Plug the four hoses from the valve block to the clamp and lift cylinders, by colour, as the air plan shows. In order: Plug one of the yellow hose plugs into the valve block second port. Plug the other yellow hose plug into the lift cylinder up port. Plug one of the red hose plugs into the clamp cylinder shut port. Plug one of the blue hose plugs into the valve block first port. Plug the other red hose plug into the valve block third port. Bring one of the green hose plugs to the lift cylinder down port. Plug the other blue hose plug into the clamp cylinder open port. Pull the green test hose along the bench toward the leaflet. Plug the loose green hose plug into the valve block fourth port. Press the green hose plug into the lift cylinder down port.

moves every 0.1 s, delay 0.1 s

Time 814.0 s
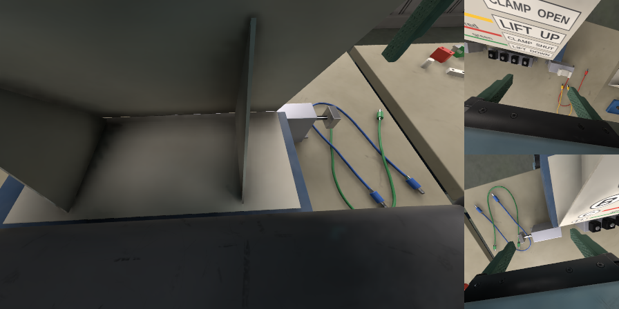C560 R536532305500600500400500495110e607498283 L429509312500600499400500495110e390478251 E497561

hold
R500497500e499505505 L500497500e501496498
R500490499e497511512 L500490499e504486494
R500483499501500500500e495509515 L500482498501500500500e506476491
R500477499e493504514 L500475498e507471491
R500472499e490499511 L500471499501500500500e509470492
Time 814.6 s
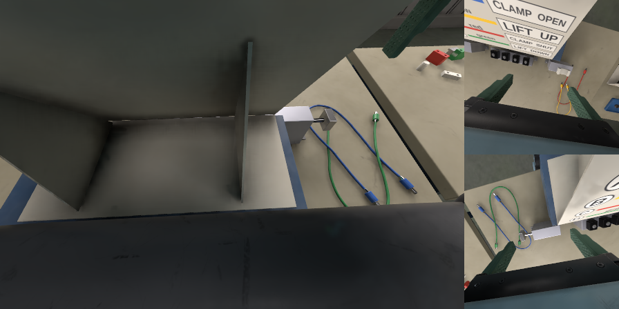C560 R536531307500600501400500494110e606506289 L429508313500600500400500495110e391478250 E497561

R500475500e492493507 L500475500e507473494
R500478500e495487501 L500478499e505475495
R500479499501500500500e498482497 L500479499e504475495
R500478499e499479495 L500478499e505475496
R500479500e499479494 L500479500e504477497
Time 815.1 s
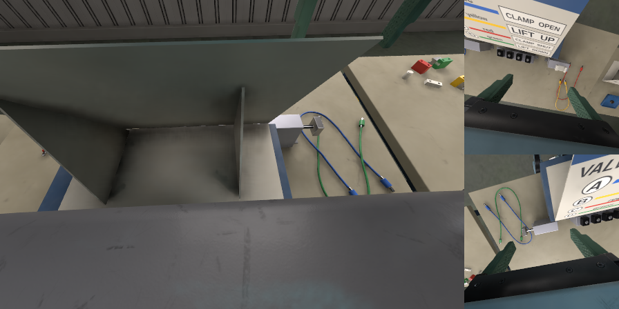C560 R536531312499600502400500494110e602514297 L429508318500600501400500495110e394476252 E497561

R500483501e499481494 L500482501e502480500
R500488502499500500500e500483493 L500488503e500483502
R500495502498500500500e500489494 L500496504499500500500e499488503
R500501502 L500503503e499496504
R500503502 L500504502499500500500
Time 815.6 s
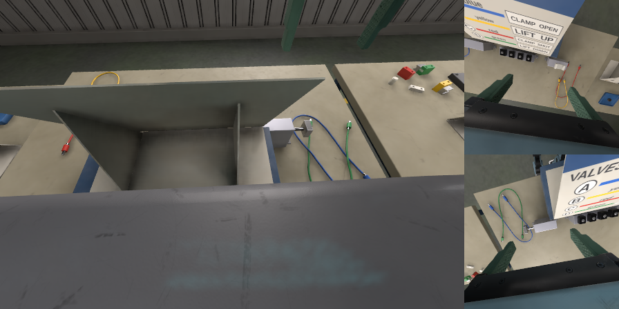C560 R535536320499600500400499494110e602517302 L428513327500600500400500495110e395478260 E497560

hold
hold
hold
R500489499e499490497
R500477500e497477493
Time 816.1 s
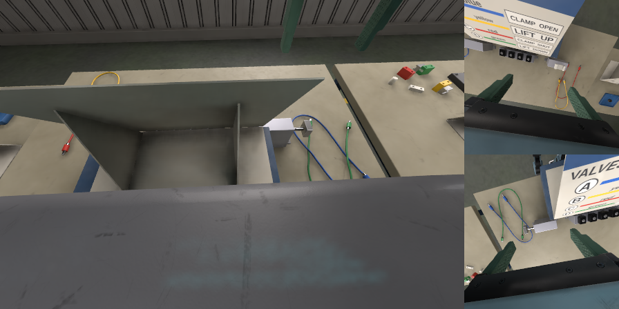C560 R535536320500600500400500494110e602517302 L428514327500600499400500495110e395478261 E497561

R500467500e496467489
R500464499e494466487 Le500500499
R500467499e493470488
R500477499e495478490 L500499500
R500489500e497489495
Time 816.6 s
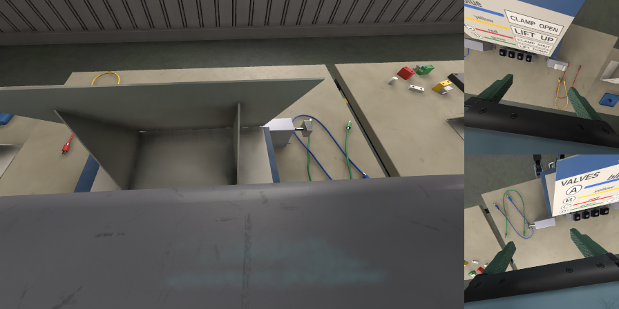C560 R535520320500600500400500494110e599502296 L428514327500600499400500495110e395478260 E497561

Re499496498
hold
hold
hold
B494500502
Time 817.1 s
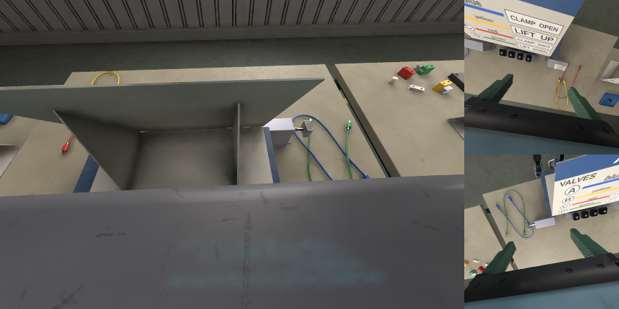C560 R535518320500600500400500494110e599499294 L428514327500600499400500495110e395478260 E497561

B483501504
B471502507
B460503511
B450503513
B443503515
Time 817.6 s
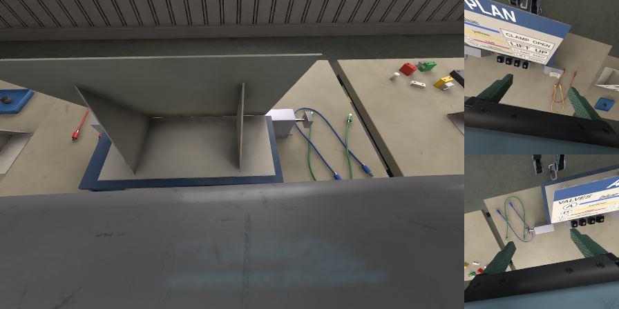C560 R535518320500600500400500494110e599499296 L428514327500600499400500495110e396478263 E497561

B438503516
B436503517
B436503517
B438503517
B442503515
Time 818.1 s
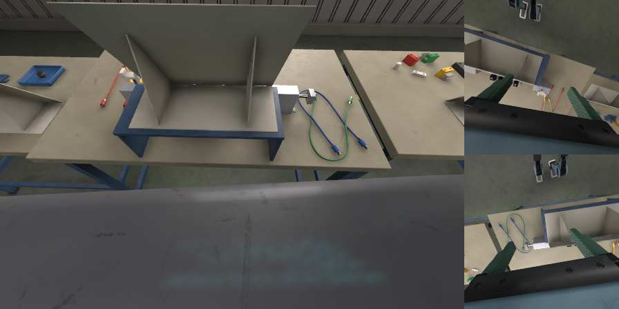C560 R535518320500600500400500494110e599499294 L428513327500600499400500495110e395478261 E497561

B449503513
B457502511
B467502509
B479501506
B491501503
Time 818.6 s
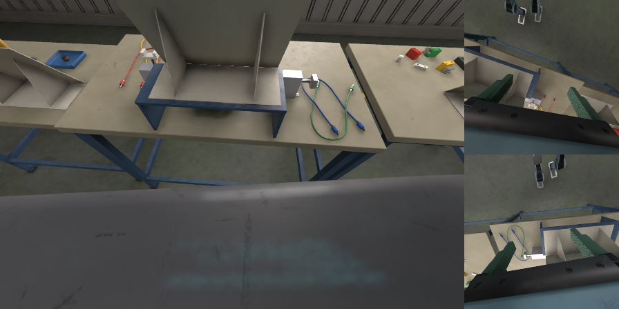C560 R535518320500600500400500494110e599499296 L428513327500600500400500495110e395478263 E497560

B499502503
B502504508
B502507515
B502511522
B502515528
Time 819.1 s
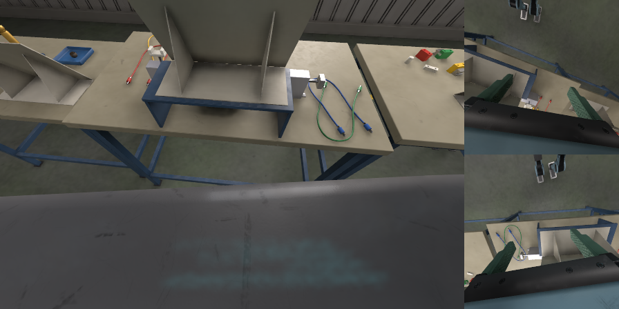C560 R535518320499600500400499494110e600499293 L428514327499600499400499495110e396478261 E497561

B502518535
B503521541
B504524546
B504527551
B504529556
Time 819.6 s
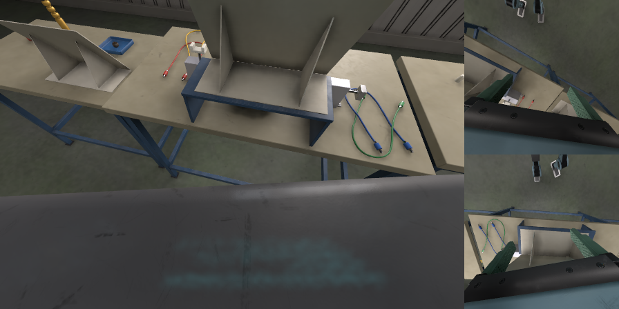C560 R535518320499600500400499494110e601499292 L428513327500600499400500495110e397478262 E497561

B505532561
B505533565
B505535567
B505536570
B506538573
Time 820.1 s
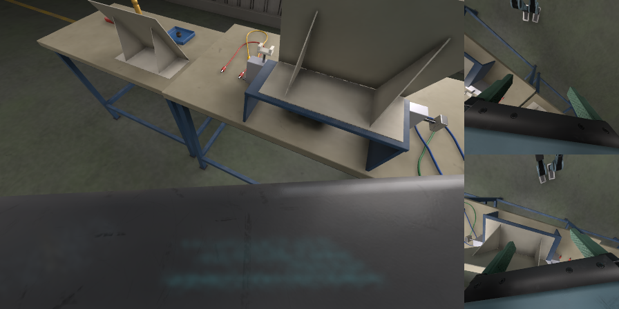C560 R535518320500600500400500494110e603499291 L428514327500600499400500495110e398478262 E497561

B506538574
B505539575
B505539575
B505539575
B505538574
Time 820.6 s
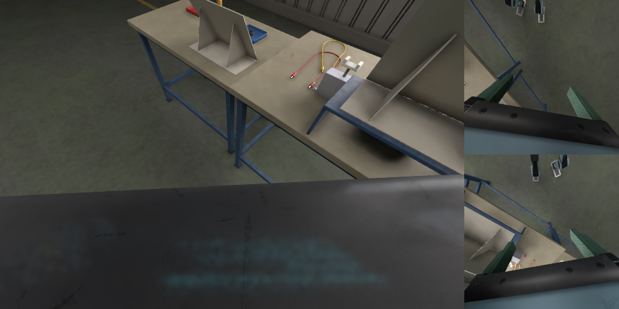C560 R535518320500600500400500494110e603499291 L428514327500600499400500495110e398478263 E497561

B506538573
B506537571
B505535568
B505533565
B505531561
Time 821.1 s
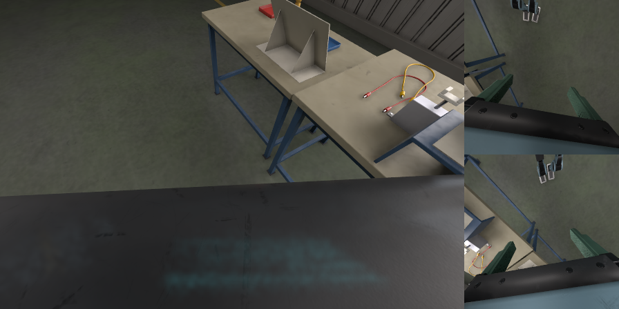C560 R535518320500600500400500494110e603499291 L428514327500600499400500495110e398478262 E497561

B504529556
B504527552
B504524547
B504521541
B503518535
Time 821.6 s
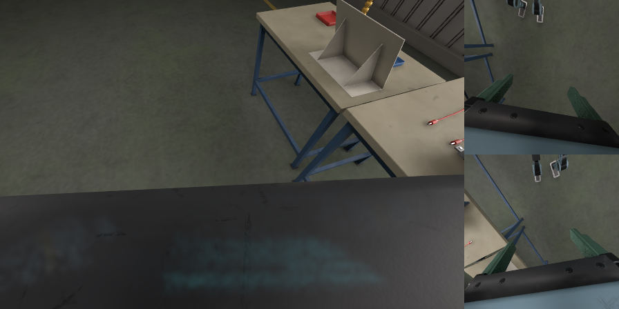C560 R535518320500600500400500494110e601499292 L428514327500600499400500495110e397478262 E497561

B503515529
B502512523
B502508515
B501504508
hold
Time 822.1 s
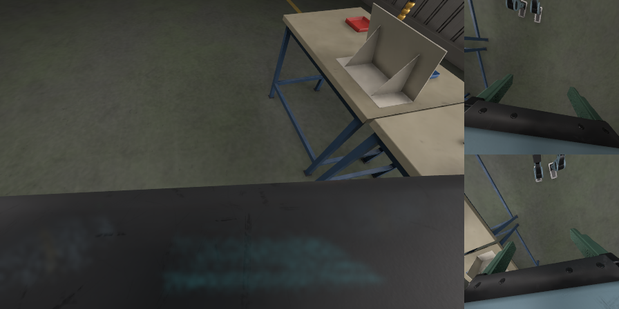C560 R535518320500600500400500494110e600499294 L428514327500600499400500496110e396478261 E497561

hold
hold
hold
hold
R500500500500500500460 L495512498502502500460e485510499
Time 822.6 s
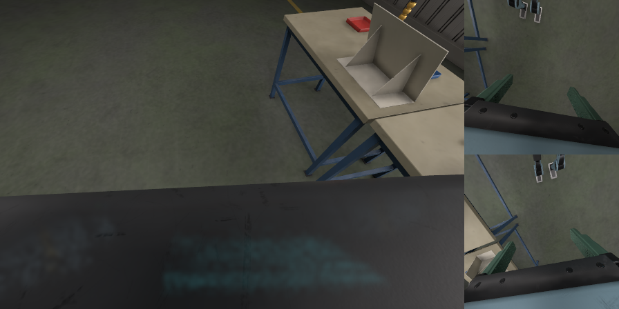C560 R535518320500600500400500494110e599499294 L428513327500600499400500495110e395478260 E497561

R500500500500500500460 L490524496503503499460e473518496
R499500500500500500460 L483536494505505499460e467522489
R499500500500500500460 L479544493507506499460
R500500500500500500460 L478547492507507499460
R500499500500500500468 L479547492507507498470
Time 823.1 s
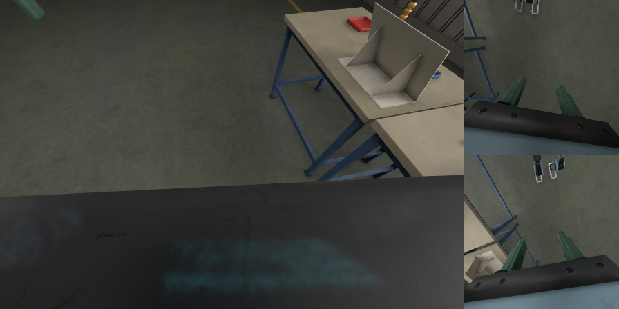C560 R535518320499600500400499494063e599499294 L422528324501600507400501502061e382487256 E497561

L479548492507507498500
R500500500 L479549491507507499500
L478549491507507499500
L478548492507507499500
L479548492507507499500
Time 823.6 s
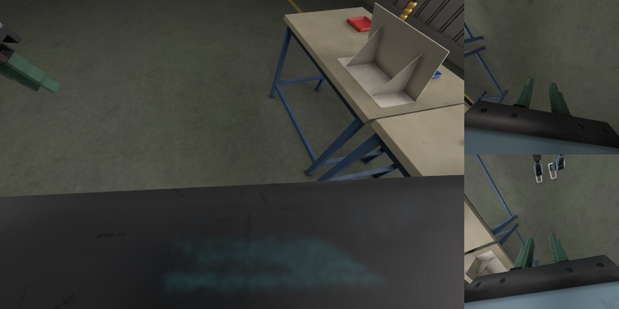C560 R535517320499600500400499494031e599499294 L409557319506598521402502518031e364506245 E497561

L479548491507507499500
L478548491507507499500
L478548491508507499500
L479547491507507499500
L481544492506506499500
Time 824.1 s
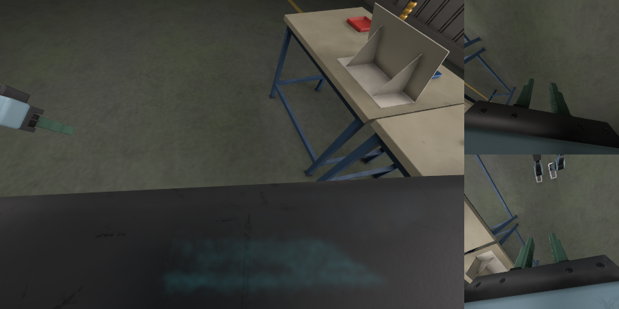C560 R535517320499600500400499494031e599499294 L398581315512594533405501530031e354535230 E497561

L486535494505504499500e504541477
L490523496504503500500e504524483
L494512498
hold
hold
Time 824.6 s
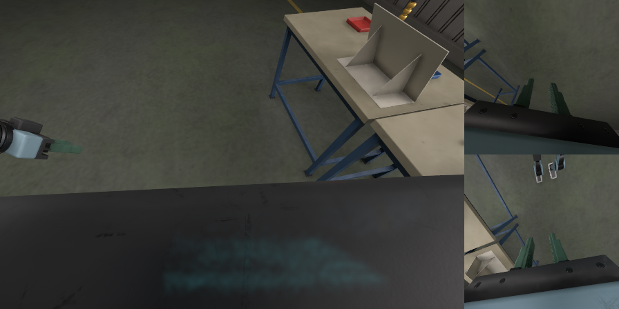C560 R535518320499600500400499494031e599499294 L392598312516591539407500538031e355555219 E497561

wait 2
R499501499
R498502499499501502500
R496503498497502504500
R494505497496502507500
R492506496495503509500e508506499
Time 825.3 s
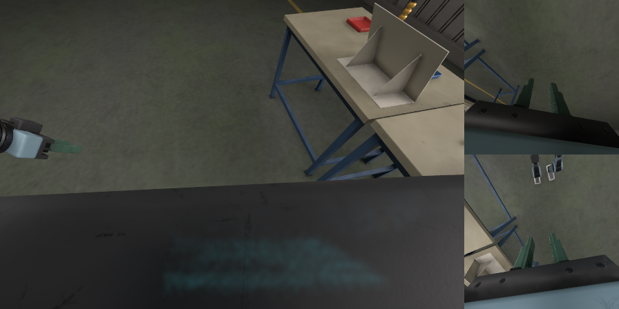C560 R534518319497600498400497496031e599500295 L392597312516591539407500537031e355555219 E497561

R490506494493505510500e508506499
R488506492491507512500e509509500
R486505491489508515500e511513501
R485504490487509516500e513515500
R484501490485510517500e514516499
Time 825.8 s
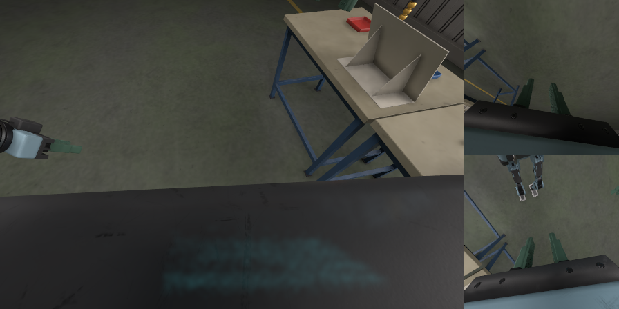C560 R528522316475595485403476509031e604505295 L392598312516591539407500537031e355555219 E497561

R483498489482512519500e515516498
R482493489479514520500e518517495
R483489491476516520500
R485484494473517520500
R489479499471518520500
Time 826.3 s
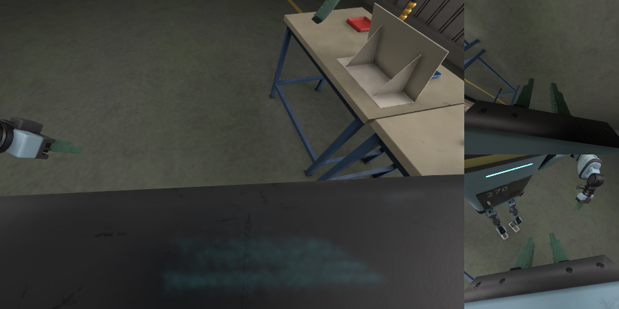C560 R519519310438571465423454544031e612514293 L392598312516591539407500537031e355555219 E497561

R492475504468520520500e520521490
R496472510464521520500e520520488
R502472517461521520500e519520487
R508473525459520519500
R514476534456520519500
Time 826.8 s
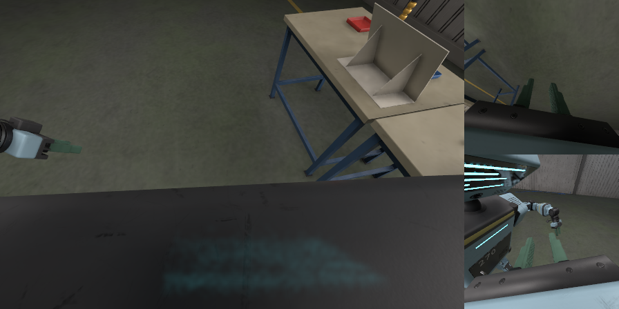C560 R516505314407518467463478590031e623525288 L392597312516591539407500537031e355555219 E497561

R521482541454520519500
R527489546453520519500
R534499550452520518500
R539510552451519518500
R543522552450519519500
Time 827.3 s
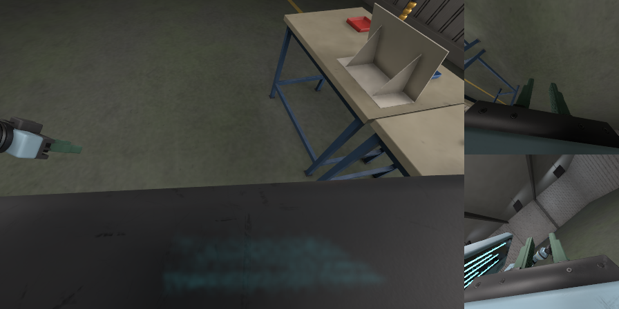C560 R528498337405472511494554584031e632536278 L392598312516591539407500537031e355555219 E497561

R547534549450519519500
R549545543451518519500
R550555535451518519500
R549562525452518518500
R547568515454519517500
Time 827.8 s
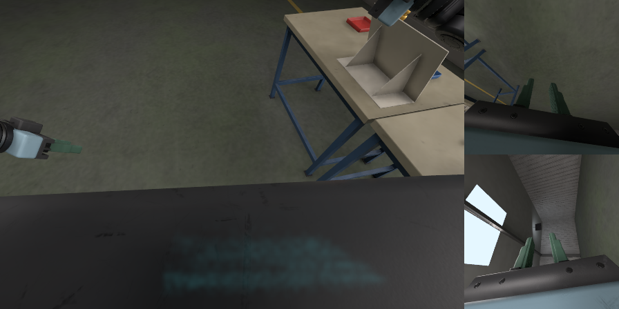C560 R554519362429480567481598509031e640542264 L392598312516591539407500537031e355555219 E497561

R544571504456519516500
R542573494457518515500
R538569485460518512500
R533562478464517509500
R530556473467517507500
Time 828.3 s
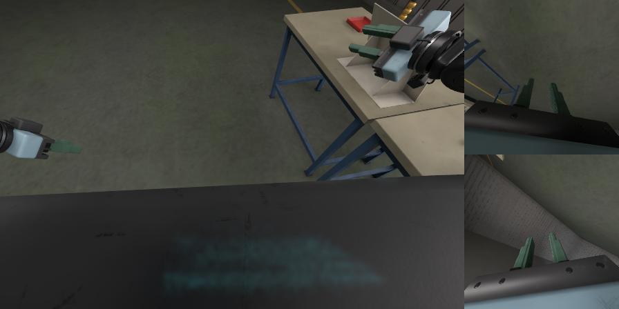C560 R578557362456530585447567449031e644542251 L392597312516591539407500537031e355555219 E497561

R526550469470515506500
R523545465471514506500
R519539464474513505500
R516533465477512503500
R514528466478511502500
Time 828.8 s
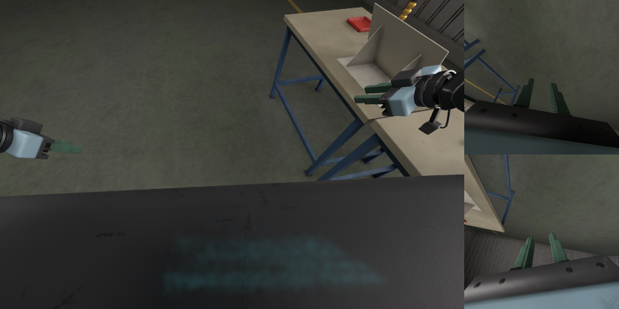C560 R591583344472569566424526441031e646541241 L392597312516591539407500537031e355555219 E497561

R512522468481510502500
R510518471484508501500
R507514476487506501500
R505511480489505501500
R504508485492504500500
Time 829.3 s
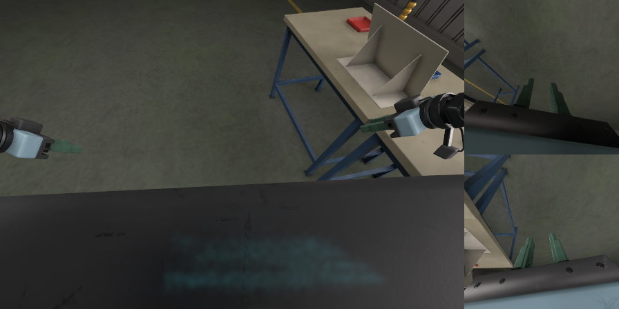C560 R598595328479587544414505450031e647539236 L392597312516591539407500537031e355555219 E497561

R502504491495503500500
R501502496
R500501499499500500500
R500500500
hold
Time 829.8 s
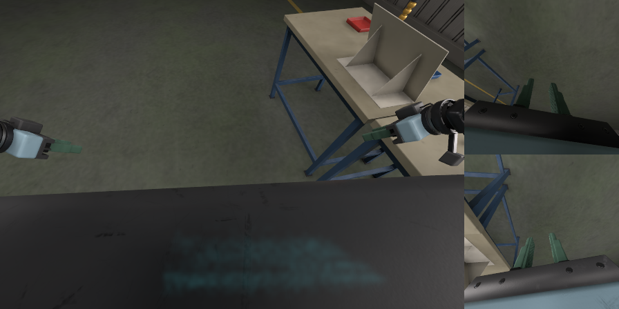C560 R599598323480591537412500453031e647539235 L392598312516591539407500537031e355555219 E497561

hold
E501492
E505470
E509444
E511430
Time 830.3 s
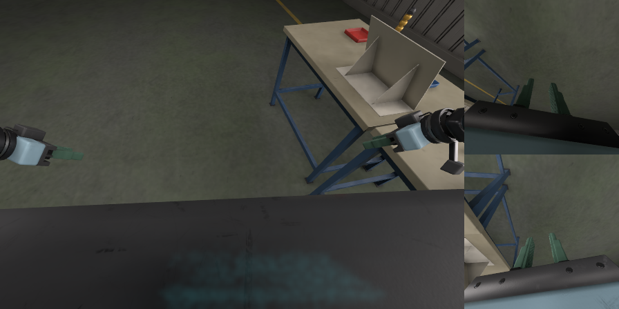C557 R600598321481591537411500454031e647540233 L392599312516591539408500538031e355556220 E498557

E510437
hold
hold
hold
hold
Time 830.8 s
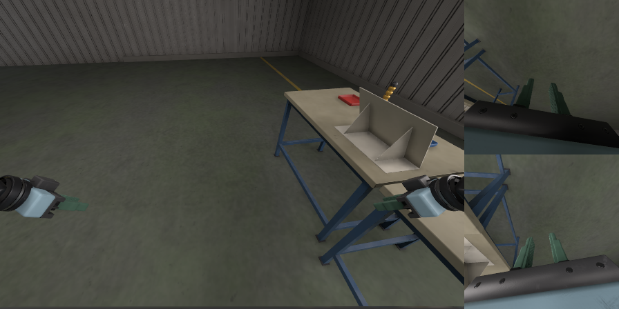C542 R603603313482591538409500458031e647544223 L396603313517591538409500542031e355560222 E500542

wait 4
B503500500
B507500500
B511500501
B515501501
B519501502
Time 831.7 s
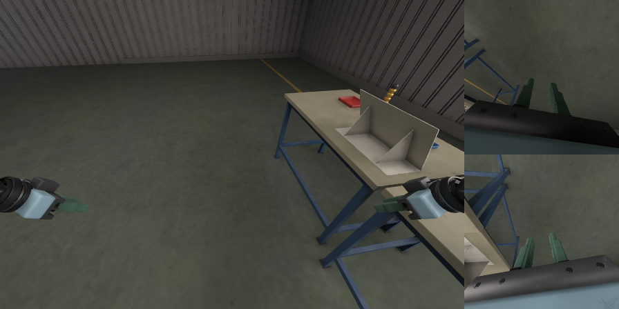C542 R603603313482591538409500458031e646544223 L396603313518591539409500542031e355560222 E500542

B523501502
B527502502
B530502502
B534502503
B537502503
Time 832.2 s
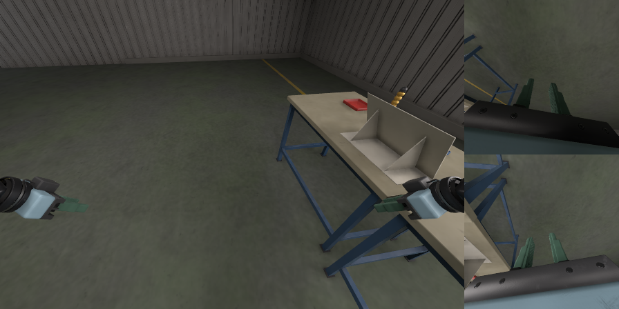C542 R603603313482591538409500458031e646544223 L396603313517591539409500542031e355560222 E500542

B541502503
B544502503
B548503504
B551503504
B554503504
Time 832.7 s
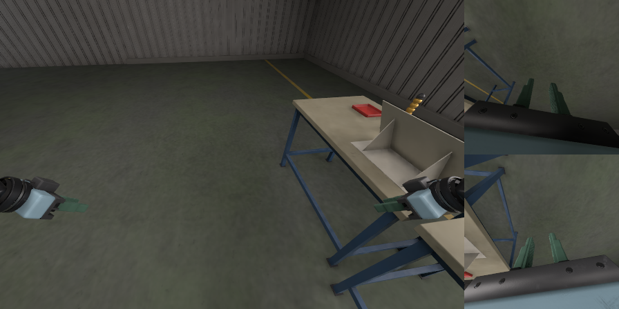C542 R603603313482591538409500458031e646544223 L396603313517591539409500542031e354560222 E500542

B556503504
B559503505
B561503505
B563504505
B565504505
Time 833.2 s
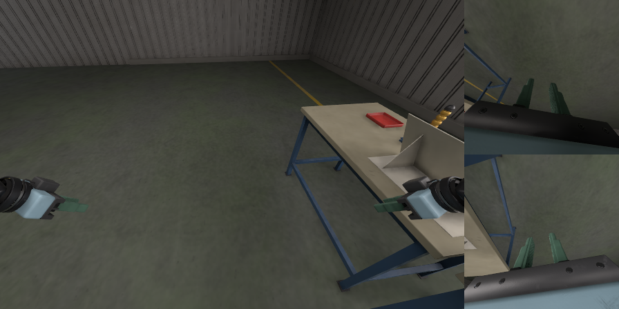C542 R603603313482591538409500458031e646544223 L396603313518591539409500542031e355560222 E500542

B567504505
B569504505
B571504506
B572504506
B573504506
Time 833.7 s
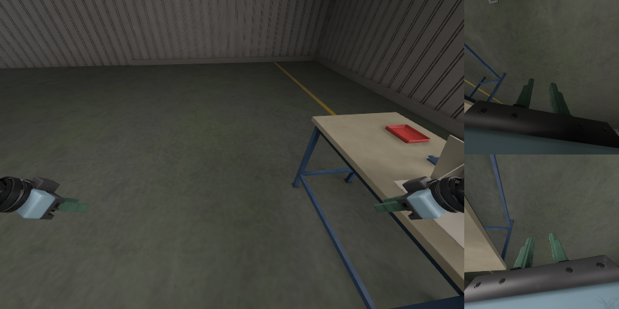C542 R603603313482591538409500458031e646544223 L396603313517591538409500542031e355560222 E500542

B574504505
B574504506
B575504506
B576505506
B575505506
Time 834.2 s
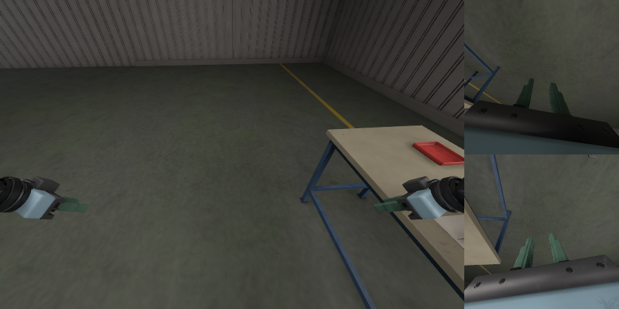C542 R603603313482591538409500458031e646544223 L396603313518591539409500542031e355560222 E500542

B574504506
B575504506
B574504505
B573504505
B572504506
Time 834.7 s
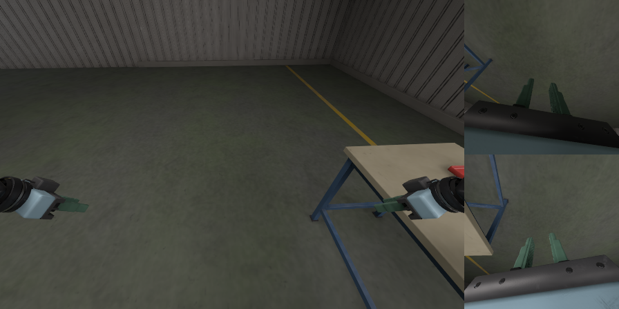C542 R603603313482591538409500458031e646544223 L396603313517591539409500542031e354560222 E500542

B570504506
B569504505
B568504505
B566504505
B564504505
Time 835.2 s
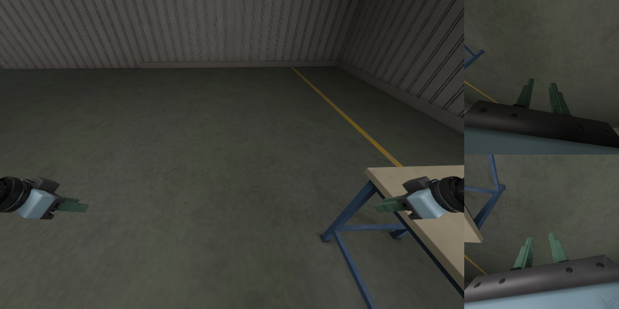C542 R603603313482591538409500458031e646544223 L396603313517591538409500542031e355560222 E500542

B561503505
B559503505
B556503505
B554503504
B551503504
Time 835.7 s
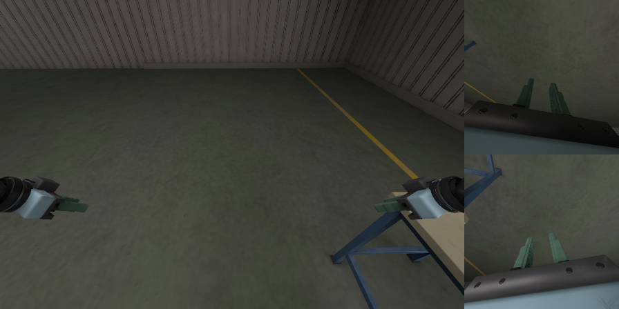C542 R603603313482591538409500458031e646544223 L396603313517591538409500542031e355560222 E500542

B547503504
B544503503
B542502503
B538502503
B534502503
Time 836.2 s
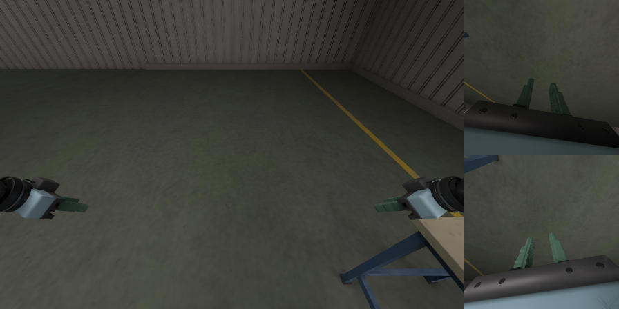C542 R603603313482591538409500458031e647544223 L396603313518591538409500542031e355560222 E500542

B531502502
B527501502
B523501502
B519501502
B515501501
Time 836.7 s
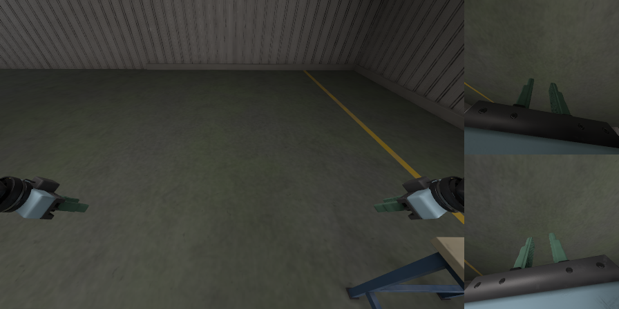C542 R603603313482591538409500458031e647544223 L396603313518591538409500542031e355560222 E500542

B511501501
B507500500
hold
B502500499
B505500498
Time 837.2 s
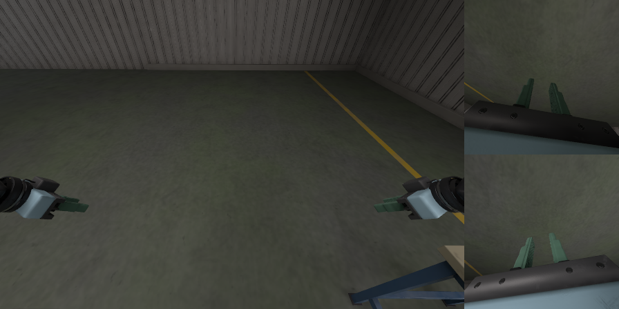C542 R603603313482591538409500458031e647544223 L396603313518591538409500542031e355560222 E500542

B510500495
B515500492
B520500489
B524500487
B528500484
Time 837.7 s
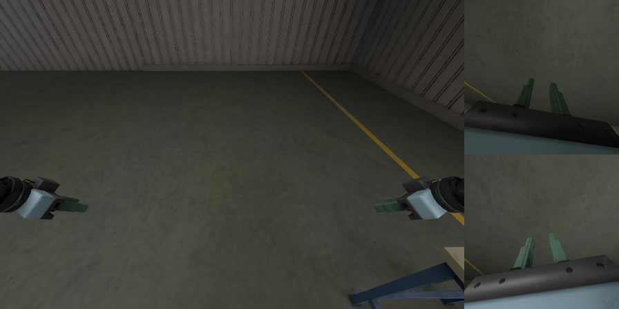C542 R603603313482591538409500458031e646544223 L396603313518591539409500542031e355560222 E500542

B532499482
B536499480
B539499478
B543499476
B546499474
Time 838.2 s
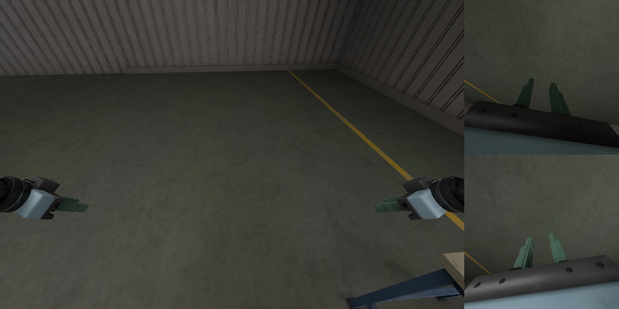C542 R603603313482591538409500458031e646544223 L396603313517591538409500542031e355560222 E500542

B550499472
B553499470
B557498468
B560498467
B562498465
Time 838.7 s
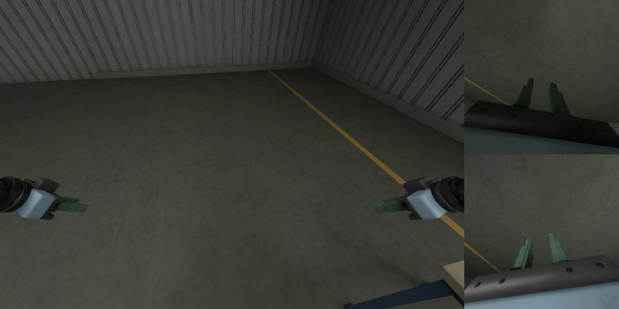C542 R603603313482591538409500458031e647544223 L396603313518591539409500542031e355560223 E500542

B564498464
B566498463
B569498462
B571497461
B571497460
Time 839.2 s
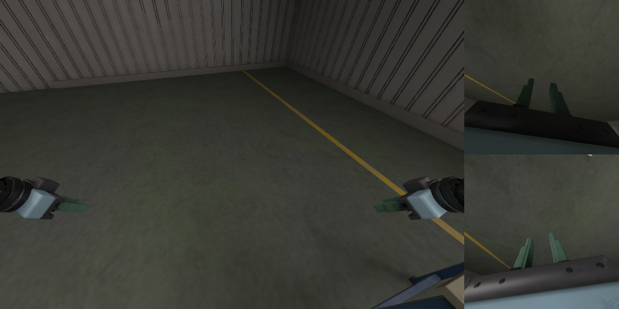C542 R603603313482591538409500458031e647544224 L396603313518591539409500542031e355560223 E500542

B572497459
B574497458
B575497458
B575497458
B575498458
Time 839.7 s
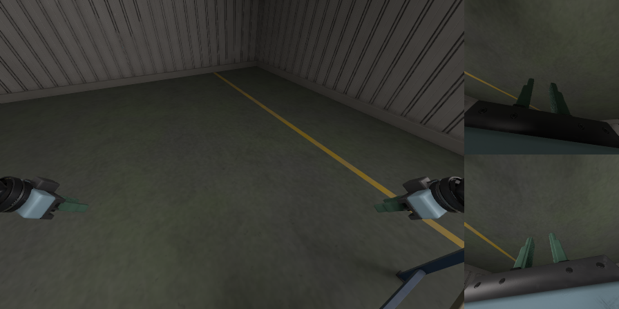C542 R603603313482591538409500458031e647544223 L396603313518591538409500542031e355560222 E500542

B574498459
B574497458
B574497458
B573497459
B571497461
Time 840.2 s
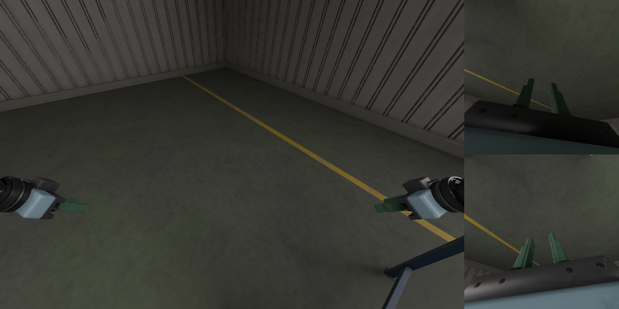C542 R603603313482591538409500458031e647544223 L396603313518591538409500542031e355560222 E500542

B569497461
B567498462
B565498463
B564498465
B561498466
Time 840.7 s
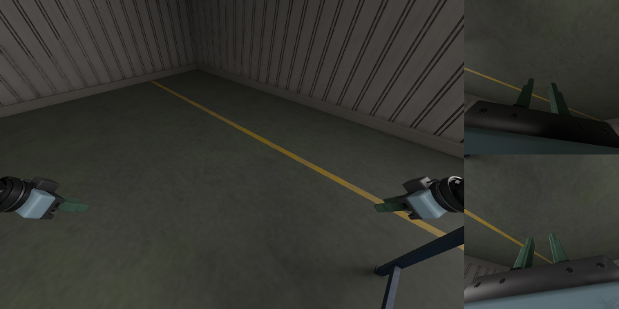C542 R603603313482591538409500458031e647544223 L396603313517591538409500542031e355560222 E500542

B559498467
B556499468
B553499470
B549499473
B545499475
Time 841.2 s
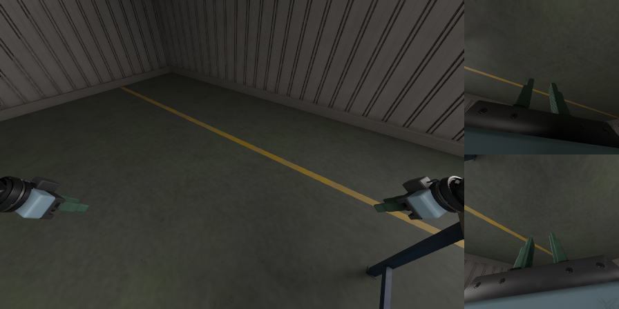C542 R603603313482591538409500458031e647544223 L396603313517591538409500542031e355560222 E500542

B541499477
B538499478
B534499481
B531500483
B527500485
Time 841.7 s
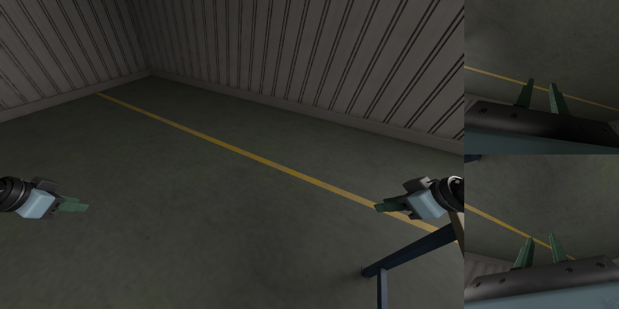C542 R603603313482591538409500458031e647544223 L396603313517591538409500542031e355560222 E500542

B522500488
B517500490
B513500493
B509500495
hold
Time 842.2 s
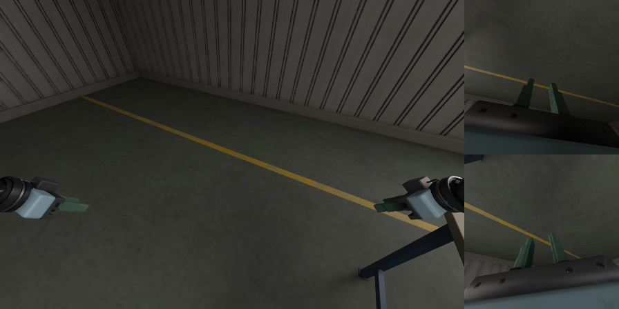C542 R603603313482591538409500458031e646544223 L396603313517591538409500542031e355560222 E500542

B502500499
B504500497
B509500495
B514500492
B519500490
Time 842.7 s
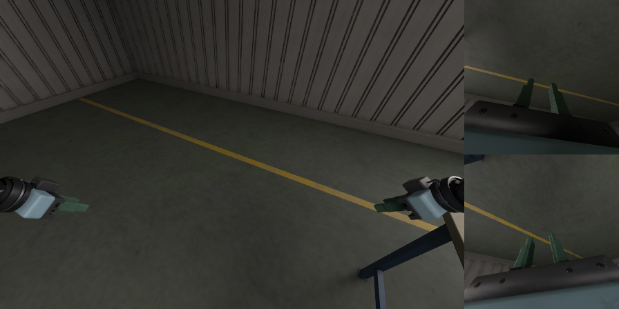C542 R603603314482591538409500458031e646544224 L396603313518591539409500542031e355560223 E500542

B523499488
B527499486
B531500483
B535500480
B539499479
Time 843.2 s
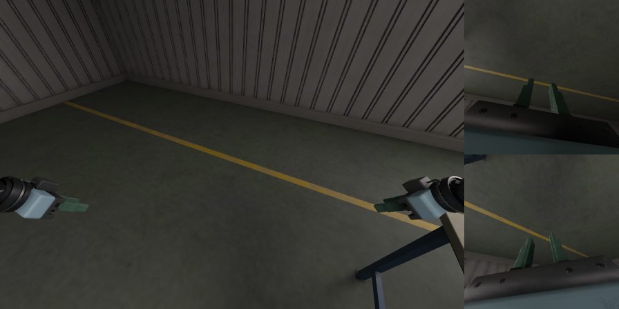C542 R603603313482591538409500458031e646544224 L396603313517591539409500542031e354560223 E500542

B543499477
B546499475
B549499473
B552498471
B556498469
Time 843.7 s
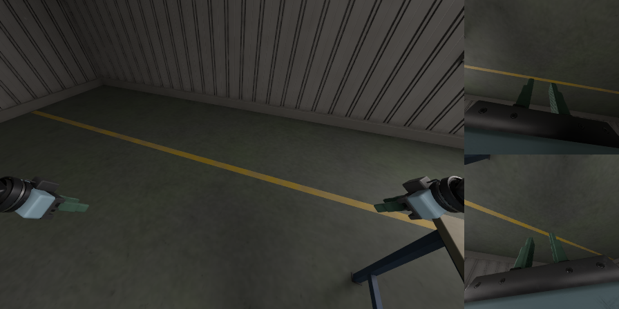C542 R603603313482591538409500458031e646544223 L396603313517591538409500542031e355560222 E500542

B559498468
B562498467
B564498465
B565498464
B567498463
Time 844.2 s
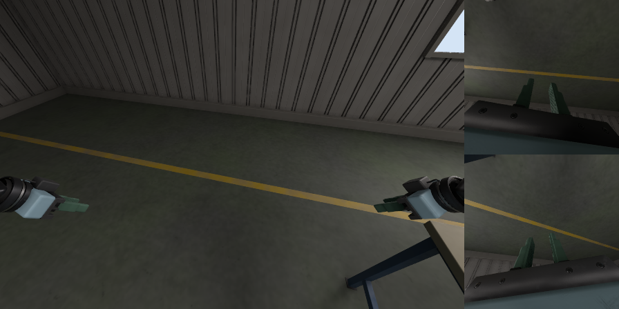C542 R603603313482591538409500458031e647544223 L396603313518591538409500542031e355560222 E500542

B569498462
B571498461
B572497460
B573497460
B574497460
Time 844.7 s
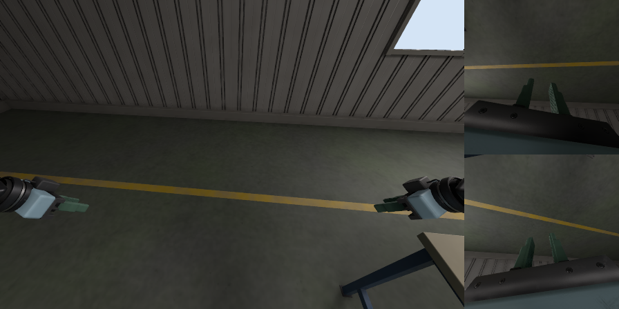C542 R603603313482591538409500458031e647544225 L396603313518591538409500542031e355560229 E500542

B574497460
B574497459
B575497458
B574498459
B575498459
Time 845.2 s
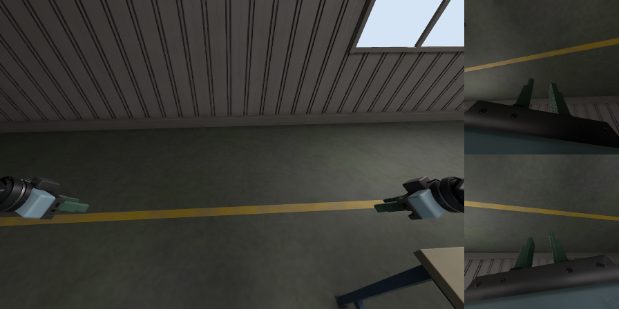C542 R603603313482591538409500458031e647544223 L396603313518591538409500542031e355560222 E500542

B573497460
B572497461
B570497462
B568498462
B567498463
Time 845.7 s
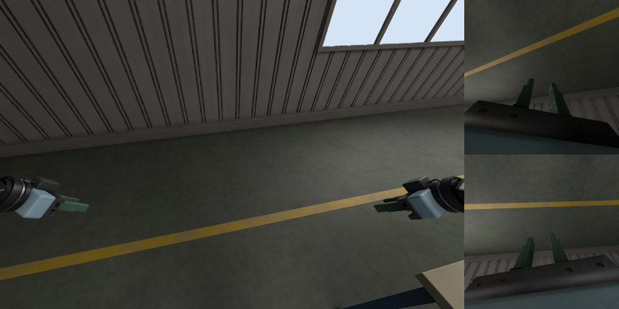C542 R603603313482591538409500458031e647544223 L396603313517591538409500542031e355560222 E500542

B565498465
B563498466
B561498467
B558498468
B554499470
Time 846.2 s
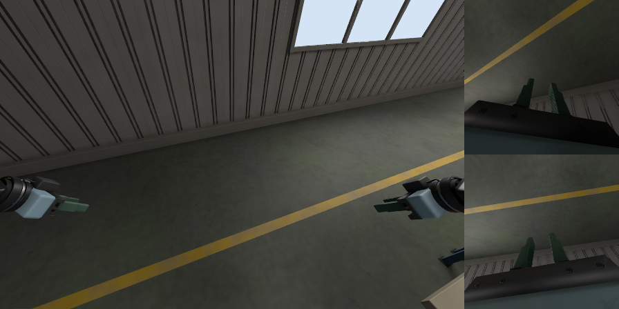C542 R603603313482591538409500458031e647544223 L396603313517591538409500542031e355560222 E500542

B551499472
B548499473
B545499475
B541499478
B537499480
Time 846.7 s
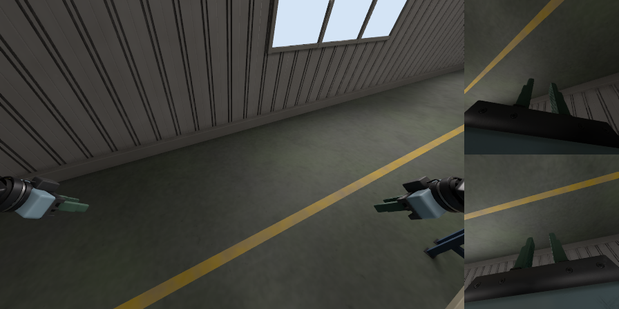C542 R603603313482591538409500458031e647544223 L396603313517591538409500542031e355560222 E500542

B533499482
B529500484
B524500486
B520500489
B516500491
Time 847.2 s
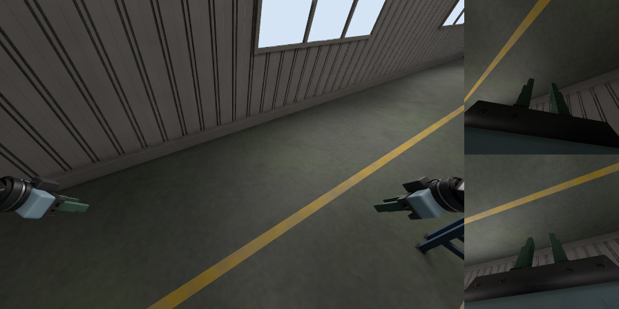C542 R603603313482591538409500458031e646544223 L396603313517591538409500542031e355560222 E500542

B512500494
B508500496
hold
B502500498
B505500497
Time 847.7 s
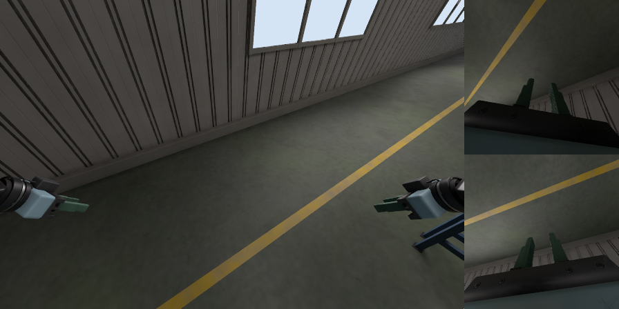C542 R603603313482591538409500458031e646544223 L396603313517591538409500542031e355560222 E500542

B510500494
B515500492
B520500490
B524500487
B528499485
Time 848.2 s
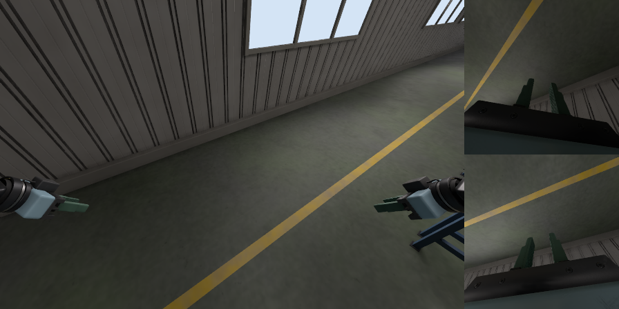C542 R603603313482591538409500458031e647544223 L396603313518591539409500542031e355560222 E500542

B532499483
B536499481
B539499478
B543499476
B546499474
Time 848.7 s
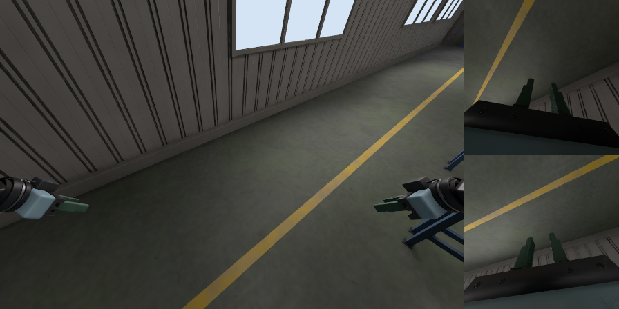C542 R603603313482591538409500458031e647544223 L396603313518591539409500542031e355560222 E500542

B550499473
B553499471
B557499469
B559498467
B561498466
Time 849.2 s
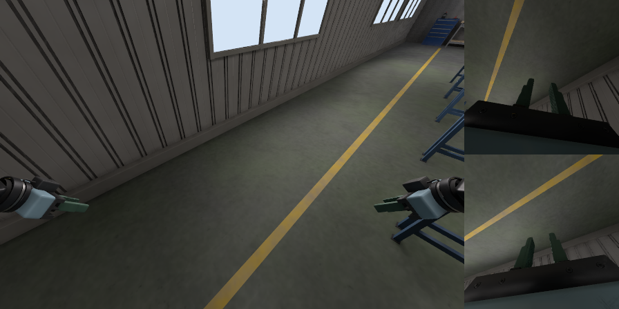C542 R603603313482591538409500458031e647544223 L396603313518591539409500542031e355560223 E500542

B564498465
B567498464
B568497463
B570497461
B572497460
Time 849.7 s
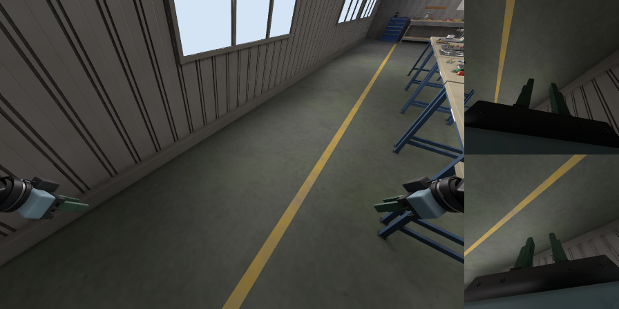C542 R603603313482591538409500458031e647544223 L396603313518591538409500542031e355560222 E500542

B573498460
B573498460
B574497460
B575497459
B575497459
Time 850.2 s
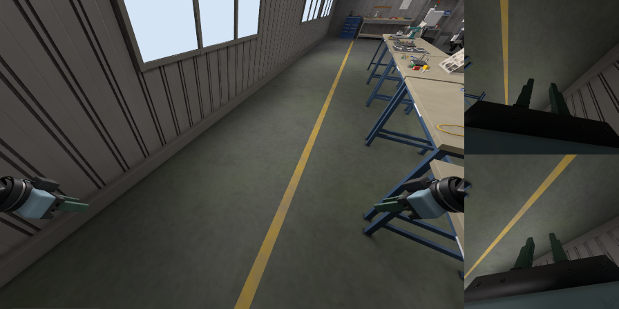C542 R603603313482591538409500458031e647544223 L396603313518591538409500542031e355560222 E500542

B574497459
B574497459
B573498460
B573498460
B572497461
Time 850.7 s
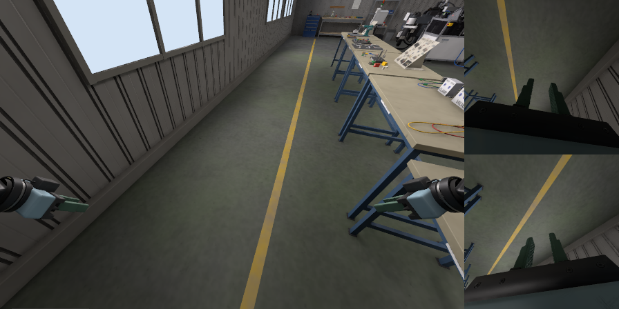C542 R603603313482591538409500458031e647544223 L396603313517591538409500542031e355560223 E500542

B571497461
B569498462
B567498463
B564498465
B562498466
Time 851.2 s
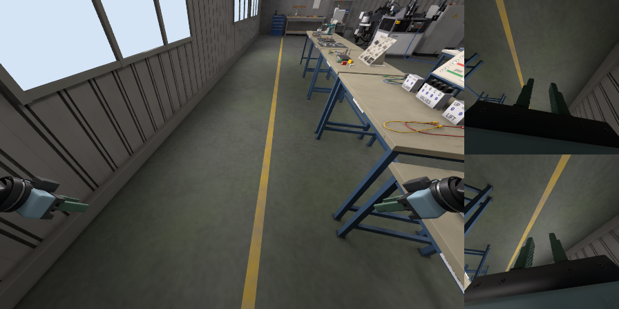C542 R603603313482591538409500458031e647544223 L396603313517591538409500542031e355560222 E500542

B560498467
B557498468
B554498470
B551499472
B547499474
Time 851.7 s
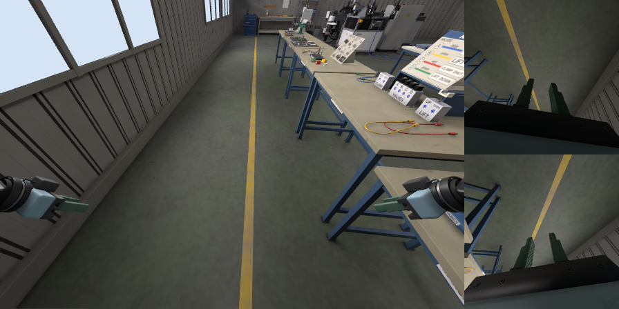C542 R603603313482591538409500458031e647544223 L396603313517591538409500542031e355560222 E500542

B544499476
B540499478
B536500480
B532500482
B529500485
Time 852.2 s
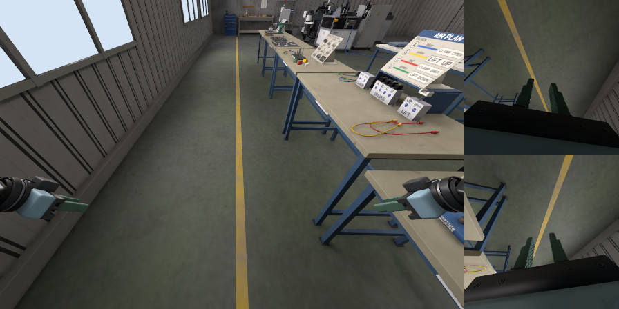C542 R603603313482591538409500458031e646544223 L396603313517591538409500542031e355560222 E500542

B524499487
B520499489
B516500491
B512500494
B507500496
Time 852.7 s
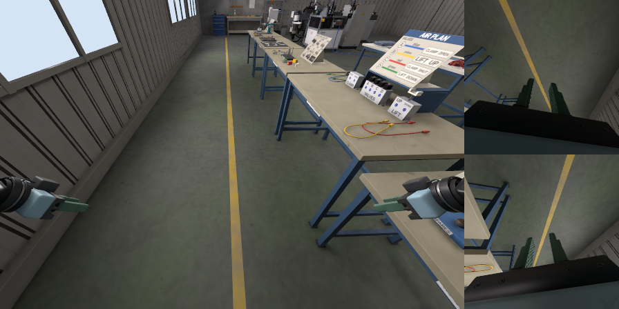C542 R603603313482591538409500458031e646544223 L396603313517591538409500542031e354560222 E500542

hold
hold
hold
hold
hold
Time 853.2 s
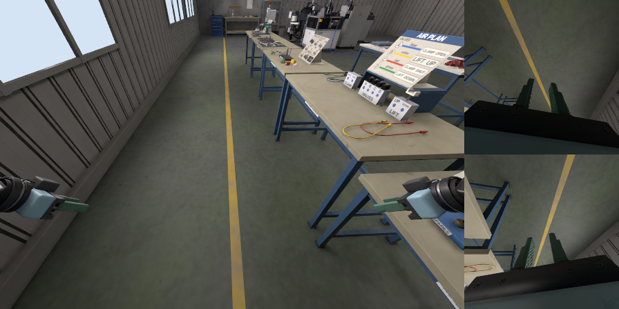C542 R603603313482591538409500458031e646544223 L396603313518591538409500542031e355560222 E500542

hold
B503500500
B508500500
B514500501
B520501501
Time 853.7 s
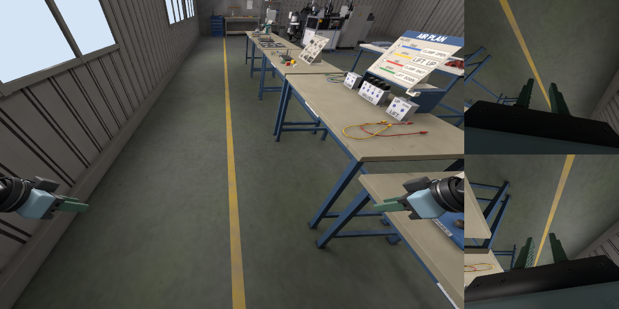C542 R603603314482591538409500458031e646544224 L396603313518591539409500542031e355560223 E500542

B526501501
B531501501
B537501501
B542501501
B546501502
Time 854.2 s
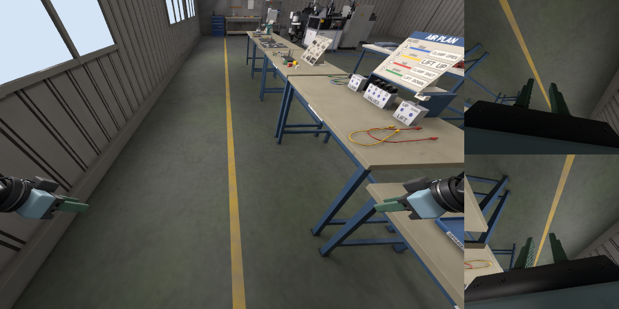C542 R603603313482591538409500458031e646544226 L396603313518591539409500542031e355560225 E500542

B550502502
B554502502
B558502502
B562502502
B565502502
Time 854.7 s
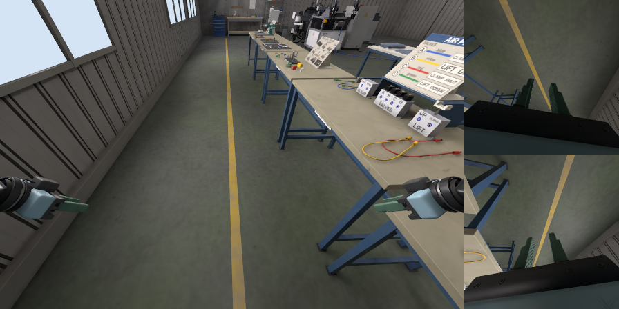C542 R603603313482591538409500458031e647544224 L396603313518591539409500542031e355560223 E500542

B568502503
B569502503
B571502502
B572502502
B573502503
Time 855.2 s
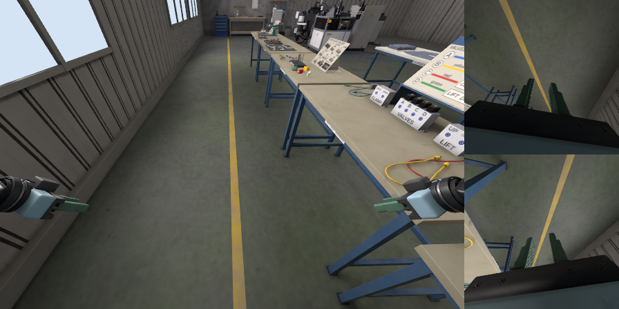C542 R603603313482591538409500458031e646544223 L396603313518591539409500542031e355560222 E500542

B573502503
B573502503
B572502502
B571502502
B569502502
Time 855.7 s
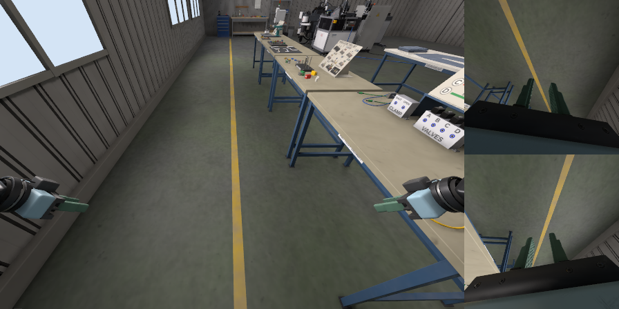C542 R603603313482591538409500458031e646544223 L396603313518591539409500542031e355560222 E500542

B567502503
B564502503
B561502502
B558502502
B555502502
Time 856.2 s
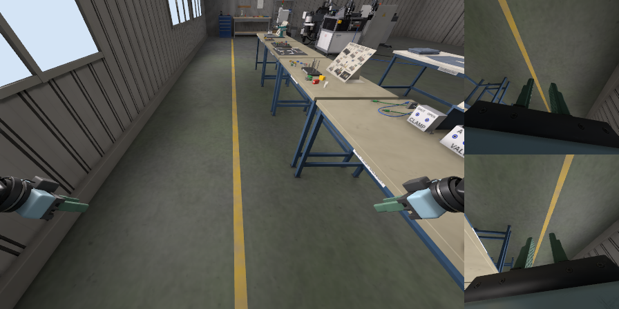C542 R603603313482591538409500458031e646544223 L396603313518591538409500542031e355560222 E500542

B551502502
B546501502
B541501501
B536501501
B531501501
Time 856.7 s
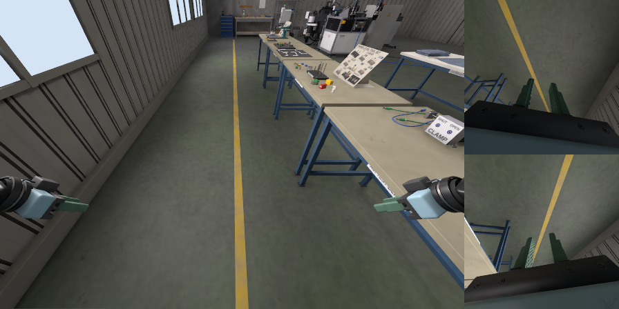C542 R603603313482591538409500458031e647544225 L396603313518591538409500542031e355560224 E500542

B525501501
B520500501
B514500501
B508500500
B504500499
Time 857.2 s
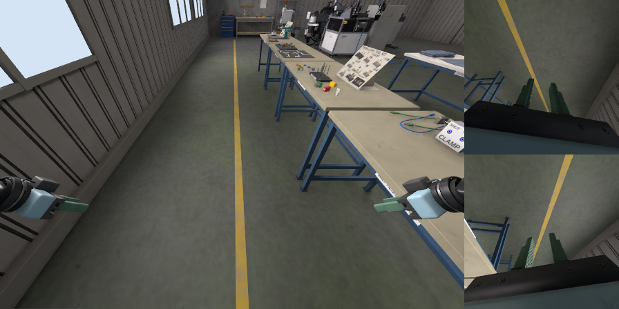C542 R603603313482591538409500458031e647544223 L396603313518591538409500542031e355560222 E500542

B504500497
B508500492
B513500487
B519500482
B525500477
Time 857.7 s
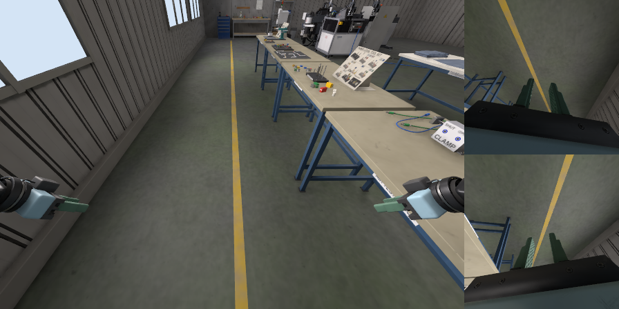C542 R603603313482591538409500458031e646544224 L396603313518591539409500542031e355560223 E500542

B530499472
B534499467
B538499463
B542498459
B546498455
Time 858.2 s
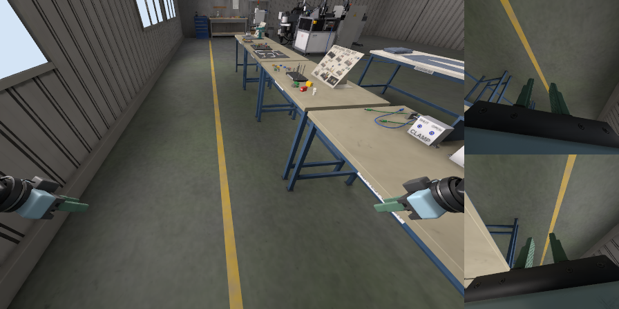C542 R603603313482591538409500458031e646544223 L396603313517591539409500542031e355560223 E500542

B551498451
B555497447
B558497443
B560497441
B564496438
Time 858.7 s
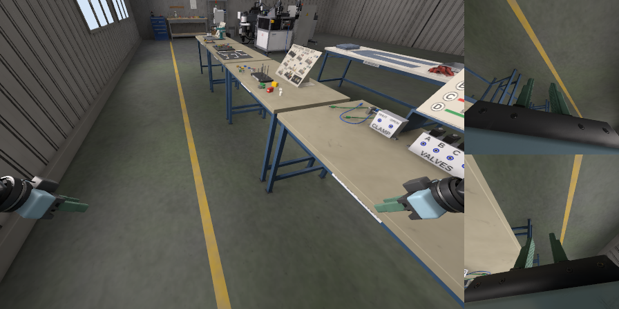C542 R603603313482591538409500458031e647544223 L396603313518591538409500542031e355560222 E500542

B566496436
B568496434
B570496432
B572495430
B573495430
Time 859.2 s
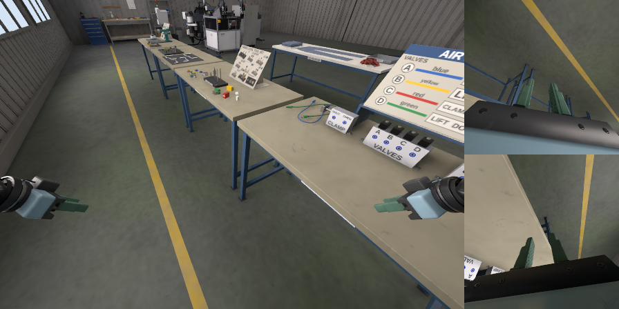C542 R603603313482591538409500458031e647544223 L396603313518591538409500542031e355560222 E500542

B573495429
B573495429
B574495428
B573496429
B572496429
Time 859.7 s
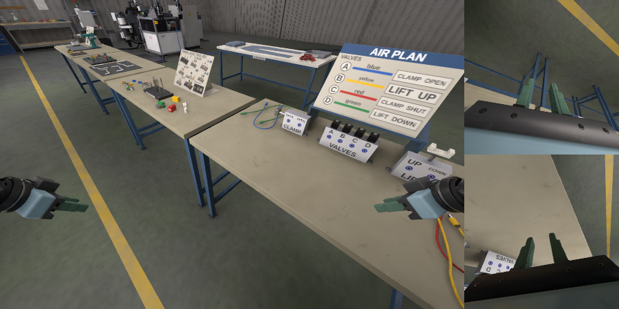C542 R603603313482591538409500458031e647544223 L396603313518591538409500542031e355560222 E500542

B571495431
B570495432
B568496434
B566496436
B563496438
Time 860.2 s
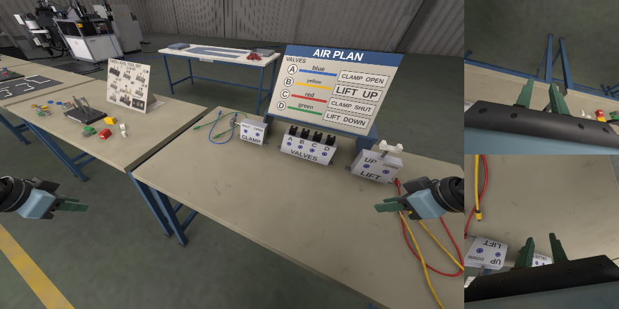C542 R603603313482591538409500458031e647544223 L396603313517591538409500542031e355560222 E500542

B560497441
B557498444
B554498448
B550498452
B546498456
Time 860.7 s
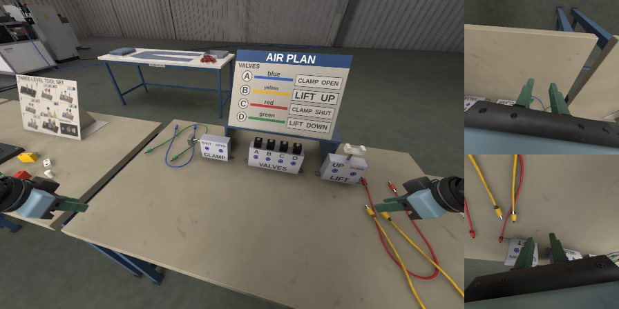C542 R603603313482591538409500458031e647544223 L396603313517591538409500542031e355560222 E500542

B542498459
B537498464
B533499468
B528500473
B523500478
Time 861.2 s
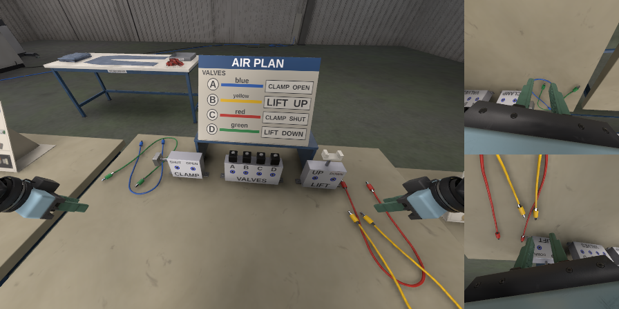C542 R603603313482591538409500458031e646544223 L396603313517591538409500542031e355560222 E500542

B518500482
B513500487
B508500492
hold
hold
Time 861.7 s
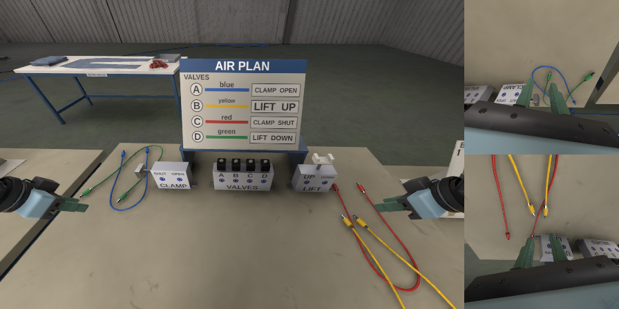C542 R603603313482591538409500458031e646544223 L396603313517591538409500542031e355560222 E500542

R500501499
R502508500
R505517501
R508526500500501500500
R510532500
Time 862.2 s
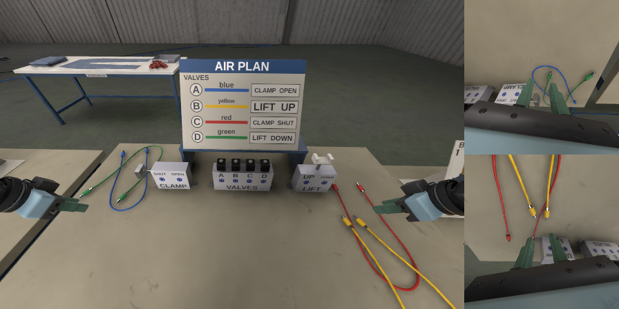C542 R604607313482591538409500458031e647545223 L396603313518591538409500542031e355560222 E500542

R510534500
R509532500501501500500
R507525500
R505516500500501500500
R503507500
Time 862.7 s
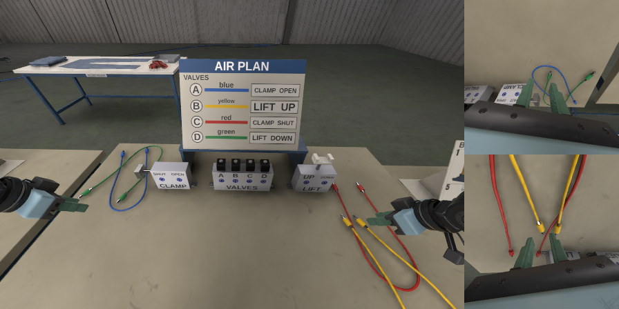C542 R609624313483591539409500459031e646546225 L396603313518591538409500542031e355560222 E500542

hold
hold
hold
hold
R497508503500498500500
R495515506500495500500
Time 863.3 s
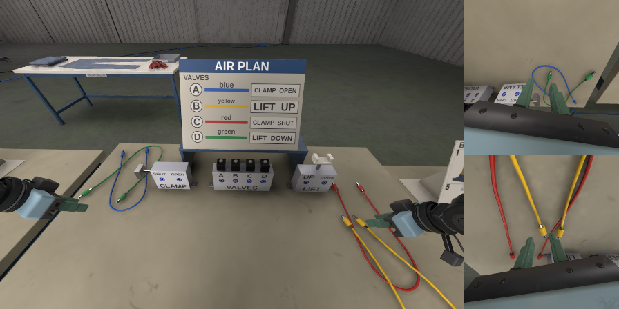C542 R610625313483591539408500460031e646547226 L396603313518591538409500542031e355560222 E500542

R495517506500495500500
R497515505500496500500
R498512503
R499510501
R500509500
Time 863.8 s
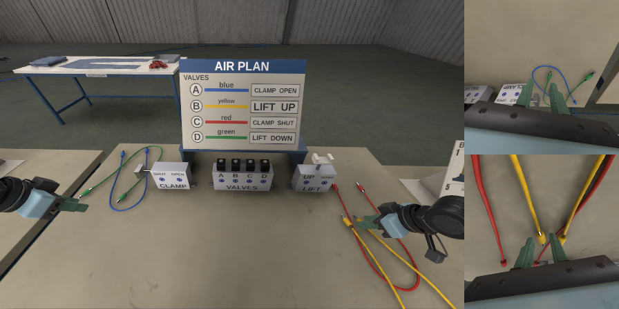C542 R607634316480591538412500453031e646550231 L396603313517591538409500542031e355560222 E500542

R500508500
hold
hold
R500503500
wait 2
R500503500499500500469
hold
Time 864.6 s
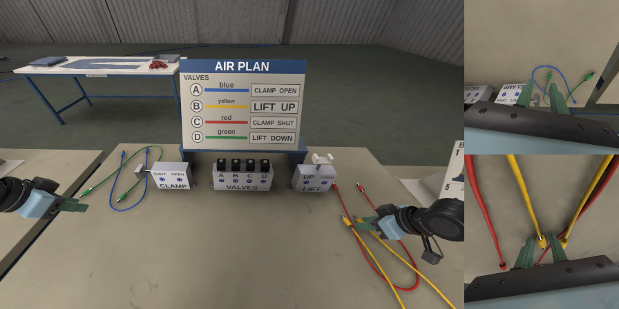C542 R608636316480590538412500453031e646551232 L396603313518591538409500542031e355560222 E500542

hold
hold
hold
hold
R502497499
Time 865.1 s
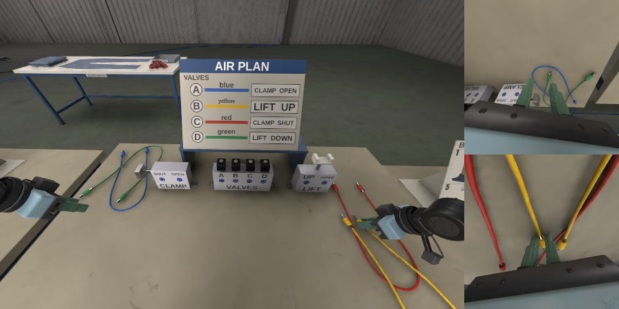C542 R607636316480591537412499453015e646551232 L396603313518591538409500542031e355560222 E500542

R503487496
R502477494
R499472493
R490470496500502500500
R479468501500505500500
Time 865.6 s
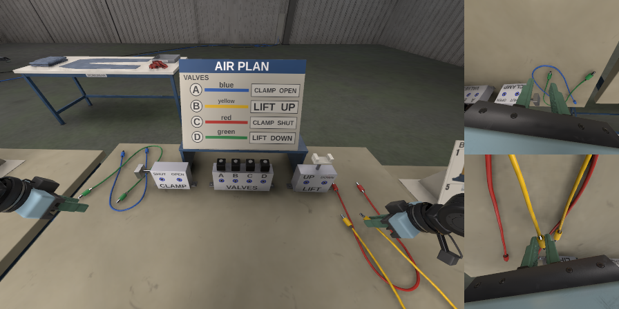C542 R608628314480591537412500453015e646548227 L396603313518591539409500542031e355560222 E500542

R468474505500507500500
R458482508500507500500
R452489509500506500500
R451495510500506500500e493515540
R452499510500506501500
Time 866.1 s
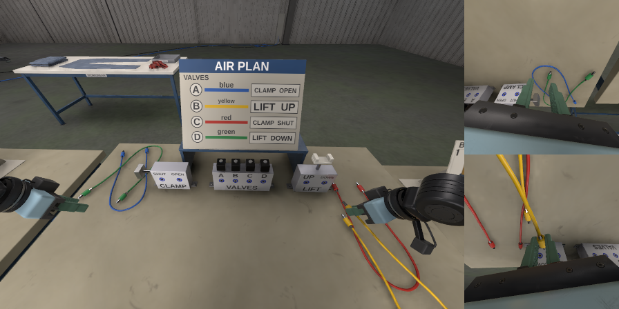C542 R587615317485591539406500465015e645551236 L396603313517591538409500542031e355560222 E500542

R451499511500506501500
R449501509500506500500
R448500509500507500500
R449500508500507501500e469516550
R449500508500507501500e464514549
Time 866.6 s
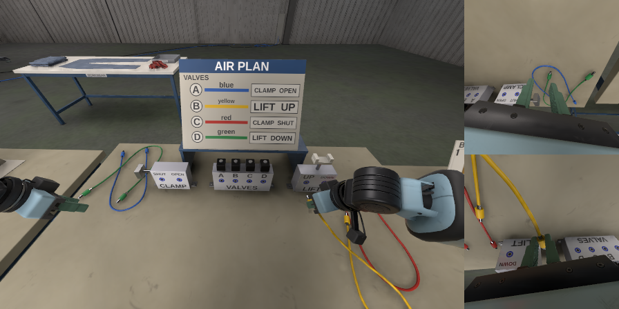C542 R559615322490591541403500476015e635561262 L396603313517591538409500542031e355560222 E500542

R449500508500506500500e459514547
R450500508500506500500e455514543
R450500508500506500500e453512539
R452500508500506500500e452509533
R451501508500506501500e451508529
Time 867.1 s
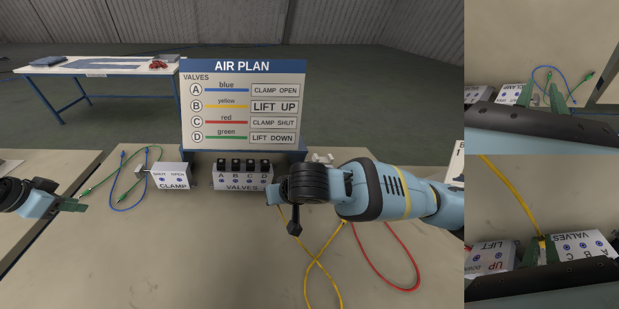C542 R531615326495591542401500488015e613568286 L396603313517591538409500542031e355560222 E500542

R451503508500506501500e449508525
R453507508500506500500e449509520
R458511508500506500500e454509514
R468514510500505500500
R481513514500503501500
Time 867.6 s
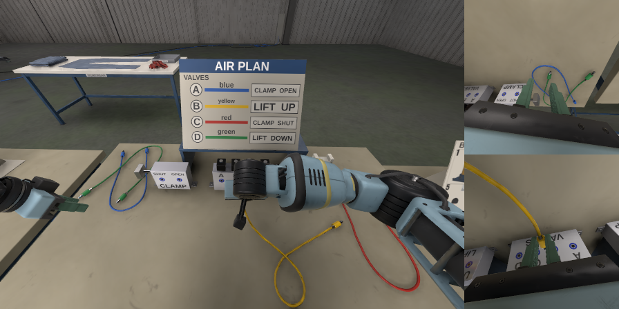C542 R507619331500591541400500500015e586573299 L396603313517591538409500542031e355560222 E500542

R491509517
R497507517
R500504513501500500500
R500502506
hold
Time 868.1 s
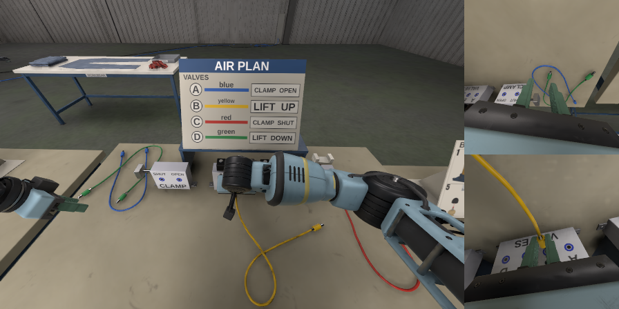C542 R503623339500591542400499502015e579575300 L396603313517591538409500542031e355560222 E500542

hold
hold
hold
R499500505499501499500
R498500509
R498499510
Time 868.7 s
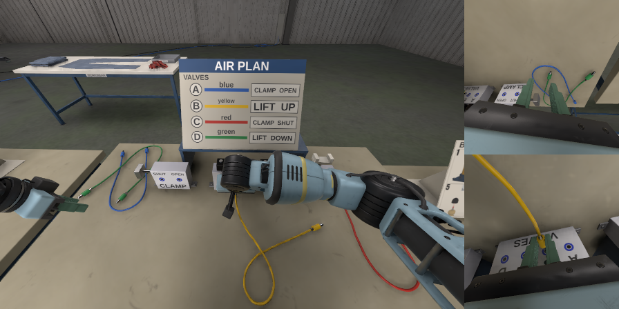C542 R503623340501591541400500503015e578574300 L396603313517591538409500542031e355560222 E500542

R500499510
R501499509500500500500
R500500508
R500500506
hold
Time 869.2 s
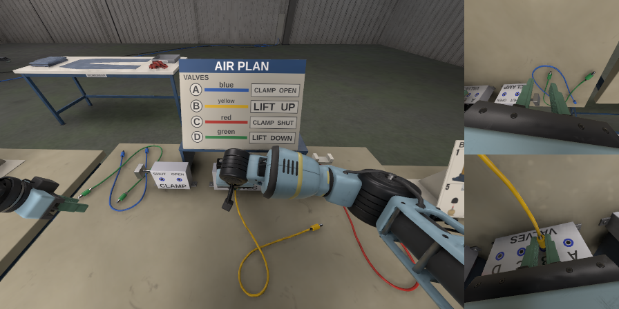C542 R503622344502591541400500503015e576574301 L396603313517591539409500542031e355560222 E500542

hold
R500501508
R500501511
R500501513
R501501515
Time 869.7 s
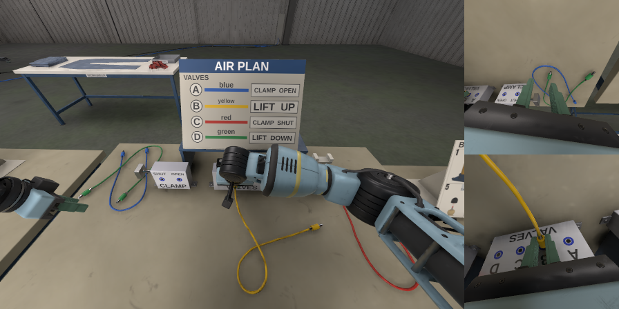C542 R503622346502591540400501503015e576574301 L396603313517591539409500542031e355560223 E500542

R501501515
hold
hold
R500501507e501496501
R500501504
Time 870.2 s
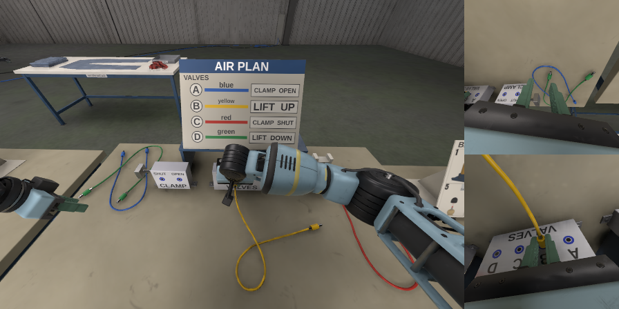C542 R503622347502592540400501503015e575573302 L396603313517591539409500542031e355560223 E500542

R500501500
R500500498
R500500497
hold
hold
R500500497499500500517
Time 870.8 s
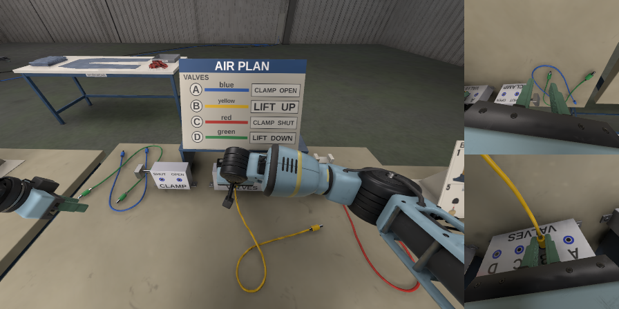C542 R503623346501591542400500503015e576573301 L396603313518591538409500542031e355560222 E500542

hold
hold
hold
hold
hold
R500495498
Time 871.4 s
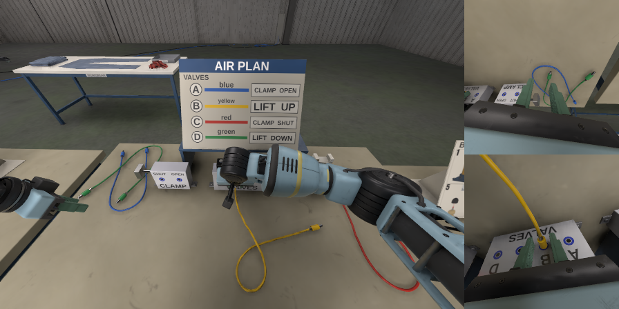C542 R503623346501591541400500503032e576573301 L396603313518591538409500542031e355560222 E500542

R499485493
R502478489500502500500
R509479486500505500500
R515486486500510500500
R520495488500514500500
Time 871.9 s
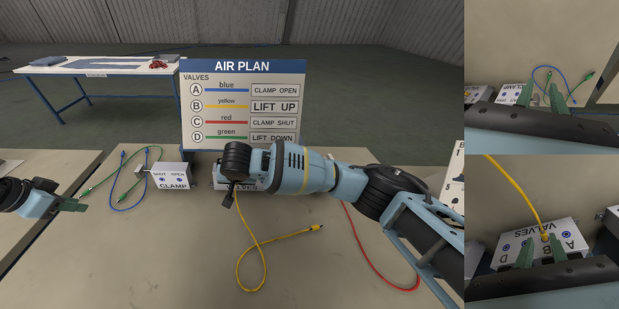C542 R504615341503591541400500506032e578571301 L396603313518591538409500542031e355560222 E500542

R523502488500517499500
R526503487500518499500e512503496
R530502485500517500500e518497496
R534501484500517500500e524489496
R536502483500518500500e525483497
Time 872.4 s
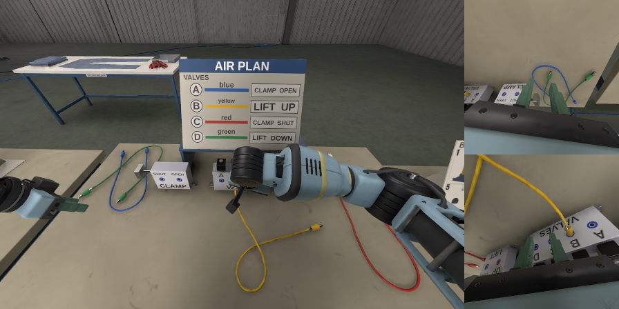C542 R518614334515591539407500536032e585571299 L396603313518591538409500542031e355560222 E500542

R534501483500518500500e523480497
R532501483499517500500e521480497
R530499484499517500500e519478496
R531501484499518500500e518480495
R534501483500518500500e521484492
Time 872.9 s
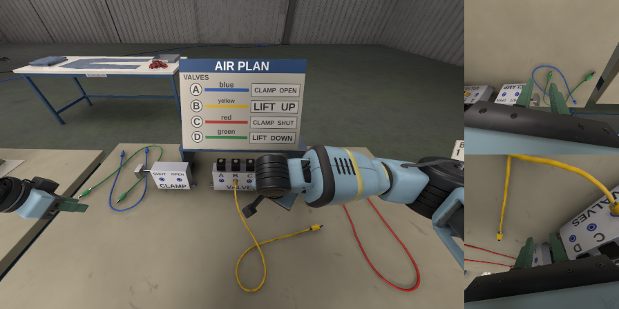C542 R536615325527591532423500564032e598561297 L396603313518591538409500542031e355560222 E500542

R533504483500517499500e521487491
R531505484500517500500e519491490
R527507486499518500500
R523510487499518500500
R519512490500517500500
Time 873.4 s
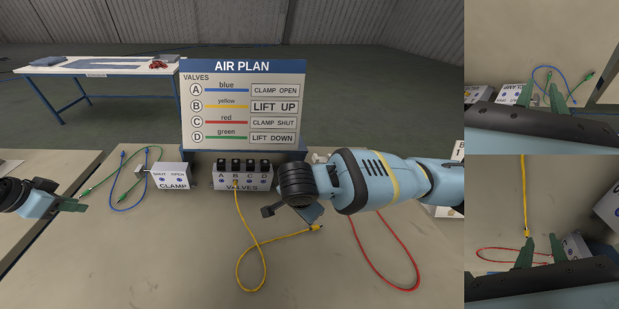C542 R553617316536591521449500586032e609556292 L396603313518591538409500542031e355560222 E500542

R518516490500516499500
R515516491500514499500
R511512493500510500500
R507507496500506500500
hold
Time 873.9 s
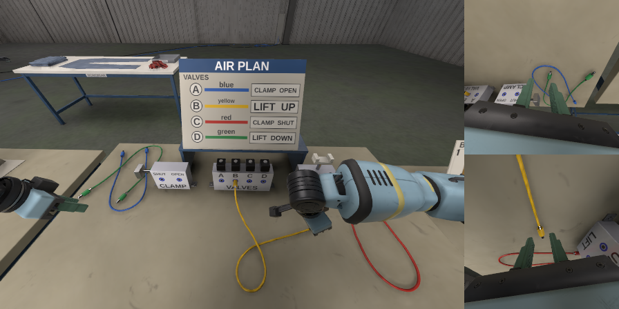C542 R561624311541591511473500596032e614561288 L396603313518591538409500542031e355560222 E500542

hold
hold
R500500500
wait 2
R504508501500499500500
R509515503500498500500
R510517503500497500500
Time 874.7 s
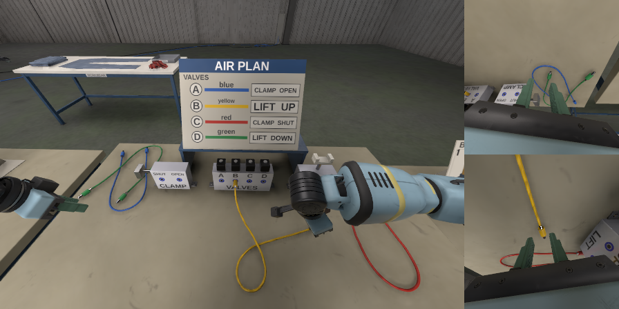C542 R563626311541591510476500597032e615561287 L396603313518591538409500542031e355560222 E500542

R508516503e504502495
R505514501500499500500e502501497
R502510501
R501509500
R500507500
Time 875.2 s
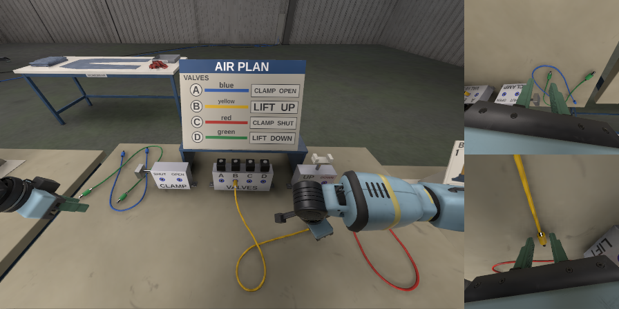C542 R567635312541591511473501596032e616564285 L396603313518591538409500542031e355560222 E500542

R500505500
hold
hold
hold
hold
R500503500500500501468
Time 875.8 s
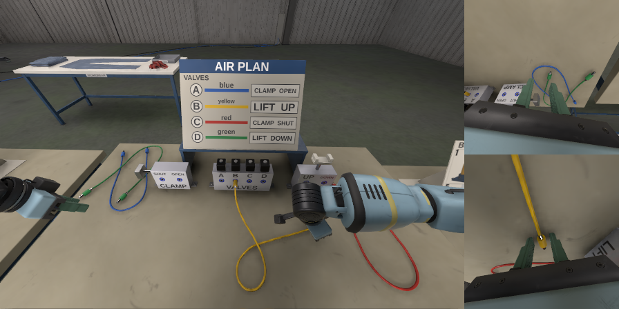C542 R567636312541591511473501596032e616565285 L396603313518591538409500542031e355560222 E500542

hold
R500503500
hold
hold
hold
R498497500
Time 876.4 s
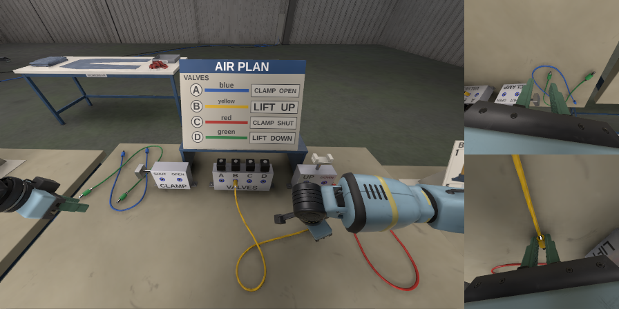C542 R567636312541591511473501596015e616565285 L396603313518591538409500542031e355560223 E500542

R495487499
R494481499500498500500
R495484500500495500500
R497488502500490500500
R498490505500485500500
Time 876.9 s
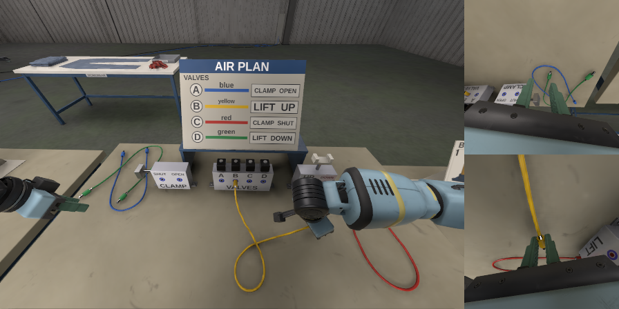C542 R565629312540591513468500595015e616563286 L396603313518591539409500542031e355560222 E500542

R499491507500482500500e505489499
R501491509500481500500
R502493510500481500500
R503494511500482500500
R503496511500482500500
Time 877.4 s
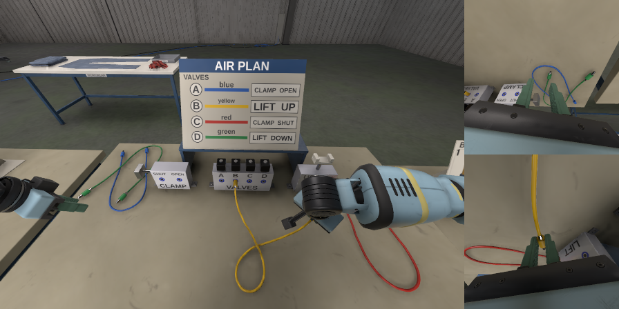C542 R565624316533591526438500578015e619557284 L396603313518591539409500542031e355560222 E500542

R503497510500481500500
R503497509500481500500
R502497509500482500500e509491491
R502497510500482500500
R503497512500481500500
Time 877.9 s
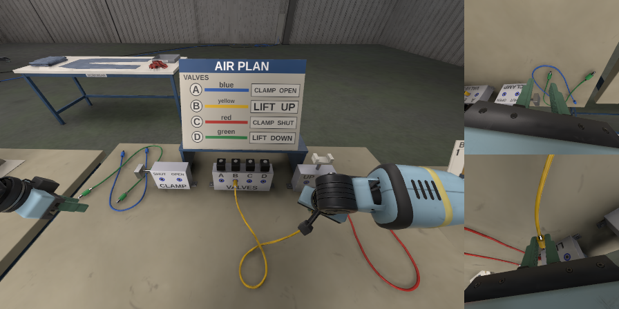C542 R566623322522591535415500552015e625554279 L396603313518591539409500542031e355560222 E500542

R504498513500481500500
R503497513500481500500
R502498512500481500500
R502499512500482500500
R501500511500484500500
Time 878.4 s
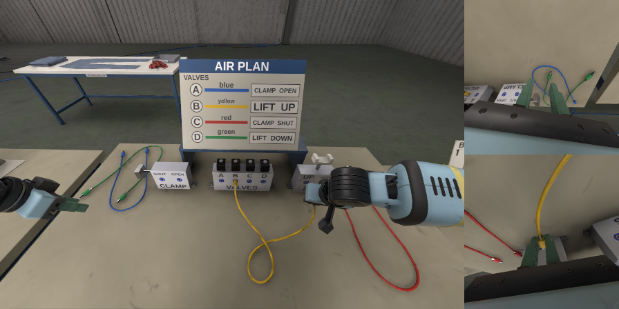C542 R568622329508591540402500519015e630551273 L396603313518591538409500542031e355560222 E500542

R500500509500488500500
R500502510500492500500e501496500
R501504514e497497505
R500504512
R500501506
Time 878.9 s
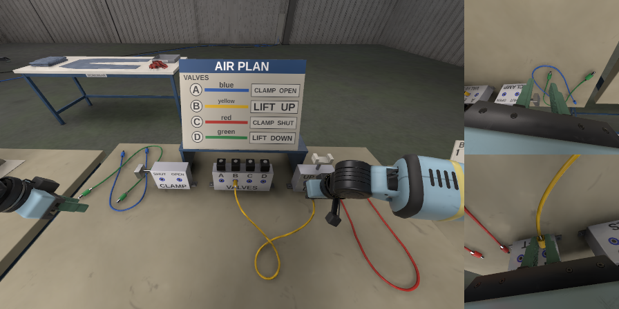C542 R568623335501591541400500503015e630550273 L396603313517591538409500542031e355560222 E500542

hold
hold
R500500500
hold
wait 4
R500500505
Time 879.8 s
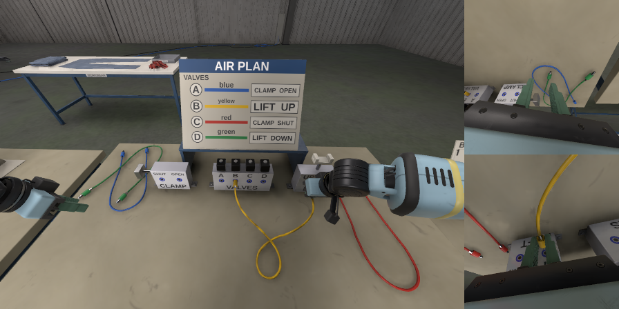C542 R568623336501591541400500503015e630550273 L396603313518591538409500542031e355560222 E500542

R501500510
R501500511
R500500509501500500500
R500500507
R501500507
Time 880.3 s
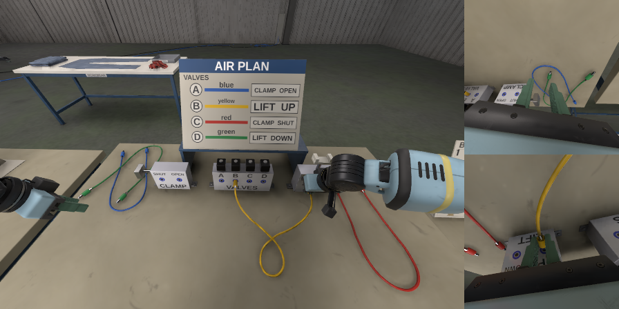C542 R568623340501591542400500503015e628550275 L396603313518591538409500542031e355560222 E500542

R501500507
R500500506
R500500505
hold
hold
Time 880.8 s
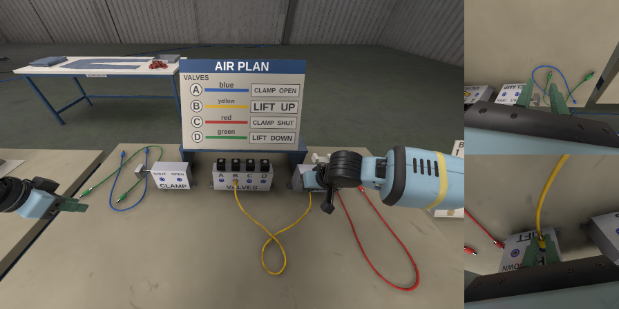C542 R568623343502591541400500503015e627550277 L396603313518591539409500542031e355560222 E500542

R500501507
R501501512
R501500513
R501501514
R501501514
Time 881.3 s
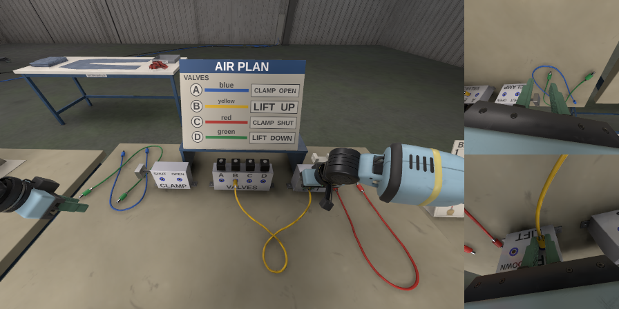C542 R568623345501591540400500503015e627551278 L396603313518591539409500542031e355560223 E500542

hold
hold
R500500507
R500500503
R500500500
R500500498
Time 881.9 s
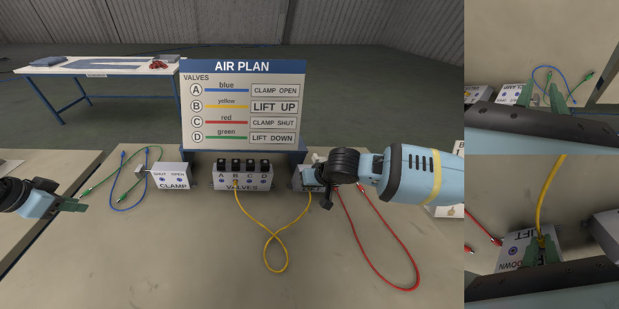C542 R568623345501591541400500503015e626551277 L396603313518591538409500542031e355560222 E500542

R499500498
R499500498
hold
hold
R500500497499500501517
hold
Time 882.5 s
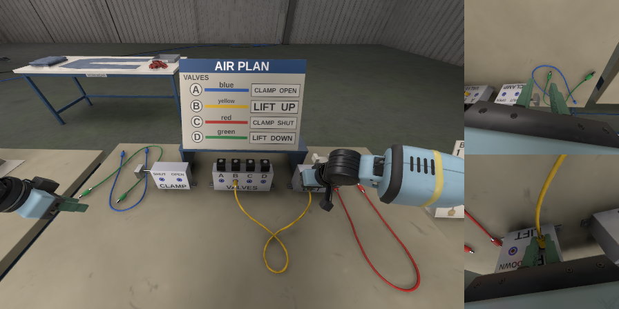C542 R568623345502591542400500503015e627551277 L396603313518591538409500542031e355560222 E500542

R500500499500500500500
hold
hold
hold
R500494497e501494499
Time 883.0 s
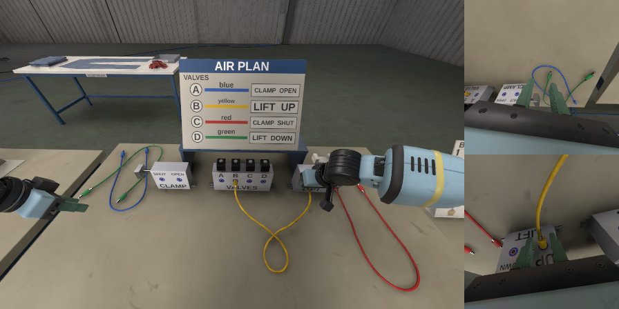C542 R568623344501591542400500503032e627551277 L396603313518591538409500542031e355560222 E500542

R500485492
R503476490
R510471491500499500500
R521471495500498500500
R532479500500498500500
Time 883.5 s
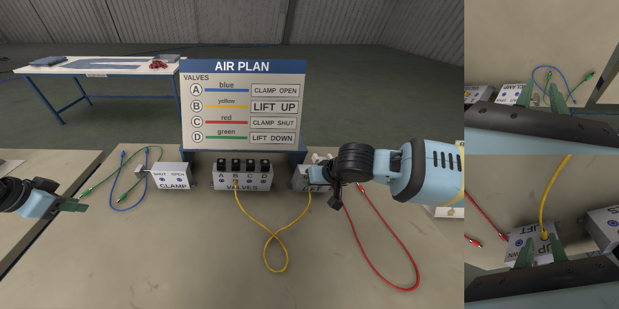C542 R570613341501591542400500502032e630547272 L396603313518591538409500542031e355560222 E500542

R541487505500498500500
R546493507500497500500e515496473
R548497506
R548499506500498500500
R548501506500498500500
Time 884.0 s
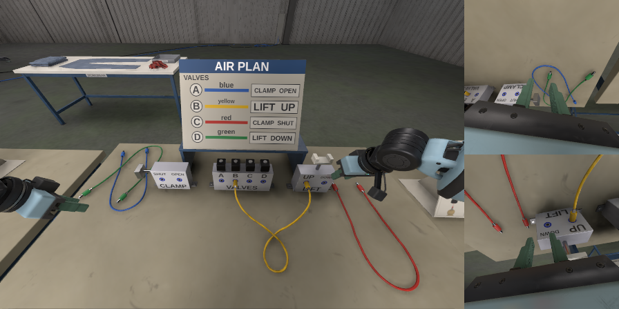C542 R592607343499591542400500498032e639544259 L396603313518591539409500542031e355560222 E500542

R548503506500498499500
R546510505500498499500
R543520505500497500500
R537528505500497500500
R528534504501497500500
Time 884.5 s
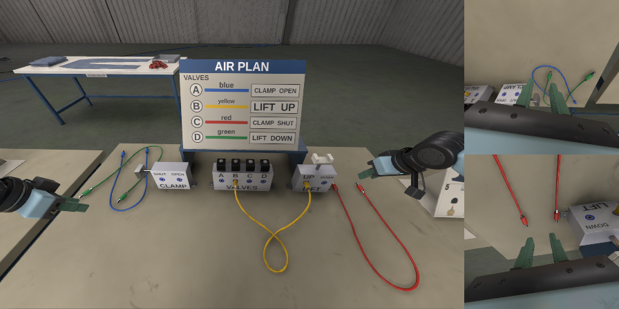C542 R617611346497591542400500493032e642547251 L396603313518591538409500542031e355560222 E500542

R519532503e498504506
R512524501500499500500e498502505
R507513501
hold
R501501500
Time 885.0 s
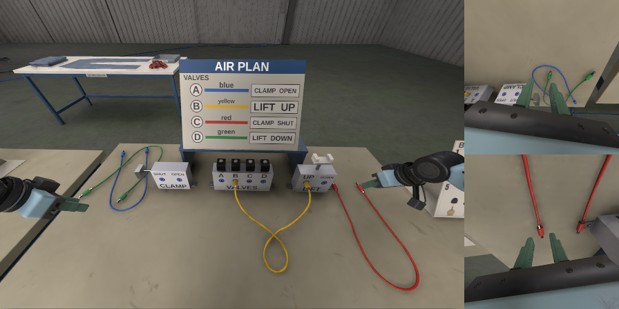C542 R628626347495591542401499490032e641550252 L396603313518591538409500542031e355560222 E500542

R500500500
hold
hold
R499507504500502499500
R499515509500504499500
R499517509500505500500
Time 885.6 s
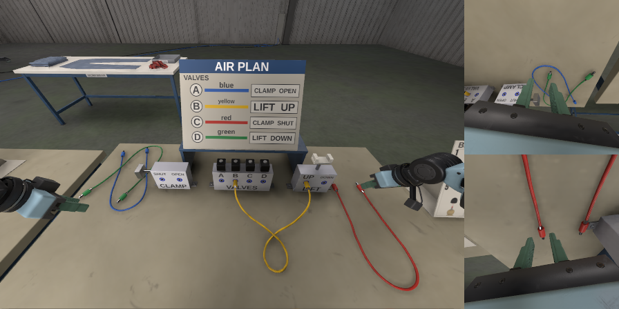C542 R627628349496591542400500492032e641550254 L396603314518591538409500542031e355560223 E500542

R499515507500504500500
R500512504
R500509502
R500508501
R500508500
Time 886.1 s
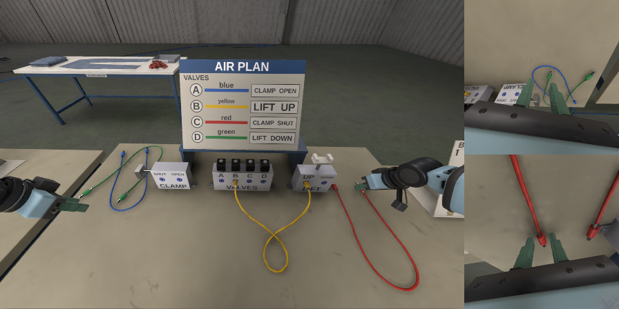C542 R627635352498591542400500496032e638553259 L396603313517591538409500542031e355560222 E500542

R500505500
hold
hold
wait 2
R500503500500500500469
hold
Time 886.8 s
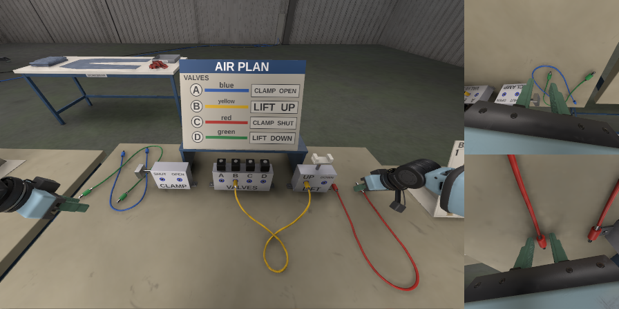C542 R627636352498591542400500496032e638553259 L396603314518591538409500542031e355560223 E500542

hold
R501503500
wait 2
R501498498
R501489495
R500479493
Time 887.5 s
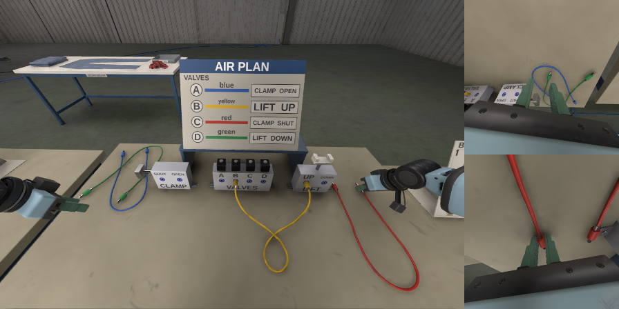C542 R627636351498591542400500496015e638553258 L396603313518591538409500542031e355560222 E500542

R498474490
R493472487500501500500
R488470483
R481472478499502500500
R475477472499502500500
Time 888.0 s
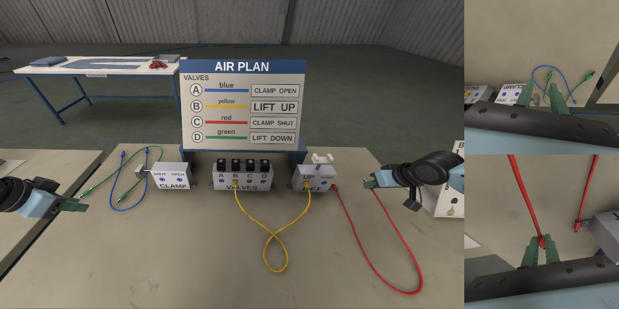C542 R624622345499590543400500497015e642549249 L396603313518591538409500542031e355560222 E500542

R471483468500502500500
R469489466
R469492467499501500500
R472491470499502500500
R478490476
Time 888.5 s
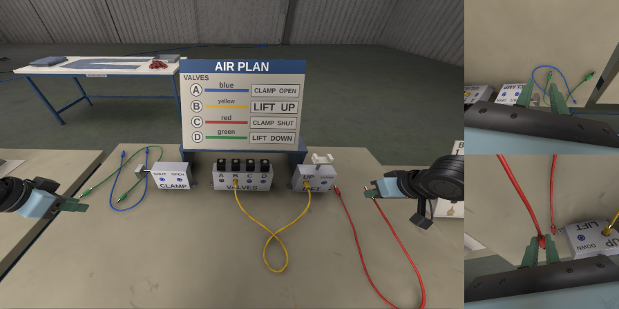C542 R609613328501591542400501500015e645548238 L396603313518591538409500542031e355560222 E500542

R484492482
R490495489
R496498496
hold
R500500500500501500500
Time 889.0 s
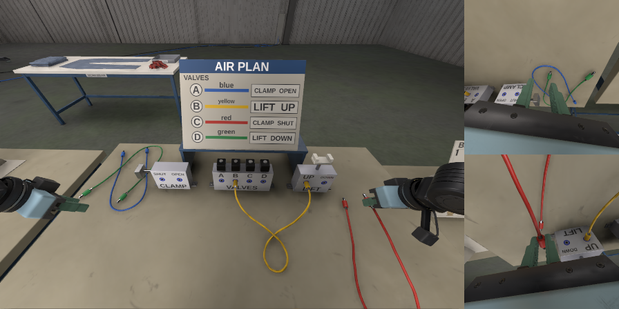C542 R601609319501591542400501502015e646547234 L396603313518591538409500542031e355560222 E500542

hold
hold
B501502499
B503507499
B505513498
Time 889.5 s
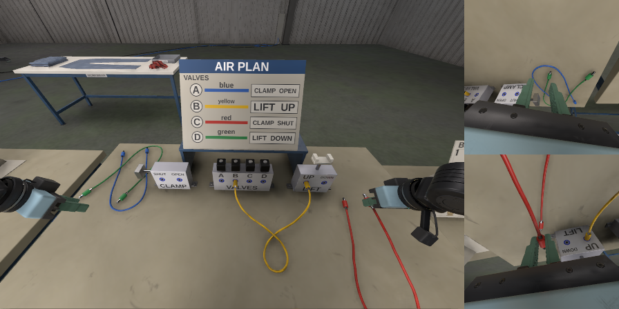C542 R601609319502591542400501503015e645547235 L396603314517591539409500542031e354560223 E500542

B507520497
B509526496
B510530495
B511533495
B512533495
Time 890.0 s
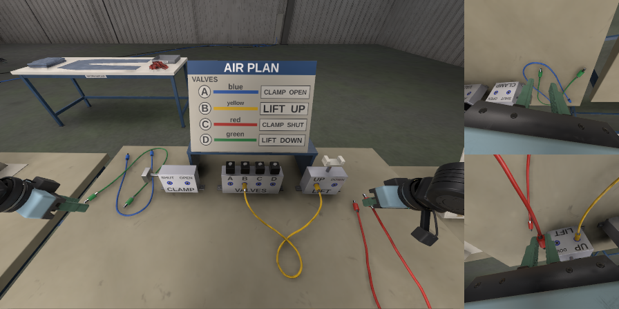C542 R601609319502591542400501503015e646547234 L396603313517591538409500542031e355560222 E500542

B511531496
B510528496
R501500500 B508524496
B506518497
B504511498
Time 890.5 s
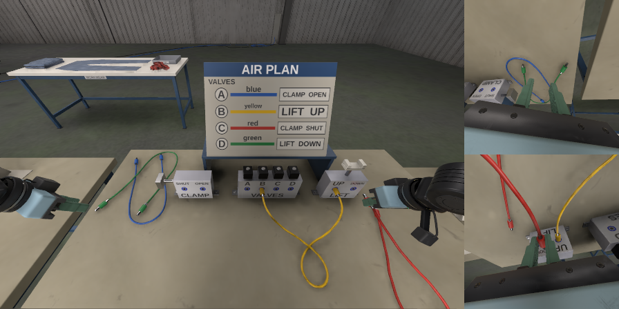C542 R602609319502591542400501503015e646547234 L396603313518591538409500542031e355560222 E500542

B502505499
hold
hold
hold
hold
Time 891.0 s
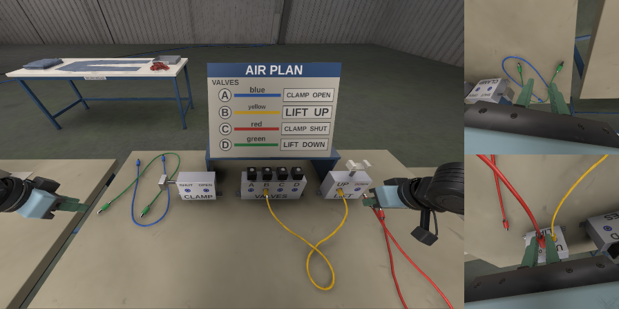C542 R601609319502591542400501503015e646547235 L396603313518591538409500542031e354560222 E500542

hold
hold
hold
R489501501
R477502502
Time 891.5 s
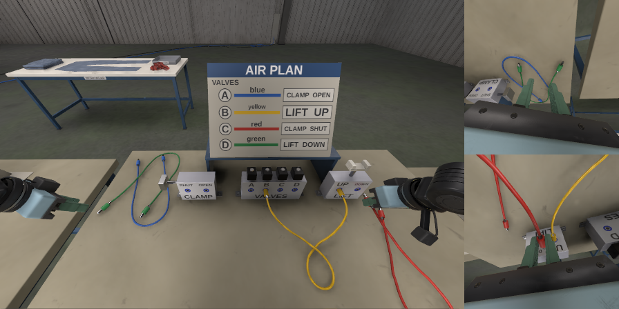C542 R601609319502591542400501503015e646547235 L396603314517591538409500542031e355560222 E500542

R468502506
R461502509
R454502508
R451503506500499500500
R449502504e479501547
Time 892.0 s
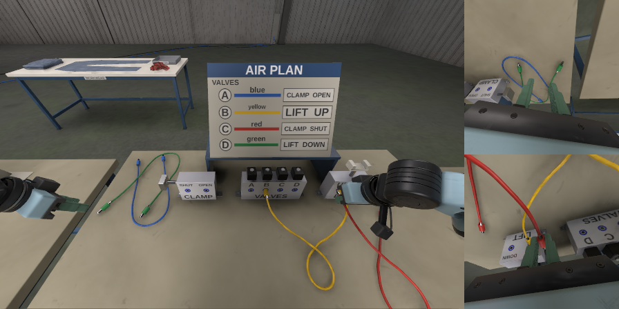C542 R580611323502591542400501503015e642549251 L396603313517591538409500542031e355560222 E500542

R448502502e475500547
R448501500500500501500e471502545
R447502499e467505544
R447503496e463506543
R448502494500499500500e460506540
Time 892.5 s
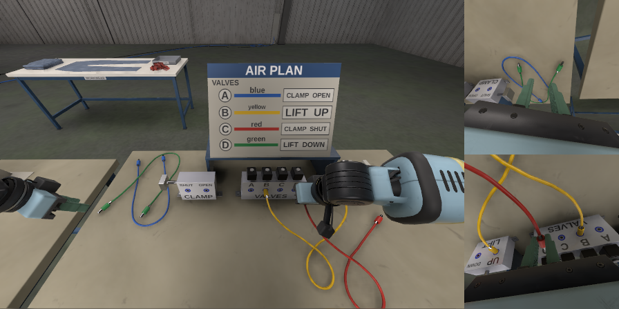C542 R552612323501591542400500502015e627551277 L396604314517591538409500542031e355560223 E500542

R448502493e457506537
R448502493e453506534
R447502495e451506530
R447503498500499501500e449507526
R446502500e448506522
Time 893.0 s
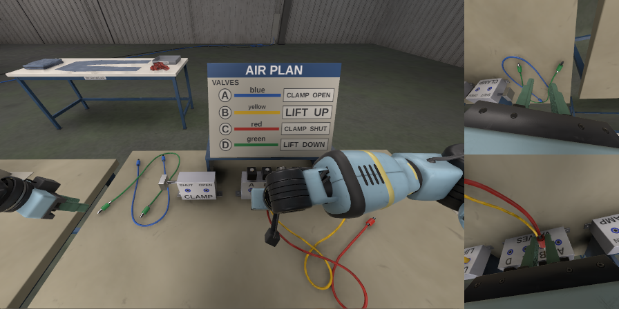C542 R523613320501591542400501501015e602554297 L396603314517591538409500542031e355560222 E500542

R448502500e448506517
R447501500e447505513
R447503500e447505509
R449502500e449504505
R450501500500499501500e452504501
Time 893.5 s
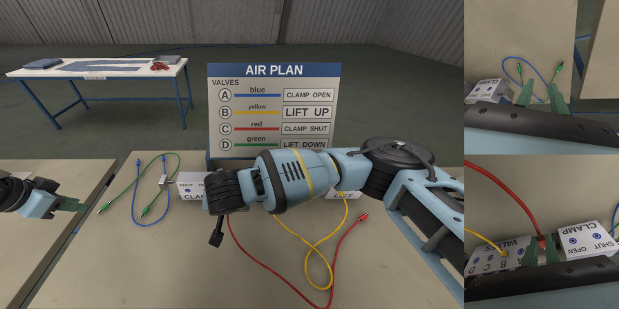C542 R494614320501591542400501501015e573557306 L396603313517591538409500542031e355560222 E500542

R450503500e452504498
R449506500500499500500e450505495
R453510501e454507492
R459513502e461508491
R471513508
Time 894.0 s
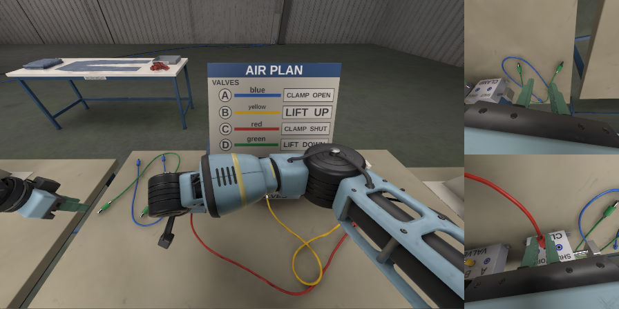C542 R467618320501591541400501500015e546559304 L396603314517591538409500542031e355560223 E500542

R483513514
R493509517
R499506516
R500503511
hold
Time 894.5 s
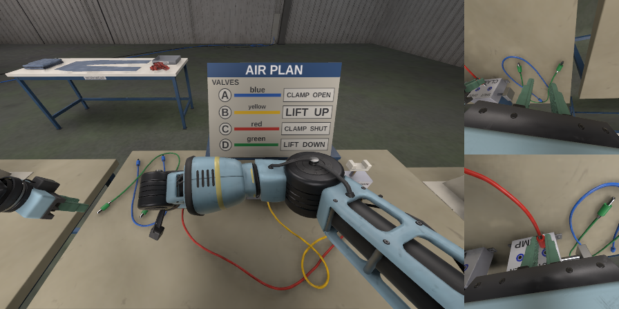C542 R460623327500591542400500499015e537562301 L396603313517591538409500542031e355560222 E500542

hold
hold
hold
hold
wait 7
R501499505
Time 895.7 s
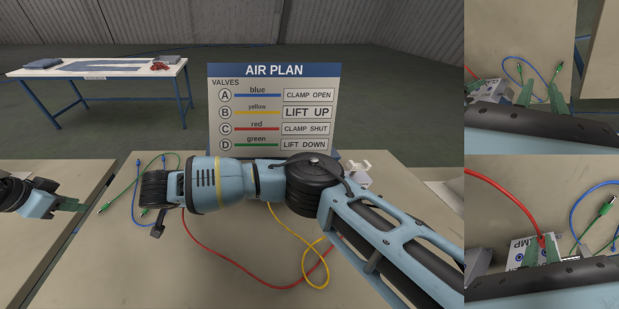C542 R460623327500591542400500499015e537562301 L396603313518591538409500542031e355560222 E500542

R501499511
R501500512
R500500509
R500500508
R500500508
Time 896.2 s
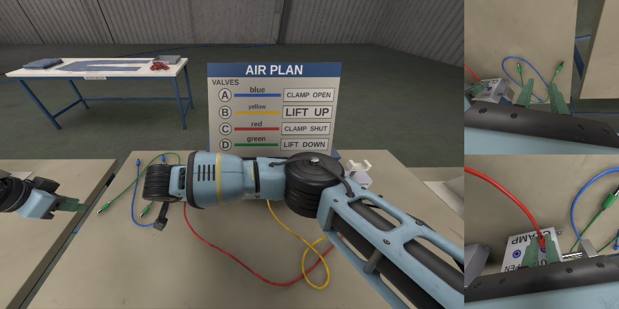C542 R461623332500591542400500499015e537562301 L396603313518591538409500542031e355560222 E500542

R500500506
hold
hold
hold
R501500508
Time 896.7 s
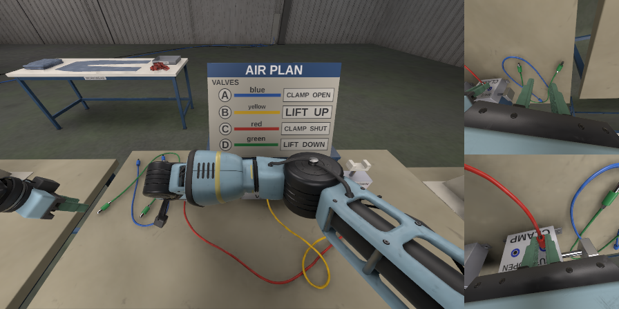C542 R460623333500591541400500499015e536562301 L396603313517591539409500542031e355560222 E500542

R501500512
R500500513
R501500514
R501501514
R501501514
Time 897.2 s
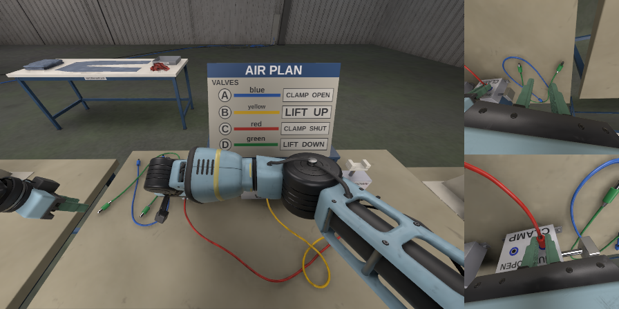C542 R460623336500592539400500499015e536562301 L396603314517591539409500542031e354560223 E500542

hold
hold
hold
R501500507e500496501
R501500504
R501500500
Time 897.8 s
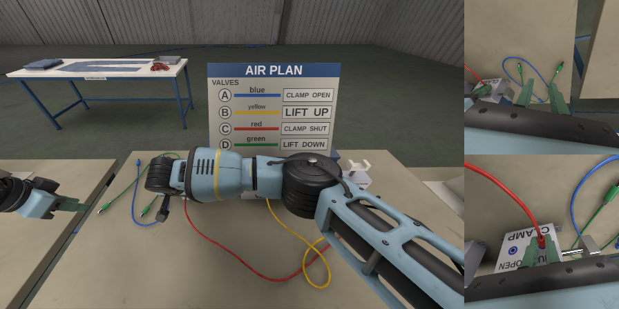C542 R460623336500592540400500499015e536562301 L396603314518591539409500542031e355560223 E500542

R501500498
hold
hold
R501500498500500500517
hold
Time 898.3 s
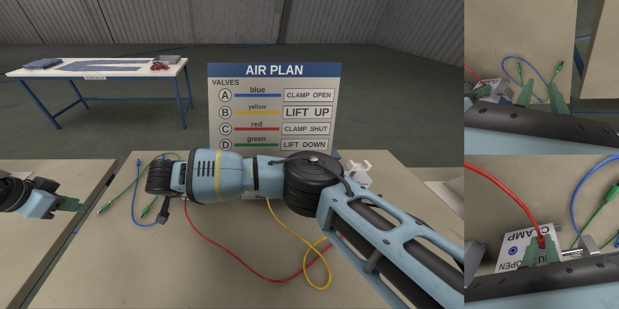C542 R460623336500591542400500499015e537562301 L396603313518591538409500542031e355560222 E500542

hold
hold
hold
hold
R500498499
R500489494
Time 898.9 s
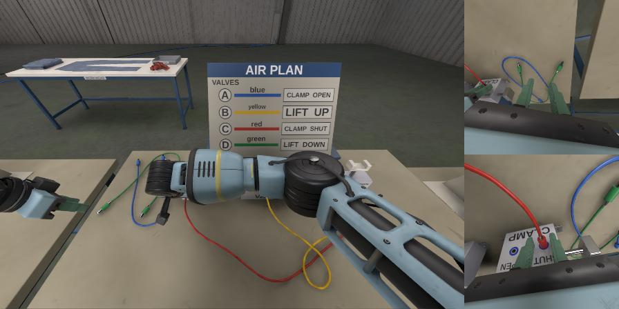C542 R461623335500591542400500499032e537562301 L396603313518591538409500542031e355560222 E500542

R501479490
R511476488500499500500
R523478488500498499500
R537485491500497500500e540489510
R547493493499496500500e550492509
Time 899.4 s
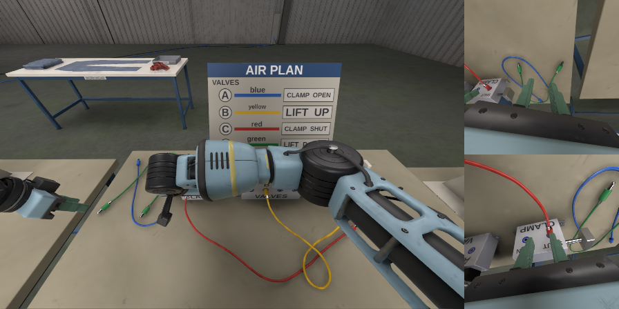C542 R467612330499591542400500497032e543557304 L396603313518591538409500542031e355560222 E500542

R551497495499496500500e553495506
R551497494500496499500
R551496494500496499500
R552496494499496500500
R553497494499496500500e556494490
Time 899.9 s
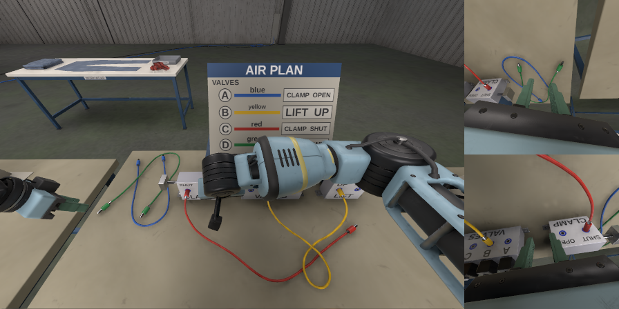C542 R495610327495591542401500489032e572554306 L396603313518591539409500542031e355560222 E500542

R553497494500495500500e556492486
R553496494500495499500e556493481
R553497494500496499500e554495476
R553496497500496500500e554494470
R553497499499496500500e552494466
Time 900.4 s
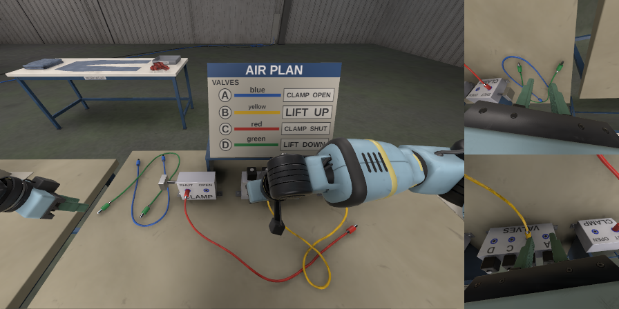C542 R524608323492591542402500480032e602551297 L396603313518591539409500542031e355560222 E500542

R553496502500496500500e548494462
R553496504500495499500e546495458
R553496502500495499500e541495455
R553496499500496500500e537495452
R553497496500496500500
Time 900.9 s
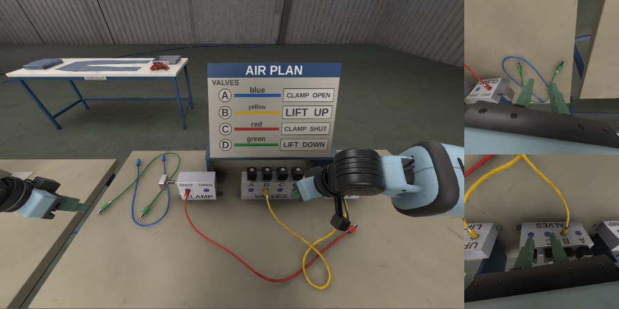C542 R553606324488591540404500472032e629548275 L396603314518591539409500542031e355560222 E500542

R553496494500496500500
R551496493500496500500
R550497491500496499500
R550497488500497499500
R549496486500497500500
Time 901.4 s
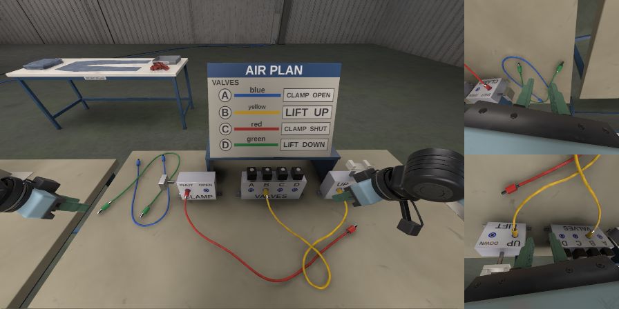C542 R581604320485591540407500464032e643547246 L396603314518591538409500542031e355560222 E500542

R544496486500496500500
R537497487499496500500
R529498492500497500500
R522498496500498499500
R512499498
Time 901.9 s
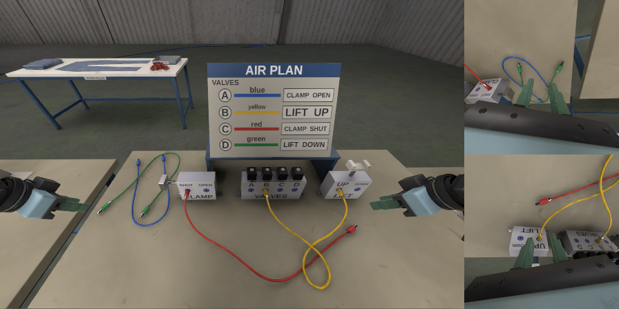C542 R600602314482590539409499459032e646546225 L396603314518591539409500542031e355560222 E500542

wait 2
R500500500
hold
Le501506500
Le502513500
Le504517502
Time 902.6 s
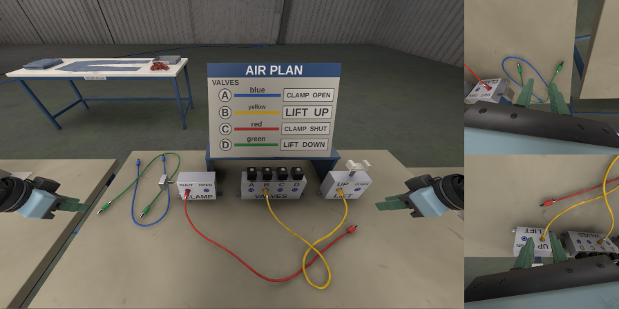C542 R604602314482591538409500458032e646546223 L396603314517591538409500542031e355561222 E500542

Le504519500
Le505519501
Le506522502
Le507523503
L500501501e508523505
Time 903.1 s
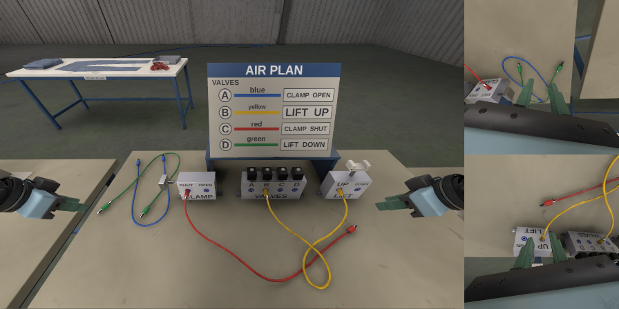C542 R604601314483591538409500458032e647546223 L396603314518591539409500542031e357571223 E500542

L503503509500497500500e507517512
L506506520501493500500e503506519
L509506530502490500500e502500527
L510507536502488500500e507507534
L512507542502488499500e516518541
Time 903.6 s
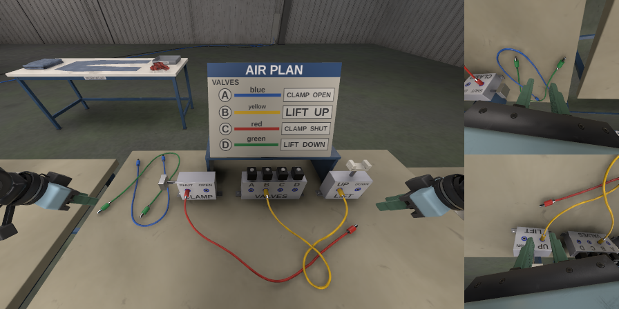C542 R604601314483591538409500458032e647546223 L398605321514590541406499534031e360578231 E500542

L514509546502488499500
L515508549502488500500
L516507549502487500500
L516507549502486500500
L516508550503485500500
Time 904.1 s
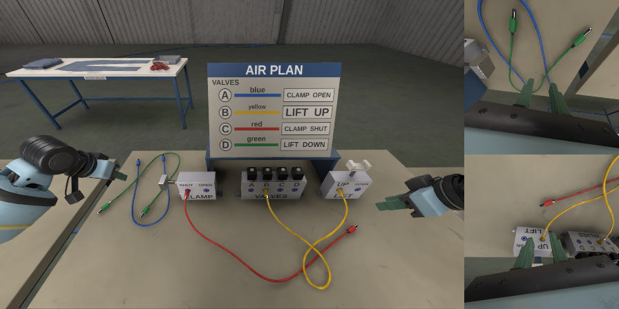C542 R604601314483591538409500458032e647546223 L406609346505589546401499511031e373589256 E500542

L516508551503485500500
L515508550503486500500
L515510548503487500500
L515513548502486500500
L513518543502486500500
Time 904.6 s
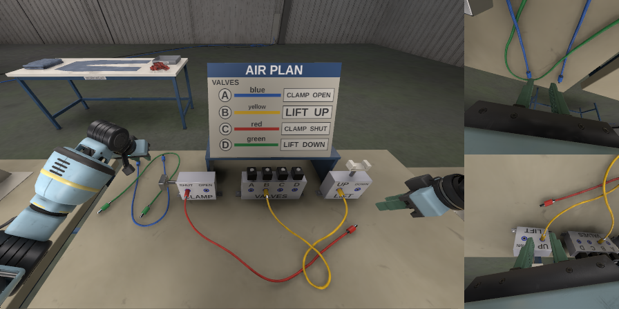C542 R604601314483591538409500458032e647546223 L414614374492587549401500485031e393591278 E500542

L511522537503486501500
L507523527503488501500
R500500500 L505520518502492500500
L502513509501495500500
L501507503
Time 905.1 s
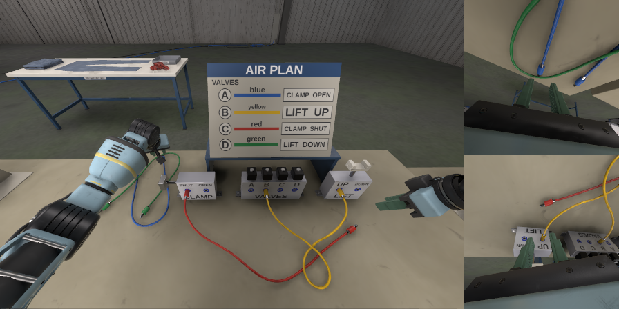C542 R604601314483591538409500458032e646546223 L420623392480585549407500463031e412588291 E500542

hold
hold
hold
L499508502500502500500
L499516503500503499500
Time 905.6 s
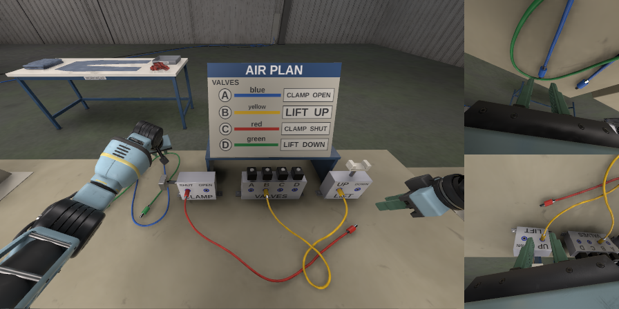C542 R604601314482591538409500458032e647546223 L420625393479585549408500461031e413588292 E500542

L500518503500503499500
L499516503500502500500
L500512502
L500509500
L500508500
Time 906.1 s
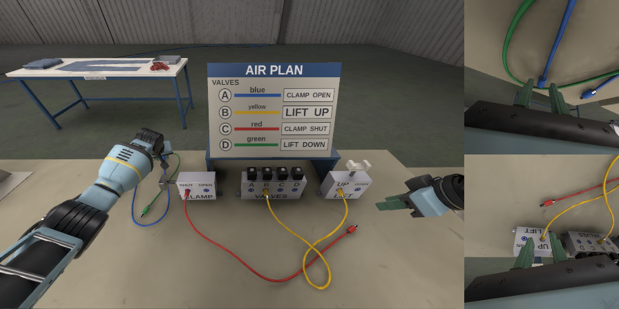C542 R604601314483591538409500458032e647546223 L420633395482585549406500465031e415589292 E500542

L500508500
L500505500
hold
hold
hold
hold
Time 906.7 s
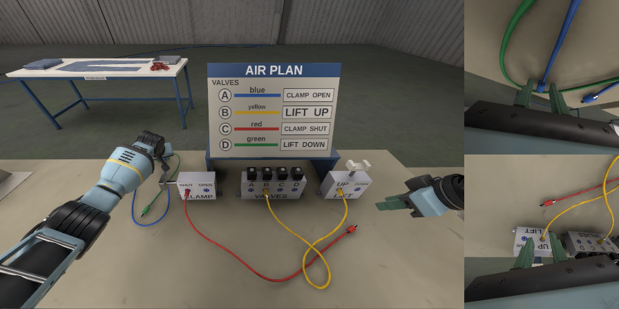C542 R604602314482591538409500458032e646546223 L420635395482585550406500465031e415589292 E500542

L500504500500500500469
hold
hold
hold
hold
hold
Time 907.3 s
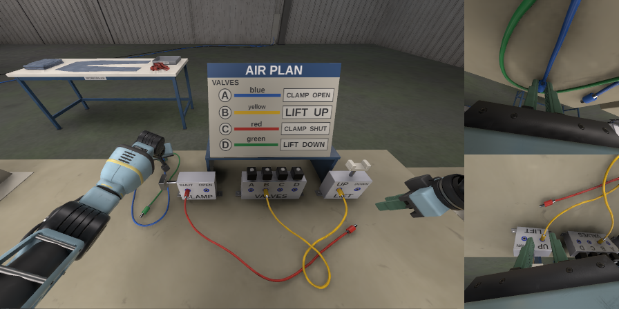C542 R604602314482591538409500458032e646546223 L420635395481584550406500465014e415590291 E500542

L499498500
L498488500
L494476500
L490471497
L483472490
L475472484e471497489
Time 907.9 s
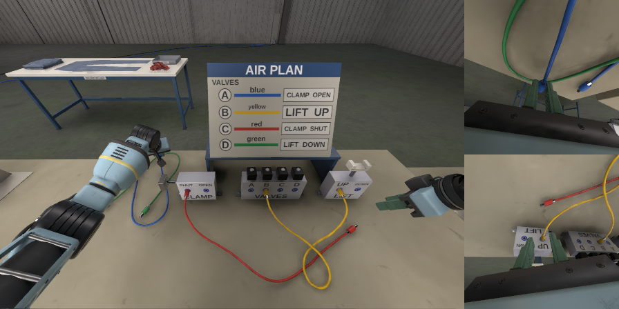C542 R604601314482591538409500458032e646546223 L417627394482585550406500465014e412588291 E500542

L471474475
L474478466499501499500
L480484458
L487489453499501500500
L493494449
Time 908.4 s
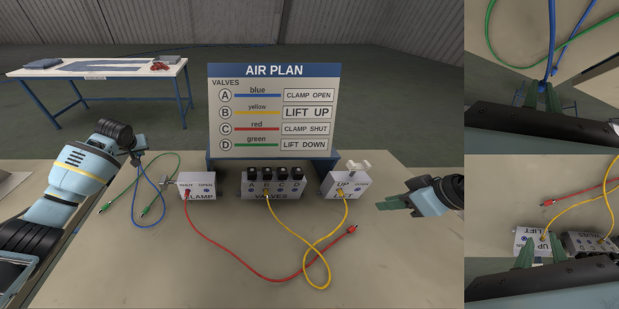C542 R604602314482591538409500458032e647546223 L404614378482585550406501466014e394590280 E500542

L497497448500501500500
L500498448
L504498449499501500500
L511499450499502500500e480500467
L518499452499504499500
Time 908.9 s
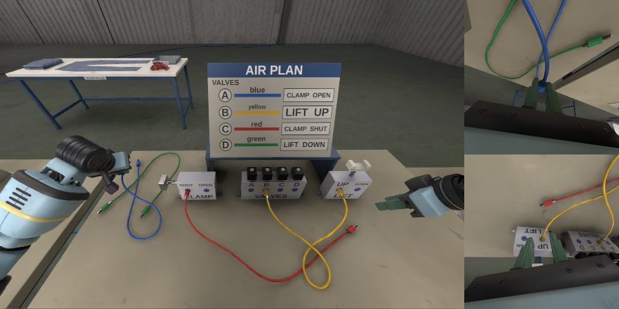C542 R604602314482591538409500458032e647546223 L403612350483584551405500468014e380595259 E500542

L526500459499505499500
L534500472499506500500
L542501483499506500500
L549501490499506500500
L552501493500506500500
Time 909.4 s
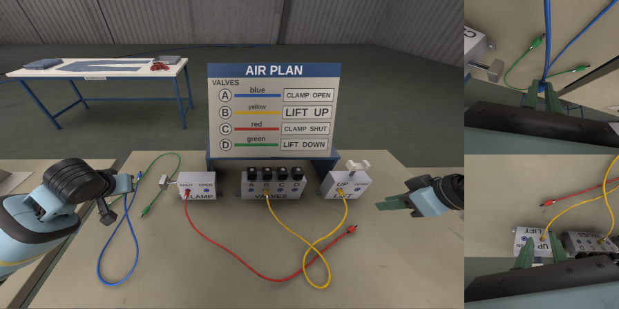C542 R604602314483591538409500458032e647546223 L418611332488585551403500477014e378597252 E500542

L552501493500505500500
L553501492500504499500
L553501493500503499500
L553501494500503500500
L553502494500503500500e538507524
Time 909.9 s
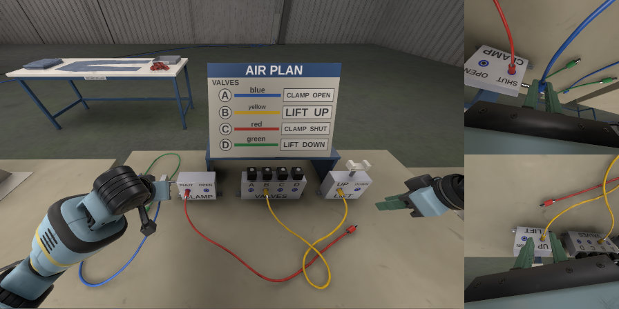C542 R604602314483591538409500458032e647546223 L444611328492585552401501485014e395606264 E500542

L552502492500503500500e527494528
L551502488499503500500e518480534
L549501485499503499500e517474536
L549503485499504499500e523477533
L550503490499504499500e532482528
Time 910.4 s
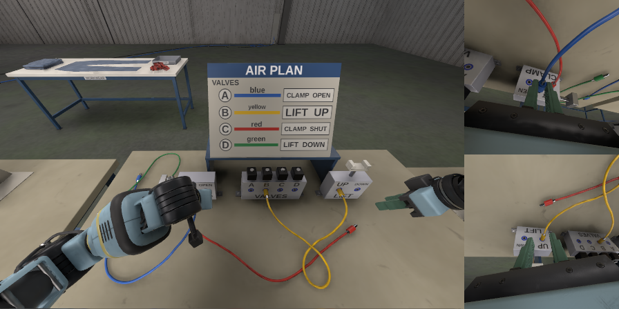C542 R604601314483591538409500458032e647546223 L475612322495585553400500491014e410600281 E500542

L550501496500503499500e536480527
L550503501500503500500e536474526
L550506505500503500500e537473523
L547509506499503499500e537483514
L542515505499503499500e533497504
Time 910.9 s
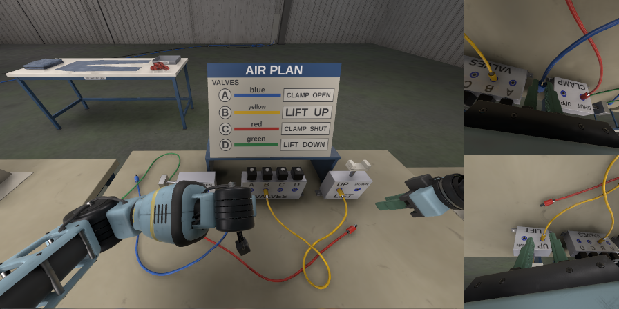C542 R604601314483591538409500458032e647546223 L503614320498585553400500497014e429588295 E500542

L533516508
L520514513
L510511516500501499500
L503508517
L501504513
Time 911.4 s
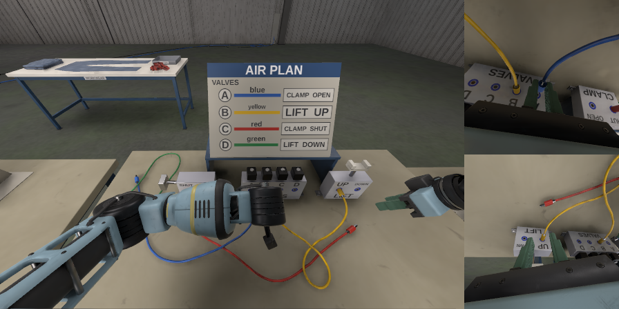C542 R604601314483591538409500458032e646546223 L518621326500585553400500499014e441587296 E500542

L500501506
L500500501
hold
hold
hold
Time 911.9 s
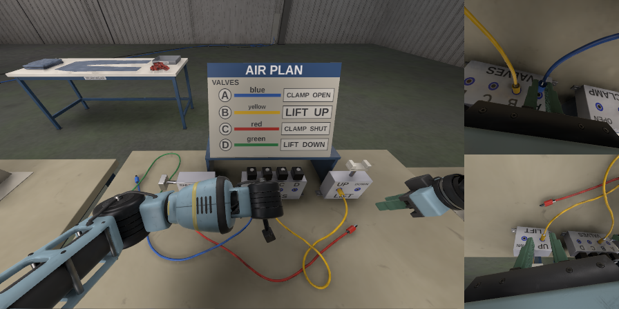C542 R604601314482591538409500458032e647546223 L518622329501585553400501500014e441587296 E500542

hold
hold
hold
hold
hold
L499499505
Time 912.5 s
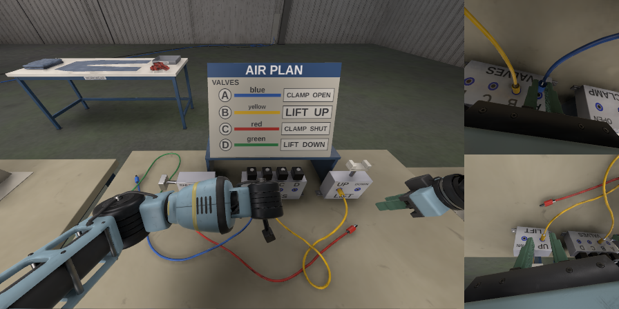C542 R604601314482591538409500458032e647546223 L518622329501585553400501500014e441587296 E500542

L499499509500500501500
L499499510
L500500508
L500500508
L500500508
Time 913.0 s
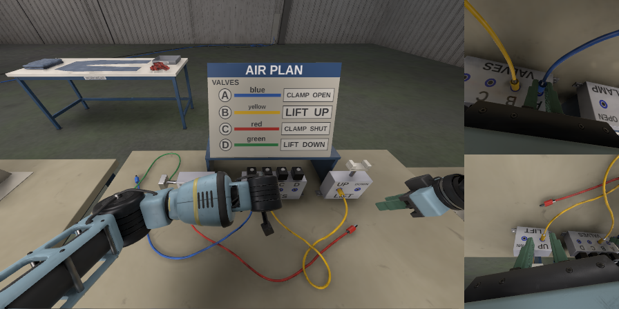C542 R604601314483591538409500458032e647546223 L518622333500585553400500500014e441586297 E500542

hold
hold
L499501504
hold
hold
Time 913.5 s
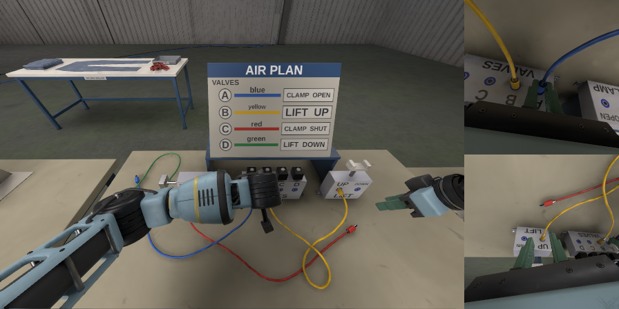C542 R604601314482591538409500458032e646546223 L518622335500585552400500500014e441586297 E500542

L499501506
L499501510
L499501513
L499501516e500494503
hold
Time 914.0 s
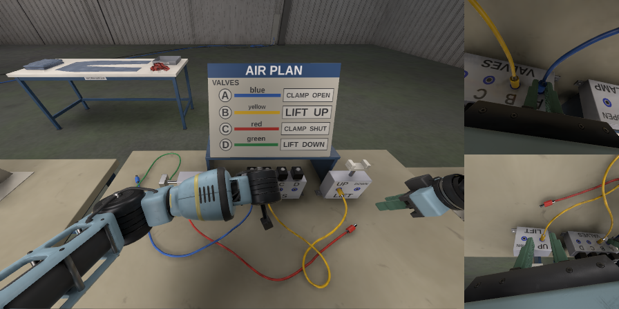C542 R604601314483591538409500458032e647546224 L518622336500586551400500500014e442585298 E500542

L499501515
hold
hold
hold
L499500513
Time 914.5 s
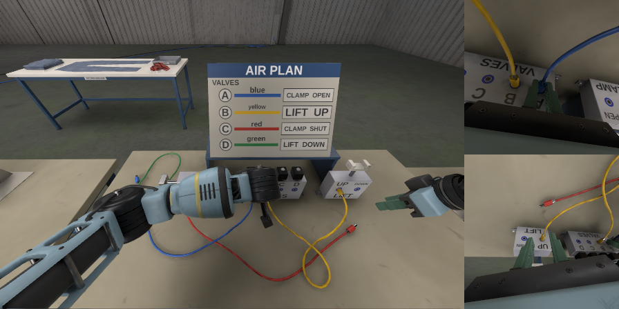C542 R604601314483591538409500458032e647546224 L518622337500586551400499500014e442584298 E500542

L499500514
hold
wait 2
L499500510
L499500506
L499500502
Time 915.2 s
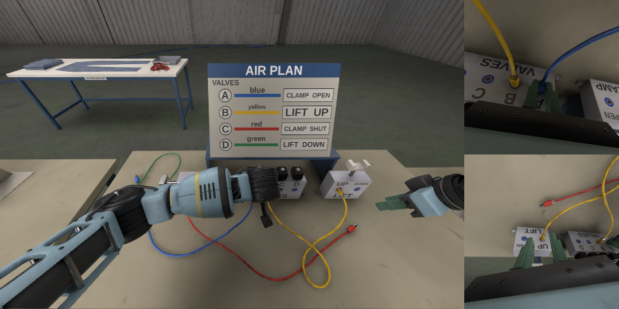C542 R604601314483591538409500458032e647546224 L518622337500586551400499500014e442584298 E500542

L499500499
L500500498
hold
hold
R499502500500504500500 L499500498500500500517
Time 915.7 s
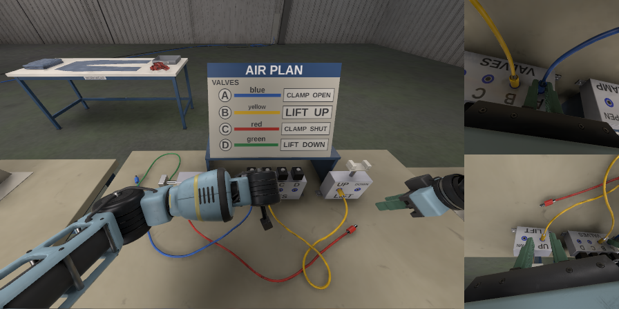C542 R604602314482591538409500458032e646546223 L518622336500585553400500500014e441585297 E500542

R497505500500508500500
R496507499500513500500
R497509500500516501500 L501498499
R498510502500518501500 L501489494
R499510503500518500500 L499480488
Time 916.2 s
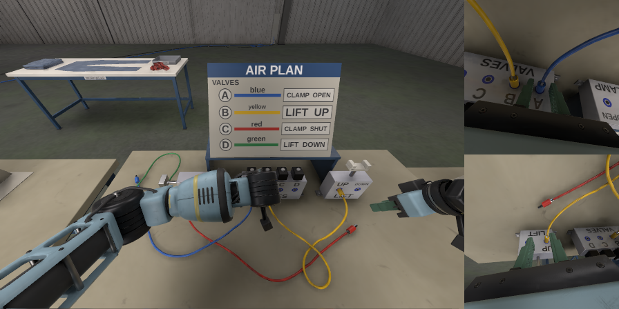C542 R602605314490591541402499479032e647546225 L518622335500585553400500500031e441585297 E500542

R498509504500518500500 L488477485500501500500
R498509505500518500500 L476479485499503500500
R498510505500518500500 L463486489498504500500e462495501
R497510503500518500500 L453493492498505501500e451496497
R496510502500518500500 L449496494498505501500e447497492
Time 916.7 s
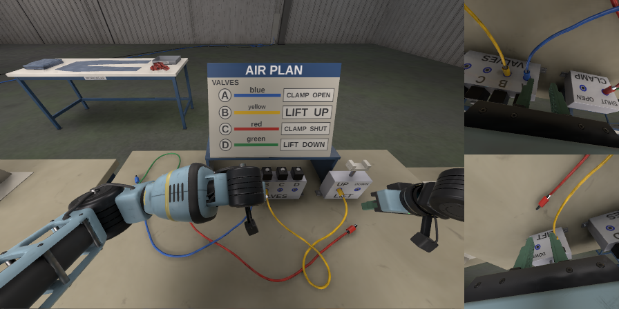C542 R602611316505591542401499513032e646548232 L505611329503585552400500505031e431583298 E500542

R496510500500518500500 L449496494498504500500e446497489
R495510499500518500500e496501520 L448496494498504500500e446495485
R494510499500518500500 L447495495498505501500e444492480
R494508499501518499500 L447494498498506501500e445488475
R494511496500518500500 L446495501498506500500e445486471
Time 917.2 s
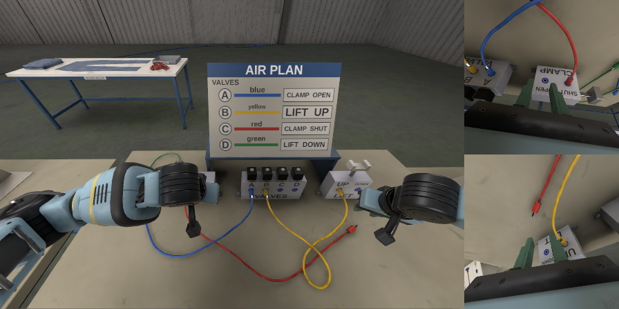C542 R599616316519591538411500546032e644549243 L477609326507587549401500515031e402580291 E500542

R494511495500518500500 L446495503498505500500e448484468
R494510494500519500500 L446495504499505501500e452482464
R493509493500518500500 L447494501499505501500e456479461
R493510492499518500500 L447496498498505500500
R493510490499518500500 L446495495498505500500
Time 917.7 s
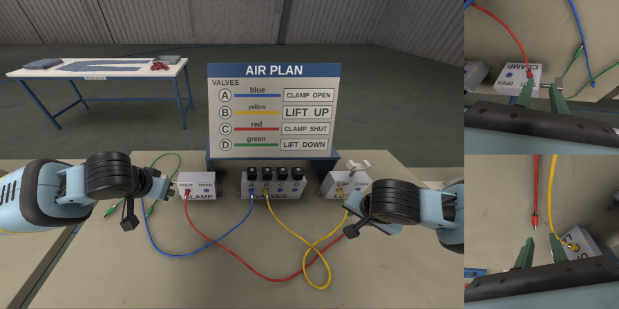C542 R595622313531591529432500573032e641551254 L448606326511588545403499525031e374571272 E500542

R493509489500516500500 L446494493499505500500
R495507490500512500500 L448495491499505500500
R497504493500509500500 L449495489499505501500
R498503497 L450495487499504501500
L451495485499504500500
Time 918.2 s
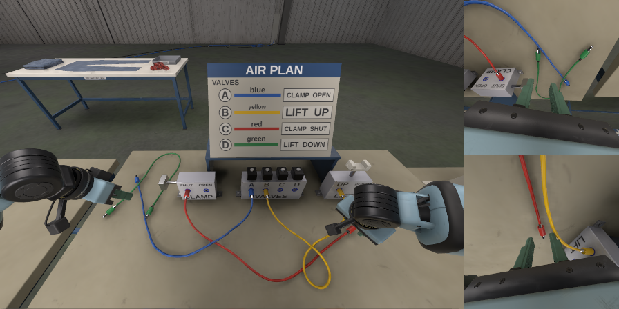C542 R593625308537591520451500587032e637555260 L419603322515590542406499534031e357557246 E500542

L455495485499505500500
L462496487499505501500
L470497491499503501500
L477498495499502500500
L488499498
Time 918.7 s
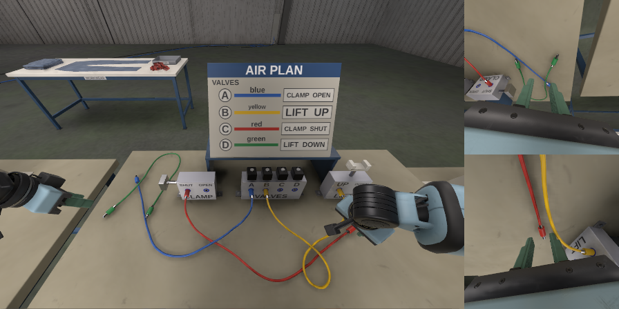C542 R593626308537591520451500587032e637555261 L398601315517590539409500541031e354543226 E500542

hold
L500500500
hold
R501501500500500500492
R504507502500501500500
R508514505
R508516505
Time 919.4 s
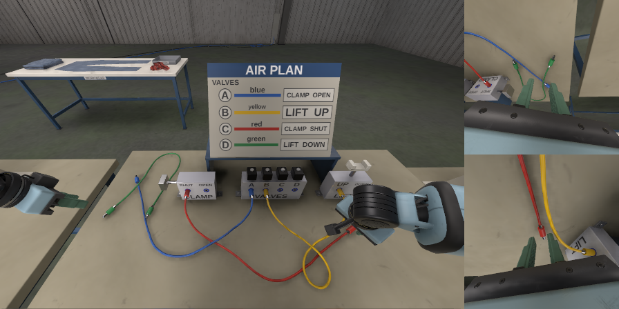C542 R593627309537591520452500588024e637555260 L396601315518590539409500542031e354542224 E500542

R507515504500501501500
R504512503
R502510501
R500509500
R500508500
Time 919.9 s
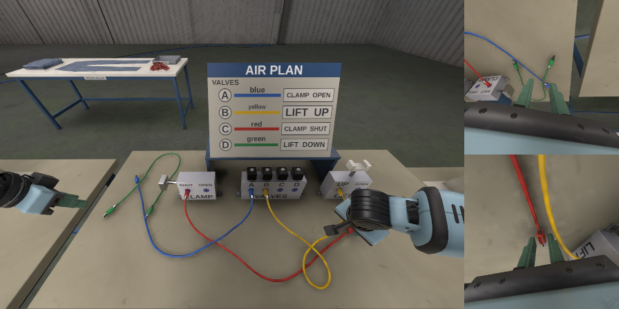C542 R596634311537591520453500588024e637558260 L396601315518590539409500542031e354542224 E500542

R500505500
hold
hold
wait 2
R498502499
R497502498
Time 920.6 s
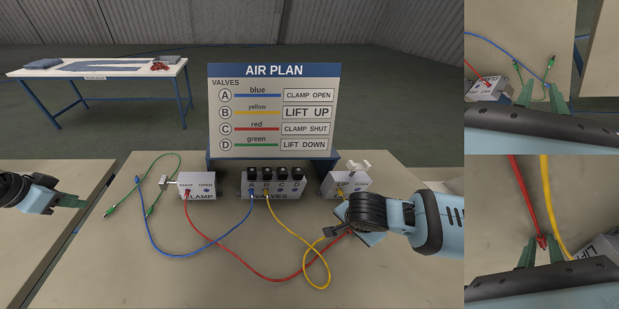C542 R596636311537591520453500588024e637558261 L396601315518590539409500542031e354542224 E500542

R496502498
hold
hold
hold
R498502499500500501477
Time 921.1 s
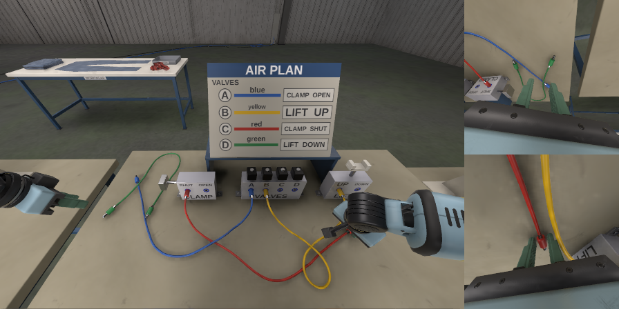C542 R596636311538590520453500588024e636559261 L396601315518590539409500542031e354542224 E500542

hold
hold
hold
R497496500
R494486499
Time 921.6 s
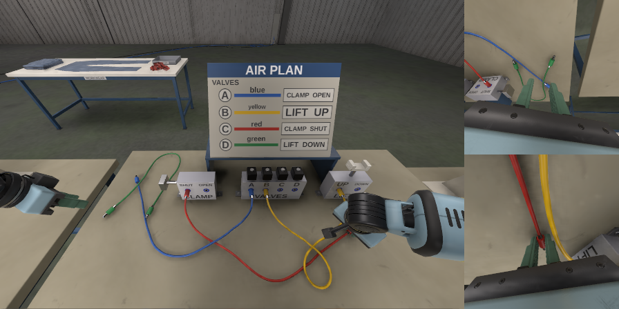C542 R596636310537591520453500588015e637559261 L396601315518590539409500542031e354542224 E500542

R492476499500498501500
R489473500499495501500
R485472504499491501500e500488504
R482475508498486502500e497488507
R479479509498483502500
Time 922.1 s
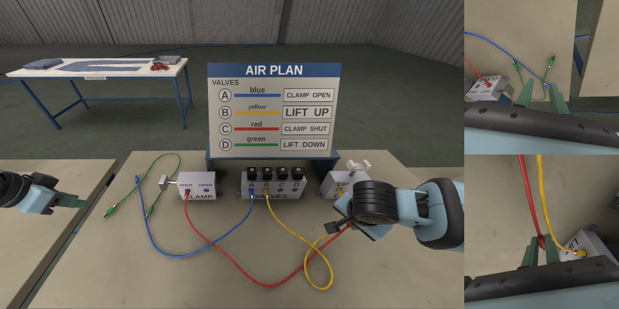C542 R589623311533592523444500583015e637555261 L396601315518590539409500542031e353542224 E500542

R477485508498482502500
R474490507497482502500
R471492507497482502500
R466495506497482502500
R462497505497482502500e485498523
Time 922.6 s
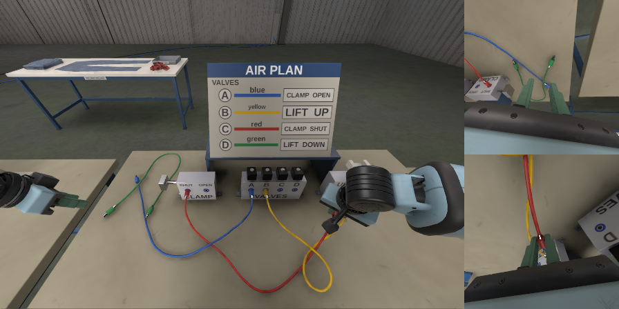C542 R577616315522594527421501562015e634552267 L396601315518590539409500542031e354542224 E500542

R461499504496482502500e482498525
R462501504497482502500e482500523
R464503504497482502500
R468505505497482502500
R472507505496482502500
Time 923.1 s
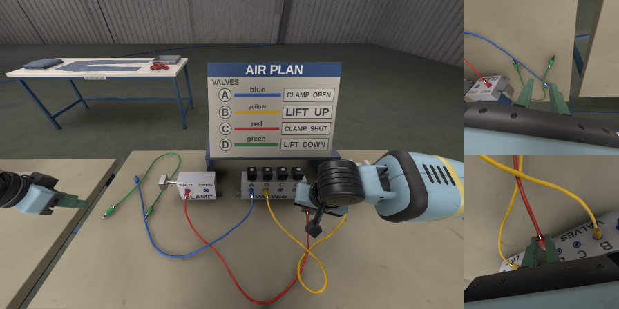C542 R555616317509596527404501528014e624552279 L396601315518590539409500542031e354542224 E500542

R475510506496482501500
R478511509497485501500
R484511513498489500500
R491509516499493500500
R497506517
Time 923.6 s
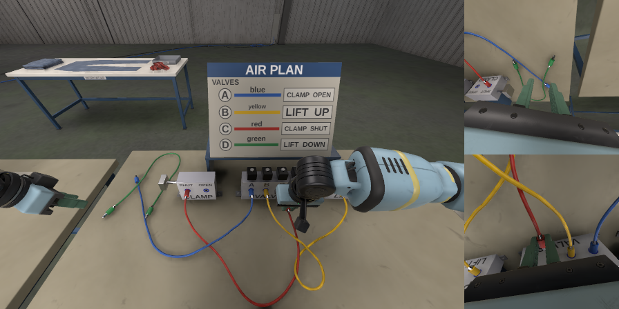C542 R543622323501597522400500501014e616554287 L396601315518590539409500542031e354542224 E500542

R500503513e496498503 L500500500
R500501506
hold
hold
hold
hold
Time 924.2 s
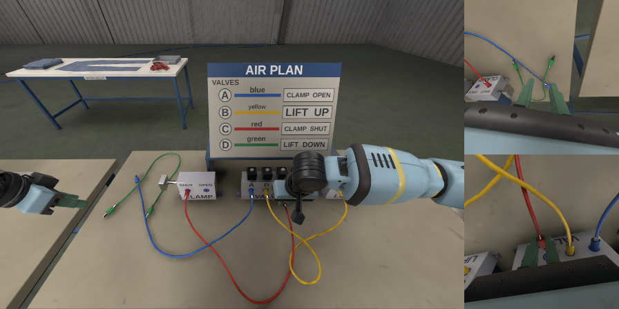C542 R543623327500597522400500500014e614555288 L396601315518590539409500542031e354542224 E500542

hold
hold
R499500504503500500500
R499500509505499500500
R499500510505499499500
R500500510
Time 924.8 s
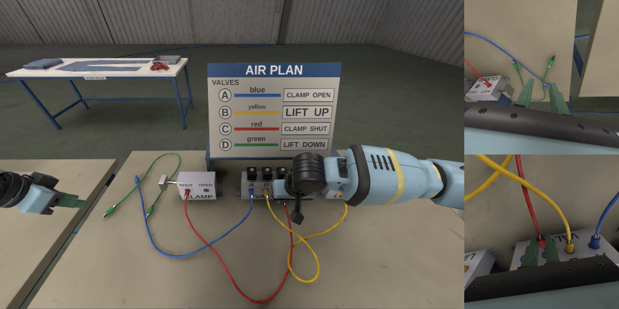C542 R543623330500596527400500499014e614555289 L396601315518590539409500542031e354542224 E500542

R500500508502501500500
R500500508
R500500507
R500500507
hold
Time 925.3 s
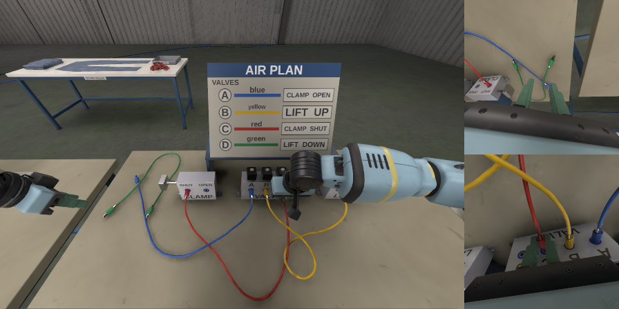C542 R543623333500596529400501500014e613555290 L396601315518590539409500542031e354542225 E500542

R500500507
hold
hold
R500500503
R500501498
R500502494
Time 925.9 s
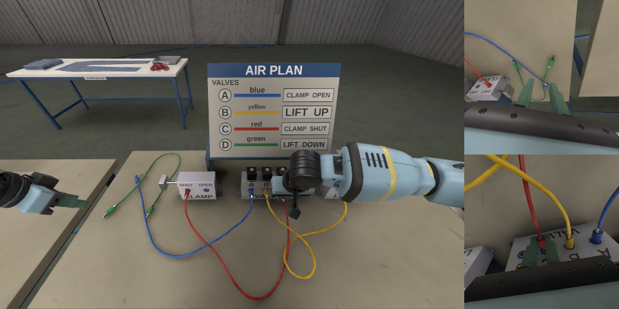C542 R543623333501596528400501500014e613555290 L396601315518590539409500542031e354542225 E500542

R500502491
R500500493
hold
hold
hold
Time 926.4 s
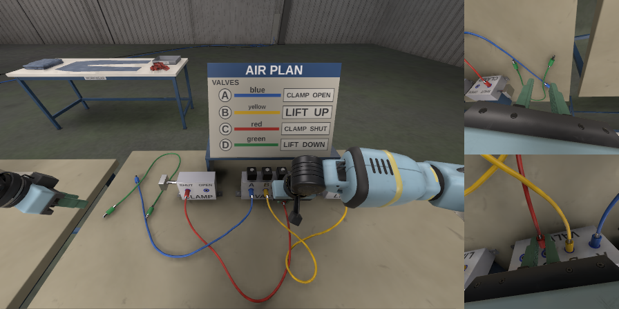C542 R543624330500595530400501500014e614556289 L396601315518590539409500542031e354542224 E500542

hold
R500500503
R500500506
R500500507499499500500
R500500507
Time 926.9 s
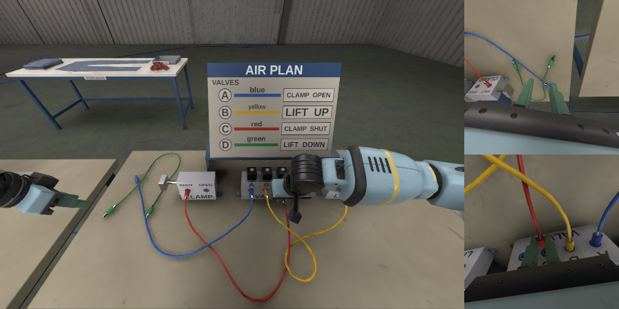C542 R543624332500596529400501499014e614556289 L396601315518590539409500542031e354542224 E500542

R499500508
R500500508
hold
R500500508
Re499497501
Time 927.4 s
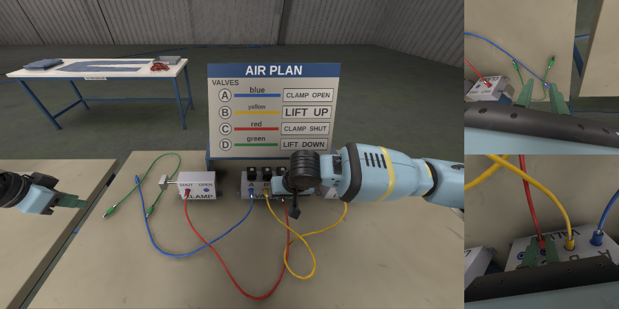C542 R543624334500596527400501499014e613556290 L396601315518590539409500542031e354542225 E500542

hold
hold
R500499504
R500498500
R500497495
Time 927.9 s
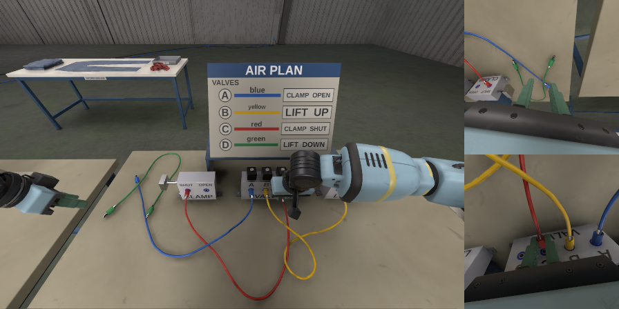C542 R543624333500596527400501499014e613555290 L396601315518590539409500542031e354542225 E500542

R500497492
R500498493
hold
R500500500
hold
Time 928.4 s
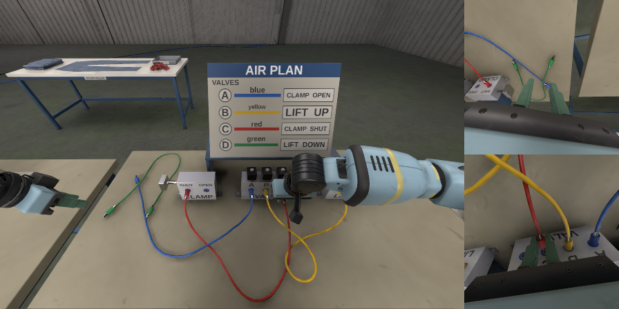C542 R543623330500596529400501499014e614555289 L396601315518590539409500542031e354542224 E500542

hold
R500500503
R500500506
R500500507
R500500507500501500500
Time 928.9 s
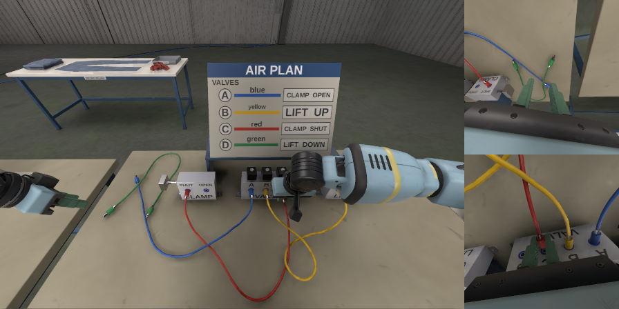C542 R543623332500596529400501499014e614555289 L396601315518590539409500542031e354542224 E500542

R500500506
R500500506
R500500505
hold
hold
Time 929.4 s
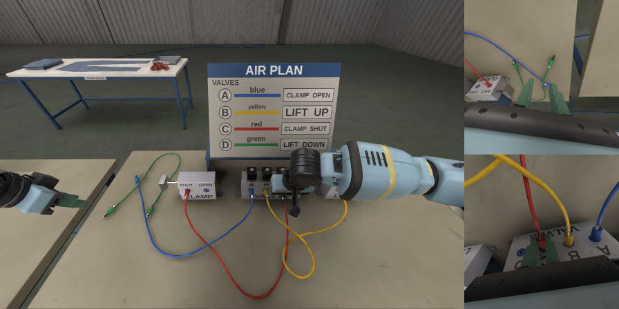C542 R543623334501596528400501500014e613555290 L396601315518590539409500542031e354542225 E500542

R500501508
R500501512
R500500514
R500500516
R500500517503500501500
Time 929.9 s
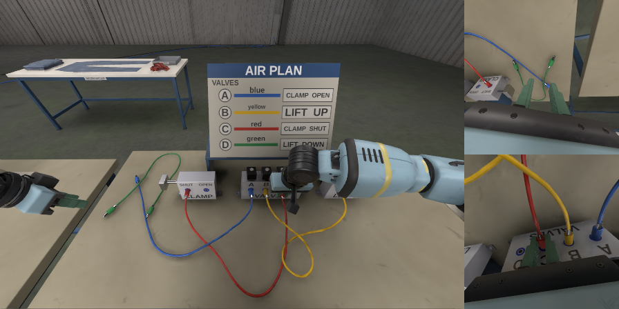C542 R542623336501596526400501499014e612555292 L396601315518590539409500542031e353542225 E500542

hold
hold
hold
R500500516
R500500517
hold
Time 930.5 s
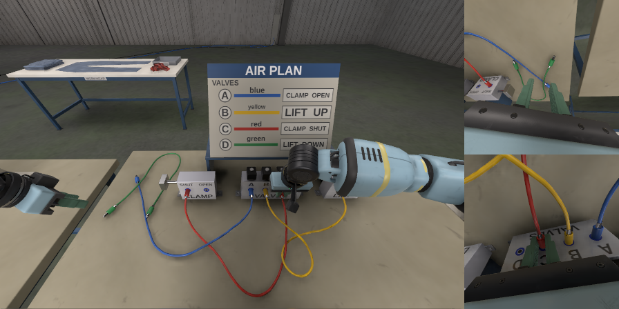C542 R542623337500597526400501499015e611556292 L396601315518590539409500542031e353542225 E500542

hold
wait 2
R500499516
R500499517e498496502
hold
R500499517
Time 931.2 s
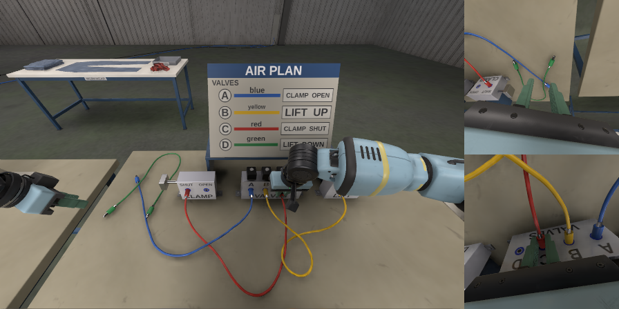C542 R542623337500597526400501499015e611555292 L396601315518590539409500542031e353542225 E500542

hold
hold
hold
R500498509
R500498505
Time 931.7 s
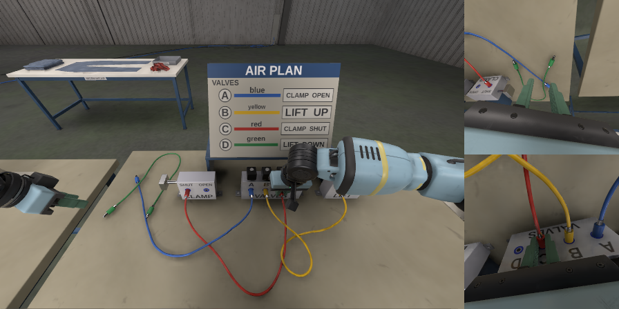C542 R542623338500596526400500499014e611555292 L396601315518590539409500542031e353542225 E500542

R500498501
R500498498
hold
hold
R500498498500500500517 L500501500500505501500
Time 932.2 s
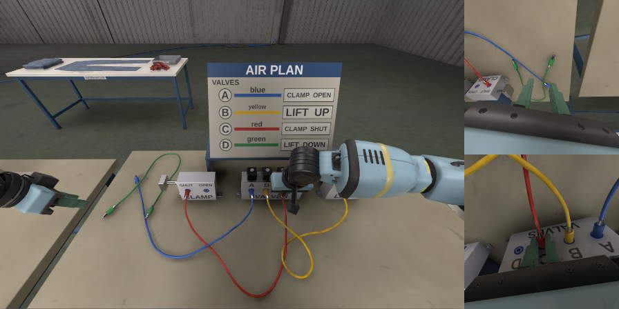C542 R543623337500596529400500499014e612555290 L396601315518590539409500542031e354542224 E500542

L501503501500509501500
L502504502499513500500
R500498498 L501505503499516500500
R500489496 L501505504500518501500
R502478493 L501505504500519501500
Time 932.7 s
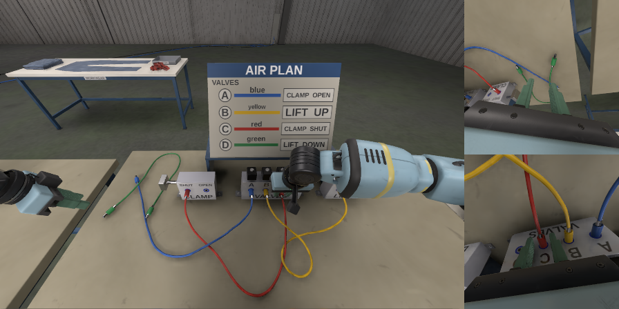C542 R543622336500596529400500499031e612555290 L397603316525591533421500561031e354543227 E500542

R511473490501498500500 L501505503500518501500
R522475487502495500500 L501505503500518501500
R535482485503492500500e535488468 L501505503499518501500
R544488485503490501500e539491458 L501505503499518501500
R548492485502491501500e539495451 L501505503500518500500
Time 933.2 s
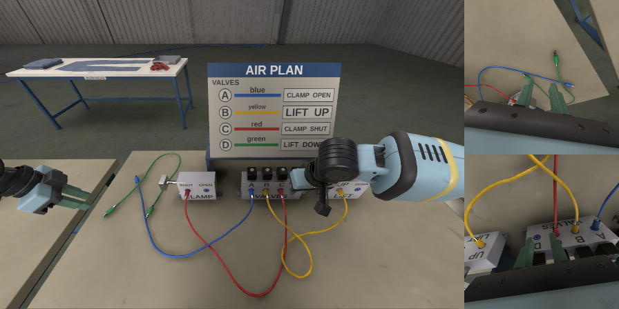C542 R554610329497595532400500490031e623549281 L397606318534592522447499585031e354548232 E500542

R548493485502492500500e534497449 L501505503500519500500
R547492486503491500500e529498447 L501505503500519501500
R547493486503491500500e526498444 L501506503499518501500
R548492485503491501500 L500505503499518501500
R549492485502492501500 L500504503500518501500
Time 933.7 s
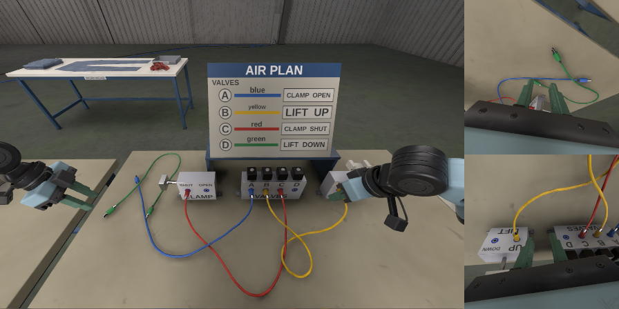C542 R580606322490593536404500473031e641547252 L398609320539592508479500598031e355553240 E500542

R545493486502492500500 L500505503500518501500e504505515
R538494489503491500500 L500506503500518501500
R531495491503492501500 L500505503500518501500
R523496493501495501500 L499505503499518501500
R512498497500498500500 L499506503499518500500
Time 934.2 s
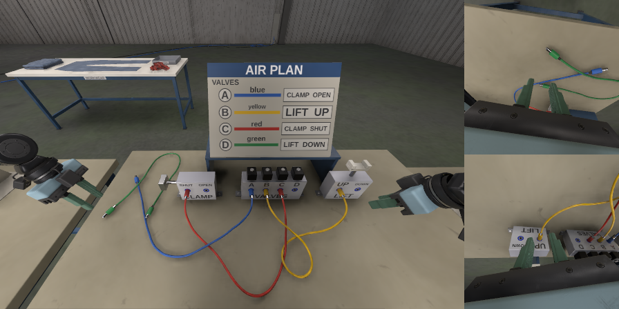C542 R602602315482591539409499459031e646547226 L397611321538592495514500599031e358557248 E500542

L499506503500518500500
R500500500 L499506503500518501500
L499505503500519501500
L500505503501519501500
L499505504501518501500
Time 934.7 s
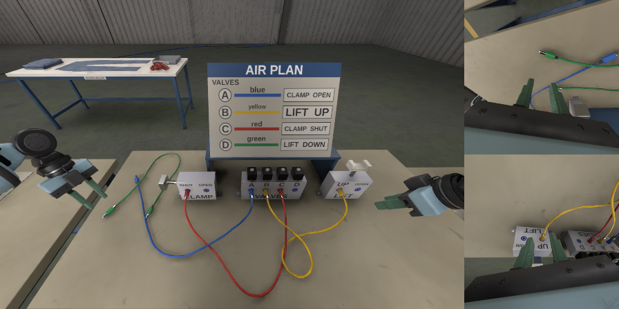C542 R603602314482591538409499458031e647547223 L397614323534592483545500589031e362561257 E500542

L499505504500518500500
L499505503500518500500
L499505503501518501500
L498505504501518501500
L498505504501518500500
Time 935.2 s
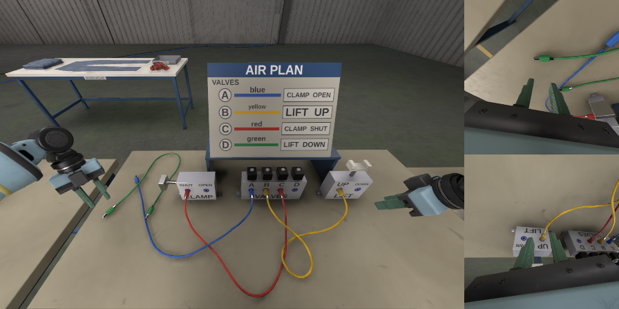C542 R603602314482591538409499458031e647547224 L396617325524593473575499566031e366564263 E500542

L498506504500518500500
L499506504500519501500
L499505504501518501500e506498510
L498505504501518500500
L497505504501518500500
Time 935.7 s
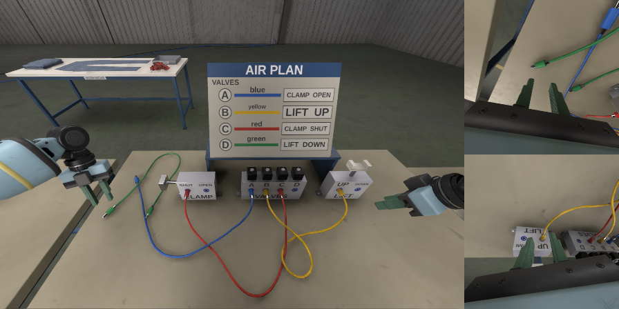C542 R603602314482591538409499458031e647547223 L396620327515593467592500539031e370565270 E500542

L498505504500519501500
L498505505500518501500
L499506505501518500500
L498505504501518500500
L498504504501518501500
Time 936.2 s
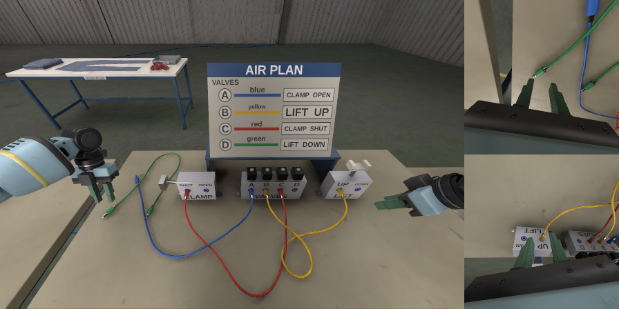C542 R603602314482591538409499458031e646547224 L394623329502594465600500506031e373566274 E500542

L499505505500517501500
L499504504500513500500
L499502503500508500500
L499501501501504500500
hold
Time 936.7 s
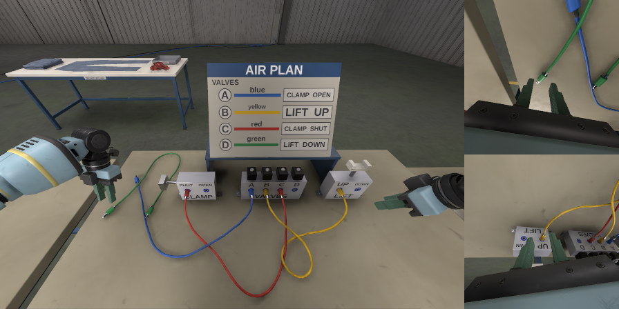C542 R603602314482591538409499458031e646547224 L394625332492594466598500478031e375566276 E500542

L500500500
hold
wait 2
L500508496
L500515492
L499518491
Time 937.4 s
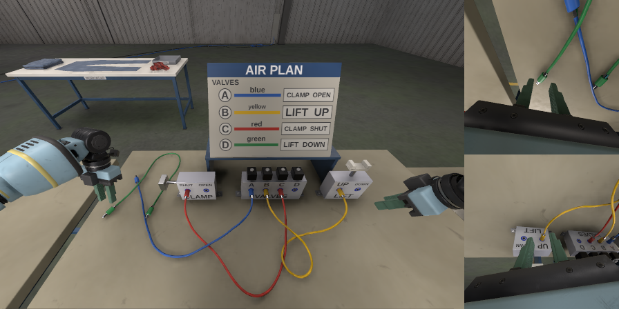C542 R603602314482591538409499458031e646547224 L394626331492594467597500478031e375567276 E500542

L499516494
L500513496
L500510498
L500509499
L500509500
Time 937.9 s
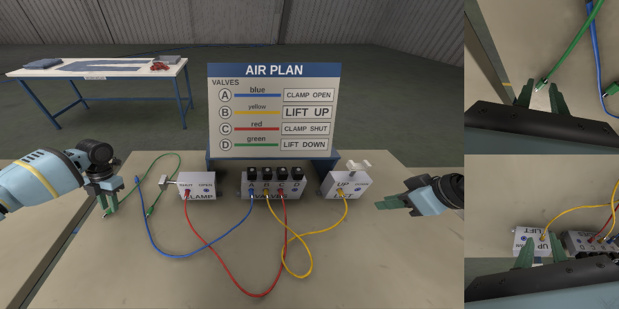C542 R603602314482591538409499458031e647547224 L394634328492594467597500478031e374569273 E500542

hold
hold
hold
hold
hold
L500502500
L500503500
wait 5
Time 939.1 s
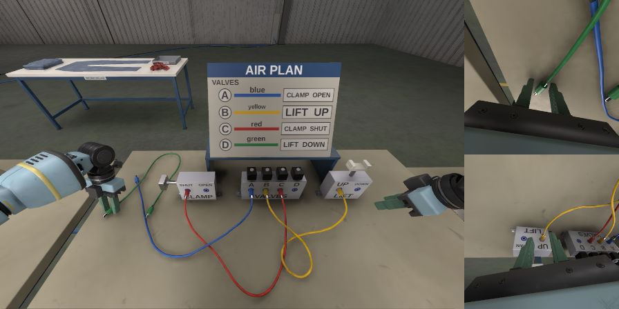C542 R603602314482591538409499458031e646547224 L394636328493594467597500478031e375570274 E500542

L500503500500500501469
hold
hold
hold
L497497500
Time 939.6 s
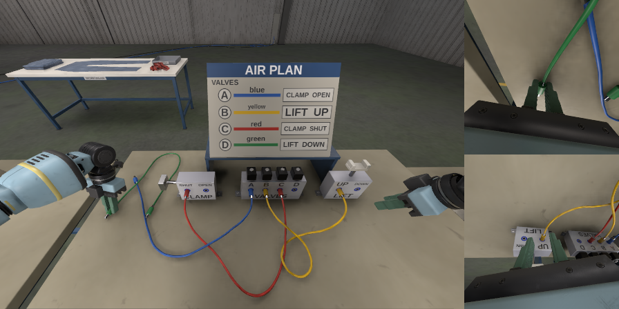C542 R603602314482591538409499458031e646547224 L394636328492594467597500477014e375571274 E500542

L498487500
L502477498500498500500
L505474491499495500500e492487495
L509479482499491500500
R500500500 L513486473500486500500
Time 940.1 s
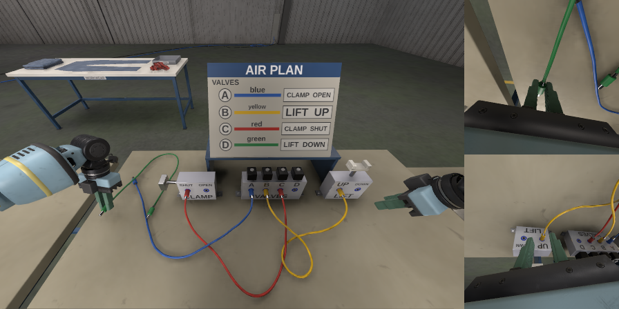C542 R603602314482591538409499458031e646547224 L395627325493594466598501483014e373567272 E500542

L516492469500483499500
L516494470500482499500
L515495473499482499500
L516495476499482500500
L517495478499482500500
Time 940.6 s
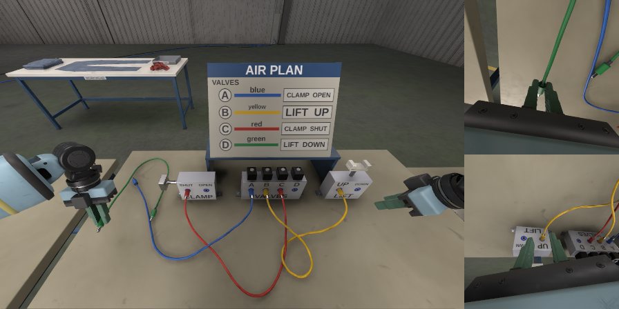C542 R603602314482591538409499458031e646547224 L403623310504594466599501515014e365564261 E500542

L519495478500482499500
L520496479500482499500
L521496480500482500500
L522495482500482500500
L522495484500482500500
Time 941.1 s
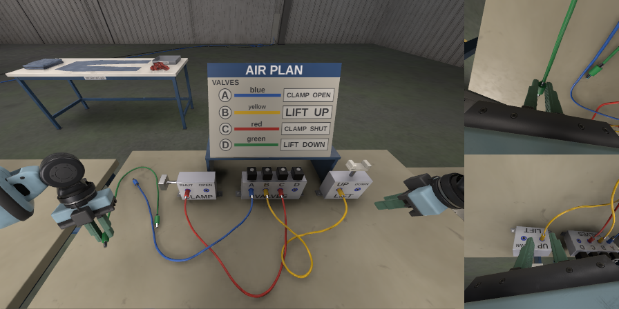C542 R603602314482591538409499458031e647547224 L414620298515594470588501547014e360562253 E500542

L522495485500482500500
L521496486500482499500
L519496487500483499500
L518496488499484500500
L516497490499486500500
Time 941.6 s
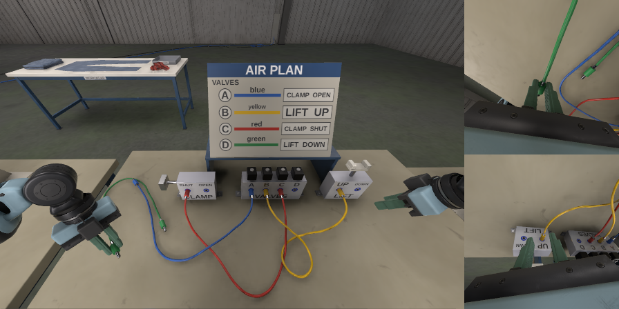C542 R603602314482591538409499458031e647547224 L425618290525594477568500574014e358560248 E500542

L512498492500489500500
L507498495500494500500
hold
hold
hold
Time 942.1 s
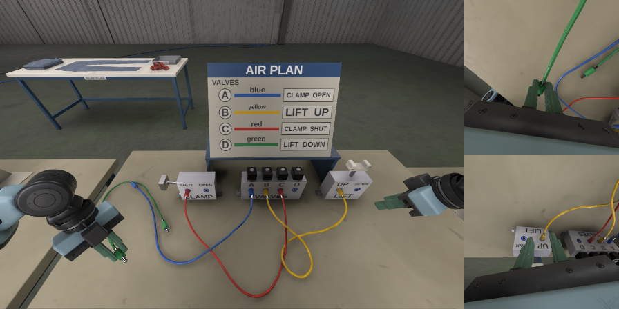C542 R603602314482591538409499458031e647547224 L430617287528594480557501582014e358559246 E500542

hold
B500499500
L500500500500499500500 B500496500
B500492500
B500488500
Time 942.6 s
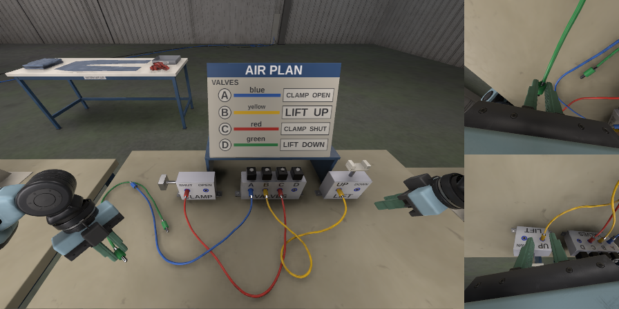C542 R604601314482591538409500458031e647547224 L430617287528594480557501582014e358559246 E500542

B500484500
B500480500
B500477501
B500474501
B499471500
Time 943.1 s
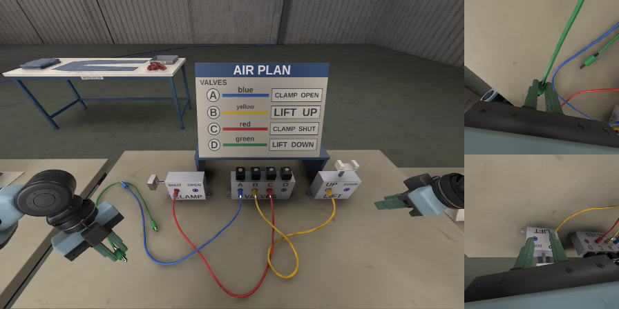C542 R603602314482591538409499458031e645547224 L430617287528594480557501582014e356559246 E500542

B499467500
B500466500
B500464500
B500463501
B500462501
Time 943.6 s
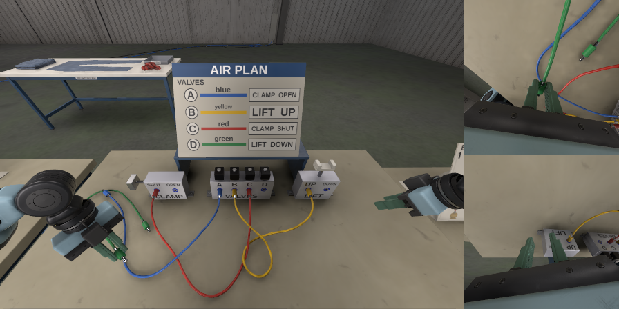C542 R603602314482591538409499458031e644547224 L430617287528594480557501582014e356559246 E500542

B500463500
B500463500
B500463501
B499464501
B499466500
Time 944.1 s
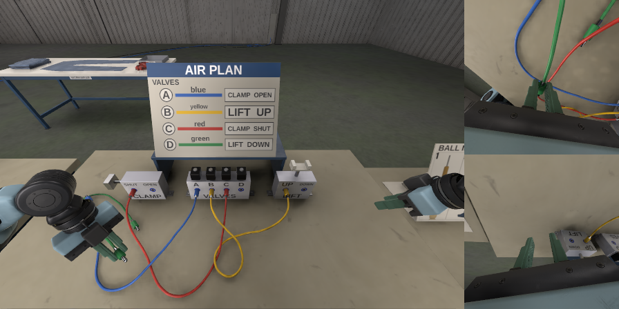C542 R603602314482591538409499458031e645547224 L430617287528594480557501582014e356559246 E500542

B500469500
B500471500
B500474500
B500478500
B500481501
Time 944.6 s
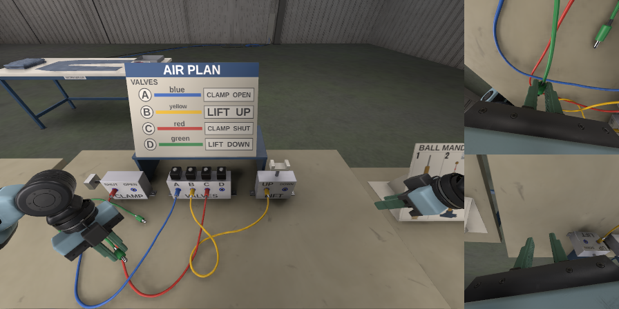C542 R603602314482591538409499458031e645547224 L430617287528594480557501582014e356559246 E500542

B500485501
B500489500
B500493500
hold
hold
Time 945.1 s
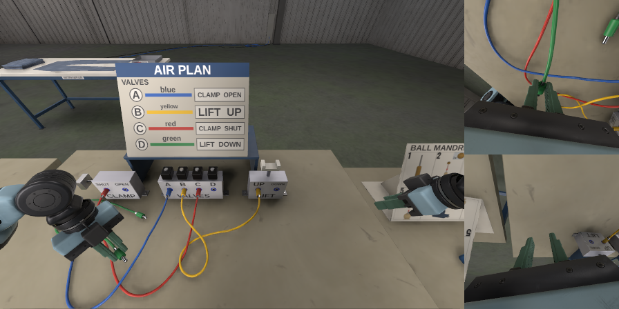C542 R603602314482591538409499458031e646547224 L430617287528594480557501582014e357559246 E500542

hold
hold
hold
hold
Le500496501
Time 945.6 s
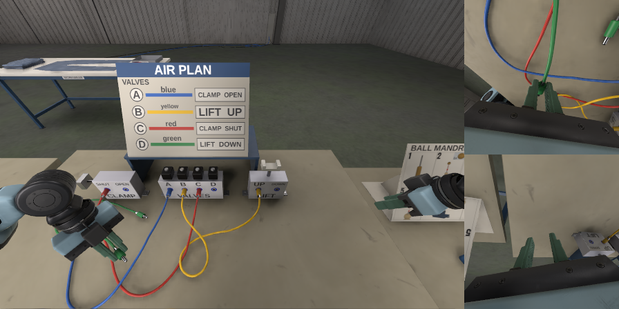C542 R603602314482591538409499458031e646547224 L430617287528594480557501582014e357559246 E500542

hold
Le499492502
hold
Le499492501
Le500490502
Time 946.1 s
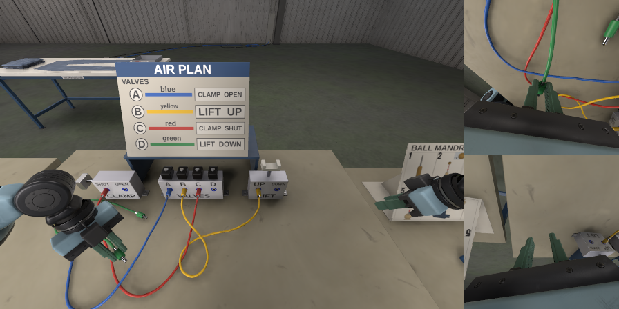C542 R603601314482591538409499458031e646547223 L430616287528594480557501582014e357556246 E500542

hold
L507500503500497500500e502496507
L518498508500493500500
L528497513500490500500
L535497516500488500500
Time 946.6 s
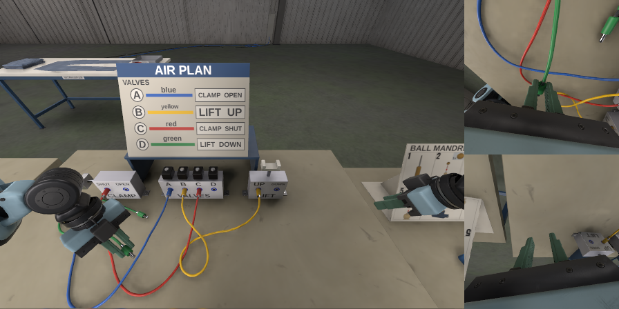C542 R603602315482591538409499458031e647547224 L435616290529594482551501586014e358554251 E500542

L540496516500487500500
L543496512501486499500
L544497508501486499500e520506533
L544497505500487500500e522504534
L543496503500487500500
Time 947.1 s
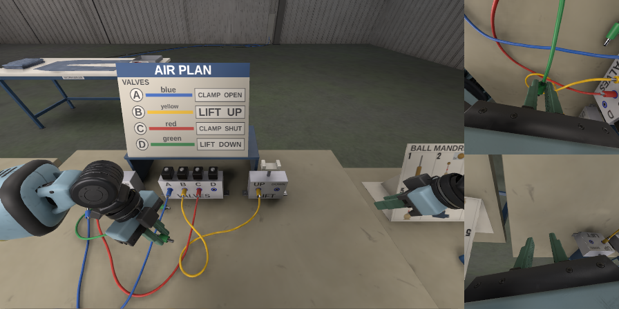C542 R603602314482591538409499458031e647546224 L457614296533594490528500596014e367558268 E500542

L544496502500486500500
L544497500500486500500
L544497499500486500500
L544498499500486499500
L544499498500486499500
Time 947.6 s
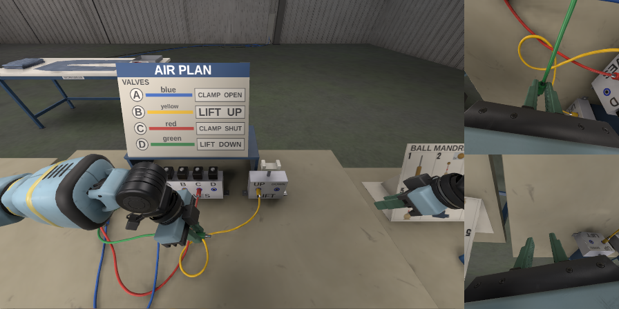C542 R603602315482591538409499458031e647547224 L481613296534594499502500600014e384562286 E500542

L543499495500486500500e542505526
L543499493500485500500
L542499492501483500500
L541500492500482500500
L542501496500482500500
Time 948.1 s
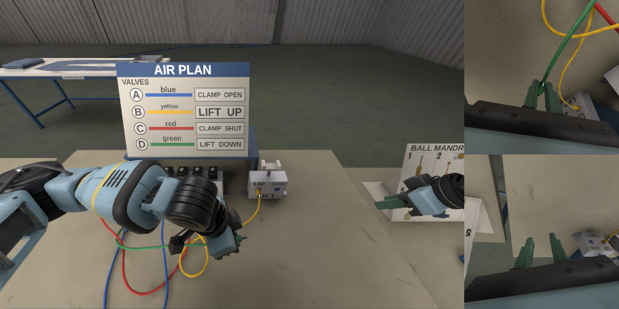C542 R603602314482591538409499458031e646547224 L505612293533594509473500596014e408566299 E500542

L543502501500483500500
L543502504500484500500
L543501506500485500500
L542501507501485500500e547500500
L542501507501485499500e546499498
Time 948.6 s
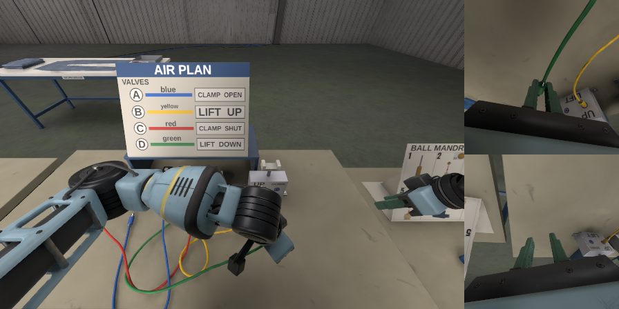C542 R603602314482591538409499458031e646547224 L528613294528594518445500583014e436570303 E500542

L542501507501485499500e546499495
L542502507500485500500
L539501507500485500500
L534502508500484499500
L522503512501484499500
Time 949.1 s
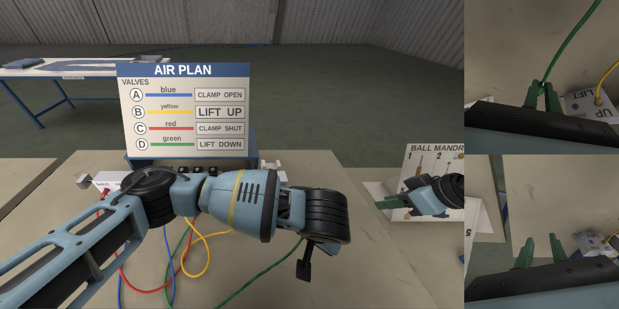C542 R603602314482591538409499458031e646547224 L551614298522594526423500564014e461570300 E500542

L508504516501483500500
L495506520500482500500
L486507522500482500500
L481507522500482500500
L480506522500482499500e489501504
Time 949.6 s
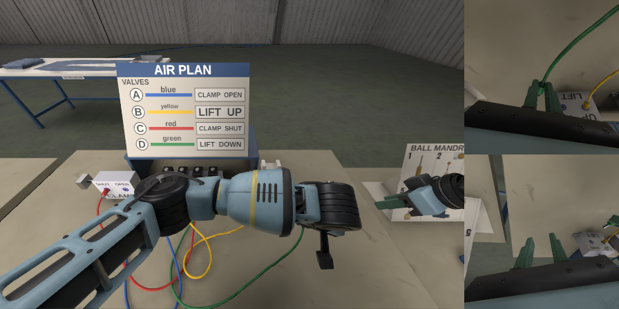C542 R603602314482591538409499458031e646547224 L551617308512594532406500535014e468571297 E500542

L480507523500482500500
L479508525500482500500
L483508524500485500500
L488506523500489500500
L494505520500494500500
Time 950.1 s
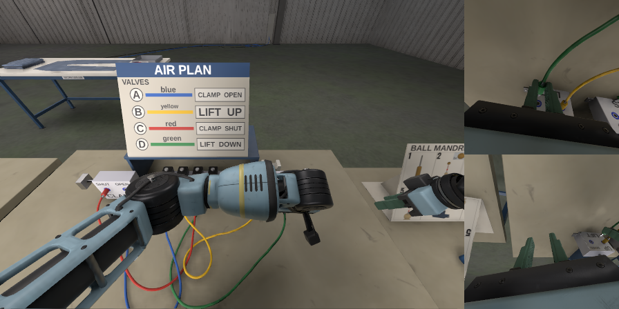C542 R603602314482591538409499458031e647547224 L541621320503594534400501506014e463573298 E500542

L499505518
L500503512
L500501505
hold
hold
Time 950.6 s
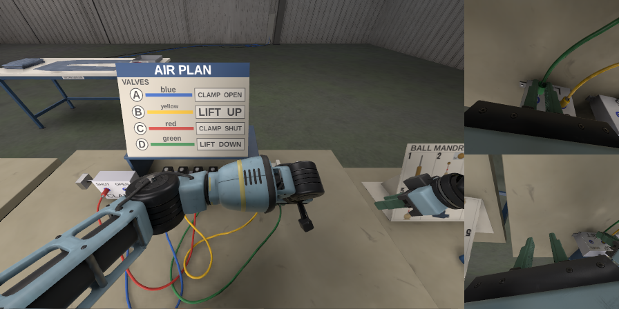C542 R603602314482591538409499458031e646547224 L540623327501594534400501501014e463573298 E500542

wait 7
L500500500500499500500
hold
hold
L502500505
L502500509
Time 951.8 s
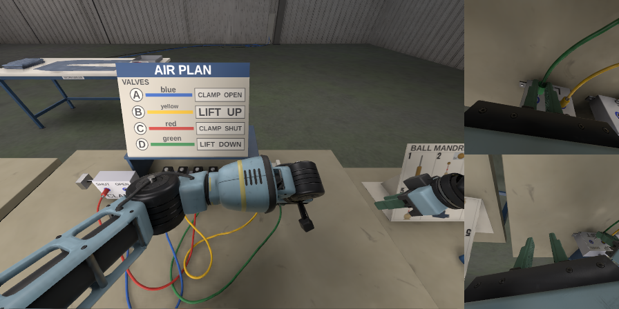C542 R603602314482591538409499458031e647547224 L540623328501594534400500500014e463573298 E500542

L502500509
L501500508
L500500507
L500500507
L500500507
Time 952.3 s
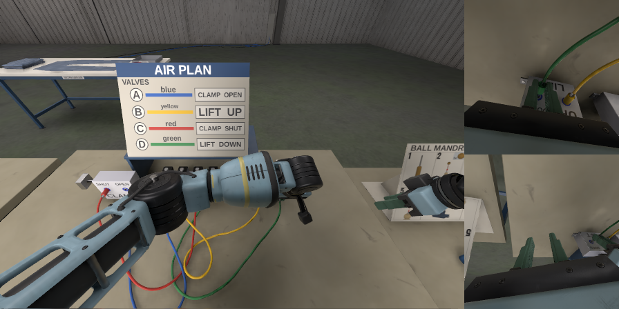C542 R603602314482591538409499458031e647547224 L541623332501594534400500500014e465572298 E500542

L500500507
hold
hold
L500501503
hold
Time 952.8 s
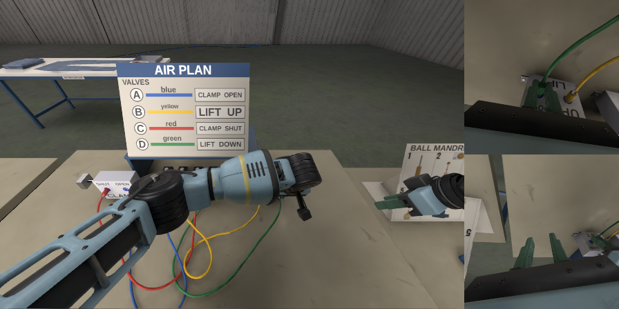C542 R603602315482591538409499458031e647547224 L541623334501594534400500500014e465572298 E500542

hold
L500501507
L499501511
L499501514
L499501515
L499501516
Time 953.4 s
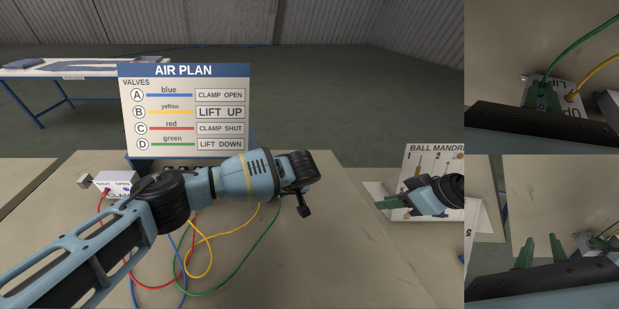C542 R603601315482591538409500458031e647547225 L541623336500595532400500501014e466571299 E500542

hold
hold
L499501517
hold
hold
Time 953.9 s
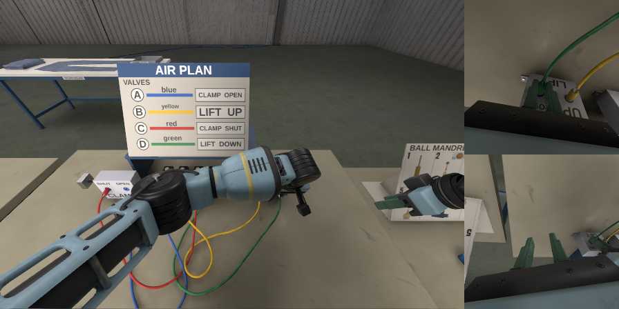C542 R603601315482591538409500458031e647547225 L541623336500595531400500501014e467571299 E500542

hold
L499501518
hold
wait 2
L499501513e498496502
L499500508e496497503
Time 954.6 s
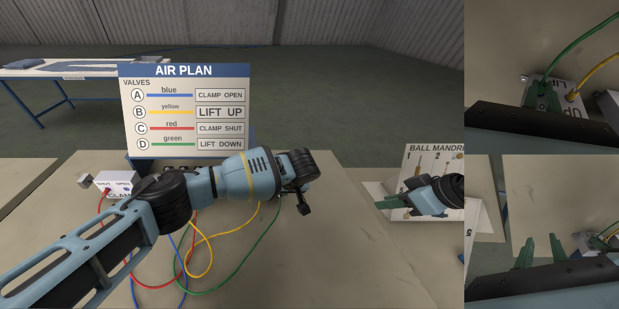C542 R603601315482591538409500458031e647547225 L541623336500595531400500500014e467571298 E500542

L499500503
L499500499
L499500498
hold
hold
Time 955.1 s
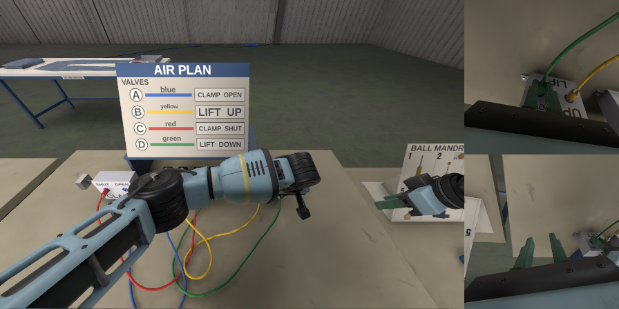C542 R603602314482591538409499458031e646547223 L541623335501594534400501501014e465571298 E500542

L500500498500500501517
hold
hold
hold
hold
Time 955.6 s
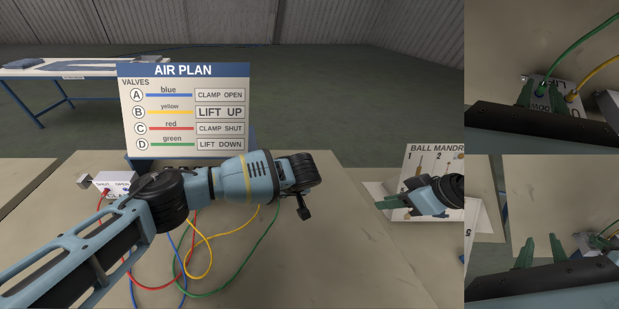C542 R603602314482591538409499458031e647547224 L541623334500594534400500501031e465571298 E500542

hold
L500494498
L500483494
L493476491
L483475490500501500500
L470480491500503500500
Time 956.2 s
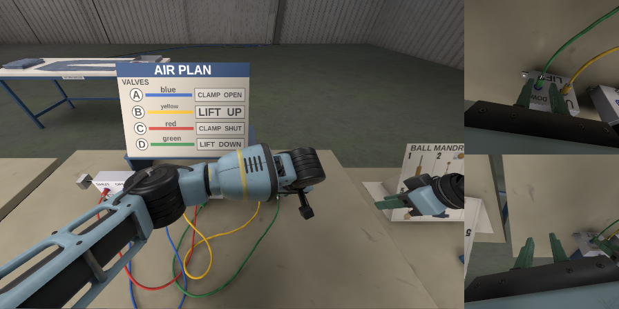C542 R603602314482591538409499458031e646547224 L539615332500594534400500501031e463569299 E500542

L458489493500504500500e454499511
L451495494500504500500e447501508
L450497494500504500500e447503504
L450497494501504500500e447502500
L448498494501504500500e446501497
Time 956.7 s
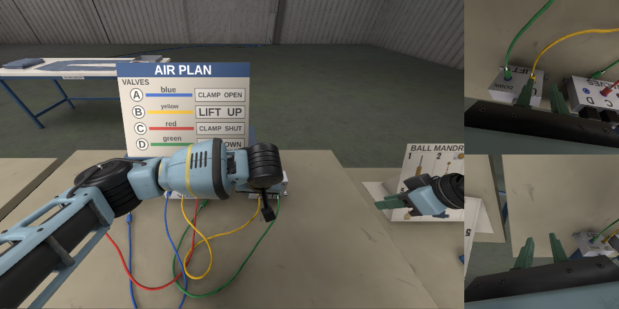C542 R603602314482591538409499458031e647547224 L515610328504593536400501509031e439569304 E500542

L447497494500504500500
L447497494500504500500
L447497494500504500500
L447497494500505501500
L447496495501505501500e446491477
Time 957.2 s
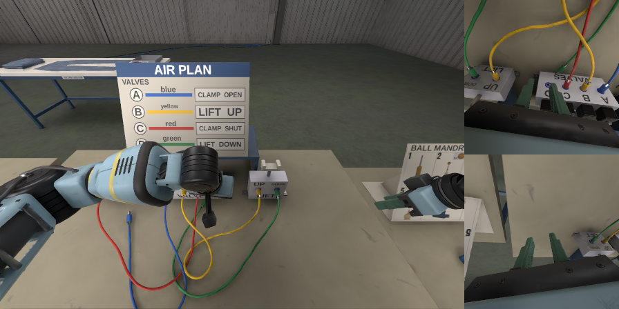C542 R603602314482591538409499458031e647547224 L486608325507593537401501517031e409569299 E500542

L447496495501504500500e446489472
L447496496500504500500
L447496498500505500500
L447496499501505500500
L447497499501504500500
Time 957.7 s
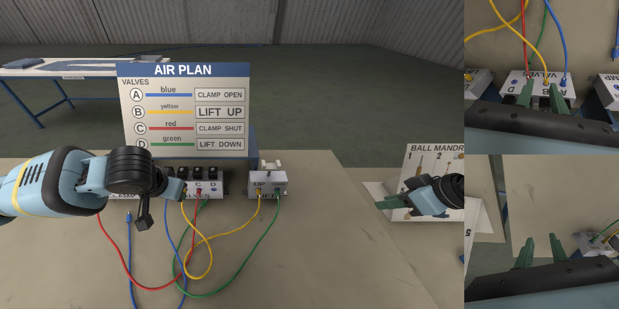C542 R603602314482591538409499458031e647547223 L457606323510592537403500526031e380564282 E500542

L447497498501504500500
L447496496501504500500
L448496494501504500500
L450496493501504500500
L451496491500504500500
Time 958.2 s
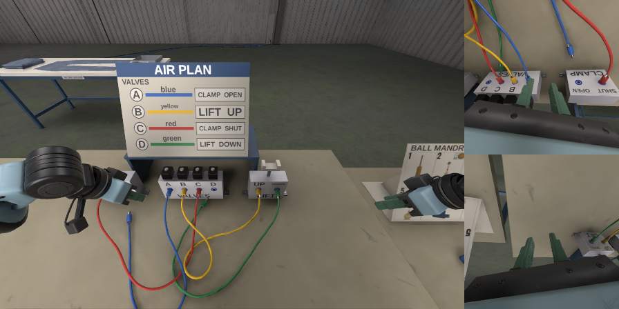C542 R603601314482591538409499458031e647547224 L428604321514591538406500533031e361557255 E500542

L449496489500504500500
L452496490501503500500
L457496491501503500500
L465497493501504500500
L473498496
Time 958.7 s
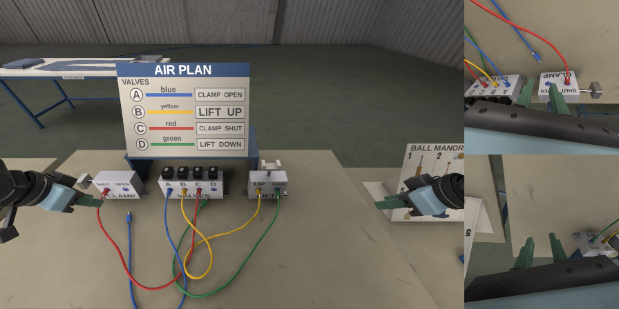C542 R603601314482591538409499458031e647547224 L403602316517591538408500540031e354546231 E500542

L482499498500501500500
L493500499500501500500
L499500500
hold
hold
L502503500500496500500
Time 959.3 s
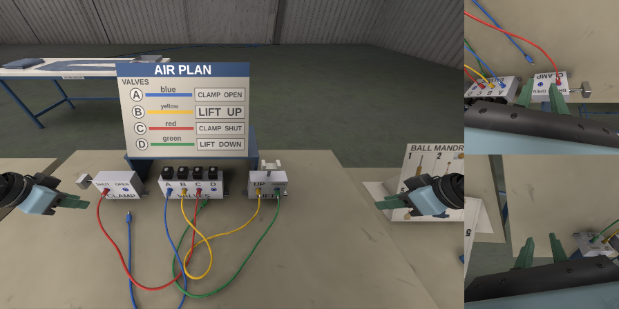C542 R603602314482591538409499458031e646547224 L397601315518591538409500542031e353544225 E500542

L505507500500492500500
L509512501500489500500
L511514501500486500500
L511516502500484500500
L511516502500484500500
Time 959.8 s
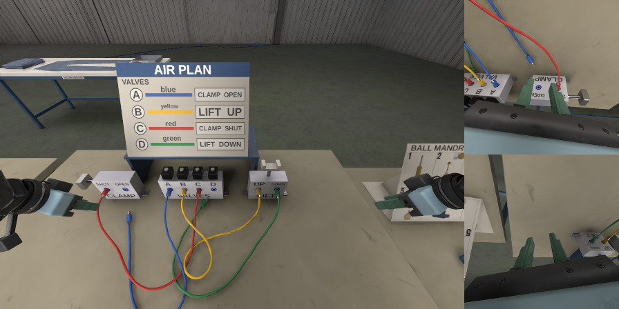C542 R603602314482591538409499458031e646547224 L401607315510591541403500524031e354545228 E500542

L511516503500484500500
L511516504500483500500
L511516503500483500500
L512516502500484500500e505511522
L513516501500484500500
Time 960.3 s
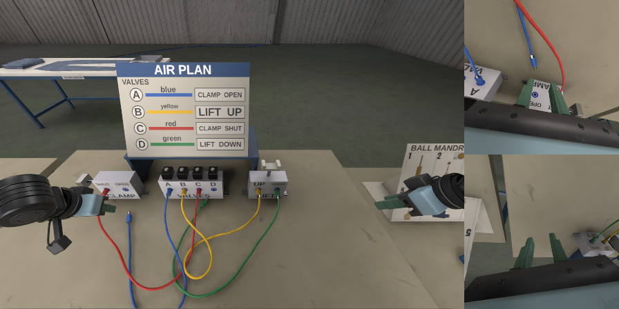C542 R603602314482591538409499458031e646547224 L407616317497591542400500493031e355552238 E500542

L512515501500483500500
L512517497500484500500
L512514496500486500500
L510510495500489500500
L506507496500492500500
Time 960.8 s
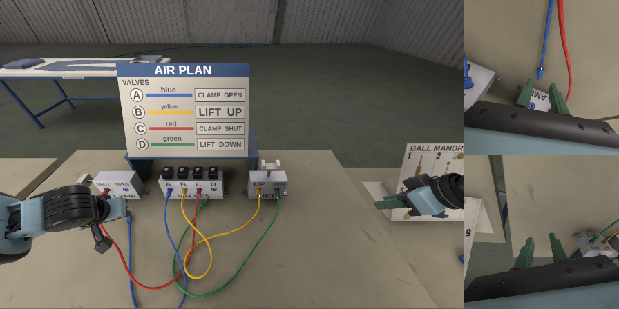C542 R603602315482591538409499458031e646547224 L414624316485591540406500465031e359560250 E500542

L503504497
hold
hold
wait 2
L498507505
L497515510500501500500
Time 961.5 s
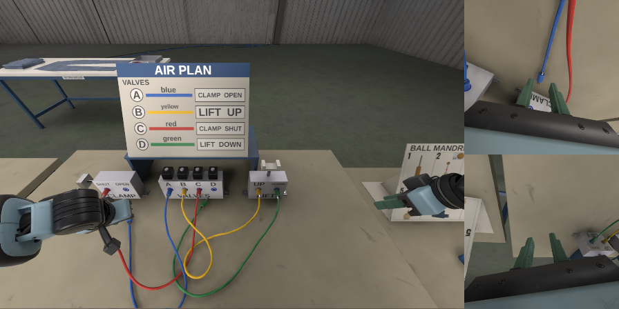C542 R603602315482591538409499458031e646547224 L415625315483591539408500460031e360562252 E500542

L497518510499502500500
L497516508500502500500
L498512505
L499510502
L500509501
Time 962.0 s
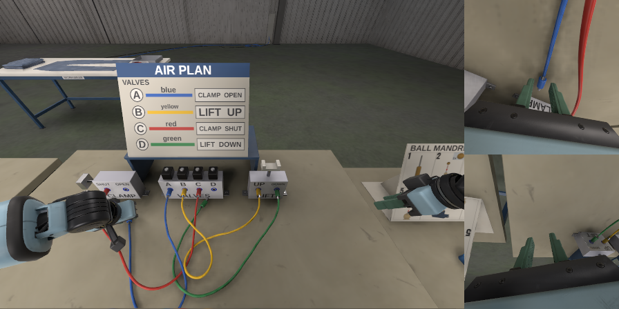C542 R603602315482591538409499458031e647547224 L413633320484591539408500462031e361565254 E500542

L500508500
hold
hold
hold
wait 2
L500502500499500500469
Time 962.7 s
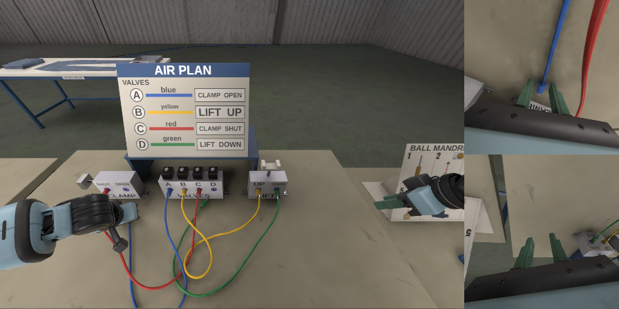C542 R603602315482591538409499458031e646547224 L413636320484591539407500462031e362567254 E500542

hold
hold
hold
L499497497
L501487494
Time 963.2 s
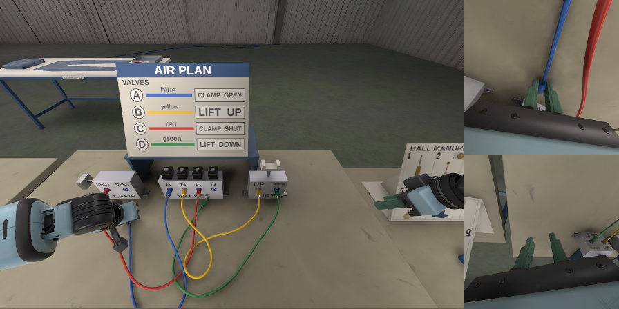C542 R603602315482591538409499458031e646547224 L414636320484591539407500462014e362567254 E500542

L502478495501502500500
L501477496500505500500
L496480498500509500500
L490483502500514500500
L485486506500517500500
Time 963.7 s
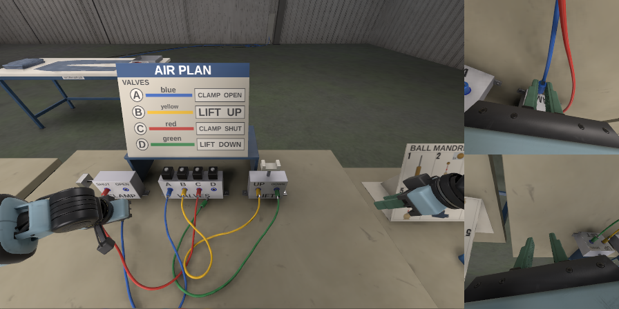C542 R603602315482591538409499458031e646547224 L413627318487591540405500469014e359562250 E500542

L482489510500518500500
L485493513500516500500
L491497514500512500500
L496501514500507500500
L499503516
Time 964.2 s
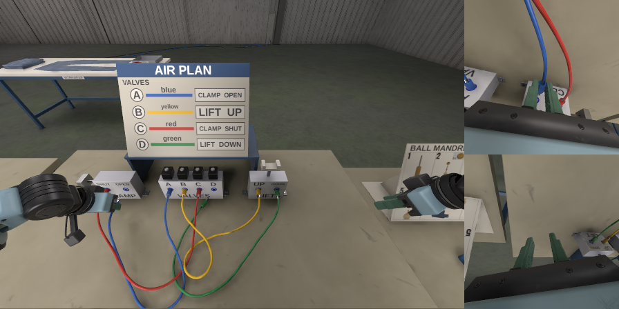C542 R603602315482591538409499458031e647547224 L406622324500591542400500499014e356556243 E500542

L500503513
L500502506
hold
hold
hold
hold
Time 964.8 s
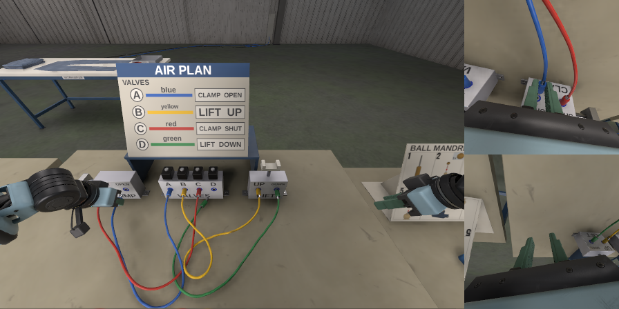C542 R603602315482591538409499458031e646547224 L406623328500591542400500500014e358558247 E500542

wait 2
L500500505e501498505
L500501511500501500500
L500501512
L500501509
L500500508
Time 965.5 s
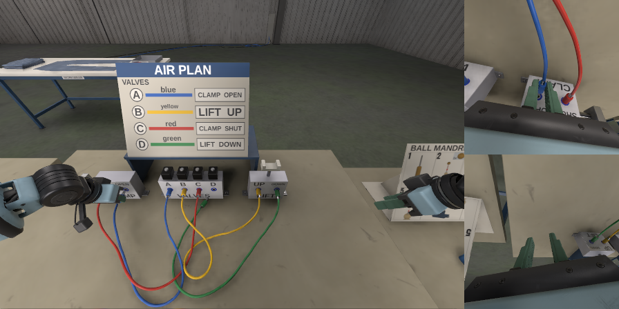C542 R603602315482591538409499458031e646547224 L406623332500591542400500501014e358558249 E500542

L500499507
L500499507
L500500507
hold
L499500504
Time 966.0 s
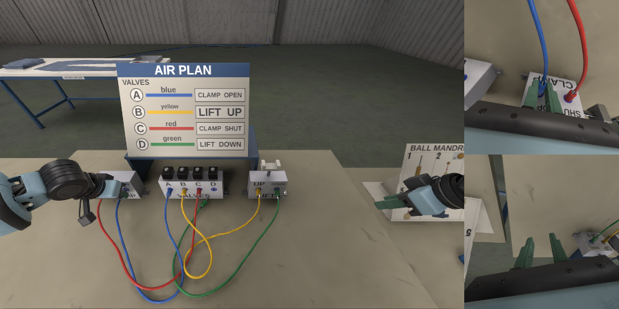C542 R603602315482591538409499458031e646547224 L406623335500591541400500501014e359559252 E500542

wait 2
L499500508
L499500512
L499500514
L499501515
L499501514
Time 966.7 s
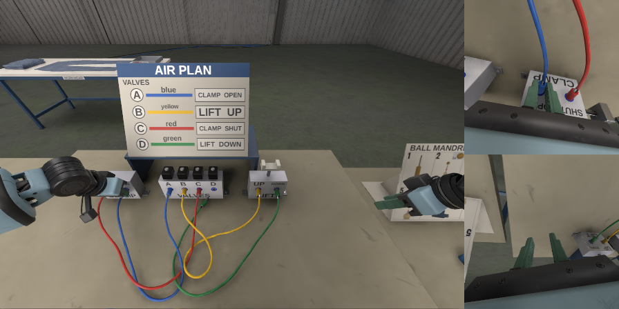C542 R603602315482591538409499458031e646547224 L406623337501591540400500501014e360559254 E500542

hold
hold
L499500507
L499500504
L499500501
L500500499
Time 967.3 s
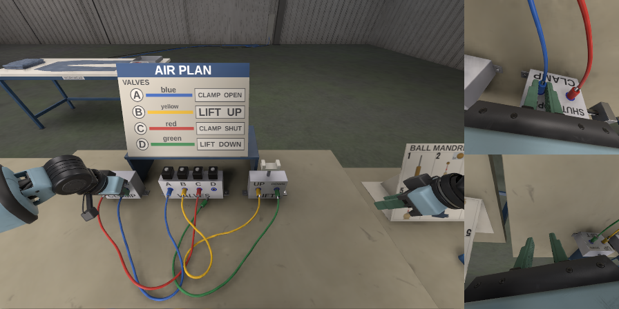C542 R603602315482591538409499458031e646547224 L406623338500591540400500501014e360559254 E500542

L500500498
hold
hold
R489502497500496500500 L500500498500500500517
R478504494500492500500
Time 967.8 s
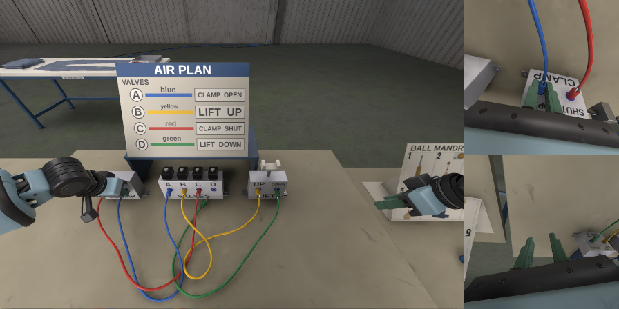C542 R603602314482591538409499458031e647547224 L406623337500591542400500501014e360559253 E500542

R468507496500488500500
R462509500500484500500 L500499500
R457510502500482500500 L500492497
R454510503500482500500 L500483492
R452510501500482500500 L498477487500502500500
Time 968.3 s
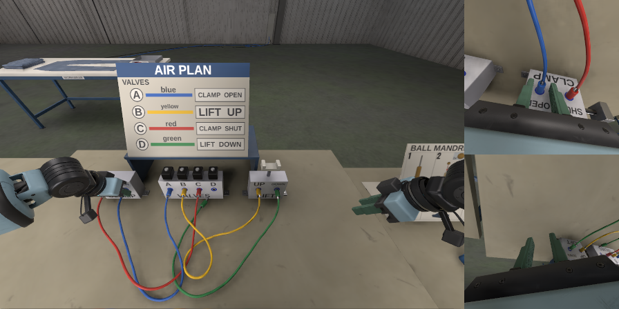C542 R586606313473591533422499437031e646547233 L406622336500591542400500501031e360559252 E500542

R449509499500483500500 L496475484500505499500
R448509497500483500500e487503542 L492477480500509499500
R447509496500484500500e485502543 L490480477500514500500
R447508493500485500500 L489483477500516500500
R448508489500485500500 L488486478500516500500
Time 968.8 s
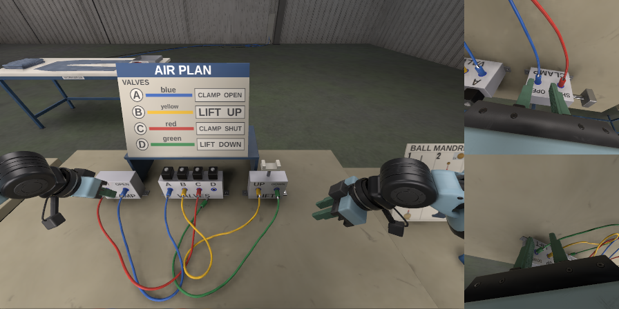C542 R558611313464591523446500416031e640549256 L403609327506591542401500515031e355551240 E500542

R449507487500486501500 L489486480500515500500
R450507486500486501500e472505539 L490488481500513500500
R450507485500486500500 L492490486500510500500
R450507483500487500500 L495494491500507500500
R451508480500487500500 L498497496
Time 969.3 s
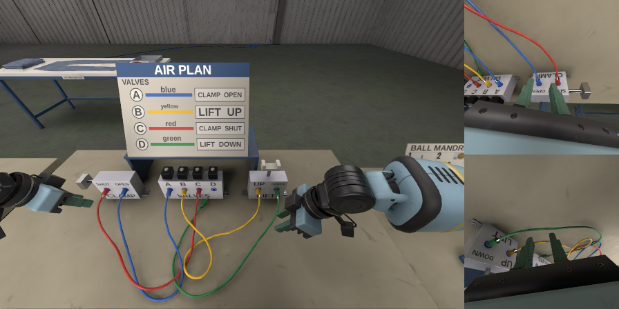C542 R530615306460591512471500404031e625553278 L397602316516591539408500540031e353545226 E500542

R452508478500486501500 L499499498
R454507475500486501500
R456507472500486500500e458508526
R458508469501486500500e456507523
R461508466500485500500
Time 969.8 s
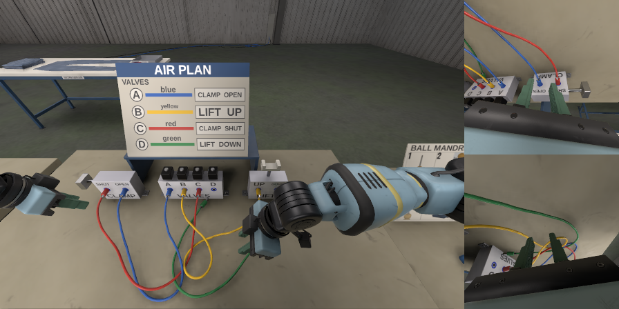C542 R504619293458591501497499400031e604559295 L397601315518591538409500542031e353544224 E500542

R468508462500485500500
R475508461500486500500
R482506470500489501500
R488504480500492501500
R494502490
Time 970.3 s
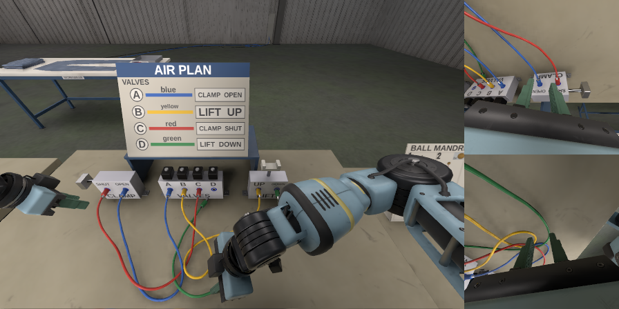C542 R488623274459591491522500403031e584565302 L397602315518591538409500542031e354544224 E500542

R498500497
hold
hold
hold
R497507499500498500500
R494515498500497500500
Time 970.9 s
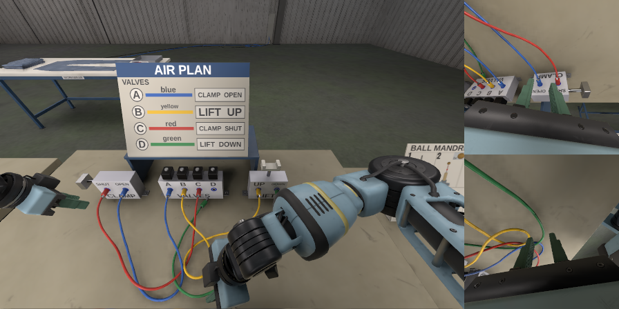C542 R486624271459591489526500403031e581566302 L397602315518591538409500542031e353544224 E500542

R493519497500497499500
R494518498500497500500
R496514499500498500500
R498511499
R499509500
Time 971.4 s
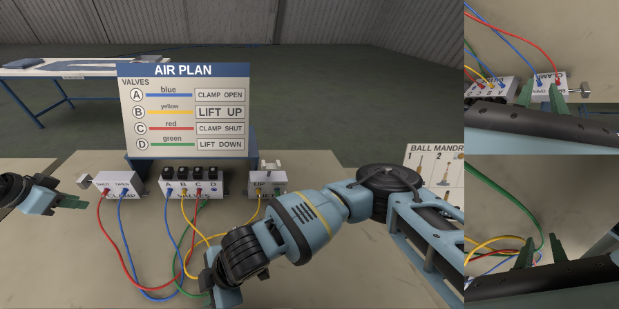C542 R483632270460591487531500405031e578571302 L397602315518591538409500542031e354544224 E500542

R500508500
R500505500
hold
hold
R500500500500500500469
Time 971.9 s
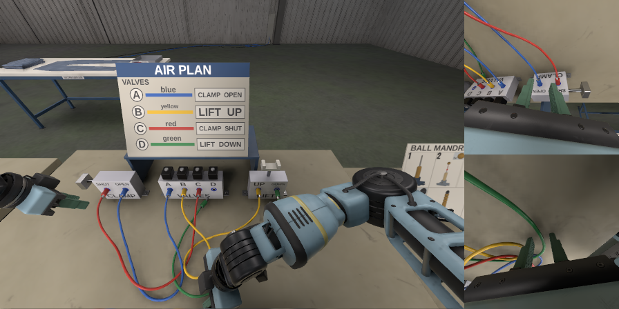C542 R483636270460591487531500405031e577573301 L397601315518591538409500542031e353544224 E500542

hold
hold
hold
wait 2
R501499500
R505494500500499500500e504492502
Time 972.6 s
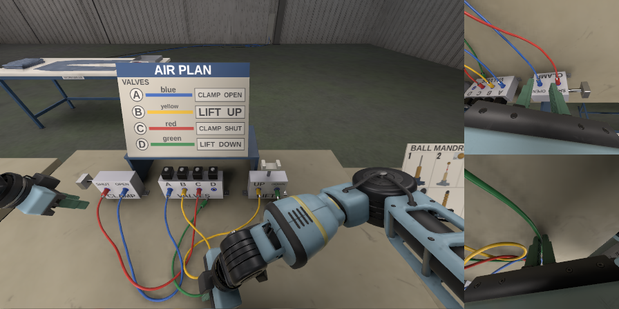C542 R483636270460591487531500405005e577573301 L397602315518591538409500542031e353544224 E500542

R510489500500497500500
R520492501500495500500
R529497502500494500500
R534499504500493500500
R535499507500492500500
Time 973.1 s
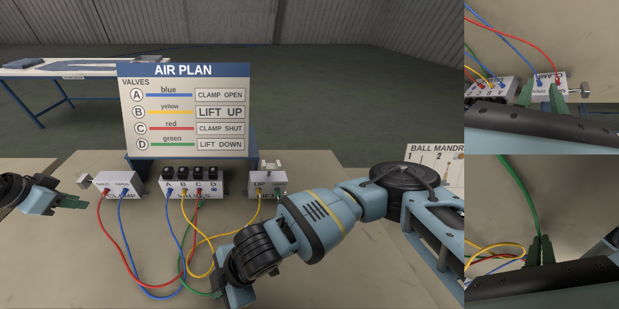C542 R491633271461591485537500407005e586568301 L397602315518591538409500542031e354544224 E500542

R535500508499491500500
R534500508499491500500
R534500508500492499500
R534500508500493499500e528485487
R535500506500493499500e528486485
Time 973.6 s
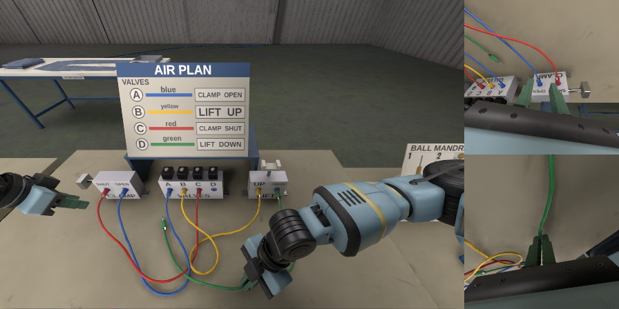C542 R508632274463590479550500413005e604561294 L397601315518591538409500542031e354544224 E500542

R536500504500493499500e529489482
R536501503500493500500e528491479
R535501502500493500500
R535500503500493500500
R535500503500493499500
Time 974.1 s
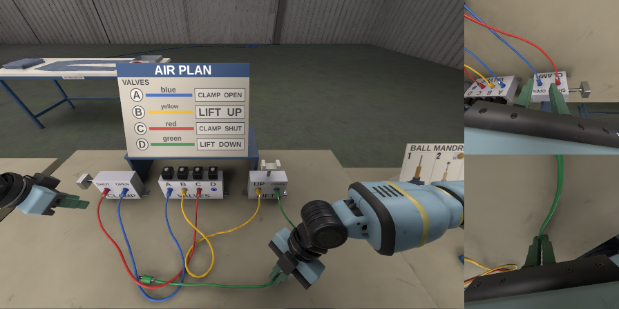C542 R529633277467591474561500421005e619555284 L397602315518591538409500542031e353544224 E500542

R535500503500493499500
R535501502500493500500
R535501501500492500500
R534501501500492499500
R534501501500492499500e514495479
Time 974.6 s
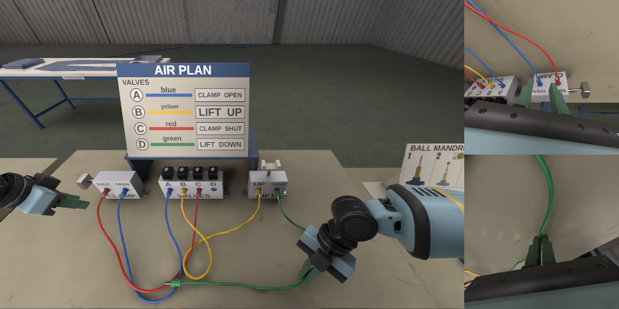C542 R549633278470590469572500430005e632553270 L397602315518591538409500542031e353544224 E500542

R533501501500492500500e513494479
R533501503500492500500e511495481
R532501506500492500500
R531501509500492499500
R530501513500492499500
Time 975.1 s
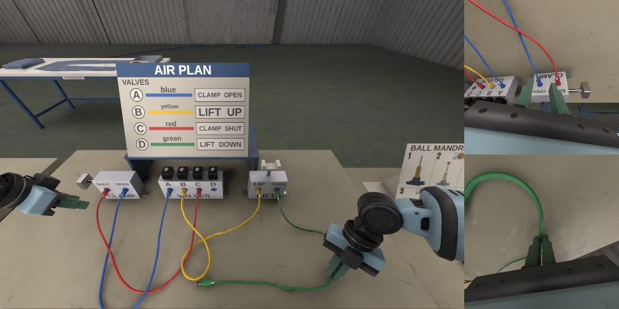C542 R567633279475590465581500442005e638550259 L397602315518591538409500542031e353544224 E500542

R530501514500492500500
R530501514500493500500
R530501514500493500500
R530501514500492499500
R530501514500492499500e500495501
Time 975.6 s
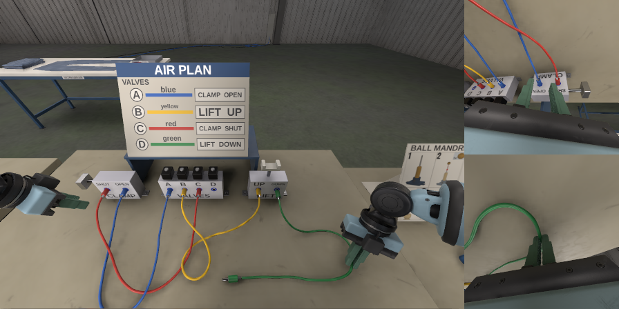C542 R583633287480590462589500454005e640550255 L397601315518591538409500542031e353544224 E500542

R529501514500493500500
R526501513500494500500
R520501509500495499500
R511501505
R504500502
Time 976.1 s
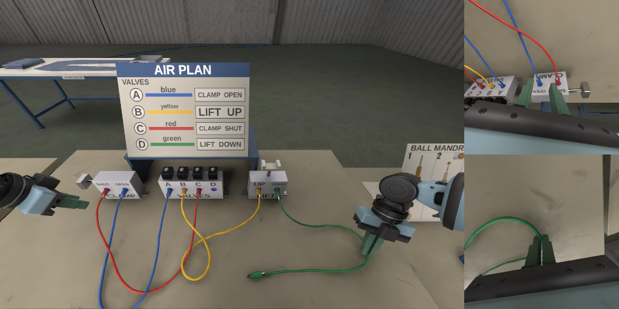C542 R598634294485590460594500465005e640549256 L397601315518591538409500542031e353544224 E500542

hold
hold
hold
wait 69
R500502500
R500504500500500501540
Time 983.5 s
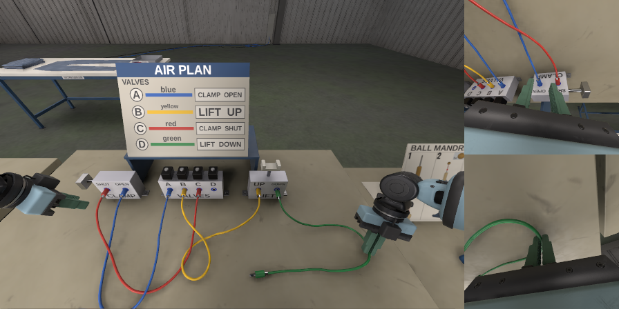C542 R599634294486591460594499466005e640549256 L397601315518591538409500542031e353544224 E500542

R500503500500500501540
R500501500500500500540
R500500500500500500530
hold
hold
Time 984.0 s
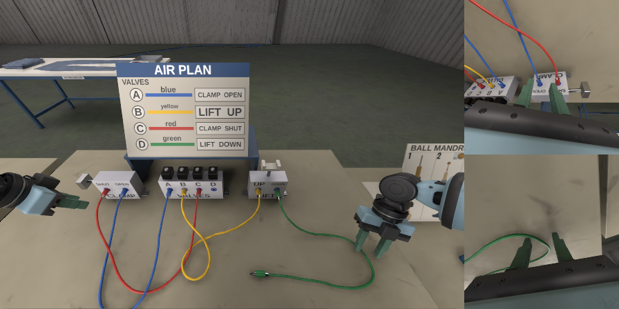C542 R599635294486591460594500466042e640549256 L397601315518591538409500542031e353544224 E500542

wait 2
R500499500
R500491500
R499482500
R497476500
R494472499500502500500
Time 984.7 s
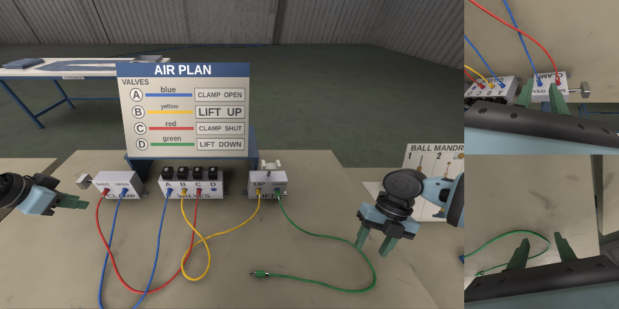C542 R598630294485591460594500466050e640548255 L397601315518591538409500542031e353544224 E500542

R488473498500506500500
R484476498500509500500
R485482498500509500500
R489488498500506500500
R494495499499503500500
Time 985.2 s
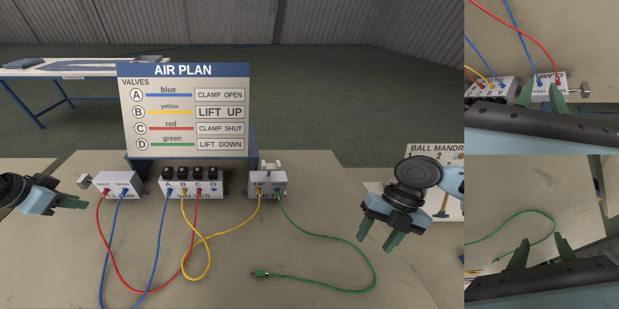C542 R592617293481591463589500455050e642546251 L397601315518591538409500542031e354544224 E500542

hold
hold
hold
R491499498501504500481
R481498497501508500500
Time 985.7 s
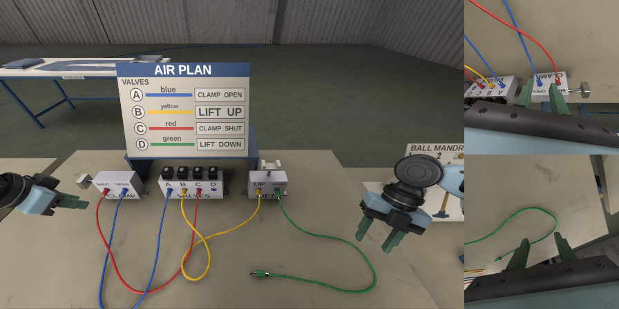C542 R591616293480591462588500452050e642546251 L397601315518591538409500542031e353544224 E500542

R475497496501512500500e499496502
R472497496501515499500
R465498495501517499500
R458500494501517500500
R457500496501517500500
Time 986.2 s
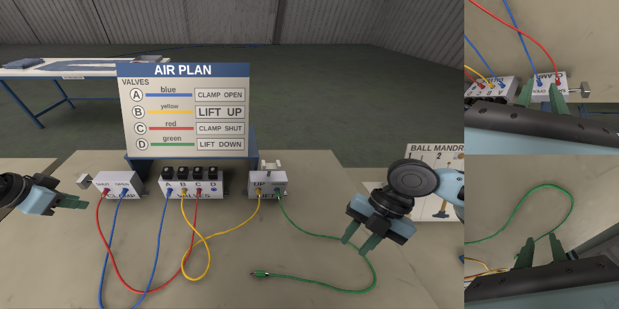C542 R574615290473592470573499431031e641544252 L397601315518591538409500542031e353544224 E500542

R457499500500517499500
R458500504500517499500e487495527
R460500508501517499500e485494528
R460500507501517500500e483496528
R457500503501517500500
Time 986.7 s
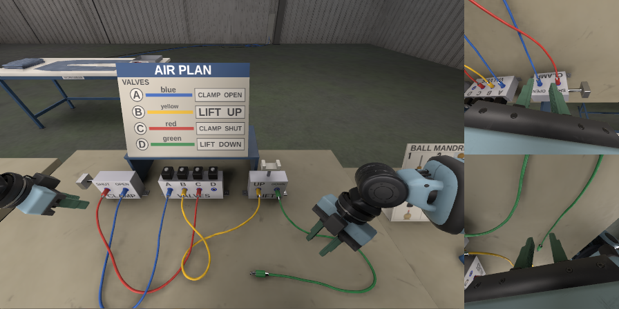C542 R552615292467593482547499412031e636543265 L397602315518591538409500542031e353544224 E500542

R455502498501517499500
R454503494501517499500
R457507492500517500500e471501532
R464510490500517500500
R474515484500517499500
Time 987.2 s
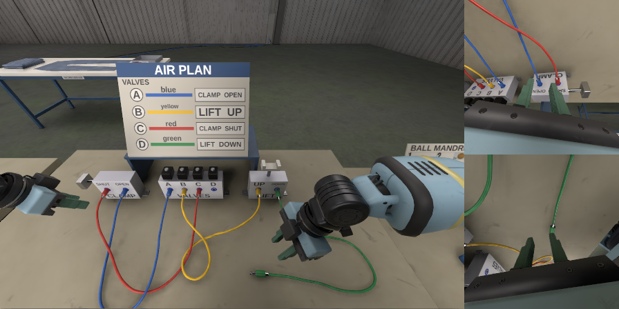C542 R528618290465593493517500402031e622543283 L397602315518591538409500542031e354544224 E500542

R482518480500516499500
R488516482500512499500
R492512488500508500500
R496506494
R499502498500502500500
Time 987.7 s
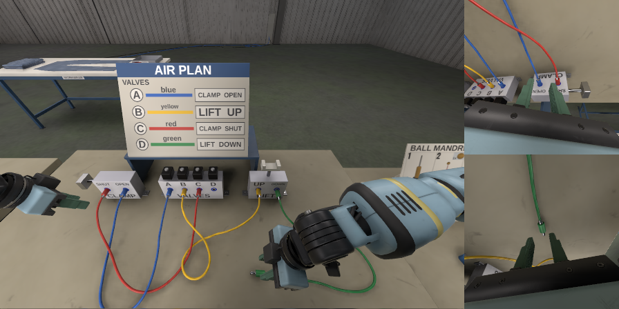C542 R520626281466594501495500400031e612551291 L397602315518591538409500542031e354544224 E500542

hold
hold
hold
R501508499
R502516499500501500500
R501517499
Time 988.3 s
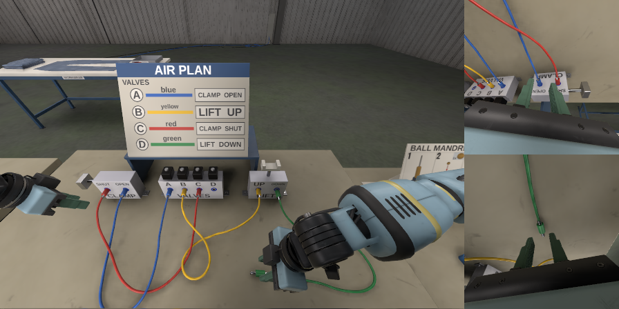C542 R520627281466594502494500400031e612553291 L397602315518591538409500542031e354544224 E500542

R501514500
R501512500
R500510499
R500508500
R500507500e498502502
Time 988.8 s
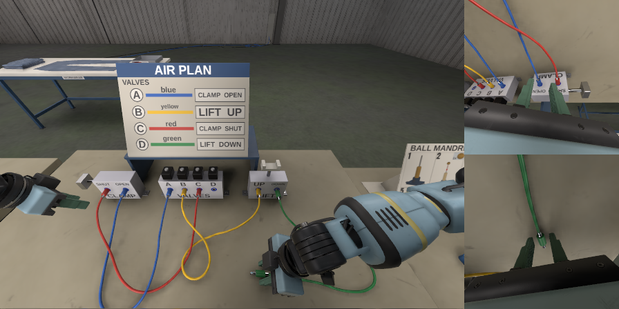C542 R520634281466594502493500400031e611559290 L397602315518591538409500542031e353544224 E500542

R500504500
hold
hold
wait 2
R500502500500501500469
hold
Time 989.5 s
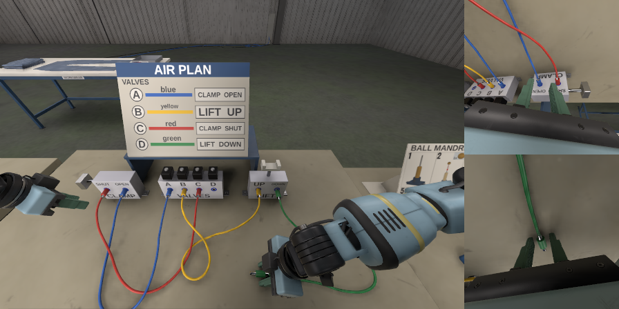C542 R520636281466594502493500400031e611559290 L397601315518591538409500542031e353544224 E500542

hold
hold
hold
L500500501
R498497505
R495488512
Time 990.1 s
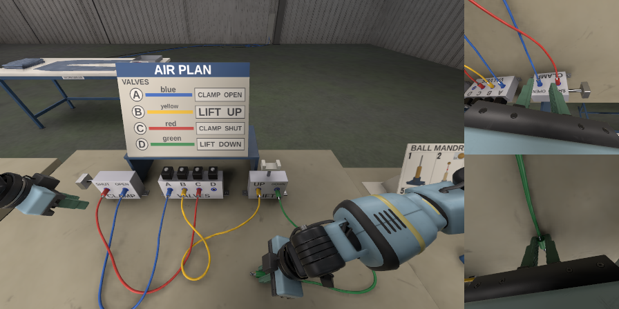C542 R520636280466594502492500400015e611559290 L397601315518591538409500542031e353544224 E500542

R492482519
R490483522
R489484522500502500500
R490483517500506500500
R489482514500510500500
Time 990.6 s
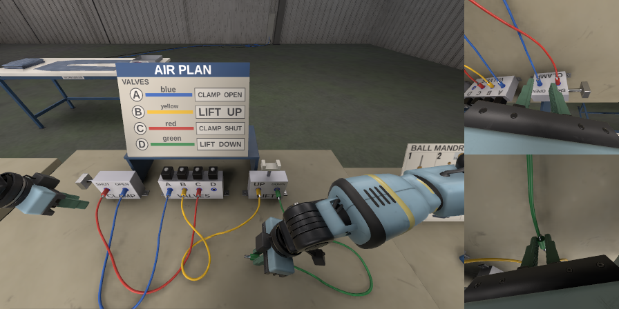C542 R516628290466594503491500400015e608552293 L397601315518591538409500542031e353544224 E500542

R487480514501515500500
R486481513501517500500e486491508
R487486510500518500500e485493508
R488490509500518500500
R489493508500518500500
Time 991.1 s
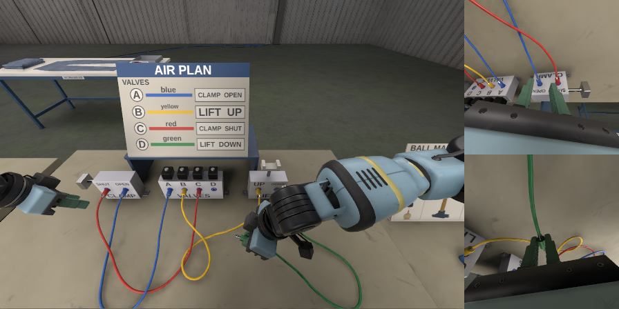C542 R509619297468594512464500407015e601549297 L397602315518591538409500542031e354544225 E500542

R489494507500517500500
R488495506500517500500
R489496505500518500500
R490498505500518500500
R489499508500518500500e480501507
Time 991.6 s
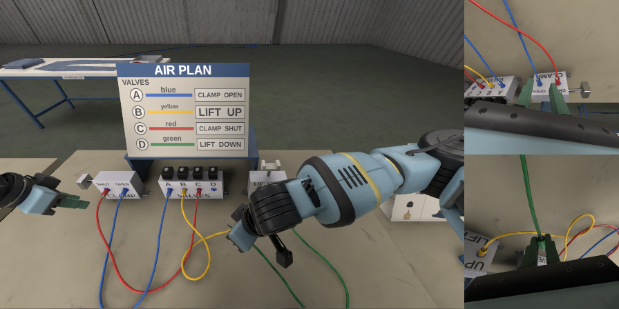C542 R503616301474594522435500424015e592550301 L397602315518591538409500542031e353544225 E500542

R487500511500518500500e478500507
R485501515500517500500
R482501519500517500500
R481502520500518500500
R482503519500518500500
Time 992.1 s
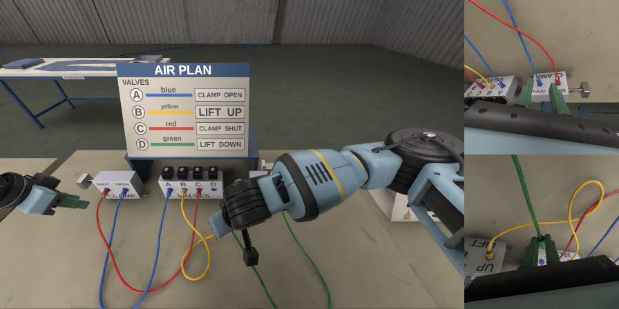C542 R495616308483594529414500450015e580551305 L397602315518591538409500542031e353544225 E500542

R485504516501518500500
R487504514501518500500
R488507514500517500500e478505501
R488511516500517500500e478506500
R489511518500515500500e480507500
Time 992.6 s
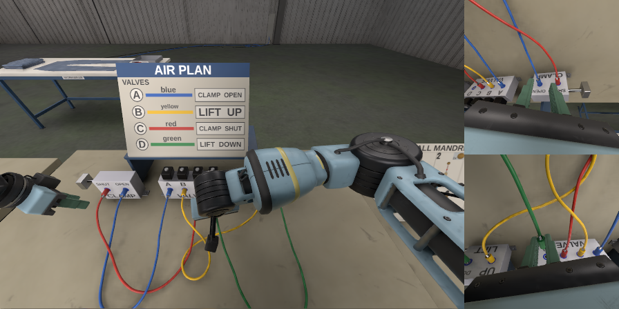C542 R487618317495594533402501482015e566555306 L397602315518591538409500542031e353544225 E500542

R493509518500511500500
R497507518500507500500
R499505517
R500504513
hold
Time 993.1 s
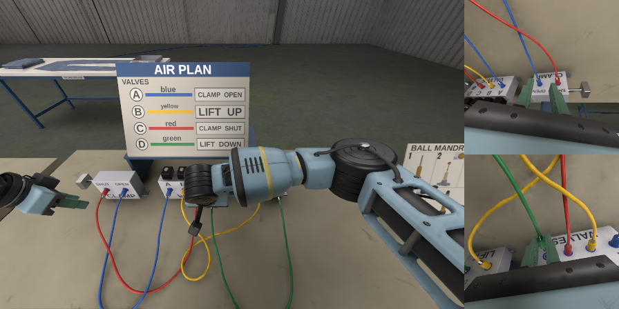C542 R483623326501594533400501500015e559558306 L397601315518591538409500542031e353544224 E500542

hold
hold
hold
hold
R500499505
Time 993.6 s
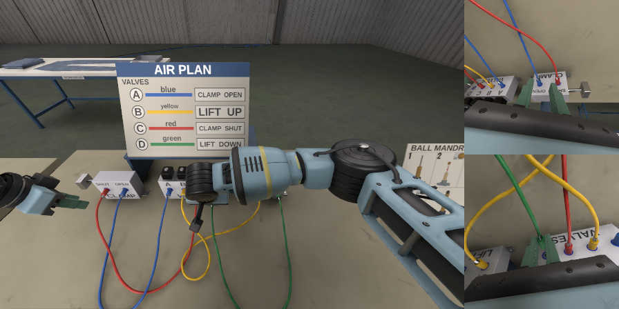C542 R483623328501594534400501500015e559558306 L397601315518591538409500542031e353544224 E500542

R500499510
R500499510
R500500508
R500500507501500501500
R500500507
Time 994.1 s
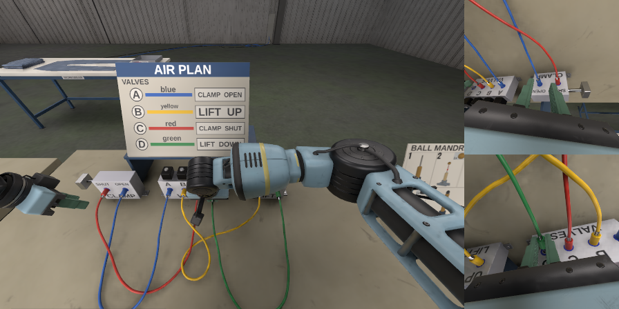C542 R483623332501594534400501500015e559558306 L397601315518591538409500542031e353544224 E500542

R500500507500500500500
R500500506
R499500505
hold
hold
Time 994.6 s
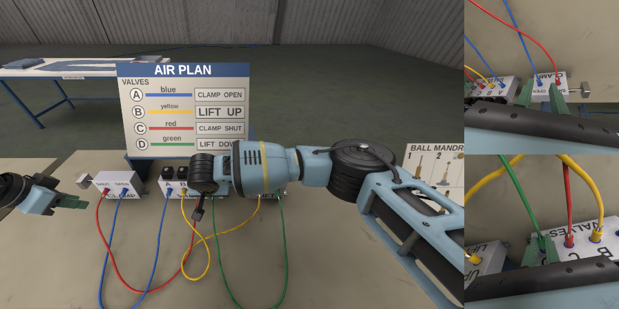C542 R483623334501594533400501500015e559558306 L397601315518591538409500542031e353544224 E500542

R499500508
R499500512
R499500513
R500500515e498496500
hold
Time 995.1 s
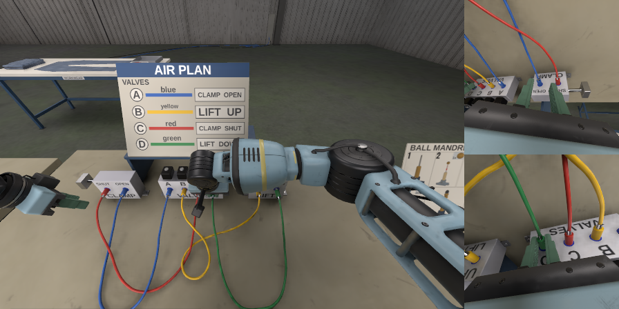C542 R483623337501595532400501500015e558558306 L397601315518591539409500542031e353544225 E500542

R500500510
hold
hold
R500500507
R499500504
R499500501
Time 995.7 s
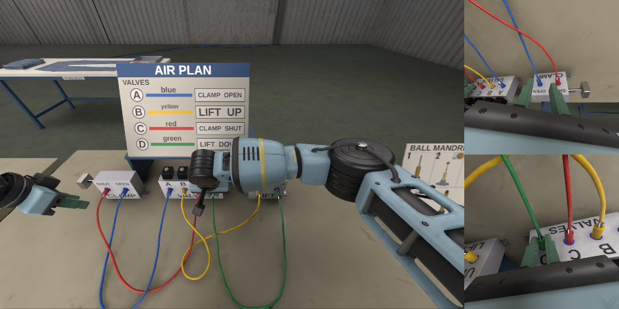C542 R483623337501595533400501500015e558558306 L397601315518591538409500542031e353544225 E500542

R499500498
hold
hold
hold
R500500498500500500517
hold
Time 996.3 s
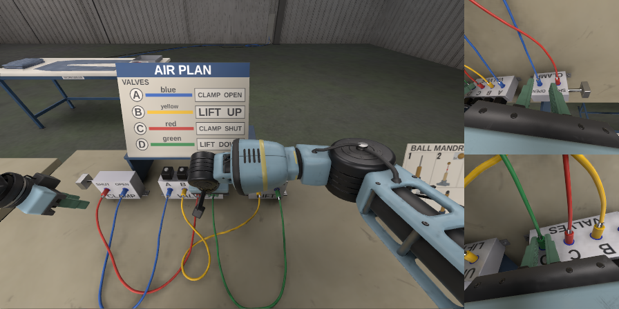C542 R483623337500594534400501500015e559558306 L397602315518591538409500542031e353544224 E500542

R500500499
hold
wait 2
R500494498
R500483494
R506475490500499500500
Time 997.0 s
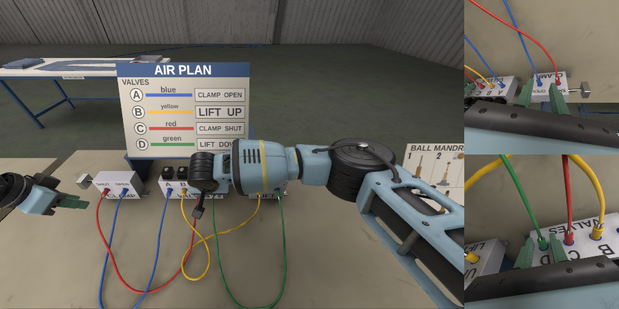C542 R483622336500594534400501500032e559557306 L397602315518591538409500542031e353544224 E500542

R517475489500498500500
R530481490501497500500e534486501
R542489491501495500500e546489498
R549494492501495500500e552493493
R550496493500495500500e552494489
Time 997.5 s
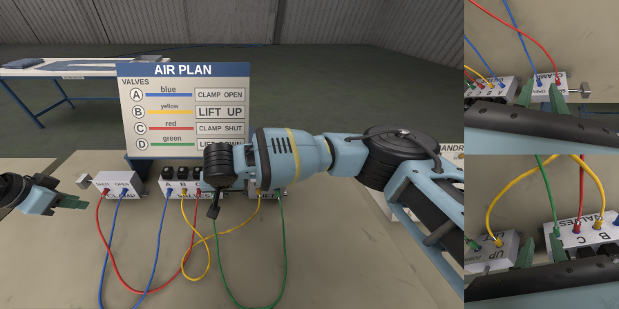C542 R493612331499594535400500496032e573550306 L397602315518591538409500542031e354544224 E500542

R550496493500495500500e552494485
R551496493501495500500e554496481
R551495493501495500500e553495476
R553496492500495500500e553496471
R552495493501495500500e551495466
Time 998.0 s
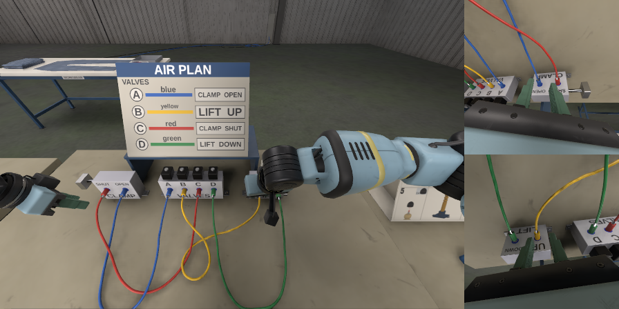C542 R524609326494593537401500485032e603548297 L397602315518591538409500542031e354544224 E500542

R553496493501495500500e548496461
R553495495501495500500e546496456
R553497496500495500500e542498453
R553495497501495500500e539498449
R553495496501495500500e534499447
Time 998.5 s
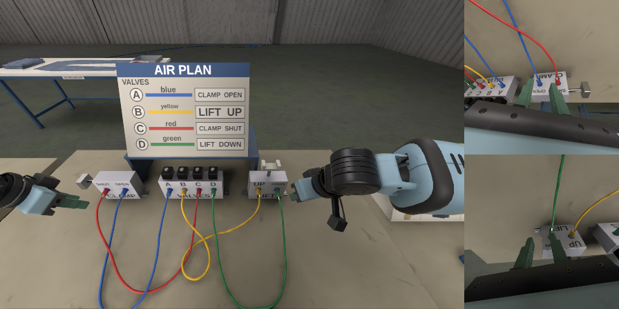C542 R552606323490592537403499475032e629546274 L397601315518591538409500542031e353544224 E500542

R551496493501495500500e527501447
R549496492501495500500e522501448
R550496491501495500500
R551496489501495500500
R547494489501496500500
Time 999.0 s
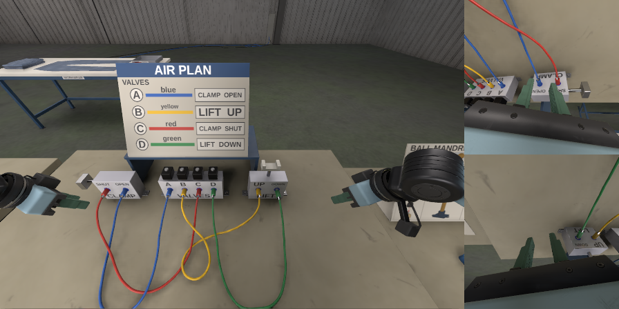C542 R581604319485591538406499466032e644546245 L397602315518591538409500542031e353544224 E500542

R542496490501496499500
R535498492501496499500
R527498495500496500500
R518499497
hold
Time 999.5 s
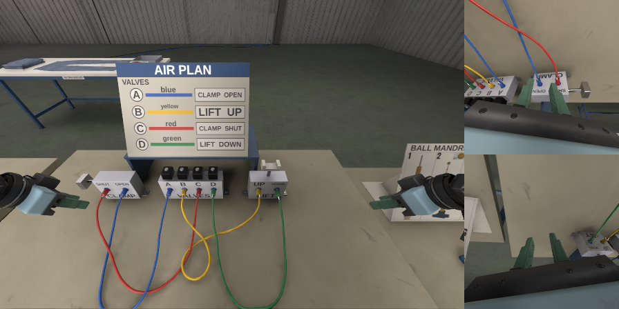C542 R602602315482591538409500458032e646547225 L397602315518591538409500542031e353544224 E500542

R502500500
hold
hold
R490502503500502500500
R479504506500504500500
R470506509500506500500
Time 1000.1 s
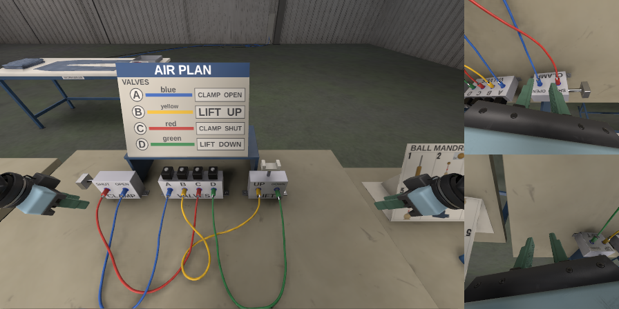C542 R602602315482591538409500459032e646547225 L397601315518591538409500542031e353544225 E500542

R464507511500508500500
R458509511500508500500
R455510512500508500500e490498548
R454510512500508500500
R456508513501508500500
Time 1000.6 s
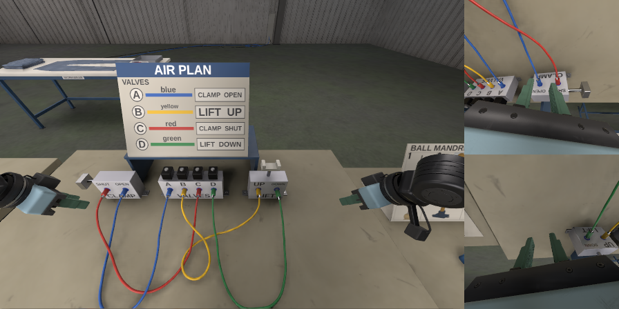C542 R582607320488591540404500472032e644547245 L397602315518591538409500542031e353544225 E500542

R457510511500508501500
R456509511500508501500e473503550
R454509512500508500500e468503551
R454509513500508500500e464506548
R459508511500508501500e465507540
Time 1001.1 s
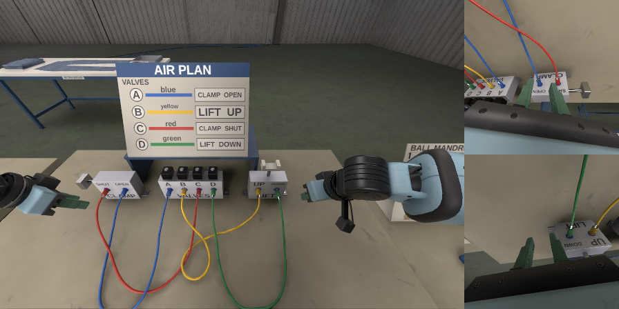C542 R558612327495591542401500487032e630548273 L397602315518591538409500542031e353544224 E500542

R466508509500508500500e468507532
R473506507500506500500e473506524
R480504505500504500500e480504516
R490503502500502500500e490503508
R497500501e497500502
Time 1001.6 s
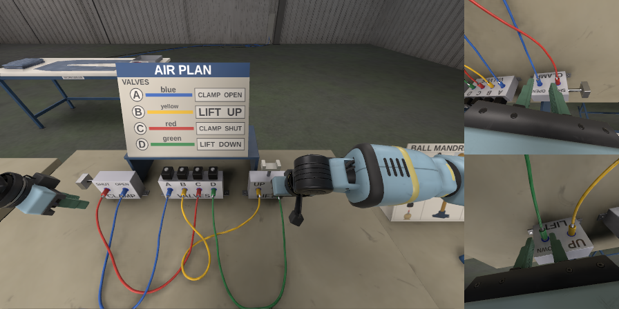C542 R540616332500591542400500499032e614552289 L397601315518591538409500542031e354544224 E500542

hold
hold
hold
hold
R501506504
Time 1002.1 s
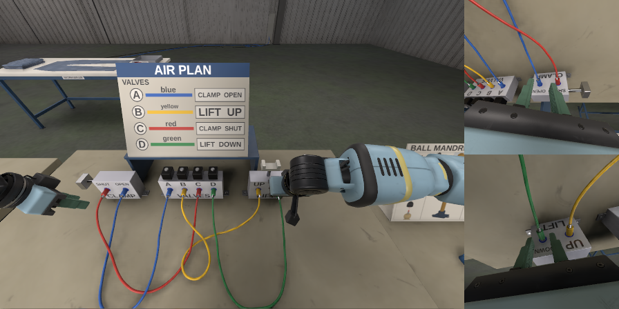C542 R539616332500591542400500500032e613552290 L397602315518591538409500542031e353544224 E500542

R501512508
R501514508500501500500
R500512506
R500510504
R500508503
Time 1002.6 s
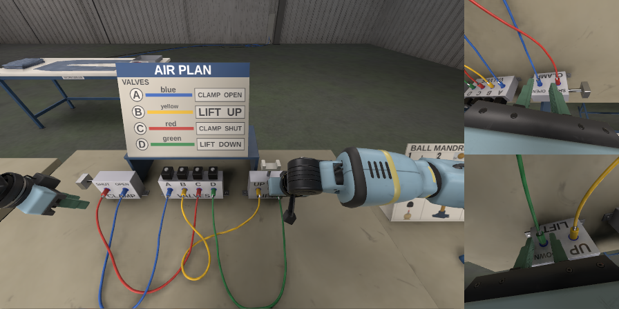C542 R540621335500591542400500501032e612555290 L397602315518591538409500542031e353544224 E500542

R500505501
hold
R500500500
hold
R500500500500500500469
hold
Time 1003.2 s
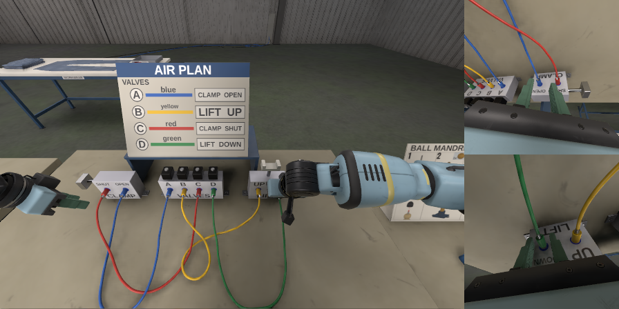C542 R540623336500591542400500501032e612556290 L397602315518591538409500542031e353544224 E500542

hold
hold
R500500501
R500500504
R500500508
R500500512
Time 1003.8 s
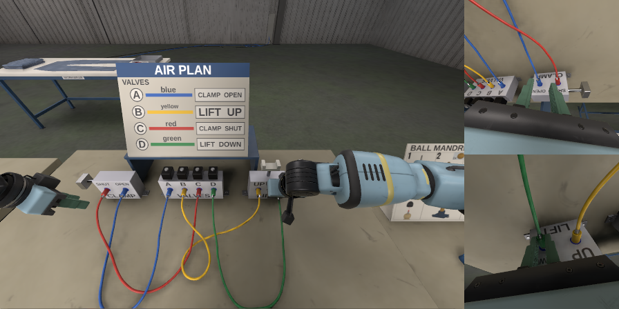C542 R540623336500591542400500501015e612556291 L397602315518591538409500542031e353544225 E500542

R500500515
R501500515
hold
R501500514
hold
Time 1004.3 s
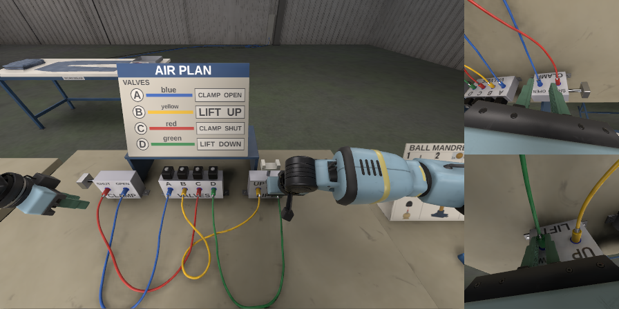C542 R540623337500592539400500500014e611556292 L397601315518591539409500542031e353544225 E500542

hold
R500500510
R500500506
R500500502
R500500499e503498498
R500500498e502497499
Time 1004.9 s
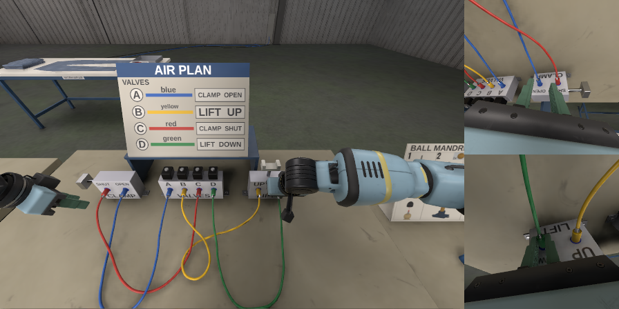C542 R540623337500591540400500501014e611556291 L397601315518591538409500542031e353544225 E500542

hold
hold
hold
R500500502
R500501505
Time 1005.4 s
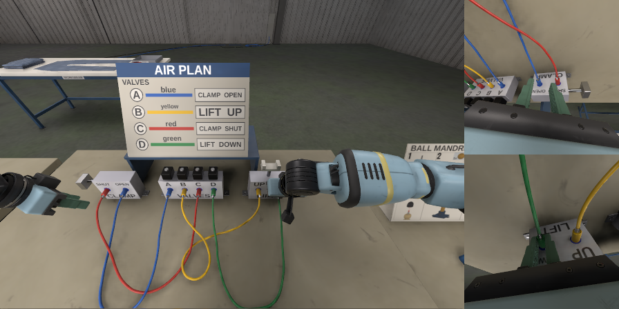C542 R540623336500591542400500501014e612555290 L397602315518591538409500542031e353544224 E500542

R500502508
R500503510
R500504512
hold
R501504513
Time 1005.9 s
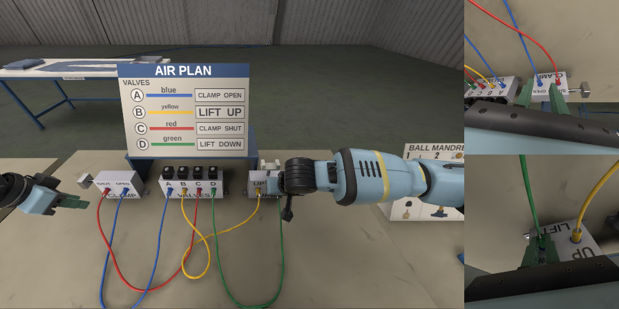C542 R540623338500591541400500500015e611556292 L397602315518591539409500542031e353544226 E500542

R502503513
R501501513
R500500513
R499501514
R499502514
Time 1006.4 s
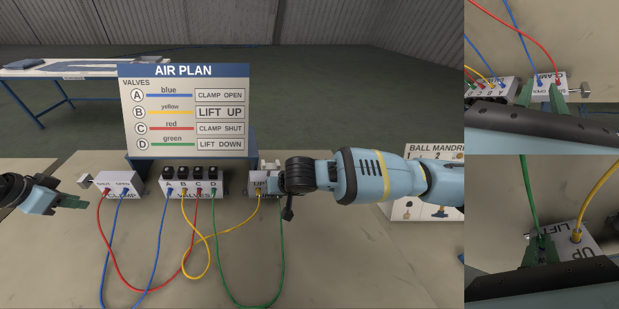C542 R540623337500592540400500500014e611556292 L397602315518591539409500542031e353544225 E500542

R499503514
R500503514
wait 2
R500503515
R500502517
R500502518
R500502519
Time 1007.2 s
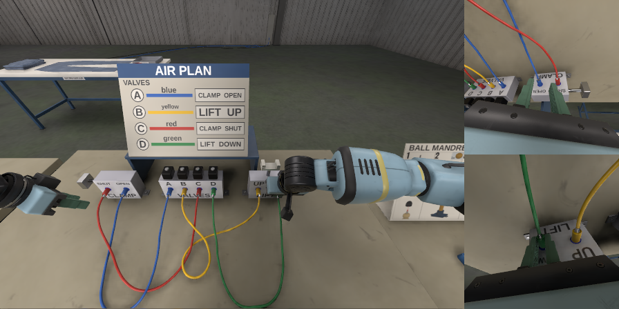C542 R540623338501592539400500500015e610556293 L397601315518591539409500542031e353544226 E500542

R500501519504500501500
hold
hold
R500501514
R500500509
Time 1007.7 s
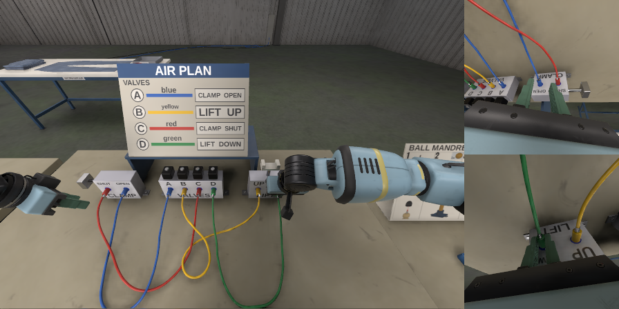C542 R540623338500592539400500500015e610556293 L397601315518591539409500542031e353544226 E500542

R500500505
R500500501
R500500500
hold
hold
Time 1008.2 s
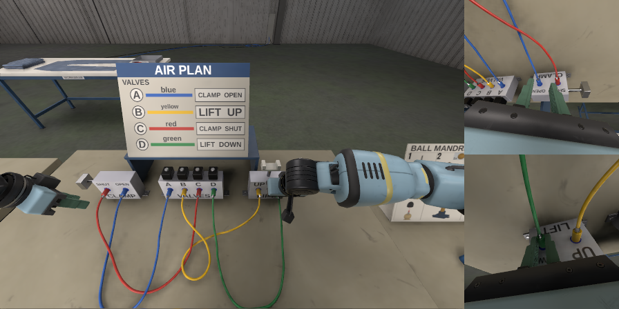C542 R540623337500591541400500501015e612556290 L397602315518591538409500542031e353544224 E500542

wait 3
R500501499
hold
hold
R500500498498500500500
R500500497496500500500
R500500496495500500500
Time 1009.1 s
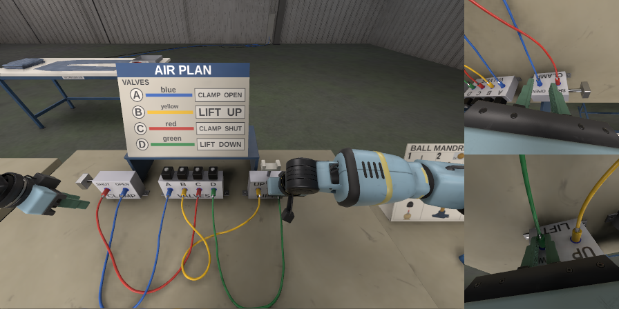C542 R540623337500592540400500500015e612556290 L397602315518591538409500542031e353544224 E500542

R500499496495500500500e499495502
R500500497495500500500e499495502
R500500499495500500500
R500500502
R501501505
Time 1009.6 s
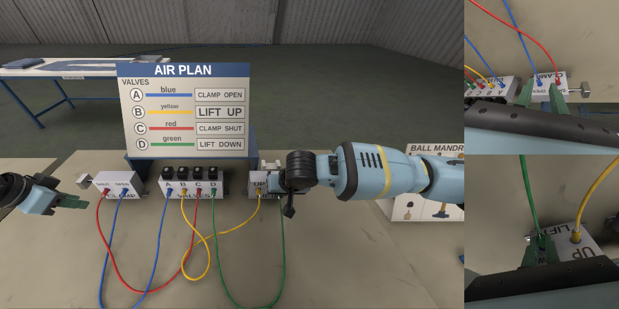C542 R540623336500595532400499500015e611554291 L397601315518591538409500542031e353544224 E500542

R501501508
R501501511
R501501513
R501501515
hold
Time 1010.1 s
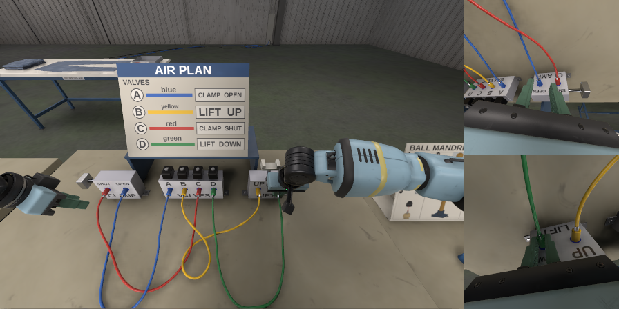C542 R540623337500595530400500500015e610554293 L397601315518591539409500542031e353544225 E500542

hold
hold
R501501516
R501501517
R501501517
R501500514
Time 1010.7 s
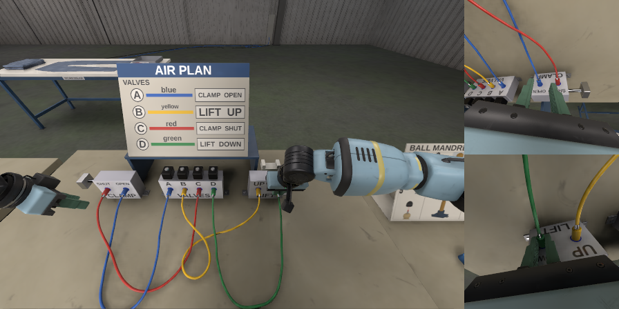C542 R540623338500595530400500500015e609554293 L397601315518591539409500542031e353544225 E500542

R501500515
hold
hold
R501500510
R501500506
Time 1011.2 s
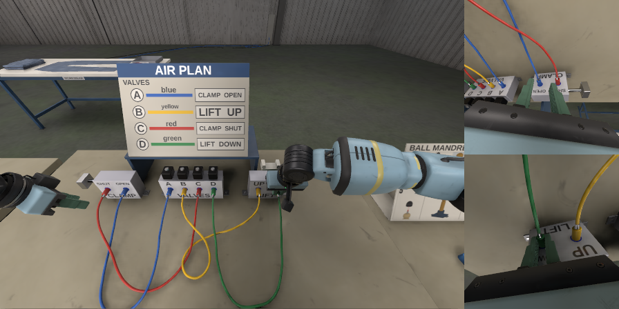C542 R540623339500596529400500500014e609554293 L397601315518591539409500542031e353544225 E500542

R500500501
R500500498
R500500497
hold
hold
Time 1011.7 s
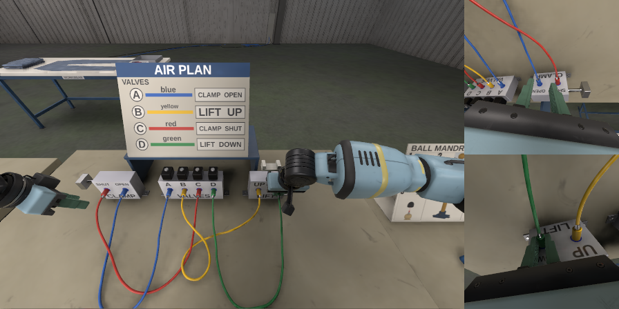C542 R540623337500595532400499500014e610555291 L397602315518591538409500542031e353544224 E500542

R500499497500500500517
hold
hold
R500500500
hold
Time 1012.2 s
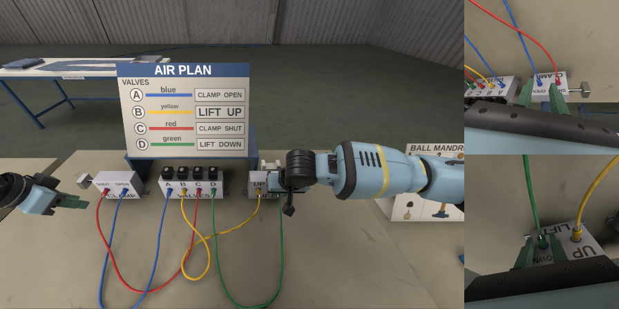C542 R540623337499595532400499500031e611555291 L397601315518591538409500542031e353544225 E500542

hold
R500494498
R500484495e503489499
R505477491
R513474488500498500500
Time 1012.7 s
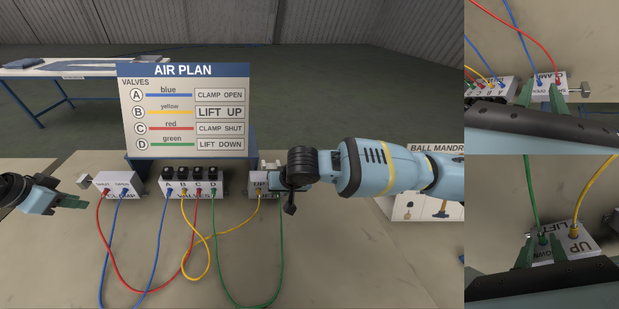C542 R540618335499595533400499500031e611553291 L397602315518591538409500542031e353544224 E500542

R524478487501495500500
R535486487502492500500
R541491487502491500500
R544493487502492500500
R545493487502492500500e534494453
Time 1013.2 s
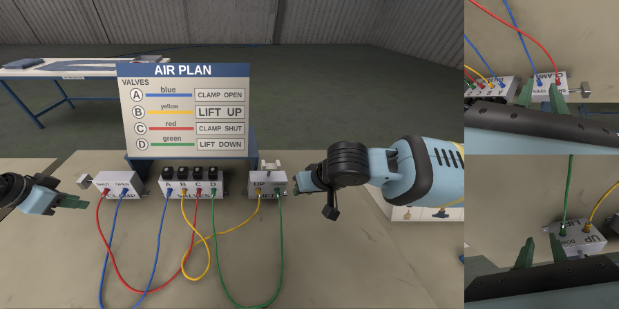C542 R557609328495594535401499488031e626548278 L397602315518591538409500542031e353544224 E500542

R545493487502492500500
R543493487502492500500
R543494487501492500500
R544494487501492500500
R545493487502492500500
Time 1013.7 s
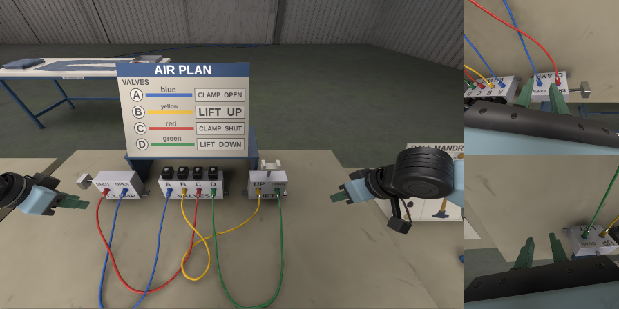C542 R581606321489592537404499473031e642547250 L397602315518591538409500542031e353544224 E500542

R543493487502492500500
R538494488502492500500
R530496491502493500500
R523497493501495500500
R515498496500497500500
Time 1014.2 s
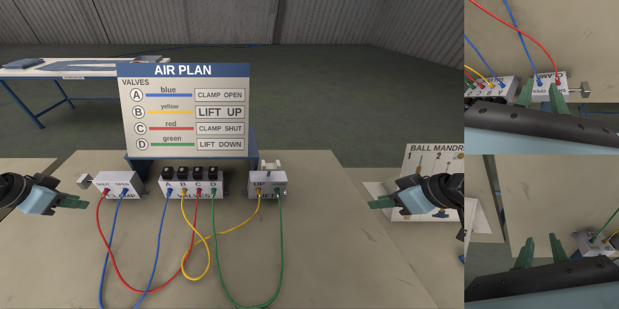C542 R601602315483591539409500460031e646547227 L397602315518591538409500542031e353544224 E500542

hold
R501500500500500500500
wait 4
R500500501
hold
hold
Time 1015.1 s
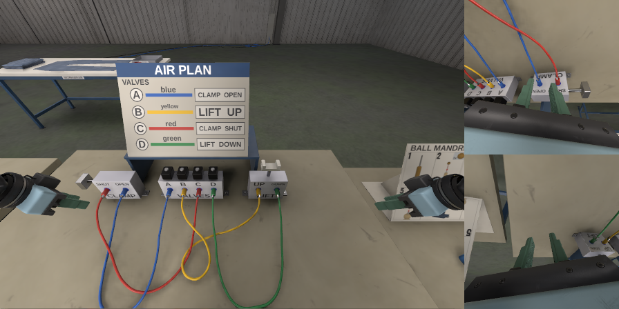C542 R604602314482591538409500458031e646547223 L397602315518591538409500542031e353544224 E500542

hold
hold
hold
hold
hold
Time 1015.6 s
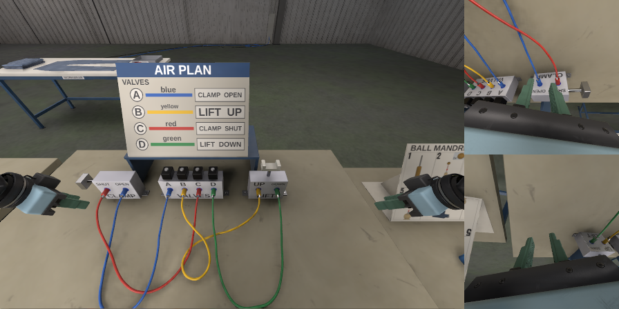C542 R604602315482591538409500458031e646547223 L397602315518591538409500542031e353544224 E500542

hold
hold
hold
hold
hold
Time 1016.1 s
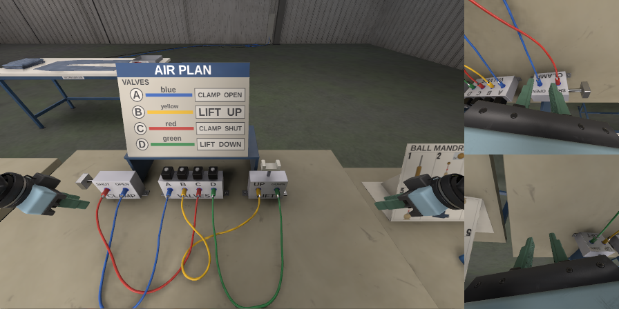C542 R604602315482591538409500458031e646547223 L397602315518591538409500542031e353544224 E500542

done
